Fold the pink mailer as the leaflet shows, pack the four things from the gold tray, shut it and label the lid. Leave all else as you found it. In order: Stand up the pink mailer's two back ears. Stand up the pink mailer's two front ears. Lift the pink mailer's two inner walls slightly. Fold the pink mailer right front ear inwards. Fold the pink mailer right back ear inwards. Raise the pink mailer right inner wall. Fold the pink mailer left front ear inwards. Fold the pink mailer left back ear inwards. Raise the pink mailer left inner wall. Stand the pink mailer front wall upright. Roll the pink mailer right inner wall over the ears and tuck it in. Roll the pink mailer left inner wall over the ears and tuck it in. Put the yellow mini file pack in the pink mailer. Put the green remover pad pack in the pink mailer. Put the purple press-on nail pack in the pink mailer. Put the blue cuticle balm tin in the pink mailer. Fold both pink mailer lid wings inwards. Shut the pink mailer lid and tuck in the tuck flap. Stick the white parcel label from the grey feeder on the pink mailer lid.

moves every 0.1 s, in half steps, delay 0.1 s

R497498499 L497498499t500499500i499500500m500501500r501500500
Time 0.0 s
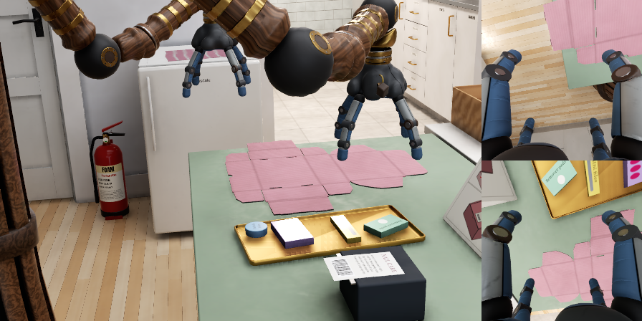C519 R572609594500600500437500577195t500390679i609500679m500609679r391500679e521545502 L480597705500600500563500423195t500610679i610500679m500390679r390500679e412560633

R496492500500504500500t500506500i494500500m500494500r506500500 L497494499t500494500i494500500m500506500r506500500e513494499
R493484499501510502500t500512500i489500500m500489500r511500500 L498488501t500488500i488500500m500512500r512500500e522492490
R490478498502514504500t500511500i489500500m500489500r511500500 L499482503t500489500i489500500m500511500r512500500e537488481
R489476496502516504500t500508500i489500500m500489500r511500500 L499478503502500499500t500491500i489500500m500511500r511500500e553484467
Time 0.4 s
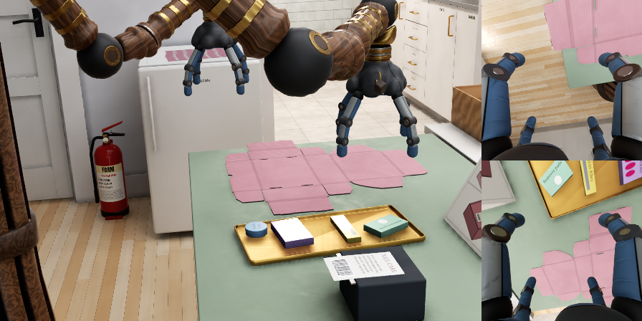C519 R571607594499600501442499581178t500401679i599500679m500599679r401500679e521545502 L480595705500600500564500423178t500599679i599500679m500401679r402500679e415559631

R489474496502518505500t500506500i489500500m500489500r511500500 L498484496500500500500t500494500i489500500m500511500r511500500e557482461
R487464495503524507500t500505500i489500500m500489500r511500500 Lt500495500i489500500m500511500r511500500e535488475
R483454497505532506500t500506500i489500500m500489500r511500500 Lt500495500i489500500m500511500r511500500
R481450498503534507500t500507500i489500500m500489500r511500500 L496500500t500493500i489500500m500511500r511500500
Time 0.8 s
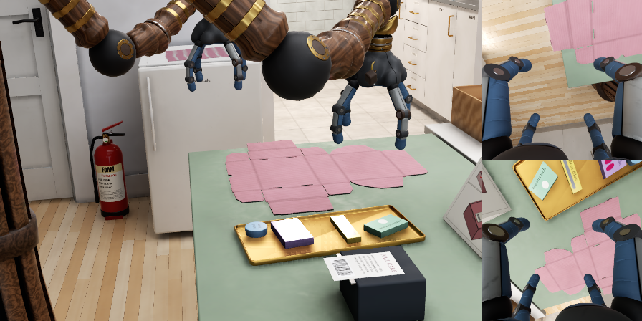C519 R569599593495600504458494591158t500409679i586500679m500586679r414500679e519547501 L480593705500600499564499423157t500591679i586500679m500414679r415500679e422557625

R479452498504534509500t500508500i489500500m500489500r511500500 Lt500492500i489500500m500511500r511500500
R481452498504534509500t500508500i489500500m500489500r511500500 Lt500491500i489500500m500511500r511500500
R482452495504534509500t500508500i489500500m500489500r511500500e508492494 Lt500491500i488500500m500512500r512500500
R480452496504534509500t500509500i489500500m500489500r511500500e517482484 Lt500491500i488500500m500512500r512500500
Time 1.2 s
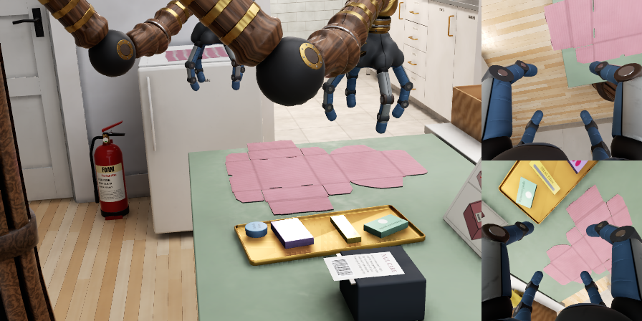C519 R565589592490599510484489598134t500419679i573500679m500573679r427500679e518548500 L480593705500600500564500423133t500580679i572500679m500428679r428500679e422558625

R482452495504532509500t500509500i488500500m500488500r512500500e519482483 Lt500491500i488500500m500512500r512500500
R482454495504532509500t500509500i488500500m500488500r512500500e517482484 Lt500491500i488500500m500512500r512500500
R483460497504528509500t500510500i488500500m500488500r512500500e515484484 Lt500490500i488500500m500512500r512500500
R488476499502516505500t500511500i487500500m500487500r513500500e510488493 Lt500488500i487500500m500512500r512500500
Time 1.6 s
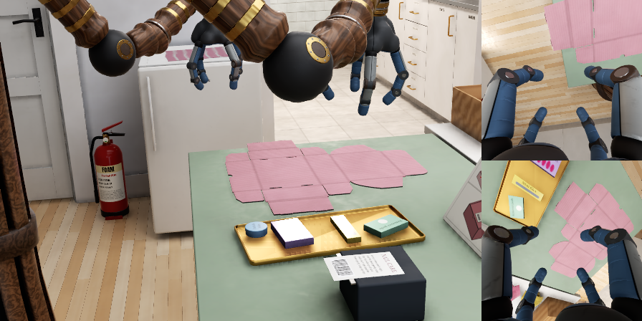C519 R561579592487598516509485598109t500431679i559500679m500559679r441500679e521545495 L480593705500600500564500423107t500569679i558500679m500442679r442500679e422557625

Rt500512500i487500500m500487500r513500500 Lt500488500i487500500m500513500r513500500
Rt500512500i487500500m500487500r513500500 Lt500488500i487500500m500513500r513500500
Rt500513500i487500500m500487500r513500500 Lt500487500i487500500m500513500r513500500
Rt500513499i487500499m500487499r513500499 Lt500487500i487500500m500513500r513500500
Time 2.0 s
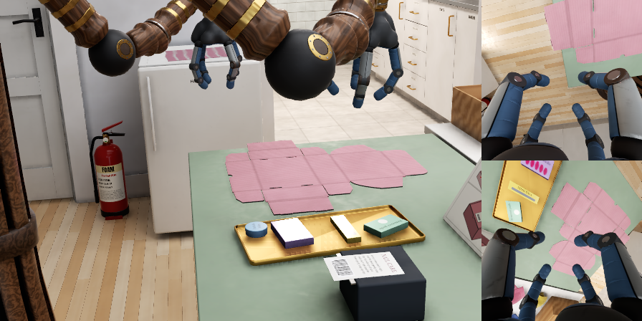C519 R561579592487598516512485598078t500446679i543500679m500543679r457500679e521545495 L480593705500600500564500423076t500553679i542500679m500457679r458500679e422557625

Rt500513499i487500499m500487499r513500499 Lt500487500i487500500m500513500r513500500
R496496500t500513500i487500500m500487500r513500500 L496498500t500487499i487500499m500513499r513500499
R494496501t500512500i488500500m500488500r512500500 L496496500t500487499i487500499m500513499r513500499
Rt500512500i493500500m500493500r507500500 L496498500t500487500i494500500m500506500r506500500
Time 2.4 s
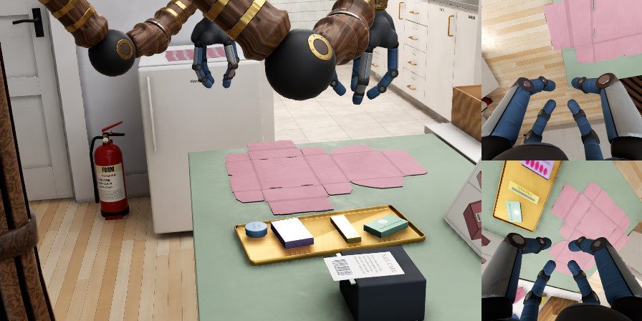C519 R561578592487598516511485598046t500463679i528500679m500528679r472500679e521545495 L480593705500600500564500423044t500536679i527500679m500473679r473500679e422557625

Rt500512500i494500500m500494500r506500500 Lt500489500i495500500m500505500r505500500
Rt500512500i496500500m500496500r504500500 Lt500494500i498500499m500502499r502500499
Rt500504498i490500496m500490496r510500496 Lt500493496i484500493m500516493r516500493
Rt500501500i498500500m500498500r502500500 Lt500497500i499500500m500502500r501500500
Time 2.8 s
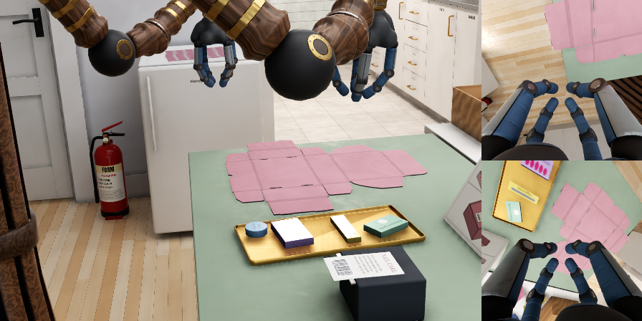C519 R561578592487598516511485598025t500476679i521500679m500521679r479500679e521545495 L480593705500600500564500423026t500525678i520500677m500480677r480500677e422557625

Rt500502499i497500498m500497498r503500498 Lt500495498i494500497m500506497r506500497
Rt500512495i487500493m500487493r513500493 L500496500502502499500t500487494i485500491m500515491r515500491
Rt500502501i502500501m500502501r498500501 L504492500501506497500t500499501i504500502m500496502r496500502
Rt500501500i497500499m500497499r503500499 L509490500501508497500t500499500i498500500m500502500r502500500
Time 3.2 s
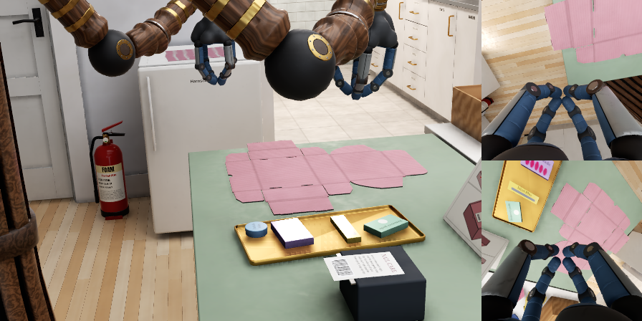C519 R561578592487598516511485598011t500483676i513500675m500513675r487500675e521545495 L481593705501600500562500422008t500516675i511501673m500488674r489501673e422557625

Rt500496503i509500504m500509504r491500504 L513488500501510497500t500507504i511499505m500490505r490499505e502494514
L518486501502512495500t500503502r493500503e499496518
L521484502502514495500i507500503r493500503e499494518
L524480500502516495500e502492519
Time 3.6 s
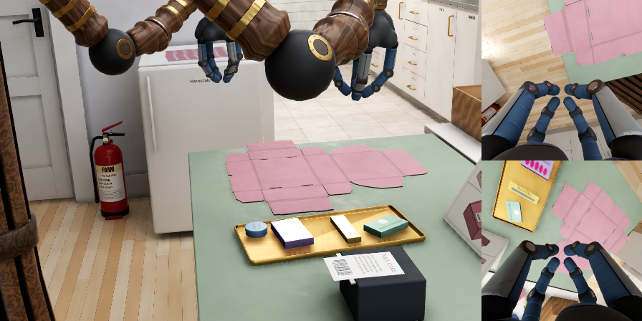C519 R561578592487598516511485598023t500479679i521500678m500521678r479500678e521545495 L485590705504600501555499416022t500521678i521500678m500480678r479500678e422557628

L526478499503520492500e500492520
L528478498503522492500e498492521
L530476498503524492500e498492525
L531474495503526492500e497492528
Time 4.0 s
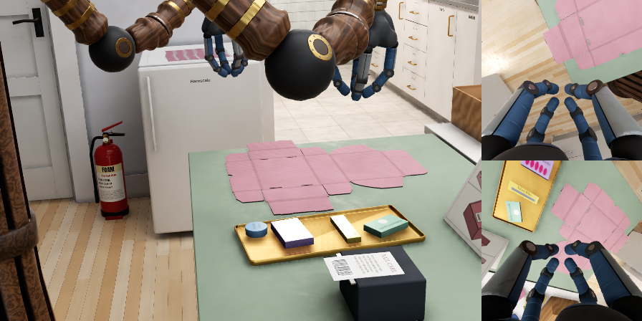C519 R561578592487598516511485598024t500478679i521500678m500522678r479500678e521545495 L492585705509600503540499408023t500522679i522500679m500479678r479500679e421556632

L532472494503528492500e497490528
L532472492505530491500e496488530
L532474492506532493500e493490532
L529472491506534493500e492488535
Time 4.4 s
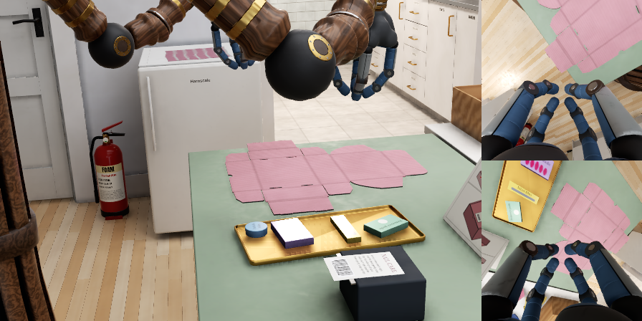C519 R561578592487598516511485598024t500478679i521500678m500522678r479500678e521545495 L500579703514599504518501402023t500522679i522500679m500479678r479500679e419554637

L529472491505536491500e491486537
L528470489505538491500e489486538
L524472489506540493500e488484541
L522472490506542493500e486484542
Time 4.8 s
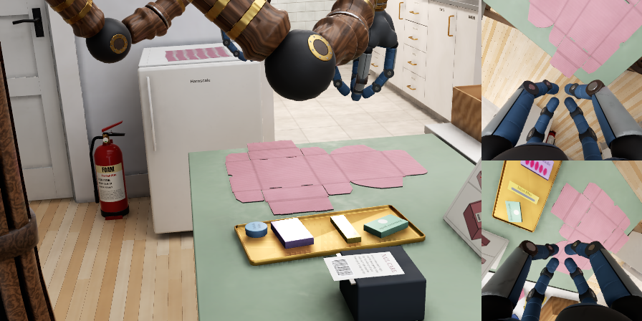C519 R561578592487598516511485598024t500478679i521500678m500522678r479500678e521545495 L507573701520598504489506401023t500522679i522500679m500479678r479500679e416552645

L517474490507542492500e482484543
L514472492508544494500e479482547
L508472494508544494500e478478549
L505474496508546494500e475476551
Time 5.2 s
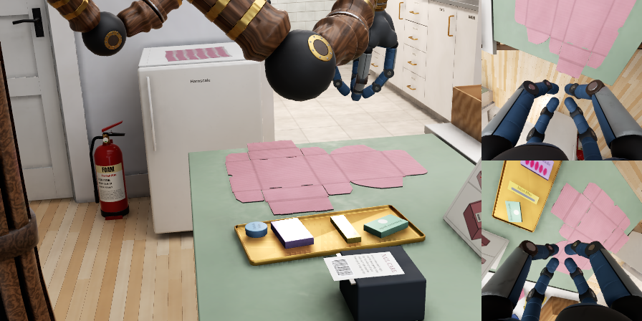C519 R561578592487598516511485598024t500478679i521500678m500522678r479500678e521545495 L511568699525597503457514411023t500522679i522500679m500479678r479500679e411549655

L499474498508546494500e471474553
L494478501509544496500e469474552
L489482500510544498500e468474550
L484486499510542498500e465474549
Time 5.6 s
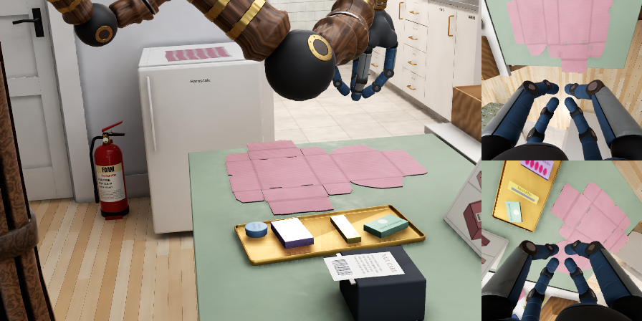C519 R561578592487598516511485598024t500478679i521500678m500522678r479500678e521545495 L511563698528596501430521432023t500522679i522500679m500479678r479500679e404544665

L478492499508542499500e462474546
L473498499506540499500e460472542
L468506497503538503500e459472541
L464512494503536503500e460474538
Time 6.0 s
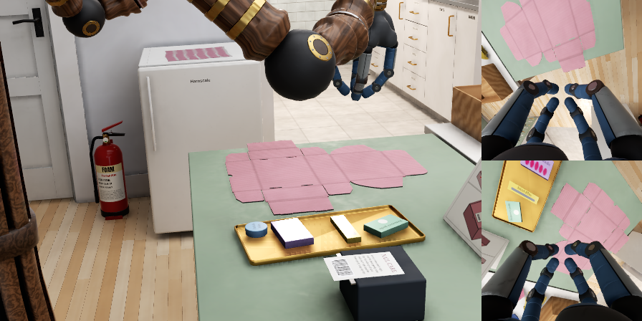C519 R561578592487598516511485598024t500478679i521500678m500522678r479500678e521545495 L506563698528596499413524457023t500522679i522500679m500479678r479500679e394539674

L460516494502534504500e458478534
L457518493500532504500e461476531
L457520493501530506500e462476528
L456522491498528505500e463478525
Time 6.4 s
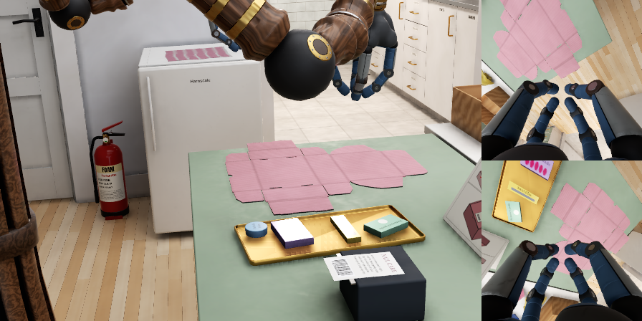C519 R561578592487598516511485598024t500478679i521500678m500522678r479500678e521545495 L497568696523597494404522481023t500522679i522500679m500479678r479500679e384535681

L455524492496524506500e466482522
L455524494498522505500e469482519
L459522492498520505500e472484515
L461518491495518504500e475484513
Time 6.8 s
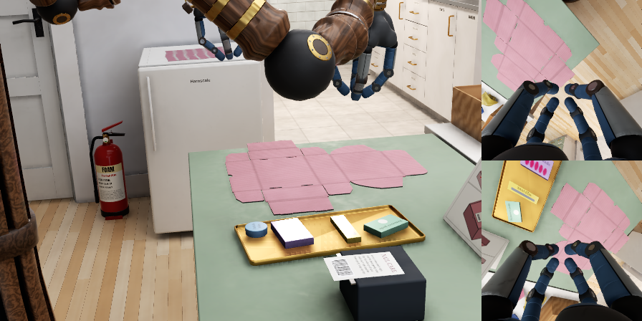C519 R561578592487598516511485598024t500478679i521500678m500522678r479500678e521545495 L488574695518598489402518497023t500522679i522500679m500479678r479500679e375532685

L465518492495514504500e479486512
L468516493497512503500e483488510
L473512495497510503500e488490508
L478510495497508503500e494492505
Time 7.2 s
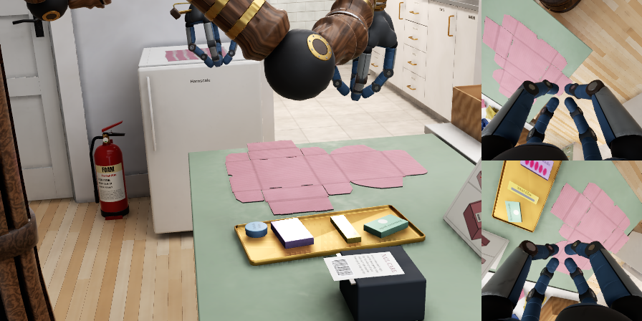C519 R560578592487598516511485598024t500478679i521500678m500522678r479500678e521545495 L481577693514598485401516507023t500522679i522500679m500479678r479500679e369529687

L487506495e498494505
L492502497498502501500
hold
hold
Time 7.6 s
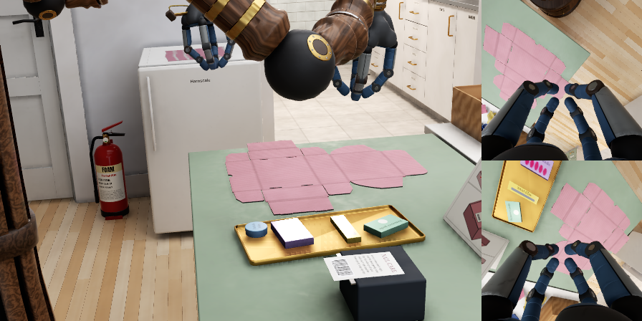C519 R561578592487598516511485598024t500478679i521500678m500522678r479500678e521545495 L479579693513598484401515509023t500522679i522500679m500479678r479500679e368529687

hold
hold
hold
L500498496
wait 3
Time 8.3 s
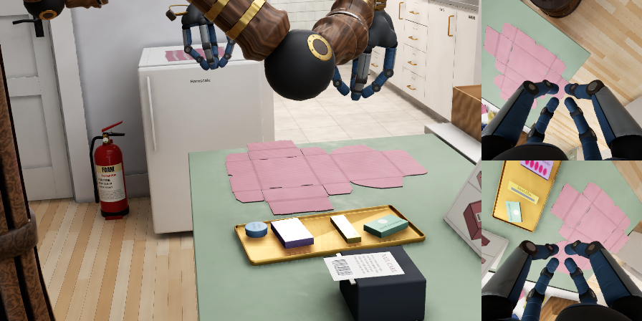C519 R561578592487598516511485598024t500478679i521500678m500522678r479500678e521545495 L479578692513598484401515509023t500522679i522500679m500479678r479500679e368529687

B500502498
B501508493
L497500499 B502517486
B504526478
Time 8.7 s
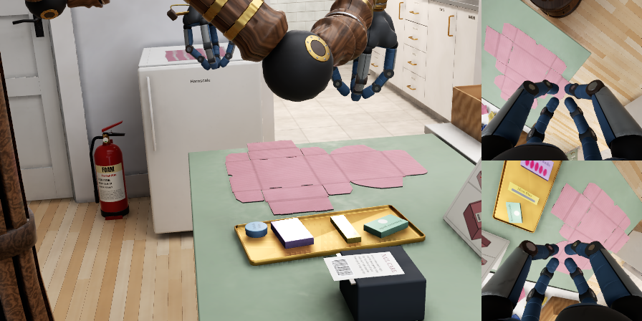C519 R560578591487598517514485598024t500478679i521500678m500522678r479500678e518545495 L481578693513598484402515511023t500522679i522500679m500479678r479500679e369529691

B505535471
B506542465
B507548459
B508553454
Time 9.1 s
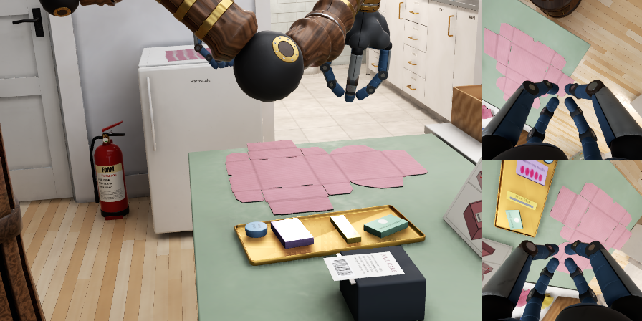C519 R556578589489598518524485596024t500478679i521500678m500522678r479500678e505545497 L487579698511598482403515521023t500522679i522500679m500479678r479500679e377529707

B509558451
B510561448
B511563446
B511563445
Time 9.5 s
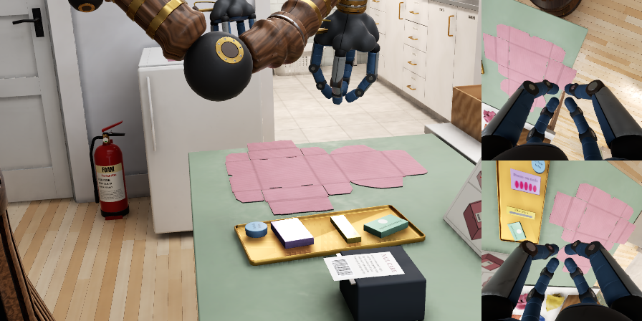C519 R549578585492598519539485591024t500478679i521500678m500522678r479500678e484545503 L499579704508598481408515536023t500522679i522500679m500479678r479500679e392529730

B511563446
B510561448
B509558450
B508554454
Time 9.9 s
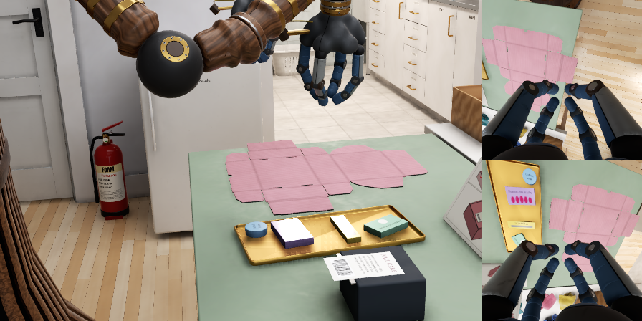C519 R542578583495598520553485584024t500478679i521500678m500522678r479500678e465545512 L512579709505598479415515550023t500522679i522500679m500479678r479500679e410529751

B507549458
B506542464
B505535470
B504527477
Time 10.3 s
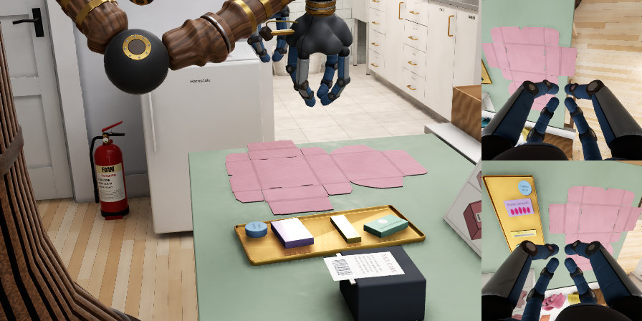C519 R537578582497598521562485577024t500478679i521500678m500522678r479500678e452545520 L521579710502598479421515560023t500522679i522500679m500479678r479500679e425529764

B503519483
B501510491
hold
hold
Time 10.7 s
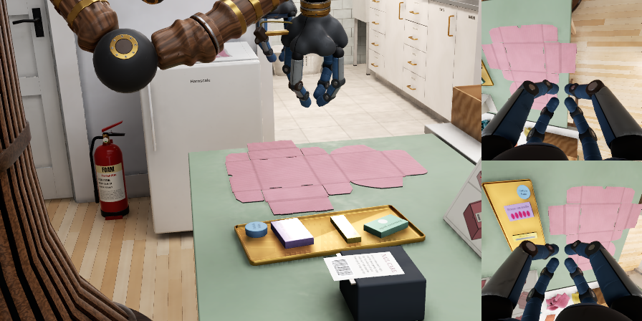C519 R536578582498598521564485575024t500478679i521500678m500522678r479500678e449545523 L524579710502598479423515562023t500522679i522500679m500479678r479500679e429529768

hold
hold
hold
hold
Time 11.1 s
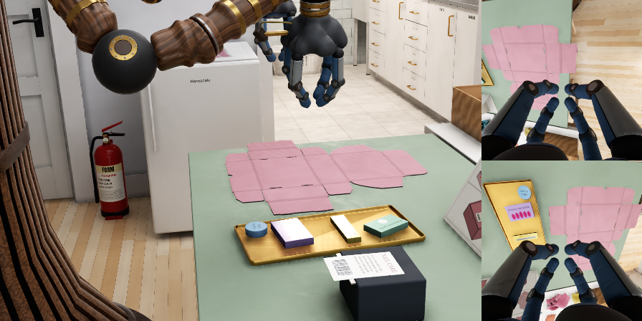C519 R536578581498598521564485575024t500478679i521500678m500522678r479500678e449545523 L524579710502598479423515562023t500522679i522500679m500479678r479500679e429529767

hold
hold
hold
hold
R497506499e505504502 L497506499e505506498
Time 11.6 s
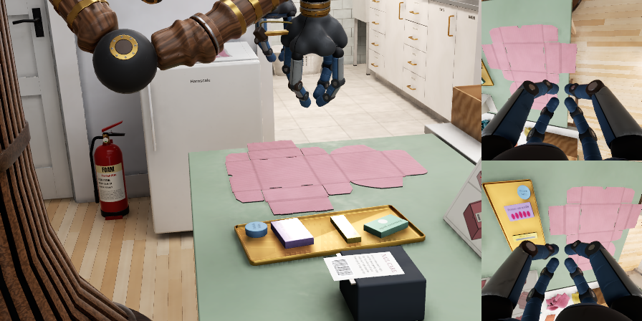C519 R536578581498598521564485575024t500478679i521500678m500522678r479500678e449545523 L524579710502598479423515562023t500522679i522500679m500479678r479500679e429529768

R498518501e505516502 L497518499e505518498
R498532501e505530502 L498532501e505532498
R497544499e503538503 L498542501e505540496
R497550499e502542504 L497550499e504544494
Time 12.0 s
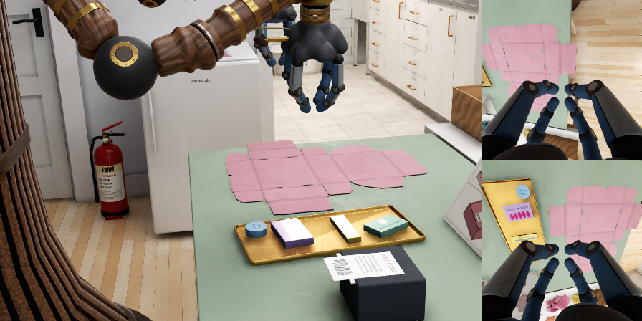C519 R536584581498598521564485575024t500478679i521500678m500522678r479500678e449551523 L524584710502598479423515562023t500522679i522500679m500479678r479500679e429536767

R497544499e503540503 L497544499e505540496
R497538499e505538502 L497538499e505538498
R497536499e507536501 L497536499e505538498
R498536501e507536501 L497538499e505538498
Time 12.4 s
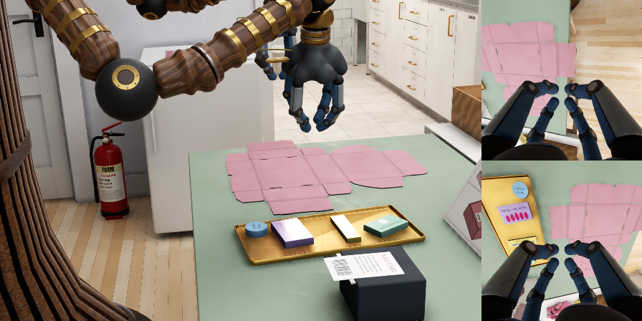C519 R536594581498598521564485575024t500478679i521500678m500522678r479500678e448561523 L524594710502598479423515562023t500522679i522500679m500479678r479500679e429545767

R500540500e505538502 L498540501e505540498
R499540498e505538502 L498538501e505540498
R497538499e505538502 L497538499e505540498
R497538499e505538502 L497538499e505538498
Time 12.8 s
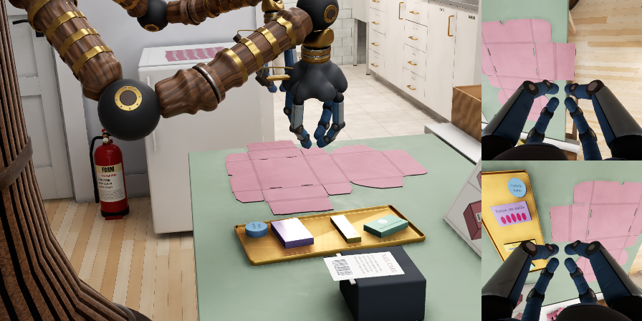C519 R536603581498598521564485575024t500478679i521500678m500522678r479500678e448570523 L524603710502598479423515562023t500522679i522500679m500479678r479500679e429554767

R498538501e505538502 L497538499e505538498
R498534501e507536501 L497534499e508536499
R497524499e508532499 L499524498e509532500
R497510499 L500510500
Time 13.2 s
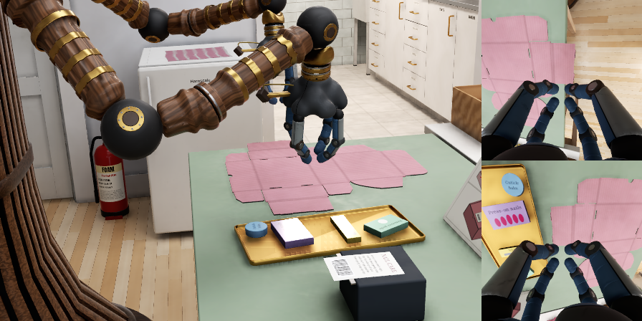C519 R536611581498598521564485575024t500478679i521500678m500522678r479500678e449578523 L524612710502598479423515562023t500522679i522500679m500479678r479500679e429562767

hold
hold
hold
L497500499
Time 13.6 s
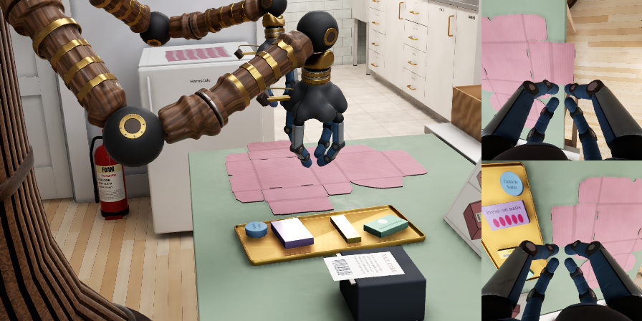C519 R536612581498598521564485575024t500478679i521500678m500522678r479500678e449578523 L524612710502598479423515562023t500522679i522500679m500479678r479500679e429563768

R500502500
R510514513e515486495 L509512491
R521530528e527476497 L526530479
R536544541503498501500e533482516 L539544469497500499500
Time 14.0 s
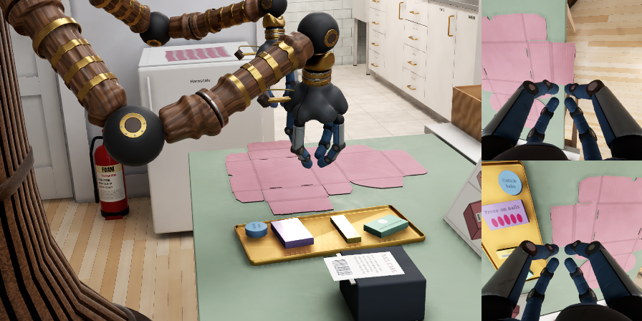C519 R537614583498598521564486575024t500478679i521500678m500522678r479500678e452576522 L526614709502598479423515562023t500522679i522500679m500479678r479500679e432563765

R544554548504498500500e535490534 L547554463497498499500
R546558554504498498500 L549558462497498499500
R546556554 L548556461
R542550549503500497500 L543548465498498496500
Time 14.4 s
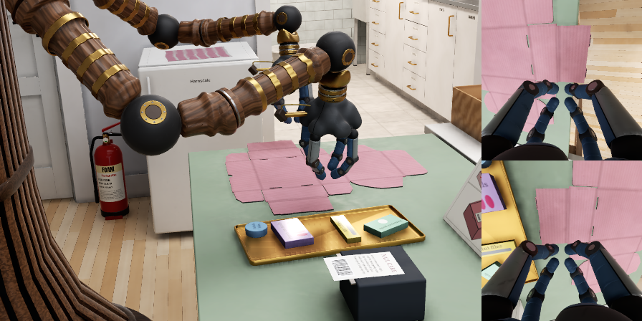C519 R546625593496597522563485576024t500478679i521500678m500522678r479500678e457574528 L535625702501597477423515562023t500521679i522500679m500479678r479500679e438564759

R533542540504500498500 L535540471
R520524524 L521524484
hold
hold
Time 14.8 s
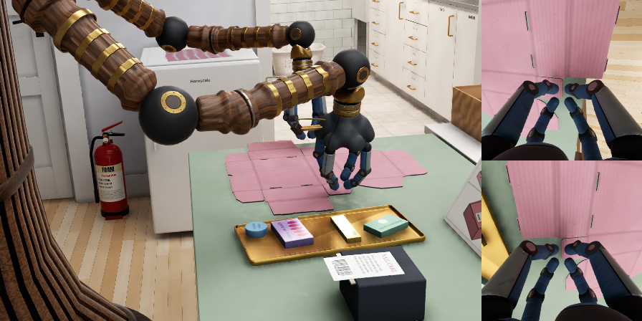C519 R554634602496597524563484576024t500478679i522500678m500522678r479500678e463573536 L543634696502597476422516561023t500521679i522500679m500479678r479500679e444565751

R496498500
L499500498
R498516501 L501514497
R499532503501500497500 L503530497
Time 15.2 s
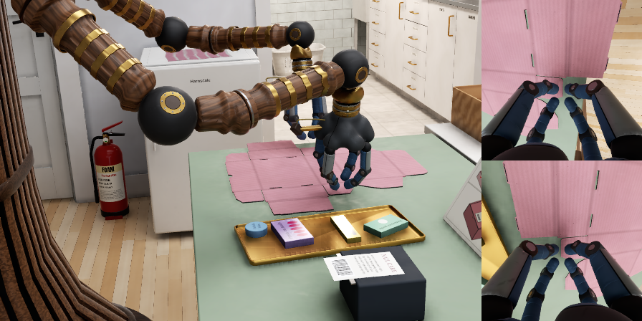C519 R554634602497597524563483576024t500478679i522500678m500522678r479500678e463573536 L543634696503597476422517561023t500521679i522500679m500479678r479500679e444566751

R500536504 L503536497
R499530503499502498500 L503530497499500498500
R499516503 L501516497
R497514503t500497502r499500501 L499514498t500503502
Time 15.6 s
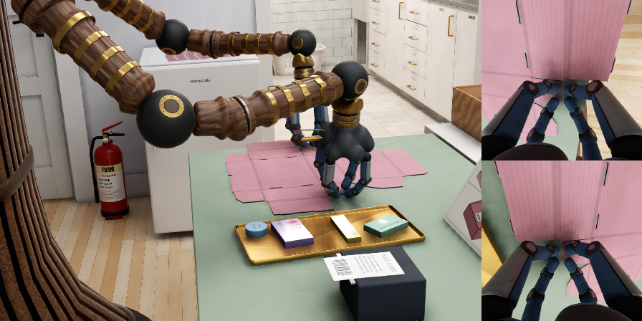C519 R554640602498597524563483575021t500481677i522500678m500522678r480501678e462575538 L544640695503597476422518561020t500519677i522500679m500479678r480500678e444567749

Rt500496502 Lt500504503
Rt500495503r498499502 Lt500505503r497500502
Rt500494503 Lt500507503
Rr497499502 Lt500507504r496501503
Rt500493504r496499503 Lt500508504r495500503
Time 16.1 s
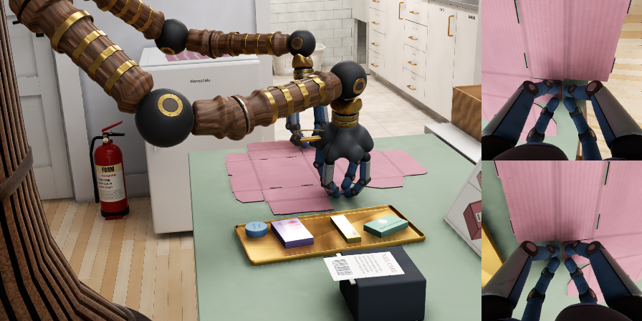C519 R554640602499597523564483575021t500481677i522500678m500522678r480501678e462575538 L544640695503597477422517561020t500518677i522500679m500479678r481500677e445567749

R496508506t500492504 L499506492t500508505e505496498
R496502511r495498503 L499500487t500509505r494500503
R494500516t500492504 L499500483r494500503
R493502519r495500502 L496504482t500508503
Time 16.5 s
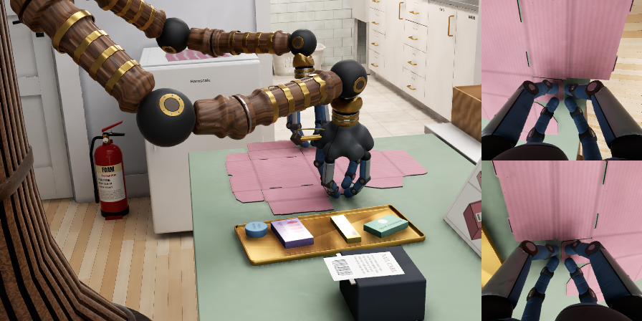C519 R554639603498597523563483575024t500478679i522500678m500522678r479498679e462575538 L545639694503597477422517561024t500522679i522500679m500479678r477500680e445566749

R495504518t500494503r496501501 L496506482t500507503
R494506516 L496506482
R494506511t500496502r498502500 L496506486t500505502
R495504509 L496506491t500504502r500499500
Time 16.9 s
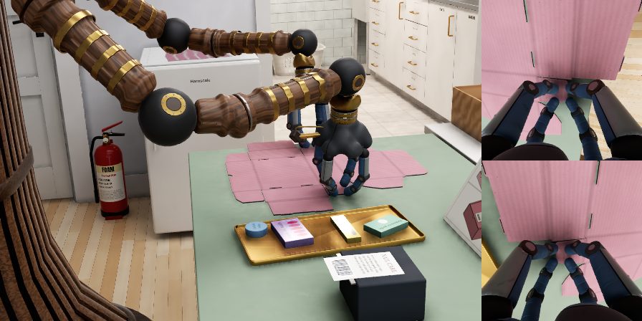C519 R554639606498597523564483575026t500476680i522500678m500522678r475498680e463575539 L545639692503597477422517561026t500525680i522500679m500479678r475502681e446566748

R496500506t500497502r500502500 L496502491t500503501
R496496506r501503500e505494498 L494496492t500502501r502497499
R494488507t500498501r502503499 L494490492t500501501r503496499
R494482507t500499500r503504499 L497484493t500499500r504495498
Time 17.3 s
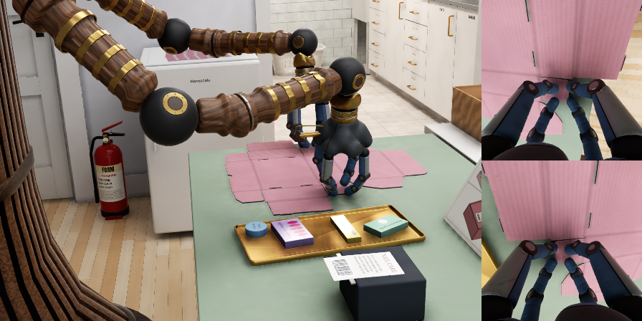C519 R554638606498597523563483575028t500474681i522500678m500522678r473498681e463574539 L545638691503597477422517561029t500527681i522500679m500479678r473503681e446566748

R494478507504500500500t500502499r505505498 L497476493496502500500t500497499r506495497
R495474509506500499500t500503498r506505497 L498474490494502501500t500496498r507494497
R496472511507500501500t500504498r507506497 L499472487491500500500t500495498
R496472515510498502500t500505498r508506497 L499472483490500498500r508494496
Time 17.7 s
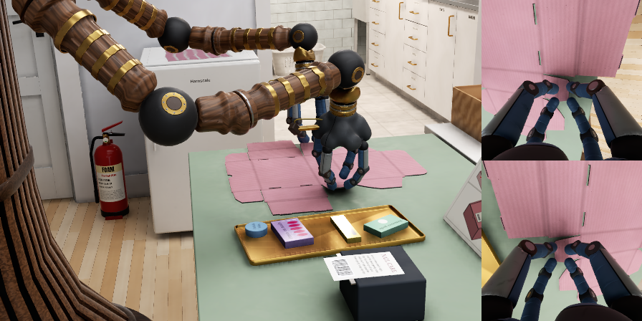C519 R553633607498597526564481575028t500474681i522500678m500522678r474498680e463574538 L545633690503596474423519560028t500526681i522500679m500479678r474502681e446565749

R496474520513498500500t500505498r509506497 L498474481488500499500t500494497r509494496
R495474522513498500500t500505498 L498474477487502500500r510494495
R496484520512498501500t500505497r510506496 L497484479488502499500t500495497
Rt500503498 Lr509495497
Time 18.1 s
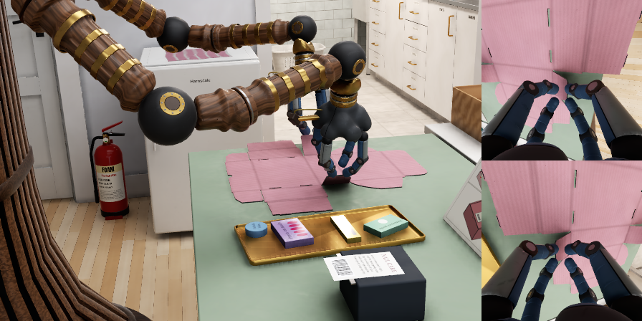C519 R553627609498594533564476573023t500479678i522500678m500522678r478500679e463574537 L546627688505594467423524559022t500520678i522500679m500479678r479498678e445566749

Rt500499500 Lt500501500
R493504508 Lt500502501r504500499
Lr502501500
Rt500499501r501499500 Lt500501501r500501501
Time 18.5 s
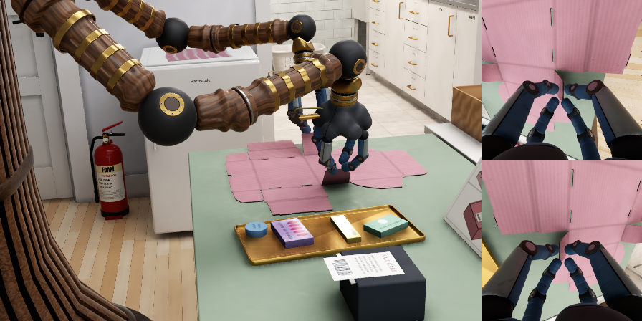C519 R553628610498594534563475573023t500479678i522500678m500522678r484504676e463574537 L545628687504594466423525559023t500521678i522500679m500479678r484496676e445566749

Rr496497502 L498498501498500501500r496503502
R501492482510500502500r495496502 L496490520491500500500r495504502e494496511
R500488461521500502500 L491488539481500498500
R480490452511500500500 L472490539490500498500
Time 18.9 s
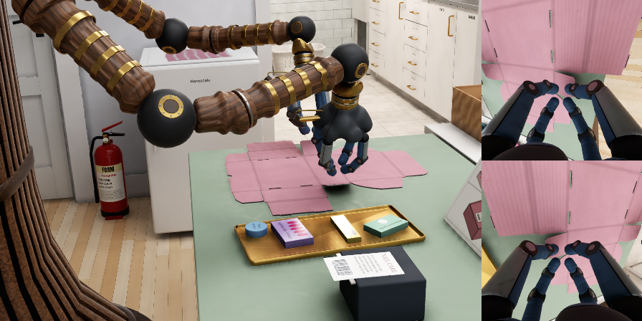C519 R553627607497591541564471571024t500478679i522500678m500522678r480501678e461575535 L545627691505591460423529557024t500522679i522500679m500479678r480499678e442567752

R453494460491500500500 L447494528507500501500
R428500473482500499500e462520475 L424500512517500503500
R413504482484500499500 L412504500516500501500
R406506488487500500500 L405506490512500503500e447524518
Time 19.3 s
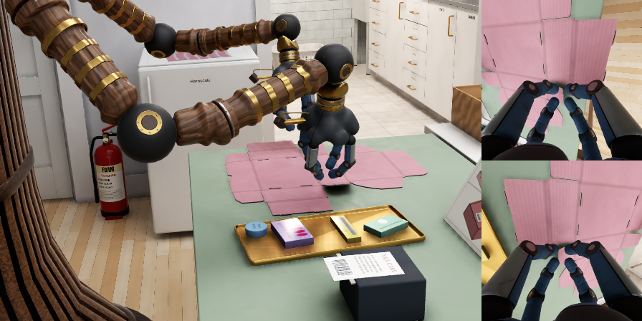C519 R540627600498594533563475573024t500478679i522500678m500522678r479500678e450582529 L530627694505594467423524559024t500522679i522500679m500479678r479500678e430572757

R404508493489500500500 L404508487511500504500e448524515
R404510496490500502500 L406508486510502502500e447526509
R404512497492498501500 L407512483508502503500e445528505
R410520495494498501500e442522483 L410520486506500504500
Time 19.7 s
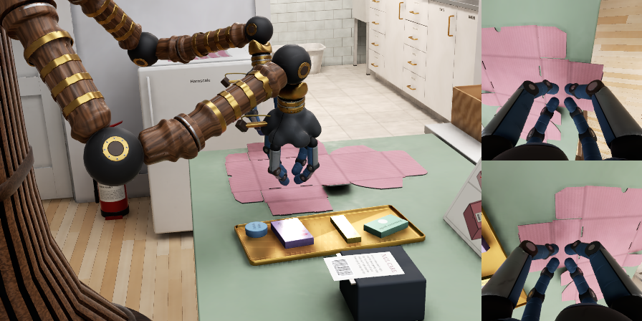C519 R519629598499596527563480575024t500478679i522500678m500522678r479500678e434592529 L510629692504596474423520560024t500522679i522500679m500479678r479500678e417579760

R413534493495500502500e441516476 L414532489
R428538491 L428534491503502503500
R445534494 L446532492
R468522497 L470522496501500502500
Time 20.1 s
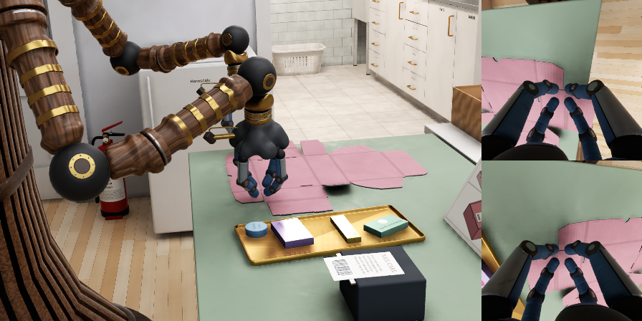C519 R504636597499597525564481575024t500478679i522500678m500522678r479500678e419597527 L494636690504597476423518561024t500522679i522500679m500479678r479500678e404585759

L488510499
hold
R497500499
hold
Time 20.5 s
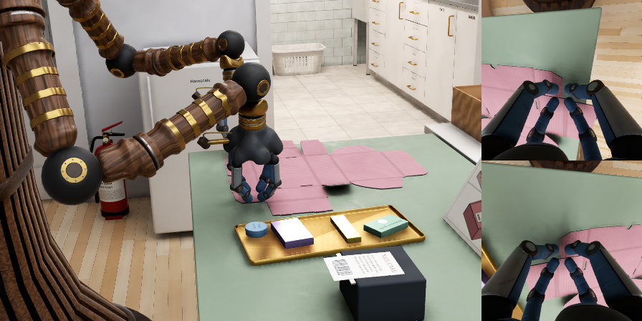C519 R503637597498597524564482575024t500478679i522500678m500522678r479500678e418597527 L493637690503597476423518561024t500522679i522500679m500479678r479500678e402585759

hold
R494506501 L495506494
R491516504498498501500 L494518487500502500500
R493514508 L495516485
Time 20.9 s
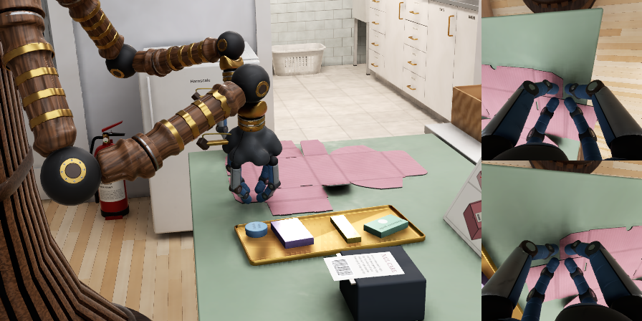C519 R502639597498597524563483576024t500478679i522500678m500522678r479500678e417598527 L493639688503597476423517561024t500522679i522500679m500479678r479500678e402586758

R496506511 L497506484
R497502512 L499502483
R497502512 L500502485
R496500511r500501500 L499502487t500502501
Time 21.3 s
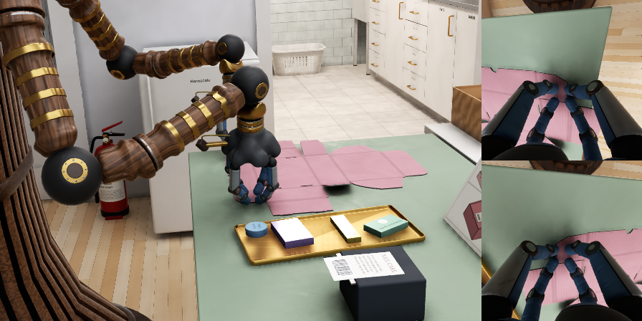C519 R501640599498597523563483576023t500479679i522500678m500522678r478498679e418598528 L493639686503597476423517561023t500521678i522500679m500479678r478502679e404586757

L498500490498500501500
R497496508503500501500r501504500 L496496491r500496500
R497492508 L496492491
R496486506r502505500e510494493 L498486490r502495500
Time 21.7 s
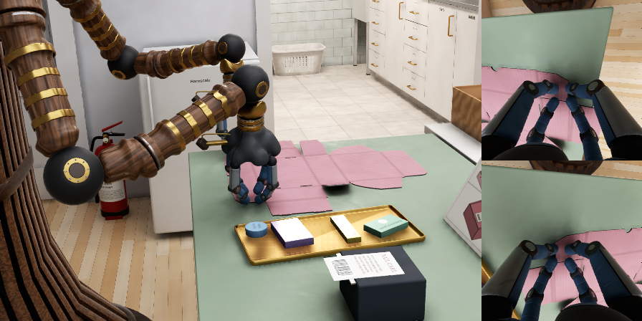C519 R501639600497597523563484576026t500476680i522500678m500522678r476497679e419598528 L493639686502597477423517561026t500524680i522500679m500479678r476503679e404586757

R496482506r503506499e517488484 L498482490t500498499r503494499
R497478508r503506499e518484481 L498478490t500497499
R496476511506500499500t500503498r504507498e516484482 L497476488496500500500r504493498
R495474513509500500500r504508498e512490488 L499474487491500500500t500496498r505493498
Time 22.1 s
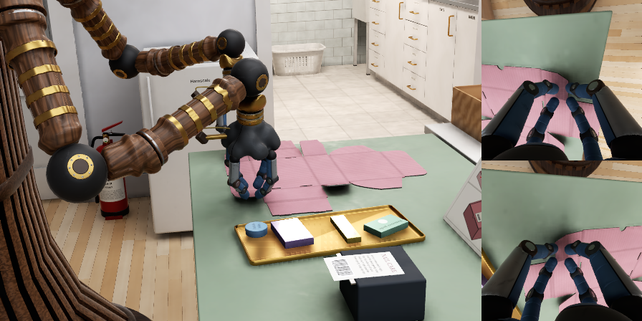C519 R501634600498597524563483575026t500476680i522500678m500522678r476497680e422595524 L493634685502597476423517561026t500524680i522500679m500479678r476503680e405586757

R496472515512500501500t500504498e513488485 L499474483488500499500r505492498
R496472520514498502500r505508498e516482477 L500472480487500500500t500496498r506492498
R497476521514498502500r506509497e510486484 L499474478486502498500
R497484517512500501500t500501500e503496497 L498484481488502499500r506492497
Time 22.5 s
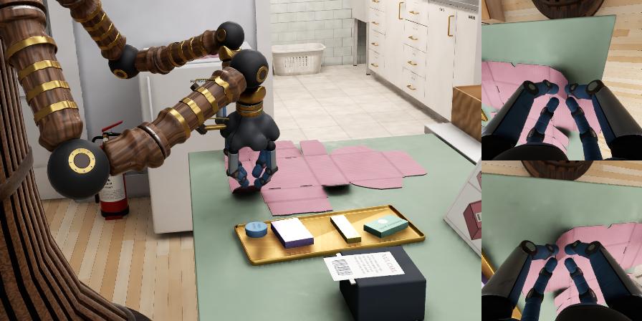C519 R501628603497595531564478574022t500480678i522500678m500522678r477498679e424591520 L493628682503595469423522560022t500520678i522500679m500479678r477502680e405586757

Rt500499501 Lt500501500r506492497
Lt500502501
Rr500503501 Lr502496500
Rr498502502 Lr500498501
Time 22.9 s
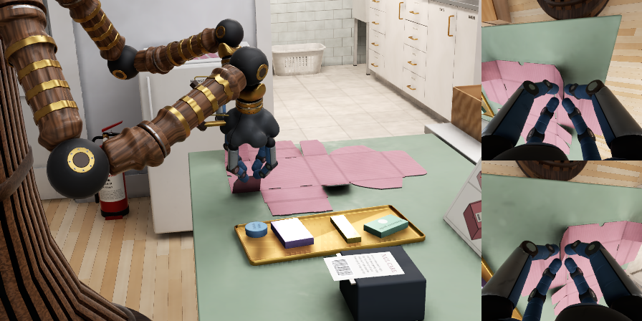C519 R501627604497594533564476573023t500479679i522500678m500522678r483504676e424591520 L493627681504594467423524559024t500522679i522500679m500479678r483495676e404586757

Rr497501503 Lr498499502
R496504502503498501500r496500504 L497504497r497500503
R498500486512498501500r495500504 L495500513488502499500r496500504
R504494465519498502500r495499504 L496494535479500498500r495501504
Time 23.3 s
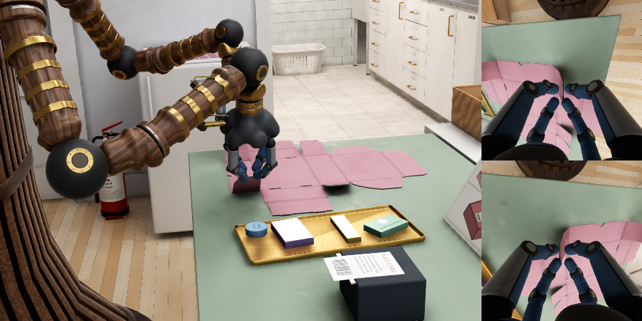C519 R501627602497593537564474573023t500479679i522500678m500522678r480504679e422592519 L493627682504593464423526559024t500522679i522500679m500479678r481496678e402587757

R528494456507500501500r497498501 L518494549492500501500r497503502
R554496455487500500500r499497499 L546496554512500503500r499504499
R572504450479500498500r500497499 L562504564521500502500r500503499
R575508437481500498500 L561510576519500502500r500502499e555452530
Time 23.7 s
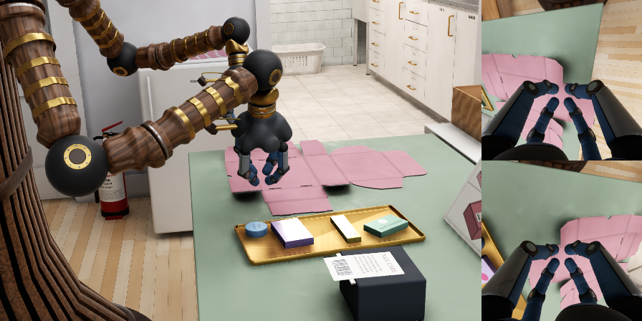C519 R512627592496594533563477574023t500479679i522500678m500522678r478501679e429587515 L502627695503594467423524559024t500522679i522500679m500479678r479499679e407582761

R570516431486500498500 L554516581516500501500
R567524434488500497500 L551522578513500499500
R555534451 L542534558508500499500
R540540471497502497500 L534542537
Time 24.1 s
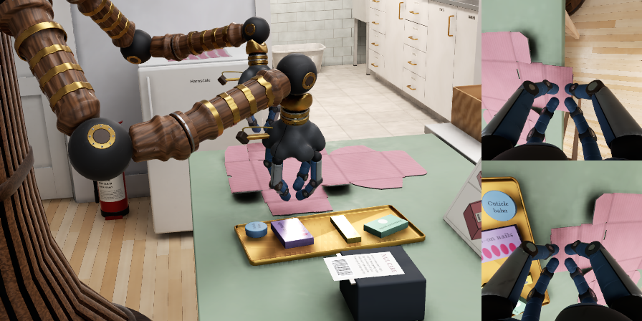C519 R527633579497597525563483576023t500479679i522500678m500522678r478500679e437580513 L513633711502597475423517561024t500522679i522500679m500479678r479500679e415575765

R521530488 L518532516
hold
R496500500499500498500
R496498500e507494497
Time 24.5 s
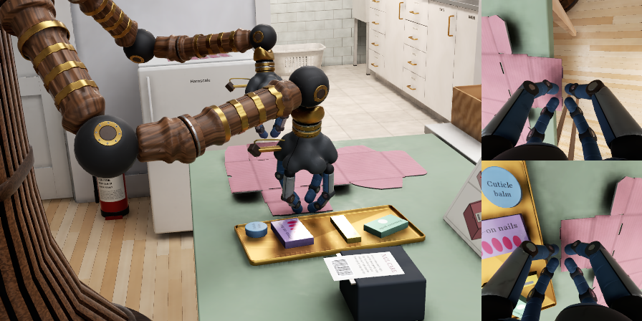C519 R529637577497597524563483576023t500479679i522500678m500522678r478500679e438580513 L516637713502597475423517561024t500522679i522500679m500479678r479500679e416575764

hold
hold
hold
hold
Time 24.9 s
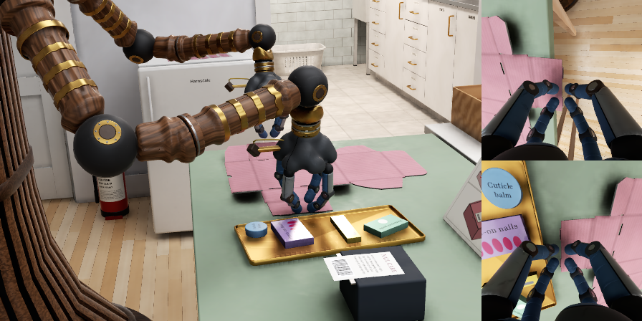C519 R529637577498597524563483576023t500479679i522500678m500522678r478500679e439579513 L516637713502597476423517561024t500522679i522500679m500479678r479500679e416575764

hold
hold
R499500498
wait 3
R496510506 L500510491
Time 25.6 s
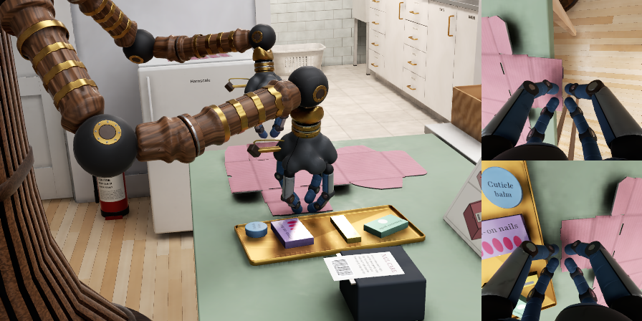C519 R530637577498597524563483576023t500479679i522500678m500522678r478500679e439579513 L516637713502597476423517561024t500522679i522500679m500479678r479500679e416575764

R496520511 L501522482502500499500
R497516512 L500518480
R497504512 L501504484
R494502516 L500498485
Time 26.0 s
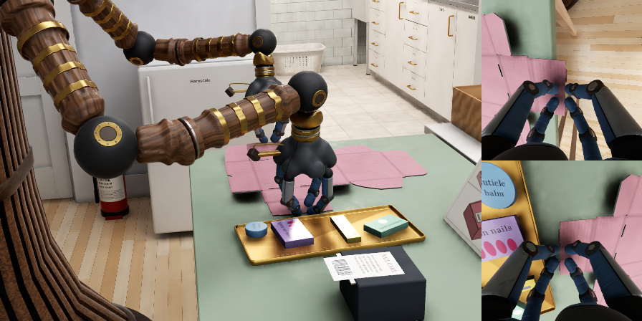C519 R529640579498597524563483576023t500479678i522500678m500522678r478500679e439580514 L516640710502597476423517562024t500522679i522500679m500479678r479500679e417577762

R494502516t500499500 L500498485
R495502513t500499500 L500498489
R496500511 L499498492
R495496509r501504499 L499492492t500497499r502496499e506494504
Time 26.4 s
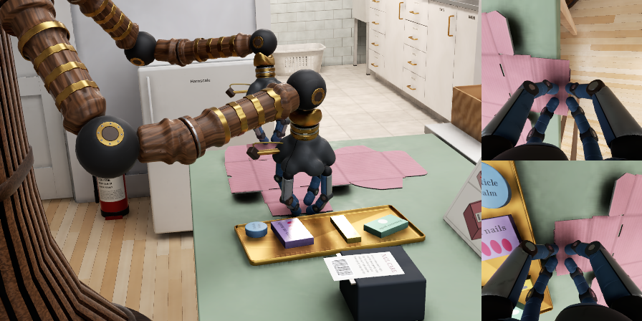C519 R529639581498597523563483576025t500477679i522500678m500522678r477497679e439580515 L517640708502597477423516562026t500524680i522500679m500479678r477503679e417577762

R494490507r502505499 L499486492r503495499
R495484509r502506499 L499482492
R495480509t500503499r503507499 L498480490t500496498r503494499
R496476511504500500500 L497478488495500498500
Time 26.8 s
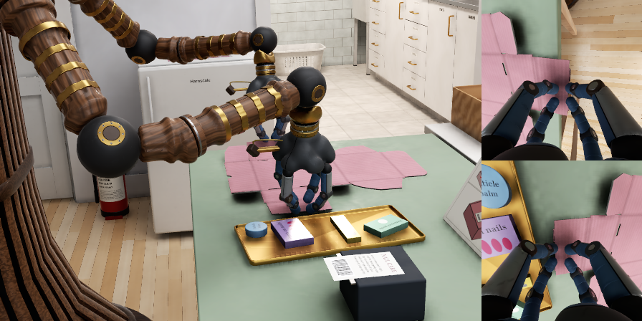C519 R529637581498597523563484576026t500476680i522500678m500522678r476496679e440580514 L517637708502597477423516562026t500524680i522500679m500479678r477503680e418575763

R497474512507500501500t500504499r504508499 L499476487493500499500r504493498
R496472515510500502500r504509498 L500474485491500500500t500496498
R495472518512500501500 L498472481488500499500t500496498r504494498
R495472522513500500500t500504498r505509498 L499472478486500498500r504494498
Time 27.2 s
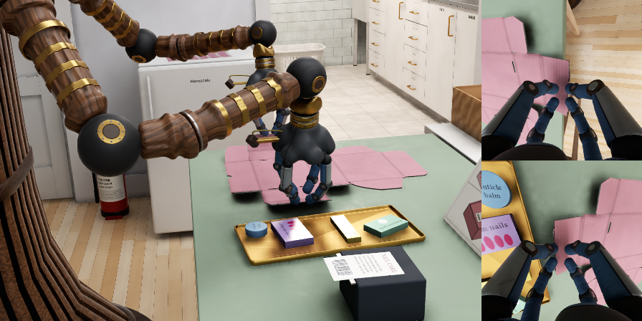C519 R529631582497596527564481575025t500477680i522500678m500522678r476498679e440579514 L517631707503596473423519561024t500522679i522500679m500479678r477501679e418575763

R496474524513500500500 L501474478487500500500t500496499
R498486519510500502500r506508498 L499486483491502500500r505495498
Rt500501500r505508498 Lt500498500
Rt500498501 Lt500500501
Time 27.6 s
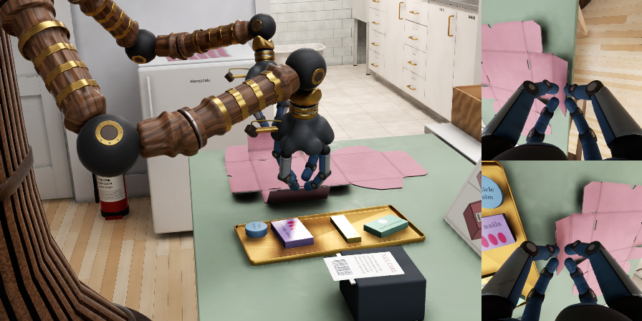C519 R529626585497594533564477573021t500481678i522500678m500522678r479501678e440580514 L517627704504594467423523559021t500519678i522500679m500479678r478499679e418575763

L499502494497500499500t500501501
Lt500502501
R494504507503498501500r499504501 Lr504497499
R495502504e504496498 L498502496t500503501
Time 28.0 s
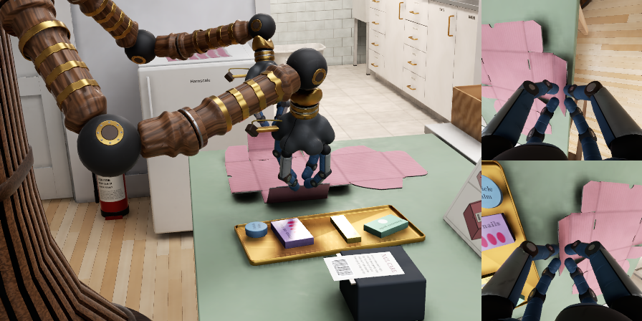C519 R529626585497594533564476573023t500479679i522500678m500522678r482503677e440580514 L517627704504594467423524559021t500519678i522500679m500479678r478499679e417576763

R498498486512498501500r498502502e491498491 L496496515488502499500
R499492465523498503500r498502502 L494492531477502497500t500503500
R494476472519500502500r498498501 L497488499479500498500t500502500
R479464497509500500500r499496500 L502486446488500499500r498503500e513506485
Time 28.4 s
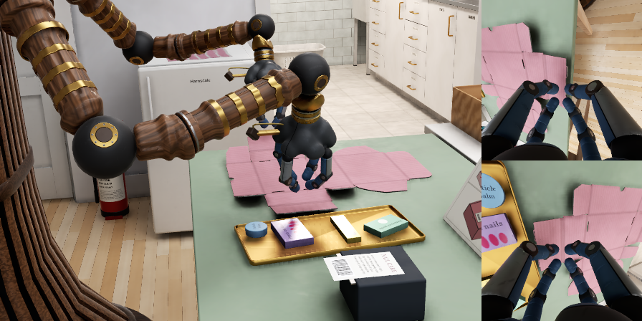C519 R529625581496590543564470570023t500479679i522500678m500522678r479505679e436580512 L517626707505590457423530556024t500522679i522500679m500479678r481496678e414577763

R460468518507500501500r499496500 L506488407495500498500t500499500r497504501e530506475
R443480528510500502500r499497500 L507488396496500500500t500499500e536508468
R433488532510500502500 L508486391494500501500e541508464
R432492533509500500500 L508486393493500499500e540508462
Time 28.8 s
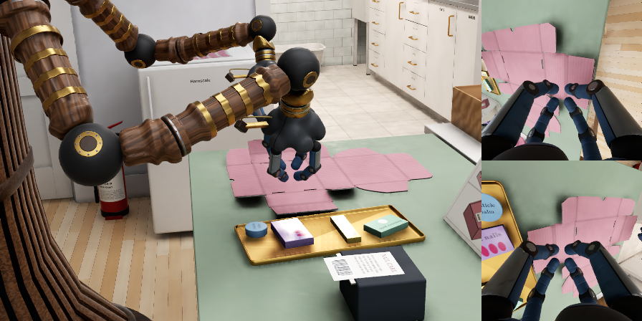C519 R519619585496588548565466568023t500479679i522500678m500522678r478500679e428586513 L519623687504588453423533555023t500522679i522500679m500479678r479500679e421579757

R430496534510498502500 L509486395492500497500e539508460
R432504533510498502500 L508492397e536508459
R447526524508500503500 L507520413495500498500e525514458
R466550513505500502500 L504554432495500498500e510522458
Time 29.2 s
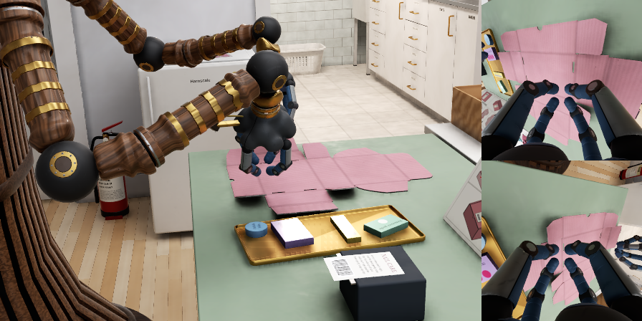C519 R505620593495584554564461566023t500479679i522500678m500522678r478500679e415594519 L521621664505586450424536554023t500521679i522500679m500479678r479500679e428581748

R482556504 L503572463e494524468
R493548499 L500574489e486522478
R498528496 L497548503
L497516503
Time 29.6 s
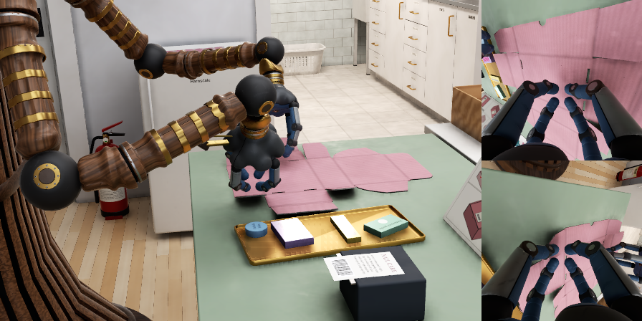C519 R502630594495583556565460565023t500479679i522500678m500522678r478500679e410597522 L522635657505585448424537553023t500521679i522500679m500479678r479500679e427585744

hold
hold
hold
hold
hold
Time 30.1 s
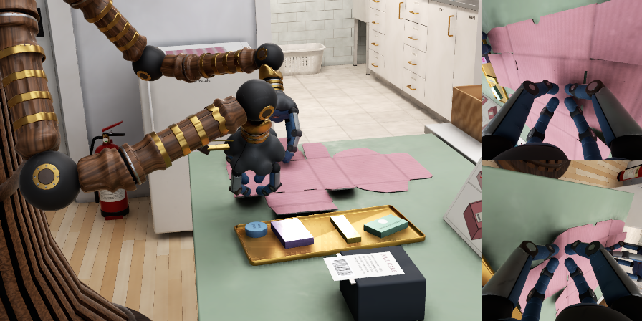C519 R502631593495583555565461565023t500479679i522500678m500522678r478500679e410597522 L522637657506585448424537553023t500521679i522500679m500479678r479500679e426586743

L499498503
hold
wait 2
L500506489498500501500
L503512477
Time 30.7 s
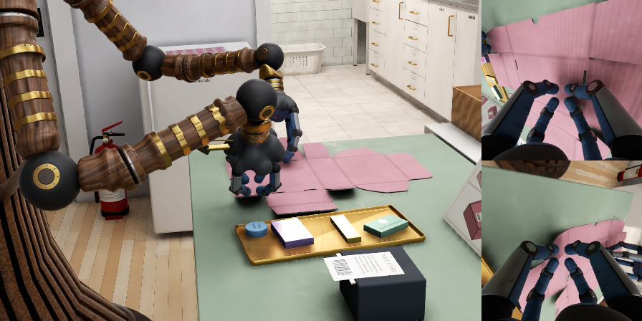C519 R502631593495583555565461565023t500479679i522500678m500522678r478500679e410597522 L522637657506585448424537553023t500521679i522500679m500479678r479500679e426586743

R498500501 L505514472
L503516477500498500500t500502501r499500500
R496500511 L498514495t500504502
R496498520 L495512513t500506503r496500502
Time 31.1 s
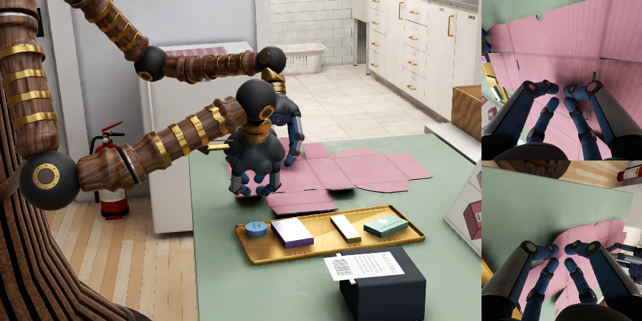C519 R502631594495583555565461565023t500479679i522500678m500522678r478500679e410597523 L523639652505585447423537552018t500516676i522500679m500479678r482499677e428586740

R497498523 L495510527t500508505r495501503
R497498523 L493508534t500511505r493503503
R496498524 L494508536t500512506r492504504
R495498522 L495508533t500514507r492504504
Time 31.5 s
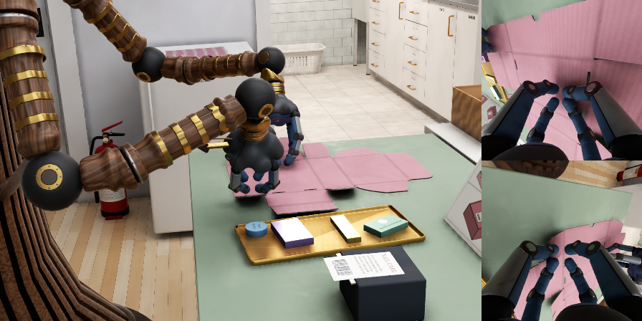C519 R501631598495583555565461565023t500479679i522500678m500522678r478500679e410598525 L522639657506584447423538552017t500515675i522500679m500479678r482498677e425587742

R498500514 L495510522t500514507r491504504
L496510511t500515507r490504504e501496506
Lt500516507r490504504
Lt500517508r490505505
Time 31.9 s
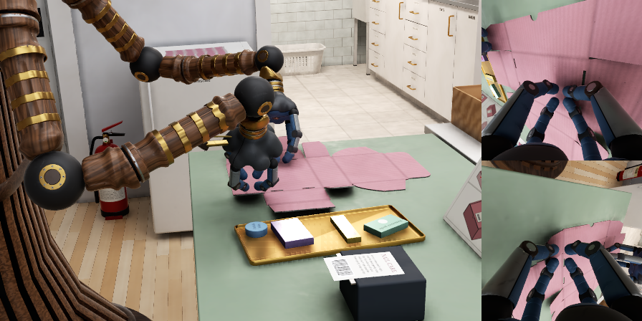C519 R501631601495583555565461565023t500479679i522500678m500522678r478500679e411599525 L522639660506584447423538552018t500516676i522500679m500479678r481499677e424586744

R499498498 L496512506t500518508r489505505
R500498491 L494512516t500519508
R502498481 L494512529t500520508r488504505
R504498476 L494514536t500520508r488504505
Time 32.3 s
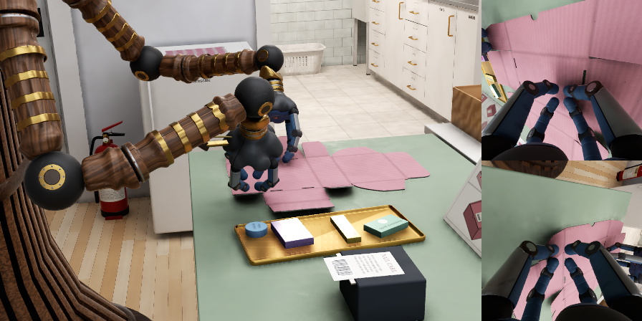C519 R501631599495583555565461565023t500479679i522500678m500522678r478500679e411598524 L522638662506584447423538552020t500518677i522500679m500479678r481500678e423586745

R505498478502498499500 L494514536t500521508r488504505
R503498488 L496514524t500521508r487503505
R501498497500500500500 Lt500522508
Lt500522508
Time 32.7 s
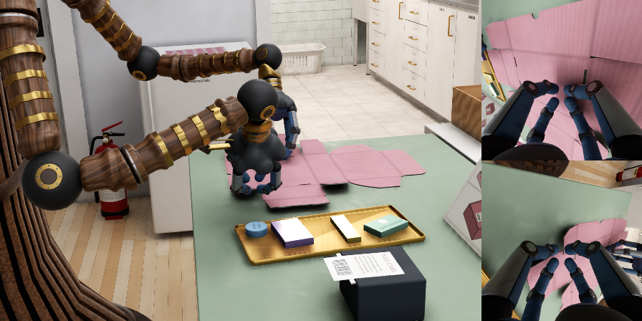C519 R503631595495583556564460565023t500479679i522500678m500522678r478500679e411598523 L521638667506584446423538552021t500519677i522500679m500479678r480501678e422586746

R498500501 Lr487502505
R497502503 L496516506t500522508r486502506
R495510509e499500498 L495516504
R492522512498502501500 L496516502r486501506
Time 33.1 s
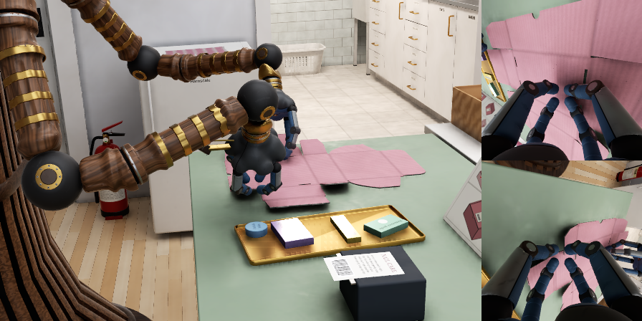C519 R502632596495583556564460565023t500479679i522500678m500522678r478500679e410598523 L521638667506584447423538552022t500520678i522500679m500479678r480501678e422586746

R491528513 Lr485501506
R490526518500502500500 L497516499r485500506
R494520520500502500500
R497514521 L496518500r485499506
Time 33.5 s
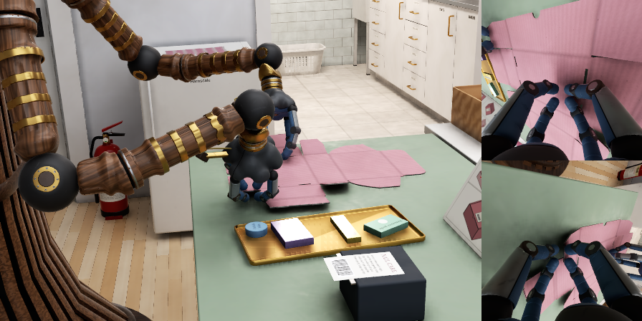C519 R501637599495583556565460564023t500479679i522500678m500522678r478500679e408599525 L522638667506585447423538552023t500521678i522500679m500479678r479502678e422586746

R496506524
R496502526
R497500528 Lr485498506
R496498526t500498501 Lt500520508
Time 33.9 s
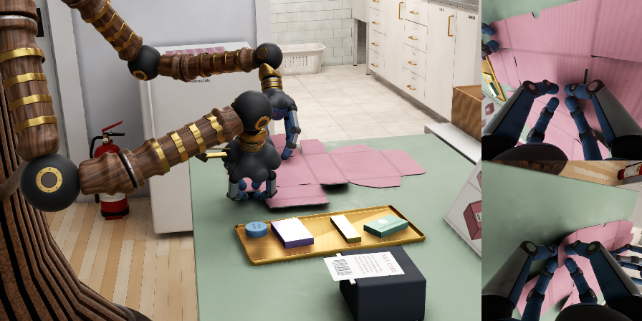C519 R500639604495583556566461564023t500479678i522500678m500522679r478500679e408601528 L522638667506585447423538552023t500521678i522500679m500479678r479501678e422586746

R497484523491500500500 Lr484498506
R498470521484500499500
R497466523479500498500 Lr485499506
R496470526479500497500
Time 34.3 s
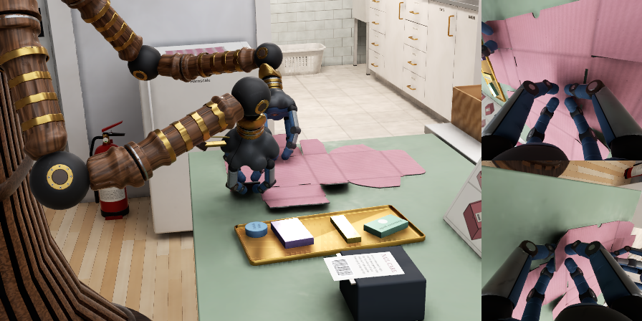C519 R500634609495588547566467568025t500477679i522500678m500522679r478500679e415599528 L522638667506585447423538552023t500521678i522500679m500479678r478500679e422586746

R496472530486500498500
R497476532493500499500t500501499
R495482533r501501500 Lt500519507
R496484535
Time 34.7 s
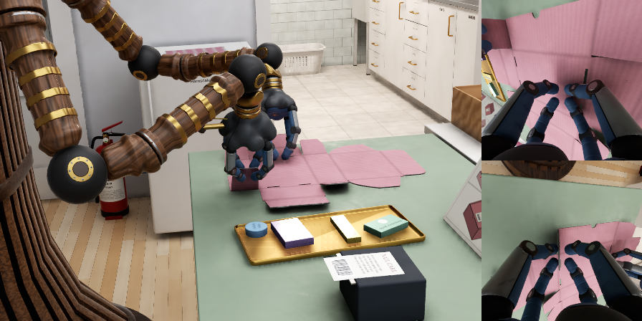C519 R499629615496592540565472570025t500477679i522500678m500522679r478500679e422597529 L522638667506585447423538552023t500521678i522500679m500479678r478500679e422586746

R495484537
R496486539
R497498541r502501499
R496514539
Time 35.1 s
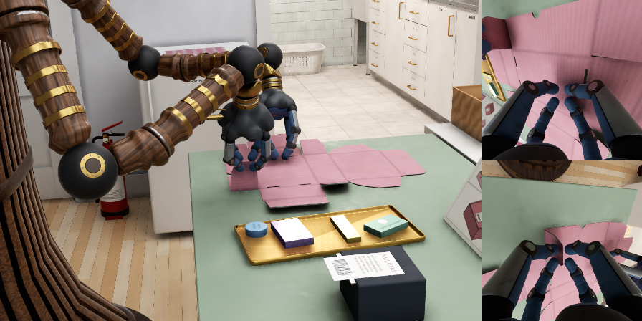C519 R499627624496592540565472570024t500478679i522500678m500522679r477500679e426597533 L522638667506585447423538552023t500521678i522500679m500479678r478500679e422586746

R496524535
R495526528e502504510 Lt500518507
R497526521
R498524514r501500499
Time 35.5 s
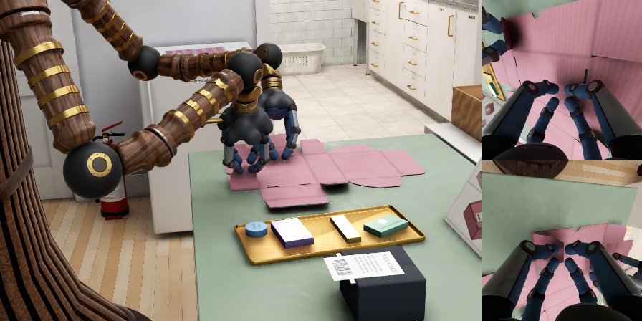C519 R498633630496592540565472570024t500478679i522500678m500522679r479500679e426598536 L522638667506585447423538552022t500521678i522500679m500479678r478500679e422586746

R498520510
R501508506
R508472503497500499500r499500500
R516434501493500499500t500500501r499500501
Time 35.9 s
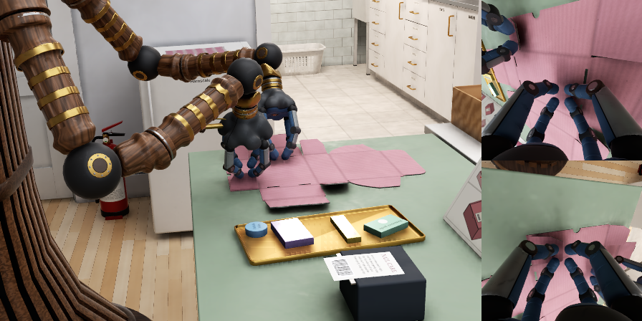C519 R499633632496592539565472571024t500478678i522500678m500522679r479500678e427598537 L522638667506585447423538552022t500521678i522500679m500479678r478500679e422586746

R523412503491500500500 Lt500517507r485499506
R527412501493500499500e580452492
R545446482500500500500
R566484461507500501500t500500499
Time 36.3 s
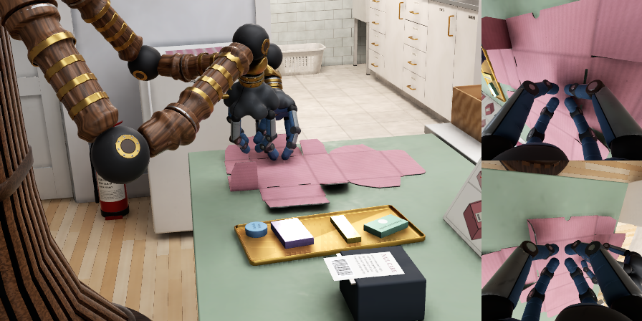C519 R506617630497594535565475572024t500478679i522500678m500522679r479500679e442589535 L522638667506585447423538552022t500520678i522500679m500479678r478500679e422586746

R581502450512500501500
R587502445513500500500 Lr485500507
R589502444513500500500
R589502444513502500500
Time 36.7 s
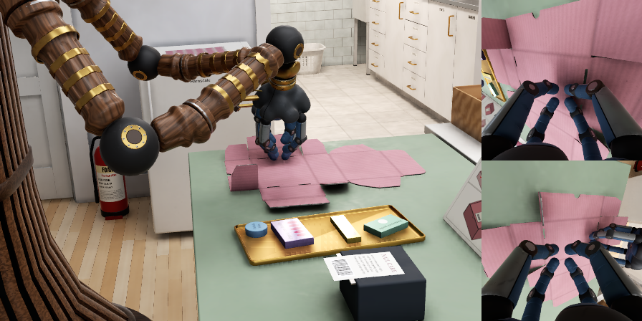C519 R524617619495590544565470570024t500478678i522500678m500522679r478500679e447584531 L522638667506585447423538552023t500521678i522500679m500479678r478500679e422586746

R587504445513502499500e532468483
R588504447513500499500e535464486 Lt500516507
R586508448513500499500e539466493 Lr484500506
R579520451511502500500e535470499
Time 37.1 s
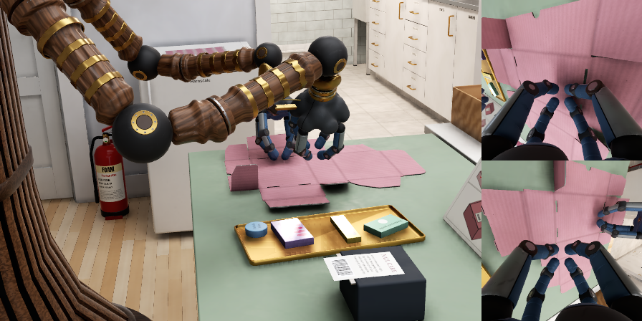C519 R544618608494585552565463566024t500478678i522500678m500522679r478500679e455577528 L522638667506585447423538552022t500521678i522500679m500479678r479500679e422586746

R555552466508502499500e520488511
R527582483e504506518
R506586495
R498572501 Lt500516506
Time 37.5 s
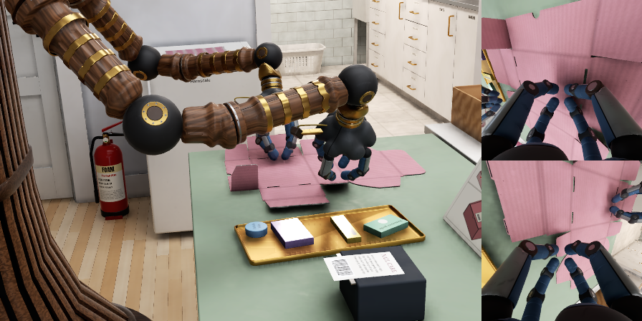C519 R552632603494583556566461564024t500478678i522500678m500522679r478500679e457576531 L522638667506585447423538552022t500520678i522500679m500479678r479500679e422586746

R496546511
R495522522
R495508527
R495502528 Lr484501505
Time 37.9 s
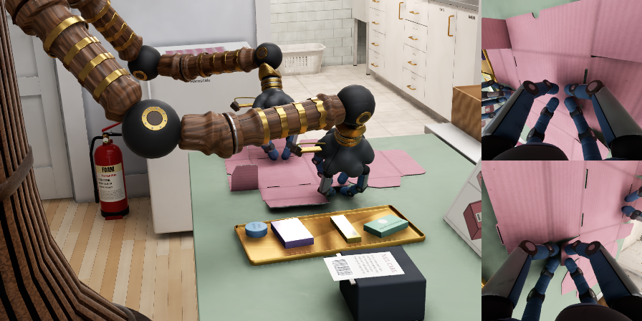C519 R552639606495583556566461564023t500479678i522500678m500522679r478500679e456579534 L522638667506585447423538552022t500521678i522500679m500479678r479500679e422586746

R496500526t500499501
R496498526t500499501
R497486523493500499500 Lt500516506
R497472521484500499500t500499501
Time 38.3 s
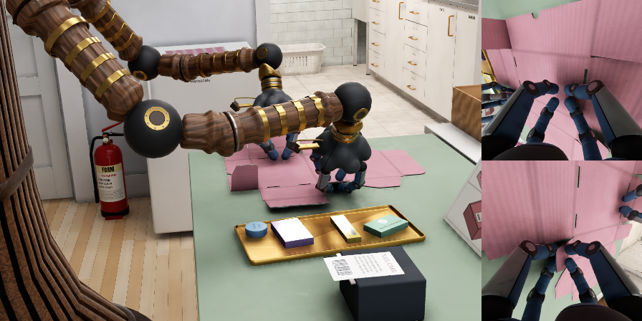C519 R551638611495584554566462565024t500478679i522500678m500522679r478500679e457579536 L521638667506585447423538552022t500520678i522500679m500479678r478499679e422586746

R497466521479500498500e529474500
R496468526479500498500 Lt500516507
R498472529485500500500 Lr484502506
R495476533t500501499
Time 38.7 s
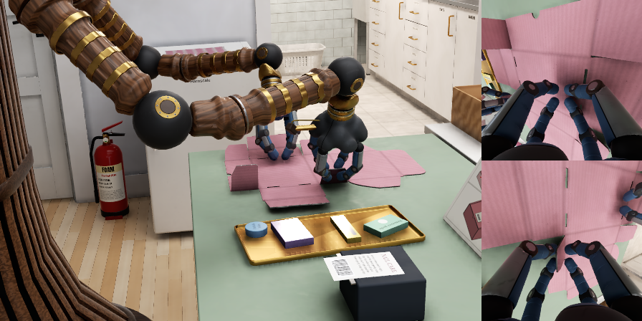C519 R551631616496591541565471570025t500477680i522500678m500522679r478500679e462574536 L521638667506585447423538552022t500520678i522500679m500479678r478499678e422586746

R497480532497500499500
R496484535
R495484537
R496486539
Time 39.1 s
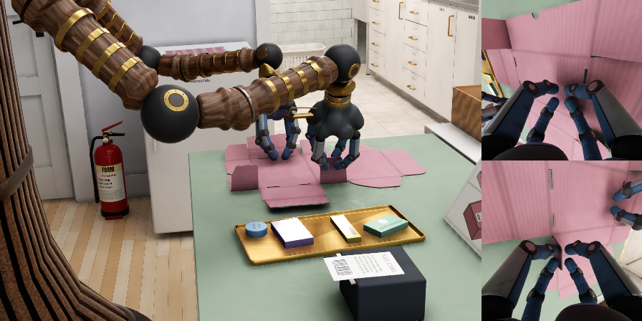C519 R550628624497592540565472570024t500478679i522500678m500522679r478500679e465573540 L521638667506585447423538552022t500520678i522500679m500479678r478499678e422586746

R496498539r501500499
R496514539 Lr484503507
R496524535
R495528528
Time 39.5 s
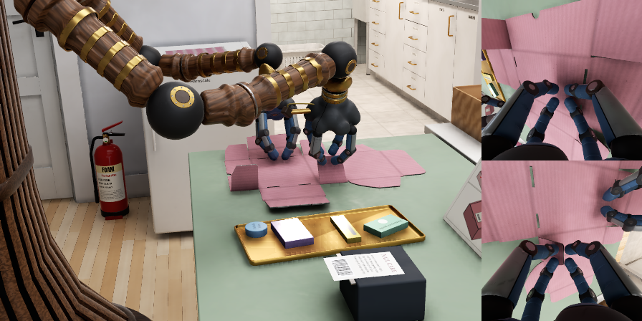C519 R550630632496592540565472570024t500478679i522500678m500522679r479499678e467573545 L522638667506585447423538552022t500520678i522500679m500479678r478500679e422586746

R497526521r500501500
R497524517
R497520508e503498507
R495508504e505496502
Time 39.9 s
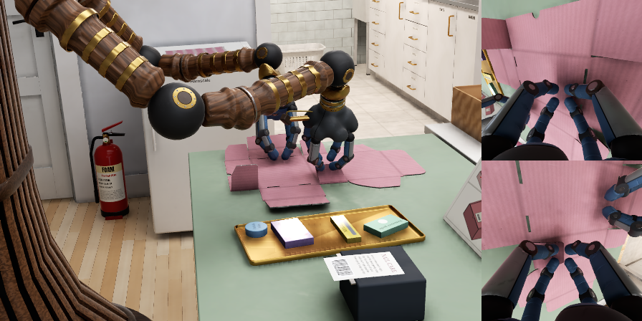C519 R549635636496592540565472570023t500479678i522500678m500522679r479500678e466574547 L522638667506585447423538552023t500521678i522500679m500479678r478500679e422586746

R492470501497500499500
R482434499493500499500t500499501 Lt500515507
R477412497491500500500
R477412497491500500500
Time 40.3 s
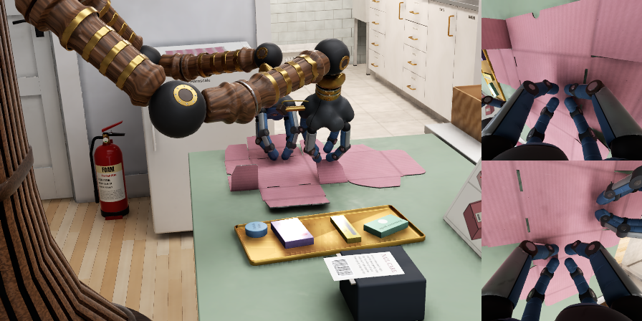C519 R547626636497593537565474571024t500478679i522500678m500522679r479500678e467573546 L522638667506585447423538552022t500520678i522500679m500479678r478500679e422586746

R487444500
R496482500
Lr484504506
hold
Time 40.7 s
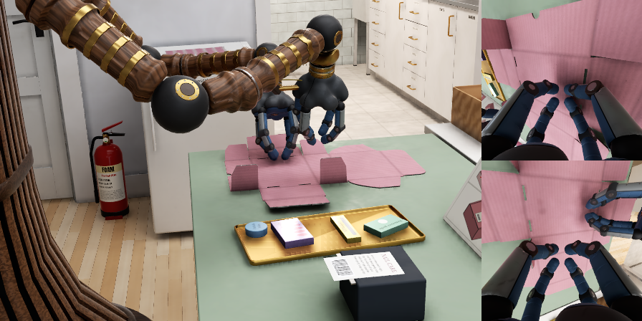C519 R544616635497594534565476572024t500478679i522500678m500522679r479500678e469570544 L521638667506585447423538552022t500520678i522500679m500479678r478499679e422586746

Lt500516506
hold
hold
R489498466503500501500t500495499i506500500m500506500r494500500e488504473
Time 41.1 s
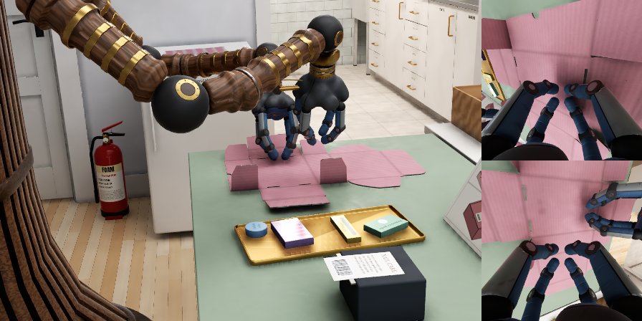C519 R544616635497594534565476572024t500478679i522500678m500522679r479500678e469570544 L522638667506585447423538552022t500520678i522500679m500479678r478500679e422586746

R479498430505500502500t500490499i511500500m500511500r489500500
R476496408509500500500t500490500
R471498403509498500500r493500501
R471500401508498503500
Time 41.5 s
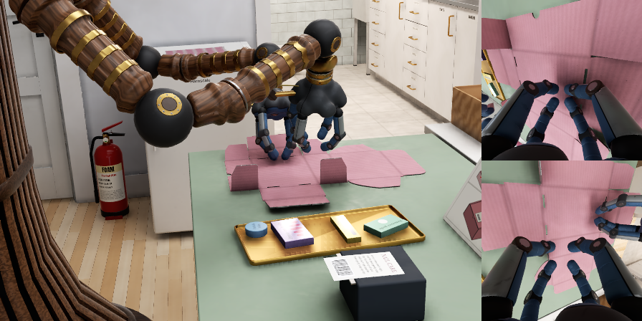C519 R539616617497592539565472571045t500467679i532500678m500532678r469500678e458576532 L522638667506585447423538552022t500521678i522500679m500479678r478500679e422586746

R471500403508500503500e447518447
R471498403508500503500e446514450
R473498402507498501500e448514458 Lr483504505
R473502402507498501500e448514462
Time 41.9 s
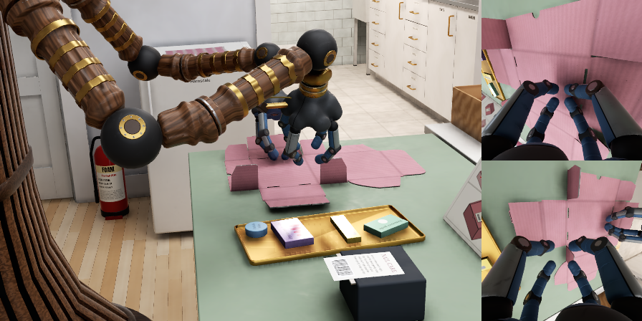C519 R533615596497589545565468569046t500467679i533500678m500533679r468500679e445580521 L522638667506585447423538552022t500520678i522500679m500479678r478500679e422586746

R473510407508500503500e450514468 Lt500515506
R478538428506500504500e455516483
R485566452e464520499 Lr485505506
R492576477501500502500e476520509
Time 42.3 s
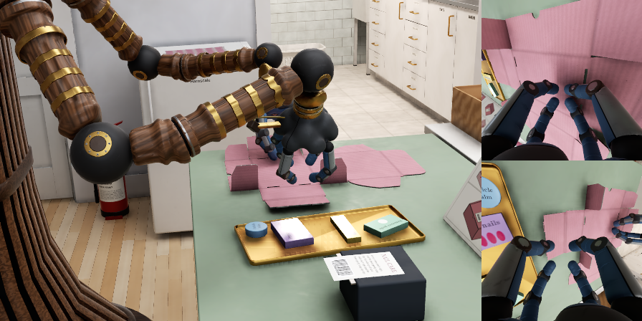C519 R529623580495587550565465567046t500467679i533500678m500533679r468500679e434585517 L522638667506585447423538552022t500520678i522500679m500479678r477500678e422586746

R498570495500500500500e486516513
R498554505
R498538514
R497522521
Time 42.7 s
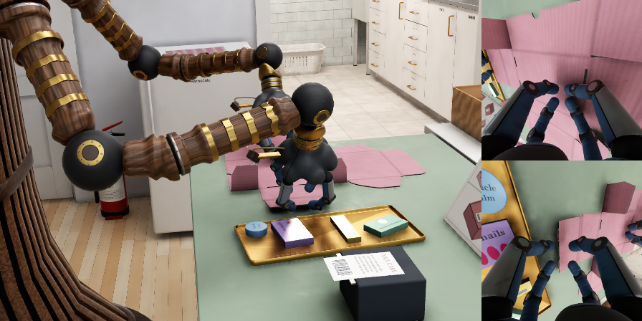C519 R528636581495586550565465567046t500467679i533500678m500533679r468500679e431588520 L522638667506585447423538552022t500521678i522500679m500479678r477500679e422586746

R496512524 Lr486505506
R496506526
R497500528
R498496529
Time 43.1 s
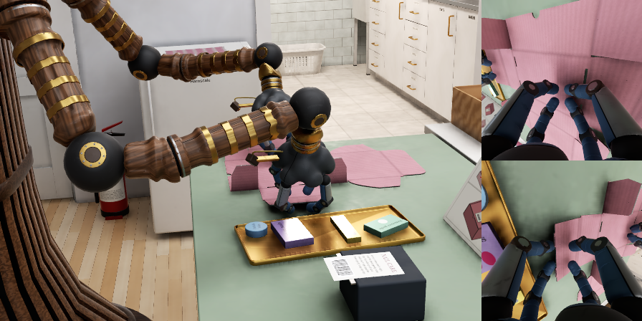C519 R528638586495587550565465567046t500467679i533500678m500533679r468500679e432589522 L522638667506585447423538552023t500521678i522500679m500479678r477500679e422586746

R498486529 Lr486505506
R498466529496500500500
R496446530491500500500e527482492
R495436537488500499500t500501500
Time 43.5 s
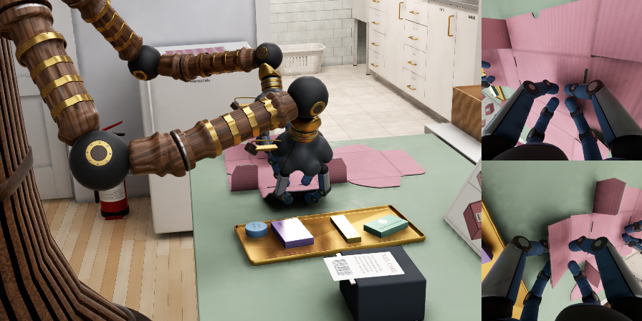C519 R527631592496588547565467568046t500467679i533500678m500533679r468500679e435588523 L522638667506585447423538552023t500521678i522500679m500479678r478500679e422586746

R494434545484500499500 Lr487505506
R494434555481498498500
R495438566482498499500
R495446575487500500500 Lt500514505r487504506
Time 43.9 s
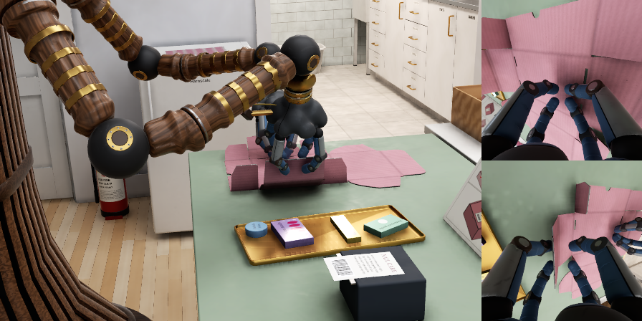C519 R526617603496594534565476572046t500467679i533500678m500533679r467500679e446582524 L522638667506585447423538552023t500521678i522500679m500479678r478500679e422586746

R493456580491500500500t500501499e555474530
R491470577r501500499e545480530 Lt500513505
R492476565
R496460535e530476508
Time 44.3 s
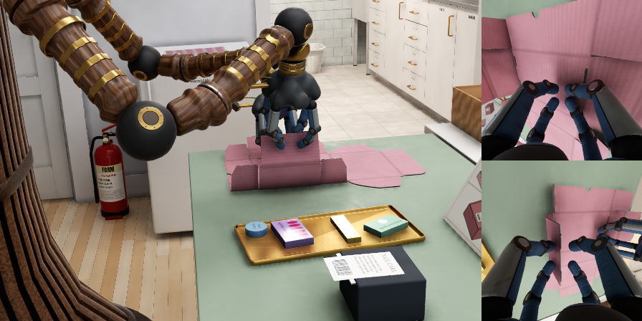C519 R525610618497595530565479573045t500468678i533500678m500533679r466500679e454578529 L522638667506585447423538552023t500521678i522500679m500479678r478500679e422586746

R500438504e536454477
R501430493e537442466
R500436500e538438467
R497456521e533454490
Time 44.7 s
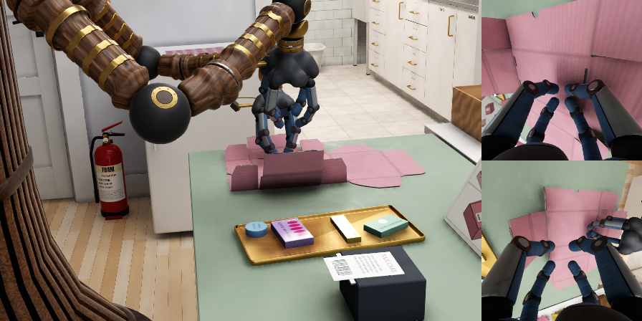C519 R525596620497595530565479573045t500468678i533500678m500533679r467500678e464566525 L522638667506585447423538552023t500521678i522500679m500479678r478500679e422586746

R495480537e524480513 L495514498t500512505
R496510535504500500500 L495488498t500512505
R496532526511500500500 L494458501t500511505
R496546520515500500500 L492428506t500505503e512480521
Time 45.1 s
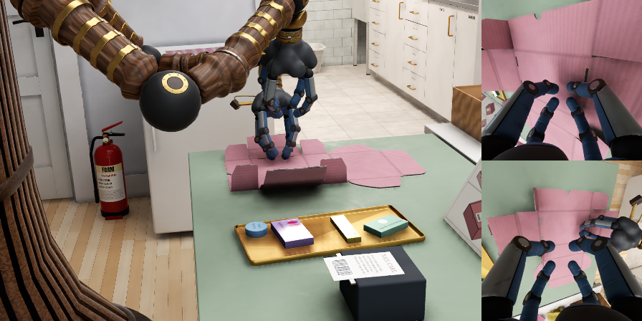C519 R525597627497594534565476573045t500468678i533500678m500533679r467500678e465566527 L521634667506585447423538552034t500532683i522500679m500479678r468504684e423585747

R494554520516500501500 L480416514t500493498r506498497e504476529
R493558523516500501500 L459436532498502501500t500490496r511496494e478492530
R494560525516500501500 L442462551496502500500t500491496r511496495e449508528
R496562524515500500500 L431482562r506498497
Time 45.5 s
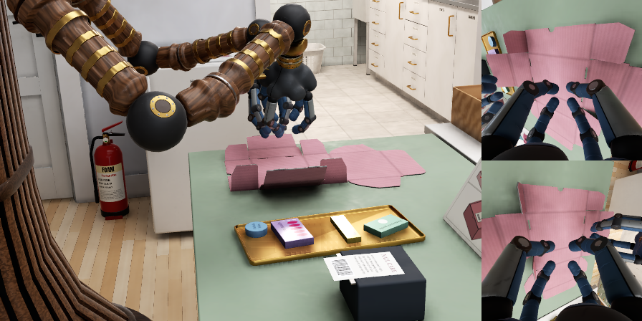C519 R524609633495589545565469569045t500468678i533500678m500533679r467500678e457576530 L514620673506584446424539552025t500523680i522500679m500479678r475501680e417584754

R496562520513500500500e459548525 L429490565496502502500
R495564513511502500500e461542526 L428494564
R498564510506502499500 L431500562498504501500
R499562503504500498500 L439522554
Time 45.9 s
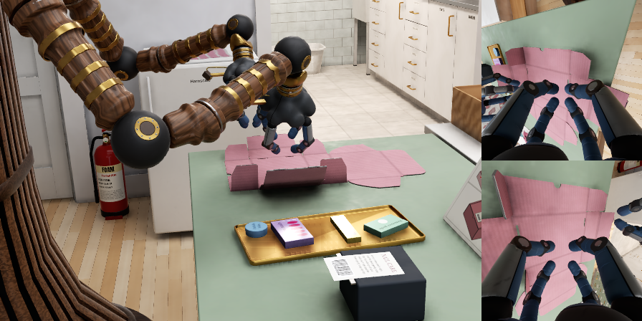C519 R523623637495585552565464566045t500468678i533500678m500533679r467500678e449585534 L499618687506583445424540552024t500522679i522500679m500479678r478500679e399588757

R498560501502500499500 L452546544499502503500
R499550498 L471560528
R499540498 L488560512
R499522498 L496536502
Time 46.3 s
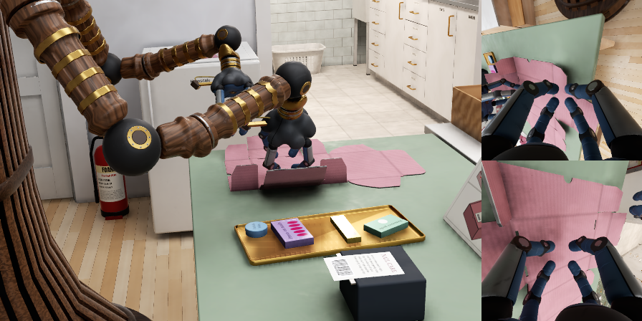C519 R524635637495585553565463566045t500468678i533500678m500533679r467500678e445588536 L492630694505582444424540552024t500522679i522500679m500479678r478500679e388592755

L499512498
hold
hold
L497498499
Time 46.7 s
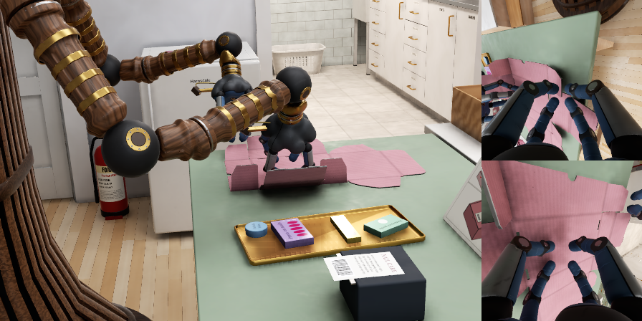C519 R523636637495585553565463566045t500468678i533500678m500533679r467500678e445589537 L492632694505583444424540552024t500522679i522500679m500479678r478500679e388592754

hold
hold
L498498496e505496506
hold
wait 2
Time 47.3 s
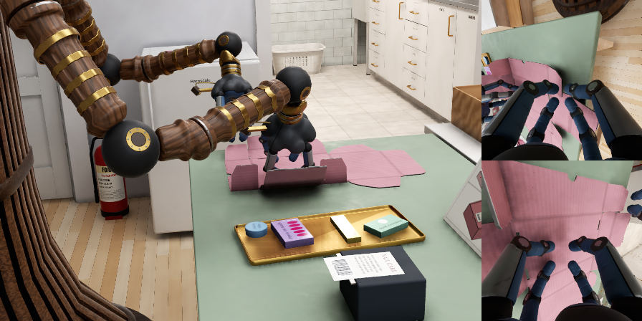C519 R523636637495585553565463566045t500468678i533500678m500533679r467500678e445589537 L492631694505583444424540552024t500522679i522500679m500479678r478500679e388592755

R497506499 L498524496
R497512499 L500544491500502500500
R497514499 L500536485
R497514497t500499501 L499516478
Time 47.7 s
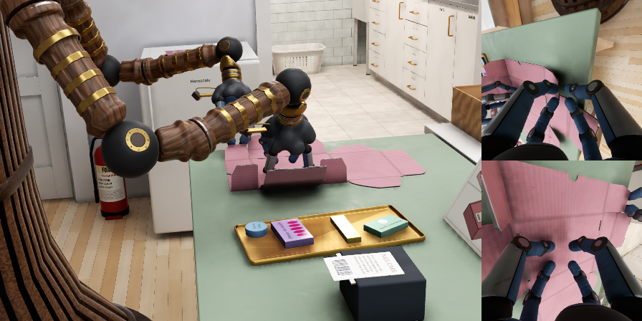C519 R523637637495585553565463566044t500469678i533500678m500533679r468500678e444589537 L493638693504583444425540553024t500522679i522500679m500479678r478500679e388593753

Rt500497502r499500501 L499506474
Rt500495503 L503502472
Rt500493503r497497502 L503502472t500502501
Rt500492503 L501498473502500499500
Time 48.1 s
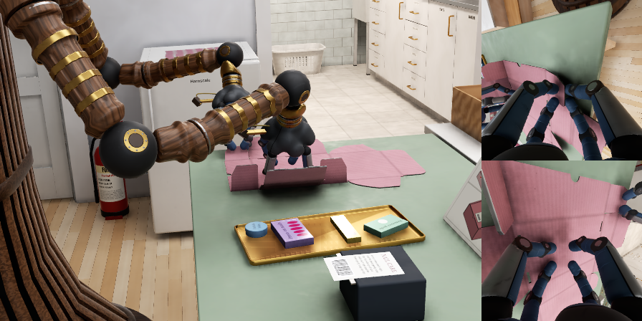C519 R523638636495585552566463566041t500472677i533500678m500533679r469502678e444589537 L493639688504583444425540553023t500521678i522500679m500479678r478500679e390594751

Rt500492504 L500486476509500500500
Rt500491504r496497502 L501472478515500500500
L501466478520500500500
Rt500490504r495496502 L501468473521500502500
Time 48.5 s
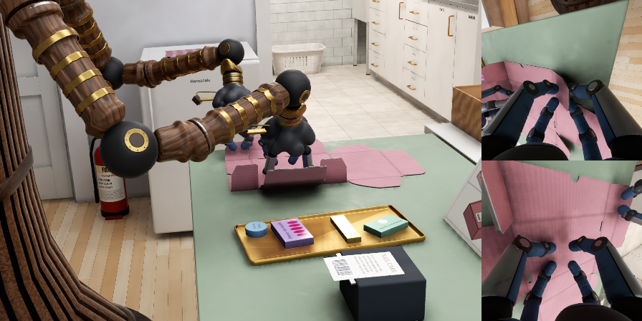C519 R523638637495585552566463566042t500471677i533500678m500533679r469501678e444589537 L493635683504587451425535556024t500522679i522500679m500479678r478500679e395593752

Rt500489505r495496503 L502472471514500502500
Rt500488505 L503474468507500501500t500499500r501500500
Rt500488505r494496503 L502480466
R498512501t500487505 L501484464t500499499
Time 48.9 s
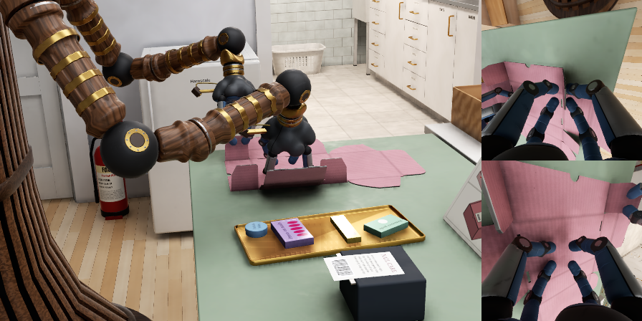C519 R523637637495585552566463566043t500470678i533500678m500533679r469500678e444589537 L494630677503591459424529559025t500523679i522500679m500479678r477500679e403591751

Rr493496502 L500484462t500499499r502499499
Rt500486505 L502486462t500499499e523498492
L501498460e521500488
Rt500485506r492497503 L501512460e515506484
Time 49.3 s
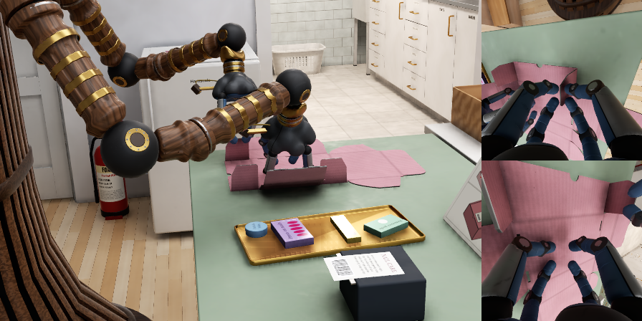C519 R523637637495585552565463566043t500470678i533500678m500533679r469500678e444589537 L495627669503591460424529559023t500521678i522500679m500479678r478501679e407591749

Rr492497503 L501522464
Rt500485506 L502526471
Rt500484506r491497503 L501526478
L499524483
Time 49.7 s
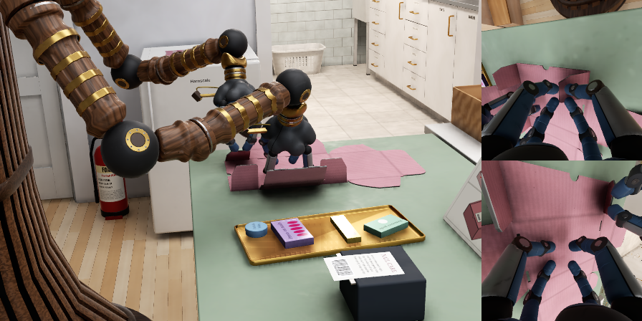C519 R523637637495585552565463566044t500469678i533500678m500533679r469499679e444589537 L495632662503591459424528559023t500521678i522500679m500479678r479500679e408593745

Rt500483506 L500518489
Rr491498503 L502506495
Rt500483506 L508472499504500498500r499500500
L517434499506500499500t500501501
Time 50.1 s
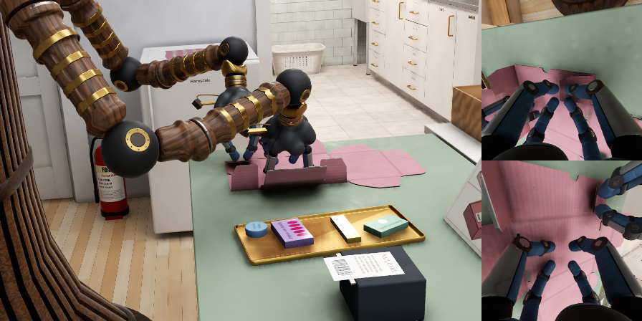C519 R523637637495585552565463566044t500469678i533500678m500533679r468499679e444589537 L495634660503591460424528559023t500521678i522500679m500479678r479500678e410593744

Rr490499503 L522412501509500500500
Rt500482505 L526412504509500500500e574454517
L541446523500500500500e549462520
L559484548491500500500e522474519
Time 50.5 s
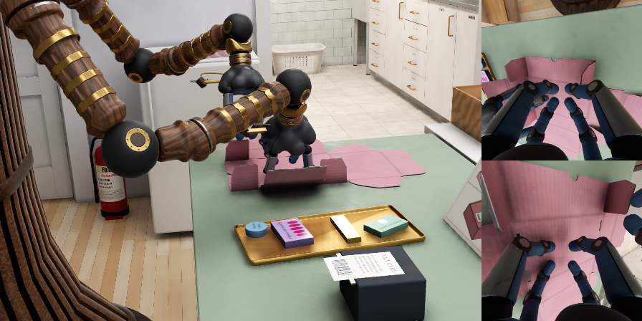C519 R523637637495585553565463566044t500469678i533500678m500533679r468499678e444589537 L501617661503594465425525561024t500522679i522500679m500479678r478500678e423584748

L571500564488500499500
Rr490500504 L575502569488500499500
Rt500483506 L577504568487498500500
L577504568486498498500
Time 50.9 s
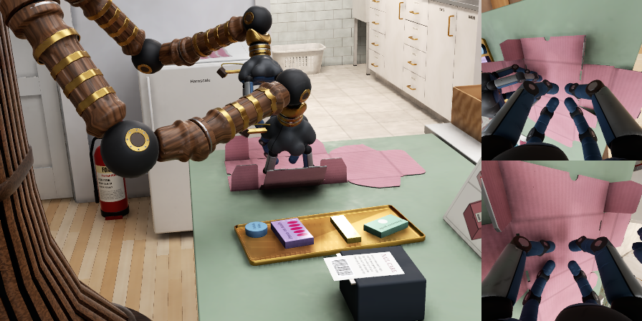C519 R523637637495585553565463566045t500468678i533500678m500533679r468499678e444589537 L517617675503590457424530558024t500522679i522500679m500479678r478500678e426580752

L579502567488500497500
Rr489501504 L576502566489500496500e536464512
L576508566489498496500e539464509
L572520562490498498500e539470500
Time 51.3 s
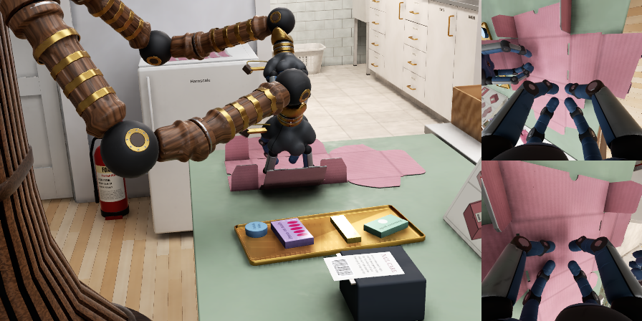C519 R523637637495585553566463566045t500468678i533500678m500533679r468499678e444589537 L534618689503586448425536555024t500522679i522500679m500479678r478500678e434572754

Rr489501504 L547552540493500499500e527488488
L524580520497498497500e511508480
Rr489502504 L506586504
L497572499
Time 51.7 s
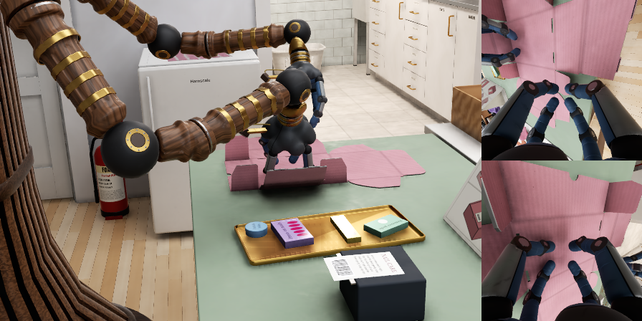C519 R523637637495585552566463566045t500469678i533500678m500533679r468499679e444589537 L544630697504582443425540552024t500522679i522500679m500479678r478500678e437572750

Rt500484505 L496544486502500499500
Rr489501504 L498522477
L501508473
L501502473t500501500
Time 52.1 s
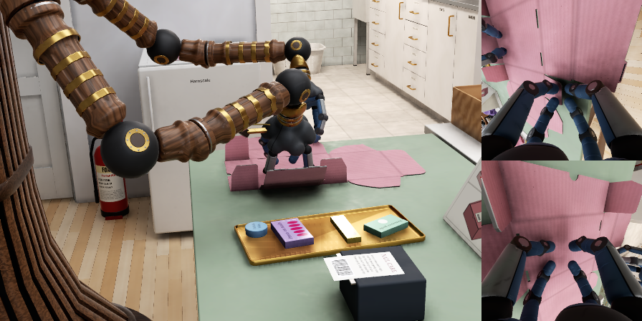C519 R523637637495585552565463566044t500469678i533500678m500533679r467500679e444589537 L544639694504582444425540552022t500520678i522500679m500479678r478500678e438575747

L500502471
L499498474502500499500
L498486477509500500500
L499472478516500501500t500501501
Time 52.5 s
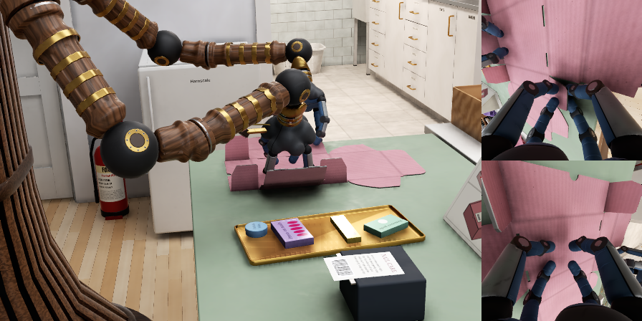C519 R523637637495585553566463566044t500469678i533500678m500533679r467500679e444589537 L544638690505583445425539553024t500522678i522500679m500479678r478500679e439575746

L500464476521500502500e526474504
L503466472521500502500e529472502
L502472471514500502500r501500500e528478494
L500476467507500501500e522486490
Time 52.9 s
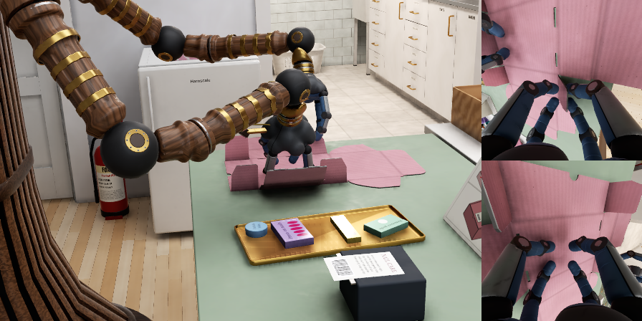C519 R523637637495585553566463566044t500469678i533500678m500533679r467500679e444589537 L545632685504590457424530558025t500523679i522500679m500479678r477500679e444570746

Rr488500504 L500482467t500499499
L501484464
L502482462
L503484459t500499499
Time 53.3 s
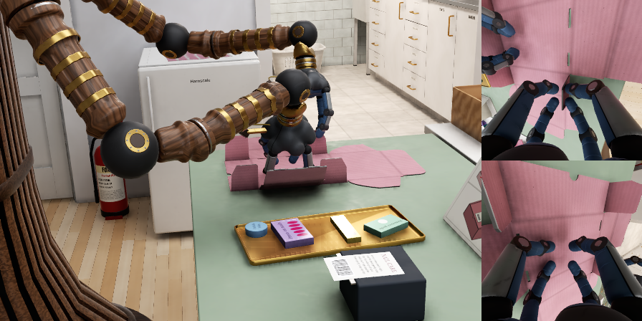C519 R523637637495585553565463566045t500469678i533500678m500533679r467500679e444589537 L545628677503591459424529558024t500522679i522500679m500479678r477500679e446569744

L503498459t500499500r502499499
L501514460t500500501
L500522467
L500526471r502499500
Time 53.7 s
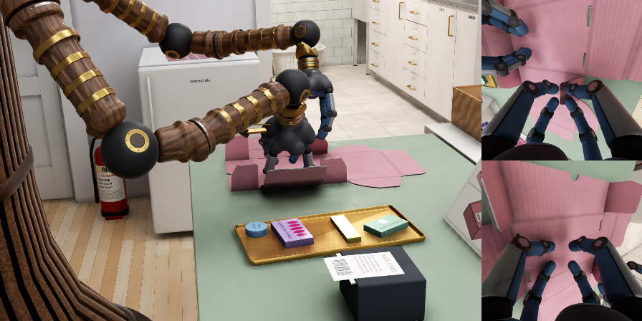C519 R523637637495585553565463566044t500469678i533500678m500533679r467500679e444589537 L546629669503591459424529559023t500521679i522500679m500479678r478500679e449570740

Rt500485505 L501526478
L501524482
L500520489t500500499r499500500
L498508495
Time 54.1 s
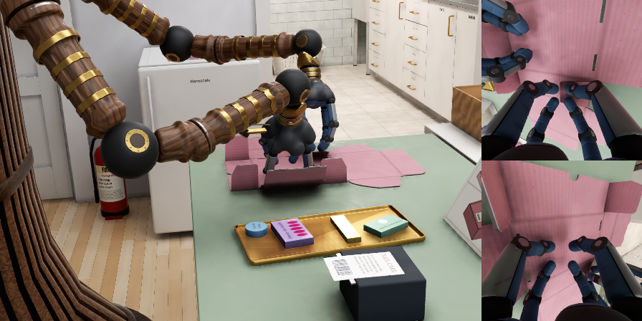C519 R523637637495585553565463566044t500469678i533500678m500533679r467500679e444589537 L547634664503591459424529559024t500522679i522500679m500479678r480500679e449571736

Rt500485506r488499504 L489472496504500500500e504488509
L481434498506500499500e509476520
L477410497509500500500e513472523
L477410497509500500500e516470517
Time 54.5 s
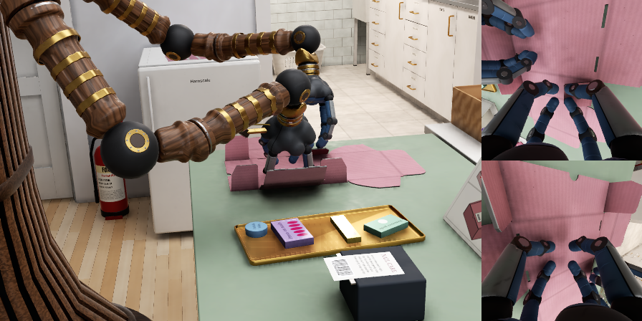C519 R523637637495585553565463566044t500469678i533500678m500533679r467500679e444589537 L545628664504592462424528559024t500522678i522500679m500479678r478500679e449569739

L484444499505500502500
hold
L500500500
hold
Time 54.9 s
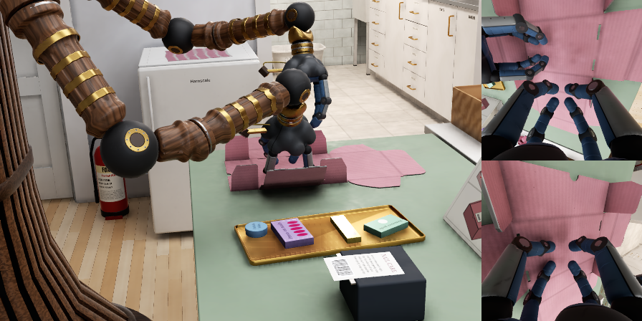C519 R523637637495585553565463566044t500469678i533500678m500533679r467501679e444589537 L541616664503594466424525560024t500522678i522500679m500479678r478500679e451565742

Rr488498504
Rt500484505
hold
L498498501t500502500i502500500m500497500r498500500
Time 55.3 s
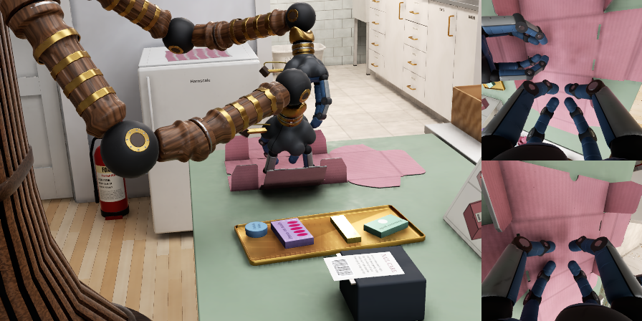C519 R523637637495585553565463566044t500469678i533500678m500533679r467501679e444589537 L542616664503594465424525560024t500522678i522500679m500479678r478500679e451565742

L487498525497500499500t500508500i508500500m500492500r492500500
L471498557496500500500t500511500i511500500m500489500r489500500
Rr489498504 L461498579493500499500
L457498590491502500500e439520550
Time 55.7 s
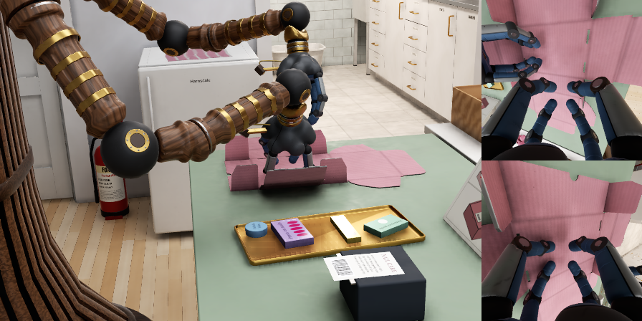C519 R523637637495585553565463566044t500469678i533500678m500533679r467500679e444589537 L537616674504593462424527559043t500532678i531500679m500469678r469500679e443569748

Rr489497504 L456500592492502501500e439516550
Rt500485504 L458500592492500501500e440516543
L456500588492500501500e440516536
L457498590492502501500e442512533
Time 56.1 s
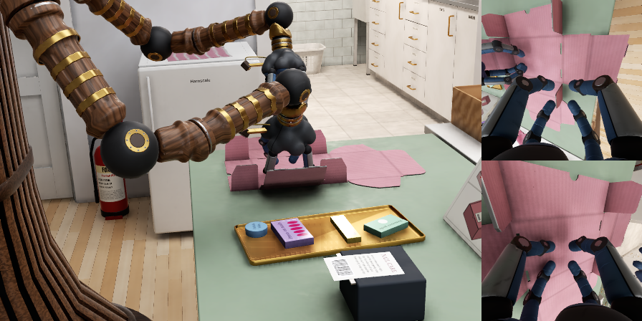C519 R523637637495585553565463566045t500468678i533500678m500533679r467500679e444589537 L527616695504590456425532558046t500533678i533500679m500467678r467500679e428574758

L456502588492502501500e443510528
Rt500488504r492498503 L458508587494500501500e445510525
Rt500499501i496500498m500496498r503500499 L464532571496500500500e453514513
Rt500504499i491500496m500491496r509500496 L474562549496502502500e466520498
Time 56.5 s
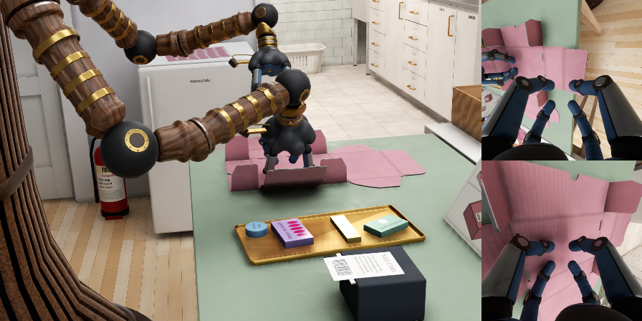C519 R523637637496585552565463566044t500468677i532500678m500532678r467500679e444589537 L519619713505587451425535556046t500533678i533500679m500467678r467500679e414577763

Rt500507498i487500495m500487495r514500495 L487574525e482520489
R499510498502500499500r511499495 L496570506e493516485
Rt500492504i508500504m500508504r492500503 L499556494e498512486
Rt500488506 L499540487
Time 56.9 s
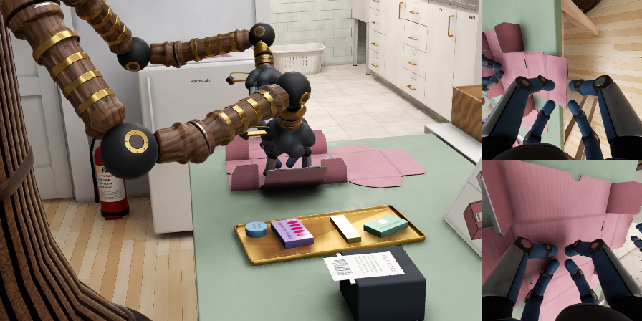C519 R523639637495585553566463566026t500477674i522500675m500522675r478500674e443590537 L517634716503586450425535556046t500533678i533500679m500467678r467500679e411581760

Rt500486506 L499526483
Rt500486506m500504501 L498514477
Rt500485506r493499503 L500504471
Rt500484507r492499504 L502500471
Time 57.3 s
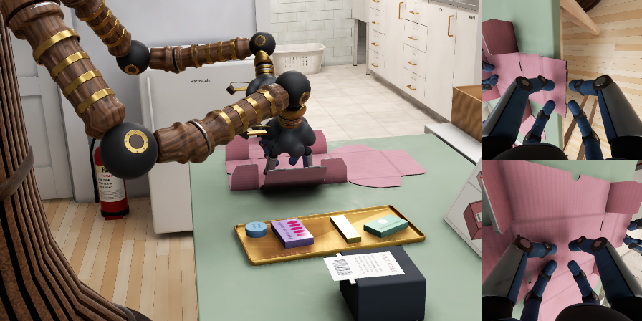C519 R523638637496585553565462566039t500474676i532500679m500532679r472500677e443590537 L517638712503587450425535556046t500533678i533500679m500467678r467500679e411583758

Rt500483507r492499504 L502496471
R496508500t500482507r491499504 L500488471
Rt500481506r491499503 L500470471502498499500
Rt500480506r490500503 L501450469506500499500
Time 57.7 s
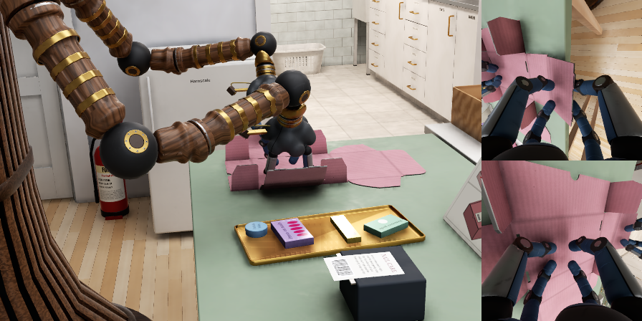C519 R524638637496585553565462566041t500472677i532500679m500533679r470500678e444590537 L518635706504587451425535556047t500533678i533500679m500467678r467500679e412584756

Rt500480506 L500438462513500500500t500499501e532474512
Rt500480507r490500504 L502434455516500501500e543468513
Rt500480507 L504434446518500501500
Rt500479507 L505434434519500502500r501500500
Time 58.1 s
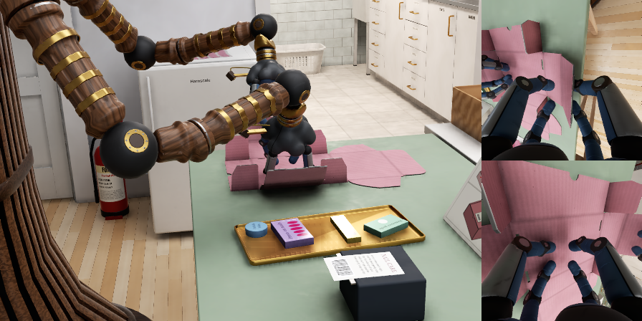C519 R524637637496585553565462566043t500470678i532500679m500533679r468500678e444590537 L518621697503592462425528560046t500533680i533500679m500467678r466500679e420578758

Rr490499504 L505442425514500502500
Rt500479506 L505454419509500500500t500499499
Rt500478506 L504466421504500500500r502500499e551482477
L503476428e544484476
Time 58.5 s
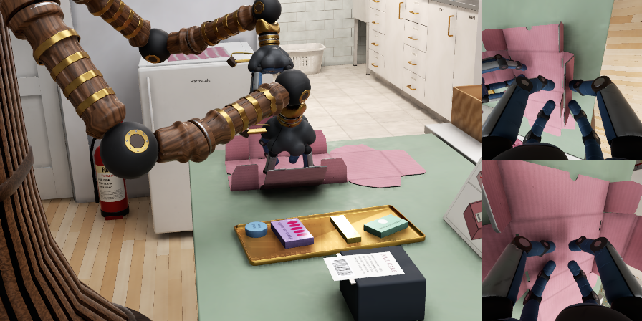C519 R524637637496585553565462566044t500469678i532500679m500533679r468500679e444590537 L520611681502595470424521562046t500532679i533500679m500467679r467500679e433573754

L502464457r502499499
L500442491
L498430505t500501500
L498432501r501499500e528458518
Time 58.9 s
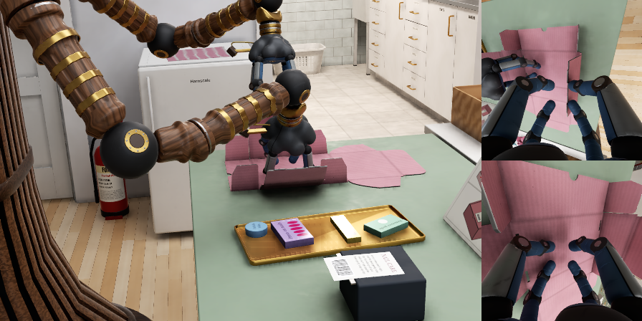C519 R524637637496585553565462566045t500468678i532500679m500533679r468500679e444589537 L520600676503595470424522562046t500532679i533500679m500467679r468500679e438569754

Rt500480507 L501452482e533448520
Rr490499503 L500474462r499500500e530464504
R497504497 L470498472505500491500e494502505
R497490497 L433514498512498479500e446532522
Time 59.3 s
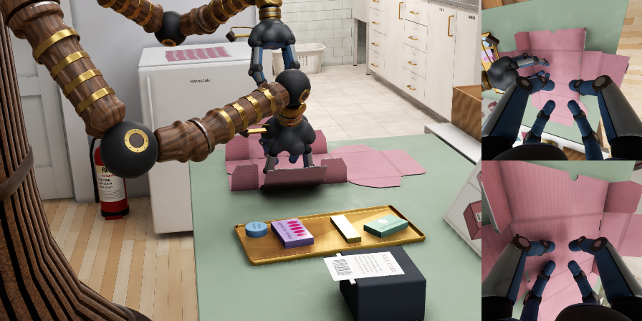C519 R524637637495585553565462566046t500467679i532500679m500533679r466500680e444589537 L518594671505596471425522562046t500533679i533500679m500467679r468500678e442563757

R492478506t500482505 L407520514515498471500e418546533
R489472518497500499500t500487503r499500500e518488501 L397520516516498468500e408546531
R488476532t500498500r507501498e524486509 L396522517518496468500e405540528
R490484540496500500500t500513497r508501498 L399526515519496469500e407530527
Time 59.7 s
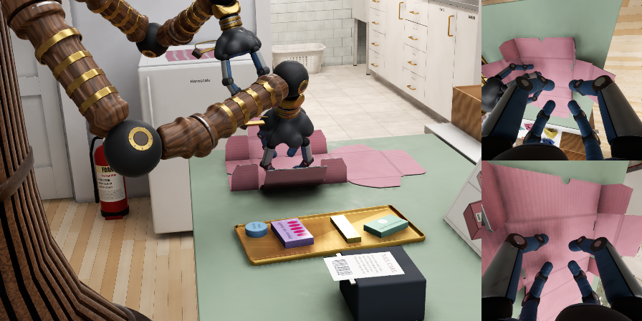C519 R522632641496585552565463566063t500450684i532500679m500533679r461500681e447588537 L498599675529594484430532563046t500533679i533500679m500467679r467500678e421573764

R491492539496500500500t500516496r507500498 L411546512515498476500e410524524
R492496535497500499500t500513496 L427568509512498483500e417520520
R493498527497502499500 L452574504507500492500
R492498521 L476568500504500498500
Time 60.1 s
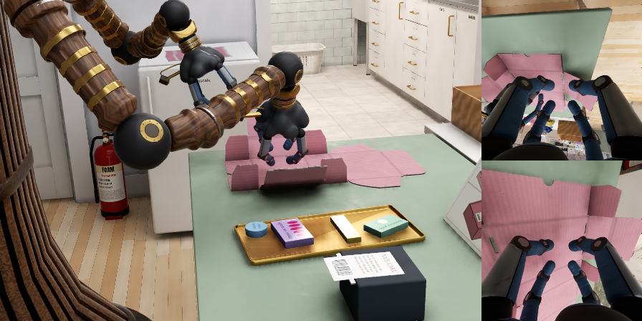C519 R520631648496587549566465567047t500466679i532500679m500533679r467500679e450586541 L483611677543590492434537566046t500533679i533500679m500467679r467500678e402577769

R495498513 L491544500
R497500503500500500500 L495516498
hold
hold
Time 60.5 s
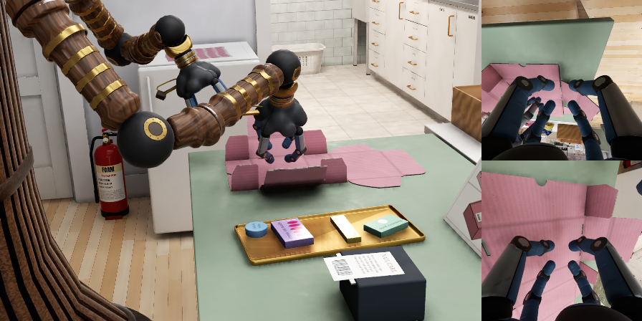C519 R520631650496587548566466567046t500467679i532500679m500533679r467500679e451586542 L482617677543590493434536566046t500533679i533500679m500467679r467500678e400578769

R497504499t500502500i498500500m500499500r502500500 L503506497t500499500i499500500m500501500r501500500
R499512498t500508500i492500500m500493500r508500500 L506516495t500495500i495500500m500504500r504500500
R499516498t500507500i495500500m500495500r505500500 L508524494
R499518498t500508496i487500494m500488495r513500494 L510526493t500495500i495500500m500504500r504500500
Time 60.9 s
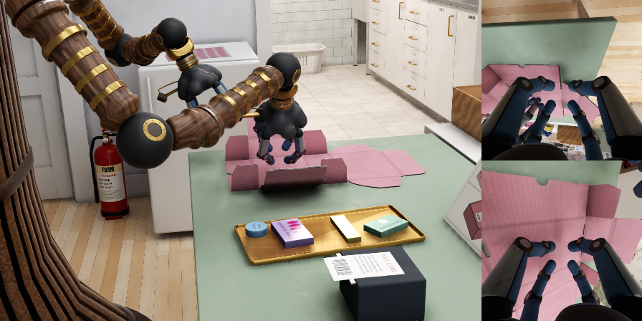C519 R520633650496587549566466567036t500473679i528500679m500528679r472500679e450587542 L483620677542590493434536566040t500529679i530500679m500470679r470500679e400578768

R497520497t500502500i497500500m500498500r503500500 L511528495t500497500i496500500m500504500r504500500
R497522497499498498500t500504501i497500501m500497501r503500501 L513530494t500494497i491500496m500509496r509500496
R498520496t500501502 L512530497t500499500i498500500m500501500r501500500
R501518497t500502499i498500499m500498499r502500499 L511528495t500496498i493500497m500506497r506500497
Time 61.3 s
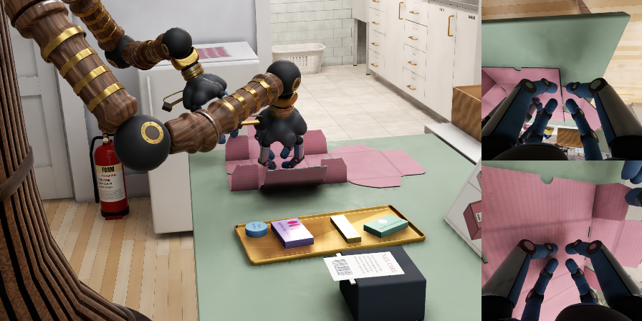C519 R520638650496587548565466568027t500478679i523500679m500524679r477500679e449588543 L486627676542590493434536566028t500524677i523500677m500476677r476500677e400580767

R499516498t500512493i481500490m500482490r519500490 L509524496t500491496i486500493m500513494r513500494
R499518498t500499501i499500500m500499500r501500500 L509520496t500501500i500500501m500499500r499500500
R500516500t500499501i497500499m500497499r503500499 L508516499t500498499i496500498m500504498r504500498
R499512498t500500501i495500498m500495498r504500498 L504512500t500507504i512500506m500491505r490500506
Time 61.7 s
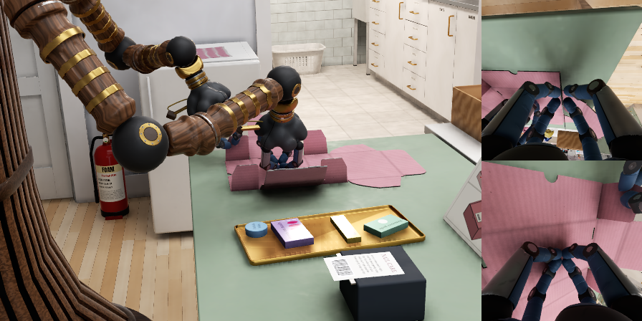C519 R520640650496587548565466568011t500487673i516500676m500518676r486500674e448589543 L488632675542590493434536566022t500522676i518500676m500480675r480500675e401580766

Rt500502500i488500494m500488494r508500496 L503506501i508500503r494500504
Rt500500501i492500495m500492496r506499497
Rt500497503i497500499m500497499r502499500
Rt500494504i501499500m500501500r498499501
Rt500492505i503499502m500503502r495499503 Lt500497500i498500500m500502500r503500500
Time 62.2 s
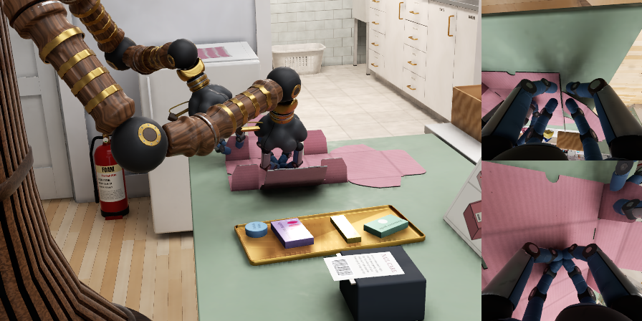C519 R520641649496588548565466568004t500490672i513501675m501513674r489501673e448589543 L489633675542590493434536566032t500526679i526500679m500475679r475500679e401581766

Rt500491505i504499502m499504502r494499503 L499498498499498498500t500494500i495500500m500504500r505500500
Rt500491506i504499502m499504503r493499504
Rt500491506i504500502m499504502 L497500499t500494500i495500500m500505500r505500500
Rr493499504 Lt500494500i495500500m500505500r505500500
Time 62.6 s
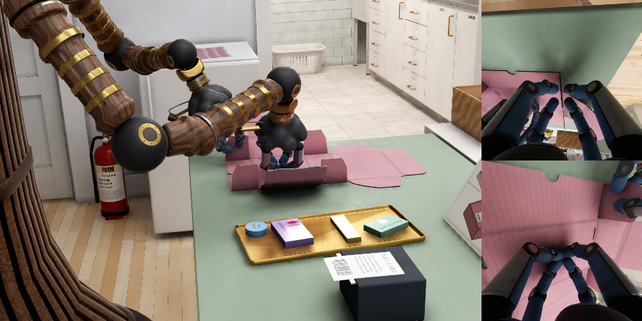C519 R520640650496588548565465568009t500489673i517500677m500518677r488501674e448589543 L489633675543590493433537565022t500520679i521500679m500478679r479500679e400581765

R498510501t500490506i503500501m500502501r492499504 Lt500494500i495500500m500505500r505500500
Lt500494500i495500500m500505500r506500500
Rm500501501 Lt500494500i495500500m500505500r506500500
L500498500t500494500i494500500m500505500r506500500
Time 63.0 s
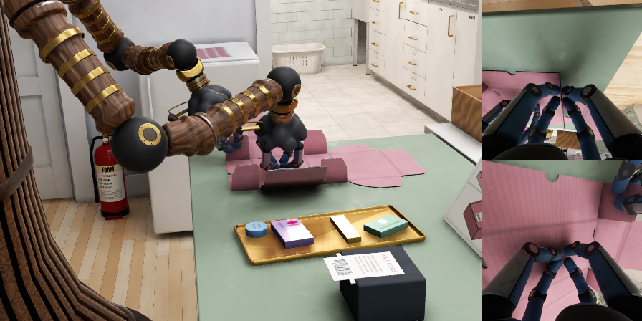C519 R520640650496588548565465568011t500489673i520500678m500520678r487501674e448589543 L489633675543590493433537565010t500513680i517500679m500483679r484500680e400581766

Rm500501500 L506492499500500504500t500499499i499500499m500505500r502500499
L515488500499500512500t500497497i495501497m500503498r504500497
L522484499499500516500t500495497i493501496m499505497r506500496
L524482500499500516500i494501497m499503497
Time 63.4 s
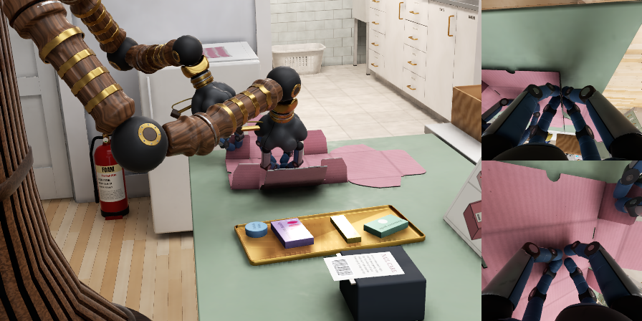C519 R520640650497588548565465568012t500489673i520500678m500521678r487502674e448589543 L491631675536593492431532565005t500512679i515499679m501487679r487501679e405581764

L531482501499498518500m498503498r505499498
Ri501500501 L536482501498500521500
L539486500497500523500
L542490501497500523500
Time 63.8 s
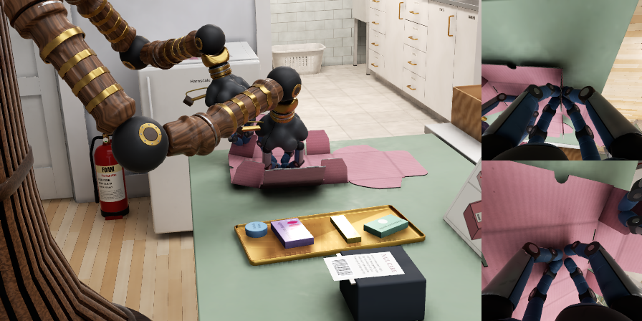C519 R521640650497588548565465568012t500490673i521500679m500521678r487503674e448589543 L498628676521597491426521564006t500512680i514500679m502487678r488500679e417579760

L544496500499500522500t500494497i496501498m496502499
L545500502498500521500
L543508502497498521500
L541512503497498523500
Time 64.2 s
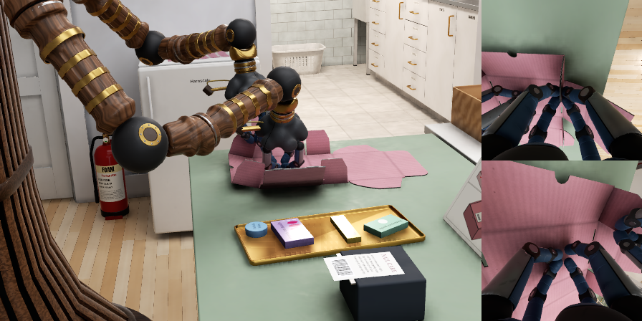C519 R521640650497587548565465568011t500490673i521500679m500521678r487503674e448589543 L506629676503599489424509564004t500511680i515499679m500487678r488500679e430575755

L536516501498500521500i495502497m500503498r505500497
L529518502498500519500i495500498
L521518502499500516500
L513512500499500512500t500496500i496500501m500503501r505501500
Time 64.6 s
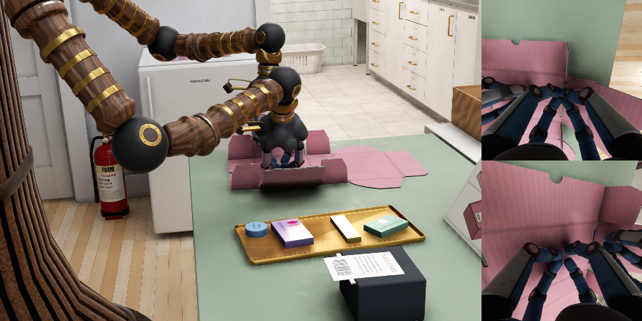C519 R521640650497587548565465567011t500490673i521500679m500521678r487503674e448589543 L513633677487598488423498564003t500510679i513499679m500487678r488499679e440571749

hold
Li494501500m500504501r506501500
R497498499500500500500 L497498499500500500500i493501498m500507499
Lt500494497i492501496m500506497r508501496
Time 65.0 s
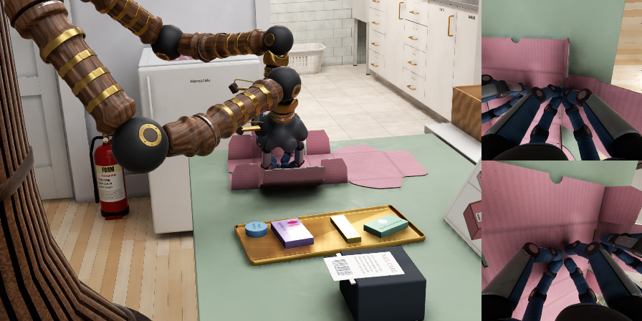C519 R520640650497587548565465568013t500488674i521500679m500521678r485502675e448589543 L513633676485598487423496564003t500510681i512500681m500488681r488499682e441571748

Lt500493496i492500495m500507496r509501495
R497504499t500492504 Lm500506496
Lt500493496i491500495m500507496r509501495
Rr495499503 Lr509500495
R496510500 L500502500t500494496
R493520499499500503500 L502504499501500502500r508500495
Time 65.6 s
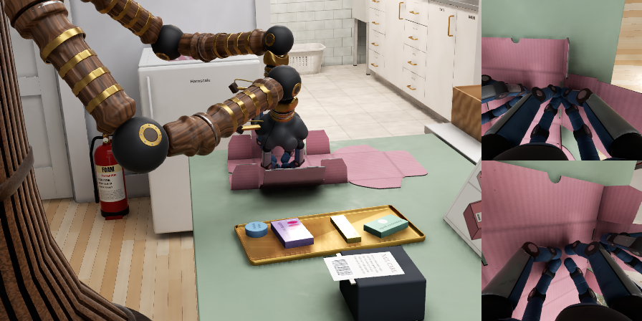C519 R521640650497587549565465567014t500487674i521500679m500521678r484501676e448589543 L513633677485598487423496564001t500509680i512499681m500488680r489499681e441571748

R493522499 L502502499
Li492500496
Lt500494497r508499496
Li492499496m501506496
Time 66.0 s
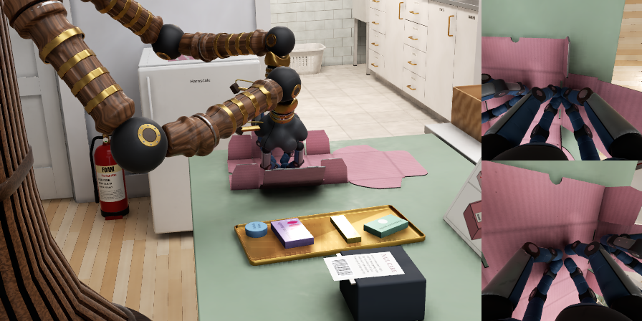C519 R520640649497587548565465567012t500489673i521500679m500521678r486504674e448589543 L514634677484598488423495564002t500509680i512499681m500488680r489499680e442571748

Lt500495497
Lr507499496
Li493499496
L500500500
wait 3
Lt500499498i496499497m500503497r503499497
Lt500507499i505499499m500496499r494499499
Lt500517501i512499499m500489499r487499499
Lt500516500i513499500m501488500r486498500
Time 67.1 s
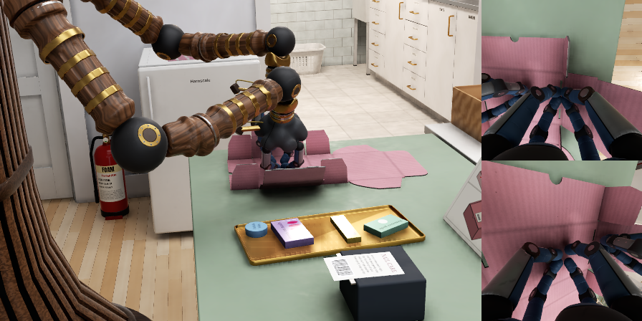C519 R520640649497587548565465567012t500489673i521500679m500521678r486504674e448589544 L514634677484598488423495564008t500513679i514499679m500486678r486498679e442571748

Lt500509499i510500500r490500500
Lt500502499m500495501
Li501501500r499501500
Lt500499500m499500500r500501500
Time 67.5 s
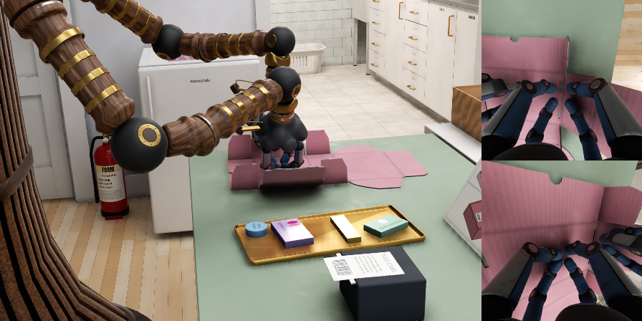C519 R520640649497587548565465567012t500489673i521500679m500521678r486504674e448589544 L514634677484598488423495564030t500525679i525499679m500475679r474498679e442571748

Lt500499500r501501500
L500498500
L499480498i499501500r501501500
L497454499
L498426501502498499500t500499500m500501500r501501500e520466515
L504408500502492499500e537430534
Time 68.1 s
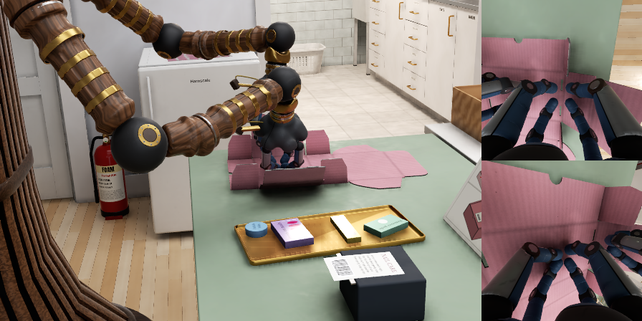C519 R520640649497587548565465567012t500489673i521500679m500521678r486504674e448589544 L514627677484598488423495564030t500525679i524500679m500475679r475499679e444567750

L518426501504482498500e543418536
L532460503505472496500e532446516
L541484503506466495500
L546494503506464495500
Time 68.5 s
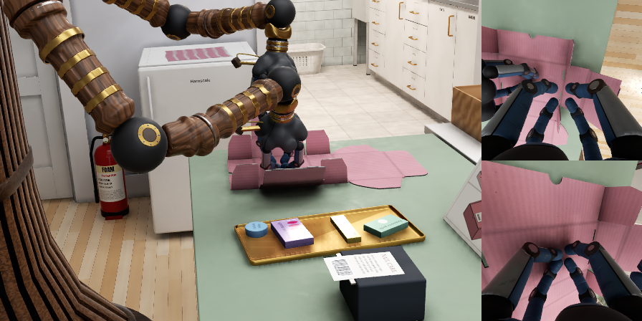C519 R520640649497587548565465567012t500489673i521500679m500521678r486504674e448589543 L519614677489599489414496550028t500524679i524500679m500476679r476500679e451555754

L543498502506464493500
L544500504507464492500
L544500504507464492500
L543500502507464492500
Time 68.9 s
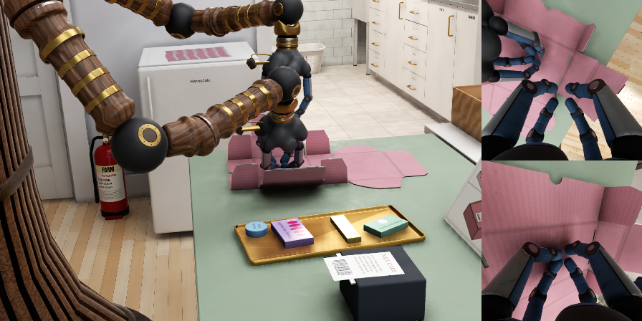C519 R520640649497587548565465567012t500489673i521500679m500521678r486504674e448589543 L529614678496600492403498524028t500524679i524500679m500476679r476500679e454555750

L544498504507464492500e519490483
L544498504507464492500e521488479
L543498502507464492500e521492477
L543500502507464492500e522492475
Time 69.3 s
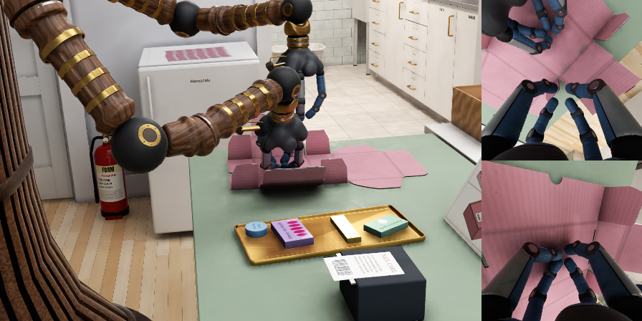C519 R520640650497587548565465567012t500489673i521500679m500521678r486504674e448589544 L539614679502600498400502496028t500524679i524500679m500476679r476500679e458553745

L529500502506476493500e514496483
L511498500503490497500
hold
hold
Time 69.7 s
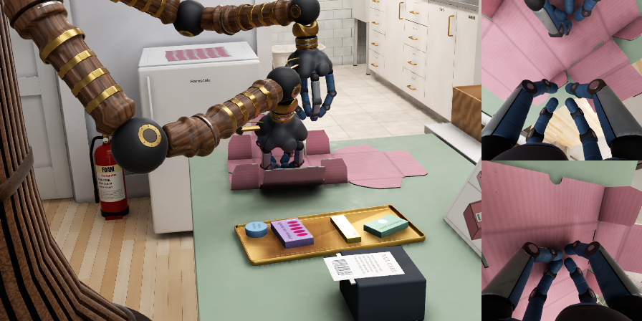C519 R520640649497587548565465567012t500489673i521500679m500521678r486504674e448589543 L545614680505600502402505481028t500524679i524500679m500476679r476500679e460553743

L498500501t500505500i501500500m500504500r499500500
Lt500511498m500513495
Lt500522504m500516491
Lt500528506m500516491
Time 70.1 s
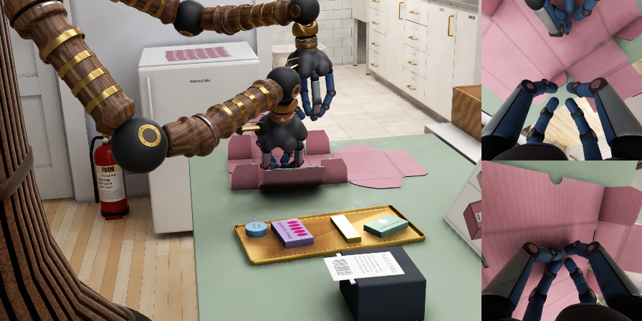C519 R520640649497587548565465567012t500489673i521500679m500521678r486504674e448589543 L545614680505600502402505481028t500531678i525500679m500484677r475500679e460553743

Lt500528505m500515490
Lt500529502m500514489
Lt500529500m500514489
Lt500529498m500513488
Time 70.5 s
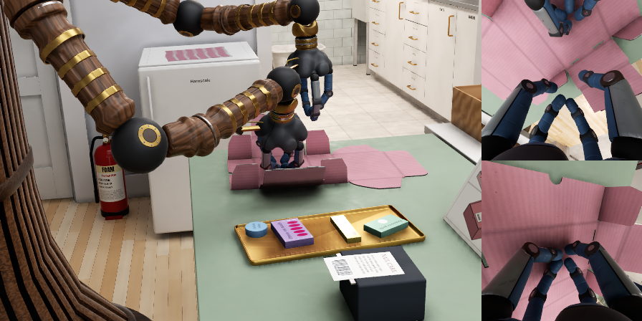C519 R520640649497587548565465567012t500489673i521500679m500521678r486504674e448589543 L545614680505600502402505482047t500568684i525500679m500502664r475500679e460553743

Lt500529495m500512487
Lt500528493m500512487
Lt500528490m500511486
Lt500527488m500510486
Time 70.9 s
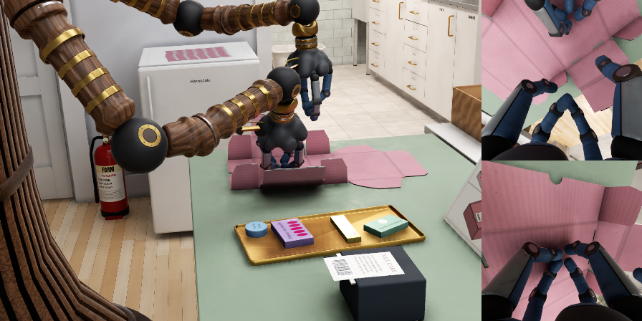C519 R520640649497587548565465567012t500489673i521500679m500521678r486504674e448589543 L545614680505600502402505482069t500606678i525500679m500517649r475500679e460553743

L502502499t500525486m500508487
L513518500500502500500t500518490m500505490
L525536502t500512493m500503492
L529552500497502499500t500508496m500501494
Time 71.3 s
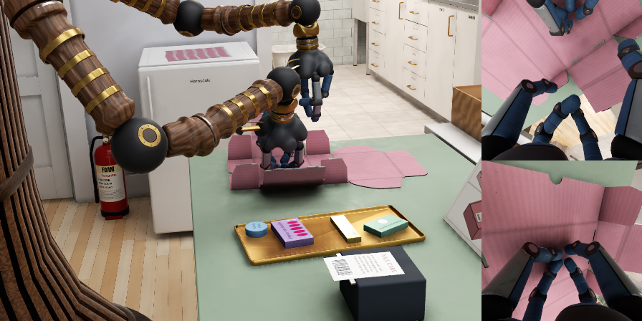C519 R520640649497587548565465567012t500489673i521500679m500521678r486504674e448589543 L547617680505600501402505482089t500635663i525500679m500527633r475500679e461553741

L524558500497502499500t500507495m500500494
L513552499t500508494m500500494
L504540498t500508494m500500494e501508488
L498522501t500506495m500500494
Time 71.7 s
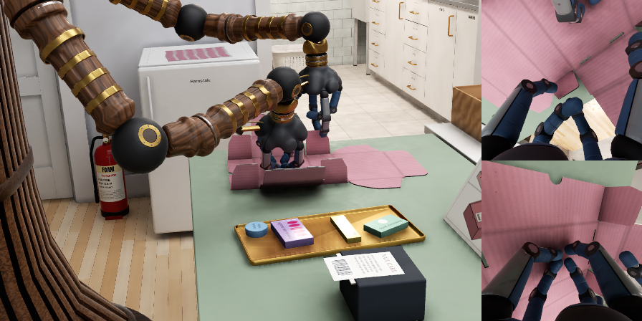C519 R520640649497587548565465567012t500489673i521500679m500521678r486504674e448589543 L551629680504600500402504483099t500646657i525500679m500527626r475500679e461556737

Lt500503497m500500494
Lt500501499m500499494
L500498500t500501499m500499494
Li492500500m500499495r508500500
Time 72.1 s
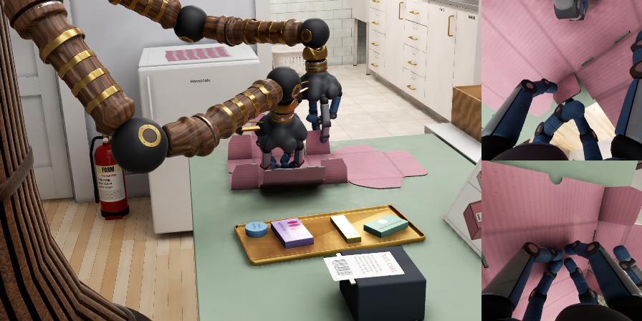C519 R520640649497587548565465567012t500489673i521500679m500521678r486504674e448589543 L551630680505600500402505483104t500650653i525500679m500527618r475500679e461556737

hold
Li491500499m500500498r509500499
Li488500496m500500499r512500496
Li487500494r512500494
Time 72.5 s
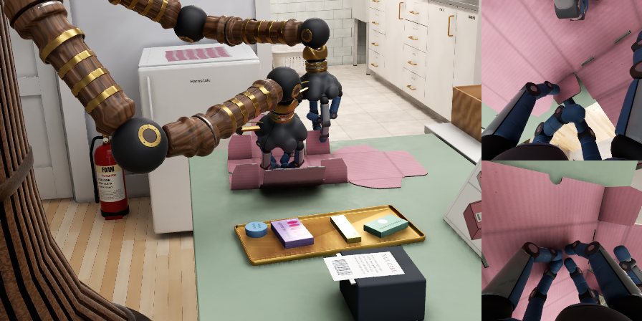C519 R520640649497587548565465567012t500489673i521500679m500521678r486504674e448589543 L551630680505600500402505483105t500650653i517500679m500526614r484500678e461556737

Li487500494r512500494
Li487500494r512500494
Li487500493
Lr512500494
hold
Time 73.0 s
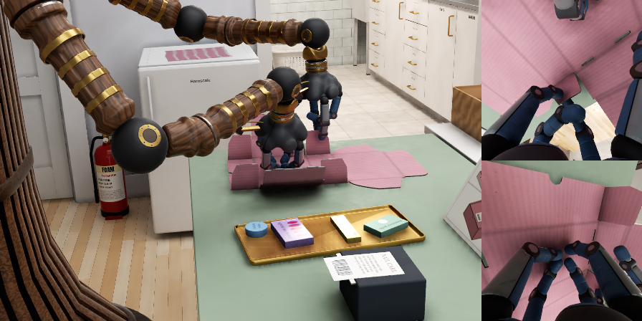C519 R520640649497587548565465567012t500489673i521500679m500521678r486504674e448589543 L551630680505600500402505483105t500650653i509500676m500526614r491500676e461556737

hold
L495496498
L489492496503500501500
L484488494502500504500
L478484490500500504500
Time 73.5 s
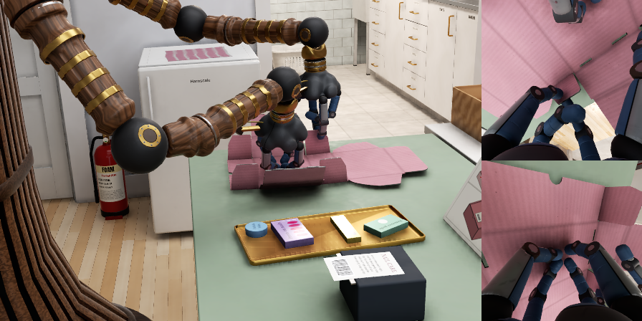C519 R520640649497587548565465567012t500489673i521500679m500521678r486504674e448589543 L549629679504600501401504483105t500650653i509499676m500526614r491499677e461556738

L471484489500500504500
L464484488498500505500
L460488485499500507500
L457494487499500507500
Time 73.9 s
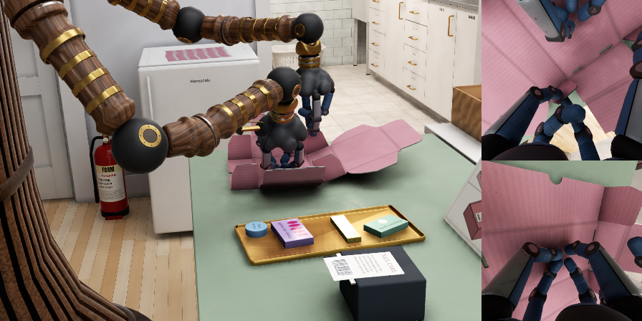C519 R520640649497587548565465567012t500489673i521500679m500521678r486504674e448589543 L543626677501600500401501483105t500650653i508498676m500526614r491496677e459558739

L456500489499500507500e492506506
L455506494499500507500
L456512496500502509500
L459518497500502509500
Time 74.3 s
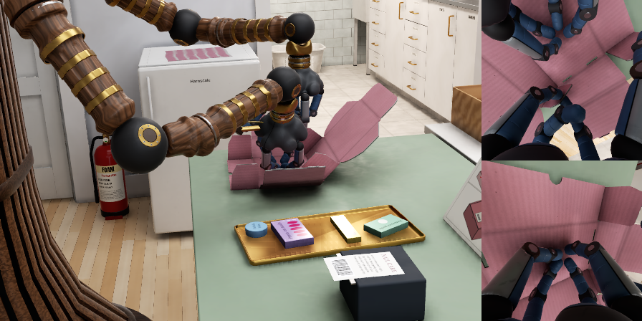C519 R520640649497587548565465567012t500489673i521500679m500521678r486504674e448589543 L535626675497600500401497483105t500650653i508498676m500526614r491496677e456559741

L466522498499500507500
L470524496498500505500
L474524496498500505500
L479522498500500504500
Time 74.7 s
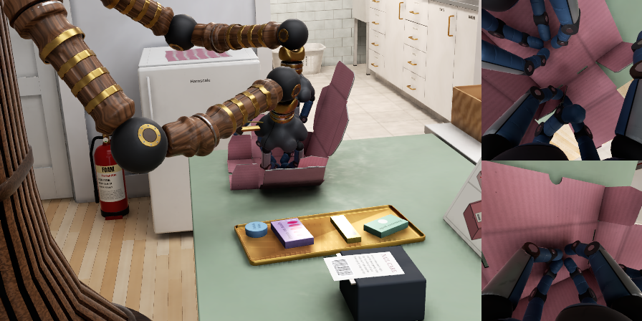C519 R520640649497587548565465567012t500489673i521500679m500521678r486504674e448589544 L528630675493600499402493484105t500650653i508498676m500526614r491497677e453563742

L487524500
L491524500
L496524500
L497524499
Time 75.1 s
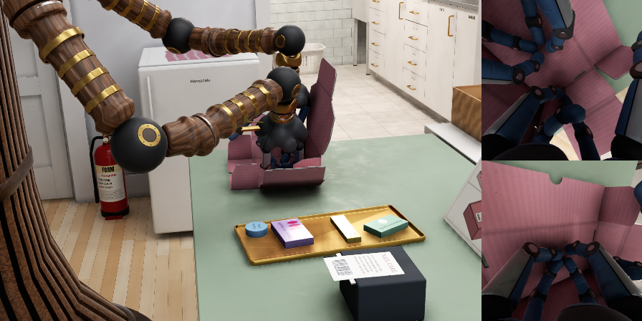C519 R520640649497587548565465567012t500489673i521500679m500521678r486504674e448589544 L526634675493600499402493484105t500650653i508500676m500526614r491499676e451566742

L499522498m500499498
L499518498
L500516500
Lm500500501r512500493
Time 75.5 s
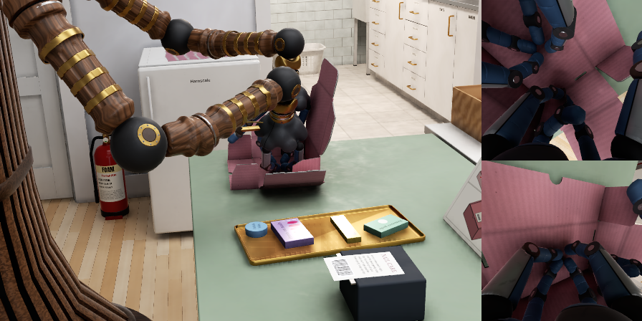C519 R520640649497587548565465567012t500489673i521500679m500521678r486504674e448589544 L526635675493600499402493484105t500650653i508501676m500525612r491500676e450567742

hold
hold
R492494493t500489506m500501500
R485474482498500501500t500487506i502500500m500503501r490496504
R461462476491502495500t500488505i505500500m500505501r490497503 L497512499
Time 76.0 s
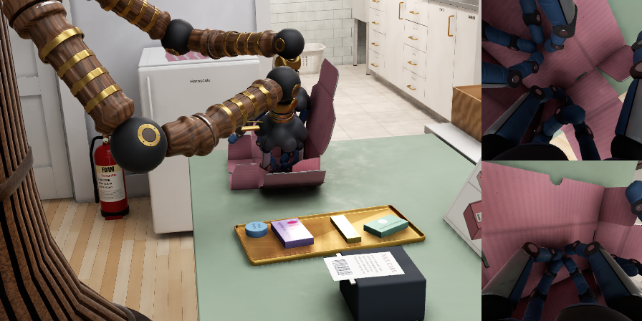C519 R519639648496588548565466568018t500483676i521500679m500521678r482502677e447590542 L526636675493600499402493484105t500650653i508501676m500525613r491500676e450567742

R432458476483504488500t500493501i506500500m500505500r493499501e464514475
R412468481479504483500i504500500m500504500e455518479 Le508494494
R406480486476504480500e455520488
R408488491473506479500e465516496
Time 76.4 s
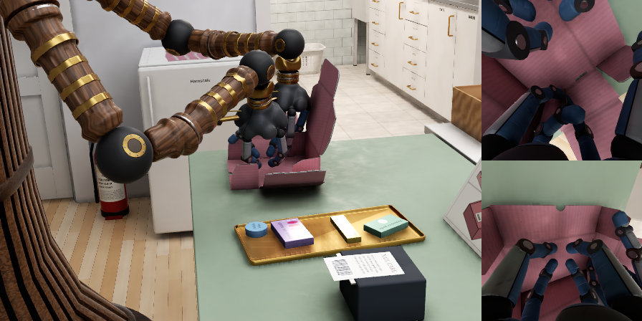C519 R505632643507593537564467570033t500474678i526500679m500526679r474500679e436594538 L526636675493600499402493484105t500650653i508501676m500525613r491499676e450566742

R417494496474506481500
R434498504474506481500
R448502511471506480500
R457510517471506480500
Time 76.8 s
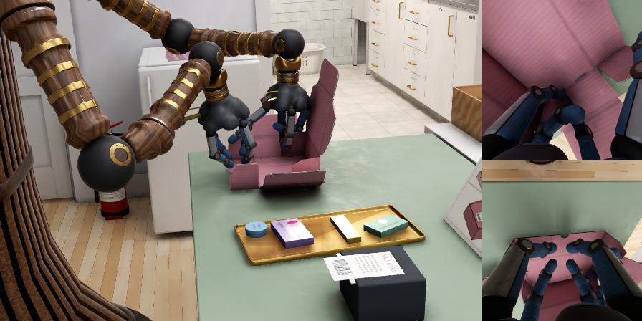C519 R489631642524595518562471572034t500473678i526500679m500527679r473500679e434596540 L526636675493600499402493484105t500650653i508500676m500525613r491499676e450566742

R467520519476506480500
R482536515483504488500
R496546506491502495500
R500532500
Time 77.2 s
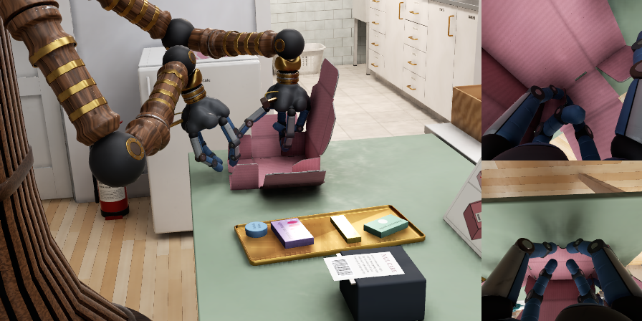C519 R485637645535594503562475574034t500473678i526500679m500527679r473500679e436597546 L526636675493600499402493484105t500650653i508500676m500525613r491499676e450566742

hold
Rt500499501
R500502500
R501502502
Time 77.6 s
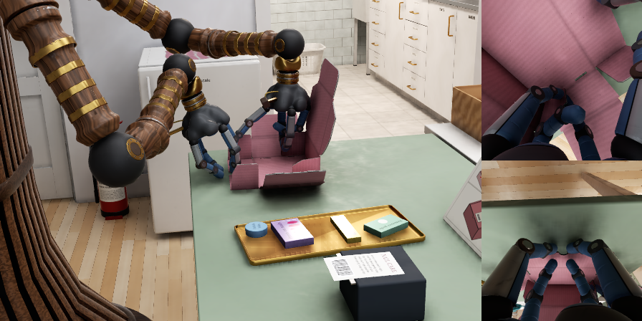C519 R485639645535594502562475575033t500475678i526500678m500527679r473500679e436597546 L526636675493600499402493484105t500650653i508501676m500525613r491499676e450566742

R511504506500500513500t500498502
R520508511500500524500t500497502i501500501
R519508509501500517500
R515506504t500496502
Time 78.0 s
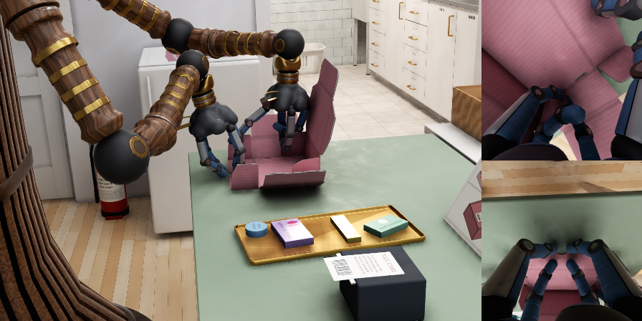C519 R487640647524597501564483575032t500475678i526500678m500527679r473500679e438597550 L526636675493600499402493484105t500650653i508500676m500525613r491499676e450566742

R514506502t500496502i502500501
R513506500t500495502
R513506499
R511506500i502502501
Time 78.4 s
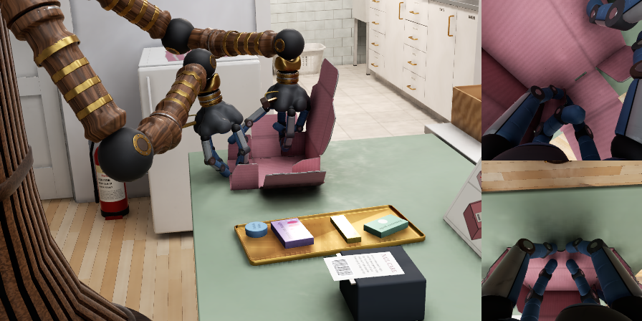C519 R490639647523597501564483575034t500474679i527497679m500527679r473500679e440596551 L526636675493600499402493484105t500650653i508500676m500525613r491499676e450566742

R508506499t500496502
Ri501504501
Ri501505501
Ri501506501
hold
Ri501507500
R506504499t500497502i501508500
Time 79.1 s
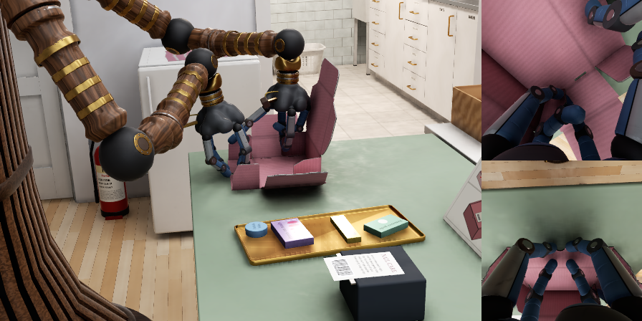C519 R490639647523597501564484575034t500473679i527497679m500527679r473500679e440596551 L526636675493600499402493484105t500650653i508500676m500525613r491499676e450566742

R506500499
R504494498i500508500
R504488498i498508500
R504482500t500499500
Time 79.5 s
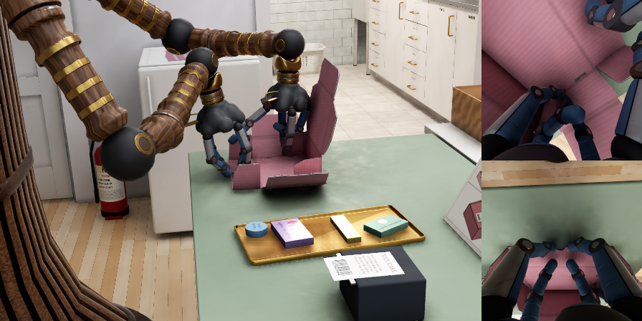C519 R491638647524597501564483575037t500470681i531500680m500527679r473500679e440596551 L526636675493600499402493484105t500650653i508499676m500525613r491498676e450566742

R506476499t500502498i495507498
R509474500500502496500t500503498
R507472501501500493500i497498499e516490497
R509470500502500490500i500495500
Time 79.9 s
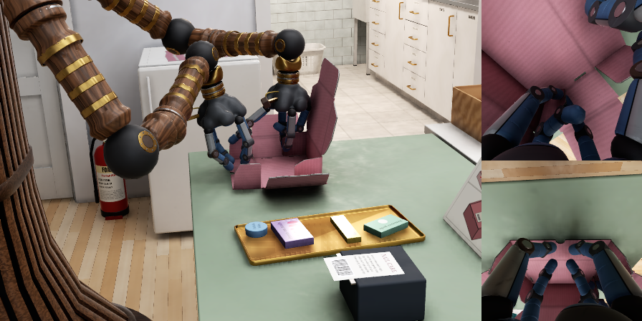C519 R492633647526596501564481575035t500473679i526505679m500527679r473500679e443594551 L526636675493600499402493484105t500650653i508499676m500525613r491498676e450566742

R513472499501500488500i500495500 L497510499500500504500
R513472500500500487500
R515476500501500482500
R518480501501500478500
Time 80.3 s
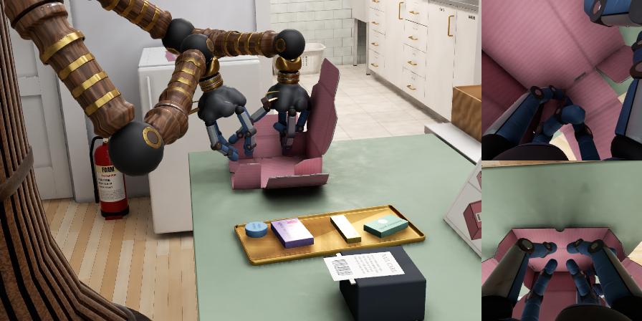C519 R496627647536593502562474574034t500473679i526501679m500527679r473500679e445593550 L526636675493600499402493483105t500650653i508499676m500525613r491498676e450566742

R520484500502500479500
R522490501501500482500
R522496501501500484500
R518498501501500488500
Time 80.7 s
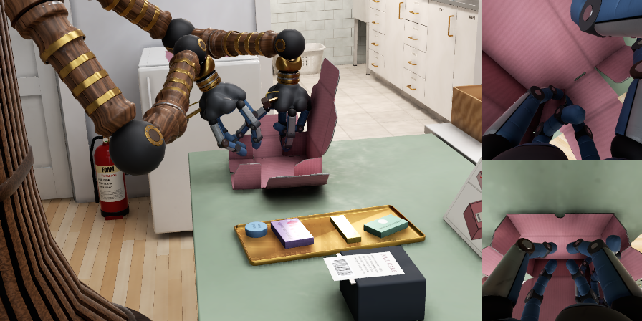C519 R501625648549587503557465574034t500473679i526501679m500527679r473500679e446592548 L526636675493600499402493483105t500650653i508499676m500525613r491498676e450566742

R515500500501500493500
R511504500500500496500
R506502499
hold
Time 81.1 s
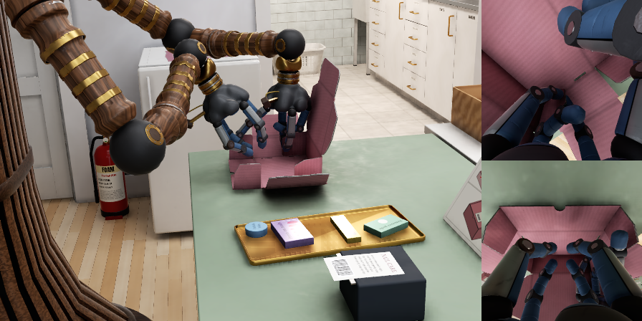C519 R504625648552585503556463574034t500473679i526501679m500527679r473500679e446591547 L526636675493600499402493483105t500650653i508499676m500525613r491498676e450566742

hold
hold
R495502478509498511500t500505500i495499500m500495500r505500500e486500469
R491504460519494522500
R495504456523492527500t500502500i499500500m500498500r501500500
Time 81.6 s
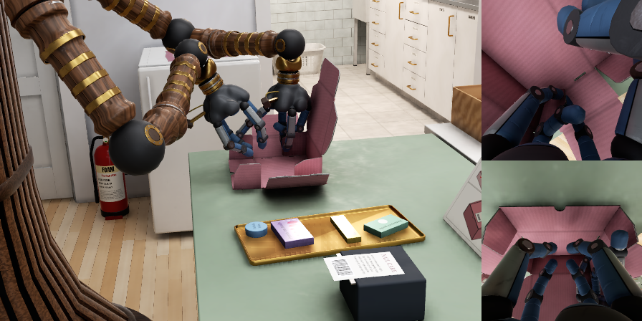C519 R504625645548588507557463573030t500476679i524500679m500525679r475500679e442592541 L526636675493600499402493484105t500650653i508499676m500525613r491498676e451566742

R503502463524492529500t500506497i491500495m500491495r509500495
R513502475522492529500t500501500i499500500m500499500r501500500
R522504486522492529500t500504498i493500497m500493497r507500497
R526506490522494529500t500507496i489500494m500489494r511500494
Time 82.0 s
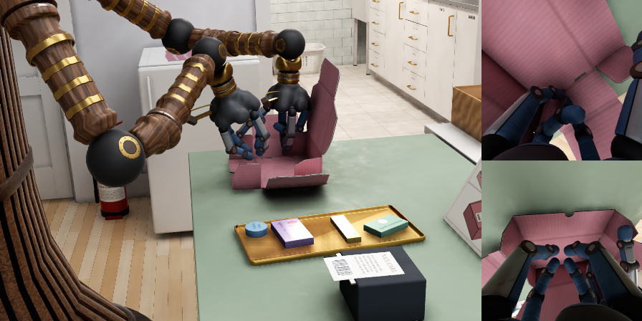C519 R504626639527593525561463570021t500480678i519500677m500520677r480500677e437592534 L526636675493600499402493483105t500650653i508499676m500525613r491498676e450566742

R532506494521494528500t500498501i503500501m500502501r498500501
R549514511523492527500t500496503i507500504m500506504r494500504
R561526527522492525500
R560542541517496519500
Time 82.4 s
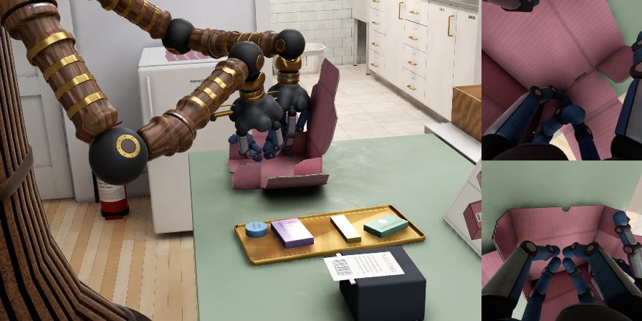C519 R513629641505591542565465567021t500479678i520500678m500520678r481500678e443589536 L526636675493600499402493483105t500650653i508499676m500525613r491498676e450566742

R552554547512498512500e548482538
R532554541r499500500
R515544528 L497508499
R501528517 L497504499
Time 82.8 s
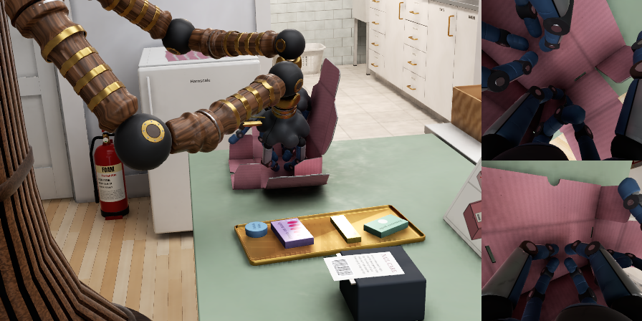C519 R522639649497587548567466566019t500482677i522500679m500521679r481500678e451587543 L526636675493600499402493483105t500650653i508499676m500525613r491498676e450566742

Rt500493503 L502498499
Rt500491505r494499504 L507492501499500498500
Rt500489506r492499504 L509486500500500496500
Rt500488507r491499505 L510482502501502493500m500501501
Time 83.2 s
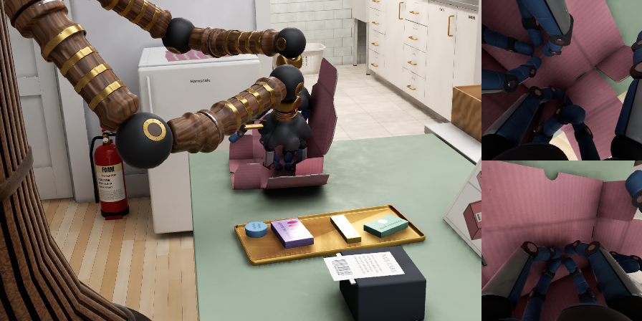C519 R523640650497587548567465566016t500485675i522500679m500521679r484501676e451587543 L527634675494600499402494483105t500650653i508499676m500525613r491498677e451565742

Rt500486507r489499505 L513480500500502491500r512500493
Rt500485508r488498506 L515480500500500491500i488500493
Rt500484508r487499506 L515482500500500491500
R496520506t500482509r486499507 L513486500500500491500
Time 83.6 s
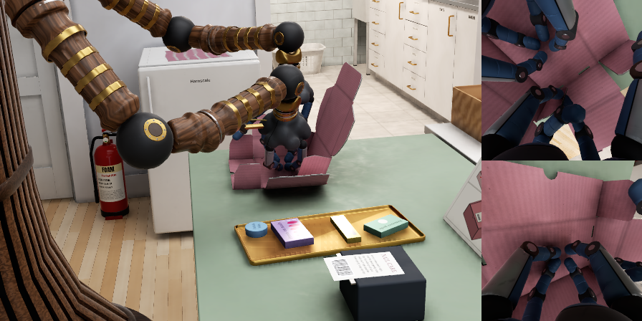C519 R523639650498587548567465566017t500484675i522500679m500521679r483500676e451587543 L530630675500600499401500484104t500650653i508499676m500526614r491498677e451564744

Rt500481509r485499507 L512490501501500493500
Rt500480509r484499507 L505494502500500496500
Rt500479509r484499507
Rt500478510r483499507
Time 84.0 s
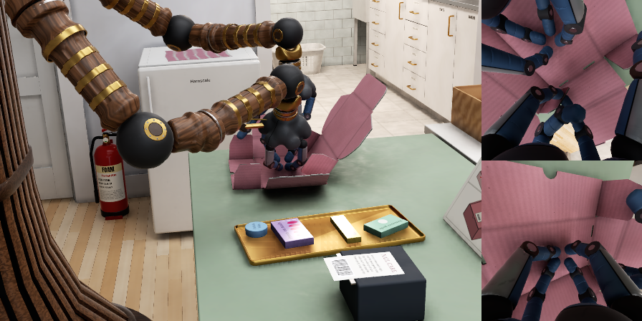C519 R523639650498587549567465566018t500483676i522500679m500521679r483500677e451587543 L533629676504600500401504484104t500650653i508499676m500526614r490498677e451564744

Rt500478510r482499507
Rt500477510r482499507 Li508500501m500500499r492500501
Rt500476509r482499507
Rt500476509r482500507
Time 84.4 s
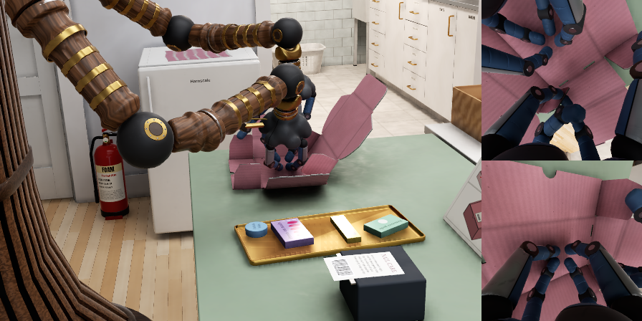C519 R523639650498587549567465566019t500482677i522500679m500521679r481500678e451587543 L533629676505600500401504484104t500650653i510499676m500526614r488498677e451564744

Rt500475510r481500508 Li508500501r492501501
Li508501500r492501500
Rr480500508 Li509501502r493502501
Rt500475509
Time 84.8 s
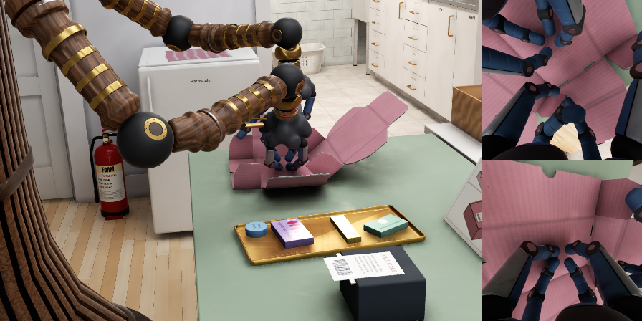C519 R523639650498587549567465566020t500481677i522500679m500521679r480499678e451587543 L532629676505600500401504484105t500650653i520499677m500526613r479499678e451564744

Rr479500507
Rt500475509
Rr479501508
Rr479500508
Rt500474509r478500508
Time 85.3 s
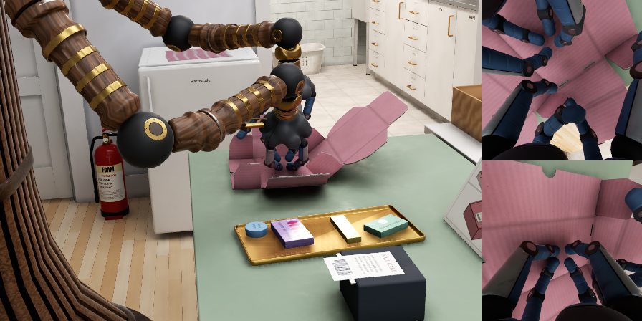C519 R523639650498587549567465566021t500481677i522500679m500521679r480500678e451587543 L532629676505600500401504484105t500650653i525500679m500526613r476500679e451564744

hold
Rr478501508 L499494498
L491472500e506488508
Rr477501508 L478450499e499486518
L450450501497504497500e473502532
L421462505493508494500e446522545
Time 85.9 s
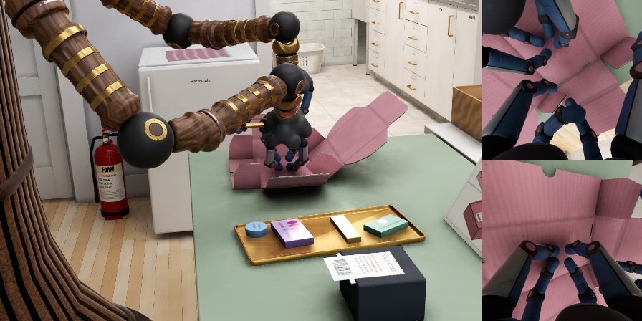C519 R523639650498587549567465566021t500481677i522500679m500521679r480499678e451587543 L529621675505600499401505484105t500650653i525500679m500526613r476500679e448563748

Rr476502509 L402478507492510493500e426534549
L398492507491510491500e416538547
L397502505490510493500e411538541
Rr475502509 L401510505491508495500e411538532
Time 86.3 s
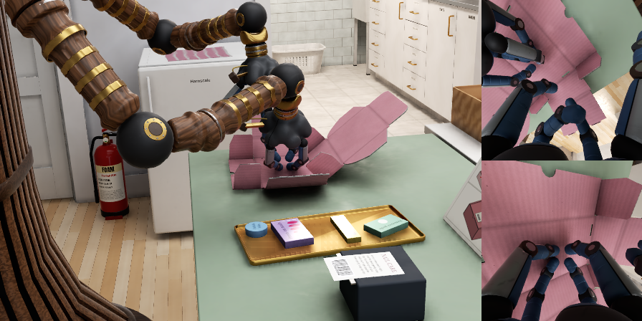C519 R523639650498587549567464566021t500480677i522500679m500521679r479500678e451587543 L508617677513599492401512491105t500650653i525500679m500526613r476500679e430571759

L421526501495506498500e428532520
L446538498
L472528497
Rr477499508
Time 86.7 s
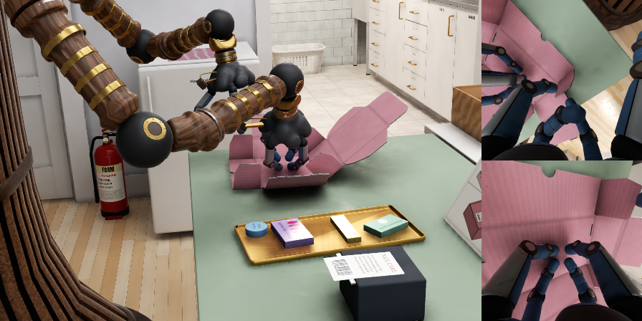C519 R523638651499587549567464566022t500479678i522500679m500521679r478502679e451587543 L493623677514598489401514494105t500650653i525500679m500526613r476500679e417577762

Rt500476509r477498508
L500500500500500500500
Rr477497508
Rt500477509 L500504500
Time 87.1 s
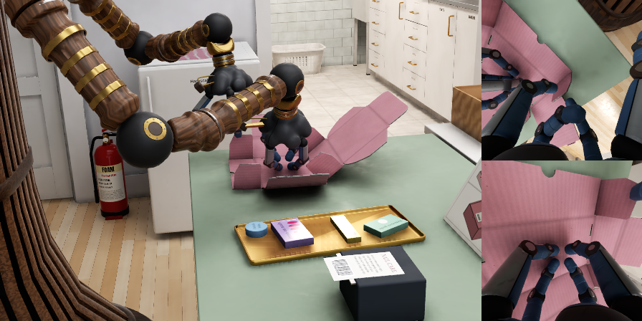C519 R523638651498587549567464566022t500479678i522500679m500521679r478502679e451587543 L493623677514598489401513494105t500650653i525500679m500526613r476500679e417577762

Rr477496508 L499518498
L499534498
L498538496
Rr478495507 L497534497
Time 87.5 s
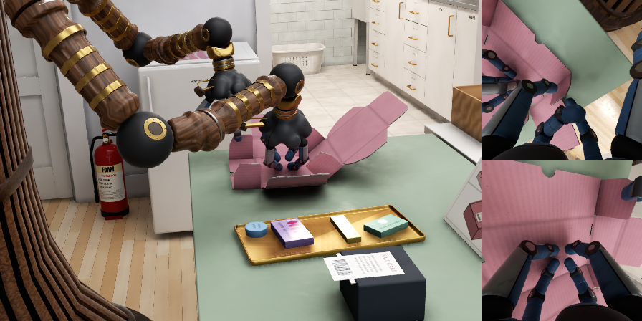C519 R523638651498587549566464566022t500479678i522500679m500521679r478502679e451587543 L493628677514598489401513494105t500650653i525500679m500526613r476500679e415579761

Rt500478508 L497518499
Rr478494507 L500506500
hold
hold
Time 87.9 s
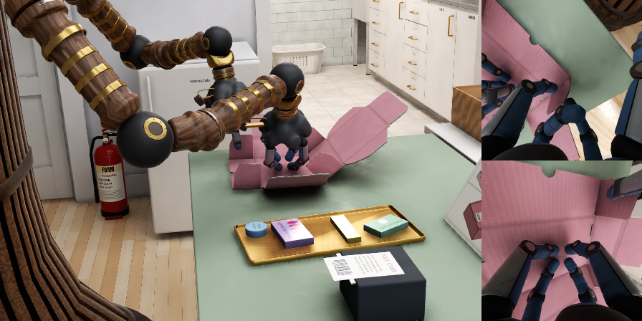C519 R523638651498587549566464566022t500479678i522500679m500521679r478502679e451587543 L493632677514598489401513494105t500650653i525500679m500526613r476500679e414579761

Rt500479508r478493507 L499498498i492500500r508500500
hold
Rr479492507 Li491500498r509500498
Li488500496r512500496
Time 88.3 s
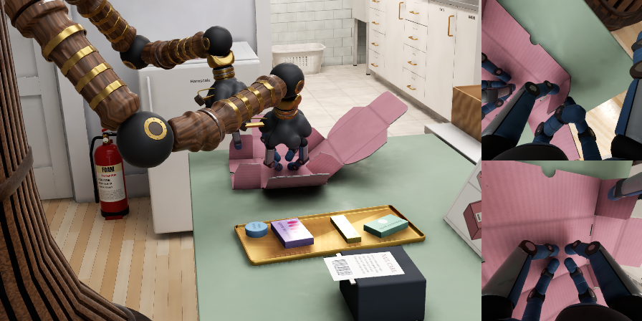C519 R523638651498587549566464566022t500479678i522500679m500521679r478502679e451587543 L493632676514598489401513494105t500650653i518500679m500526613r483500679e414579761

Rt500480508 Li488500495r512500495
Rr479491507 Li488500495r512500495
Li488500494r512500494
Rr479490507 Li487500493r513500493
hold
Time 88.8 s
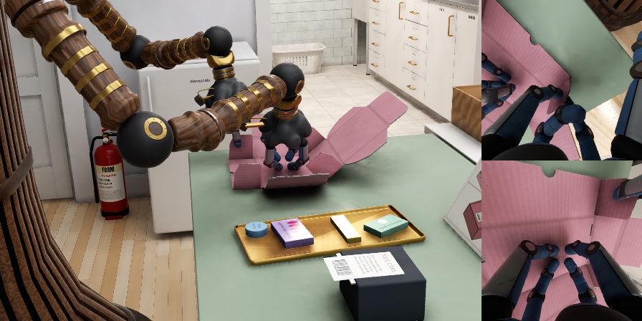C519 R523638651498587549566464566022t500479678i522500679m500521679r478502679e451587543 L493632676514598489401513494105t500650653i509500676m500526613r491500676e414579761

Rt500481508
Rr480489507
hold
Rr480488507
Rt500482508 L504496498501498502500
L509490496
R493530503499500503500r480487507 L515488495502498504500
Rr480487506 L521486497504500505500
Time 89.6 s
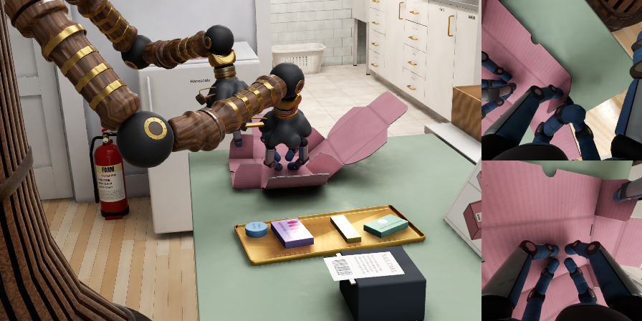C519 R523638651498587549566465566022t500479678i522500679m500521679r478502679e451586543 L494631676513599489401512493105t500650653i509500677m500526613r491500676e417579759

Rr481487506 L528484498505500506500
R490530502t500483507 L536484497505498506500e555476486
Rr481486506 L540488497507498506500
L542492496508500507500
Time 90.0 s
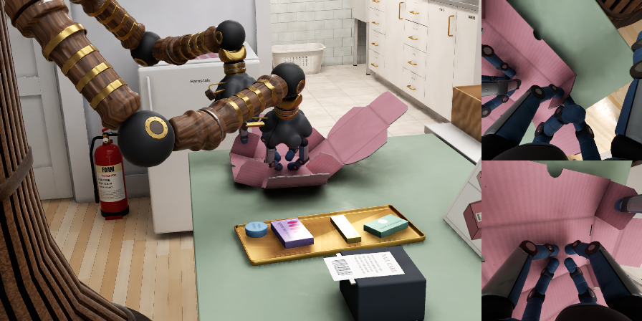C519 R523638651498587549566465566022t500479678i522500679m500521679r478501679e452586543 L500628675508599493401507492105t500650653i509503676m500526613r491503676e428575756

L542498496508500507500
L542504496507500506500
Rt500484507r481485506 L539508500502500505500
Rr482485506 L538514502501500506500
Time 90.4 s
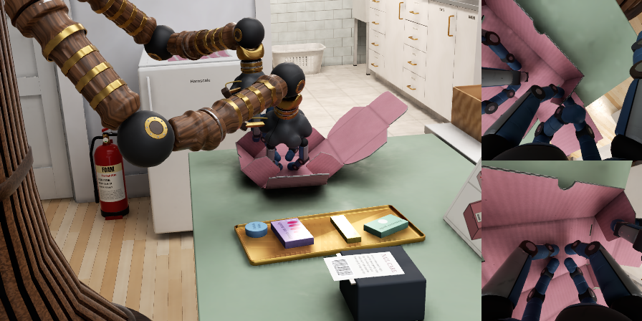C519 R523638651498587549566465566022t500479678i522500679m500521679r478501679e451586543 L508628675501600498400501493105t500650653i509503676m500526613r491503676e438571751

L535518504500500504500
Rr482484505 L528520503500500504500
Rt500484506 L523518503500500504500
L518516501
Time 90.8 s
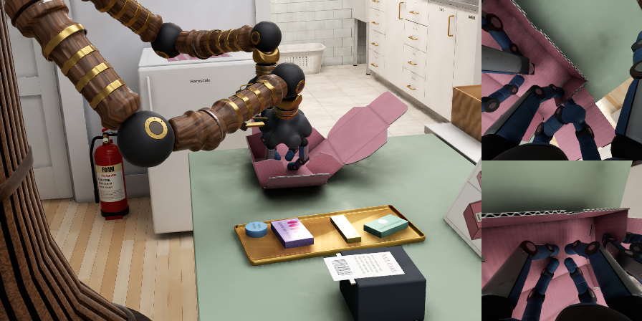C519 R523638651498587549566465566022t500479678i522500679m500521679r477501679e451586543 L515631675496600498400496493105t500650653i509502676m500526613r491503676e443569748

L509512500
Rt500485507r483484506
L500502500500498500500
hold
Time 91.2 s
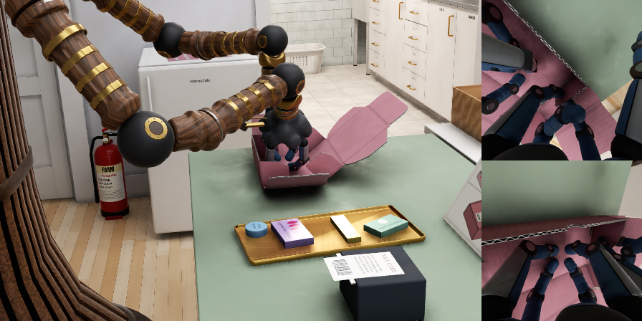C519 R523638651498587549566465566022t500479678i522500679m500521679r477501679e451586543 L516633675495600498400495493105t500650653i509502676m500526613r491502676e443569747

Li508500501r492500501
Rr483483505
hold
Rt500485506 Li508499501r492499501
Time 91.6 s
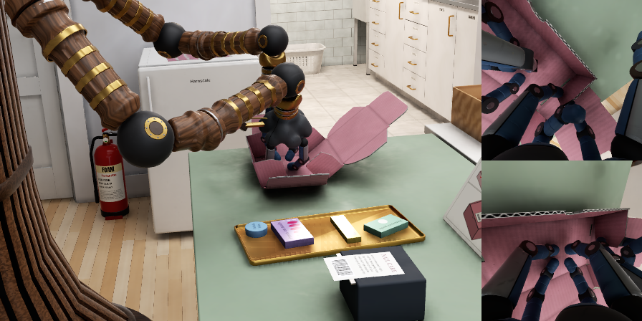C519 R523638651498587549566465566022t500479678i522500679m500521679r477501679e451586543 L517633675495600498400495492105t500650653i514502677m500526613r486502677e443569747

Rr484483505 Li508499500r492499500
Li508498501r491499501
Rt500486506 Lr494499502
hold
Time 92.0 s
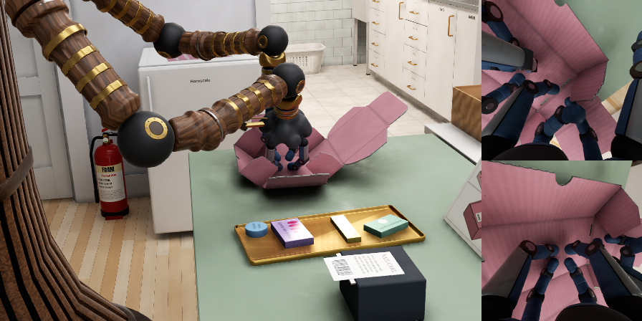C519 R524638651498587549566465566022t500479678i522500679m500521679r477500679e451586543 L517633675495600498400495492105t500650653i523501677m500526613r477501677e443569747

Li501500501
hold
hold
Rr485483505 L504472500e513482505
L513442500e525470506
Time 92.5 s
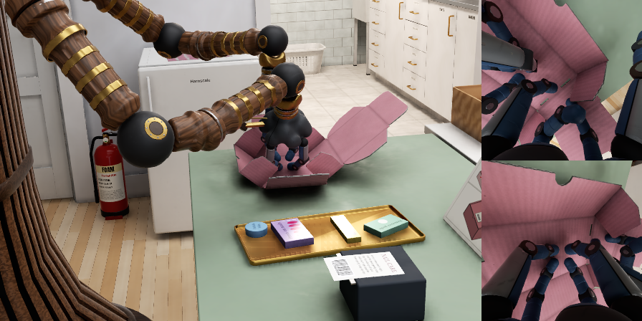C519 R524638651498587549566465566022t500479678i522500679m500521679r477500679e451586543 L517631676495600498400495492105t500650653i525500679m500526613r475501679e444568748

L533428505501498497500e536462501
Rt500487506 L551430505501494497500e544458491
L575444510503490497500e551454481
L586466511503488497500e551458472
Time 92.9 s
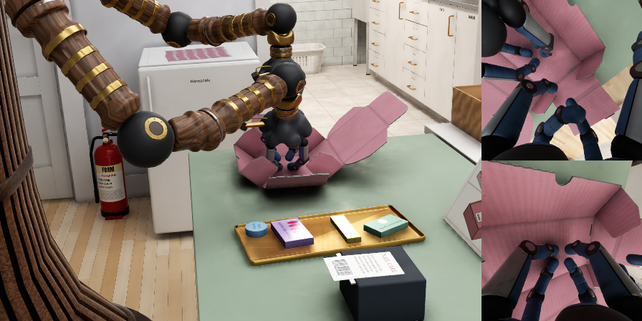C519 R524638651498587549566465566022t500479678i522500679m500521679r477500679e451586543 L528617677497600499401497488105t500650653i525500679m500526613r475501679e453559747

L577494509503490497500e540470471
Rr486483505 L560514506e527484472
L533516505501498497500e513494485
L510508502
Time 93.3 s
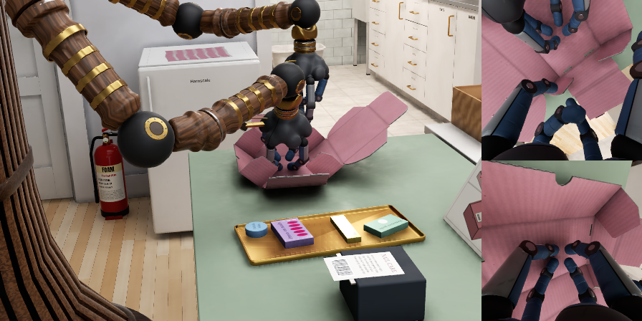C519 R524638651498587549566465566022t500479678i522500679m500521679r478500679e451587543 L541617679498600500401498483105t500650653i525500679m500526613r475500679e460554741

hold
Rr486482505
hold
hold
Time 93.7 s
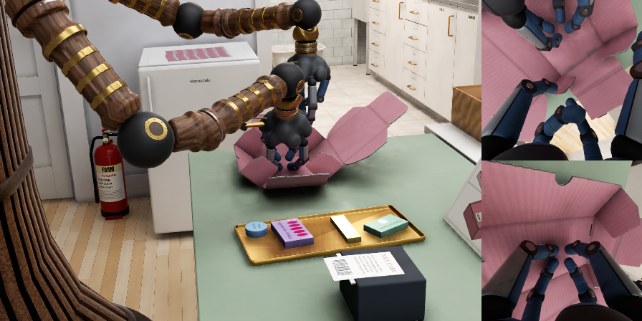C519 R524638651498587549566464566023t500479678i522500679m500521679r478500679e451587543 L541617679499600500401499483105t500650653i525500679m500526613r475500679e459555742

Rr487482505
Rt500488506 L499502498
hold
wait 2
L500518504
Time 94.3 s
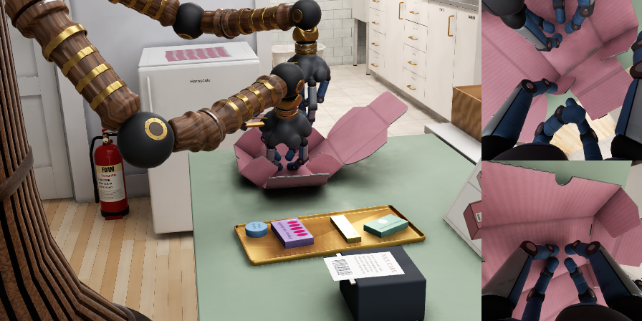C519 R524638651498587549566465566022t500479679i522500679m500521679r479499679e451587543 L541618678499600500401499483105t500650653i525500679m500526613r475500679e459555742

Rr486484505 L501534508499500498500
L501538506
L501530502
Rr485486505 L500518500
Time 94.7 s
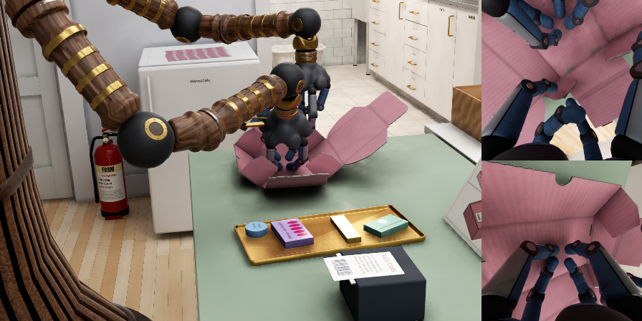C519 R524638651498587549567465566022t500480679i522500679m500521679r479498679e451587543 L542625680499600500401499483105t500650653i525500679m500526613r475500679e458558741

hold
Rt500487505 L500500500
Rr485487505
Li492500500r508500500
hold
Rr484488505 Li491500499r509499499
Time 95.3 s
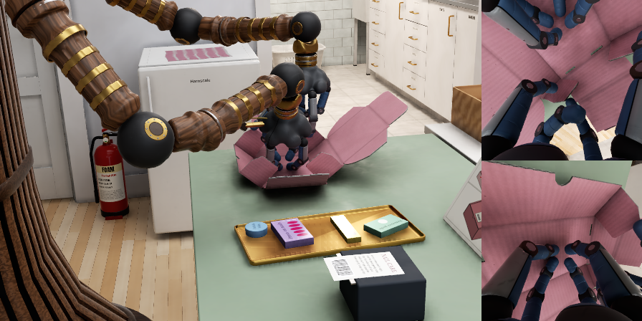C519 R524638651498587549567465566022t500479678i522500679m500521679r479498679e451587543 L542626680500600500401500483105t500650653i522500679m500526613r478501679e457558741

Li488500496r512499496
Li488500495r513500495
Rr484488506 Li487500494r513500494
Rr484489506 Li488500494r513500493
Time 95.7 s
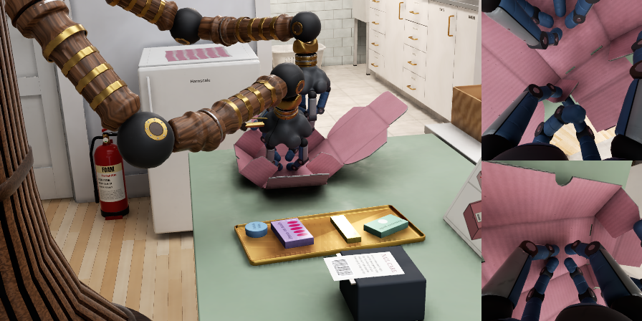C519 R523638651498587549567465566022t500480678i522500679m500521679r479499678e451587543 L542626680500600500401500483105t500650653i510500676m500526613r490500676e457558741

Li487499493r514500492
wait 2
Lr513501492
Rr484490506
Rr483490506 L495500498501498502500
Rt500486506 L488500497
L476504491500500504500
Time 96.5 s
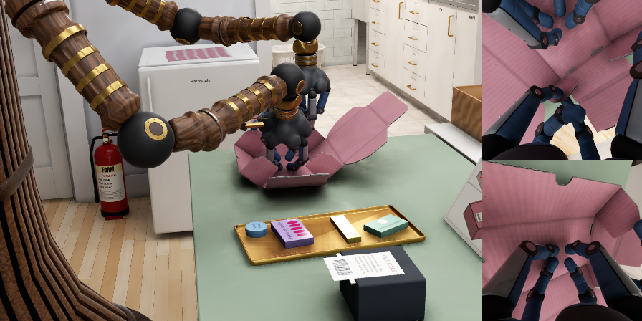C519 R523638651498587549567465566022t500480678i522500679m500521679r479499678e451587543 L541626680499600500402499483105t500650653i509500676m500526613r491499676e457558741

Rr483491507 L464508488498500505500e492508501
L458512486499500507500
L462518489499500507500
L467522491499500507500
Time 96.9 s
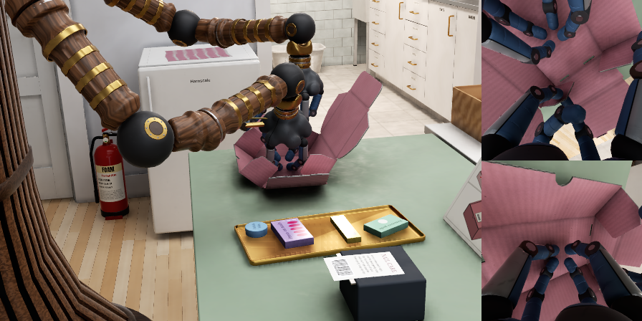C519 R523638650498587549567465566022t500480678i522500679m500521679r479499678e451586543 L534627677495600499402495483105t500650653i509499676m500526613r491499676e454561742

Rr483492507 L473524493
L478522495500500504500
Rt500485506r482492507 L483522497
L488526499m500499500
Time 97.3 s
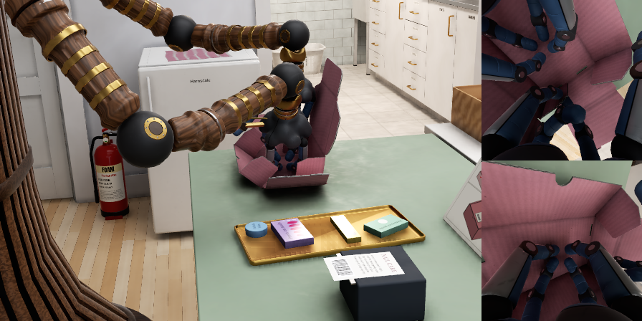C519 R523638650498587549567465566022t500480678i522500679m500521679r479499678e451586543 L528631676493600499402493482105t500650653i509498676m500526613r492498676e452565741

L491528500
Rr482493507 L494528501
L498526501500500504500
L498522501
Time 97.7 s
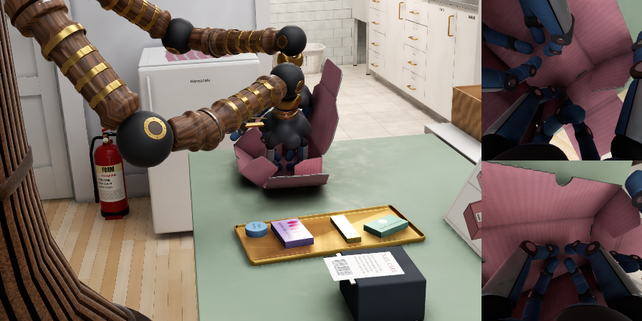C519 R523638650498587549567465566022t500480678i522500679m500521679r479499678e451586543 L527635676493600499402493482105t500650653i509499676m500525613r492499676e451566741

L498518501m500501501
hold
Rt500484507r481494508
hold
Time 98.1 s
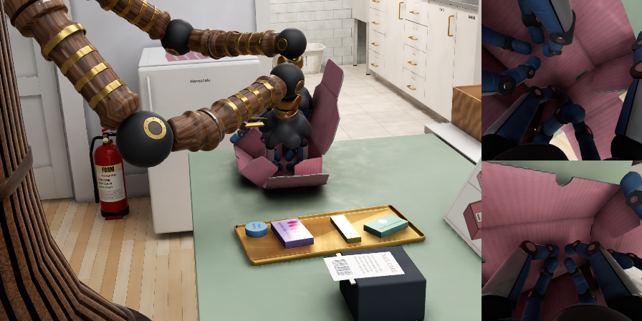C519 R523638650498587549567465566022t500480678i522500679m500521679r479499679e451586543 L527636676493600499402493482105t500650653i509499676m500526615r492499675e450567741

hold
R491506504t500479506i504500500m500505500r476494507
R491478504
R495444502t500482504m500504500r477495505
R490418498499500498500t500497500r487499502e523478487
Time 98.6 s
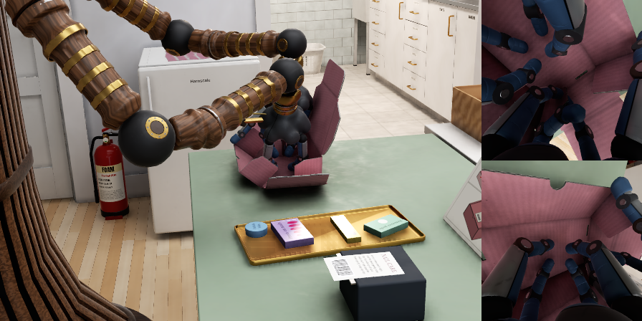C519 R523632651497587548567466566046t500460684i525500679m500525679r458494685e453585543 L527636676493600499402493482104t500650653i509500676m500526614r492500675e450567741

R470420492491502489500t500511496r510505496
R448440486483504481500t500514496r517506495
R432468485480504476500r517505495 L497512499
R428488482477506473500
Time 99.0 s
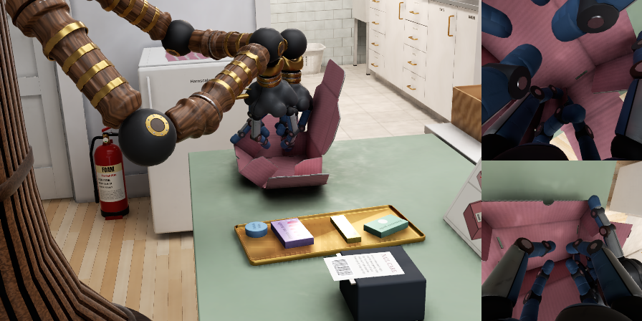C519 R516619649507591541565464567035t500471680i526500679m500526679r468499681e453584539 L527636676493600499402493482104t500650653i509500676m500526614r492500676e450567741

R427498480475506474500t500502499e474514486
R422498483475504474500r502500499e482508489
R415498488476502471500m505497499e483508492
R418496489474502468500m506499500 Le528484479
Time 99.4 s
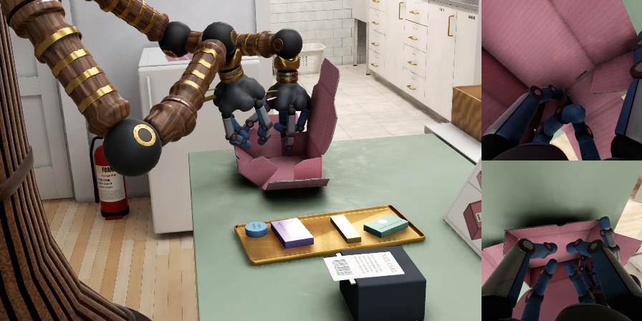C519 R499618643529593523561463570032t500474679i526500679m498526679r474500679e444588535 L527636676495600497401495485104t500650653i509499676m500526614r492500675e449568743

R427502485475504470500m502500500
R429512488476506471500
R432532500481506469500
R439554515488504468500
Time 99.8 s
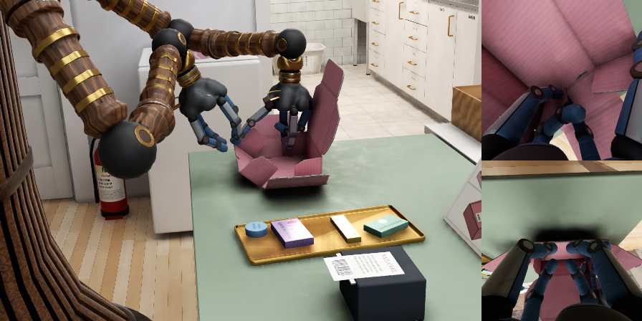C519 R485621641550586508555461574031t500475679i526500679m500525679r474500679e443589536 L527636676493600498402493482104t500650653i509500676m500526614r492500675e450566742

R459572530494502472500
R483578541496500477500e501512532
R515562542499500487500e507510534
R536540536
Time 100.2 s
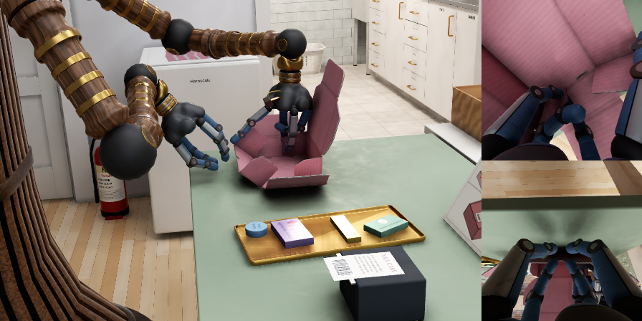C519 R482635648565576504549455575031t500474679i526500679m500525679r474500679e443592542 L527636676493600498402493482104t500650653i509500676m500526614r492500675e450566742

R540512521
R535490508
R531482501
R530484499
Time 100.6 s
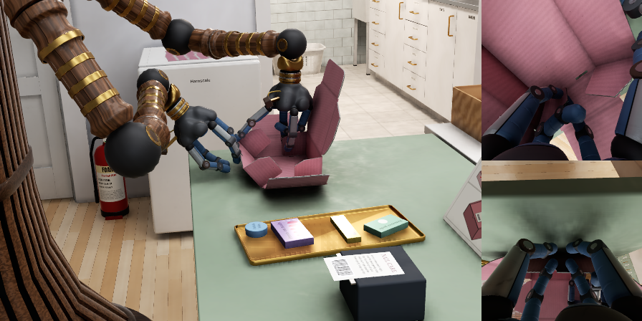C519 R489635651564576504549455574030t500475679i526500679m501524678r475500679e445592545 L527636676493600498402493482104t500650653i509500676m500526614r492500675e451566742

R531490501m499502501
R533492500r499500500
R531496501
R529500500m500502501r498500501
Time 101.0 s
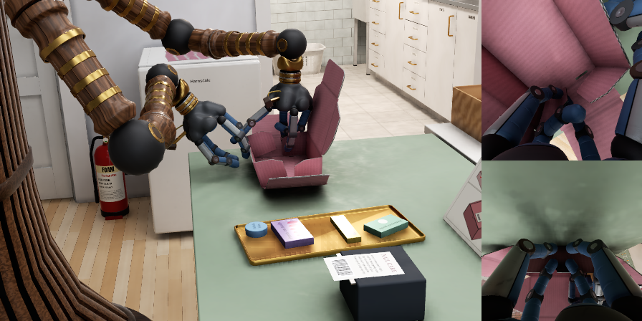C519 R495633652565576504549454575031t500475679i526500679m500525679r475500678e447591546 L527636676493600498402493482104t500650653i509500676m500526614r492500675e451566742

R518502501
hold
hold
Rr499501500
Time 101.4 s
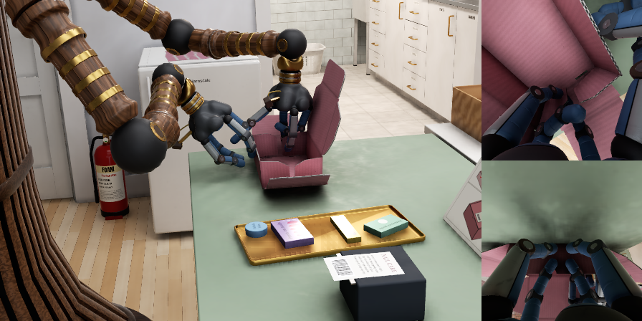C519 R497633652565576504549455575031t500475679i526500679m500525679r474499679e447590546 L527636676493600498402493482104t500650653i509500676m500527614r492500675e451566742

Rm500503501 Lt500489510m500499500
Lt500475519m500498499
Rr499502501 Lt500475519
Lt500478514
Lt500486508m500499501
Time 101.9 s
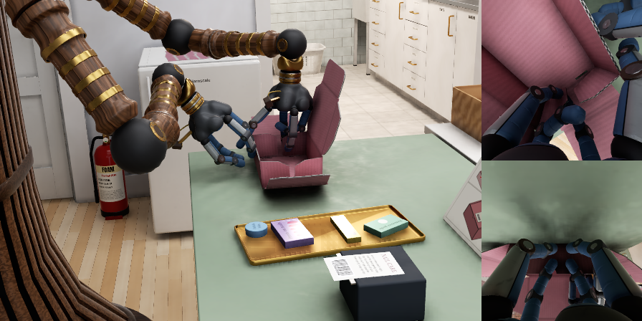C519 R497633652565576504549454575032t500475679i526500679m500526679r474500679e447590546 L527636676493600498402493482083t500628671i509499676m500525612r492500675e451566742

Lt500482509m500500502
Lt500481510m500502503
Rm499500500 Lt500481510m500503503
Rm500499499r500499499
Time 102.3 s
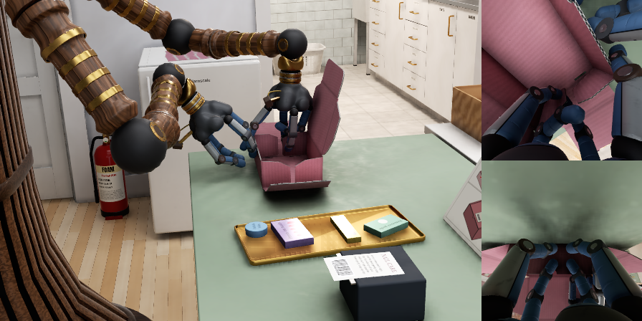C519 R498633652564576504549455574033t500475679i526500679m500528680r474501679e447590546 L527636675491600498402491483075t500620676i509497676m500526615r492497676e451566741

Rm500498499
Lt500504497m500498496
Lt500504496m500497497
Lt500504496m500496499
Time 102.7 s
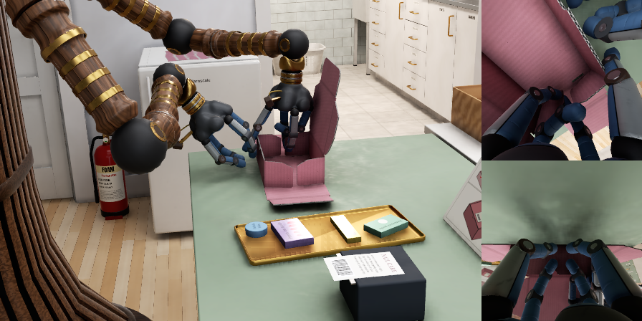C519 R498633652564577504549455574032t500475679i526500679m500526679r474500678e447590546 L527636675491600498402491483071t500618677i509497676m500527613r492497676e451566741

Lt500504495i488502493m500496501r512503493
Lt500506495m500496504
Lt500506497m500498506
Lt500489508m500502504
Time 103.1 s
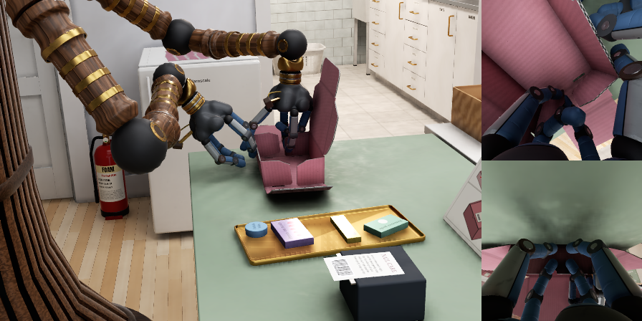C519 R498633652564577504549455574032t500475679i526500679m500526679r474499678e447590546 L527636676493600498402493483081t500624671i509497676m500524611r492497676e451566741

Rr500501501 Lt500488508m500503503
R497498497t500502500i498500500m500498500r501501501 Lt500488508m500503502
R475490489i499500500m500499500r502500500 Lm500503502
R451480478t500506497i489500495m500490495r510500495 Lt500499501m500501501
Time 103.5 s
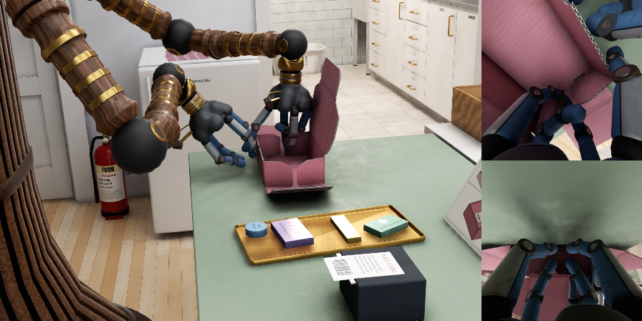C519 R497633651564577504549455574030t500476679i525500679m500525679r474500679e446590545 L527636675492600498402492483071t500618677i509497676m500527614r492497676e451566741

R448474453503498503500t500501500i498500500m500499500r502500500e489488448 Lt500499500m500499500
R461472423505498506500t500504498i493500497m500494497r507500497e490472415
R478472404507498510500t500511494i484500491m500484491r517500491 Lt500498500m500497499
R490476397508498514500t500499501i502500501m500502502r499500501 Lt500500498m500496499
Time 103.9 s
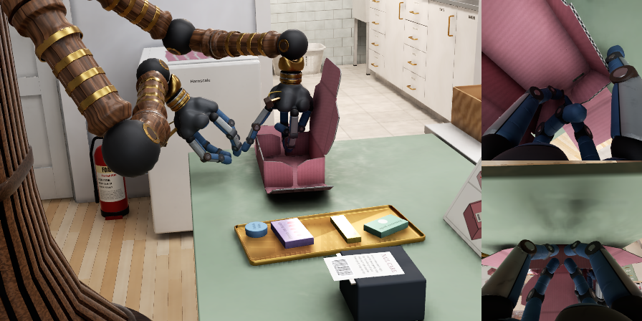C519 R487627639562578508549453574020t500480677i518500677m500519676r481500677e443585528 L527636675492600498402492483072t500619676i509497676m500527613r492497676e451566741

R503478395510496517500t500499501i499500500m500500501r501500500 Lt500502498m500495501
R511480394512496521500t500505498i491500496m500492496r508500496 Lt500505497m500495502
R523482395514494526500t500498501i503500502m500503502r497500502 Lt500505498m501496505
R531486398518492529500t500495503i508500504m500507504r492500504 Lt500499502m501498508
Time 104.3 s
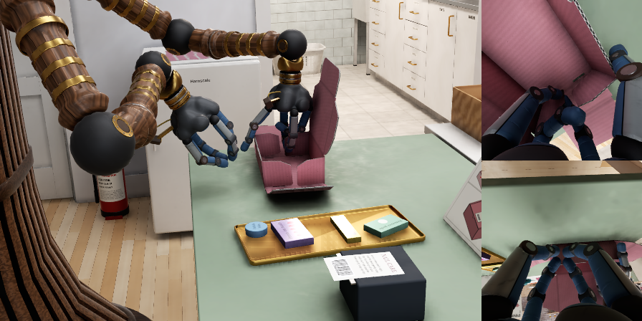C519 R488623617551585517553454571008t500485675i511500673m500513674r489500673e434571500 L527636675493600498402493482080t500623673i509497676m500524611r492497676e450566742

R538488404520492530500 L498508501
R543488406520492530500
R551490413520492528500r498500501 Lt500489505m500503501
R559494418520494528500i501500501 Lt500486506m500504500
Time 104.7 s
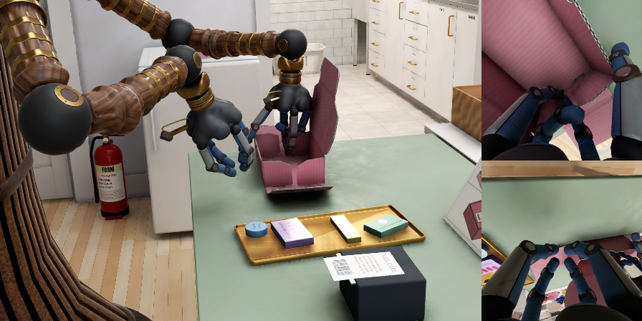C519 R495621597530590531559457568023t500478679i521500678m500521678r479500678e425552481 L527636675492600498402492482080t500624674i509497677m500524614r492497676e451566741

R574498427519494527500 Lt500487504m500505499
R587502436518494525500 Lm500504498
R593506449516494521500 Lt500501499m500501498
R595510457515496519500 Lt500507498m500497498
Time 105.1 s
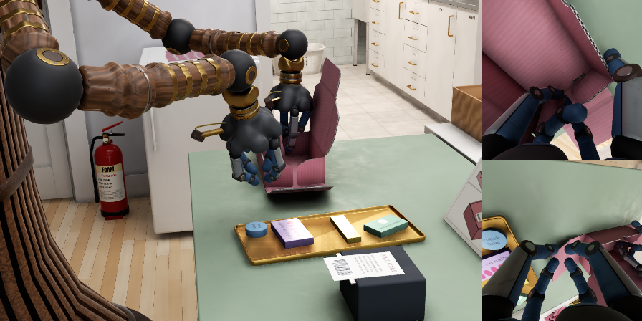C519 R512622582510589545564460565024t500478679i522500679m500521678r479500678e432543479 L527636675492600498402492482063t500612678i509497676m500530613r492497676e451566741

R587526465515496518500
R574544475515496513500
R546556490512498508500
R515560504508500503500e514538531
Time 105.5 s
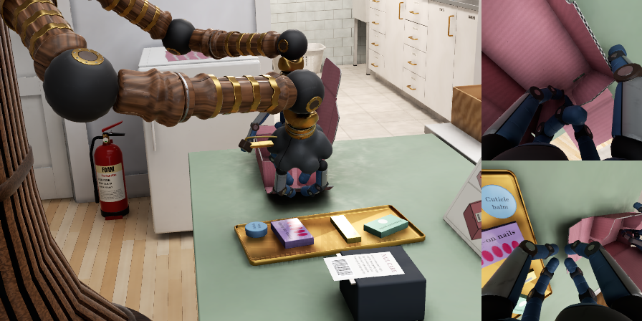C519 R529629575497583555567460563024t500478679i522500679m500521679r479500679e441550488 L527636675492600498402492483075t500621675i509497676m500527610r492498676e451566741

R497542517506500499500
R496518526506502499500
R496494526509502500500
R497478521513500499500
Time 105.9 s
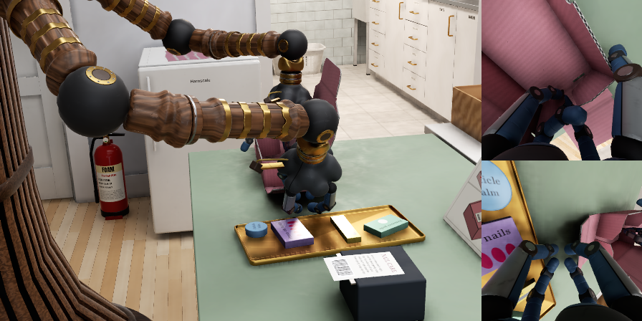C519 R530636578497580561568457560023t500478679i520498678m500521678r479500679e441555491 L527636675492600498402492483075t500621675i509497676m500527611r492497676e451566741

R495474522515500500500i502502501
R496474526516500501500
R497478528515500500500i503502501m500502501
R496480530513500500500e500514511
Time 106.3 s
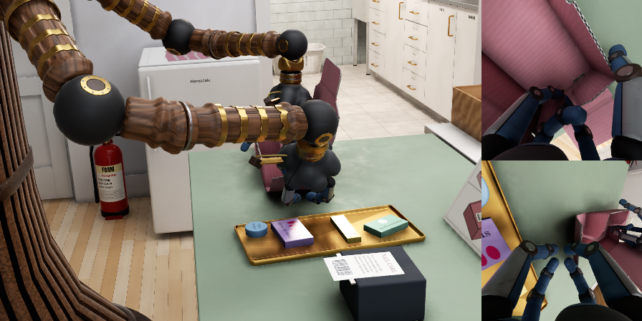C519 R530630583496572569567451555024t500478679i521499679m500521678r479500679e439559493 L527636675492600498402492483075t500621675i509497676m500527611r492497676e451566741

R495486522509500500500e503506507
Rm501500500
R498500505m500499500
hold
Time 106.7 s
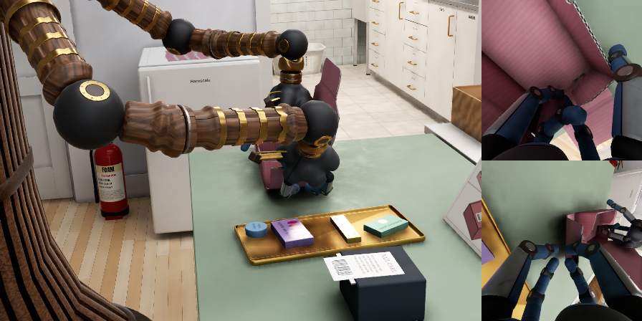C519 R530628586496568573567448552025t500478679i522501679m500522679r479500679e438560493 L527636675492600498402492483075t500621675i509497676m500526611r492497676e451566741

Ri502500500
R499504507
R503520516
R505536526498498501500i501500501
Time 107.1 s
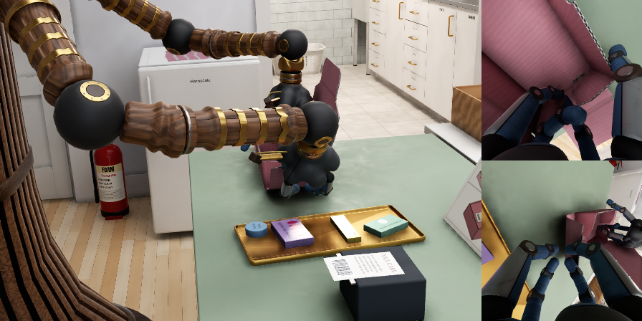C519 R530629587496568574567448552024t500478679i522501678m500521679r479500679e439561494 L527636675492600498402492483075t500621675i509497676m500526611r492497676e451566741

R503540531
R500534529
R496518526
R496502524i499500500
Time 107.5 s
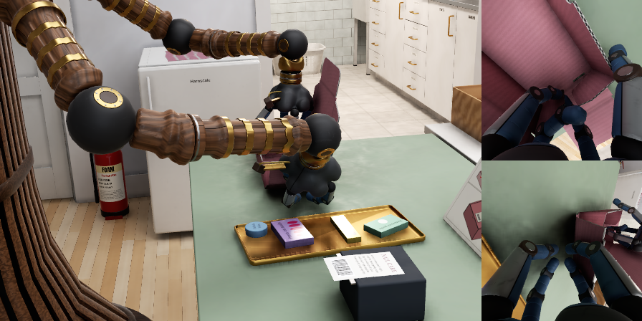C519 R531637593495568573567448553024t500478679i523500679m500521679r479500679e442565499 L527636675492600498402492483075t500621675i509497676m500526611r492497676e451566741

R496488520502500499500e508496503
R499480516504500498500
R499476516506500499500
R498476514507500501500
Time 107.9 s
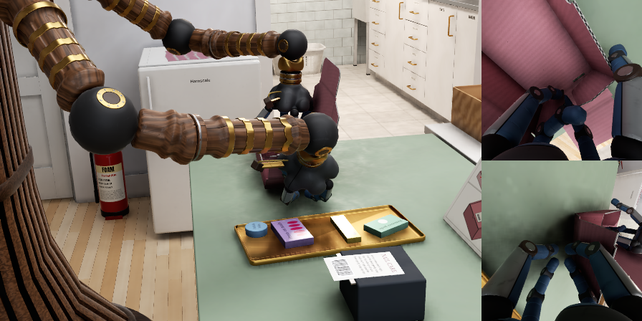C519 R530634597495566575567447552024t500478679i522500679m500521679r479500679e442564499 L527636675492600499402492483075t500621675i509497676m500526611r492497676e451566741

R498486510504500500500
hold
Ri500500499
Rm500501500
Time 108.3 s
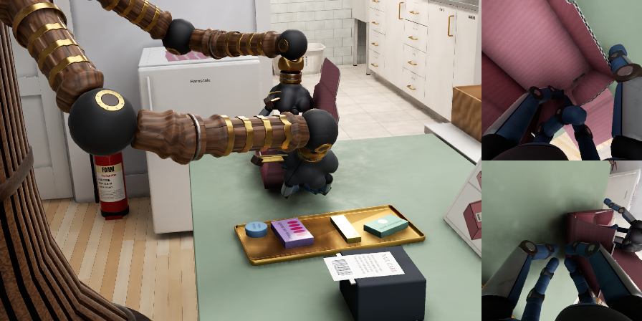C519 R530632598495564576567445550024t500478679i521500678m500521679r479500679e442565500 L527636675492600498402492483075t500621675i509497676m500526611r492497676e451566741

hold
hold
R499498503i500500501
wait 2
R498498505i501500500m501502500r499500500
R498492514503500501500t500494500i507500500m501508500r493500500
R496488524504500500500t500488500i512500500m501516500r488500500
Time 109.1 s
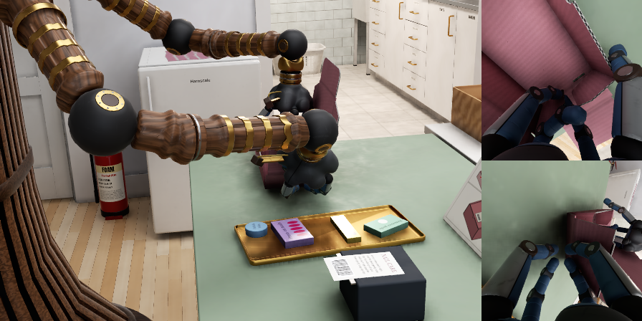C519 R530632599495564577567445550024t500478679i522500679m500522678r478500678e442565500 L527636675492600498402492483075t500621675i509497676m500526611r492497676e451566741

R495488528504500500500t500489500i512500500m500518500r488500500
R498488529507502501500t500493500m500516500
R498486529507502501500m500512501e509504511
R496486530504500500500
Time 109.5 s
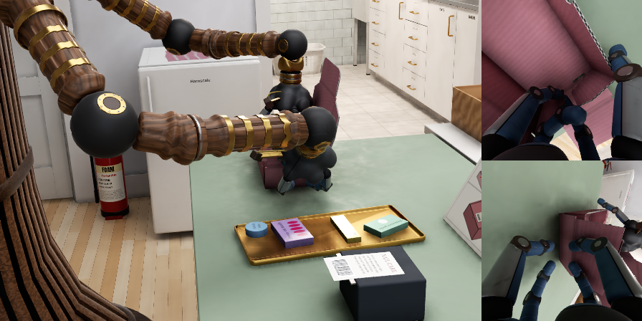C519 R530629604495561579568444548050t500466679i533500679m500536677r467500678e442567502 L527636675492600498402492483075t500621675i509497676m500526611r492497676e451566741

R494482540m501504502
R493480552498500501500m501502502
R494480555488500499500m501500502
R495484553477500497500m501499501e554452504
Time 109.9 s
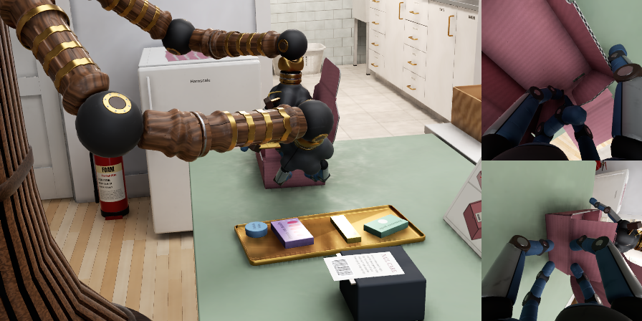C519 R529625613495561579568444547055t500465679i534500678m499540678r465500678e446565503 L527636675492600498402492482075t500621675i509497676m500526611r492497676e451566741

R494492545469500499500m502499502
R494498531464498499500
R496504524462498498500i504502502m503501502
R497506517462500498500m502501502
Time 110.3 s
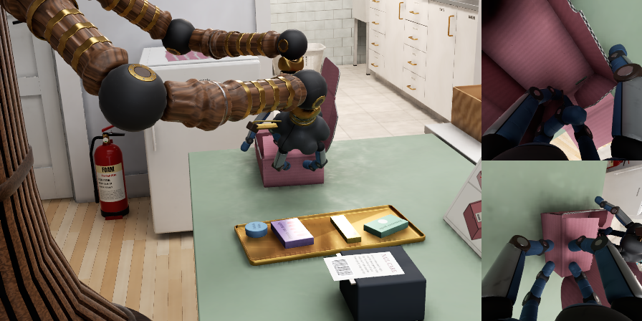C519 R529624620496577563567455559051t500465679i533500678m500536679r465500678e460551504 L527636676492600498402492483075t500621675i509496676m500526611r492497676e450566742

R498508514463500497500i504501502e569436535
R499512512462500498500m499498499e568436544
R498518510462500498500m499497499e566446553
R497522508461500496500i502499501m498497499
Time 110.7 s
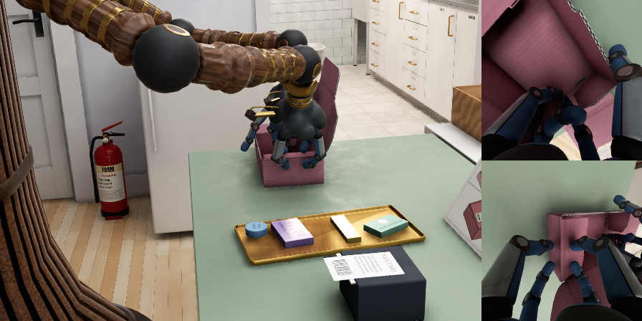C519 R529626622497592540567472569052t500465679i536502679m501537680r465500678e473538512 L527636676492600499402492483075t500621675i509496676m500526611r492497676e451566742

R497526508461500496500
R497526508462500498500i499498500
R499526507462500498500
R500526504462500498500m497497499e548474590
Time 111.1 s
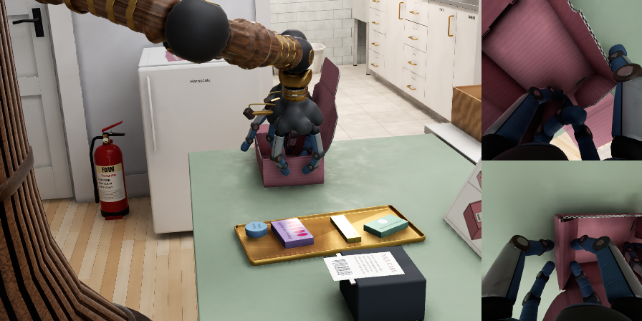C519 R528632623499599513566491574051t500465679i537501680m501536679r465500678e484531528 L527636676492600499402492483075t500621675i509496676m500526611r492497676e451566742

R498526505463500497500i498499499
R498522505466500498500i498499499
R499512503478500499500i498499499
Rm497498499
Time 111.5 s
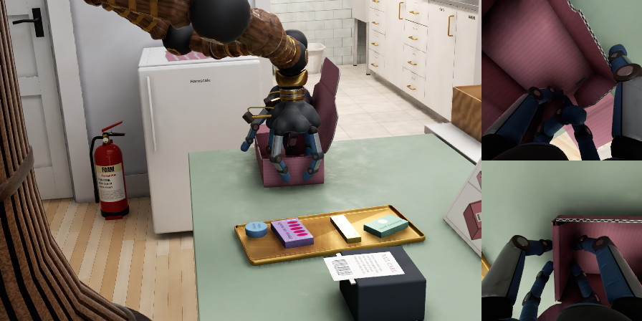C519 R529637624501599488566509575050t500465679i536501679m501535679r465500678e491528544 L527636676492600499402492483075t500621675i509496676m500526611r492497676e451566741

Ri498498499 Lt500496502m500499503
Ri497498499 Lm500499505
Rt500503500i499499500m498499500r502500501 Lt500497502m500498507
R498504495t500505500m499500500r504500500 Lt500498502m499497507
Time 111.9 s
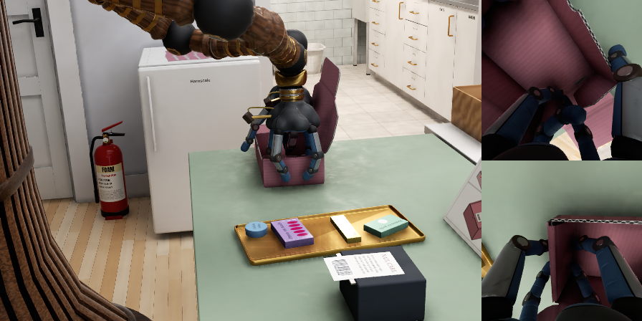C519 R529637624501599486566510575050t500465679i536501679m501535679r465500678e491528544 L527636675492600499402492482074t500620675i509496676m500527613r492497676e451566741

R499504492t500505500r505500500 Lt500499502
Rt500505500r505500500 Lt500499501m499496506
R499502492t500505500r505500500
R500502489503500501500t500505500m498499500r505500500
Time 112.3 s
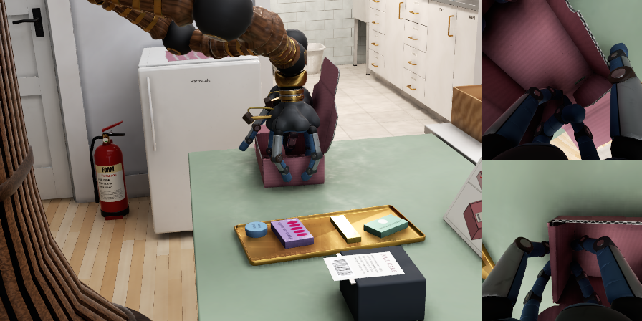C519 R529637624501599486566510574045t500472679i537502679m502537679r470500679e491528544 L527636675492600499402492482078t500624674i509495676m500526614r492496676e451566741

R500502489507500501500t500505500m498499500r505500500
R499500487515500500500t500505500r505500500
R500500485520500500500t500505500r505500500
R500498485522500501500t500505500r506500500e476514447
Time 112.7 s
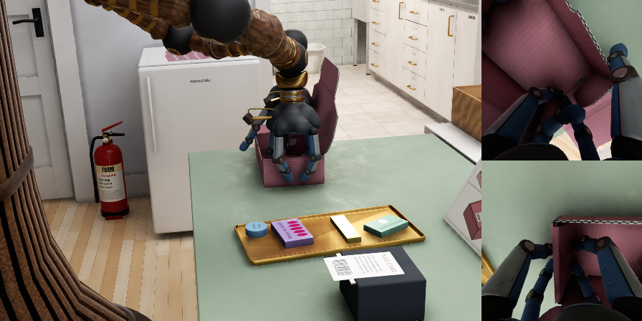C519 R529637623501600495566504575041t500478679i538504680m503538680r476500679e488530536 L527636675492600499402492482078t500623674i509495676m500526614r492496676e451566741

R499498487519500502500t500505500r506500500e478514457
R499502494498500501500t500506500r506500500e502500504
R498508501476500500500t500501500r506500500e526486556
R500512504464500499500t500502499r502500499
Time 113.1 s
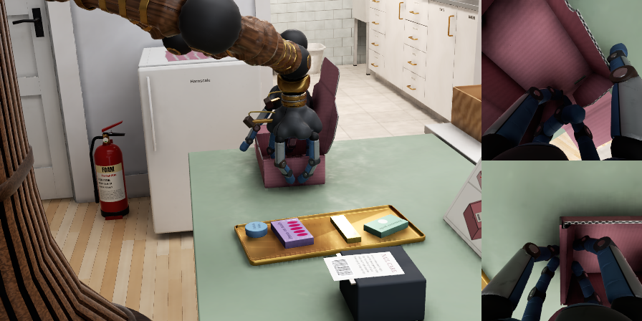C519 R529637622500600499566501575037t500483680i538504680m503539680r482500680e488529536 L527636675492600499402492482078t500623675i509495676m500525614r492496676e451566741

R499518503462500498500t500513493i480496492m497480492r517501490 Lt500494502m500501499
R498524501463500497500t500524485i463496481m496464482r532501477 Lt500499499m500501498
R497528499466500498500t500533477i452496471m496453472r542502466 Lt500501497m500502498
R494524501474500501500t500529479i463497476m498461477r536504470 Lt500501498
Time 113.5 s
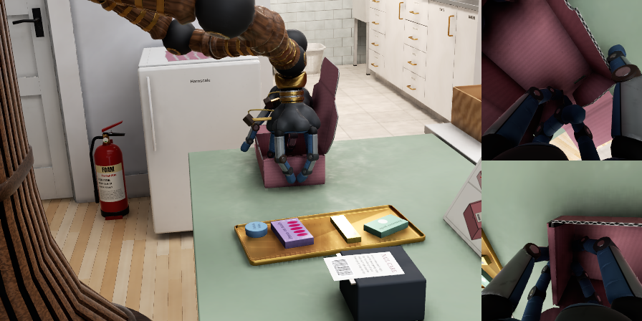C519 R529640621502596474566518573017t500489676i524503674m503525673r490498675e493528554 L527636676493600499402493482075t500621674i509496676m500526612r492497676e451566741

R495512504484500499500t500523483i478496486m496477485r533500473
R495514502491500500500i481494489m494479487 Lt500498503i488502493m500499502r512502493
R496518502494500501500i481494490r533501474
R496522502494500501500i478495486m495479487
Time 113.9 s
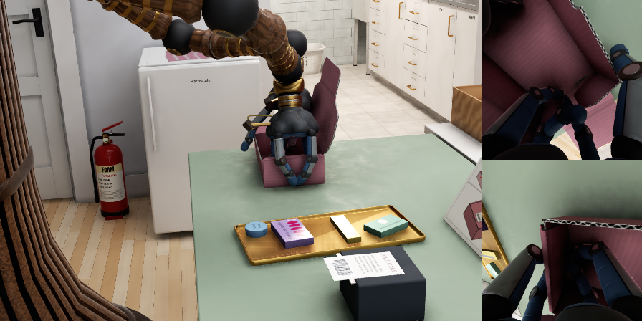C519 R529641621503593463567526570007t500490676i517505670m505517670r491499674e494529560 L527636676493600499402493482076t500622674i509496676m500527613r492497676e451566741

R495526502491500500500e500512538 Lt500493504m500498501
R495528502491500500500 Lt500491504
R495530502492500501500 Lt500490505i488504493m500498501r512504493
R494530501 Lt500492503
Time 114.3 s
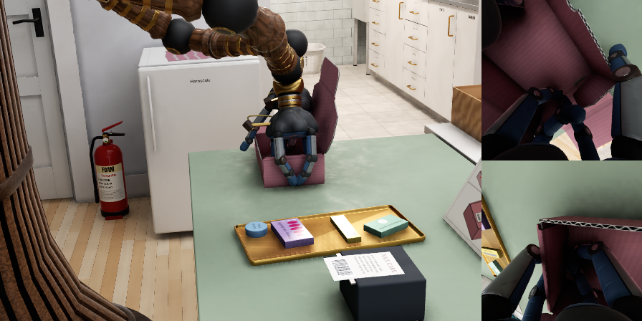C519 R529641622503592460566528569007t500489676i516504669m504516669r490498675e494528564 L527636675492600499402492483074t500619676i509495676m500526613r492496676e451566741

Lt500496502m500499502
Lt500499500m500499503
hold
R493528499496500502500
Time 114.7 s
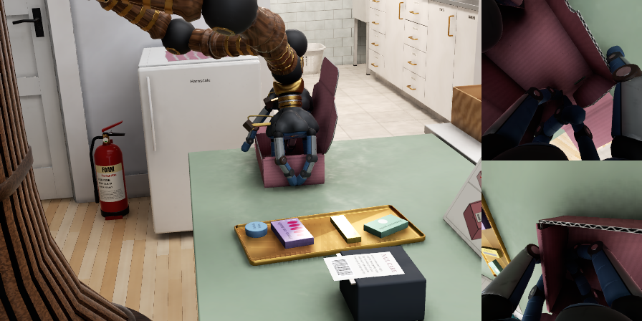C519 R529641622503592460566528570007t500488676i516503669m504515669r490497675e494528564 L527636675492600499402492482073t500618676i509495676m500526613r492496676e451566741

R494512496510500502500 Lt500501500m500501501
R493496494523502503500 Lt500503499
R495486494532502503500r533502473 Lt500502500m500500502
R498478495537500503500m496479486e480500408 Lt500501500m500499503r512502493
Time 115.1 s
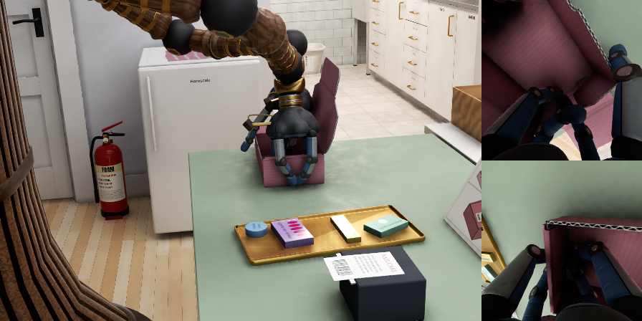C519 R529640621502597475566517573007t500490676i516505670m505517670r491499675e493528550 L527636676492600499402492482077t500623674i509496676m500527612r492498676e451566742

R498478495538500502500t500521485i481494488m495481488r530501476e473506407 Lt500498502i488502493m500498504
R498484495537500503500t500516490i488493493m495488493r523500484e468516416 Lt500495503m500497504
R497492497523500503500t500515490r522500485e479510448
R499494498e493504484 Lt500493503m500499500
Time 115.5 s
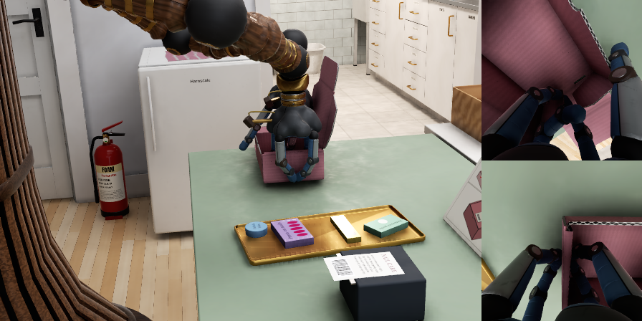C519 R529638621500600499566501575008t500490676i517506672m505518672r491500675e487530534 L527636676492600498402492483078t500623674i509495676m500526614r492497676e450566742

R498496501503500501500t500517489i485492490m494485490r524500483 Lt500499499m501500499
Rt500519486i481492487m494481487r528500479 Lt500502497
Rt500516490i484496490m496484490r523500484 Lt500500497
R498498501t500505497i495498497m498495497r508500495 Lt500498500m501500502
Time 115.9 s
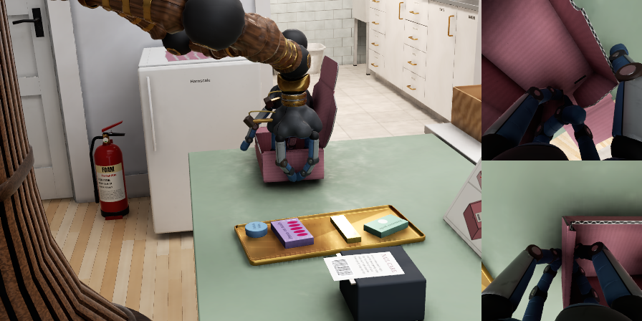C519 R529637621500600499566501575008t500490676i517506672m505518672r491500675e487530533 L527636676493600498402492482077t500623673i509496676m500526612r492497676e450566742

R499498503t500499500i501500500m500501500r499500500 Lt500496503m501500503
Rt500499500i501500500m500501500r499500500
Rt500499500i502500500m500502500r499500500 Lt500495505m499499501
Rt500499499i502500500m500502500r499501499 Lt500491506m498499500
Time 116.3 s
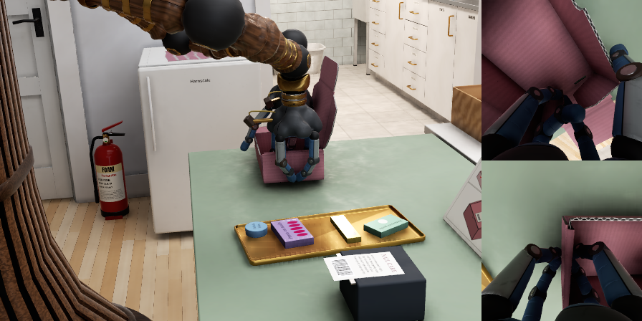C519 R529637621500600500566500575013t500487677i519507673m506520673r488499676e487530533 L527636676492600498402492482076t500622675i509496676m501526614r492497676e451566742

Rt500493499i508498501m499508501r493501500
Rt500481500i517496504m496517504r481501501 Lm498499500
Rt500481502i516495505m496516505r479501503 Lt500498501m498499501
R498500501t500488502m496511504r486500503 Lt500502498i488504493m499499502
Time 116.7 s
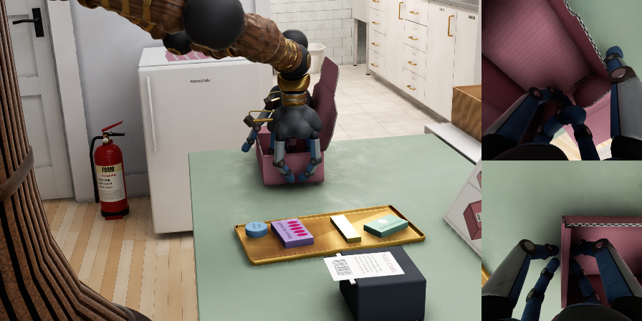C519 R529637621500600500566500575037t500474677i530504675m503531675r477500676e487530533 L527636675492600499402492483072t500618677i509495676m499526612r492496676e451566741

R498498501t500497501i504497502m498504502r495500502
R498486501i500498502m499500502 Lt500499500m502500502
R498472501i498499501m499498501 Lt500500499m503500503
R499460498i496500501m499496501 Lt500501499
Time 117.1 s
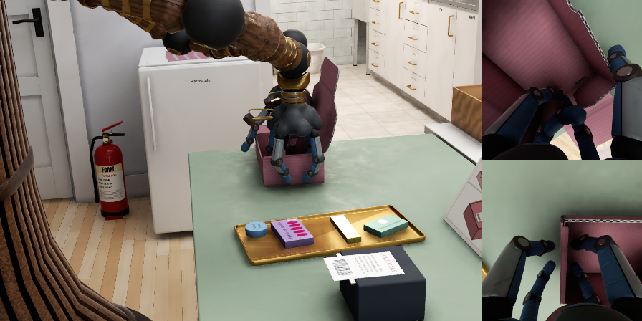C519 R529634622500600500566500575050t500467678i537500679m501537679r468500678e487529533 L527636675493600499402493483074t500619675i509495676m500526613r492497676e451566741

R500450500i496500500m499495500e506470495 Lt500503499m502499504
R498446501i497500500m500496500 Lt500501501
R498450501 Lt500497503m500498504
R498470501
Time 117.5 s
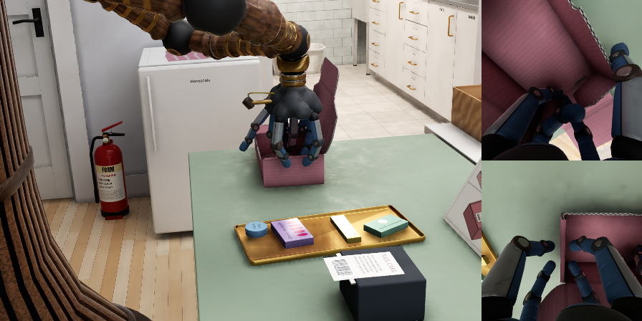C519 R529623622500600500566500575045t500468678i533500679m500533679r468500678e488522530 L527636676492600499402492482078t500624674i509495677m501526614r492497676e451566742

hold
Lt500494502m498499499
Lt500503497m497499499
Lt500504496m496499499
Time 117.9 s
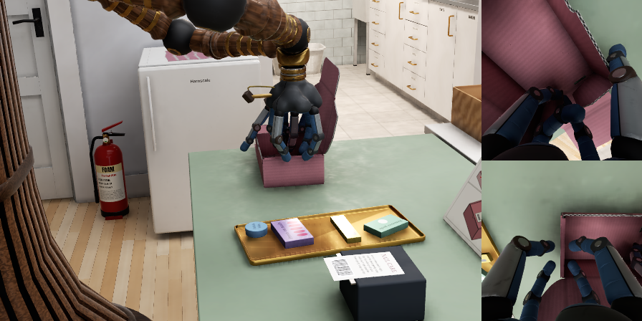C519 R529622622500600500566500575045t500468678i533500679m500532679r468500678e488522530 L527636675492600499402492482075t500621675i509496676m500526612r492497676e451566741

Lt500503495
R497498499 Lt500498500m498499502
Lt500494503m500499503
hold
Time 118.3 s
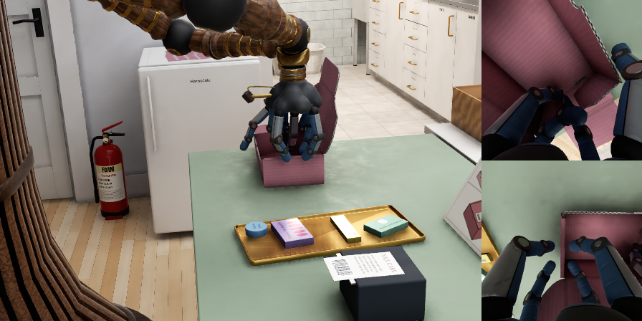C519 R529622621500600500566500575045t500468678i533500679m500532679r468500678e488522530 L527636675493600499402493482077t500622672i509496676m498526612r492497676e451567742

hold
R499500498t500502500i497500500m500497500r502500500 Lt500490507m503500501
Rt500504500i495500500m500495500r504500500 Lt500487508m505500502
R499496498i495500500m500495500 Lm505500502
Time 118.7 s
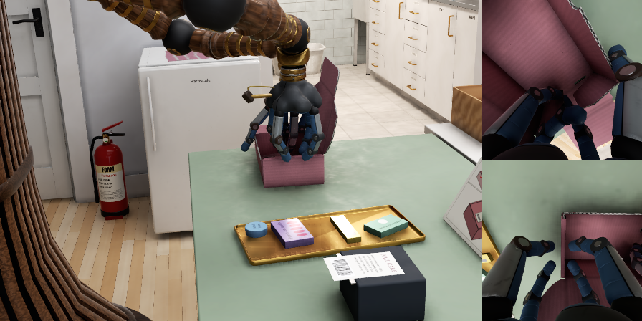C519 R529622621500600500566500575043t500469678i531500679m500531679r468500679e488522530 L527636676492600499402492482072t500618676i509496676m499526613r492497676e451566742

Rt500504501i495500500m500495500r504500501 Lt500495503m505500502
Rt500504501i495500500m500495500r504500501 Lt500503500m502499502
R497498499t500504500i495500500m500495500r505500500 Lt500509496m498499501
Rt500506500i495500500m500494500r506500500
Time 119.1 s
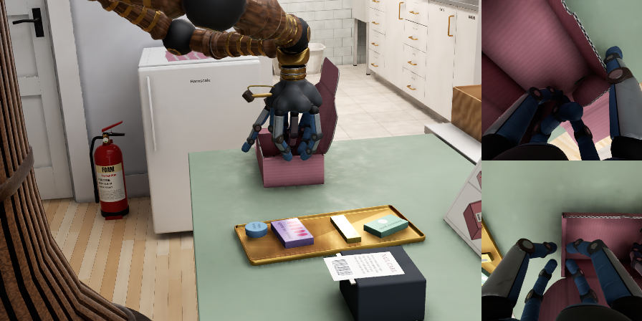C519 R529622621500600500566500575032t500474679i525500679m500525679r473500680e488521530 L527636675492600498402491482074t500619677i509495676m504526615r492496676e451566741

Rt500506500i494500500m500494500r506500500 Lt500503497m495500499
Rt500505500i494500500m500494500r506500500 Lt500504496m495500499
Rt500506499i494500499m500494499r507500499 Lt500504496m495500500
Rt500506499i499500499m500499499r507500499 Lt500499498m495499501
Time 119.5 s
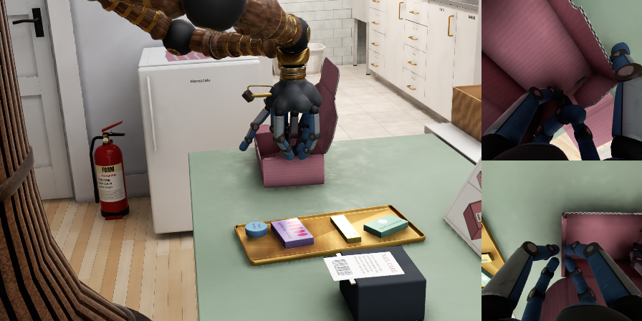C519 R529622621500600500566500575018t500481679i519500680m500519680r481500679e488521530 L527636675493600499402492483080t500626671i509496676m499526612r492497676e451566742

Rt500505500r506500499 Lt500493503
Rt500504501r505500500 Lt500492505m500498503
R498502501t500504500r505500500
R498506501t500505500r505500500 Lt500496504m505500501
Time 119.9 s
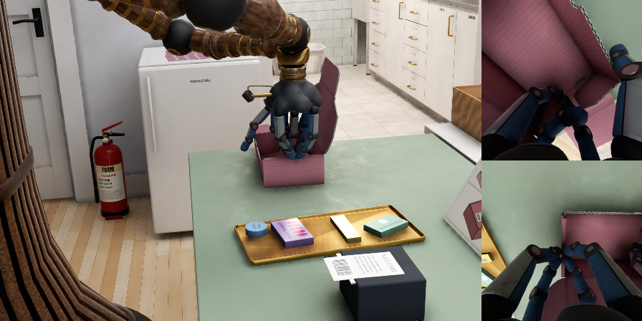C519 R529622621500600500566500575012t500487679i519501679m500519679r487500679e488522530 L527636676492600499402492482076t500622674i509496676m496526613r492497676e451566742

R500512500t500506499r506500499 Lt500493505m505500500
R500514500t500506499r506499499 Lt500492505m505501500
R497514499t500506496i493499496m499492496r509499494 Lt500494503m505500501
R497518499t500505496i492499496r508499494 Lt500498501
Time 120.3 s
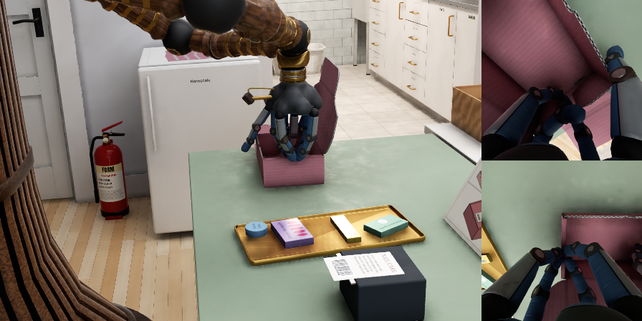C519 R529623621500600500566500575009t500490680i519501678m501519678r490501680e488523530 L527636676492600498402492482072t500618677i509495676m502526613r492497676e451566741

R498520501 Lt500502498m501500502
R497522499
R497524499 Lt500500499m495500500
Lm495499498
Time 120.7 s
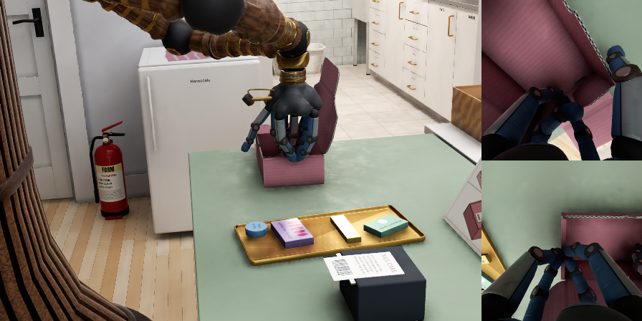C519 R529624621500600500566500575008t500490678i518502678m502517678r489501678e488523530 L527636676492600498402492482073t500619676i509496676m503527614r492497676e451566741

Lt500498501m495498498
Lm495498499
Lm496498502
Lt500508496i508500501m498498504r492500501
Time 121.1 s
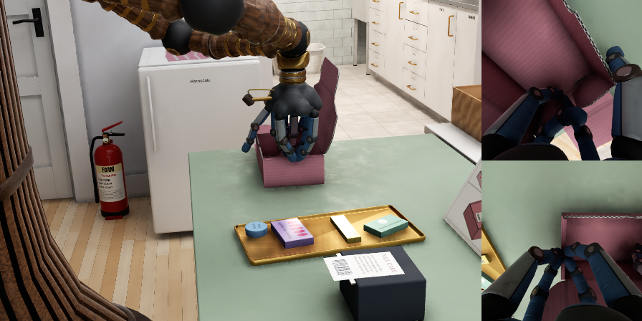C519 R529624621500600500566500575008t500490678i518502678m502517677r489501678e488523530 L527636675493600499402493482072t500617677i509496676m497525611r492497676e451567741

Lm502499507
Lm505499508
Li508500500m506500507r492500500
Li508500500m506500504r492500500
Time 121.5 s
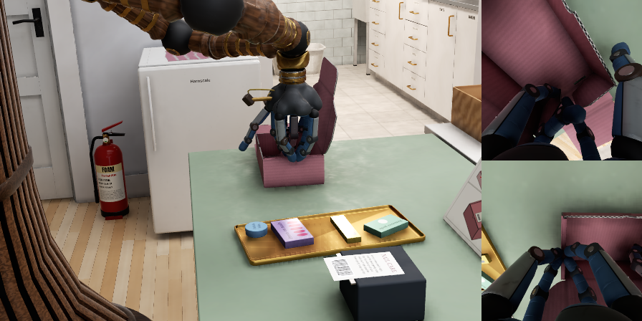C519 R529624621500600500566500575008t500490678i518502678m502517677r489501678e488523530 L527636676493600499402493482080t500625673i518495678m500526616r484497677e451567741

Li508500500m506500501r492500500
Li508501500m503500497r493500501
Li508502500m500500494
Li505503499m496499494
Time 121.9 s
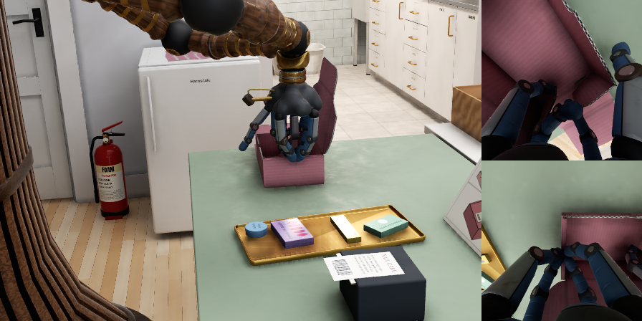C519 R529624621500600500566500575008t500490678i518502678m502517677r489501678e488523530 L527636676493600498402493482080t500625673i529496677m504526614r475497677e450567742

Li498501499m495499494
Li495499499m495499496
Li494499499m495500500
Lm497500505
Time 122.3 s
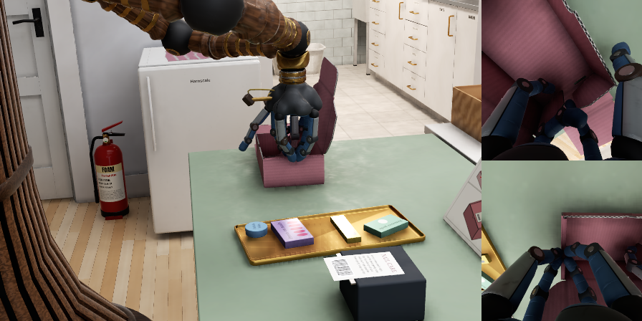C519 R529624621500600500566500575008t500490678i518502678m502517677r489501678e488523530 L527637676493600498402493482080t500625673i526496676m497525608r474497677e451567741

Lm501500508
Lm505499509
R497520497503500501500 L500498500t500503498m502498506
R498516496509500500500 L500478500m502498505
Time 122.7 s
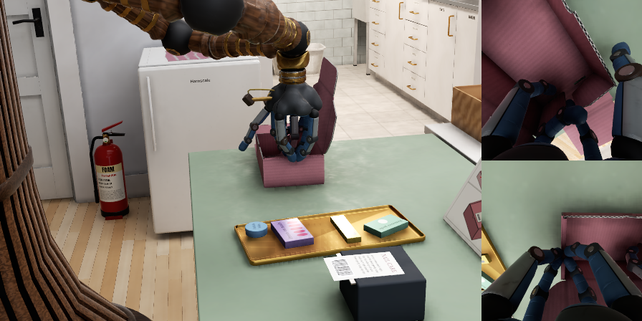C519 R529624621500600501566499575008t500490678i518502678m502517677r489501678e487524530 L527636676492600499402492482080t500626672i524496676m499526615r474497677e451567741

R498510495513500500500e483516473 L500454500t500502499m502498503
R497504493516500501500e482512471 L499430503498502501500m502499502
R496502495513500500500 L496422515495506498500m501499502
L491428533490512493500
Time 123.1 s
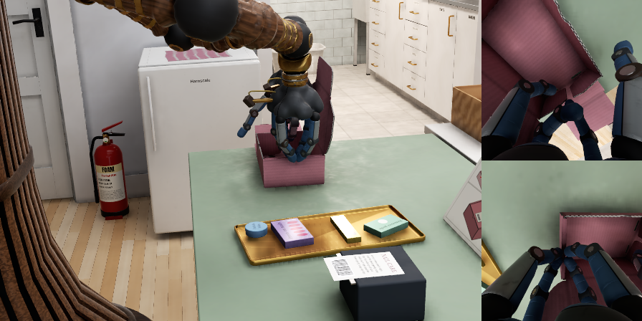C519 R529624621499599510566493575008t500490679i518502678m502517678r489501678e485525524 L527625676492600498402492484084t500628671i524496676m501524618r474497677e452564743

L489438549487518491500i499501501r501501501e470488555
R498502501 L488452556482520490500i498503501r501502501e460492558
R498502501 L487462559482522490500r501502501e453498552
Ri495497498 L486468557482522490500i500502501e453502546
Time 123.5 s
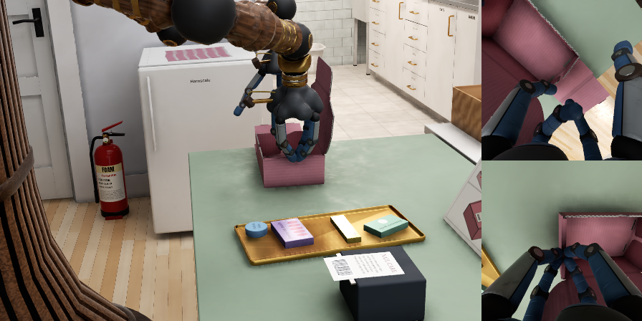C519 R529624621500599512566491575008t500490679i517502677m502517678r489501678e484525522 L525612688500599486400500500085t500628671i523499677m501524619r475499678e442561758

L489474544488516492500r500501501
L495486522494508496500i501501501
Li501501501
hold
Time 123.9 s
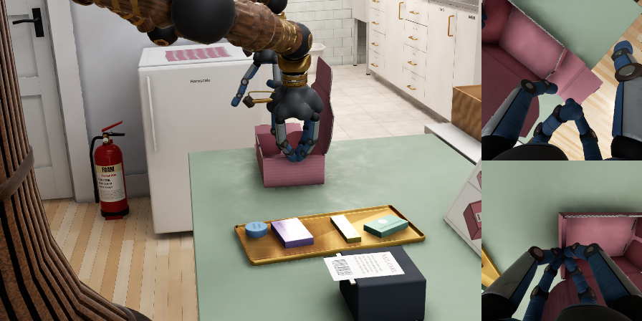C519 R529624621500599512566491575007t500490679i517502678m502517678r489501678e484525522 L524608694502598480400504508085t500628671i524500678m501524619r475500679e436562763

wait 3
L497498499
hold
L497498499
hold
hold
L496496515496514495500t500477508i497500501m500461555r503500500
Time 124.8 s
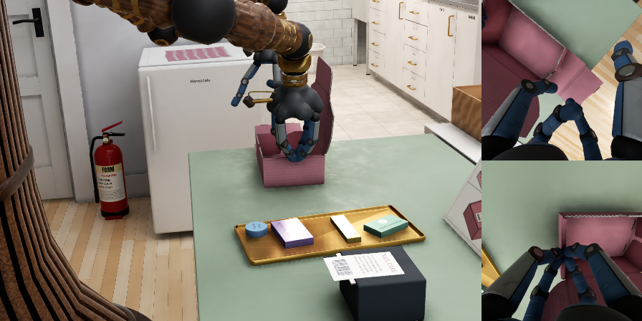C519 R529624621500599512566491575007t500490679i517502678m502517678r489501678e484525522 L524608694502598480400503508085t500628671i525500678m501524619r475500679e436562763

L496494530491528491500t500471508m499453560
L495494537488532488500t500474505i497500500m499457547
L495494537488532488500t500482500m499478515
L497492537489532490500t500485500
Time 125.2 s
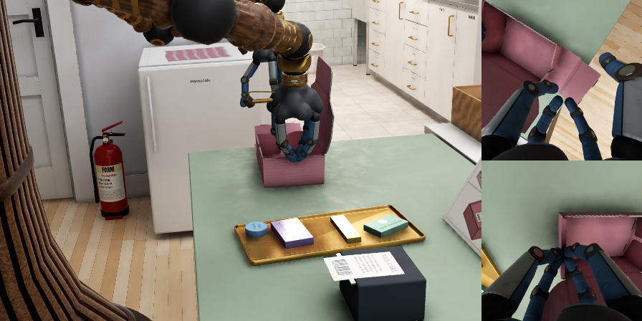C519 R529624621500599512566491575007t500490679i517502678m502517678r489500678e484525522 L523607700504596473404512527098t500598679i522500679m500481677r477500679e429563768

L496494535489532490500t500484500
L495498537489530490500t500483500e478496519
L496504539486530489500t500483500e479498516
L497514546482528489500t500487500
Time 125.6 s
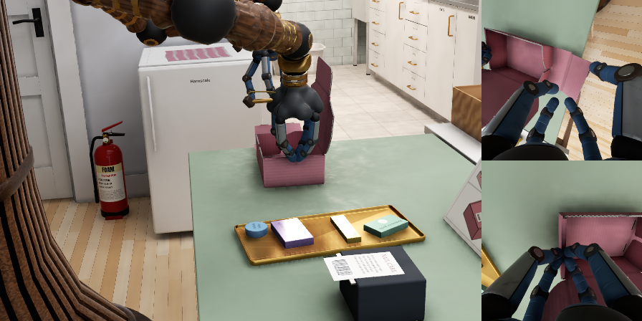C519 R529624621500599512566491575007t500490679i517502678m502517678r489500678e484526522 L523607708504593463415522547080t500577679i522500679m500478678r478500679e424562772

L496530550480524489500t500488500
L495552553474516492500t500488500
Rm497494497 L494574553469510494500t500488500
L493588543470504496500t500488500e480538476
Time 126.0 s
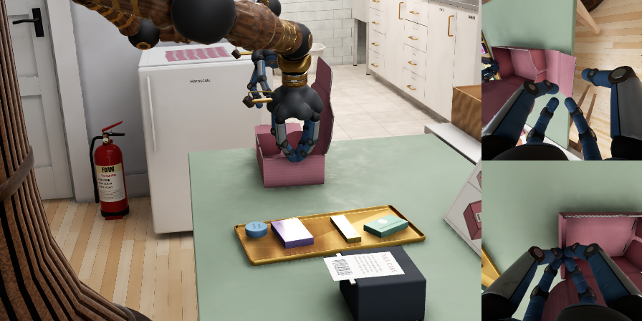C519 R529624621500599512566491575007t500490679i517502678m502517678r489500678e484526522 L522613717503586449424536555066t500563679i522500679m500478679r478500679e418567772

L496594526472500497500t500488500e491534471
L497582508479500498500t500488500e504528470
L499564494487500500500t500488500e512520473
L499534492495498498500t500487500
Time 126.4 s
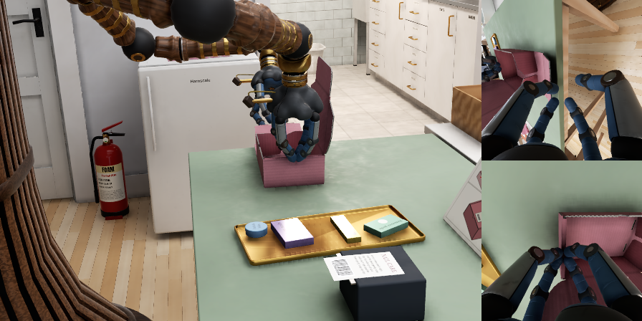C519 R529624621500599512566491575007t500490679i517502678m502517678r489500678e484525522 L522632723504572431426549547050t500548679i522500679m500478679r478500679e415575766

L498510496t500487500
Lt500487500
Lt500487500
Lt500497498i495500497m500505498r506500497
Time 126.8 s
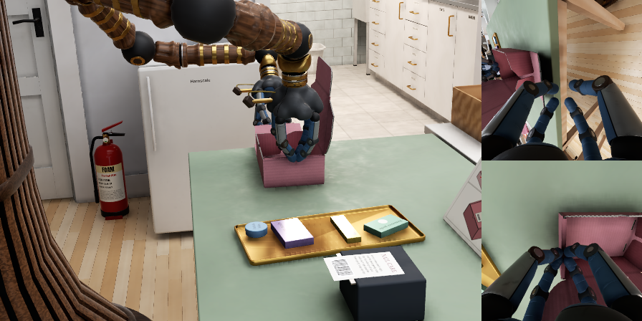C519 R529624621500599512566491575007t500490679i517502678m502517678r489500678e484525522 L522637722505570429426550545032t500529679i522500679m500478679r478500679e415577764

Lt500490494i482500490m500518491r518500490
Lt500498500i499500500m501500500r501500500
L499496498t500491497i493500496m500507496r507500496
Lt500486494i485500491m500515490r515500490
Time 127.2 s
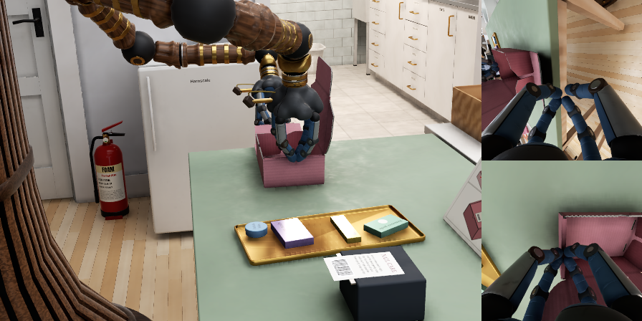C519 R529624621500599512566491575007t500490679i517502678m502517678r489500678e484525522 L522637722505571429426550545017t500521677i514500675m500485675r486500675e415577764

Lt500502502i508500503m500493503r493500503
Lt500504502i504499502m500497502r496500502
Lt500507505i511499506m500490506r489499506
L498498495t500507502i511500503m500490503r489500503
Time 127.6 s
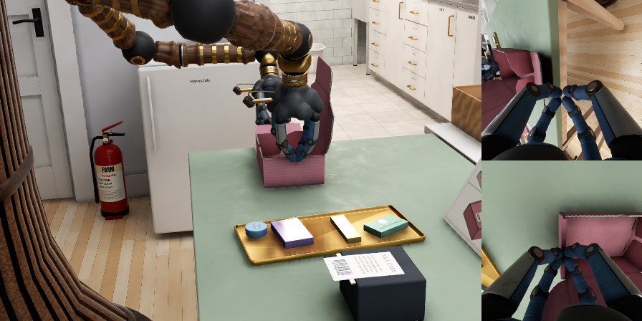C519 R529624621500599512566491575007t500490679i517502678m502517678r489500678e484525522 L522636722505571429426550545016t500519677i515500675m500484676r485500676e415577764

L499500492i510500503
Rm496494497 L498500486501502502500
L500496480
L502492475500500500500
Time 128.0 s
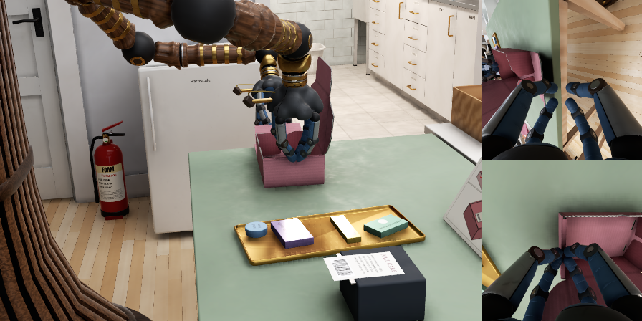C519 R529624621500599512566491575007t500490679i517502678m502517677r489500678e484525522 L522637720504571430426549546031t500526679i525500679m500475679r475500678e415577763

L501486469497500499500
L500488462497500499500
Rr509500496 L499496459
L500506456i502499501m500498501
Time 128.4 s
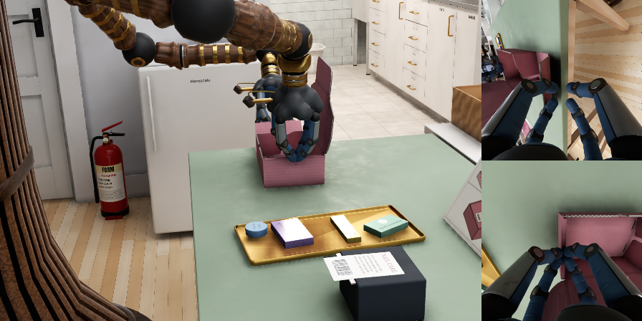C519 R529624621500599512566491575007t500490679i517502678m502517677r489500678e484525523 L523634715504570428426550545031t500526679i525501678m500475678r474500679e415578761

L500518456500500500500e509506487
L500518461
Rt500506497i494497497m496493497r510500495 L501508469m500501500
Rt500507496i493497496m496492496r511500494 L499496474497500499500
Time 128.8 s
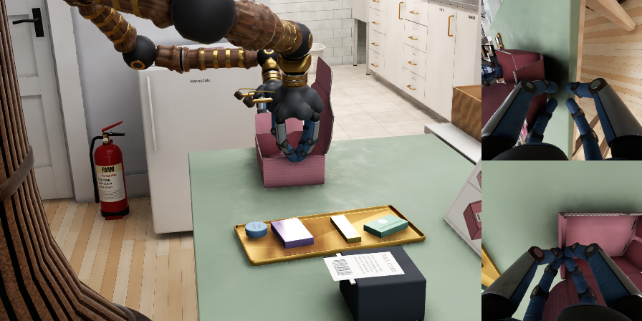C519 R529624621500599512566491575007t500489679i517502678m502517678r489500679e484525522 L523637706504569428426550545033t500526679i526500679m500474679r474500679e416580759

Rt500508496i492497496m496490495r512500493 L500484480495500498500
Rt500509495i490497495m496489494r513500492 L500476485493500499500
R497504499501500502500m496488494r514500492 L499474483491500500500i500499500
Rt500510494i488497494m496487493r516500491 L500480487493500499500
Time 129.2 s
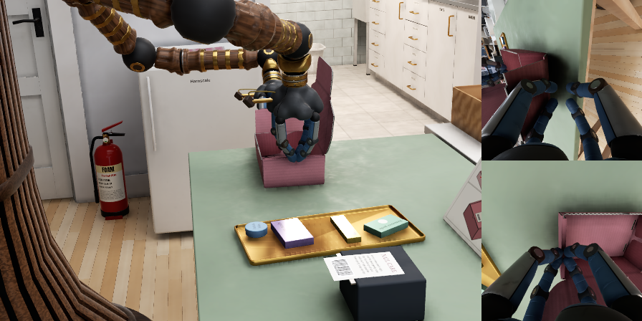C519 R529624621500599512566491575007t500490679i517502678m502516678r489500679e484525522 L523634702504566425427553543032t500526679i526500679m500475679r474500679e416581758

Rt500511493i487498492m498487492r517500490 Lm500499500
Rt500512493i486498492m498486492r518500489 L498498496i500499499
Ri485498491m498485491r519500488
L497498499
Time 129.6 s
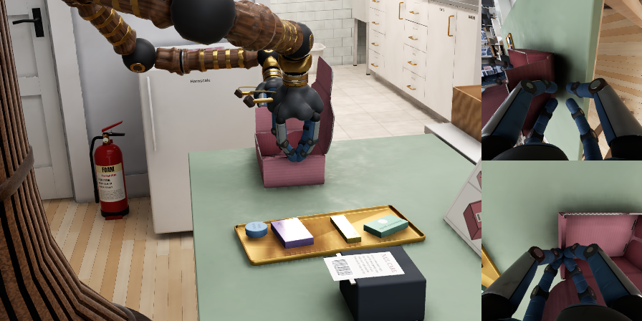C519 R529624621499599512566492575006t500490678i516503677m503516677r489500679e483526522 L523632701504565424427554542032t500526679i525500679m500474679r474500679e416581757

hold
L499494492498500501500t500506500i508500500m500494500r494500500
Rr519500489 L500490480496500500500t500509500i513500501m500491500r491500500
L501486473494500501500i514500501
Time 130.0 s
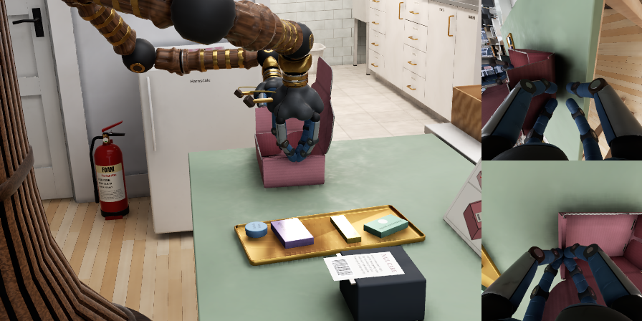C519 R529624621499599512566492575005t500490678i516503677m503516677r489500679e483526522 L523632700504564423427554541038t500529679i528500678m500472679r472500678e416582757

L502486471494500501500i511500501
L502484471493500499500
L500484471493500499500e506502495
L499482465i503500501e507500497
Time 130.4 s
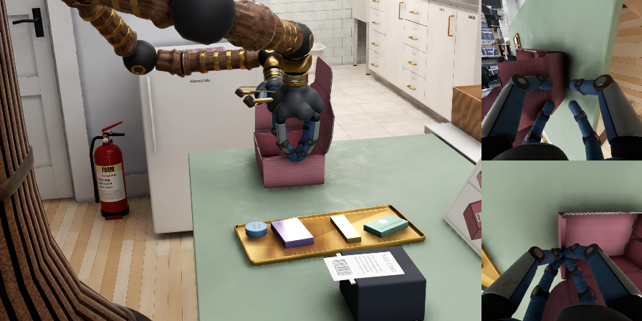C519 R529624621499599512566492575005t500490678i516503677m503516677r490500679e483526522 L524629694504560420427556538050t500535679i538500678m500465679r465500679e417583755

L502480455i502500501e509500491
L502480446506500499500i501499501e514498492
L501480445518500501500i499499501e520490500
L501484453527500501500i498499501e527480507
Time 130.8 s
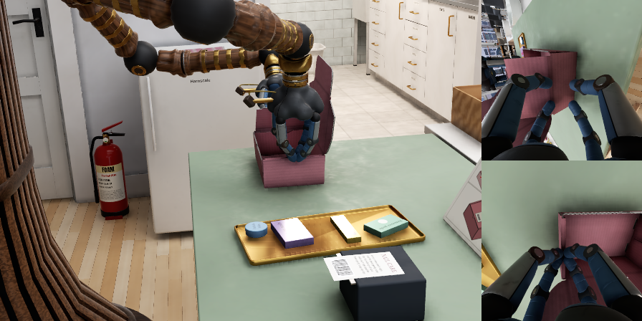C519 R529624620499599512566492575005t500491678i516503677m504515677r490500679e483526522 L525625684504562422427555540048t500535679i539500679m499467678r465500679e419582754

L500494462533500500500i498499501m502496502
L498504472537500503500m503494503
L498506481537500503500i499499501m503493503
L498508486538502502500i499500500m501493503
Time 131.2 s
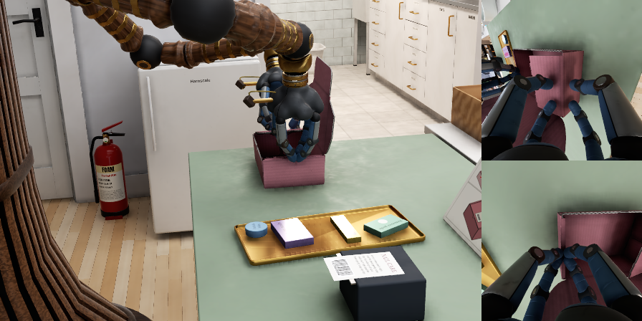C519 R529624620499599512566492575005t500490678i516503677m504515677r490500679e484526522 L525624679504579439426543552048t500535679i536500679m501468678r465500679e425576757

L499510487538502502500i499500500m500495502
L500514489538500502500i499501500m499500500e556460497
L500520491538500502500m499502499e555462490
L499524494538500502500i499502500m499503499e555466481
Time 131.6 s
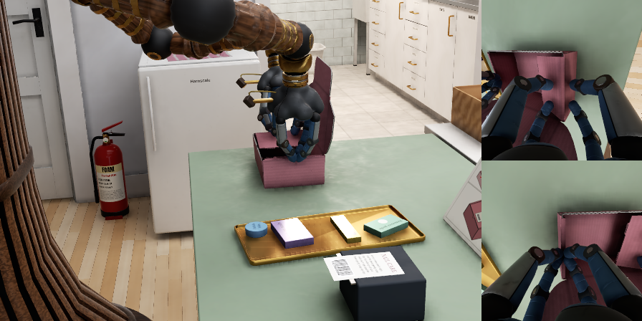C519 R529624620499599512566492575005t500490678i516503677m504515677r490500679e484526522 L525627677502593463426526562053t500535679i535499679m501463680r465500679e436569756

L499526492538500500500e555470475
L499526492538500500500
L499526494538500500500i499503500
L499526494537500503500
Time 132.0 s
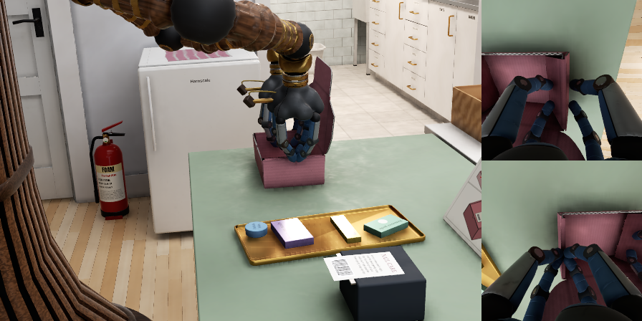C519 R529624620499599512566492575005t500490678i516503677m504515677r490500679e484526522 L525633676500600490425507566051t500535679i535499679m500465679r465500679e447563750

L498524495537500503500
L498518496529500500500i498502499
Li498502499
L498500501504500498500
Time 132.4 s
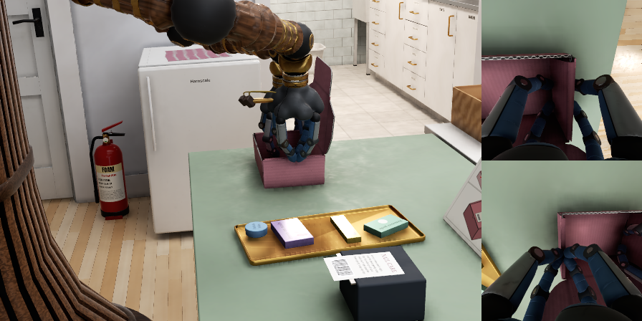C519 R529624620499599512566492575005t500490678i516503677m504515677r490500679e484526522 L525637675499599513425490566050t500535679i535500679m500465679r465500679e455560743

hold
Li497502499
L499500503t500495500i499501500m500505500r504500500
Li499500500
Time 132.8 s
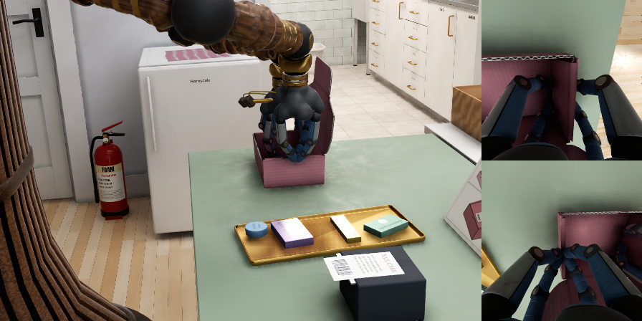C519 R529624620499599512566492575005t500490678i516503677m504515677r490500679e483526522 L525637675499599514425490566050t500535679i536500679m500465679r465500679e455560743

L498500505t500495500m500501500r505500500
Lt500495500i499500500m499500499r505500500
L498500505498500501500t500495500r505500500
L499500507496500500500t500498500r505500500
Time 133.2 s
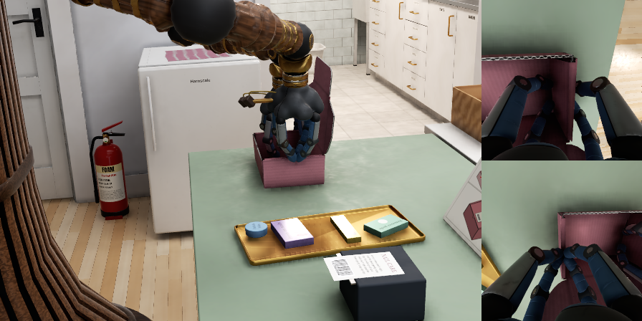C519 R529624620499599512566491575005t500490678i516503677m504515677r490500679e483526522 L525637676499599513425491566043t500528679i536499679m501465679r471500679e455560743

L498498510488500499500t500495497i490501496m499510496r508500496
L499498512482500499500t500484491i473502487m498527487r523500487
L497498512479500498500t500475484i459502476m498541476r536500475e471510528
L497498512477500497500t500474483i459503474m497541473r536498474
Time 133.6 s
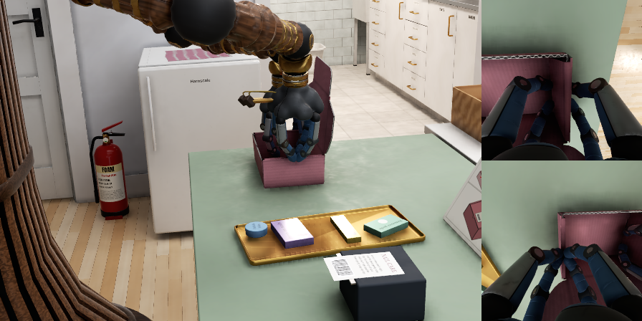C519 R529624621499599512566491575005t500491678i516503677m504515677r490500679e483526522 L525637677499600503425498566032t500523677i529496677m503472677r479503676e449562748

L499500507491500500500t500478486i471505481m496531480r528496480
L498504496514500502500i482505490m496519488r522495485
L499508492531500501500t500486492i486505493m495516491r519495488
L498512490536500501500t500483489i483506490m495519488r522495484
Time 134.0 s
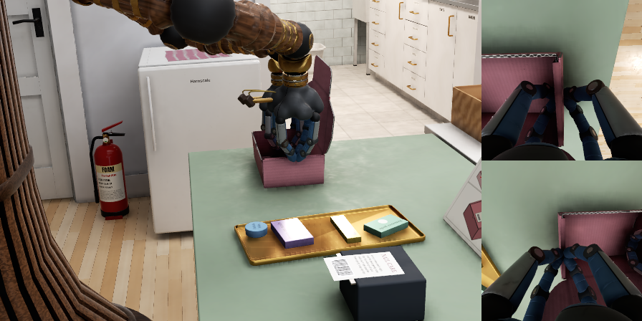C519 R529624621499599512566492575005t500491678i515503677m504515677r490500679e483526522 L525638678499600504425497567009t500515672i515496670m504486670r489504670e452561746

L500512491536500501500t500482488
L499518492536500501500t500481487m494518488r523494483
L498522495529500502500i483507490m493518489r523493483
L498524495521500502500t500482488i478504485m495522485r523494483
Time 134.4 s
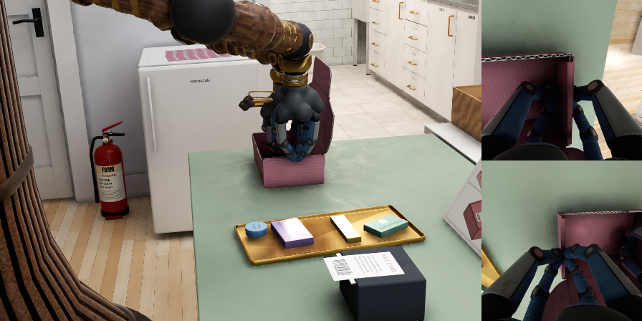C519 R529624621499599512566491575005t500491678i515503677m504515677r490500679e484526523 L525639678499596526426481564010t500516673i515496671m505486670r488506671e459558738

L497526497e517498470
L497526499506498499500
hold
hold
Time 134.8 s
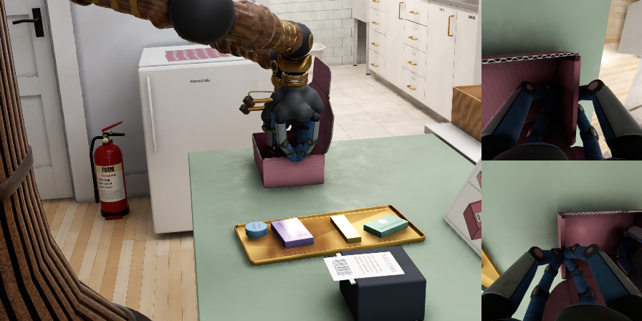C519 R529624621499599512566491575005t500491678i515503677m504515677r490501679e484526523 L525639677498594535426476563011t500517674i515496670m505486669r488508671e463556733

hold
hold
L496516500494498501500
L495510502485498500500
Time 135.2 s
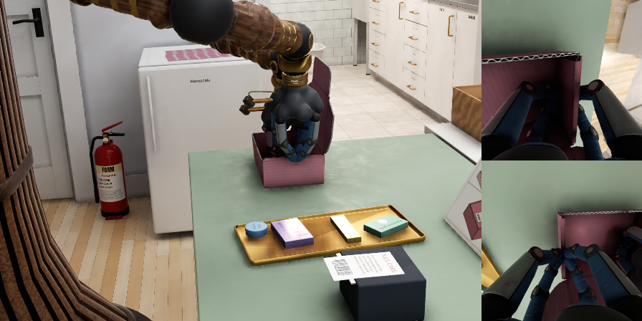C519 R529624621499599512566491575005t500491678i516503677m504515677r490501679e484526523 L525639677498594534426476563011t500517674i515496670m505487669r488508671e462556735

L495500504475498498500
L495492504468500497500
L496488506463500497500
L496488506464498499500
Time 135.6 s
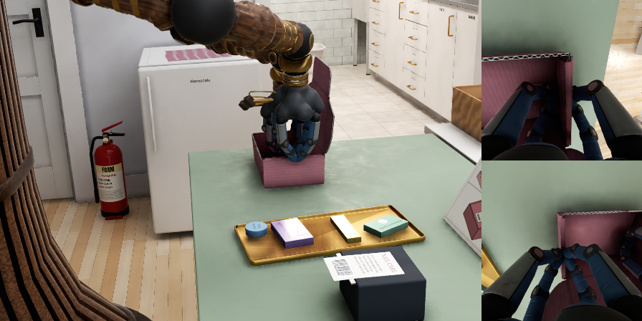C519 R529624620499599512566492575005t500491678i515503677m504515677r490500679e483526522 L525638678499599513426491567009t500515673i515495671m504486671r489505670e452561746

L497492503478498499500t500484489m496523484r522496484
hold
hold
hold
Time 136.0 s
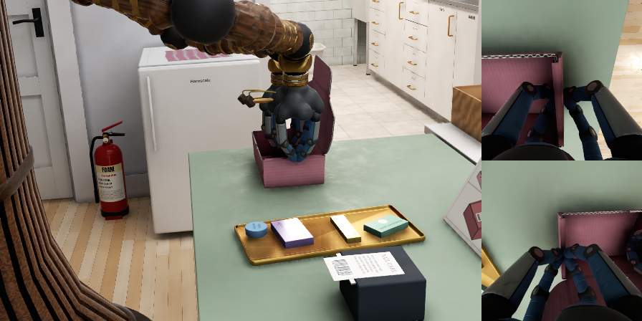C519 R529624620499599512566492575005t500491678i515503677m504515677r490500679e483526522 L525637678500600500425500567009t500514673i514496671m504486671r490505670e448563749

L499498498t500492495i489502493m498512493r512497493
L498498496t500499500i499500500m500501500r501500500
Lt500501500i501500500m500499500r499500500
Lt500501500i501500500m500499500r499500500
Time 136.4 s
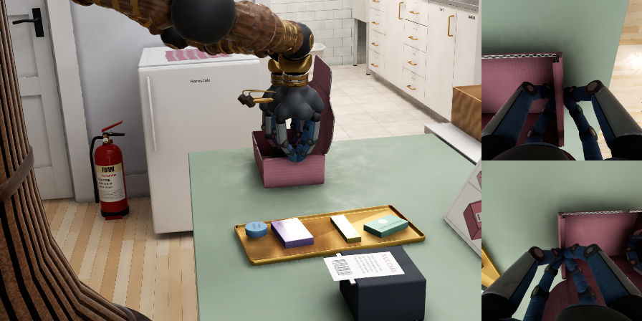C519 R529624620499599512566492575005t500491678i515503677m504515677r490500679e483526522 L525637678500600500425500567011t500516674i516496672m504485672r488505671e448563749

Lt500501499i501500499m500498499r499499499
Lt500501499i502500499m500498499r498499499
Lt500503498m500497499r497499499
Li501500500m500499500r497499500
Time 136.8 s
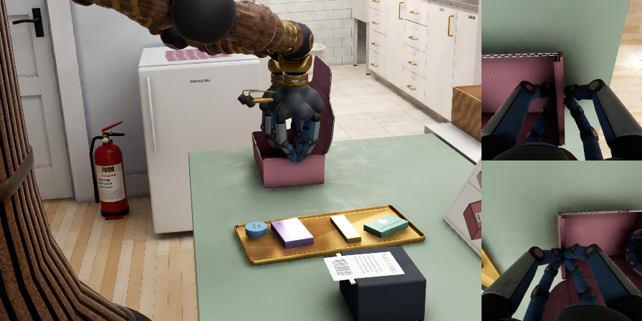C519 R529624620499599512566492575005t500491678i515503677m504515677r490500679e483526522 L525637678500600500425500567016t500518674i518496671m504483671r486505671e448563749

Lt500502499r497499500
hold
L498488501t500500501r500499500
L498472501t500499501r501500500e512484501
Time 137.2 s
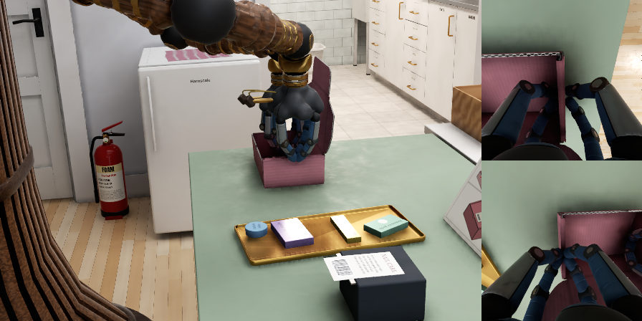C519 R529624620499599512566491575005t500491678i515503677m504515677r490500679e483526522 L525637677500600500425500567020t500521673i519496672m504482671r483505671e448563749

L500458500e513478505
L499450498e515478504
L497446499r501500500
L498450501
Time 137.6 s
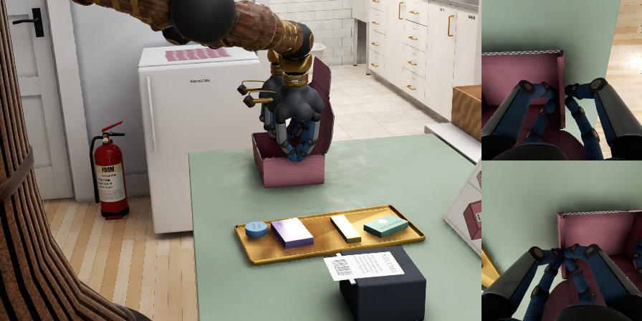C519 R529624620499599512566491575005t500491678i515503677m504515677r490500679e483526522 L525628677500600500425500567019t500521674i519496672m504482671r483505671e450558751

L498470501t500499499
L500488500t500504502i504501503m499496503r495498503
Lt500508504i508503505m498491505r490497506
Lt500509504i510503505m497490505r488497506
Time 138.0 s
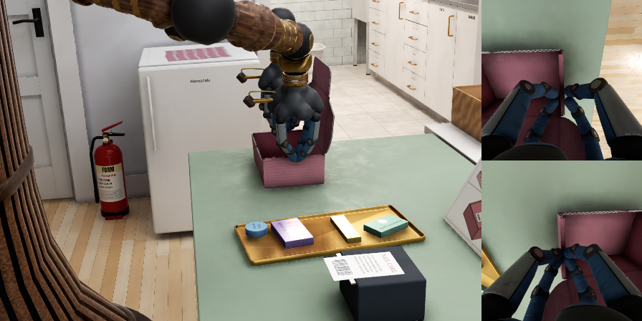C519 R529624620499599512566491575005t500491678i515503677m504515677r490500679e483526522 L525622677500600500425500567023t500522675i521496673m503480673r482504672e451557751

Lt500507503i509503504m497491504r490497505
Lt500504502m498494503r493498503
L498500501t500503501i504501502m499496502
hold
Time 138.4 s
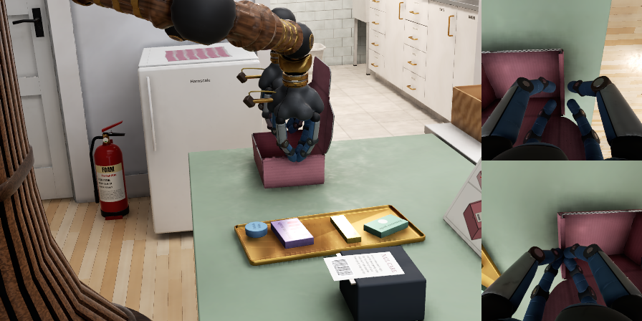C519 R529624620499599512566491575005t500491678i515503677m504515677r490500679e483526522 L525622677500600500425500567042t500531679i530500678m500470678r470500678e451557751

L498500501r498500500
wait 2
L498498501t500498500i497500500m500502500r502500500
L496498502502502499500t500495500i495500500m500504500r504500500
L496496502m500505500
L498494501t500495500i495500500m500505500r504500500
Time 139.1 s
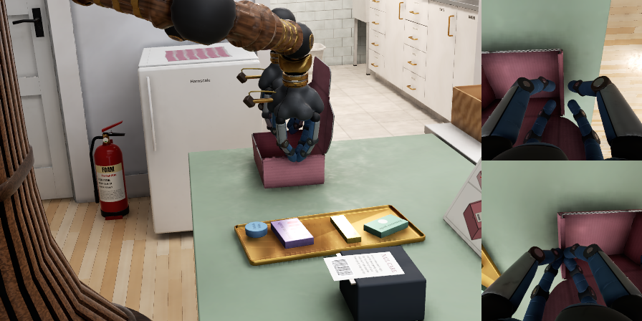C519 R529624620499599512566491575005t500491678i515503677m504515677r490500679e483526522 L525622678500600500426500567039t500529679i529500679m500471679r470500679e451557752

Lt500495500i495500500m500505500r504500500
Lt500495500i495500500m500505500r504500500
Lt500495500i494500500m500505500r504500500
Lt500495500i494500500m500505500r505500500
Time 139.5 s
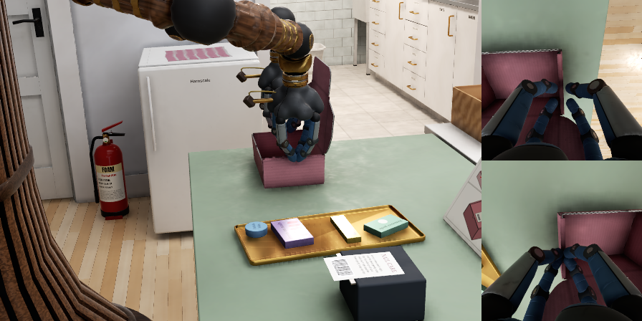C519 R529624620499599512566491575005t500491678i515503677m504515677r490500679e483526522 L525622678500600500426500567027t500523679i523500679m500476679r474500679e451557752

Lt500495500i494500500m500505500r505500500
Lt500495500i494500500m500505500r505500500
Lt500495500i494500500m500505500r505500500
Lt500495500i494500500m500506500r505500500
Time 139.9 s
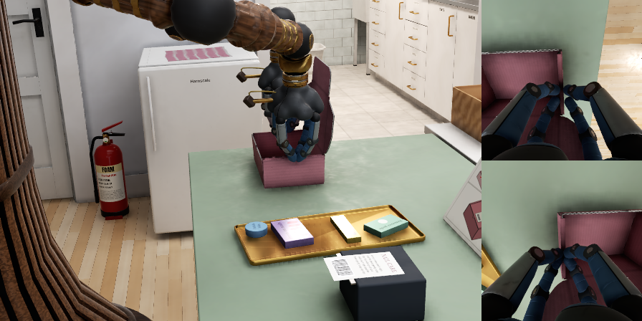C519 R529624620499599512566491575005t500491678i515503677m504515677r490500679e483526522 L525622678500600500426500567015t500516679i516500680m500482679r480500679e451557752

Lt500495500i493500499m500506500r505500500
L498502501t500495500i499501499m500506500r505500500
L498506501t500495500m500506500r505500500
L498510501t500494500m500505499r506500500
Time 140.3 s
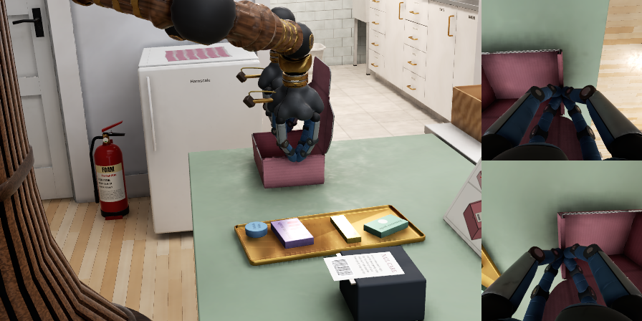C519 R529624620499599512566491575005t500491678i515503677m504515677r490500679e483526522 L525622678500600500426500567005t500511679i513499680m500487680r485500679e451557752

L498514501t500494496i490501495m500510494r508500495
L498518501t500483488i474501484m499526482r524500483
L497522499t500474480i460501470m499540468r537500470
L497524499t500470477i456501464m498544462r541499465
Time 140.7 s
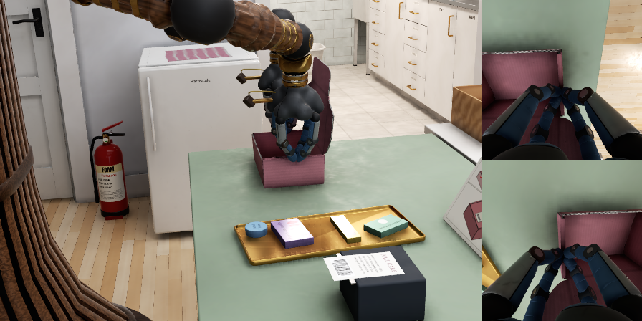C519 R529624620499599512566491575005t500491678i515503677m504515677r490501679e484526523 L525623678500600500426500567002t500510679i513498679m502488680r487501679e451557751

L498528501
L498530501m498544463r540498467
hold
hold
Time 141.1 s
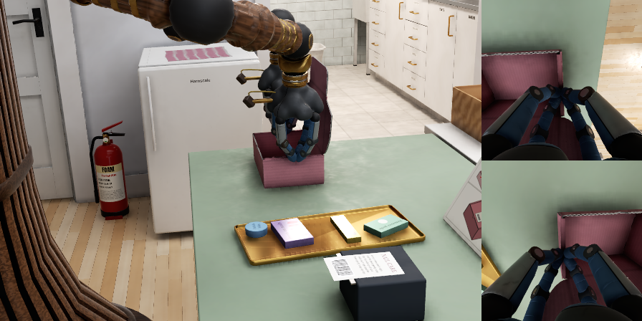C519 R529624620499599512566491575005t500491678i515503677m504516677r490501679e484526523 L525623678500600500426500567001t500509679i513497679m502488680r488502678e451557751

R497500503497500499500 L498526501
R495498504494500501500t500506495i491497494m496490494r512499491 L498522501t500478483i465503472m498535471r532498474
R495496504494500501500t500490499i505497499m496505498r494499497 L498516501t500503497i491503489m498508490r507498490
R495494504494500501500t500477501i518497501m496518501r477499500 L498512501t500523502i517502499m498479500r482498500
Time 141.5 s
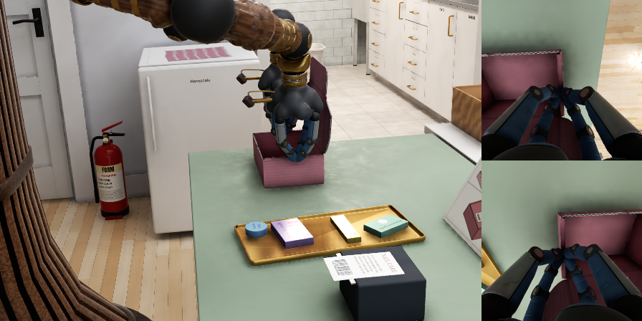C519 R529623621499600510566493575006t500490678i515503676m503515677r489500679e485525524 L525623678500600500426500567002t500510678i513498679m502489679r488502678e451557751

R495492504493500499500i522497503m497521502r475500501 L496506502t500523502i524502501m498474501r475498502
R495492504493500499500t500482501m499518503 L496496502t500523502i524502504m498474503r472497504
R495492504494500501500m500509502 L496486500t500512500i514501502m499487501r486499502
R495492502494502501500t500495500m500503500 L497486499t500505500i504500501r496500501
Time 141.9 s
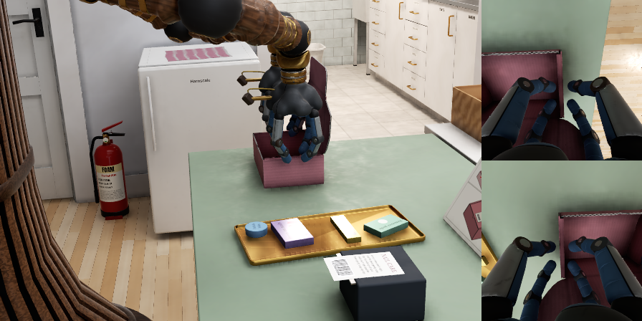C519 R529622621500600505566497575050t500466678i536500679m500536678r466500678e487523527 L525624678500600500426500567050t500534679i535500679m500465679r464500679e451558751

R496494502493502499500 L498488501t500501500r501500500
R497494503495500498500 L498488501
R497488503497500499500 L498484501m500501500e507488501
R497480499m500500501 L498480501e510486502
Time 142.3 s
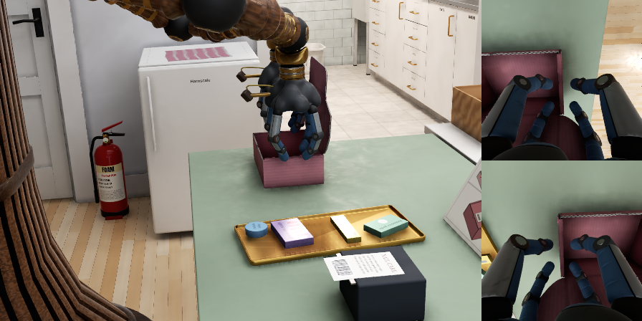C519 R528621622500600501567499574054t500463679i537500679m500537678r464500679e488521530 L525621678500600500426500567055t500537679i537500679m500463679r463500679e451556752

R497472499 L497472499e509486500
R497468499 L497468497e510488498
R500478500 L497478499e508490499
hold
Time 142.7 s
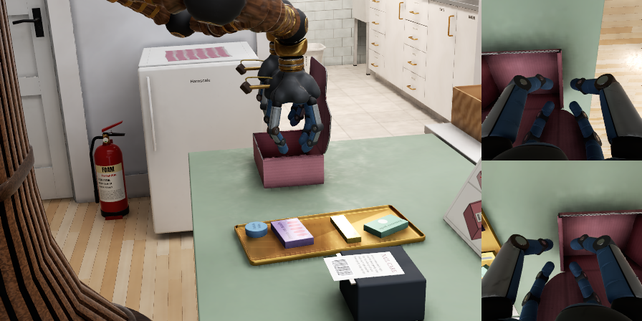C519 R528615622500600500567499574054t500463679i537500679m500537679r464500679e488518529 L525615678500600500426500567054t500537679i537500679m500464679r463500679e452554753

R498498501
hold
hold
hold
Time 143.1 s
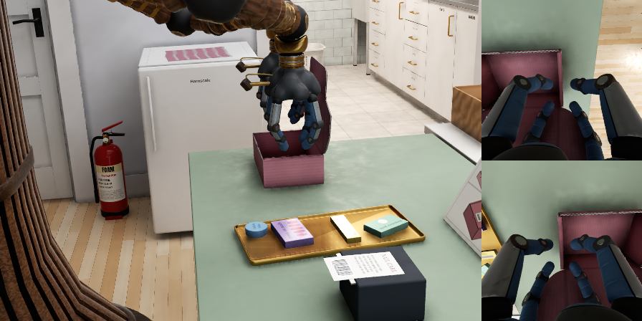C519 R528615622500600500567500574054t500463679i537500679m500537679r464500679e488518529 L525615678500600500426500567054t500537679i537500679m500464679r463500679e452553753

R496498467500498500500t500494500i505500500m500506500r494500500 L486484526495510498500t500496500i496500499m500504500r505500500
R495496432500496500500t500489500i511500500m500511500r488500500e481488454 L475468555489520496500t500493497i488500495m500511496r511500496
R495494412500496500500t500484500i516500500m500516500r483500500 L466458575485526496500t500499500i497500500m500502500r501500500
R495492406500496500500t500483500i518500500m500518500r482500500 L462454581483530497500t500496499i494500498m500506498r506500498
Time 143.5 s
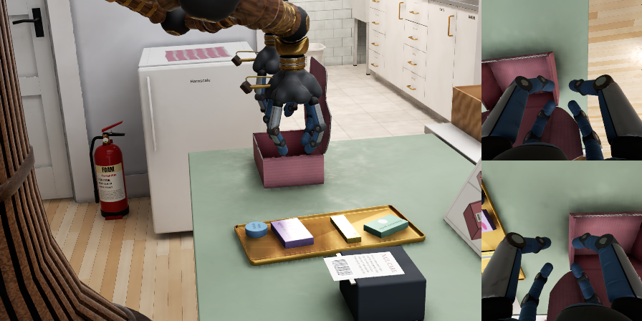C519 R528614610500600500565500576075t500452679i547500679m500547679r453500679e484515519 L521610688502600493435506576042t500532677i529500677m500470677r470500677e443553763

R497494401498494501500r487500500 L463454583483530497500t500488495i484500492m500517492r517500492e431486566
R497494401498494501500 L466458579486530498500t500501500i500500501m500500501r500500501
R497494401500496500500e457488438 L471464571488526499500t500504502i507500503m500493503r494500503
R497494401500496500500e456484441 L476472553490520498500t500507504
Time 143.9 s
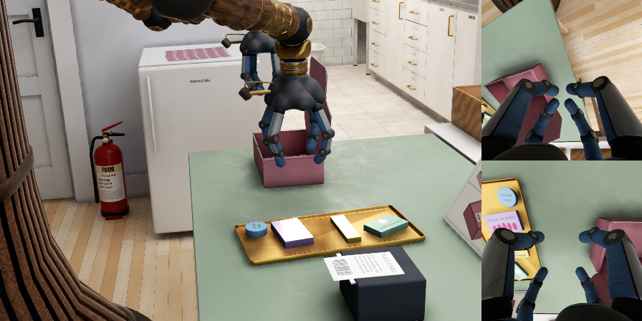C519 R527613588500600500562500578099t500441679i559500679m500559679r441500679e473513503 L513600705502598482454517587038t500531677i527500677m500473677r473500677e428551777

R497494401498494501500e455484446 L486482528i506500502
R495494401498494501500e455486450 L495494509498502501500r498500501
R497494401500496500500e451490450
R497494401500496500500e450490453
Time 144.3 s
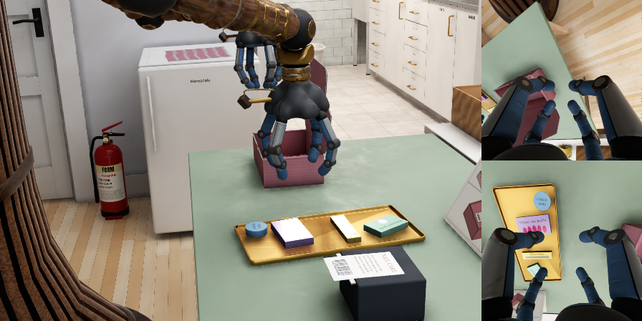C519 R527612566500600500559500581099t500441679i559500679m500559679r441500679e462509490 L512598708502598479458520588045t500533679i532500679m500468678r468500679e424551779

R495494401498494501500e456488461
R495492406498494501500e457488464
R497494420500496500500e463490471
R497494440500498500500 L498498501
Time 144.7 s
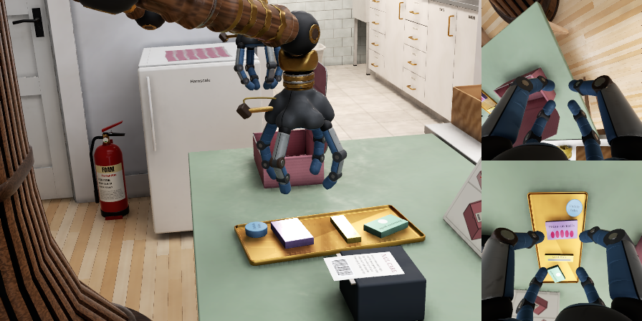C519 R526611546500600500555500583099t500441679i559500679m500559679r441500679e451506481 L512598708502598479458520588045t500533679i532500679m500468678r468500679e425551779

R498496466
hold
hold
hold
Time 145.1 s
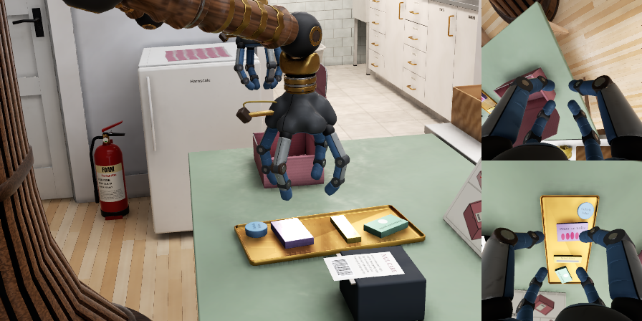C519 R526611541500600500555500583099t500441679i559500679m500559679r441500679e449506479 L512598708502598479458520588045t500533679i532500679m500468678r468500679e425550779

hold
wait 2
R496498502
hold
hold
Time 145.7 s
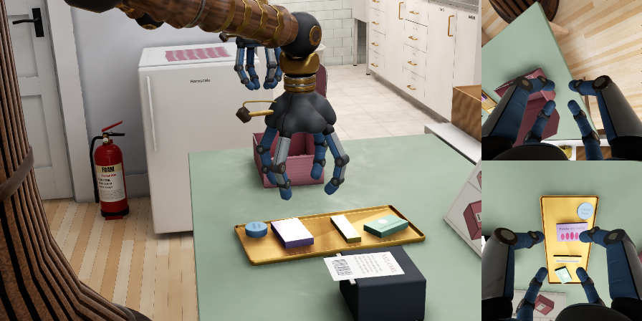C519 R526611542500600500555500583099t500441679i559500679m500559679r441500679e449506479 L512598708502598479458520588045t500533679i532500679m500468678r468500679e425550779

hold
R506502504500484500500t500505500i494500500m500494500r505500500
R515506509500468500500t500511500i489500500m500488500r511500500
R518508510500464500500t500512500i488500500m500487500r512500500
R518508510500464500500t500507500i493500500m500498500r507500500
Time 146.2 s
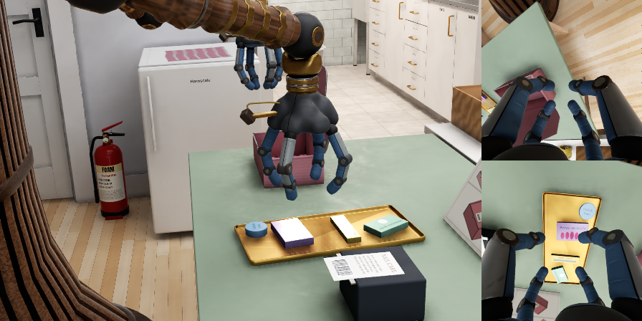C519 R528612543500600500542500591084t500448679i552500679m500552679r447500679e451507481 L512598708502598479458520588045t500533679i532500679m500468678r468500679e425550779

R516506510500464500500t500503499i494500499m500494498r505500499e524504518
R516506510499464498500t500502500i498500500m500497500r502500500e524500518
R517506508499464498500t500501500i498500500m500497500e524500518
R518508510500464500500t500504499i494500498m500495498r506500498
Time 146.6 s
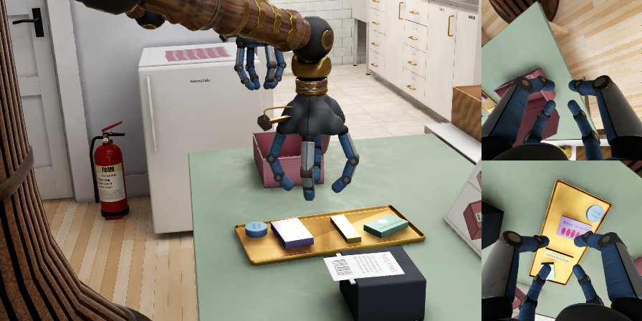C519 R532614545500600500515500599073t500454678i546500679m500546679r453500678e456507484 L512598708502598479458520588045t500533679i532500679m500468678r468500679e425551779

R518508510500464500500t500499500i499500500m500499500r500500501
R516508510500464500500t500503499i495500499m500495499r504500499
R518508510499464498500t500500501i501500501m500501501r500500501
R518506510501466497500t500501500i498500500m500498500r503500499
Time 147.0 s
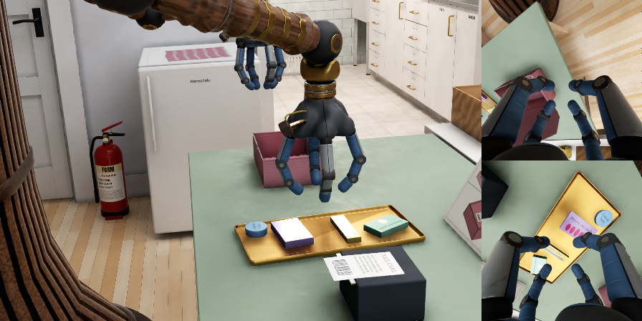C519 R537616547499600500487500599068t500456678i542500678m500543678r456500678e459509487 L512598708502598479458520588045t500533679i532500679m500468678r468500679e425551779

R516506510502466499500t500505499i493500498m500493498r508500498e519504518
R515508509500464500500t500500501i502500501m500501501r499500501
R517508508499464498500t500499501m500503501
R518506510499464498500
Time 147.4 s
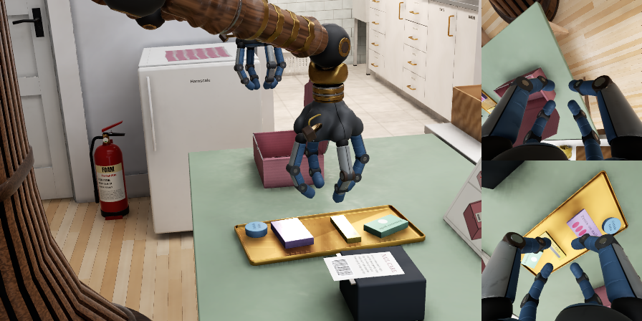C519 R541618549500600500460500592064t500457678i541500678m500541678r459500678e463510491 L512598708502598479458520588045t500533679i532500679m500468678r468500679e425551779

R518506510500464500500i502500500
R517508508500464500500e521506521
R516508510499464498500
R518506510499466498500
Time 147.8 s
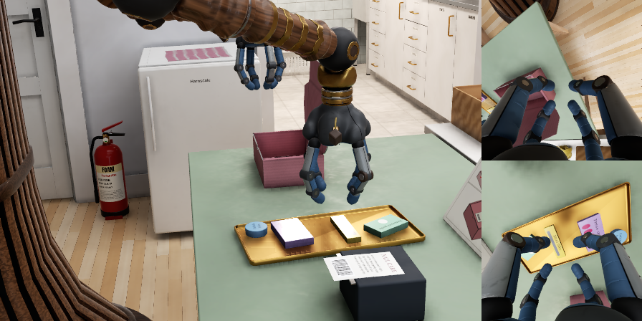C519 R544620550499600500439500579068t500456679i544500679m500544679r456500679e465511493 L512598708502598479458520588045t500533679i532500679m500468678r468500679e425551779

R518506510500466500500
R515506509500466500500
R507504506499480498500
R501500502501494497500
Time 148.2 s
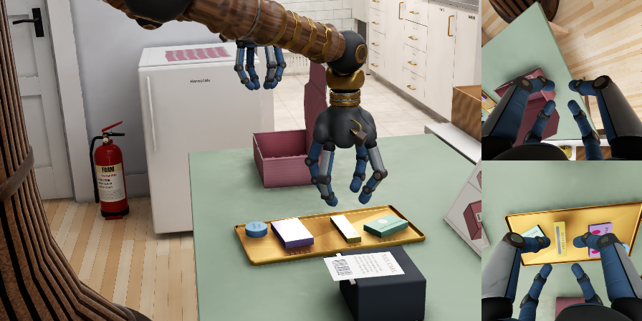C519 R549622553499600500419500559068t500456679i544500679m500544679r456500679e469513497 L512598708502598479458520588045t500533679i532500679m500468678r468500679e425551779

hold
R497498499500500500500
hold
R500502500
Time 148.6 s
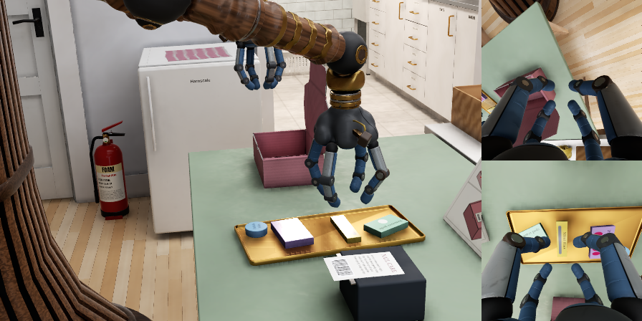C519 R549622553500600500418500558068t500456679i544500679m500544679r456500679e468513497 L512598708502598479458520588045t500533679i532500679m500468678r468500679e425551779

R498520501e510512513
R499542503e513522518
R499558503
R498564501500502500500
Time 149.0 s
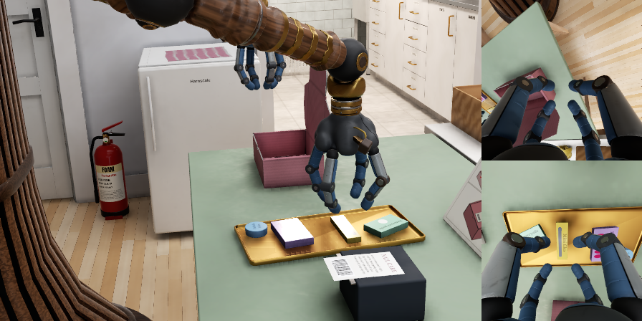C519 R549629553500600500418500558068t500456679i544500679m500544679r456500679e470517499 L512598708502598479458520588045t500533679i532500679m500468678r468500679e425551779

R498554501
R498538501
R497518499
hold
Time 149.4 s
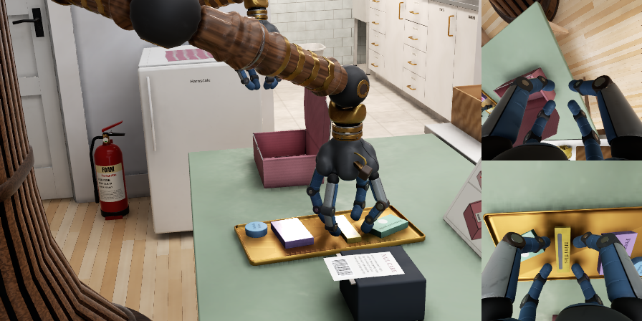C519 R549639553499600500419499558068t500456679i544500679m500544679r456500679e470524501 L512598708502598479458520588045t500533679i532500679m500468678r468500679e425551779

hold
R498500501t500505500i495500500m500495500r506500500
hold
Rt500505500m500495500
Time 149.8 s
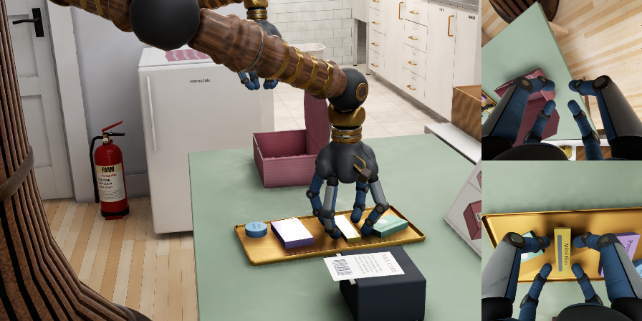C519 R549640553500600500419500558067t500457679i543500679m500543679r457500679e470524501 L512598708502598479458520588045t500533679i532500679m500468678r468500679e425551779

Rt500505500i495500500m500495500r506500500
Rt500505500i495500500m500495500r505500500
Rt500505500m500495500r505500500
Rt500505500i495500500m500495500r505500500
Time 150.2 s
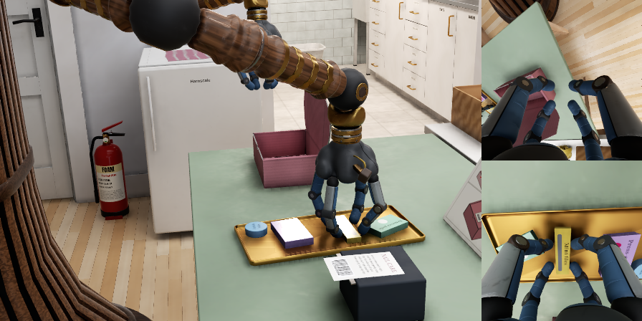C519 R549640553500600500419500558052t500465679i536500679m500536679r464500679e470524501 L512598708502598479458520588045t500533679i532500679m500468678r468500679e425551779

Rt500505500i495500500m500495500r505500500
Rt500501500i499500500m500498500r505500500
Rt500503498i496500498m500495498r505500498
Rt500506497i491499496m500490496r509501496
Rt500509496i486499494m499486494r512501494
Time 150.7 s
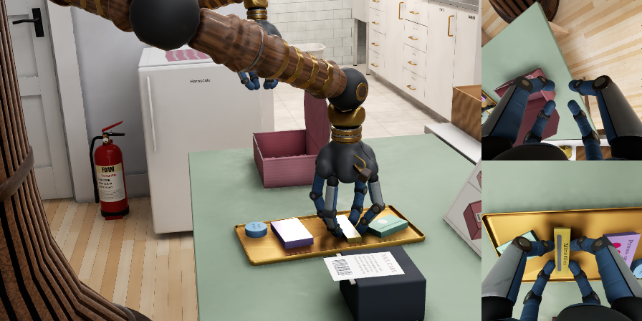C519 R549640553500600500419500558045t500468679i534501679m501533679r469499679e470524501 L512598708502598479458520588045t500533679i532500679m500468678r468500679e425551779

hold
Ri490496496m496490496r510503496
R498486501i492494496m495492496r509505496
R498464501i492493496m494493496e507478501
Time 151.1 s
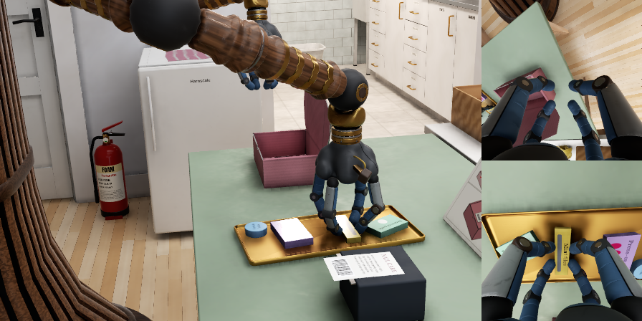C519 R549640553500600500419500558038t500470678i529504677m503528677r472497677e470523501 L512598708502598479458520588045t500533679i532500679m500468678r468500679e425551779

R498444501i492492496r508506496e505464496
R497430499
R497442499i493491497m493493497r508507496
R498472501
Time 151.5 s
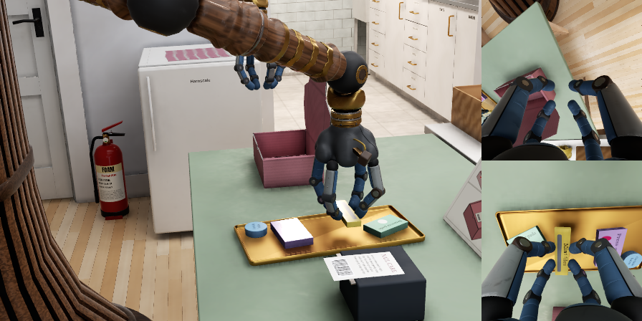C519 R549627553500600500419500558039t500470678i529503677m503528677r472497677e469515498 L512598708502598479458520588045t500533679i532500679m500468678r468500679e424550779

R498494501
Rt500507496i492490496m492493497r508508496
hold
hold
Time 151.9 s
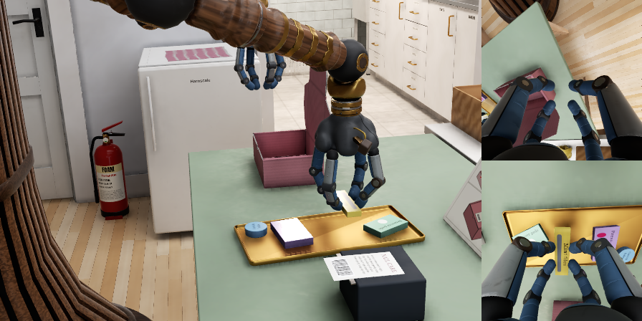C519 R549626553500600500419500558039t500470678i530502677m503529677r472498677e469515498 L512598708502598479458520588045t500533679i532500679m500468678r468500679e425550779

R483490516500516500500
R469484534500530500500t500507497m490493496r508508496
R464480541499536498500e506490504
R464480541500536500500e506486504
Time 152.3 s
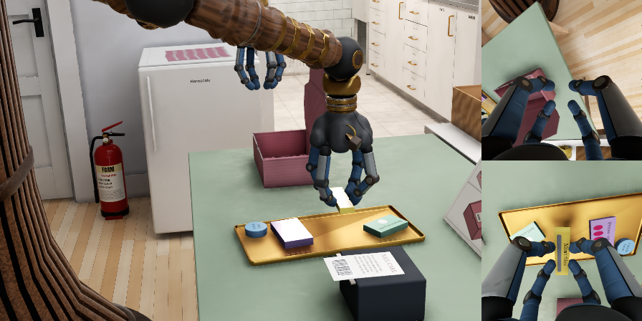C519 R545624558500600500428500570039t500470677i530502677m502529677r471498677e469513497 L512598708502598479458520588045t500533679i532500679m500468678r468500679e425551779

R465480540500536500500r509509496
R465482540500536500500
R465482540501536502500
R466482542501536502500
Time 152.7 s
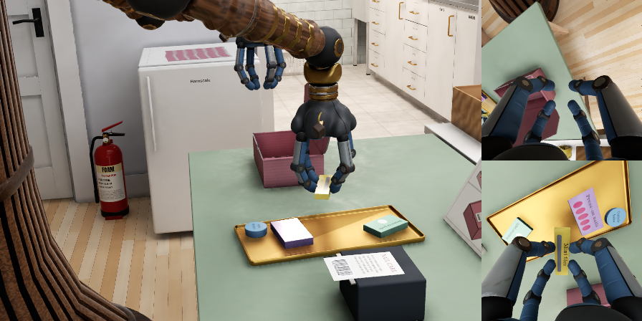C519 R538620567500600499451501587040t500470677i530502677m502530677r471498677e469511497 L512598708502598479458520588045t500533679i532500679m500468678r468500679e425551779

R467482548500536500500
R469484553500536500500e518498520
R471486562501536502500e523500527
R473486567501538502500e526508532
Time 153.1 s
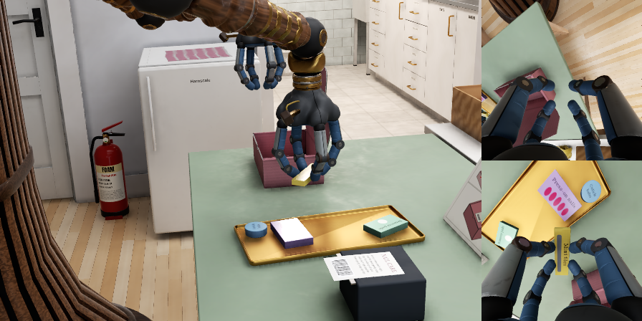C519 R531616577500600499477501597040t500470677i530502677m502530677r471498677e472511500 L512598708502598479458520588045t500533679i532500679m500468678r468500679e425551779

R478490578500536500500e533512544
R484490586500536500500e537516551
R487494598500534500500e542520564
R492496603500532500500e544520572
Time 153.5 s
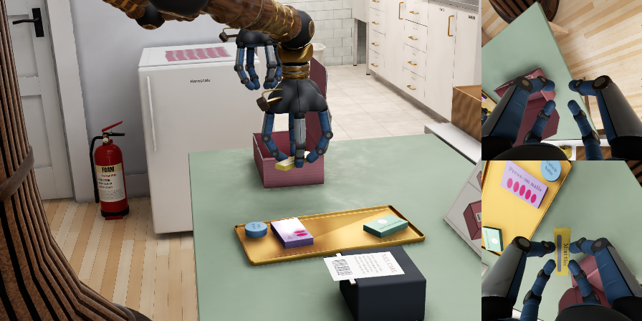C519 R527614595500600499505501600040t500470677i530502677m502530677r471498677e479513511 L512598708502598479458520588045t500533679i532500679m500468678r468500679e425550779

R493496606500532500500e546516582
R494496604502532499500e542516582
R494498604502530499500e538516584
R494498604502530499500
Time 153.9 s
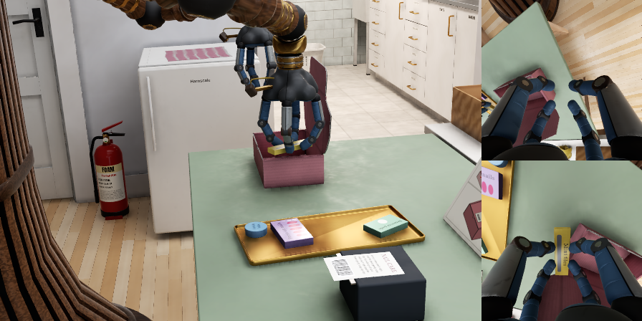C519 R526614619500600499529501596040t500470677i530502677m502530677r471498677e488516528 L512598709502598479458520588045t500533679i532500679m500468678r468500679e425551779

R495496605500532500500
R494498604500532500500e526518596
R494498604501530497500e522514597
R494506597501528497500e516518594
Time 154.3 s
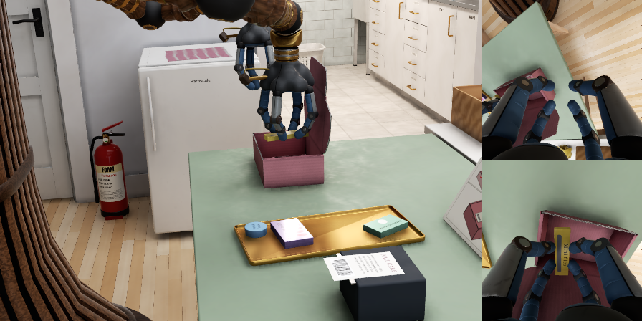C519 R526614642499600499551501586040t500470677i530502677m502530677r471498677e494520549 L512598709502598479458520588045t500533679i532500679m500468678r468500679e425550779

R495540575502522499500e506534576
R498570549502516499500e498546558
R498590521e491554537
R498594501e488554521
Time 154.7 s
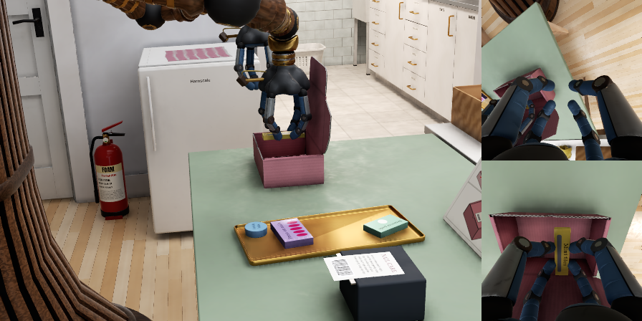C519 R525625658499600499564502577040t500470677i530502677m502530677r471498677e494528563 L512598709502598479458520588045t500533679i532500679m500468678r468500679e425551779

R498578495e488544512
R498554495e489536509
R497526497e494518507
R497508497
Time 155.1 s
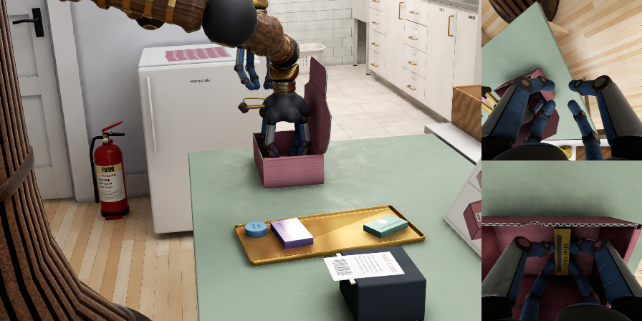C519 R525640657499600499564501577040t500470677i530502677m502530677r471498677e493535565 L512598709502598479458520588045t500533679i532500679m500468678r468500679e425550779

hold
hold
Rt500504498i496496498m496495498r504504498
Rt500499500i499500500m500499500r501500500
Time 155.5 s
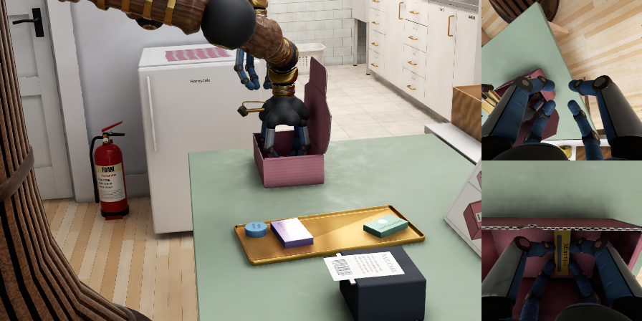C519 R525640657499600499564501577040t500470677i530502677m502530677r471498677e493535565 L512598709502598479458520588045t500533679i532500679m500468678r468500679e425551779

Ri501500500m500501500r499500500
Rt500498500i502499500m499502500r498501500
Rt500498500i502499500m499503500r497501500
Rt500497500i503499500m499503500r497501500
Rt500496500i504499500m499504500r496501500
Ri504499500r497502500
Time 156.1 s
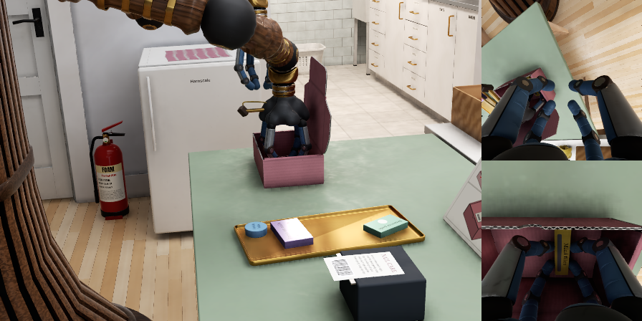C519 R525640657499600499564501577046t500467677i533503677m502533677r468497677e493535564 L512598709502598479458520588045t500533679i532500679m500468678r468500679e425551779

Rm499503500
Ri501500500r499500500
R499488498m500501500
R499468498i499500500m500499500r500499500
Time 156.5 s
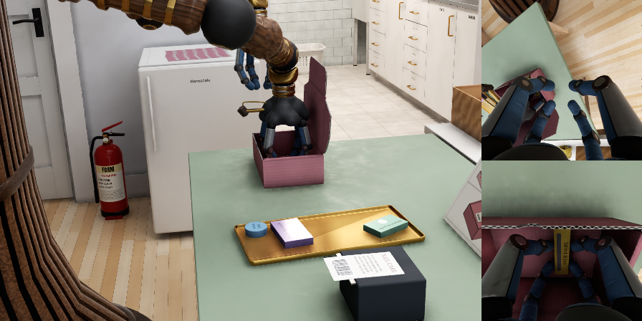C519 R525640657499600499564501577051t500465677i536502677m501536677r466498677e493535564 L512598709502598479458520588045t500533679i532500679m500468678r468500679e425551779

R499446498t500497501i503498501m499503501r497502501
R497428499t500501500i498498500m499498500r502502500e509464491
R497418499t500498501i502498501m499503501r498502501e511454491
R497416499t500502499i496499499m499497499r504501499e510458493
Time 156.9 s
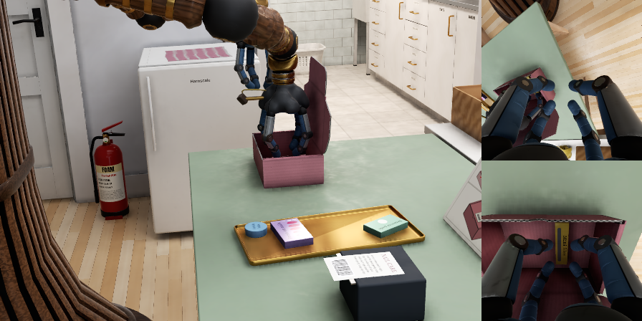C519 R525627657500600500564500577053t500464678i536501677m500536677r466500677e495527561 L512598709502598479458520588045t500533679i532500679m500468678r468500679e425551779

R499438498t500498502i503500502m500502502r496500502e506474499
R499472498t500498501e503486501
Re501498506
Rr498500500
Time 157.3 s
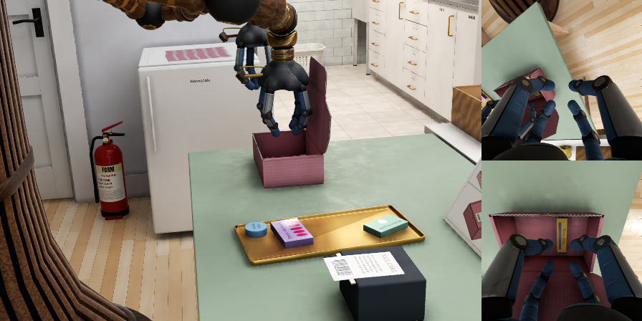C519 R525617658500600500564500577056t500462679i538500679m500538679r463500679e496523560 L512598709502598479458520588045t500533679i532500679m500468678r468500679e425551779

hold
hold
hold
R498498495
hold
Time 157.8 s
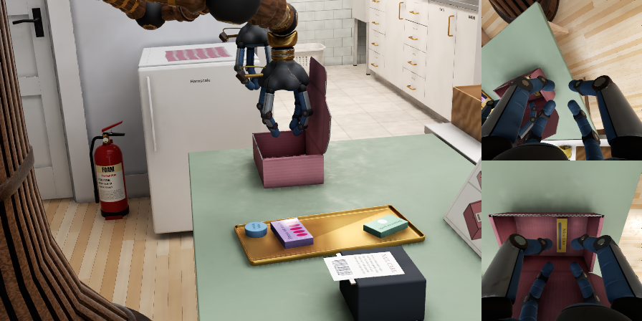C519 R525617658500600499564501577057t500461679i538500679m500538679r462500679e496523560 L512598709502598479458520588045t500533679i532500679m500468678r468500679e425551779

hold
hold
R499498468500498500500t500495500i506500500m500506500r494500500
R498498433500496500500t500489500i511500500m500512500r489500500
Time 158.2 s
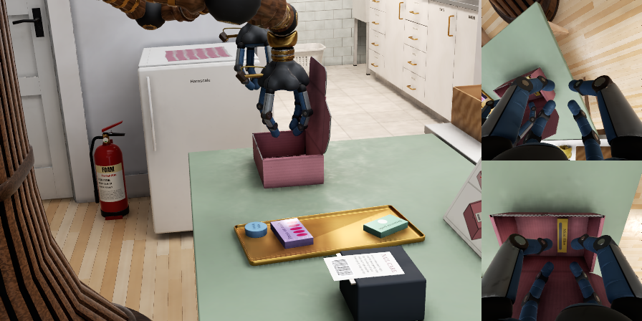C519 R525617657500600499563501577057t500461679i538500679m500538679r462500679e495523558 L512598709502598479458520588045t500533679i532500679m500468678r468500679e425551779

R500496408502494499500t500485500i515500500m500515500r485500500e487492418
R501496396502492499500e483490413
R499496393500492500500e476490410
R500496394498492501500e473494416
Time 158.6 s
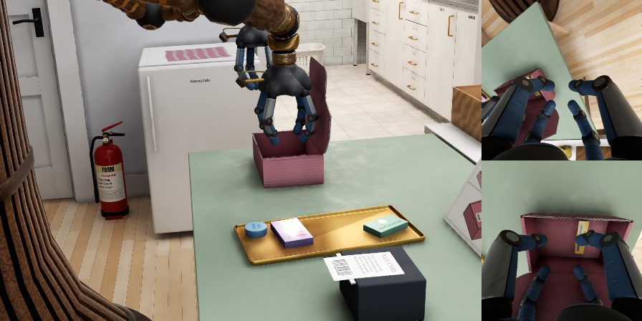C519 R525617636500600500559500581087t500446679i553500679m500553679r447500679e491521538 L512598708502598479458520588045t500533679i532500679m500468678r468500679e425551779

R500496394498490501500e470492419
R498496393499490503500e467486418
R498496393500492500500e465486424
R500496394500492500500e459490424
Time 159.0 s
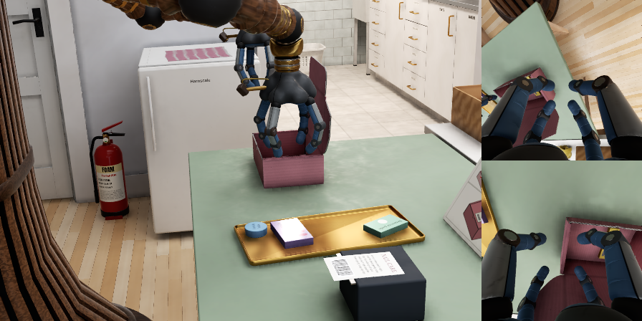C519 R525616613500600500553500585089t500446679i554500679m500554679r446500679e483518518 L512598709502598479458520588045t500533679i532500679m500468678r468500679e424551779

R499496393500492500500e457492429
R499496393498492501500e456488432
R500496394498492501500e457486438
R506496396500490500500e457486445
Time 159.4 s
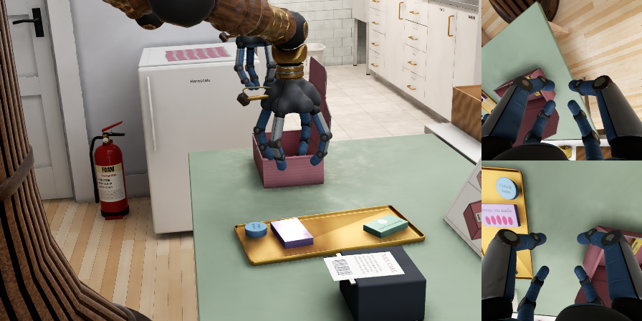C519 R526616590500600500548500588089t500446679i554500679m500554679r446500679e472515502 L512598708502598479458520588045t500533679i532500679m500468678r468500679e424551779

R518500400500490500500e461490454
R533502404498488501500e473494470
R553506414498486501500e488500488
R571510430500486500500e505506506
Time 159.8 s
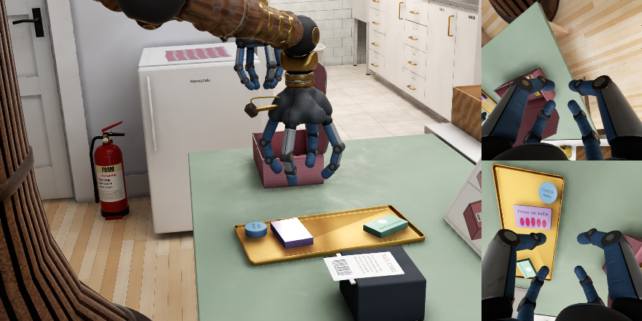C519 R531616568500600500539500592089t500446679i554500679m500554679r446500679e465513493 L512598708502598479458520588045t500533679i532500679m500468678r468500679e425550779

R584512449500486500500e522510525
R594514464499486498500e537516543
R596514474499486498500e545520554
R596514478499486498500e549522564
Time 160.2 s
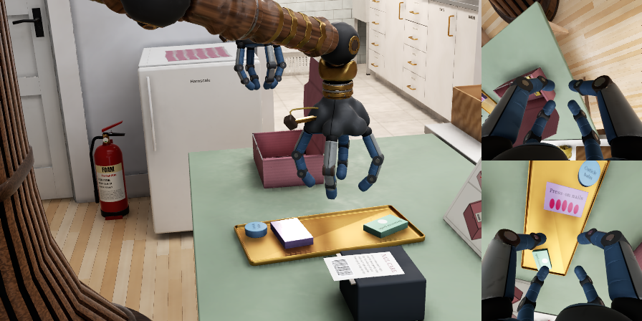C519 R551619557499600501529499596089t500446679i554500679m500554679r446500679e471516501 L512598708502598479458520588045t500533679i532500679m500468678r468500679e425550779

R591512483498486496500e545522565
R576510488498488496500e539522561
R542506492e525514541
R513500499
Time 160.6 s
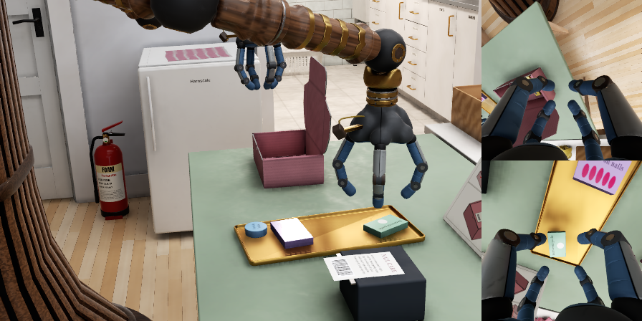C519 R569622553499600501520499598089t500446679i554500679m500554679r446500679e479519511 L512598708502598479458520588045t500533679i532500679m500468678r468500679e425551779

hold
hold
hold
hold
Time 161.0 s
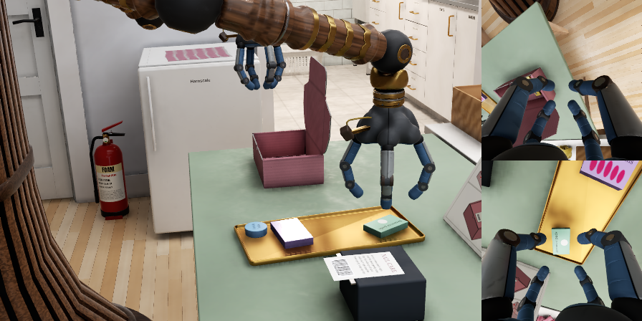C519 R569622553500600500520500598089t500446679i554500679m500554679r446500679e479519511 L512598708502598479458520588045t500533679i532500679m500468678r468500679e424550779

R501498502
R502498504
hold
hold
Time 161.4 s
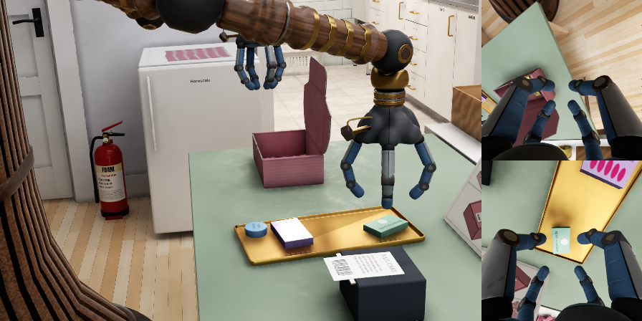C519 R570622553500600500520500598089t500446679i554500679m500554679r446500679e479519512 L512598708502598479458520588045t500533679i532500679m500468678r468500679e424550779

hold
R498518501500498500500
R498538501
R496552502500498500500
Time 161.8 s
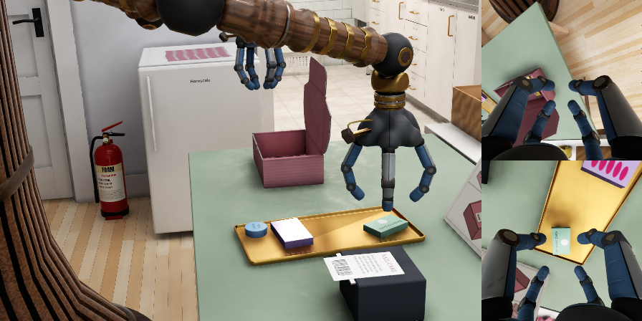C519 R570625554500600500519500598089t500446679i554500679m500554679r446500679e479520512 L512598708502598479458520588045t500533679i532500679m500468678r468500679e424550779

R497552499
R497546499e506526524
R497532499
R493516508
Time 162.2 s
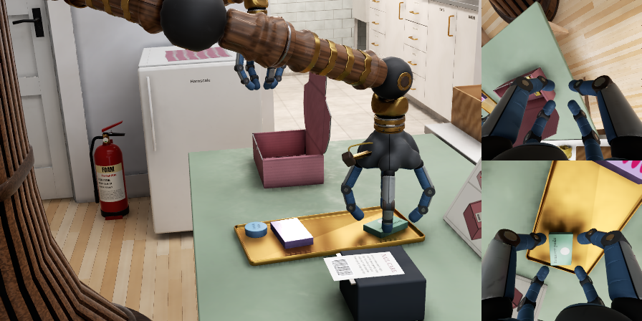C519 R570637553500600500519500598089t500446679i554500679m500554679r446500679e480527516 L512598708502598479458520588045t500533679i532500679m500468678r468500679e424551779

R487504515
R486498517
R487498515
R492502510
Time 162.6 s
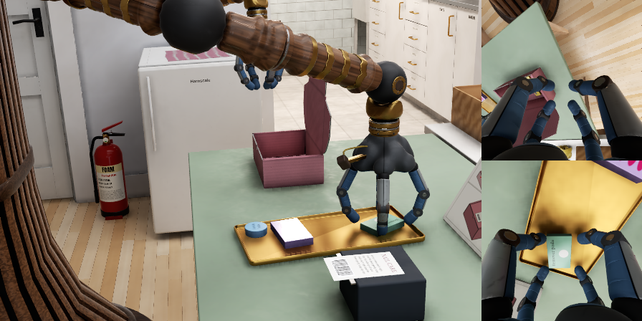C519 R568638557500600500519500598089t500446679i554500679m500554679r446500679e479528516 L512598708502598479458520588045t500533679i532500679m500468678r468500679e424551779

R497506503
R498508501
R497506499
hold
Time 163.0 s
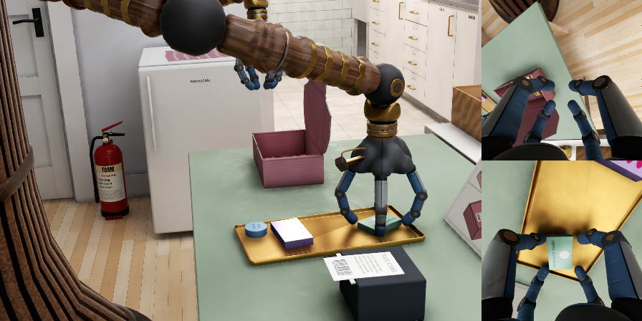C519 R568639557500600500519500598089t500446679i554500679m500554679r447500678e479529516 L512598708502598479458520588045t500533679i532500679m500468678r468500679e425551779

hold
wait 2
Rt500505500i495500500m500495500r504500500
hold
Rt500505500i494500500m500495500r504500500
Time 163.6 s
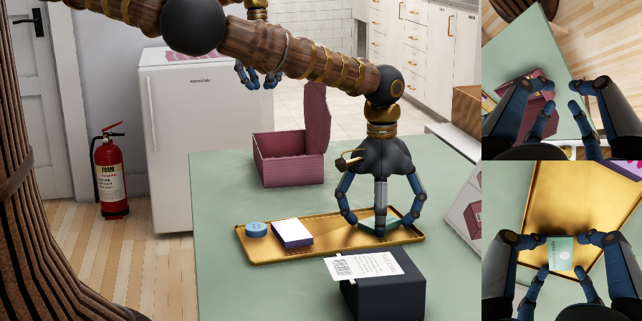C519 R568640557500600500519500598082t500449679i551500679m500551679r449500678e479529516 L512598708502598479458520588045t500533679i532500679m500468678r468500679e424551779

Rt500505500i495500500m500495500r504500500
Rt500505500i495500500m500495500r504500500
Rt500505500i495500500m500495500r504500500
Rt500501500i498500499m500498499r501500500
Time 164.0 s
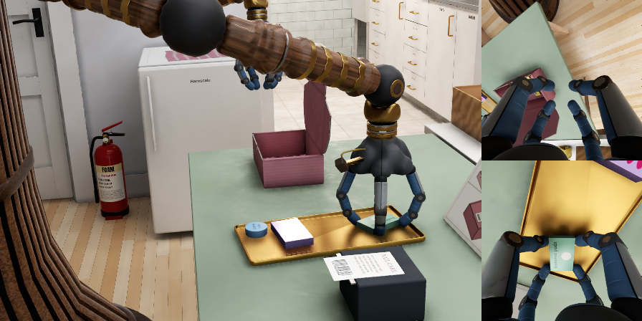C519 R568639557500600500519500598073t500454679i547501679m500547679r453500679e479529516 L512598708502598479458520588045t500533679i532500679m500468678r468500679e424551779

Rt500504499i493499498m500493498r505501499
Rt500507497i488499496m499489496r511501497
Rt500509497i486498496m499487496r513501496
Ri487498496
Rt500508497i490495497m497490497r509503497
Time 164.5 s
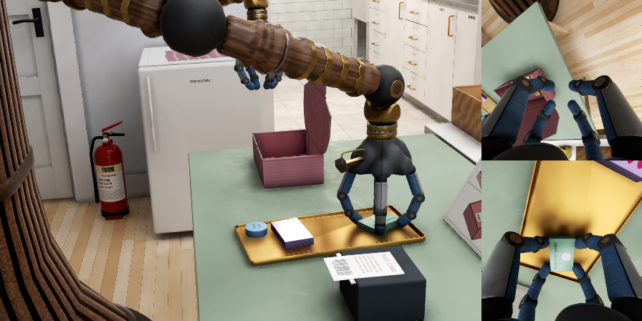C519 R568640557500600500519500598068t500455678i543503678m503543678r457497678e479529516 L512598708502598479458520588045t500533679i532500679m500468678r468500679e425551779

R498486501i491494497m495491497r508505497
R498464501i491493497
R497444499e506468493
R497432499i491492497m494491497r507506498
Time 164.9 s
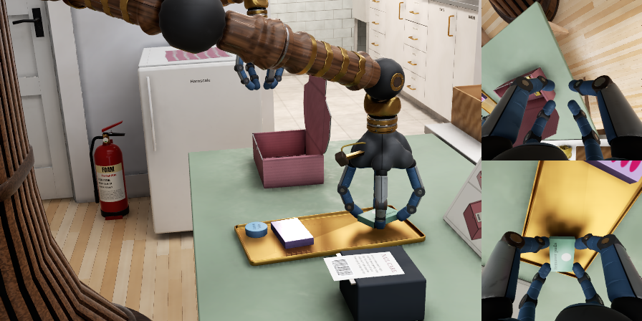C519 R568633557500600500519500598067t500456678i543503678m503542678r457497677e479525514 L512598708502598479458520588045t500533679i532500679m500468678r468500679e424551779

R497442499
R498470501i491490497r507507498
hold
hold
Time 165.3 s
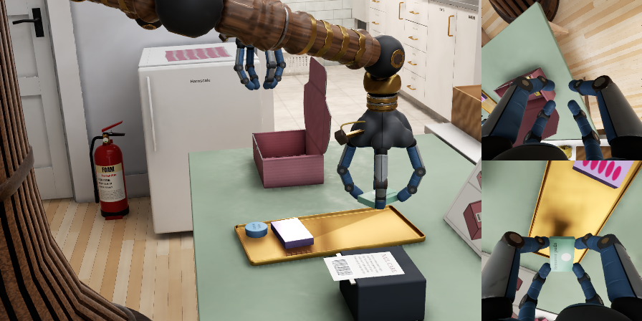C519 R568625557500600500519500598067t500455678i543503678m503542678r457498678e479521512 L512598708502598479458520588045t500533679i532500679m500468678r468500679e424551779

Rm493491497r508508497
hold
R496498500
R495498498m492491497
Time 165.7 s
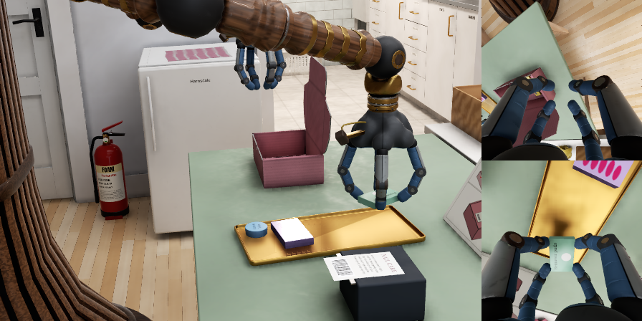C519 R568626557500600500519500598067t500455678i543503678m503542678r457498677e479521512 L512598708502598479458520588045t500533679i532500679m500468678r468500679e424551779

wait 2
Rm491491497r508509497
hold
R493496503
R467488519500504500500
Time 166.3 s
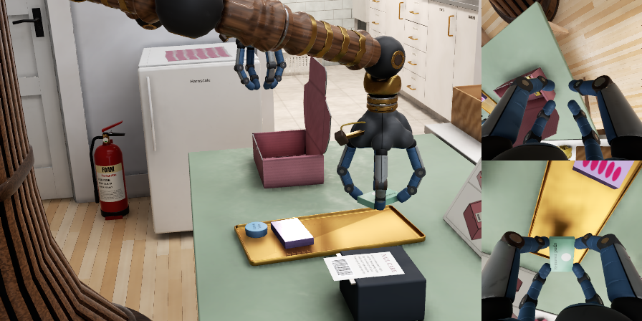C519 R567626557500600500519500598067t500455678i543503678m502542678r456498677e478521512 L512598708502598479458520588045t500533679i532500679m500468678r468500679e424551779

R440482538500510500500e487484477
R426478549499512498500
R419474554500514500500
R418474557501514502500
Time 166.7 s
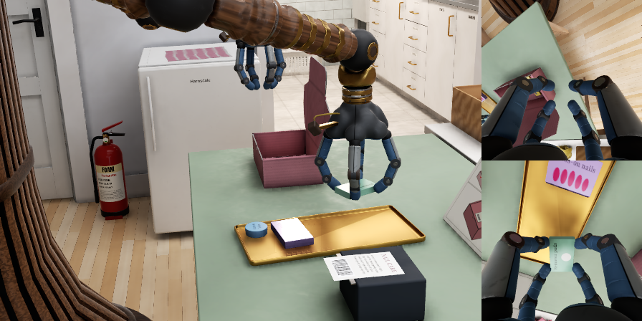C519 R552621567501600500527500596067t500455678i543503678m502542678r456498677e474517505 L512598708502598479458520588045t500533679i532500679m500468678r468500679e424551779

R418478557501514502500e492488488
R421478562501516502500e502486499
R426478569501516502500e509492509
R436482577501514502500e516502521
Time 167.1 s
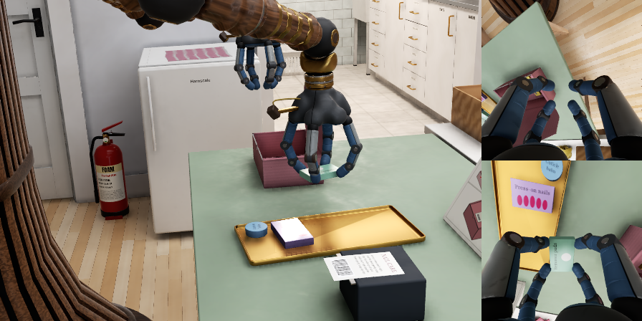C519 R535617581501600500538500592067t500455678i543503678m502542678r456498677e473514503 L512598708502598479458520588045t500533679i532500679m500468678r468500679e425551779

R446484584501514502500e523506531
R460488591501516502500e532512547
R473490596501516502500e541510561
R484492600501514502500e543512571
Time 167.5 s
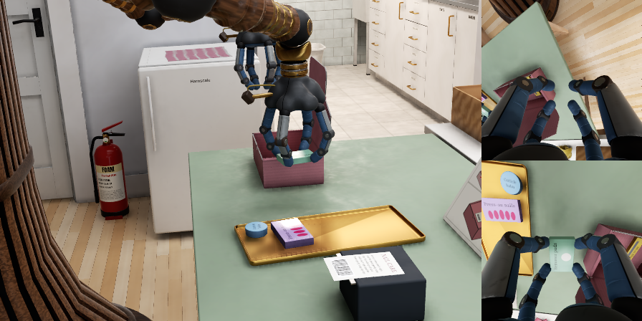C519 R527614600500600500549500587067t500455678i543503678m502542678r456498677e480515512 L512598708502598479458520588045t500533679i532500679m500468678r468500679e425551779

R491494601500512500500e540516574
R495496599502512499500e538516579
R495498599502514499500e537512582
R495500599502514499500e534514584
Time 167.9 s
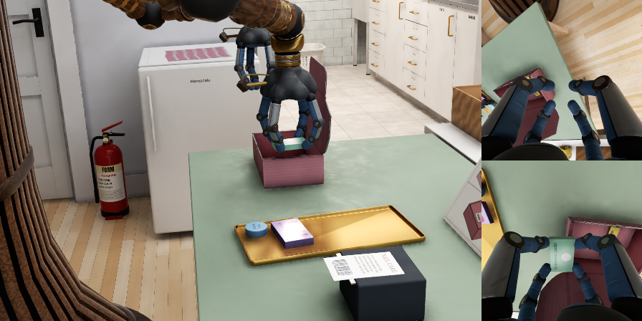C519 R525614623500600500558500582067t500455678i543503678m502542678r456498677e488517529 L512598709502598479458520588045t500533679i532500679m500468678r468500679e425550779

R496510592500512500500e527522584
R497542565500508500500e515536568
R498574538502506499500e504548547
R498590514e495554528
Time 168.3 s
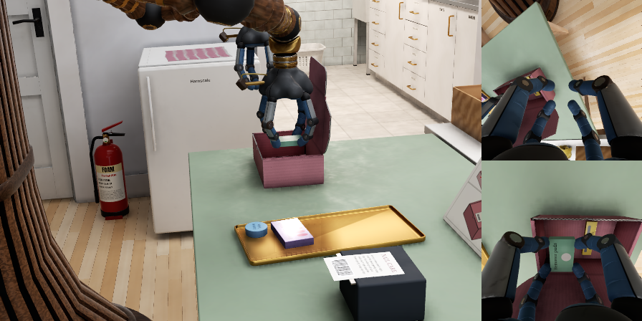C519 R525620638500600499563501578067t500455678i543503678m502543678r457498677e492521541 L512598709502598479458520588045t500533679i532500679m500468678r468500679e425550779

R498588501e491554519
R498572496e491544515
R498550496
R498526496
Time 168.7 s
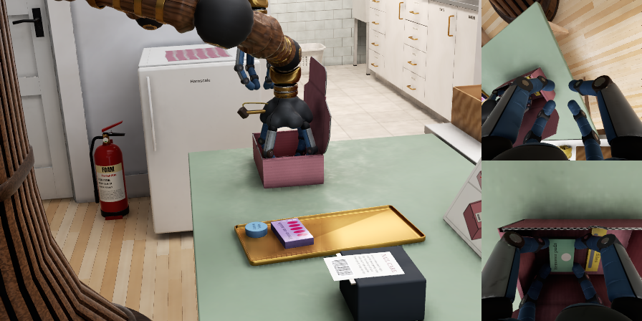C519 R525639639500600500564500577067t500456678i543503678m502543678r457498677e491533547 L512598709502598479458520588045t500533679i532500679m500468678r468500679e425551779

hold
hold
hold
hold
R498498496
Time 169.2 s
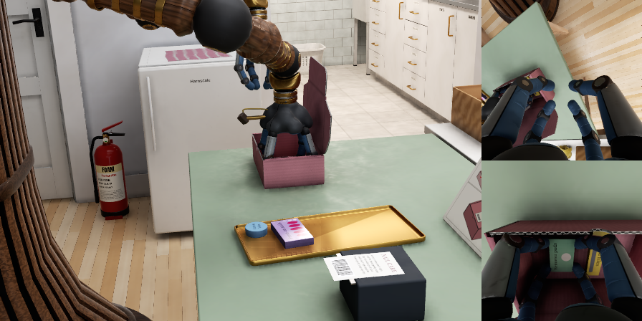C519 R525640639500600500564500577067t500455678i543503678m502543678r457498677e490534547 L512598709502598479458520588045t500533679i532500679m500468678r468500679e425551779

R500498496
hold
hold
hold
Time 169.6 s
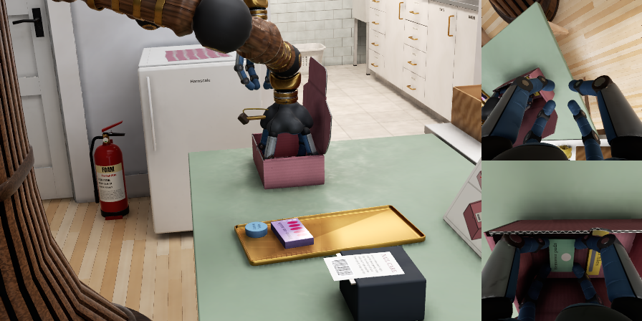C519 R525640639500600500564500577068t500455678i543503678m502543678r457498677e490534546 L512598709502598479458520588045t500533679i532500679m500468678r468500679e425551779

Rt500504499i495496499m496495499r504504499
Rt500499500i499500500m500499500r501500500
Ri501500500m500501500r499500500
Rt500498500i502499500m499502500r498501500
Rt500498500i502499500m499502500r497502500
Rt500497500i503499500m499503500r497501500
Rt500497500i504499500m499504500r496501500
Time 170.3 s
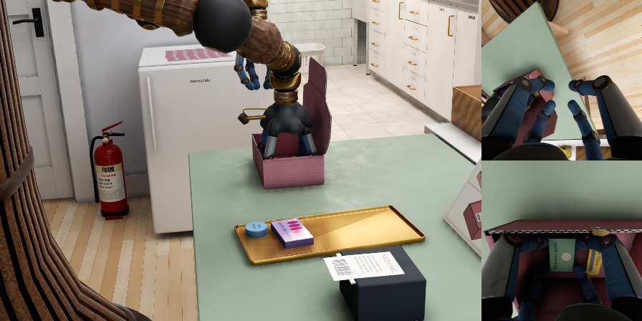C519 R525640639500600500564500577073t500452678i545504678m503545678r454497678e490534546 L512598709502598479458520588045t500533679i532500679m500468678r468500679e425551779

Rt500497500i504499500
Rt500499500i502499500m500501500
Rt500501500
R499488498
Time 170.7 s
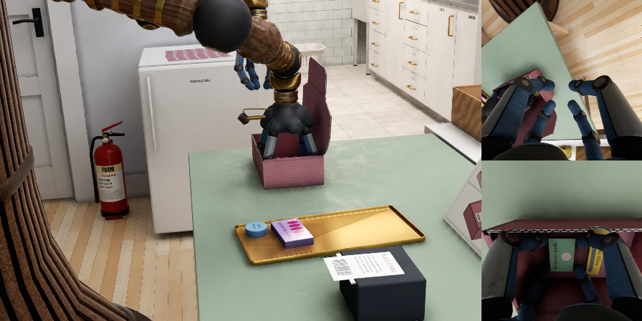C519 R525640639500600500564500577079t500450678i549502678m502548678r451498678e490534546 L512598709502598479458520588045t500533679i532500679m500468678r468500679e425551779

R499470498r501500500
R497446499t500499500i502499500m499502500r500501500
R497428499m498503500r499501500e509460491
R497418499t500498500i502498500r498501501e510454493
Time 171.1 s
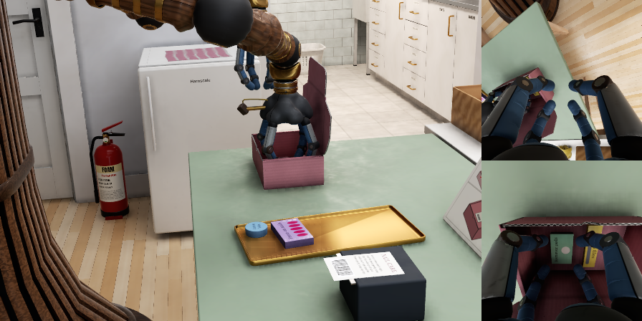C519 R525632639500600500564500577079t500450678i549502678m502549678r451499678e491531545 L512598709502598479458520588045t500533679i532500679m500468678r468500679e425551779

R497418499r498501501e508458494
R497438497e505472498
R498472496e503490501
Re502498504
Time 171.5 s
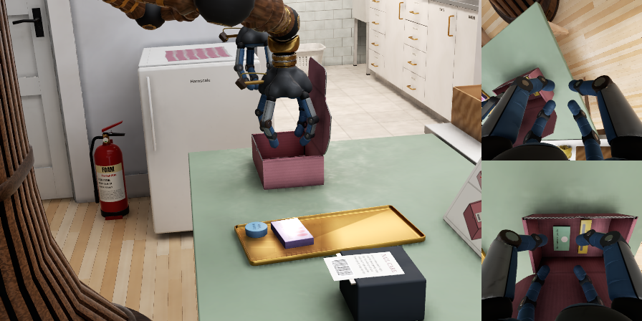C519 R525617639500600500564500577082t500449678i551500678m500551678r449500679e492521542 L512598709502598479458520588045t500533679i532500679m500468678r468500679e424550779

R499500498
hold
R498500486500492500500t500494500i507500500m500507500r493500500
R497500460500478500500t500488500i512500500m500512500r488500500
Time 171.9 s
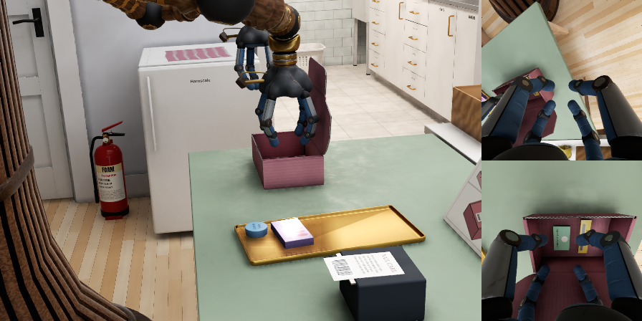C519 R525617638500600500562500579085t500447678i552500678m500552678r448500679e492521541 L512598709502598479458520588045t500533679i532500679m500468678r468500679e425551779

R495502441500470500500t500487500i514500500m500513500r487500500
R495502436500466500500
R495502436500466500500e484492455
R494502439500466500500e484486455
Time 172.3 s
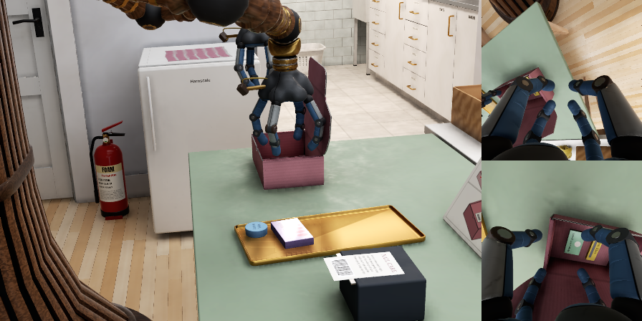C519 R525618624500600500541500591110t500435678i565500678m500564678r436500679e489519530 L512598708502598479458520588045t500533679i532500679m500468678r468500679e424550779

R495502436500466500500e482488455
R495502436500466500500e482488455
R495502436500466500500
R495502436498466501500
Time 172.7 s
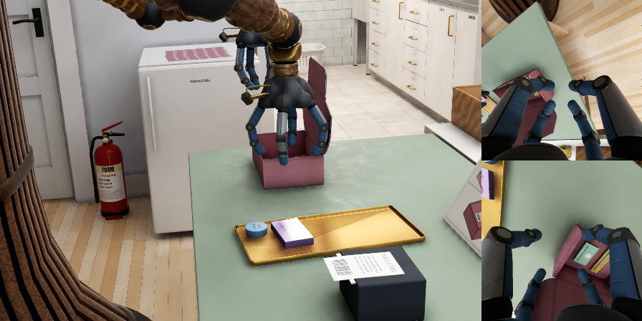C519 R524619611501600500515500599110t500435678i566500678m500565678r435500679e484516519 L512598709502598479458520588045t500533679i532500679m500468678r468500679e425551779

R497500435498466501500
R494502439500466500500
R494504439500466500500e475488461
R495502436500466500500e478484466
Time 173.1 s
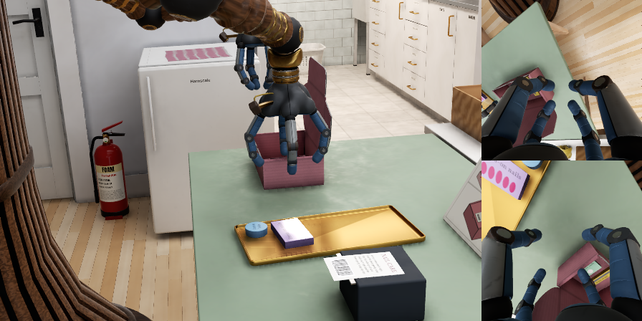C519 R523619597500600500488500599110t500435678i566500678m500565678r435500679e478513509 L512598708502598479458520588045t500533679i532500679m500468678r468500679e425551779

R495502436500466500500e478484466
R493502437500466500500
R494502439498466501500
R496500438498466501500
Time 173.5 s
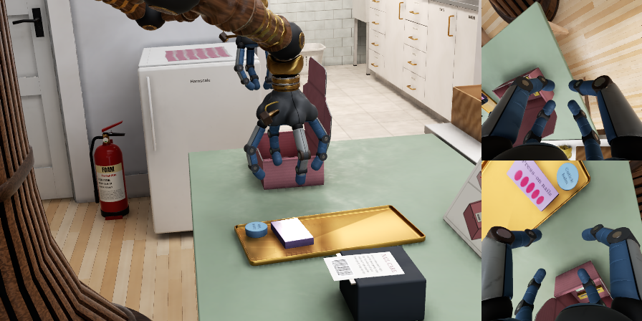C519 R522620585500600500465500594110t500435678i566500678m500565678r435500679e473510502 L512598708502598479458520588045t500533679i532500679m500468678r468500679e425551779

R496502438500466500500
R495502436500466500500e473488470
R493502437500466500500e474484472
R496502438500466500500
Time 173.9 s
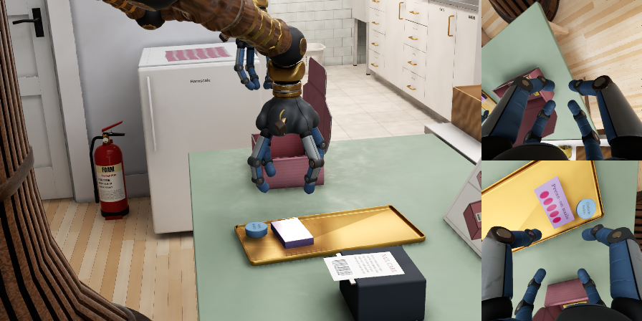C519 R522620571500600500442500581110t500435678i566500678m500565678r435500679e467508494 L512598708502598479458520588045t500533679i532500679m500468678r468500679e425551779

R494504439500466500500
R496502438500466500500
R496500438498466501500
R494500439497466499500e478488481
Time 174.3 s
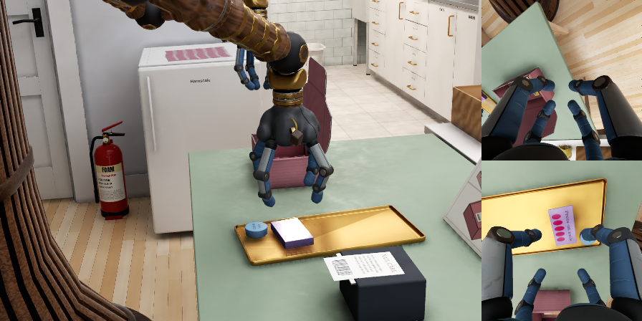C519 R521621556500600500420500560110t500435678i566500678m500565678r435500679e458505486 L512598708502598479458520588045t500533679i532500679m500468678r468500679e425550779

R495502454499474498500e482486484
R496500477e497494497
R498498496500498500500e503500503
Re503506503
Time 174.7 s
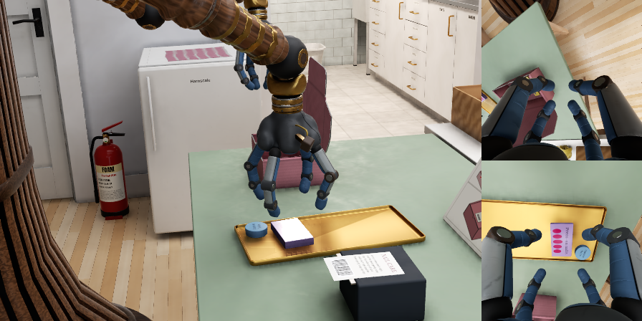C519 R521622550500600500414500550110t500435678i566500678m500565678r435500679e455502484 L512598708502598479458520588045t500533679i532500679m500468678r468500679e425550779

hold
hold
hold
R498498501
R499498503
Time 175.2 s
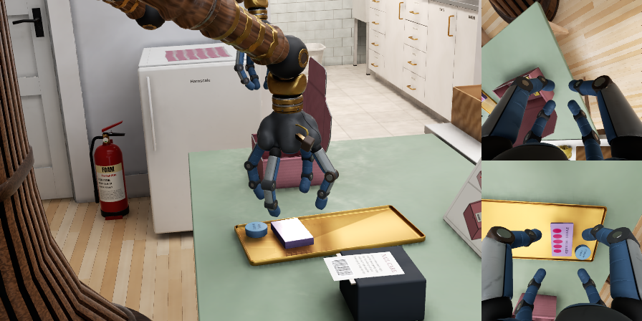C519 R521622550500600500414500551110t500435678i566500678m500565678r435500679e455503484 L512598708502598479458520588045t500533679i532500679m500468678r468500679e425551779

hold
hold
hold
R490510518512500492500
R483524536526500484500
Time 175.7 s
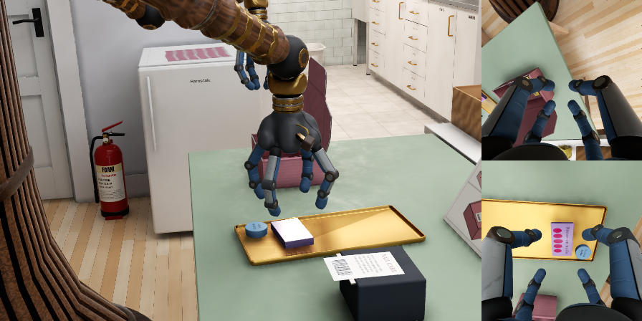C519 R521622551501600501414500551110t500435678i566500678m500565678r435500679e454504482 L512598708502598479458520588045t500533679i532500679m500468678r468500679e425551779

R481532541531500481500
R484536538529500482500
R488544527519500489500
R497546512509500496500e493542503
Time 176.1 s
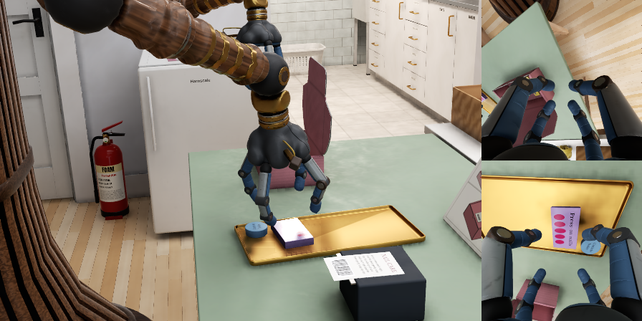C519 R518630559513597521414500551110t500435678i566500678m500565678r435500679e443518477 L512598708502598479458520588045t500533679i532500679m500468678r468500679e425551779

R513530505e512522512
R526508508e523510516
R531498510e525506517
R526494508e525502517
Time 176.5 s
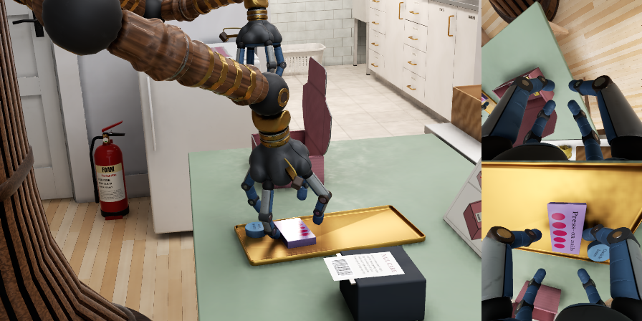C519 R521635561513596524414500550110t500435678i566500678m500565678r435500679e445520479 L512598708502598479458520588045t500533679i532500679m500468678r468500679e425551779

R512474501497502499500
R499452494494502501500
R501450478486500508500
R508458464476500515500
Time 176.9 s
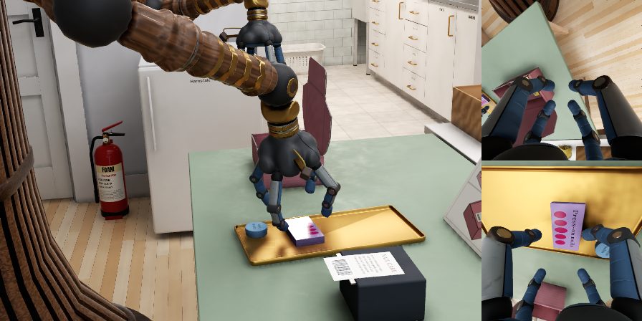C519 R524629560513597520414500551110t500435678i566500678m500565678r435500679e449514480 L512598708502598479458520588045t500533679i532500679m500468678r468500679e425551779

R513466461471500518500
R515472465473502517500
R508484479483502510500
R501492493493500503500
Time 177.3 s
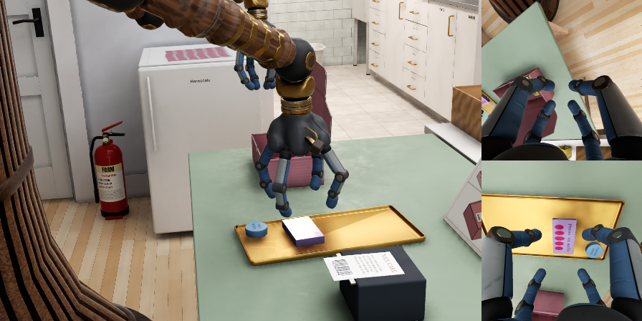C519 R527623552502600503414500552110t500435678i566500678m500565678r435500679e457506485 L512598708502598479458520588045t500533679i532500679m500468678r468500679e425551779

hold
hold
R497524497e508514507
R496548495501502502500e509528509
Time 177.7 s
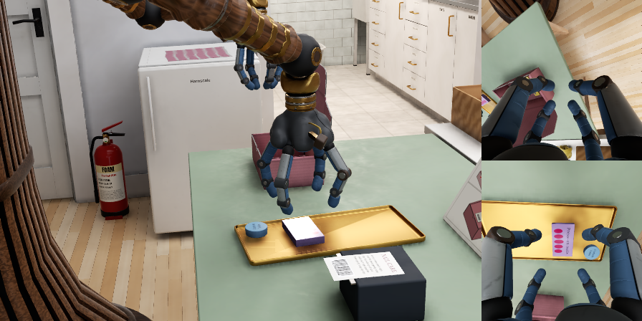C519 R527622551500600500415500552110t500435678i566500678m500565678r435500679e459505487 L512598708502598479458520588045t500533679i532500679m500468678r468500679e425551779

R494562496
R496562495500502500500
R495554498
R497538499
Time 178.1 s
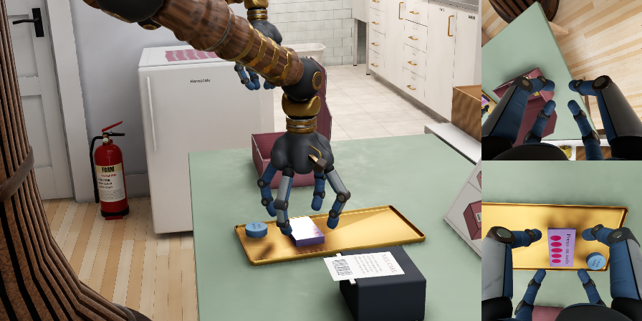C519 R526636550499600500415499553110t500435678i566500678m500565678r435500679e460514489 L512598708502598479458520588045t500533679i532500679m500468678r468500679e425551779

R498518501
R498504501
hold
hold
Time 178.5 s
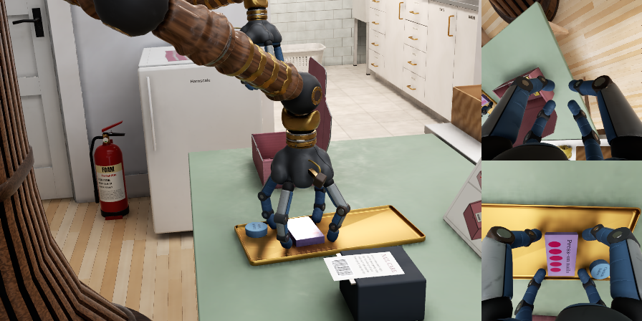C519 R526640550500600500415499553110t500435678i566500678m500565678r435500678e460516489 L512598708502598479458520588045t500533679i532500679m500468678r468500679e425551779

Rt500505500i495500500m500495500r505501500
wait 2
Rt500504500i496500500m500496500r505500500
Rt500504500i496500500m500496500
Rt500504500i496500500m500496500r505500500
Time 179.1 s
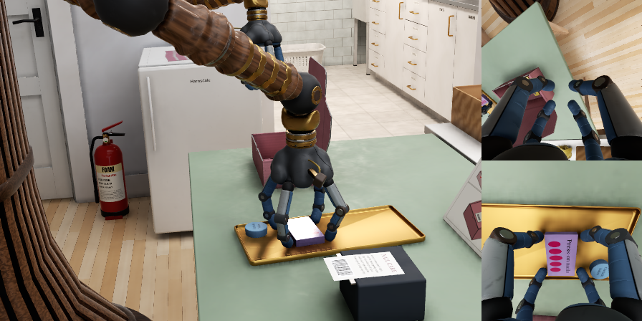C519 R526640550500600500415499553099t500441678i561500678m500559678r440500679e460516489 L512598708502598479458520588045t500533679i532500679m500468678r468500679e425551779

Rt500504500i496500500m500496500r504500500
Rt500504500i496500500m500496500r504500500
Rt500504500i496500500m500496500r504500500
Rt500504500i496500500m500496500r504500500
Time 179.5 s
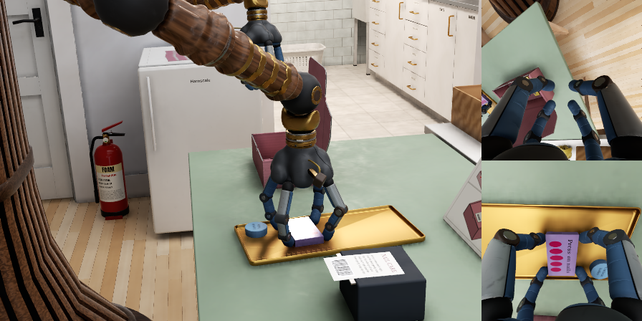C519 R526640550500600500415499553087t500447679i556500679m501554679r445500679e460516489 L512598708502598479458520588045t500533679i532500679m500468678r468500679e425551779

Rt500499500i501500500m500501500r499500500
Rt500502499i496500499m499496499r505500499
Rt500506498i490500498m499490498r510500498
Rt500509498i486500497m499486497r514500497
Rm499488497
Rt500508498i491497498r510503497
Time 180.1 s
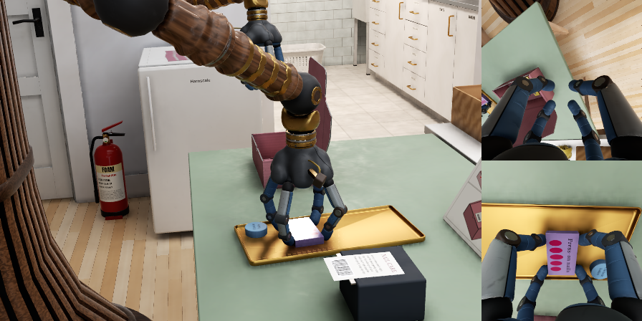C519 R526640550500600500415499553081t500449678i551503678m503550678r450497678e460516489 L512598708502598479458520588045t500533679i532500679m500468678r468500679e425551779

R497488499i493494498m496491497r508505498
R498466501i493493498e504476500
R500444500m494492498r507506498
R500428500
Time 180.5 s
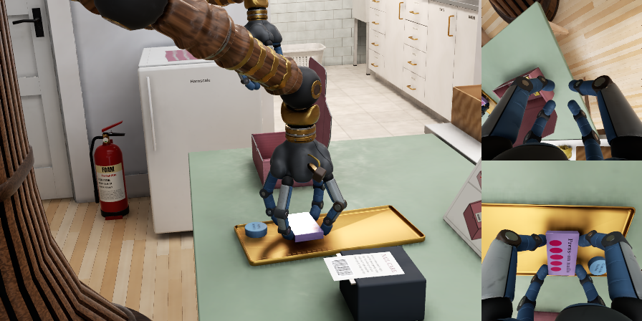C519 R527633550500600500415500553080t500449678i551503678m503549677r450497678e460511488 L512598708502598479458520588045t500533679i532500679m500468678r468500679e425551779

R498442501i492492498r507507498
R498470501
hold
Ri493491498m493491498
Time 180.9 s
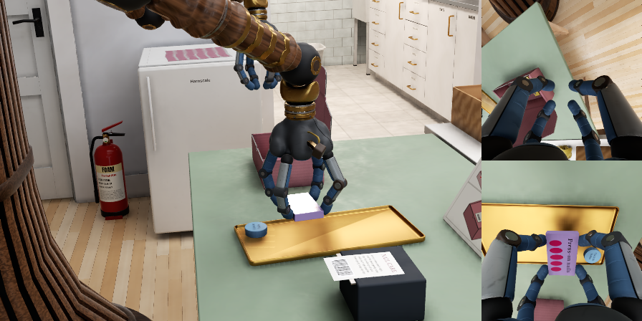C519 R526626550500600500415500553081t500449678i551502678m503550678r450498678e458507487 L512598708502598479458520588045t500533679i532500679m500468678r468500679e425551779

hold
R497494503500508500500
R496488511500524500500i492491498m492491497r508508498e510494508
R499484516500534500500e510494508
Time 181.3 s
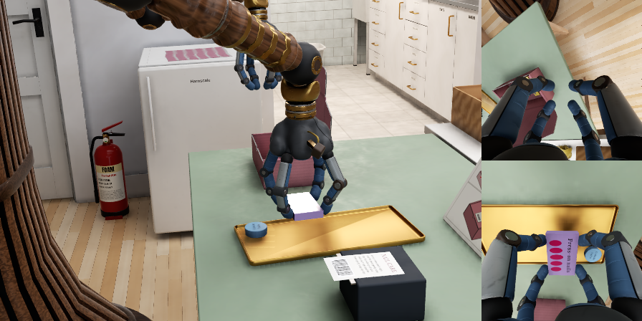C519 R526625551499600500420499560081t500449678i551502678m503550678r450498678e459506487 L512598708502598479458520588045t500533679i532500679m500468678r468500679e425551779

R499482518500536500500
R498482519500534500500t500507498m491491498r508509498
R497482517498534501500
R498480519498536501500
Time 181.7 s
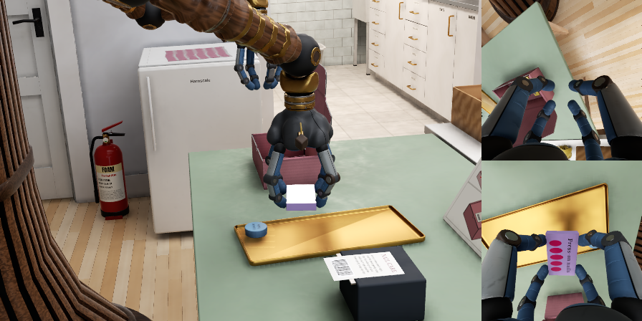C519 R526621555499600500439500579081t500449678i551502678m503550678r450498678e460505488 L512598708502598479458520588045t500533679i532500679m500468678r468500679e425551779

R498482521500536500500
R497484523500536500500m490491497e515498513
R497484528500536500500e515498513
R498484534500534500500e519500518
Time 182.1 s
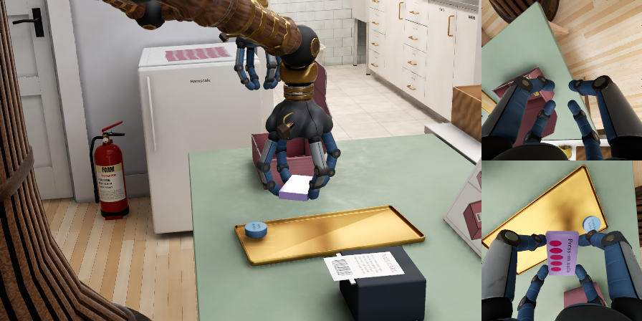C519 R526618560499600500464500593081t500449678i551502678m502550678r450498678e462504489 L512598708502598479458520588045t500533679i532500679m500468678r468500679e425551779

R499486540500534500500
R498486549500534500500
R496488559500536500500
R498490573500536500500e538508540
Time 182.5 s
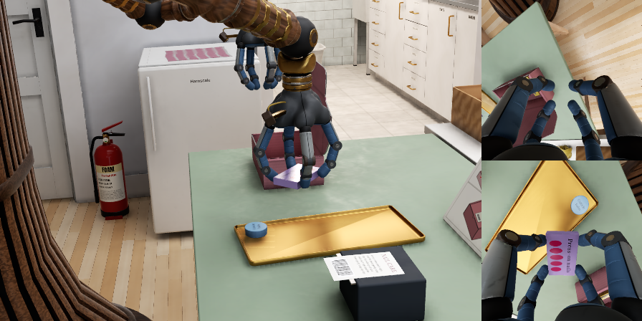C519 R526615571499600500490500600081t500449678i551502678m502550678r450498678e467505494 L512598708502598479458520588045t500533679i532500679m500468678r468500679e425550779

R498492587500534500500e546512552
R497494596500534500500e550518561
R495496601500532500500e549520565
R496498603500532500500e550518572
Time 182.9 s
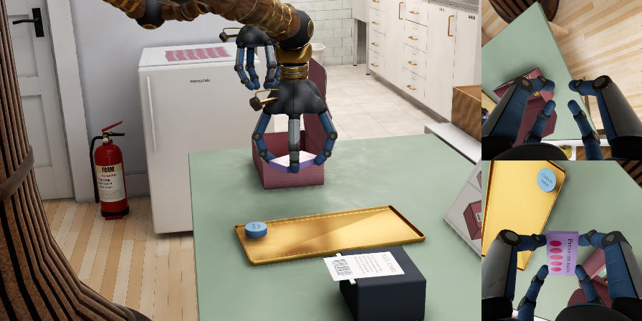C519 R526614591499600500516500599081t500449678i551502678m502550678r450498678e477508506 L512598708502598479458520588045t500533679i532500679m500468678r468500679e425551779

R498496602499532498500e547518573
R498496602499532498500e544520577
R496496603502532499500e541520580
R496498603502532499500e538520584
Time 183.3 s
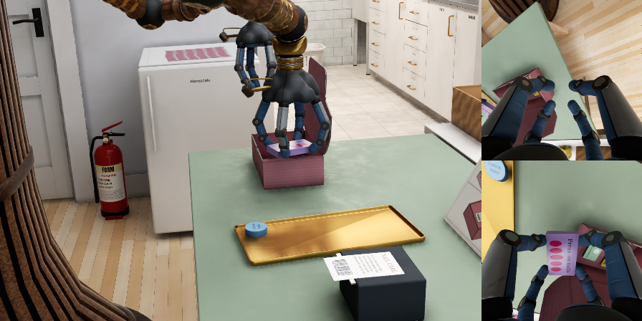C519 R526614614499600499540501591081t500449678i551502678m502550678r450498678e486511523 L512598709502598479458520588045t500533679i532500679m500468678r468500679e425550779

R495498601502532499500e535520587
R497512594502530499500e529524583
R498540578502526499500e520540579
R496566550500516500500e509550559
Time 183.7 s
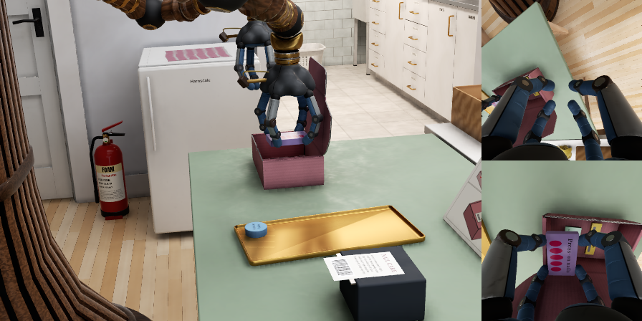C519 R526618635499600500560501580081t500449678i551502678m502550678r450498678e493517541 L512598709502598479458520588045t500533679i532500679m500468678r468500679e425550779

R496584520502506499500e501552535
R498582501
R498564495501500497500
R498538495
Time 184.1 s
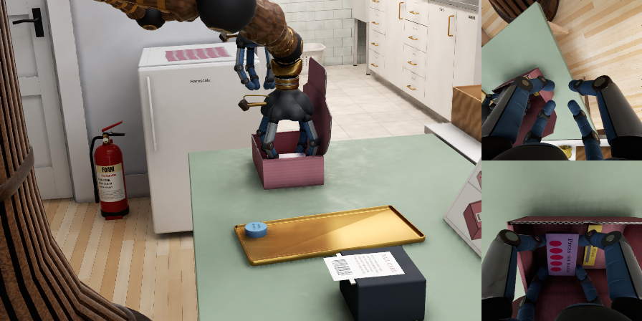C519 R525634638499600500563501578081t500449678i551502678m502550678r450498678e492527546 L512598709502598479458520588045t500533679i532500679m500468678r468500679e425551779

R498516496
hold
hold
hold
Rt500503499i496496499m496495499r504504499
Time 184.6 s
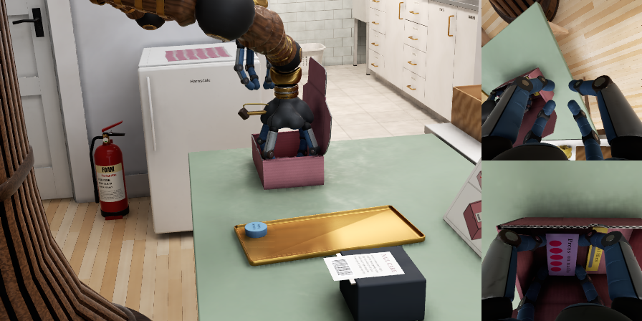C519 R526637638500600500563500578082t500448678i552503678m503550678r449498678e492528546 L512598709502598479458520588045t500533679i532500679m500468678r468500679e425551779

Rt500499500i499500500m500499500r501500500
Ri501500500m500501500r499500500
Rt500499500i502499500m499502500r498501500
Rt500498500i502499500m499503500r497501500
Rt500497500i503499500m499503500r496501500
Rt500496500i503499500m499504500r495501500
Rm499502500r496501500
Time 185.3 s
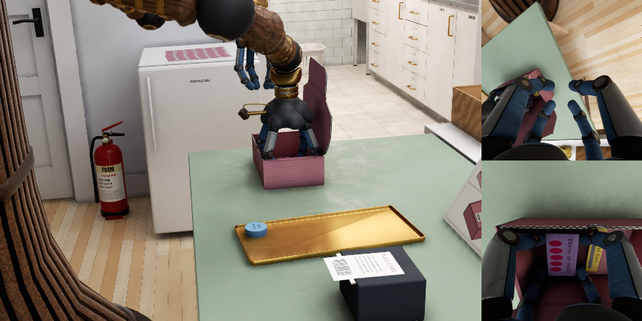C519 R525637637500600500563500578090t500445678i556502678m503554678r446498678e492528546 L512598709502598479458520588045t500533679i532500679m500468678r468500679e425551779

Rt500499500i500499500r497501500
Rt500501500i499500500
R497490499t500501500
R499474498
R499454498i501500500m500501500
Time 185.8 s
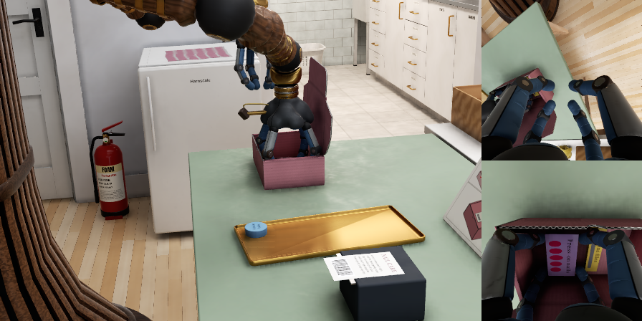C519 R525635638500600500563500578091t500444678i556502678m502555678r443499678e492527546 L512598709502598479458520588045t500533679i532500679m500468678r468500679e425551779

R499438498t500499500i501499500m499502500e506466495
R497430499t500498501i502499501m499502501r499501501e507460497
R497430499i502499501m498502501e506460493
R499448498
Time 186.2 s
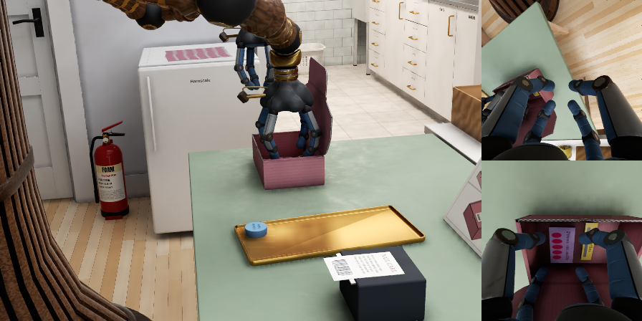C519 R525622638500600500563500578095t500443679i557501678m501557678r442499678e493518543 L512598709502598479458520588045t500533679i532500679m500468678r468500679e425551779

R499474498i501499500
hold
hold
hold
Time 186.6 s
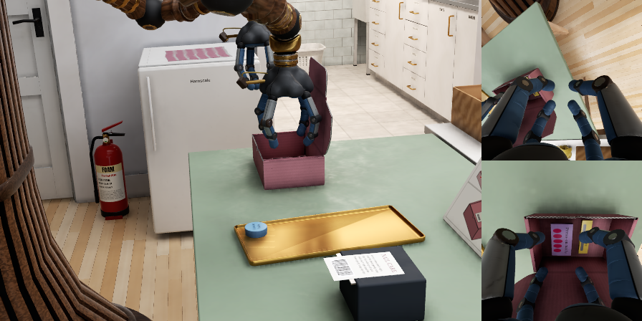C519 R526617638500600500563500578096t500442679i558500679m500558679r442500679e493517543 L512598709502598479458520588045t500533679i532500679m500468678r468500679e425551779

hold
R498500496
hold
R498500496
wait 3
R488500468t500506500i495500500m500494500r506500500
R479502435t500512500i489500500m500489500r511500500
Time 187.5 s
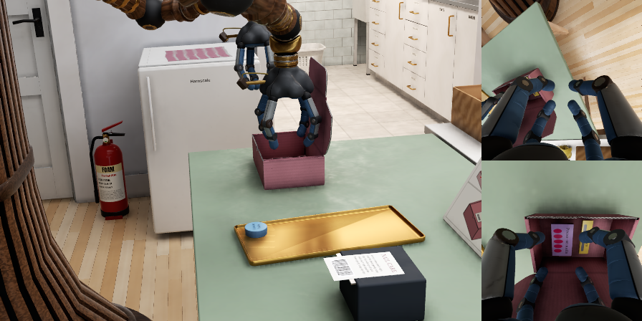C519 R525617635500600500563501578094t500443679i558500679m500557679r443500679e493517540 L512598709502598479458520588045t500533679i532500679m500468678r468500679e425551779

R475502412t500512500i488500500m500488500r512500500e473494422
R473504402t500512500i488500500m500488500r512500500e467494418
R472504399t500505500i494500500m500495500r505500500e462494416
R472504399t500504500i495500500m500495500r505500500e457494416
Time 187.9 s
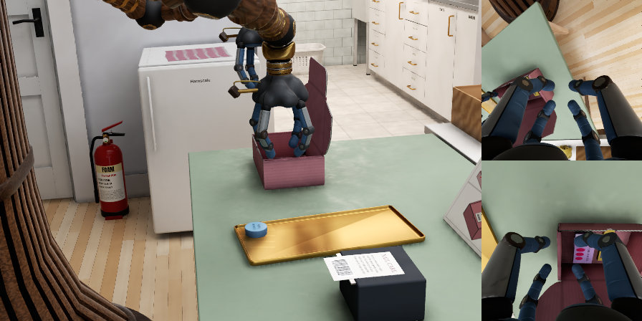C519 R519619615500600500563500578066t500458679i544500679m500543679r456500679e485515521 L512598708502598479458520588045t500533679i532500679m500468678r468500679e424550779

R472504399i499500500m500498500r502500500e455492420
R470506400t500505498i495500498m500494498r506500498e452488423
R470504400t500501500i498500500m500498500r502500500e449486427
R471504397t500502499i497500499m500497499r503500499e442490425
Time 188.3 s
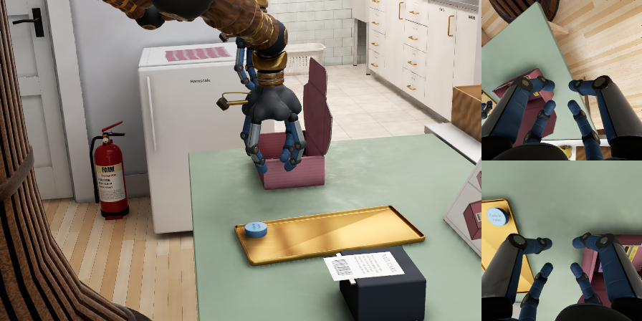C519 R513620593500600500563500578058t500462678i541500678m500539678r461500678e474512503 L512598709502598479458520588045t500533679i532500679m500468678r468500679e424551779

R472504399t500504499i494500498m500494498r506500498e440492431
R470506400t500499501i500500501m500501501r500500501e441486437
R470506400r498500501e438484440
R472504401e435486444
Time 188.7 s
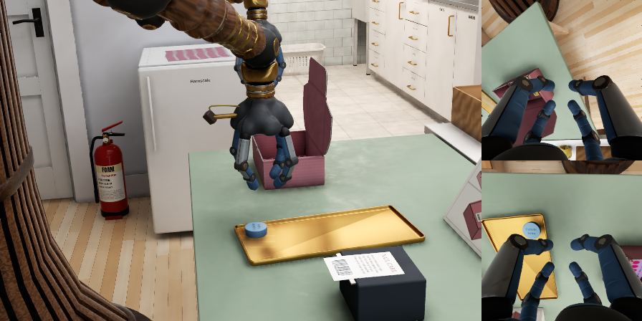C519 R507621570500600500563500578058t500461679i539500678m500539679r462500678e459509487 L512598708502598479458520588045t500533679i532500679m500468678r468500679e425551779

R475502410t500499500e437486449
R477504425e450488463
R486502456
hold
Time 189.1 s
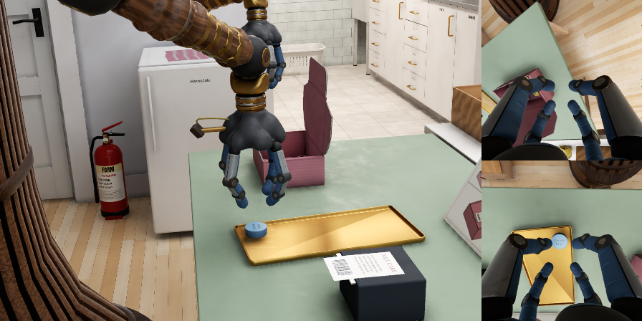C519 R502622554500600500563500578060t500460679i540500679m500540679r460500679e447506478 L512598708502598479458520588045t500533679i532500679m500468678r468500679e425551779

hold
R499498503
R498498501500500500500
hold
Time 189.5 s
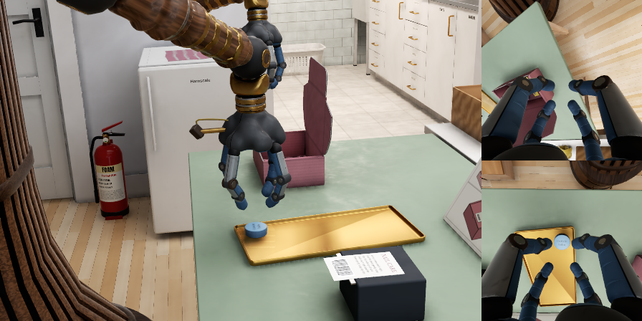C519 R503622554500600500563500578060t500460679i540500679m500540679r460500679e447506478 L512598708502598479458520588045t500533679i532500679m500468678r468500679e425551779

R498508501
R499528503
R497546503
R498556505
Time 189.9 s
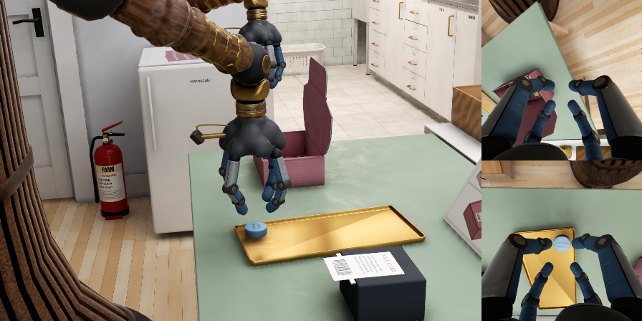C519 R503626554500600500563500578060t500460679i540500679m500540679r460500679e447508478 L512598708502598479458520588045t500533679i532500679m500468678r468500679e425551779

R500550504e512532512
R498540501
R498524496
R500510491
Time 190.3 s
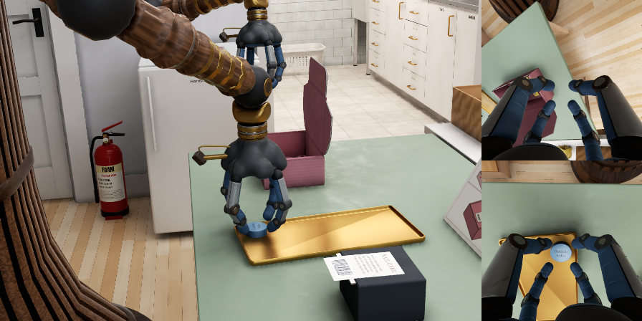C519 R503637555499600500563500578060t500460679i540500679m500540679r460500679e449516481 L512598708502598479458520588045t500533679i532500679m500468678r468500679e425551779

R505500487
R507498486
R507500486
R507500486
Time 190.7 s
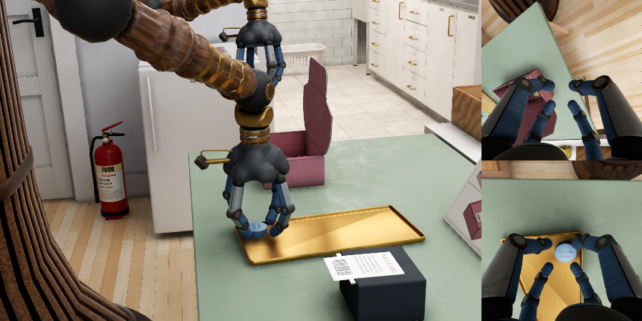C519 R504638552500600500563500578060t500460679i540500679m500540679r460500679e448516480 L512598708502598479458520588045t500533679i532500679m500468678r468500679e425551779

R503500492
R496504502
R493508510
R492508512
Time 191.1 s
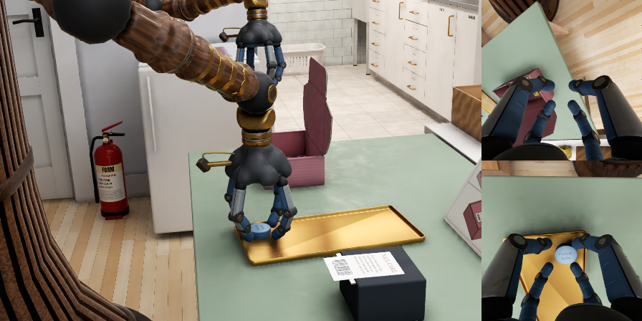C519 R505639551500600500563500578060t500460679i540500679m500540679r460500679e448517480 L512598708502598479458520588045t500533679i532500679m500468678r468500679e425551779

R493504508
R495500504
hold
Rm501501500
hold
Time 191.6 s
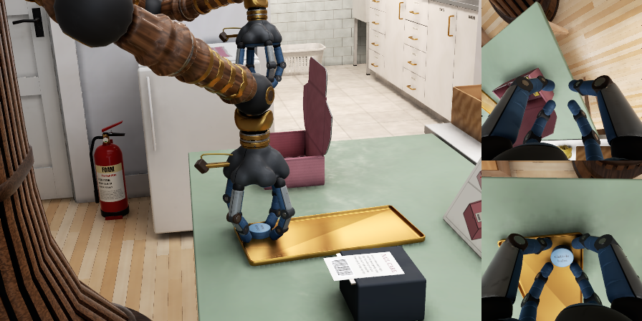C519 R504640553500600500563500578060t500460679i540500679m500540679r460500679e448518480 L512598708502598479458520588045t500533679i532500679m500468678r468500679e425551779

hold
hold
hold
R499500503
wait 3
Rt500505500i495500500m500495500r504500500
hold
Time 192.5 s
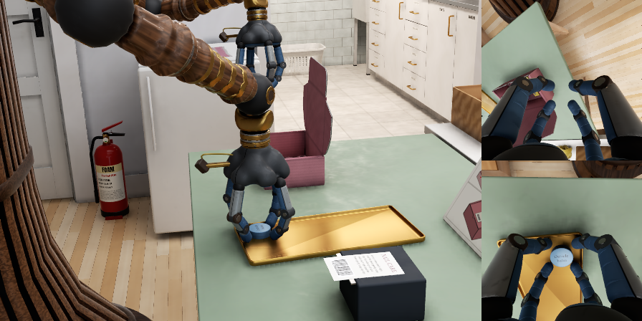C519 R504640553500600500563500578058t500461679i539500679m500539679r461500679e448518481 L512598708502598479458520588045t500533679i532500679m500468678r468500679e425551779

Rt500505500i495500500m500495500r505500500
Rt500505500i495500500m500495500r505500500
Rt500505500i495500500m500495500r505500500
Rt500505500i495500500m500495500r505500500
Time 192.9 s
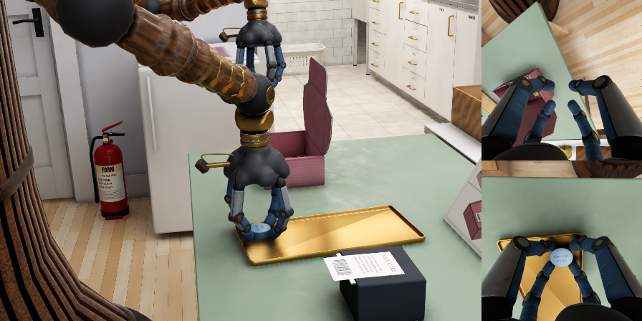C519 R504640553500600500563500578047t500467679i534500679m500534679r466500679e448518481 L512598708502598479458520588045t500533679i532500679m500468678r468500679e425551779

Rt500505500i495500500m500495500r505500500
Rt500500499i494500500m500500499r499500500
Rt500504498i495500498m500494498r505500498
Rt500507496i491500495m500489495r510500495
R499500498t500510495i488500493m500485493r516500493
Rt500510496m500486494r515500494
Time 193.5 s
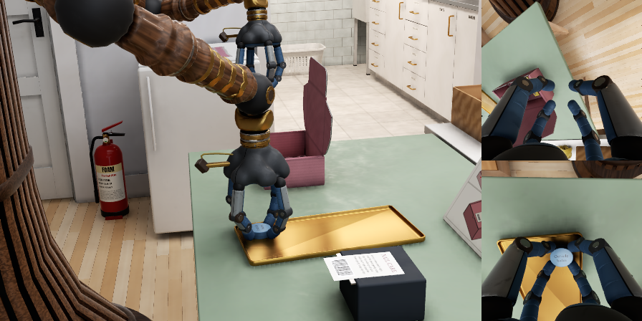C519 R504640553500600500563500578041t500470678i529500679m500531679r468500679e448518481 L512598708502598479458520588045t500533679i532500679m500468678r468500679e425551779

Rr514500494
hold
R498486501t500509496
R498466501
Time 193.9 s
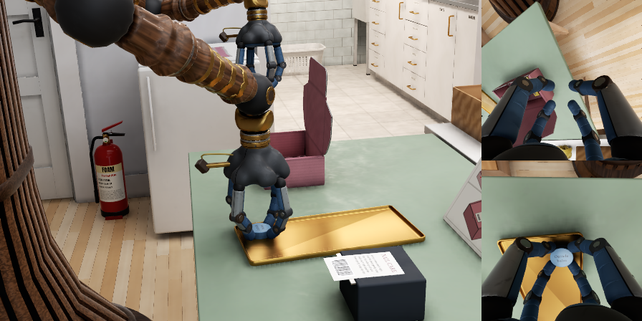C519 R504639553500600500563500578041t500471679i529500678m500531679r469500679e448518480 L512598708502598479458520588045t500533679i532500679m500468678r468500679e425551779

R498446501e502462495
R498432501e501450493
R498442501
R496472502
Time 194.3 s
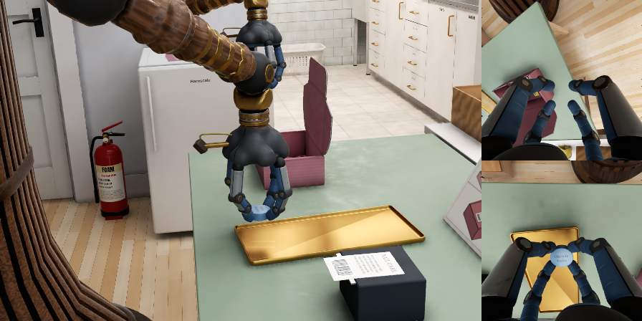C519 R504626553500600500563500578041t500470679i529500678m500531679r469500679e447509478 L512598708502598479458520588045t500533679i532500679m500468678r468500679e425551779

hold
hold
hold
R498498501
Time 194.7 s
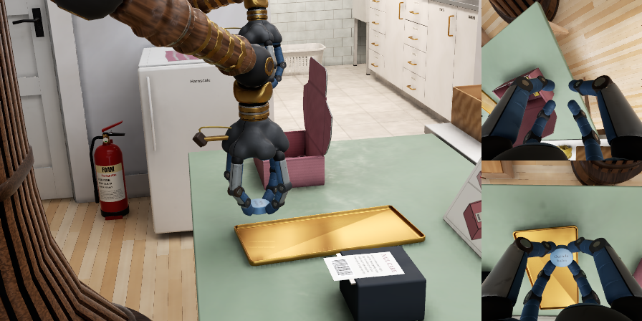C519 R504626553500600500563500578041t500470679i529500678m500531679r469500679e447508478 L512598708502598479458520588045t500533679i532500679m500468678r468500679e425551779

R501488517
R508472547i488500495m498487494
R512460576
R515458590e563490546
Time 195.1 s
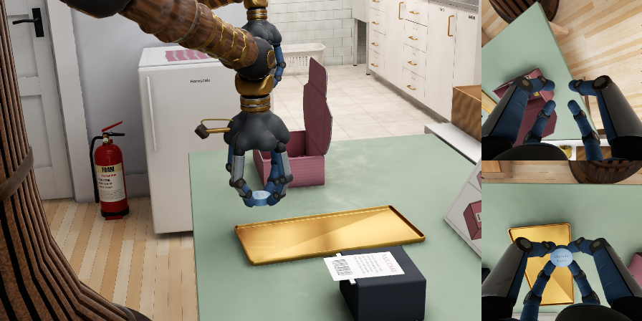C519 R506621562500600500563500578041t500470679i529500678m500531678r469500679e453508482 L512598708502598479458520588045t500533679i532500679m500468678r468500679e425551779

R514464595e566496553
R517472596e567504560
R519482599e567510566
R517488600e566516573
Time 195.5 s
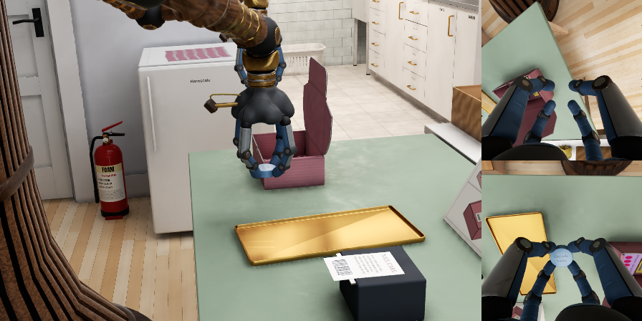C519 R510615583500600500563500578041t500470679i529500678m500531678r469500679e468507495 L512598708502598479458520588045t500533679i532500679m500468678r468500679e425551779

R515492601e563514577
R515496601
R517496600
R517496600e551514582
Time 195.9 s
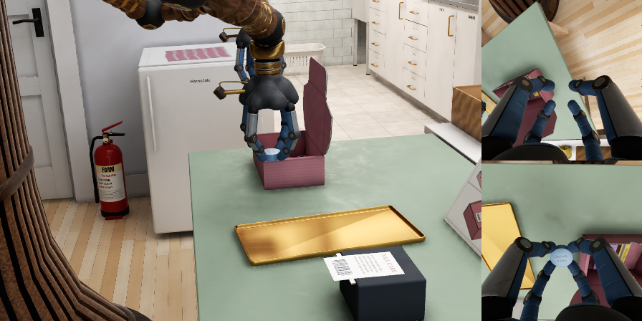C519 R514614606499600500563501578041t500470679i529500678m500531678r469500679e481511512 L512598708502598479458520588045t500533679i532500679m500468678r468500679e425551779

R516498598e548510586
R517496600e543514590
R517496600501498497500e537518591
R519496599e533512593
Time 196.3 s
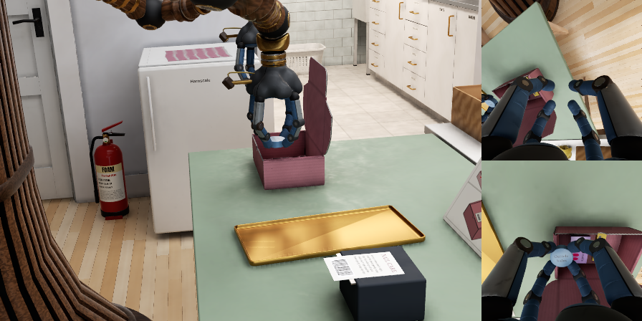C519 R518613628500600500562501578041t500470679i529500678m500531678r469500679e490513532 L512598709502598479458520588045t500533679i532500679m500468678r468500679e425550779

R516498598e529510592
R516498598e524514597
R514514588e517522591
R513542571502500499500e509534577
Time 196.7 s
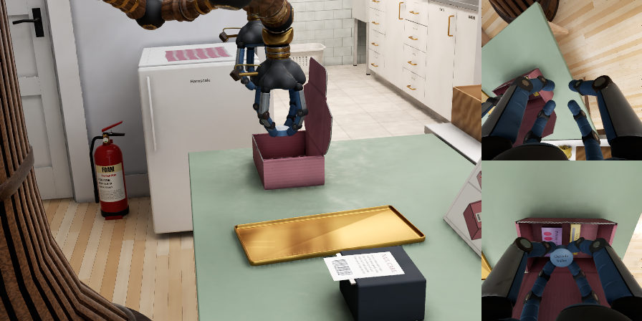C519 R522615650500600499562501578041t500470679i529500678m500531678r469500679e496516553 L512598709502598479458520588045t500533679i532500679m500468678r468500679e425550779

R507568545e501548559
R503586516e493554534
R500582500
R498564495
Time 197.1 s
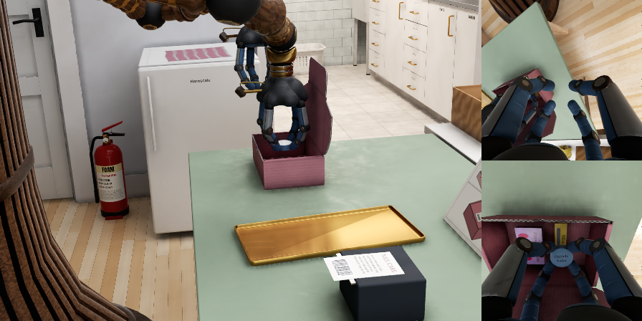C519 R524630656499600499562501578041t500470679i529500678m500531678r469500679e495523561 L512598709502598479458520588045t500533679i532500679m500468678r468500679e425550779

R497538497
R498516496
R498502496
hold
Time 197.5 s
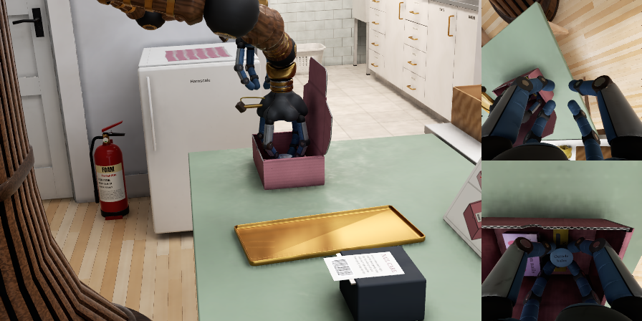C519 R524637656500600500562500578041t500471679i529500678m500531678r469500679e494529562 L512598709502598479458520588045t500533679i532500679m500468678r468500679e425551779

hold
Ri489499495r514501494
hold
R498498496
hold
R498498496
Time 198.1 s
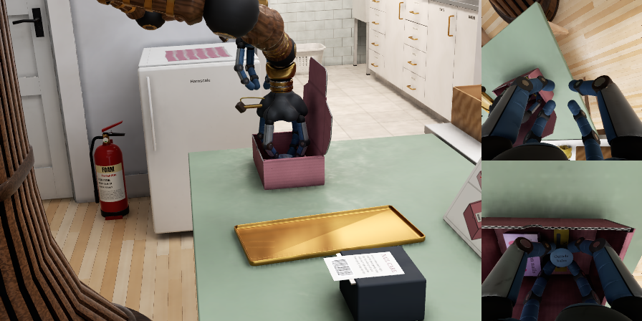C519 R524637656500600500562500578041t500471679i529500678m500531678r469500679e494529562 L512598709502598479458520588045t500533679i532500679m500468678r468500679e425551779

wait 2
Rt500507497i492499496m499490496r511501495
Rt500502499i497500499m500497499r504500499
Rt500499500i501500500m500501500r499500500
Rt500499500i501500500m500501500r499500500
Rt500498500i502500500m500502500r498500500
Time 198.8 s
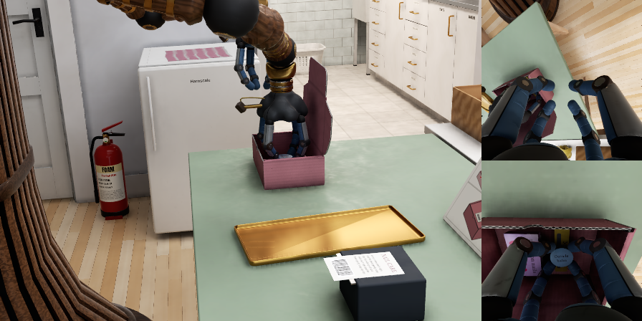C519 R524637656500600500562500578046t500468679i532500679m500533679r466500679e494529562 L512598709502598479458520588045t500533679i532500679m500468678r468500679e425551779

Rt500498500i502500500m500502500r498500500
Rt500496500i504500500m500504500r496500500
Rm500503500r497500500
Rt500497500i503500500m500501500r499500500
hold
R499496498
R499482498
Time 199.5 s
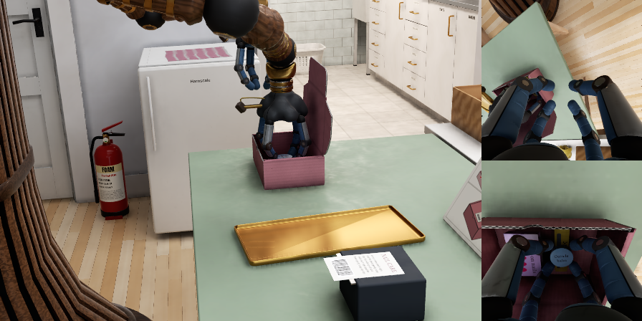C519 R524637656500600500562500578052t500464679i536500679m500536679r464500679e494529562 L512598709502598479458520588045t500533679i532500679m500468678r468500679e425551779

R497462499e505476498
R497444497
R497432497m500501500
R499428498
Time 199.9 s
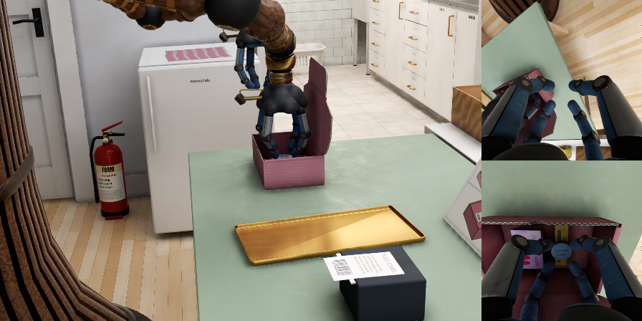C519 R523628655500600500562500578052t500464679i536500679m500536679r464500679e495523560 L512598709502598479458520588045t500533679i532500679m500468678r468500679e425551779

R499434498e506466499
R499460498
R497486499
hold
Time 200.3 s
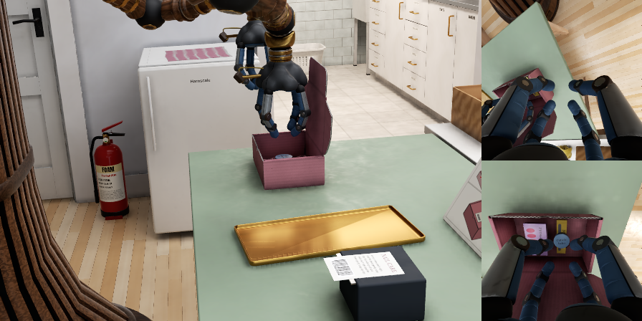C519 R523617656500600500562500578053t500464679i536500679m500537679r464500679e496518558 L512598709502598479458520588045t500533679i532500679m500468678r468500679e424550779

hold
R492470488502496499500t500503500i497500500m500497500r503500500 L508494494497510499500
R486442474504490500500t500503499i496500499m500496499r504500499 L519490489493518499500
R488438450509480500500t500508497i488500495m500488495r512500495e493472435 L523488487491520500500
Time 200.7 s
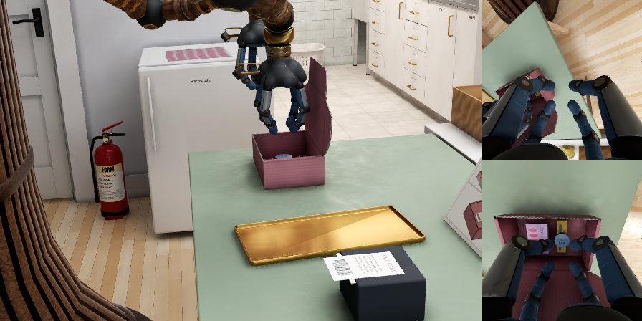C519 R522611653500600502559499581049t500466679i534500679m500535679r466500679e496515554 L514598708501597476464522590045t500533679i532500679m500468678r468500679e427550778

R493450431512470503500t500501499i499500499m500498499r502500499e483476409 L525488487493520499500
R499460419514466502500t500506498i492500497m500492497r508500497e475488402 L525488488492520497500
R500466419514466502500t500498502i505500503m500504503r495500503e469494402 L523490487490520498500
R499466421515466504500t500501500i498500500m500498500r502500500e466498410 L522490490491520500500
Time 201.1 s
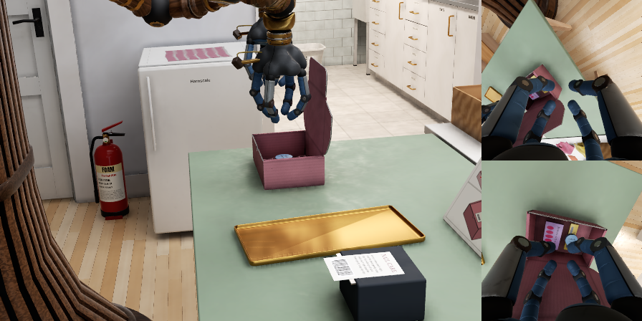C519 R522601638498599512538490592037t500471677i528500676m500528676r473500676e491510532 L520595705497595470478529593045t500533679i532500679m500468678r468500679e432548776

R500468423515466504500t500496502i505500503m500505503r495500503e461506414 L524488491493520499500
R502470422516466501500e460504422 L524488489492520497500
R502470422516466501500t500498501r496500501 L524490489492520497500
R505470423514466502500 L524490489493520499500
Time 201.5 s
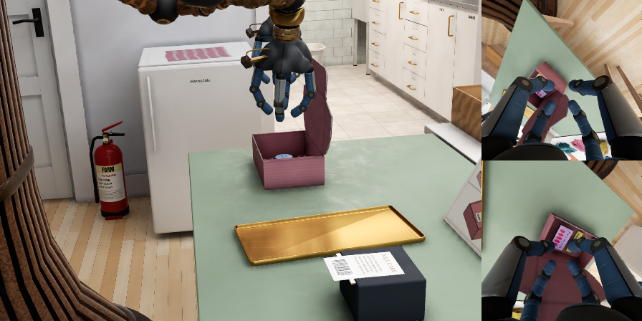C519 R522594621492597522513479597045t500467679i532500679m500532679r468500679e481511513 L525593703493593465493535593045t500533679i532500679m500468678r468500679e438546773

R507472429514464502500i501500500 L524488489491520500500
R513474437514464502500 L524490489490518498500
R517478446514466502500e481512478 L524490489492518497500
R525482458514466502500e492510493 L524490491492520497500
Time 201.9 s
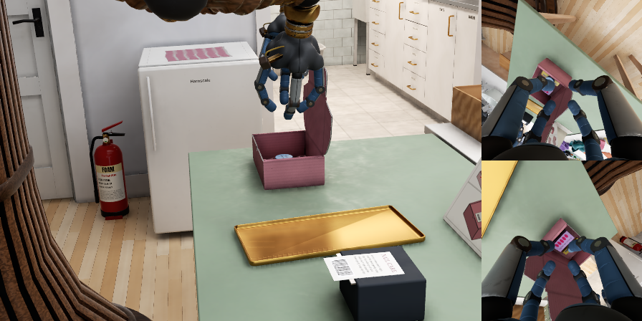C519 R525589607484594530488468594046t500467679i533500679m500533679r467500679e473513503 L531591701488591460508541591045t500533679i532500679m500468678r468500679e444543769

R533486467514466502500 L524490489491520500500
R542488476513466500500 L524490489491520500500
R551492486513466500500 L524490491492520497500
R556494499513464500500 L523490492492520497500
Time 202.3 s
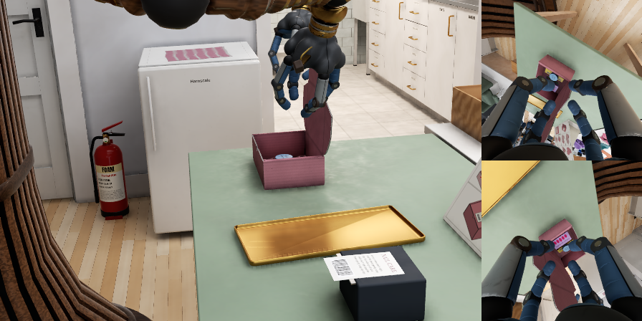C519 R534586602474590535465458583046t500467679i533500679m500533679r467500679e475517506 L537589698482588456522547585045t500533679i532500679m500468678r468500679e451540764

R562498505513464500500e546510571 L522490490493520499500
R566500510513466500500e551502584 L524490491493520499500
R568500513513468500500e553502597 L524488489490518498500
R563500513513468500500e550502605 L520490491492518497500
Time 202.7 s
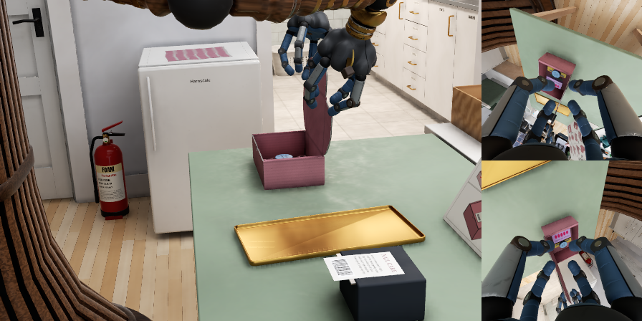C519 R549586603463585537446448566046t500467679i533500679m500533679r467500679e485518523 L542587696475585454535552578045t500533679i532500679m500468678r468500679e459537757

R559500513513470499500e546500611 L518490492493518499500
R539498509507480497500 L513492494496512500500
hold
hold
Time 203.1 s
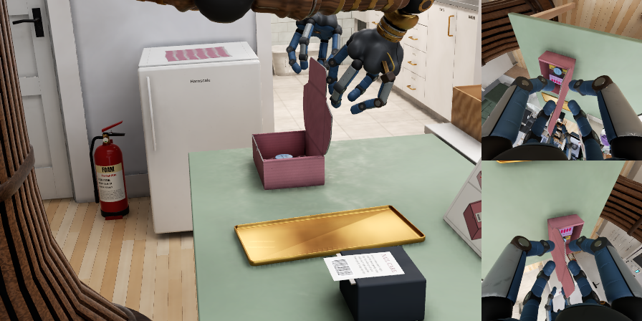C519 R558586605457583536436444553046t500467679i533500679m500533679r467500679e491518537 L545586695471583453542555572045t500533679i532500679m500468678r468500679e463534752

L495496498
hold
hold
R499500503
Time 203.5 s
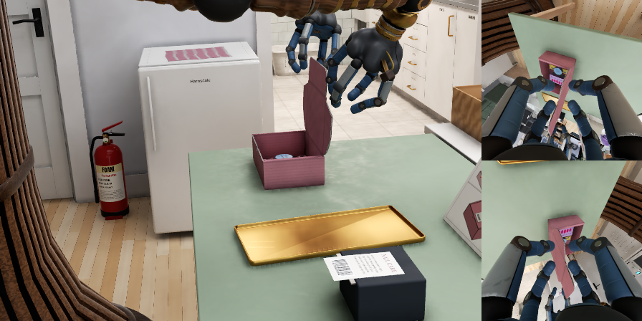C519 R557586605458583536436445554046t500467679i533500679m500533679r467500679e491518537 L545586695471584453542555572045t500533679i532500679m500468678r468500679e463534753

L500500500
R496498502
hold
hold
R488516508501500502500 L491516491500504500500
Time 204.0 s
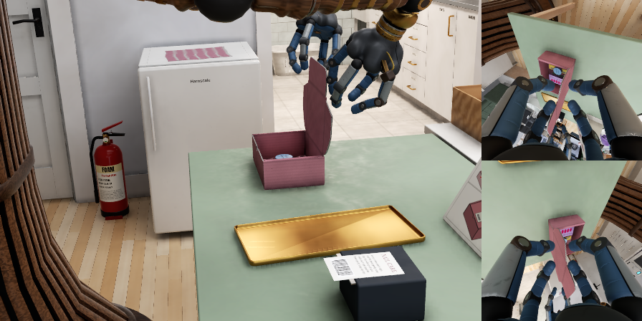C519 R557586606458583536436445554046t500467679i533500679m500533679r467500679e491518537 L545586695471584453542555572045t500533679i532500679m500468678r468500679e463534752

R477534517499502503500 L490534483498508501500
R471546524499502503500 L487546477498510501500e514512474
R471546522500502504500 L487546477499510503500
R474540521 L486540480499510503500
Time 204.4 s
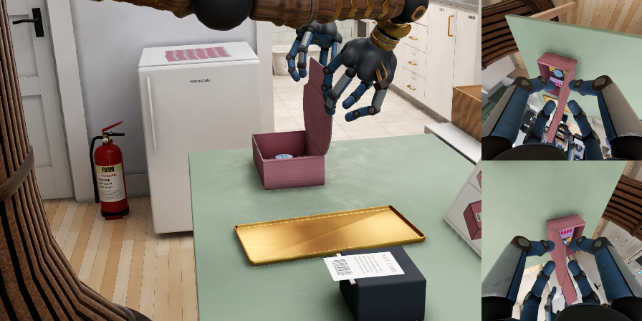C519 R553594610457583536438444555046t500467679i533500679m500533679r467500679e490524537 L544594691468583454546556569045t500533679i532500679m500468678r468500679e464537749

R479530516e499516512 L488530483
R486514508 L491516491500502500500
R494502501
hold
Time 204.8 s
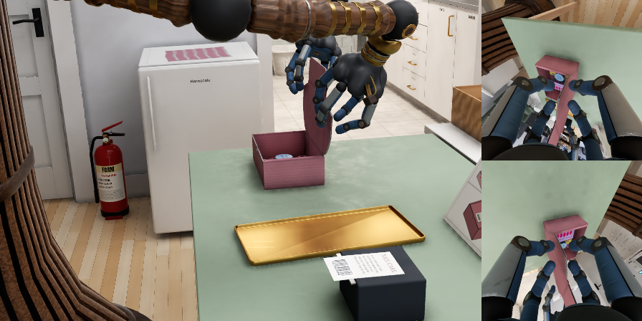C519 R550600613456582536439443555046t500467679i533500679m500533679r467500679e489526537 L542600688465582455548557567045t500533679i532500679m500468678r468500679e464540747

hold
hold
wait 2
R496496500 L496496500
hold
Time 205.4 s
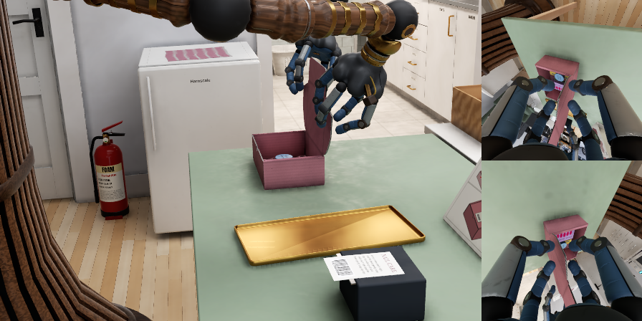C519 R550600612456582536439443555046t500467679i533500679m500533679r467500679e489526536 L542600688465582455548557567045t500533679i532500679m500468678r468500679e464539747

hold
L497498499
hold
Rt500505500i495500500m500494500r505500500 Lt500495500i496500500m500504500r505500500
hold
Rt500505500i494500500m500494500r505500500 Lt500495500i495500500m500504500r505500500
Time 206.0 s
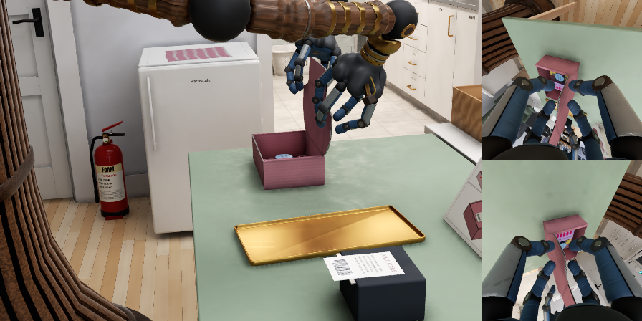C519 R550599612456582536439443555041t500470679i531500679m500530679r469500679e489526536 L542599688465582455548557567041t500530679i531500679m500469679r469500679e464539747

Rt500505500i494500500m500494500r505500500 Lt500495500i495500500m500504500r505500500
Rt500505500i494500500m500494500r505500500 Lt500495500i495500500m500504500r505500500
Rt500505500i494500499m500494499r505500500 Lt500495500i495500500m500504500r505500500
Rt500505500i494500499m500493499r505500500 Lt500495500i495500500m500505500r506500500
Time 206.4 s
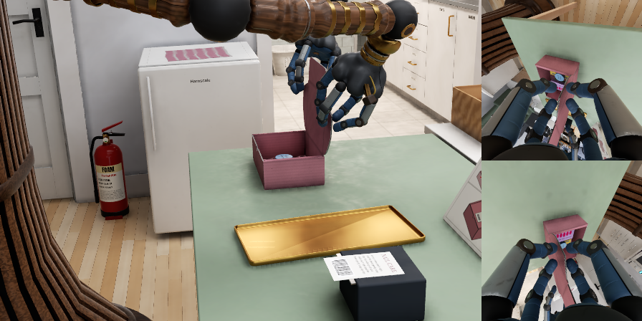C519 R550599612456582536439443555027t500476679i524500679m500523680r475500679e489526536 L542599688465582455548557567030t500524679i525500679m500474679r475500679e464539747

Rt500505500i494500500m500494500r505500500 Lt500495500i495500500m500505500r506500500
Rt500505500m500495500r505500500 Lt500495500i495500500m500505500r506500500
Rt500505500i495500500m500494500r506500500 Lt500495500i495500500m500505500r506500500
Rt500505500i494500500m500496500r506500500 Lt500495500i495500500m500505500r506500500
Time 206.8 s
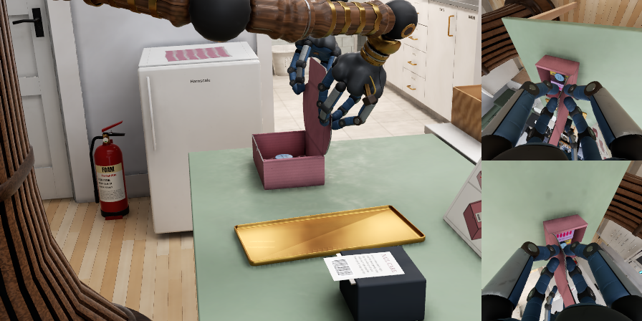C519 R550599612456582536439443555016t500482679i518500679m500517680r480500679e489526536 L542599688465582455548557567019t500518679i520500679m500479679r482500679e464539747

Rt500500499i494500500m500499499r506500500 Li494500500m500505500r506500500
Ri494500500r506500500 Lt500500499i494500499m500500499r507500499
Ri499500499r506500499 Lt500501499i494500499r507500499
Rt500504498i494500496m499493497r506500496 Lt500495498i494500497m500507497r506500497
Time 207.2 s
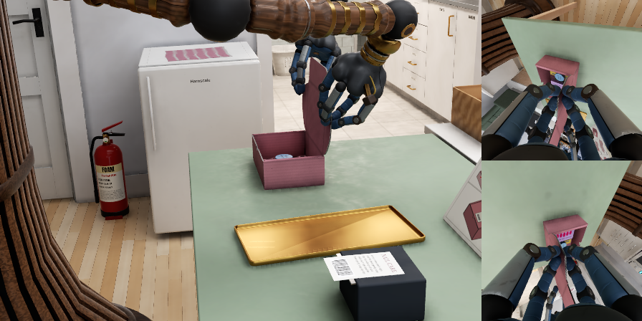C519 R550599612456582536439443555014t500483678i513500680m501516679r486500680e489526536 L542599688465582455548557567015t500516679i515500680m500481679r488500680e464539747

Rt500511495i484500490m499483491r515500490 Lt500488495i485500491m499517492r515500490
Rt500517491i475500483m499474484r523500483 Lt500482491i476501484m499526486r524500483
Rt500516491i473499482m499474483r525502483 Lt500483489i474502482m498526484r527500481
hold
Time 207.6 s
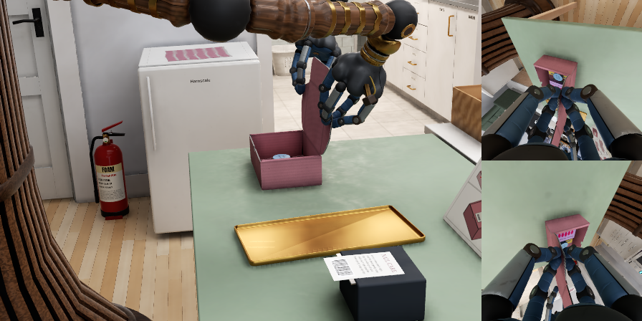C519 R550600612456582536439443555007t500487677i511501678m501513678r489499678e489526536 L542600688465582455548557567007t500512678i512498678m502486678r490500679e464540747

Lm497522486
R497498497500504500500i475499483 Lr524500483
R495498498500510500500
R492498497498516501500 L496498500502496499500
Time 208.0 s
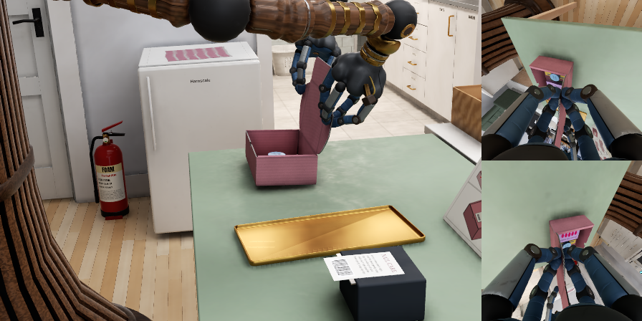C519 R550600612457582537440443556005t500487677i511501678m501512678r489499677e488527534 L542600688465582455548557567005t500511677i512499678m502487677r490500678e464540747

R490498498498518501500 L491496500502486499500
R488498497500518500500 L487498501501480502500
R488496499500518500500m498476484 L487498501501478502500
R488496499498522501500r522503485e487504475 L487498501503474501500i476503484m496522486r525501483
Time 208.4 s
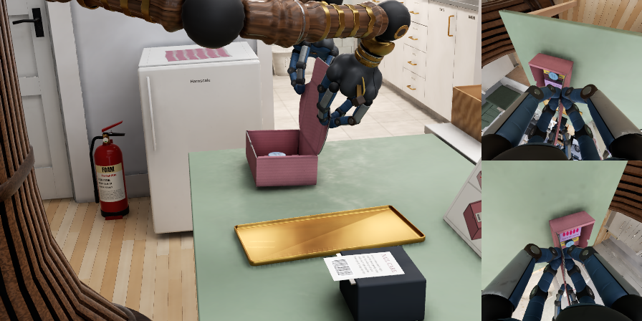C519 R548600612462583542448444564005t500487677i511501678m501512678r490499677e485529527 L541600688470583452540556572005t500511677i512499678m502487677r490500678e460543752

R484496499498530501500e481502463 L485498500503468501500
R479496498498536501500e475506454 L481498498503466501500
R478496499498538501500 L478496495502464499500
R481496502497536499500 L480496494502464499500e460526527
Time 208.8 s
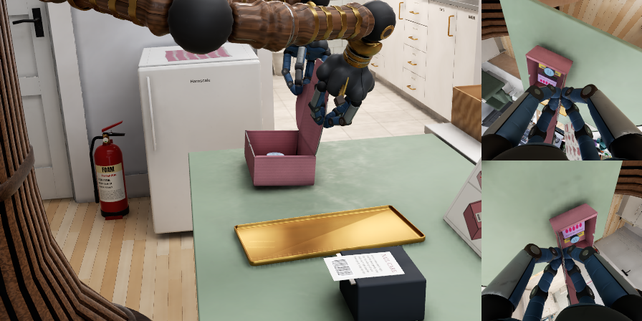C519 R545600612473584547464445576005t500487677i511501678m502512678r490499677e479529516 L538599688482584449522554581005t500511677i512499678m502487677r491500678e450549759

R482494504497536499500 L481496493501464502500t500484490i477503484m494522486e464522523
R481496506498538501500 L483496492501462502500e464524518
R481498506500538500500 L484498490500462500500e465526514
R482496508500536500500r521504486 L483498488500464500500
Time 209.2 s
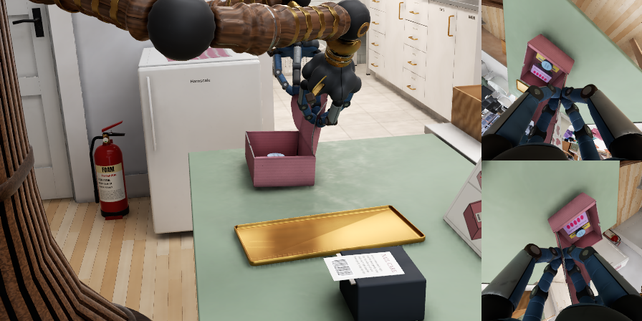C519 R542599613487585551487448584005t500488677i511501678m502512678r490499677e472529507 L535599686497585448498552585005t500511677i511499678m502486678r491500678e441554765

R483498510498536501500 L483498488501464502500i478504485m493523485r524501483
R483498512498536501500e486492480 L485500487503464501500
R483498512500536500500e490490483 L487500486502464499500
R484498514500536500500 L488500483500462500500
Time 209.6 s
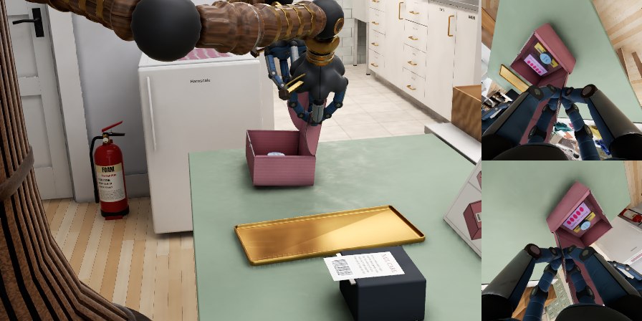C519 R539599615501586550510450586005t500488677i511501678m502513678r490499677e469526501 L532599684511587451475550583005t500511677i512499678m502486678r491500678e434559767

R484498514500536500500i475498484m497475483r520504487 L488500483500462500500
R485498516498536501500 L490502483500464500500m492523484r523501484
R488498517498538501500 L493502484500464500500e488518492
R489500518499538498500 L493502484502464499500r524500483
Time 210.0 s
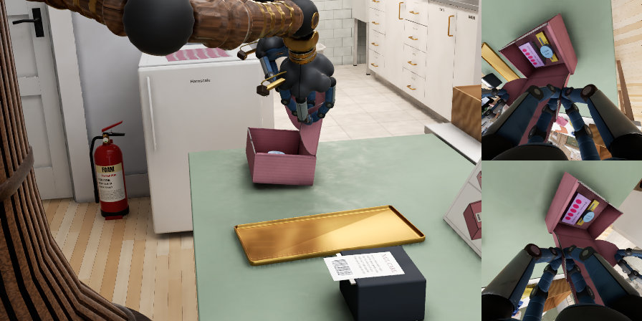C519 R537598617515588546533452581006t500488677i511501678m502513678r490499677e468524499 L531598681524587457453549573006t500511677i512499678m503486678r491500678e430564766

R489500518499536498500e509500511 L494500483502462499500
R490498518498536501500 L496500482500462500500
R493500519498536501500i474497482m496474482r520505487 L495500480500464500500
R493500519499536498500 L495502480500464500500t501484490i477505485m490524484
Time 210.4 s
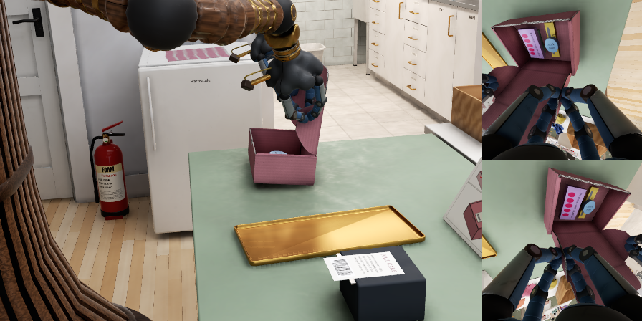C519 R536598621527588538554453570006t500488677i511501679m502513678r490499677e470524502 L530598678534588468434547559006t500511677i512499678m503486678r491500678e430568763

R494500520499536498500 L498502481502464499500
R494502516501528497500t500514491m495474482r519506488 L495502485500472496500
R490502507501514493500 L489504490499486492500
R480508500501504484500e484522490 L480510496500496485500e461526502
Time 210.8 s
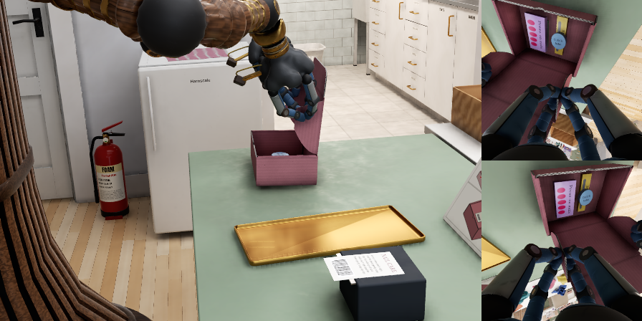C519 R535599624537588530568453556006t500487677i512501679m503513678r490499677e472528505 L530599675542588478423548543006t500511677i513499678m503486678r491500678e429572759

R471514498505500472500e466540478 L470516496501500473500t501484490i476506485m489524484e432540505
R463520497506500464500 L461520496502502466500t501484490i477506485r525500483
R461524496506500464500 L461526496501502464500t501484490m488524484
R465528496506500464500m493473481r518506488 L465528496500502462500t501484490
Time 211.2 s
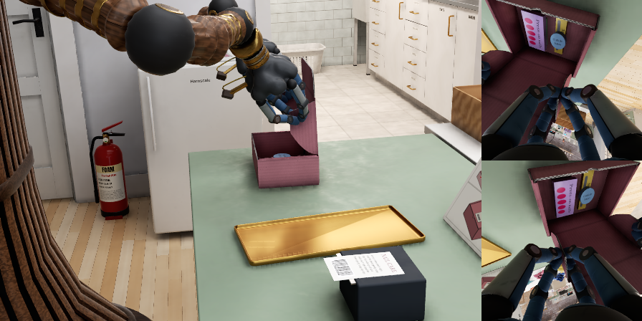C519 R529601623555578531556438555006t500488677i512501679m503513678r490499677e463540500 L524601674560578480434561544006t500511677i513499678m503486678r491500678e411582759

R468532497505500463500 L467530495502502462500t502484490r525499482
R471534498505500463500e427586489 L469532494503500463500t502484490
R472536497506500464500e424582493 L470534496501500464500t502484490i477506485
R474540496506500464500e418580498 L472534497501502464500t502484490
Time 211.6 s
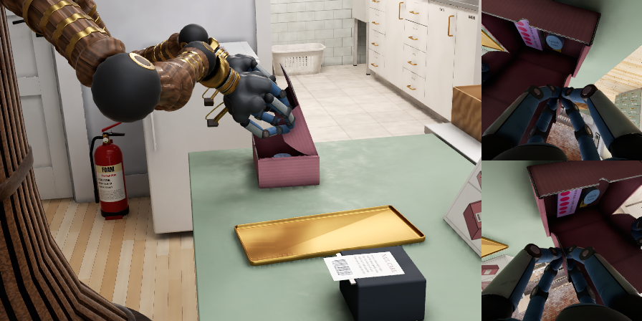C519 R523606623574559533537424553006t500488676i512502679m503513678r490500677e448557498 L518607674579558482454576545006t500511677i512499678m503486678r491500678e387591757

R477542497505500463500t501514492i473496481m492472481r517506489 L474536496501502464500t502484490m488523484e414508495
R480540496502496466500 L479534497504504465500t502484490m487523484e436498505
R484538494499492470500 L480534500508510470500t502484490r526499481e460488518
R489532494495490474500 L484528503510512478500t502484490i477507485e479480527
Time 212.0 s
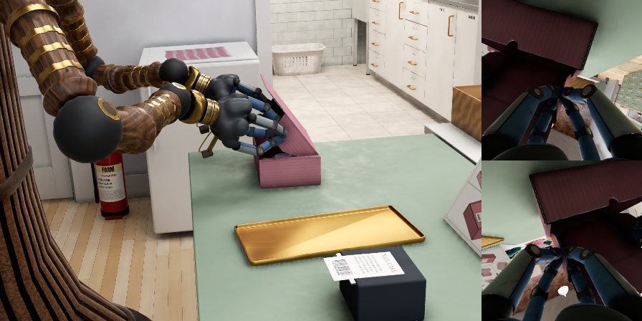C519 R518613622586537535515416552006t500488677i512502679m503513678r490500677e432570498 L514613673592536483476584549006t500511677i512499678m503486678r491500678e372591757

R490526493494488481500 L489520505510512482500t502484490e497476532
R496520495495490489500 L495512504507510490500t502484490e506480528
Rt501513492m491472480r517507490 L498504501503506497500t502484489m487523484e507488516
R499506498 Lt502483489
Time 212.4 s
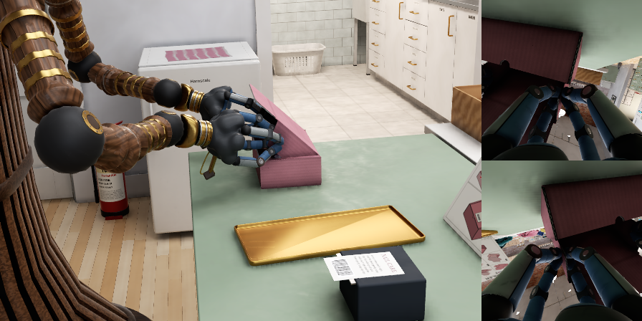C519 R517616621588527539501417556006t500488677i512502679m503514679r490500677e428571497 L512617674594527479489582556005t500512678i512500678m503487678r491501678e372588761

Lt502483489i478507485m486522484
R500506500t501513492i472496481 Lt502483489r527498480
Rt501512492i475496483m496474482r515504491 Lt502483489
R500504500t500505497i488498493m496488493r507503496 Lt503483490i478507486
Rt500499500i501500500m500501500r499500500 Lt503483490
R500502500t500499500 Lt503483490
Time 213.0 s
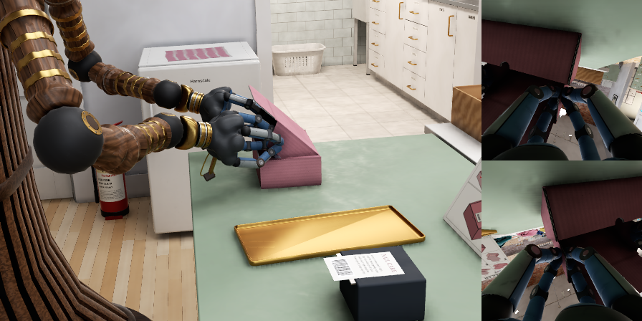C519 R517616621588527539501417556007t500488677i512502679m503514679r490500678e428571497 L512617674594527479489582556005t500512678i513500678m503487678r490501678e372588761

R501500497t500498500i501500500m500501500r498500500 Lt503483490m485522485
Rt500498500i501500499m500501499r498500500 Lt503484490r528498480
R501498497t500496500i503500499m500503499r496500500 Lt503484490
Rt500488501i511499499m498510499r486500500 Lt503484489r528498479
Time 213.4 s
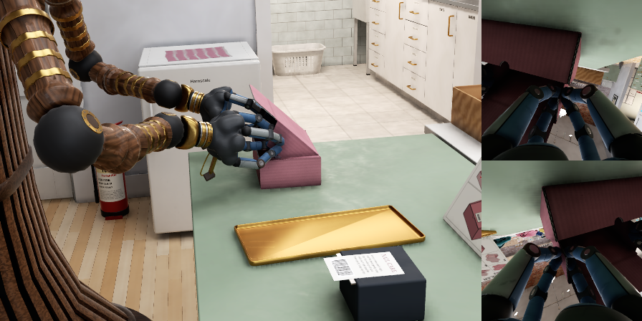C519 R517616621588527539501417556012t500485677i515502679m503517678r487500678e429570496 L512617674594527479489582556005t500511678i512499678m502486678r491500678e372588762

R500496500t500479501i516499500m497517500r482500501 Lt503484489
R498496501t500473501i519498501m498518501r480500502 Lt503484489i479507486r524500483
R498496501t500482501i517499501m499516501r483500501 Lt503484490r525499483
R500494500t500494501m499513501 Lt503484490
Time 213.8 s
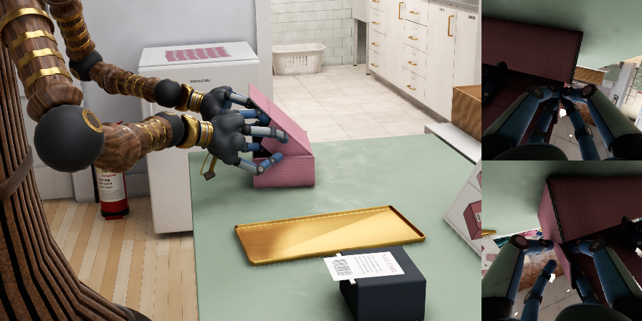C519 R517616621588528539501417556055t500458678i534500679m502533678r466500679e429570496 L512617674594527478489582556005t500511677i512499678m502487678r490500678e372587762

R499494498t500501501m498511501 Lt503484490i480508487r525499482
R483494497t500503500m498509501 L498502501t503484490
R461492496t500502500 Lt503484490r526499482
R437488491t500502500m498504501 Lt503484490
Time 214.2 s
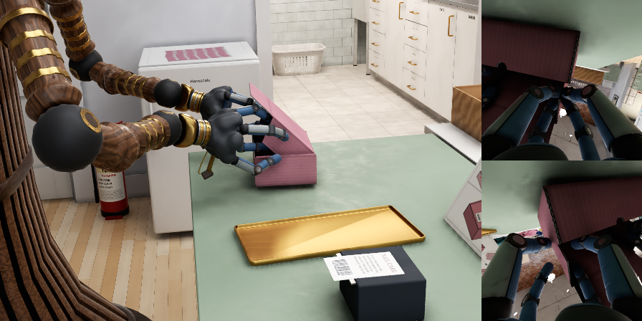C519 R513614620588527539501417556065t500460679i539500679m500544679r460500679e427570495 L512617674594527478489582556005t500511677i512499678m502487678r491500678e372587762

R419488486498498501500t500501500m500498500 Lt503484490
R439484462496488506500m500495500e457456445 Lt503484489
R476480434493478514500e448420418 Lt504484490
R505470425489476520500e474392418 Lt504484490
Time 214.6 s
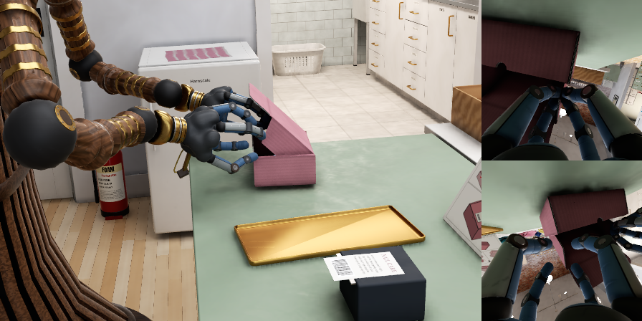C519 R501611612583533545500419559061t500461679i540500679m499541679r460500679e417561483 L512617674594527478489582556005t500511677i512499678m502487678r491500678e372588762

R516458438487480525500m501499500e524372436 Lt504484490r526499481
R520448462486488528500e565370459 Lt504484490
R520442486485498529500e602370487 Lt504484490
R518438501483504530500 Lt504484490i481508488
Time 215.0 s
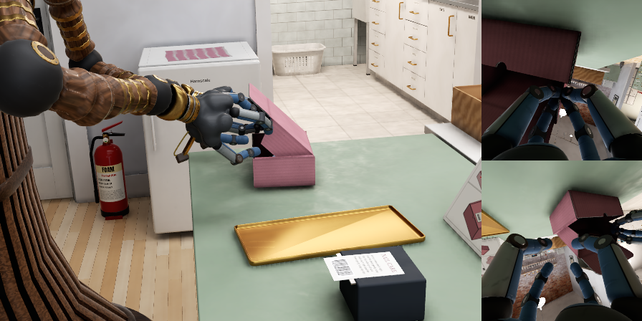C519 R505602603570553548511426567060t500461679i540500679m500540679r460500679e428533474 L512617674594527478489582556005t500511677i512499678m502487678r491500678e372588762

R519436509483506530500 Lt504484490
R520436515483508530500 Lt504484490r527500481
R517436519483508530500e615342564 Lt504484490e503500501
R514442526483508530500 Lt504484490
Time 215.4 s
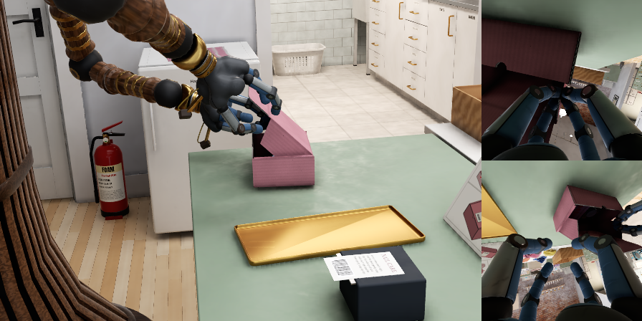C519 R509589604557573537530440574060t500461679i540500679m500540679r460500679e454501483 L512617674594527478489582556005t500511677i512499678m502487678r491500678e372587762

R512450536481510531500 Lt504484490r527500480
R506460548481510531500 Lt504484490
R501470561484510532500 Lt504484490
R497480570484510532500e574436614 Lt504484490i481509488
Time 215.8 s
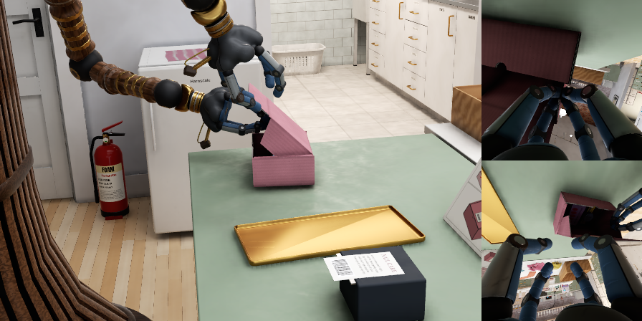C519 R510581614540589523547459578060t500461679i540500679m500540679r460500679e472477503 L512617674594527478489582556005t500511677i512499678m502487678r491500678e372587762

R492486574483508530500e569454618 Lt504484490
R491488577483508530500e562476617 Lt504484490m485521485
R491488577484508532500e555494616 Lt504484490r528500480
R487502574485508529500e550512609 Lt504484490
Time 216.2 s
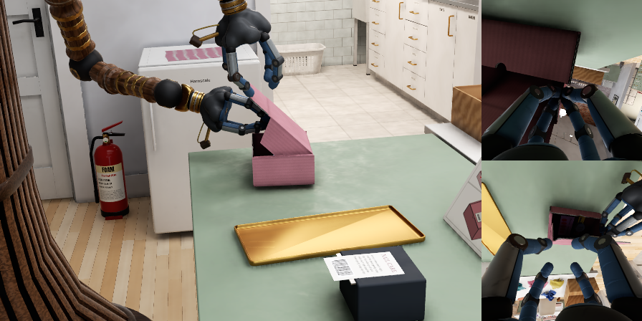C519 R508579628522597510558478579060t500461679i540500679m500540679r460500679e482470522 L512617674594527478489582556005t500511677i512500678m502487678r491500678e372587762

R485526568487508524500 Lt504484490r528500479
R486546550490504518500 Lt504484490
R490552526 Lt504484490
R493540508e510524517 Lt504484490
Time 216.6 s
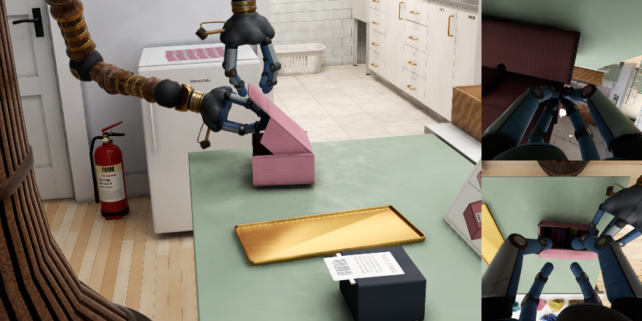C519 R505587641506600500563496577060t500461679i540500679m500540679r460500679e493478544 L512617674594527478489582556005t500511677i512500678m502487677r491500678e372587762

Re503508507 Lt504484490
Lt504484490
Lt505484490
R499500498 Lt505484490
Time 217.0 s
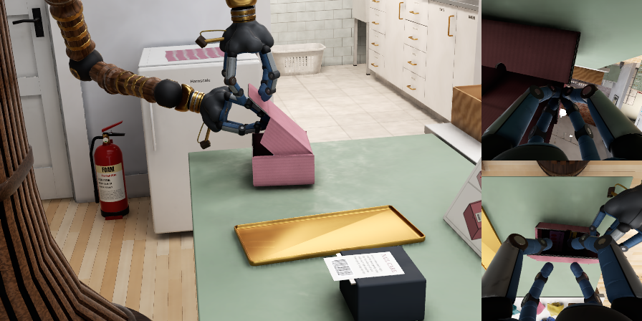C519 R504590642507600501563495577060t500461679i540500679m500540679r460500679e493479545 L512617674594527478489582556005t500511677i512500678m502487677r491500678e372587762

Lt505484490
Lt505484490
R499500498 Lt505484490i481508488r529501478
Lt505484490
R499500498 Lt505484490
Lt505484490
Lt505484490
Lt503488493i486504492m494517490r523501484
L497498499t501496497i495502497m496506497r508500495
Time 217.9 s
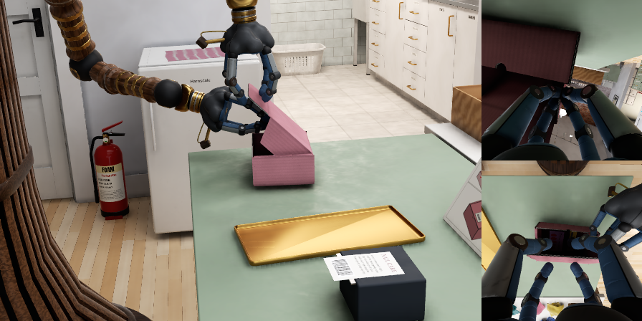C519 R505590642507600501563495577060t500461679i540500679m500540679r460500679e493479545 L512617674594527478489582556005t500512678i512500678m502487678r491500678e372587762

L497496499t500501500i501500500m500499500r499500500e514492511
Lt500501500m499499500e524486518
L499496498t500502500i501500500m498499500r498500500
L499496498i501500499m498498499r498501499
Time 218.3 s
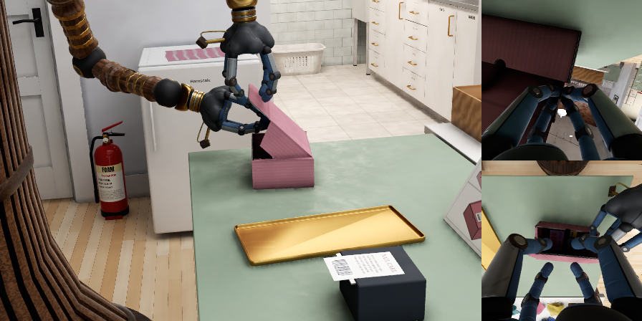C519 R505590642507600501563495577060t500461679i540500679m500540679r460500679e493479545 L512617674594527478489582556009t500513678i514499679m504485678r489500678e374586764

L499496498t500506500i506501499m497494499r493501500
L497496497t500514500i513501499m496487499r486500500
L497494497t500517500i513501500m496484500r486500501
Lt500510501i509500501m498489501
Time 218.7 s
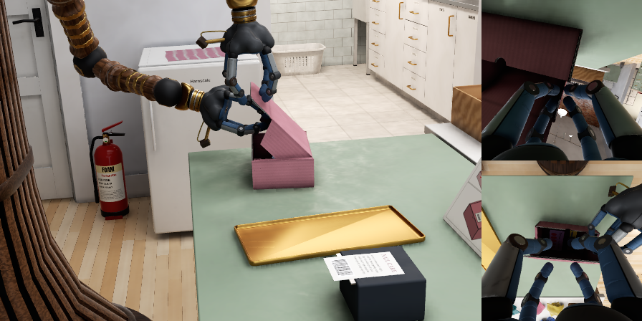C519 R505590642507600501563495577060t500461679i540500679m500540679r460500679e493479545 L512616674594527478489582556034t500527678i524500677m500473677r478500678e375585765

L499496498t500502501m500498501
Rm500499499 L499496498t500498501i501500501m500503501r498500501
L496494500
Rm499499499 L476492500t500499500e495490513
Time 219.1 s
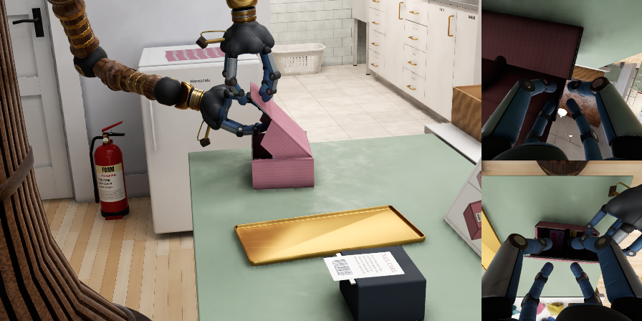C519 R505590642507600501563495577059t500461679i540500679m500540679r460500679e493479545 L512615674594527478489582556038t500528679i528500679m500471679r473500679e375585765

L452492500e491474528
L429488504500504500500e488454547
L422486516503506501500e496430568
Rm501500501 L453484541506516504500e512404585
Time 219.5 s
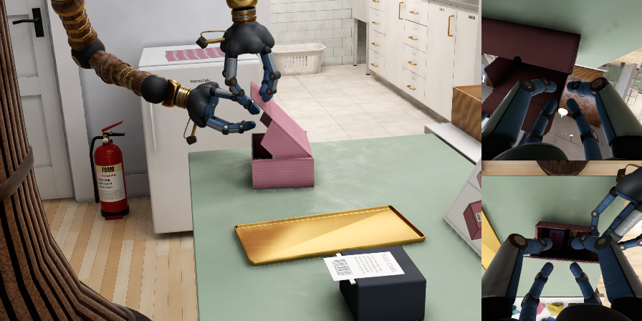C519 R505590642507600501563495577059t500461679i540500679m499540678r460500679e493479545 L498613676593528476490582556037t500528679i528500679m500472679r473500679e372575775

L494484564508526507500e526380591
L522488572510530508500e543368586
L533488568511532510500e557366573
Rm501500500 L545490554511534510500e571378554
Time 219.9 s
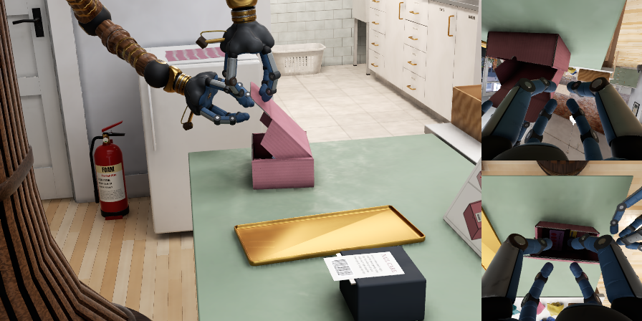C519 R505590642507600501563495577059t500461679i540500679m499540679r460500679e493479545 L500611690584536460497577563037t500528679i528500679m500472679r473500679e380548793

R496498495500502500500 L552494538511534510500e586392535
R487506495499504498500 L561498523511534510500e600406518
R472518497499508494500m501500500 L569502512513534509500e609418503
R462524498500512491500 L572504504513534509500e613434488
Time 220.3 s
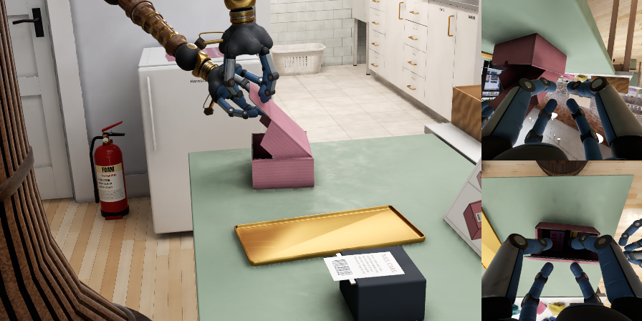C519 R502592641509600500566494575060t500461679i540500679m500541679r460500679e493479546 L513611696568546443509572569036t500528679i528500679m500472679r473500679e400527798

R457528498502514490500 L574506499511532510500e613448477
R460532499501510493500 L578506498510532508500e611456469
R464536499m501498499 L582510498514536511500e617464458
R470538496 L583506495513534509500e611476450
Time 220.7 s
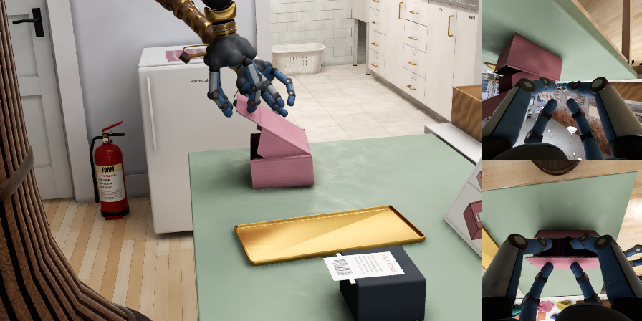C519 R494599642514599500571490570060t500461679i540500679m500541679r460500679e495482549 L530614695548555432523567570036t500528679i528500679m500472679r473500679e423518792

R470540496 L579508495513532509500e607490440
R471540498 L576506494513532509500
R473542499m500498500 L574508495513532509500
R478544499m499498500 L575508490513532509500
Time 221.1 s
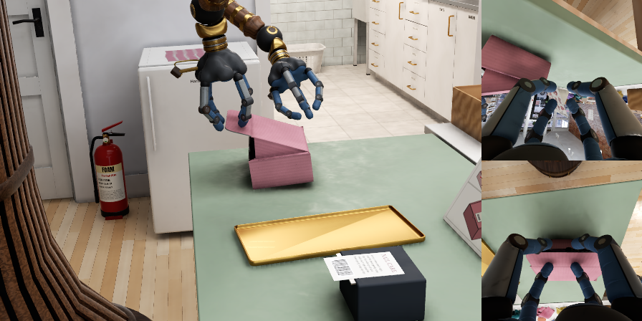C519 R489608642514599500571490570059t500461679i540500679m501540679r460500679e496489551 L547616694526564428536563569036t500528679i528500679m500472679r473500679e445516778

R483544497e505530515 L571508483513530509500
R486544498 L557510461510528508500
R486542498 L538514430510526507500
R488530499 L518516408510522507500
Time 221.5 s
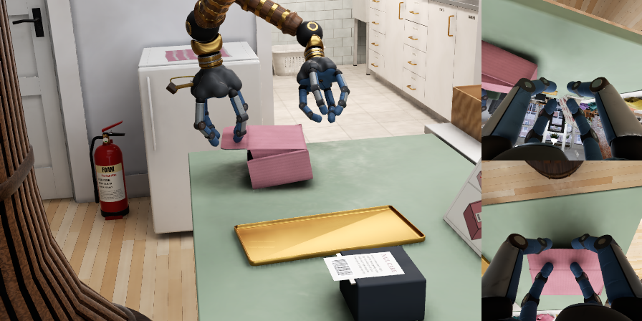C519 R486618642514599500571490570059t500461679i540500679m500539679r460500679e497496554 L559619686505570429547561564036t500528679i528500679m500472679r473500679e465520756

L502514398509516505500
R497500497m499500500 L492516396508514503500
L490516395505514502500
R497500499m500501500r500500501 L492514396505514502500
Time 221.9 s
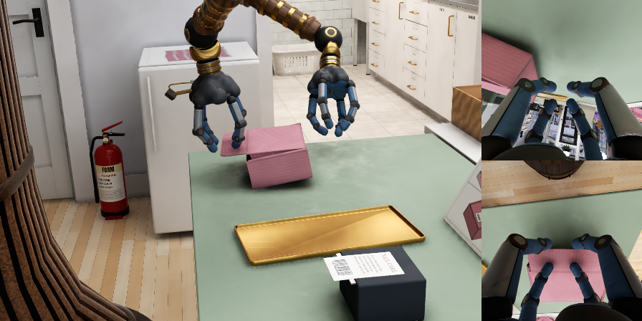C519 R485619641514599500571490570059t500461679i540500679m499539679r460500678e497498554 L559623664494574433552560561036t500528679i528500679m500472679r473500679e474521739

L494514395506512504500
L494516395504512505500
L492514396503514503500
Rr500499500 L493512407505512502500
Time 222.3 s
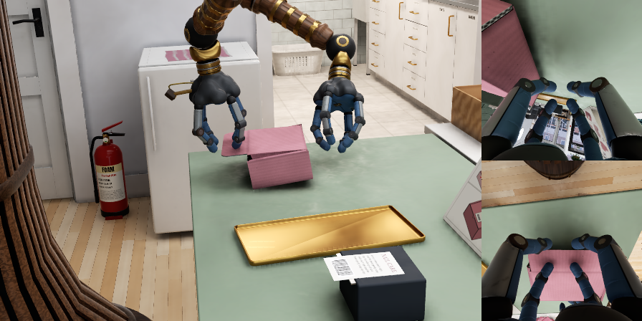C519 R485620641514599500571490570059t500461679i540500679m500540679r460501679e497498554 L558627641485575436557560557036t500528679i528500679m500472679r473500679e481525719

L491510423505510502500
L493506451503506501500
hold
L497498499
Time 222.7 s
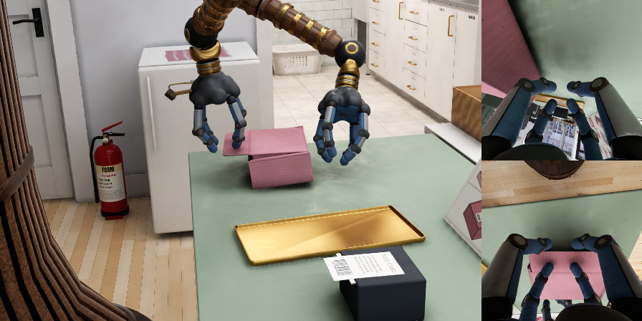C519 R485619641514599500570490570059t500461679i540500679m500540679r460501679e497498554 L557629629480577439559559555036t500528679i528500679m500472679r473500679e482528707

hold
Rr500499499 Lr501500500
Rr501499499 L492482501t500494500i494500500m500505500r507500500
L486462504500502500500t500488500i488500500m500511500r512500500
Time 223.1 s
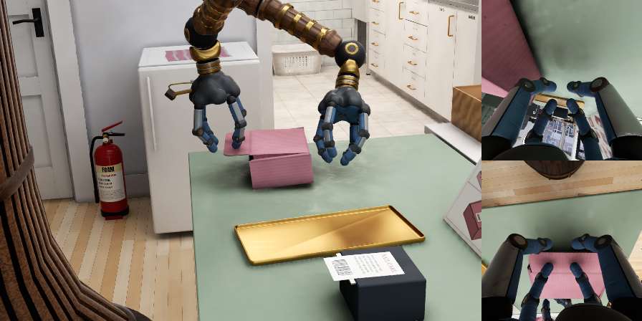C519 R485620641514599500571490570059t500461679i540500679m500540679r460500679e497498554 L556628629480577439559559555034t500527679i527500679m500473679r474500679e483527708

L477444508t500489500m500511500r506500500
L464434512498502501500t500495500i494500499m500505500r506500499
L448444515i497500499m500502499r504500499e497442561
L430466516t500495497i493500496m500507496r510500496e490450564
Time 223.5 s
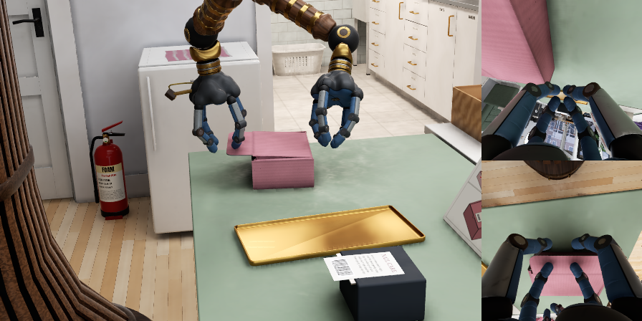C519 R485620641514599500571490570059t500461679i540500679m500540679r460499678e497498554 L549616632480576439559559555016t500517679i517500679m500482679r483500679e482513722

Rm501500500r500500501 L433492513t500499500i499500500m500502500r501500500e489480549
L453512508t500496498i495500498m500505498r505500497
L476522504t500494497i491500495m500509495r509500495
Rr500501500 L494522501t500501501i502500501m500499501r497500501
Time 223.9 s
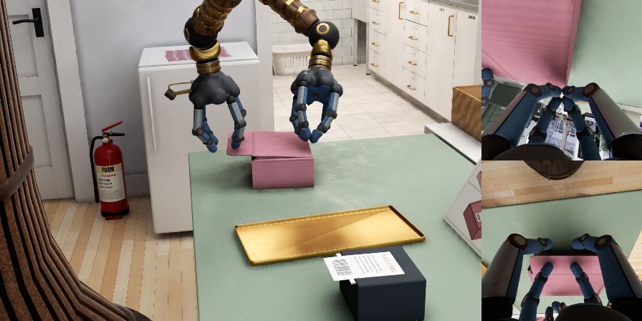C519 R485619641514599500571490570059t500461679i540500679m500540679r460499679e497498554 L539617634480576438559560554006t500513677i512500676m500487676r489500676e480510731

L504518500
L506516499
L504512500
hold
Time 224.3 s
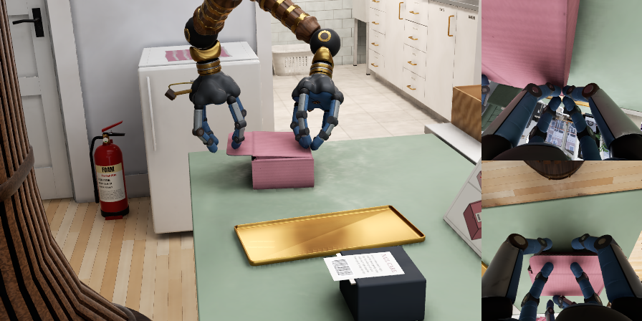C519 R485620641514599500571490570059t500461679i540500679m500540679r461500679e497498554 L540621634479576438559560554011t500515679i515499678m500485678r484500678e480514729

Li501501501
hold
hold
R495510502500502500500r499500500 L499500498i501502502
R485526507 L499502498i502502502
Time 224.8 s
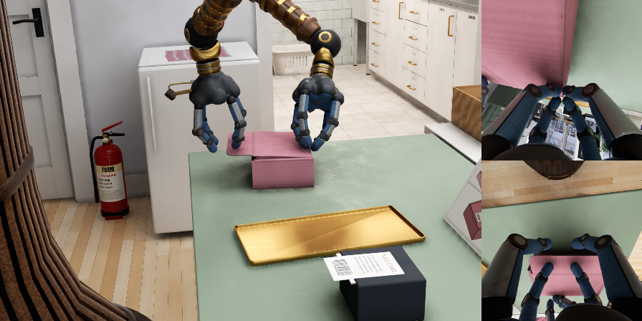C519 R485620641514599500571490570059t500461679i540500679m500540679r460500679e497498554 L540621634479576438559560554011t500516679i515499678m500485678r484500678e480514729

R485538507500502500500e502532519
R492544501499502498500e502530514 L497502499
R500546500r501500500e500532511 Li503503501
R508546499
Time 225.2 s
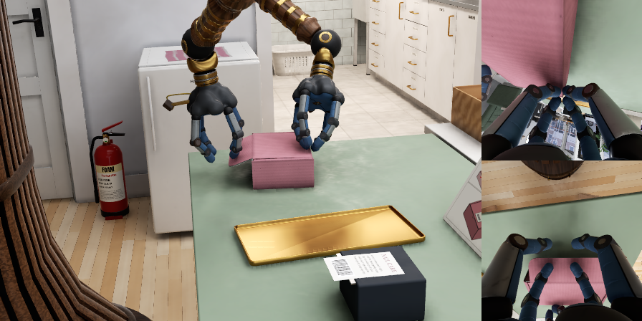C519 R483629643515599499572490569059t500461679i540500679m500539678r460500678e498505558 L540621634479576438559560554011t500516679i514499678m500485678r484500678e480514728

R505528498500500504500m500501501 Li504504502
R490506498500500509500 Li504504502
R479492498501500513500m499502501r498500501 Li505504502
R473494499501500513500 Li505505502
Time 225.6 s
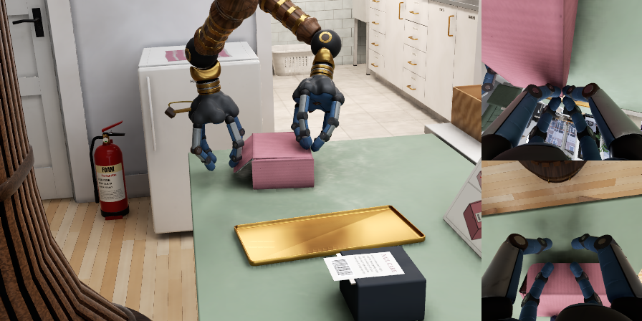C519 R482632643509600499572494569058t500461679i540500679m500538678r461500678e497507557 L540621634479576438559560554011t500516679i514499678m500485678r484500678e480514728

R471498500501500513500m499503501
R471502500501500513500e498508496 Li505505503
R480504500500500511500e499506498
Li506505503
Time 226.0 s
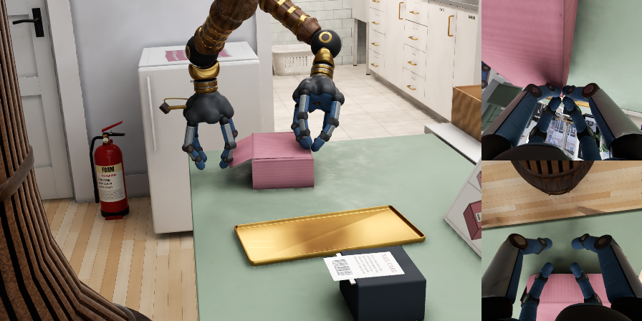C519 R476632643501600500572500569060t500461679i540500679m500540679r460500679e497509556 L540621634479576438559560554011t500516679i515499678m500485678r484500678e480514728

Li506506503
hold
Rm500500501
Rm500500501 L507498497
Rm500499500 L522494495i507506503
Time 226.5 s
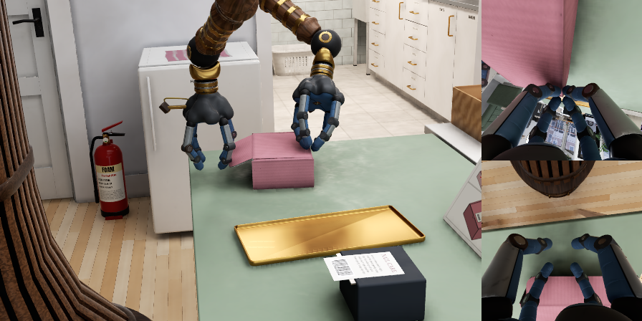C519 R476632643500600500572500569060t500461679i540500679m500541680r460500679e497509556 L541621634479576438559560554011t500516679i515499679m500485678r484500678e480514728

L538500492
L547510487
R506498499501500497500m500500499 L538524483i498498499
R521498497500500491500 L519536483i495496498
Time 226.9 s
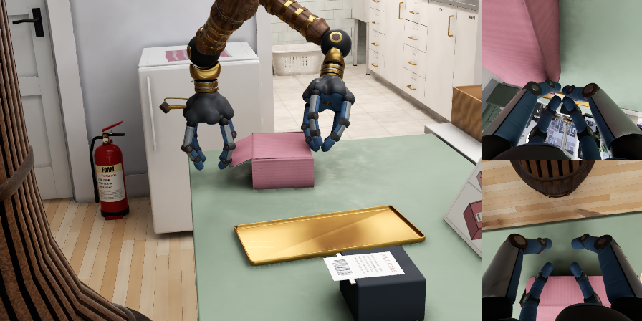C519 R476632643500600500572500569059t500461679i540500679m500540679r460500679e497509556 L550622632479576438559560554011t500516679i521505681m500485678r484500678e482521717

R531496497500500485500 L500534487i495496498
R535490499498500477500r501500500 L491518495i497497499
R533482500499500474500r500501500e504478518 L489506500
R533476500500500476500m498503501r498502501
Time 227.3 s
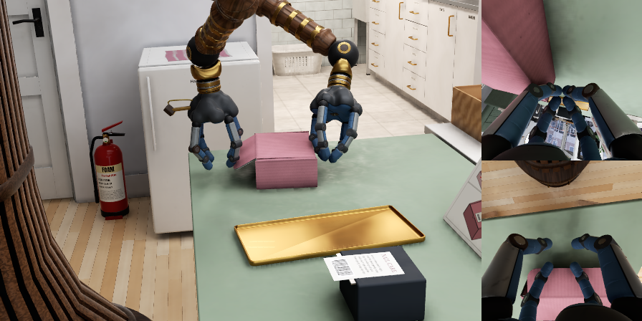C519 R483631642513599500572491569057t500461679i540500679m503537678r463497678e498506558 L551628630479576439559560554011t500516679i512502677m500485678r484500678e482524714

R537474499500500476500m496505501r496504501 Li506497502
R537474499500500476500m495506502r495505502 Li507497503
R537480499500500476500m495506502r495505502 Li508497503
R537488499498500477500m495505502r495504502 Li509497503
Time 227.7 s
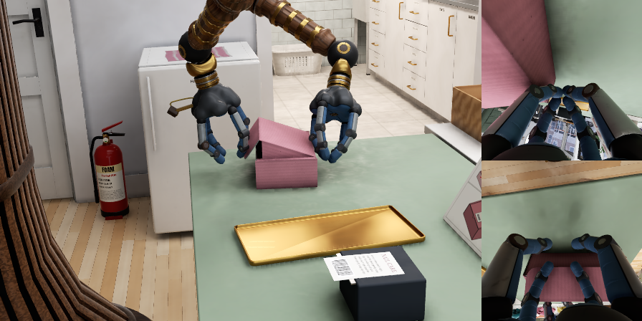C519 R491626642530595500569479569058t500461679i540500679m502539678r462499678e498502560 L551628630479576439559560554011t500516679i511500677m500485678r484500678e482524714

R537496499499500478500r495503501e501500517 Li509498503
R537502499499500483500e501500513 Li509498504
R528504498500500489500 Li509498504
R513502499 Li510498504
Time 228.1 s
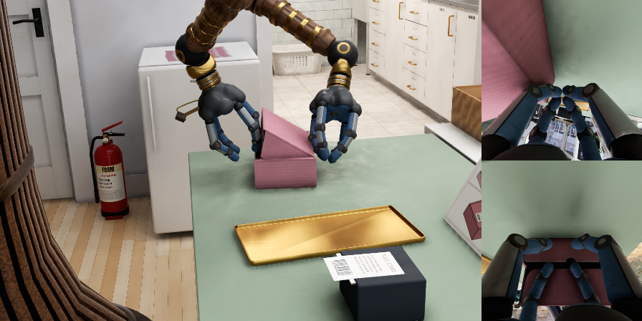C519 R500625642543590499565470570060t500461679i540500679m499541679r460501679e498502562 L551628630479576439559560554011t500516679i514500678m500485678r484500678e482524713

hold
Rr498501500
Rm499501500 Li509499503
Rr499500500
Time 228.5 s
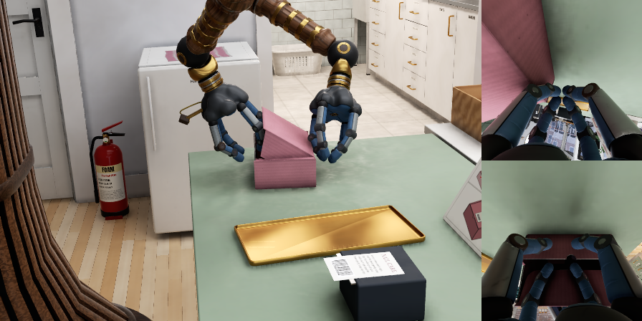C519 R501625642544590499565469570061t500461679i540500679m499541679r459501679e498503562 L551628630479576439559560554011t500516679i515499679m500485678r484500678e482524713

R502506499499500498500m500501500
R504512500500500496500 Li508500503
R504518498499500494500m500501500r499500501
R501522497499500494500
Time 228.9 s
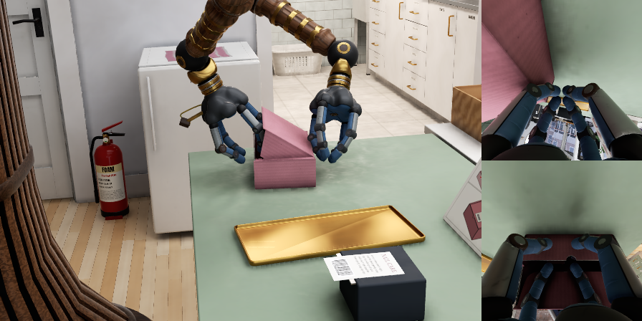C519 R501627642547588499563466570060t500461679i540500679m499541679r459501679e498505564 L551628630479576439559560554011t500516679i516499679m500485678r484500678e482524713

R497520499500500496500
R496514500 L493502499499498498500i507500503
R497506499r501500500 L497486503
Rm500500501 L505460511i506501503
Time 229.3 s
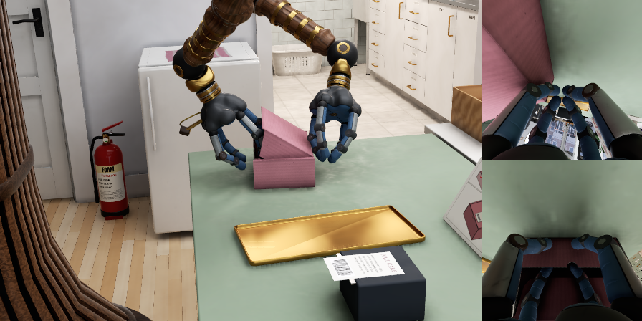C519 R501630642549587499563465570060t500461679i540500679m500540679r459500679e498508565 L551627630479576439559560554011t500516679i520500680m500485678r484500678e482523714

L509434520i503500502
L503418527i499500500
Rr500500499 L483422534497500499500i494500498
Rm500499499 L453438537495500498500i494500497
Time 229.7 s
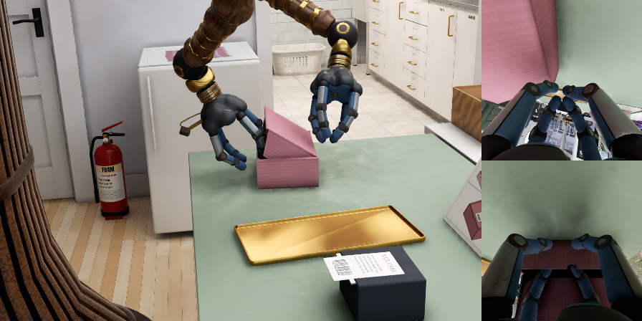C519 R501630642549587499563465570060t500461679i540500679m500541680r460500680e498508564 L552614635480576439559559555011t500516679i522500682m500485678r484500678e482515720

L430454540493498499500
L422462540493498499500i497500499
L424470535493500499500i499500499
Rr501500500 L434476528494500501500
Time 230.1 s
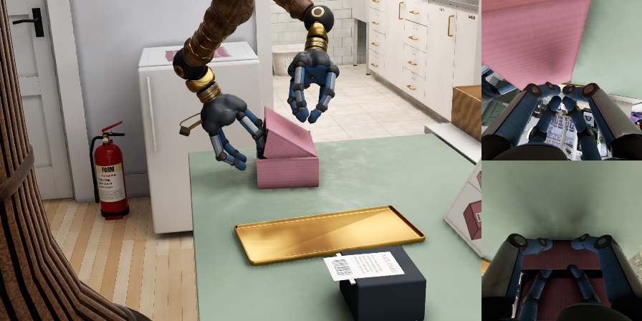C519 R501630642549587499563465570060t500461679i540500679m500540679r460500679e498508564 L535604644483574435560561553011t500516679i516500679m500485678r484500678e474501746

R497500499499500498500e501496508 L447492518496500500500
R499500498500500496500 L457514506498502496500
R499500498499500494500 L465526501500502496500
R499502498500500491500 L473524499500500496500
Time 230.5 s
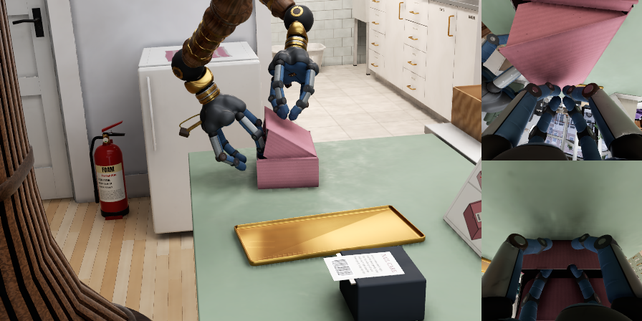C519 R501631642552586499562464570060t500461679i540500679m500540679r460500679e498509566 L526605647484573433561560551011t500516679i516500679m500485678r484500678e469500753

R497502499501500488500 L478522499500500496500
R497502499499500487500 L478522499499500494500
R496498500500500489500 L479520498499500494500
R496492500 L481518498i503500502
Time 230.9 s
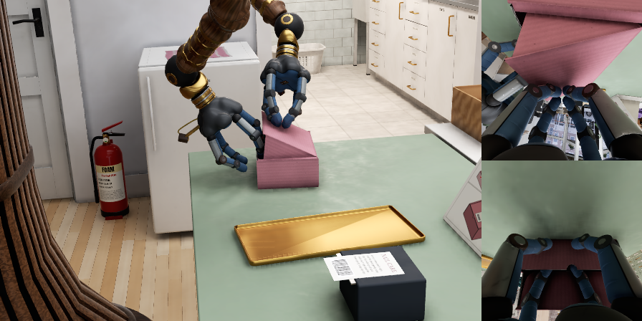C519 R501631642559581499558459570059t500461679i540500679m500539679r460500679e498512569 L522610647488573433564558551011t500516679i513500677m500485678r484500678e467502756

R493484499 L486516498501500497500
R490478498m500501500e502486499 L490514498500500496500i505500503
R482476499e502486504 L490512498i506501503
R471474500m499502500e501490506 L490514498499500498500i507502503
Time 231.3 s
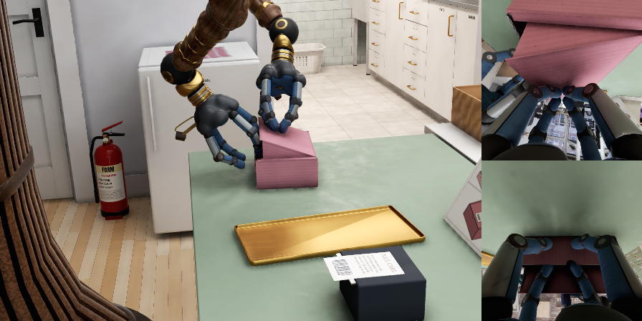C519 R500628642559581499558458570058t500461679i540500679m501538679r461499679e498510569 L520612647489574433565556551011t500515678i512499677m500485678r484500678e467502756

R457476498500502504500e502488504 L490518498498500496500i508502504
R445478494500502509500r499501500 L488522499500500496500i508502504
R456470472499500516500 L482522499500500496500
R487458438499500522500 L468520497499500494500i506501503
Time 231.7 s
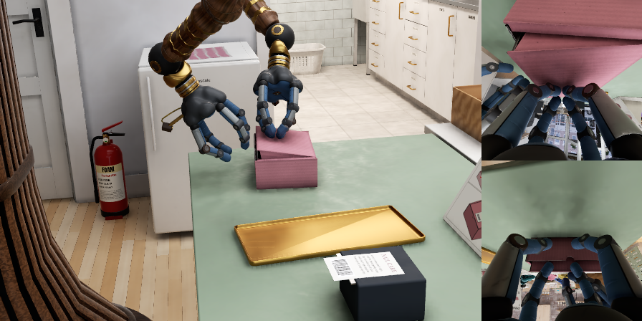C519 R490622640554584499561462570060t500461679i540500679m500540679r461500679e498507567 L518617647491574433567555551011t500515679i516500679m500485678r484500678e466505758

R514452415501500526500e486414377 L470518496
R528452408502500528500e474400371 L483516497500500496500
R533452408501500526500e463402376 L493516499
R536452409501500526500e453406387 L497512499502500499500i503500501
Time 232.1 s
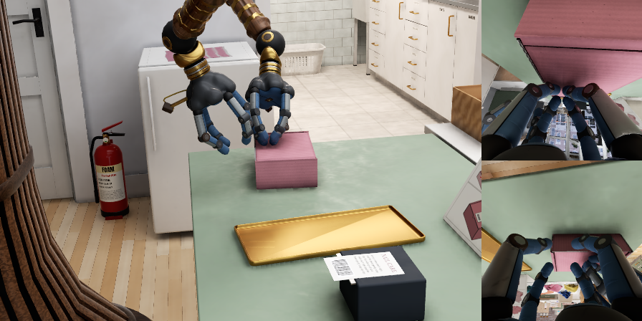C519 R493613624539592499567473570060t500461679i540500679m500540679r461500679e495492547 L514621647493574433568553551011t500515679i518500680m500485678r484500678e465506759

R534454414500500524500e450412404 L498506501t500502501i503501501
R532458422501500522500e447448403 Li503502501
R523470444500502515500e460488422 L497492499t500504502
R508486474 L499472498t500505502i503503501
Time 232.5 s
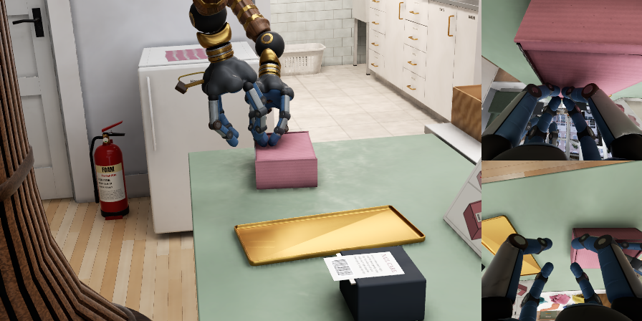C519 R500603605522598500570485569060t500461679i540500679m500540679r461500679e482475520 L513621647493574433568552551010t500514678i518500680m500485678r484500678e465506759

R500498496499500503500 L500450500i500501500
R499500503 L499436503t500499500i497500499
L499450503i497499499
L497476499
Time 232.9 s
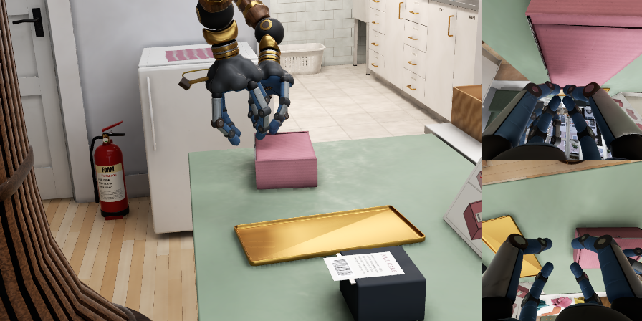C519 R500603605520598499571486569060t500461679i540500679m500540679r461500679e482475519 L514610647494574433568552551012t500516679i517501679m500485678r484500678e464497760

hold
hold
hold
hold
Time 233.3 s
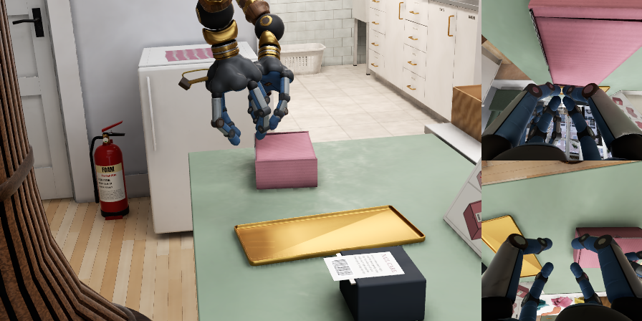C519 R500603605520598499571486569060t500461679i540500679m500540679r461500679e482475519 L514610647493574433568552551011t500515679i516500679m500485678r484500678e464497760

hold
R496498500
hold
hold
R498498496499498498500t500501500i499500500 Lt500501500
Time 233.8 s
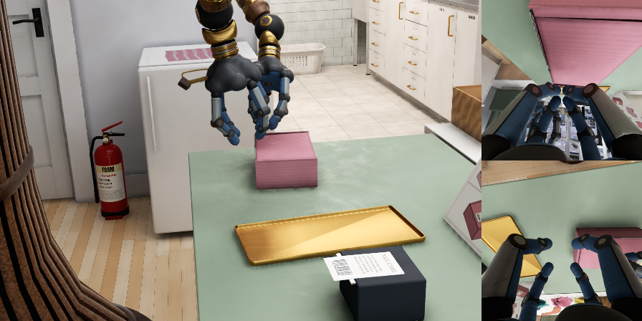C519 R500603605520598499571486569060t500461679i540500679m500540679r461500679e482475519 L514610647493574433568552551011t500515679i516500679m500485678r484500678e464497760

R498498472496494495500t500505500i494500500m500494500r506500500 Lt500506500i506500500m500494501r494500501
R498500442491488491500m500490500r510500500 Lt500512500i511500500m500488501r488500501
R499500417488482488500t500505500i494500500m500494500r505500500e465508441 Lt500516500i516500500m500483500r484500500
R499500402484478485500t500505500i494500500m500495500r505500500e457508434 Lt500516500i517500500m500483500r483500500
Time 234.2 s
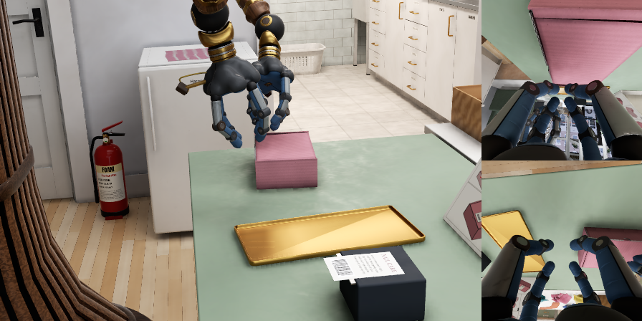C519 R501603593527596496563486576048t500466679i534500679m500533679r468500679e477474512 L514610647493574433568552551033t500527679i525500679m500475679r475500679e464497760

R498500395484478485500t500501499i497500499m500498499r502500499e448510429
R501500396484478483500t500504498i493500497m500493497r507500497e443514427 L498494501
R501502396484478483500t500501500i498500499m500499500r501500500e433520421 L498474501
R502500398482478484500t500504500i495500499m500496499r504500499e429516422 L500450500502500499500
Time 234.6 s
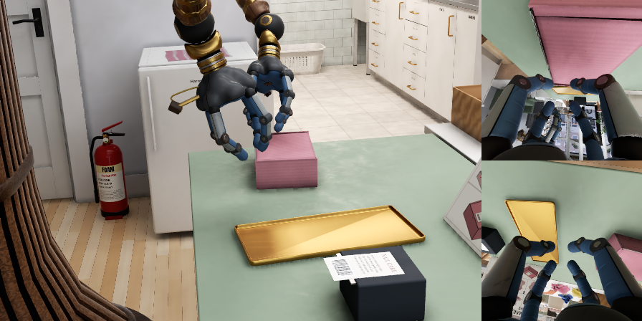C519 R502603570539592490547489587039t500470678i528500677m500529677r472500677e464476494 L514607647493574433568552551054t500537679i537500679m500463679r463500679e464495761

R499500397482478484500t500505498i492500497m500493497r507500497e418524421 L509440496513500499500
R499500397484478483500t500500501i502500501m500501501r499500501e412518428 L518444492523500498500
R500502394484478483500m500503502e416500441 L525460487530502498500
R503500395484478483500 L526476486531502497500
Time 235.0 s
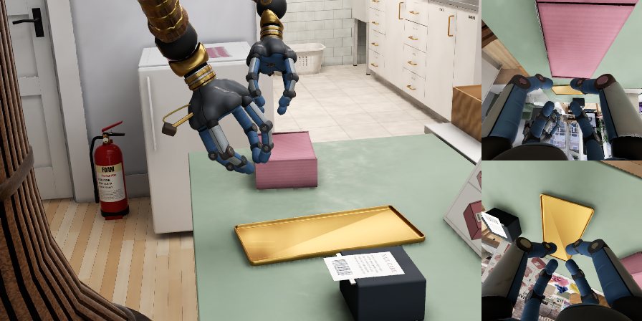C519 R503603547551585487530496595037t500471679i527500678m500528678r473500678e444478479 L518597646494583445569543558055t500537679i537500679m500463679r463500679e468475749

R502500398484478483500 L528486489533502496500e531436404
R500498399484478483500 L529488491533502496500e526456413
R500498399484478483500 L528488489533502496500e525470414
R500498399484478483500 L528488489533500496500e523476415
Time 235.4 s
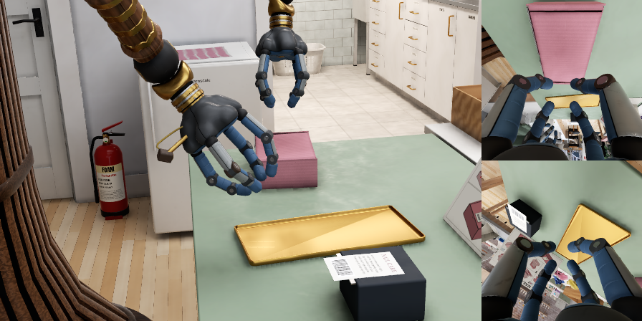C519 R504604524564576487514506599040t500470679i530500678m500529679r471500679e425474470 L524595644496594467571526565055t500537679i537500679m500463679r463500679e474463730

R501500396484478485500 L527490488533500496500e522486418
R501500396484478483500 L528490489533502496500e521496420
R501500396484478483500 L528492489535502495500e521508425
R501498396484478483500 L524490491532502494500e520514432
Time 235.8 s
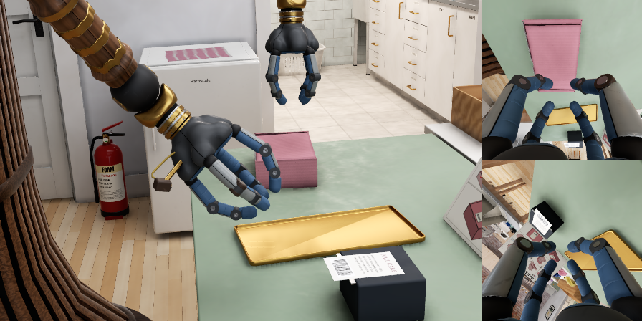C519 R505604501574567490498518598040t500470679i530500678m500529679r471500679e404475464 L531593642499600491572507569055t500537679i537500679m500463679r463500679e478461714

R502498398484478483500 L514494496521500497500
R503502404484476483500e400558484 L503500501
R508506422483476481500e415574488 L497500503
R511510442483476481500e420596493
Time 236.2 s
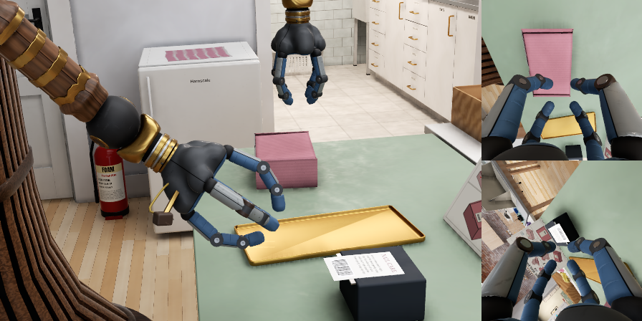C519 R507605480583556496483531593040t500470679i530500679m500529679r471500679e384486461 L533592641500600500572500570055t500537679i537500679m500463679r463500679e479462708

R514514463484478483500e424604497
R513514476486480484500e448592502 Le503506497
R514514487486482484500e479570503
R515516493487482486500e499558503
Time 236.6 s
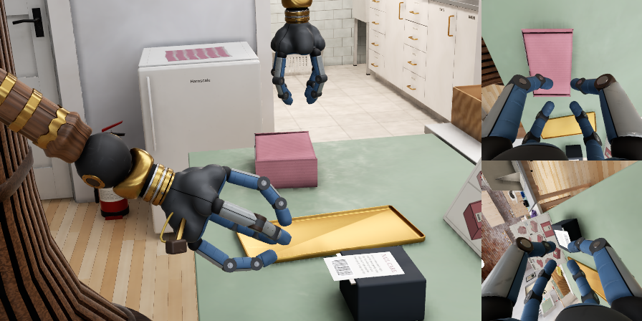C519 R509607474588548503473543586040t500470679i530500679m500529679r471500679e373500461 L533592641500600500572500569055t500537679i537500679m500463679r463500679e479462708

R517518499487482486500e510552502
R518520501484480485500e530536499
R518524505484476483500e549524497
R521528508481474482500e569520497
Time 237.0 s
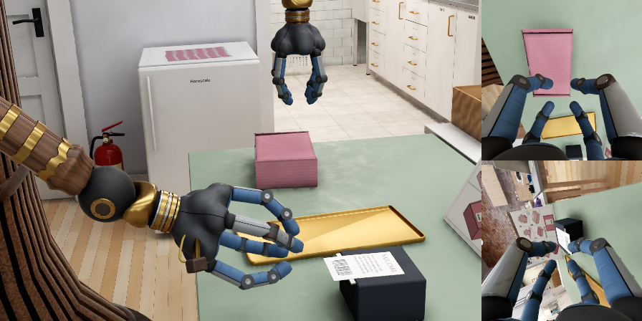C519 R514613474592538514465557575040t500470679i530500679m500529679r471500679e377511461 L533592641500600500572500569055t500537679i537500679m500463679r463500679e479462708

R524528509481474482500e574522499
R517520508485480487500e555520501
Re527512501
R498498501498498496500
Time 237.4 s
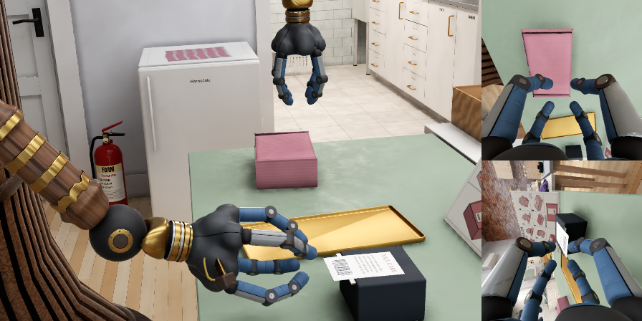C519 R518618475592531523461567563040t500470679i530500679m500529679r471500679e387514461 L533592641500600500572500569055t500537679i537500679m500463679r463500679e479462708

R496496502499500498500
hold
hold
hold
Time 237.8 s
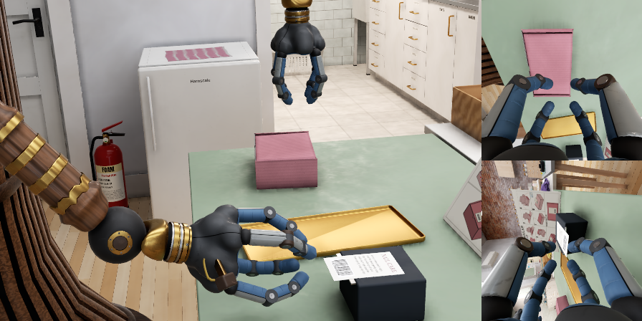C519 R518618475592531523462567563040t500470679i530500679m500529679r471500679e387514461 L533592641500600500572500569055t500537679i537500679m500463679r463500679e479462708

hold
R499496503 L497500503
hold
hold
hold
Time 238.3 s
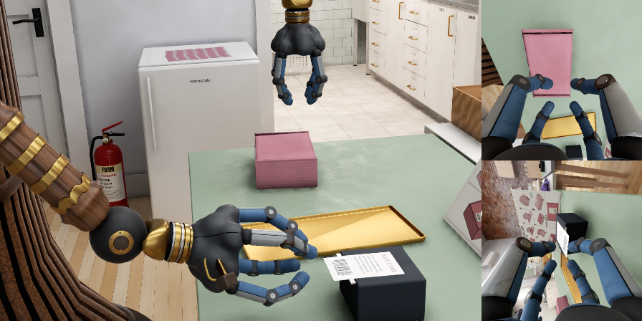C519 R518617475592531523462567563040t500470679i530500679m500529679r471500679e387514461 L533592641500600500572500569055t500537679i537500679m500463679r463500679e479462708

R518512516500506500500
R539526528500512500500
R556536536500516500500
R562536535500518500500
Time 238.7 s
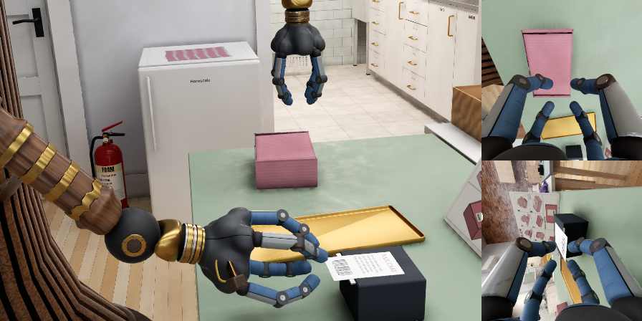C519 R526623479594531517466567566040t500470679i530500679m500529679r471500679e386526463 L533592641500600500572500569055t500537679i537500679m500463679r463500679e479462708

R557522529
R542506516
R522500505498502501500
R506498504
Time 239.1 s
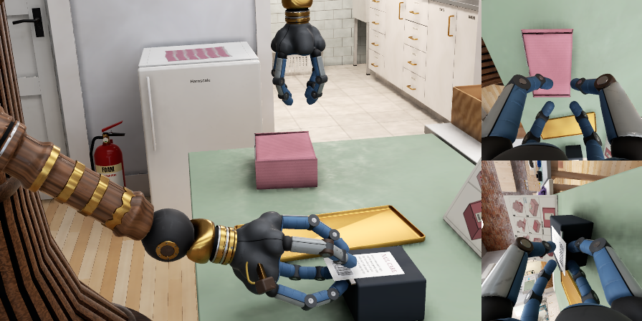C519 R536626483594531512469567567040t500470679i529501678m500529679r471500679e389537467 L533592641500600500572500569055t500537679i537500679m500463679r463500679e479462708

R499496503
Ri501499501
Rt500504500i498499501m500498500r502500500 L499498503
Rt500506499i496499500m500496500r505500500
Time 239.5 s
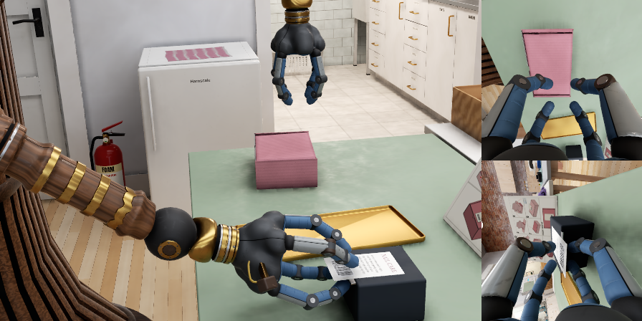C519 R536626483594531512470567567039t500471679i529501679m500529679r471500679e388538467 L533592641500600500572500569055t500537679i537500679m500463679r463500679e479462708

Rt500506500i496499500m500495500
Rt500505500i495499500m500495500r505500500
Rt500505500i495499500m500495500r505500500
Rt500505500i494499500m500495500r505500500
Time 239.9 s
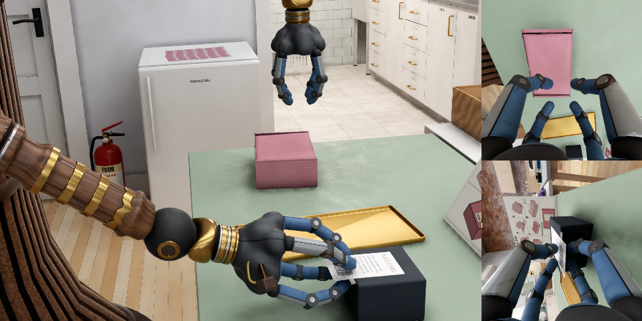C519 R535626482594531511470567567026t500478679i527501680m500524679r477500679e388538467 L533592641500600500572500569055t500537679i537500679m500463679r463500679e479462708

Rt500505500i493499499m500495500r505500500
Rt500505500i492499499m500495500r505500500
Rt500505500i491499499m500495500r505500500
Rt500501500i491499498m500495500r506500500
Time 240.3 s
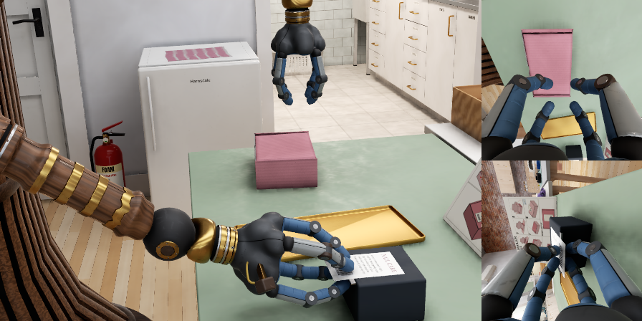C519 R535626482594532511470567567015t500484680i524501681m500518679r482500679e387538467 L533592641500600500572500569055t500537679i537500679m500463679r463500679e479462708

Ri490499498m500494500r506500500
Ri488499497m500494499r501500499
Rm500494500
Ri487499496m500494499
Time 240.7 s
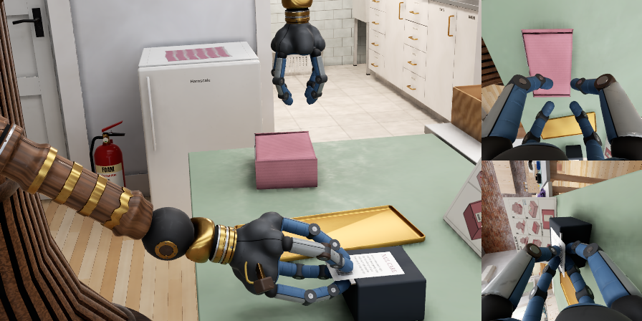C519 R535626482594532511470567567009t500483679i523501683m500512679r484499679e387538467 L533592641500600500572500569055t500537679i537500679m500463679r463500679e479462708

Ri486499496m500500499
hold
R509494511501498497500i485499496
R509494511t500502499i488499495m499500500
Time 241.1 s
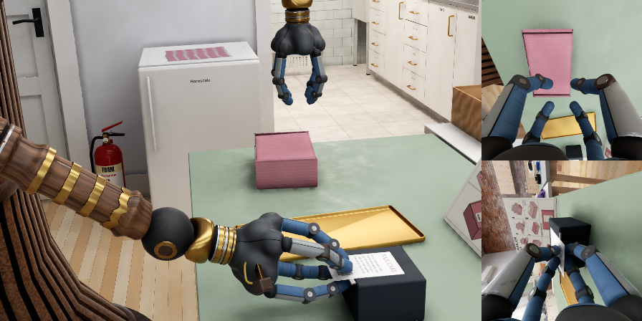C519 R535626482594532510470567568009t500483679i521502684m500512678r483499679e387539467 L533592641500600500572500569055t500537679i537500679m500463679r463500679e479462708

Rt500505498i484498492m500495498r506501497
Rt500508496i481498489m500490495r511501495
Rt500509495i482498490m500488494r513501493
Ri487498493m499489494
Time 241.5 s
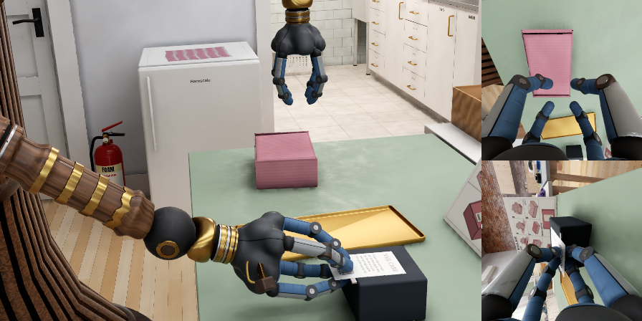C519 R535626483594532511470567568003t500486678i514501680m501510678r486498678e387539467 L533592642500600500572500569055t500537679i537500679m500463679r463500679e479462709

Rm498490494r510502494
hold
Rr509503495
R500494504t500505497m497489494
R484484503
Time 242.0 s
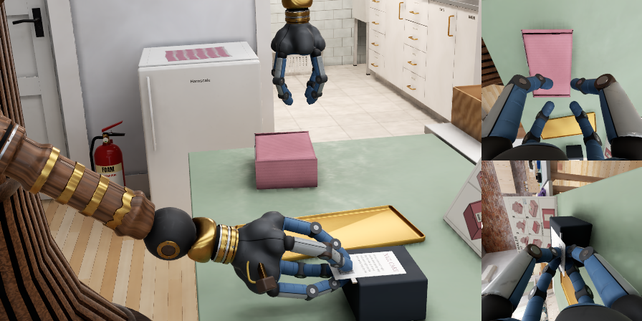C519 R536626483594531511470567568003t500487677i514501680m501509678r487498677e388538467 L533592641500600500572500569055t500537679i537500679m500463679r463500679e479462709

R462472500i485499491
R437456496
R422444492t500504498m498488492r508500496
R414442491e445428485
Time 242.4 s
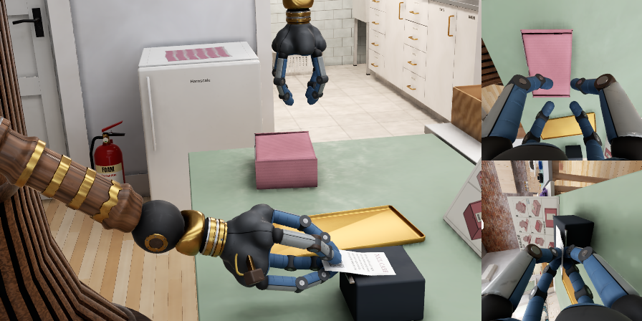C519 R527620482594531511470567567002t500488677i511500679m500510678r488499677e376531465 L534592642500600500572500569055t500537679i537500679m500463679r463500679e479462709

R421444496e476402480
R432450520r508502495e500396480
R445458547500500500500e505416487
R465474573e506464495
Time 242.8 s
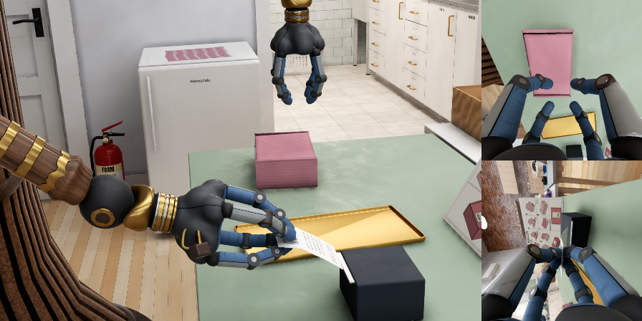C519 R510608484594531511470567568002t500488677i511500679m499510678r488499677e370511462 L533592641500600500572500569055t500537679i537500679m500463679r463500679e479462708

R484486591502502499500e514498498
R496494598502502499500e528516498
R502496600t500502499i491500495m499492496r504502498e541522499
R503500599500502500500e549522497
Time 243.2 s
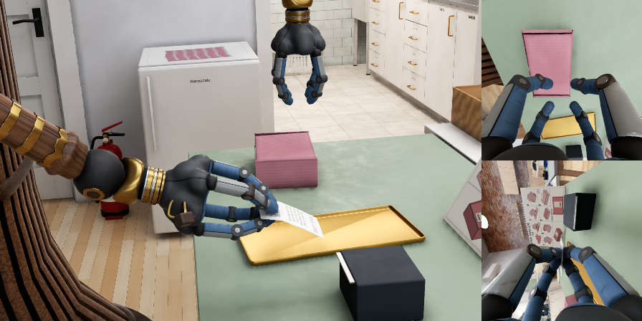C519 R508606503595531509471567569002t500488677i511500679m499510678r488499677e375512461 L533592642500600500572500569055t500537679i537500679m500463679r463500679e479462708

R503498599
R503498598
R501498598500502500500
R503496598
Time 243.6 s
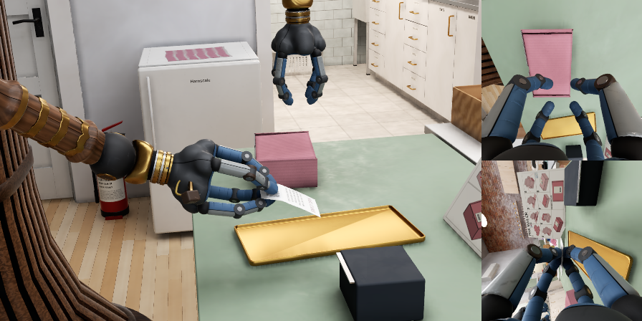C519 R509606524595531508472567569002t500488677i511500679m499510678r488499677e386519462 L533592641500600500572500569055t500537679i537500679m500463679r463500679e479462708

R503498599500502500500
R503498599
R501498598500502500500e565562523
R501496598500504500500e566568529
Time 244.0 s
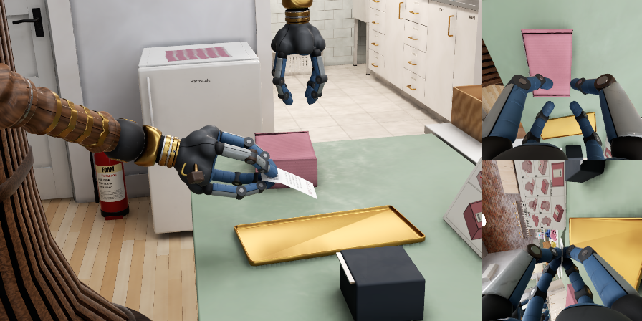C519 R510606545595531506473567569002t500488677i511500679m499510678r488499677e399532465 L533592641500600500572500569055t500537679i537500679m500463679r463500679e479462708

R503498598e563574537
R503498598499502498500e561576543
R503498598499502498500
R503496598
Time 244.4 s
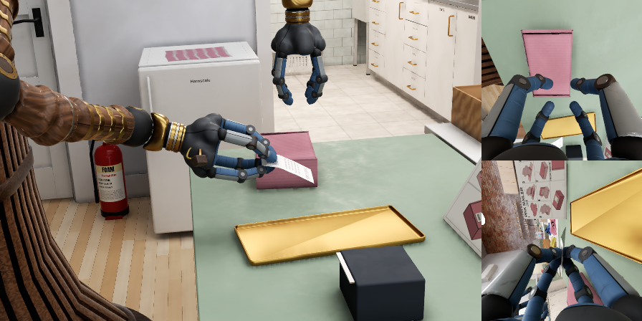C519 R510606564595531504475567570002t500488677i511500679m499510678r488499677e409544472 L533592641500600500572500569055t500537679i537500679m500463679r463500679e479462708

R503496598502502499500m500492495r505502497
R501498598502504499500
R501498598
R503498598500502500500
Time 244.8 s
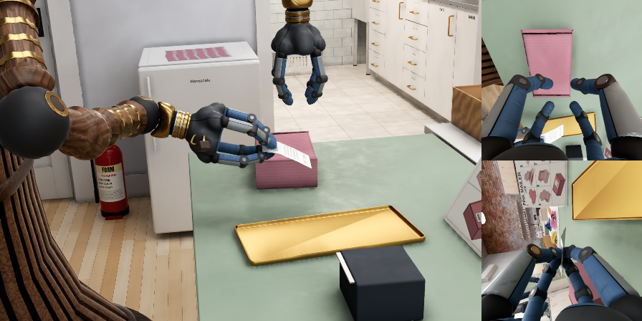C519 R511606588595531502477567571002t500488677i511500679m499510678r488499677e423565489 L533592641500600500572500569055t500537679i537500679m500463679r463500679e479462708

R503498598
R501498598499502498500e531574593
R503498598499504498500e522574597
R503498598e520566601
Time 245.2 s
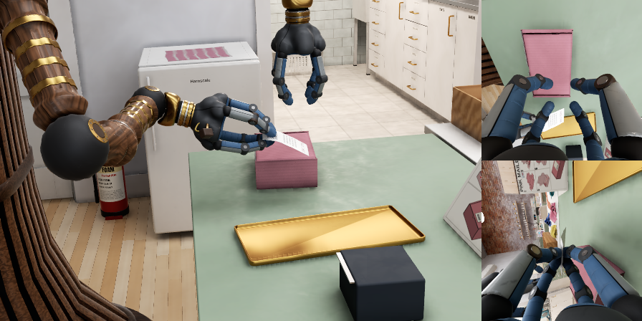C519 R513606609595531500478567571002t500488677i511500679m499510678r488499677e430582509 L533592641500600500572500569055t500537679i537500679m500463679r463500679e479462708

R501498598500502500500t499504498i489500494m500491495r507503497
R500498597i488500493m500490494r508503496
R502498596t499505497m500489493
R501498585501502497500t499505497
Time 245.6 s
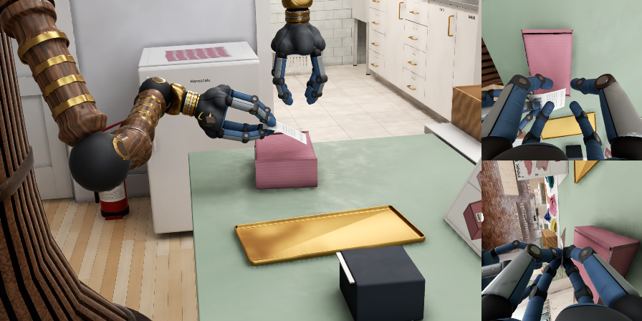C519 R514606630595531498479567571002t500488677i511500679m500510678r488499677e433593532 L533592642500600500572500569055t500537679i537500679m500463679r463500679e479462708

R500498568t499505497e493532576
R500498538t499504498
hold
R499496498t499503498i489500494m501490495r506503496
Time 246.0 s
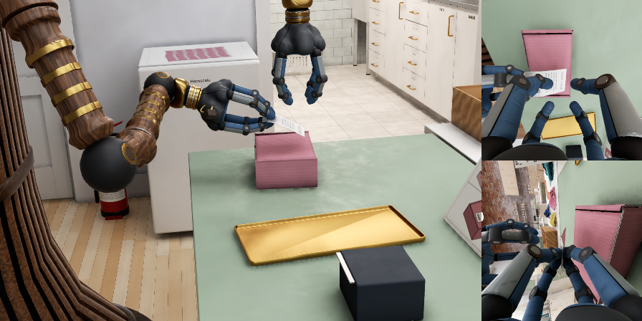C519 R514606642595531497480567571002t500489677i511500679m500510678r488500677e432598542 L533592642500600500572500569055t500537679i537500679m500463679r463500679e479462708

Rt499502499i491500495m501492496r505502497
Rt499502499
Rt499502499
R500506500500498500500t499502499 L496508500e505518506
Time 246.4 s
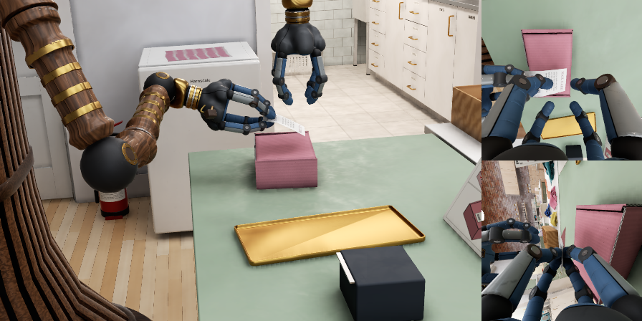C519 R514606642595530498480567571003t500488677i511500679m500510678r488500677e432598542 L533592642500600500572500569055t500537679i537500679m500463679r463500679e479462708

R503518497500496500500 L496524500e512540512
R506528495500496500500 L496538500e515554518
R506532495501496502500 L495542498e514560520
R502530495501496506500 L494540501e511558519
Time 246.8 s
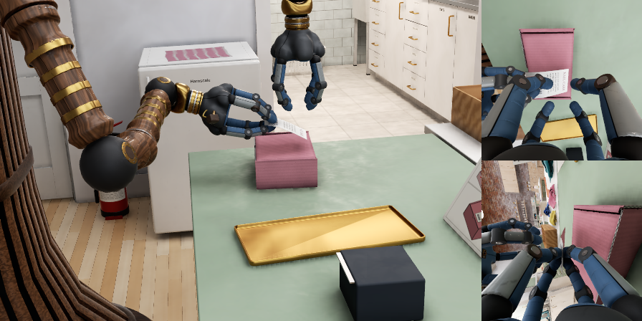C519 R515610641595531500479567571003t500488677i511500679m500510678r488500677e433596539 L533598641499600500572500569055t500537679i537500679m500463679r463500679e482471712

R498528496499496512500 L493538499e510558517
R496526500499498518500 L495538498e509554511
R493526499500500524500 L493540499499498498500
R493518499498500521500 L494540501
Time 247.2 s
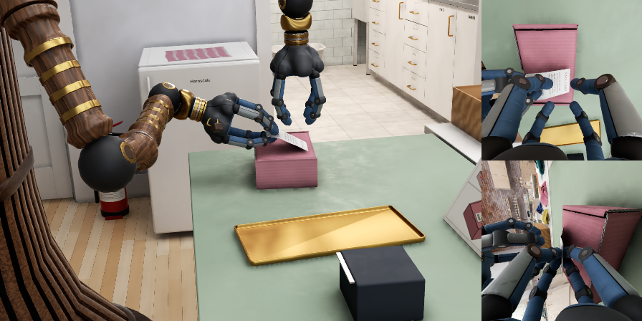C519 R515617641591540502470564570003t500488677i511500679m500510678r488500677e432596538 L532607641499600500572500570055t500537679i537500679m500463679r463500679e483481714

R496506500 L493540499
R496500502 L495540498
R498498501501500502500 L496540500
R498498501 L496536500
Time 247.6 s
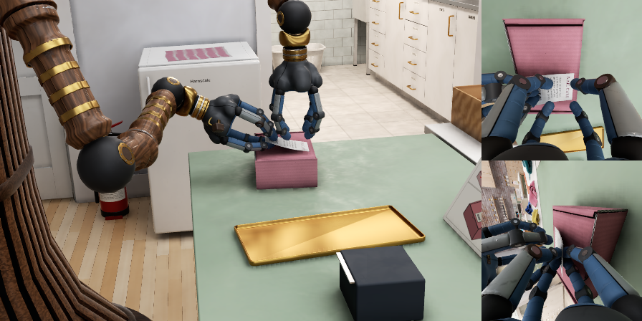C519 R514619641588547502466563570003t500488677i511500679m500510678r488500677e432596538 L531617641500600500571500570055t500537679i537500679m500463679r463500679e485487712

L496532500
Rt499503498r505503497 L497522499
Rt499504498i488499493m499490494r507503496 L496514502
Rt499505497i486499492m499488493r508503496 Lm500497502
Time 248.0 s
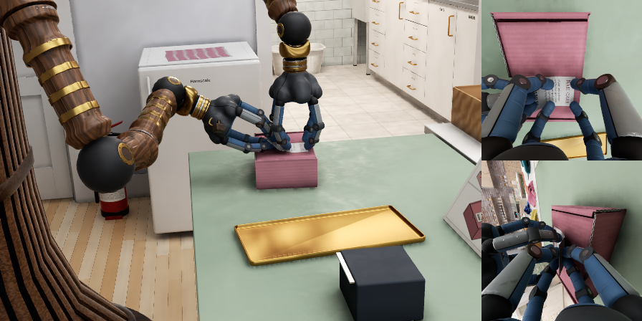C519 R514620641588547502465562570004t500488677i512501680m501512679r488500677e431596538 L531621640499600500571500570052t500537679i535501677m500465677r463500679e485490711

Rt499505497 Li503498502m501496502
Rt499505497
R498500501500500500500t499505497r508502495 Li504498503m501495503
Rt499505497 Li504497503m501495503
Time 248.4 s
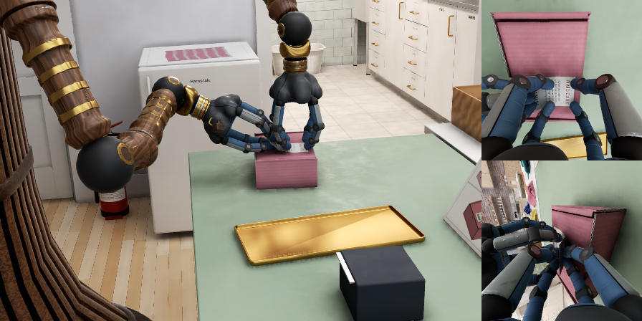C519 R514620641588548502465562570003t500489677i512501680m501512679r488500677e431596538 L531621640499600500571501570053t500537679i535501677m500465677r463500679e485490711

Li505497503m501494503
hold
Rt499504498i487499493m499489494r507502496 Li506498503m501494503
Rt500502499i494500497m500495497r503501498 Li506498503m501494503
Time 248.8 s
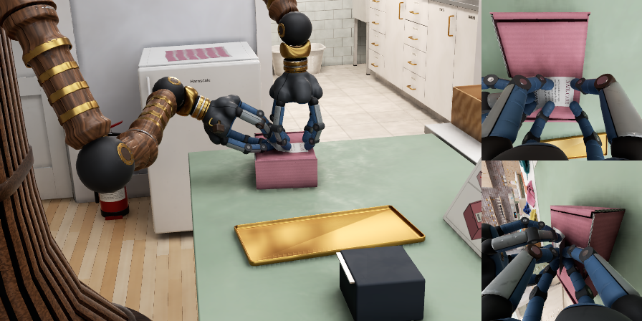C519 R514620641588548502465562570003t500489677i512501680m501512679r488500677e431597538 L531621641499600500571501570053t500537679i535500678m500464678r463500679e485490711

Rt500499500i501500500m500501500r499500500 Lm501493503
Li507498503
R498496501t500498500i501499500m499501500r498500500
Rt500498500i501498499m499501499r498500500 Lm500493503
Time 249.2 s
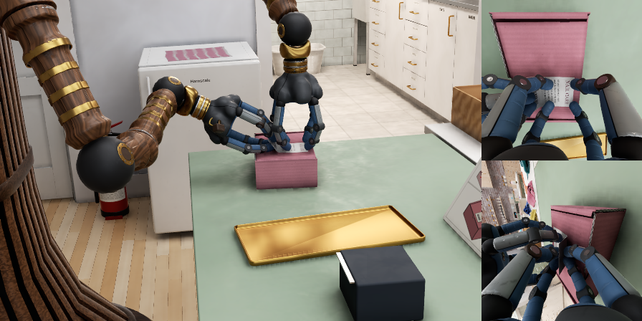C519 R514620641588548502465562570009t500487677i516503681m503515680r486500677e431596538 L531622641500600500571500570053t500537679i536500679m501464679r463500679e485490711

Rt500496500i502498499m498502499r496500500
Rt500496499i502497498m498502498 Li507499502
Rr497501499
Ri501496498m498501499 Li506500502
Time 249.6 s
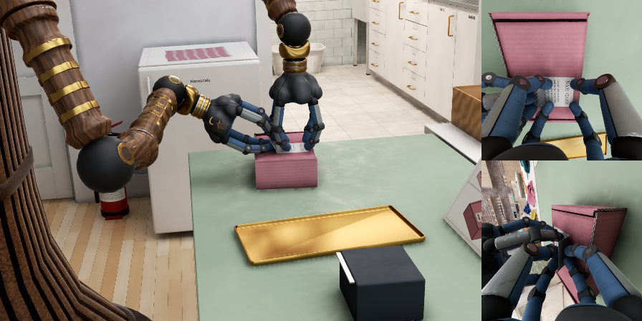C519 R515620641588548502465562570016t500482676i518503680m502517679r482500677e432597539 L531622641500600500571500570054t500536679i538499679m501463679r463500678e485489711

Rt500501500m499500500 L496510502t500502501
Rt500499503i498496499m499502501r495500502
Rt500498501i494497497m499497498r500500501 Li505501502m499494502r499501501
R481500498t500501499i490497495m499492496r505500498
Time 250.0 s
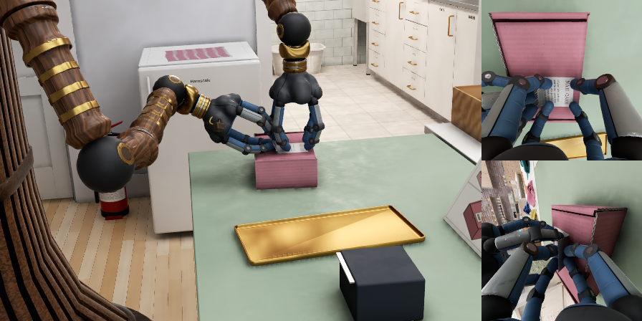C519 R514620641588548502465562570018t500481678i518502679m500518678r479500678e432597539 L531622641500600500571500570055t500537679i538499679m501462679r463500678e485490711

R461496496500500496500i490498495r508500497 Li504501501
R460488474500492496500t500499501i504499501m500505502r499500501 Lm499495501
R472482443500484500500i509500503r497500503 Li503501501
R486480416500480500500 Lt500502501
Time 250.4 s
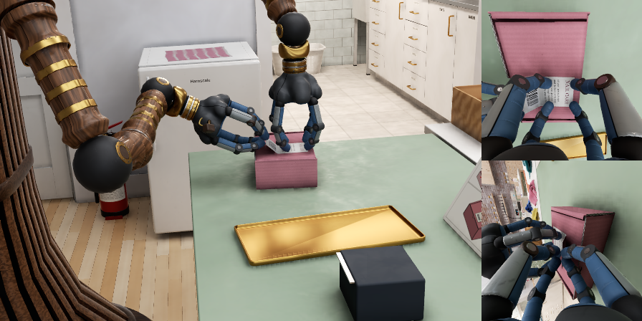C519 R507617635588546507462562568017t500480678i516500678m500517678r482500678e432591527 L531622640501600500571500570057t500537679i539499680m500461680r463500679e485489711

R496480409500478500500t500500501i504500501e506412363 Li502501501m499497501
R501480410499476503500e496402366 Li501502500
R501478410499476503500 Lt500503501m499498500
R501478411500476500500 Li500502500m499499500
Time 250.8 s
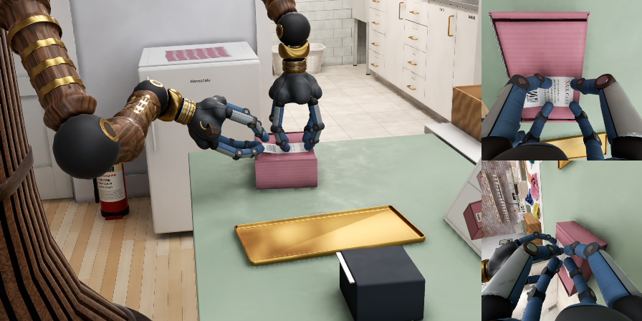C519 R507613616586546522451562560020t500480679i519500679m500520679r480500679e432570498 L531622640501600500571499570057t500537679i540500680m500460679r463500679e485489711

R503478411500476500500
R501480411498476501500 Li499500500
R501480425499480503500 Li498500500m500501500r498500502
R499486445501484502500
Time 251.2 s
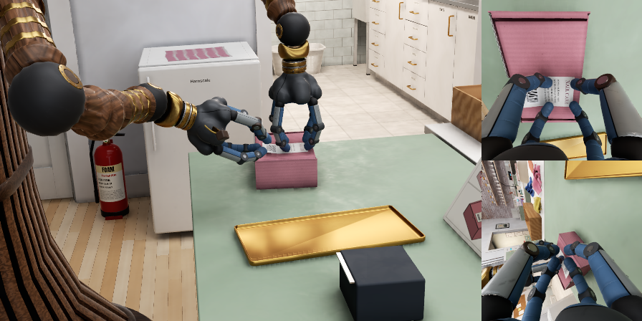C519 R507609598581547536441562551020t500480679i520500679m500520679r480500679e425544477 L531622640501600500571499570058t500537679i539501680m500460679r463500679e485489711

R498492472500492500500 Lm500501500r497500502
Li498499499m500502500
R501498502
Li498499499
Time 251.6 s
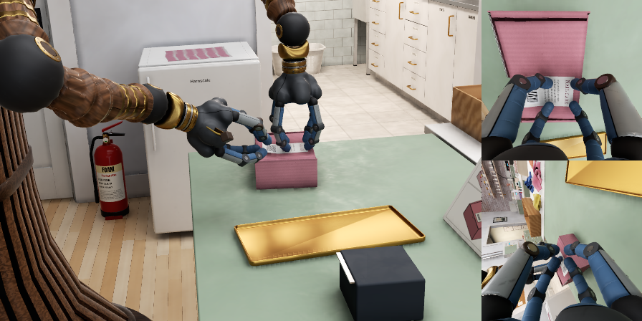C519 R507608594579547539439562549020t500480679i520500679m500520679r480500679e423539474 L531622640501600500571499570056t500537679i537500679m500462679r464500679e485489711

Lr496500502
Li500500501
L495496504i501500500m501501499
L495478502r495500502
L486466502t500499500
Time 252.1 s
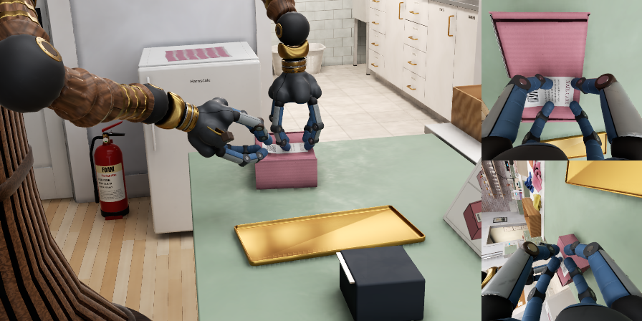C519 R507608594579547539439562549020t500480679i520500679m500520679r480500679e423539474 L531620640501600500571500570057t500539680i537500679m500463679r461500680e485488712

L468464501r501500499
L455476503r503500498
L448488502
L455508503
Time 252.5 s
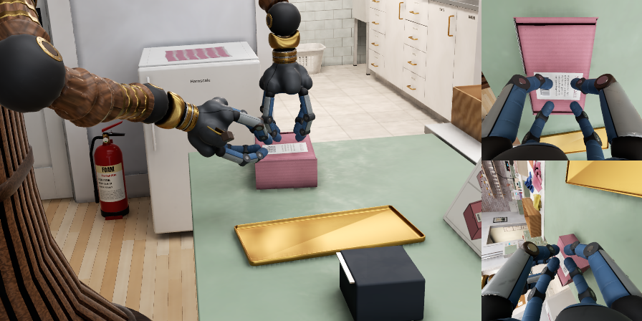C519 R507608594579547539439562549020t500480679i520500679m500520679r480500679e423539474 L522615641501600500571500570055t500538679i538500679m500463678r462500679e483481714

L468526501e502524505
L481536502e504548514
L493536503e505554511
L498524501
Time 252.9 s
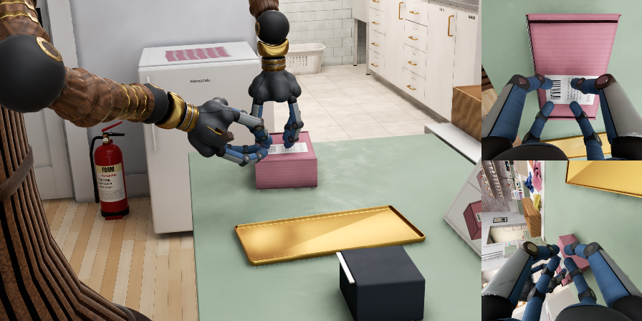C519 R507608594579547539439562549020t500480679i520500679m500520679r480500679e423538474 L518622641500600500571500570055t500538679i538500679m500463678r462500679e484488717

hold
hold
hold
Lr500499501
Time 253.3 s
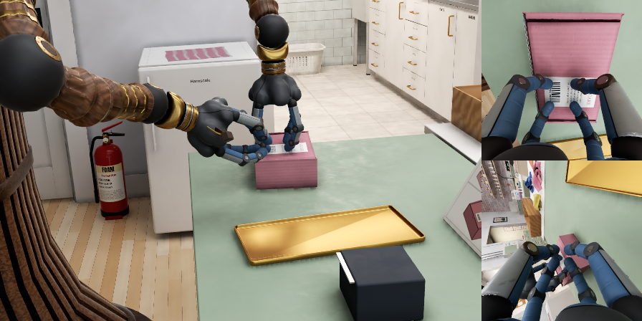C519 R507608594579547539439562549020t500480679i520500679m500520679r480500679e423539474 L518622641501600501571499570054t500537679i538500679m500463678r463500678e484488716

hold
hold
L501488502
L505464502r499499501
L513434500
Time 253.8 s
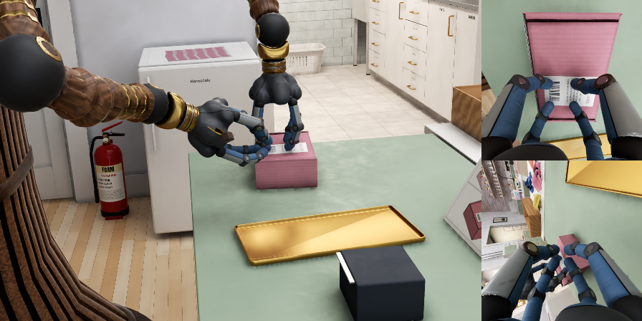C519 R507608594579547539439562549020t500480679i520500679m500520679r480500679e423539474 L519619641500600500571500570055t500538679i538500679m500463678r463500679e484486717

L518412501
L521404503r500501499
L521404502
L518416501
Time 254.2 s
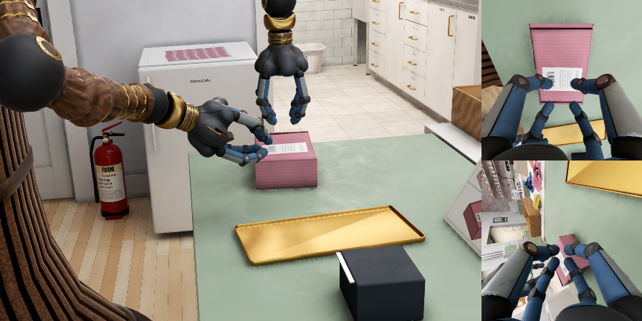C519 R507608594579547539439562549020t500480679i520500679m500520679r480500679e423539474 L524599641501600500571500570055t500538679i538500679m500463678r463500679e481475720

L516432501
L510458502
hold
hold
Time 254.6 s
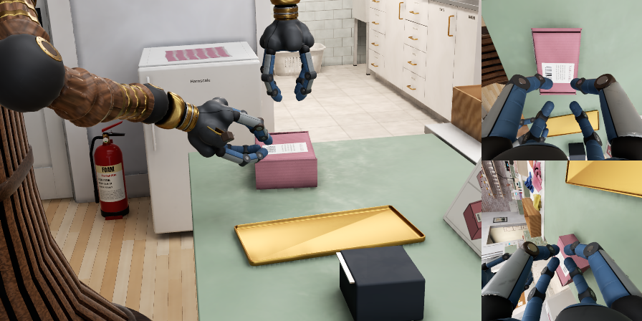C519 R507608594579547539439562549020t500480679i520500679m500520679r480500679e423539474 L527589641500600500571500570055t500538679i538500679m500463678r463500678e479470721

hold
hold
hold
hold
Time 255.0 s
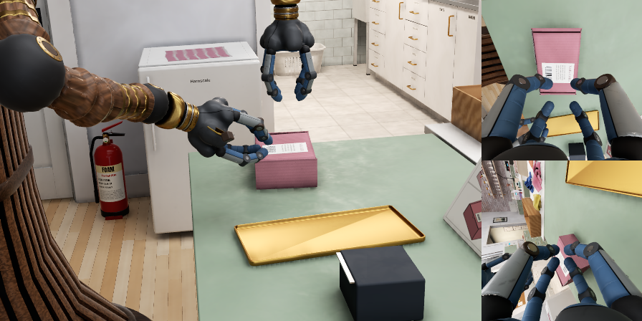C519 R507608594579547539439562549020t500480679i520500679m500520679r480500679e423538474 L527590641500600500571500570055t500538679i538500679m500463678r463500678e480470721

hold
hold
hold
hold
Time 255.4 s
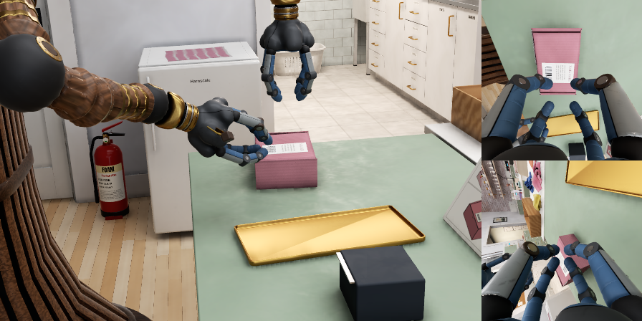C519 R507608594579547539439562549020t500480679i520500679m500520679r480500679e423538474 L527590641500600500571500570055t500538679i538500679m500463678r463500678e480470721

done
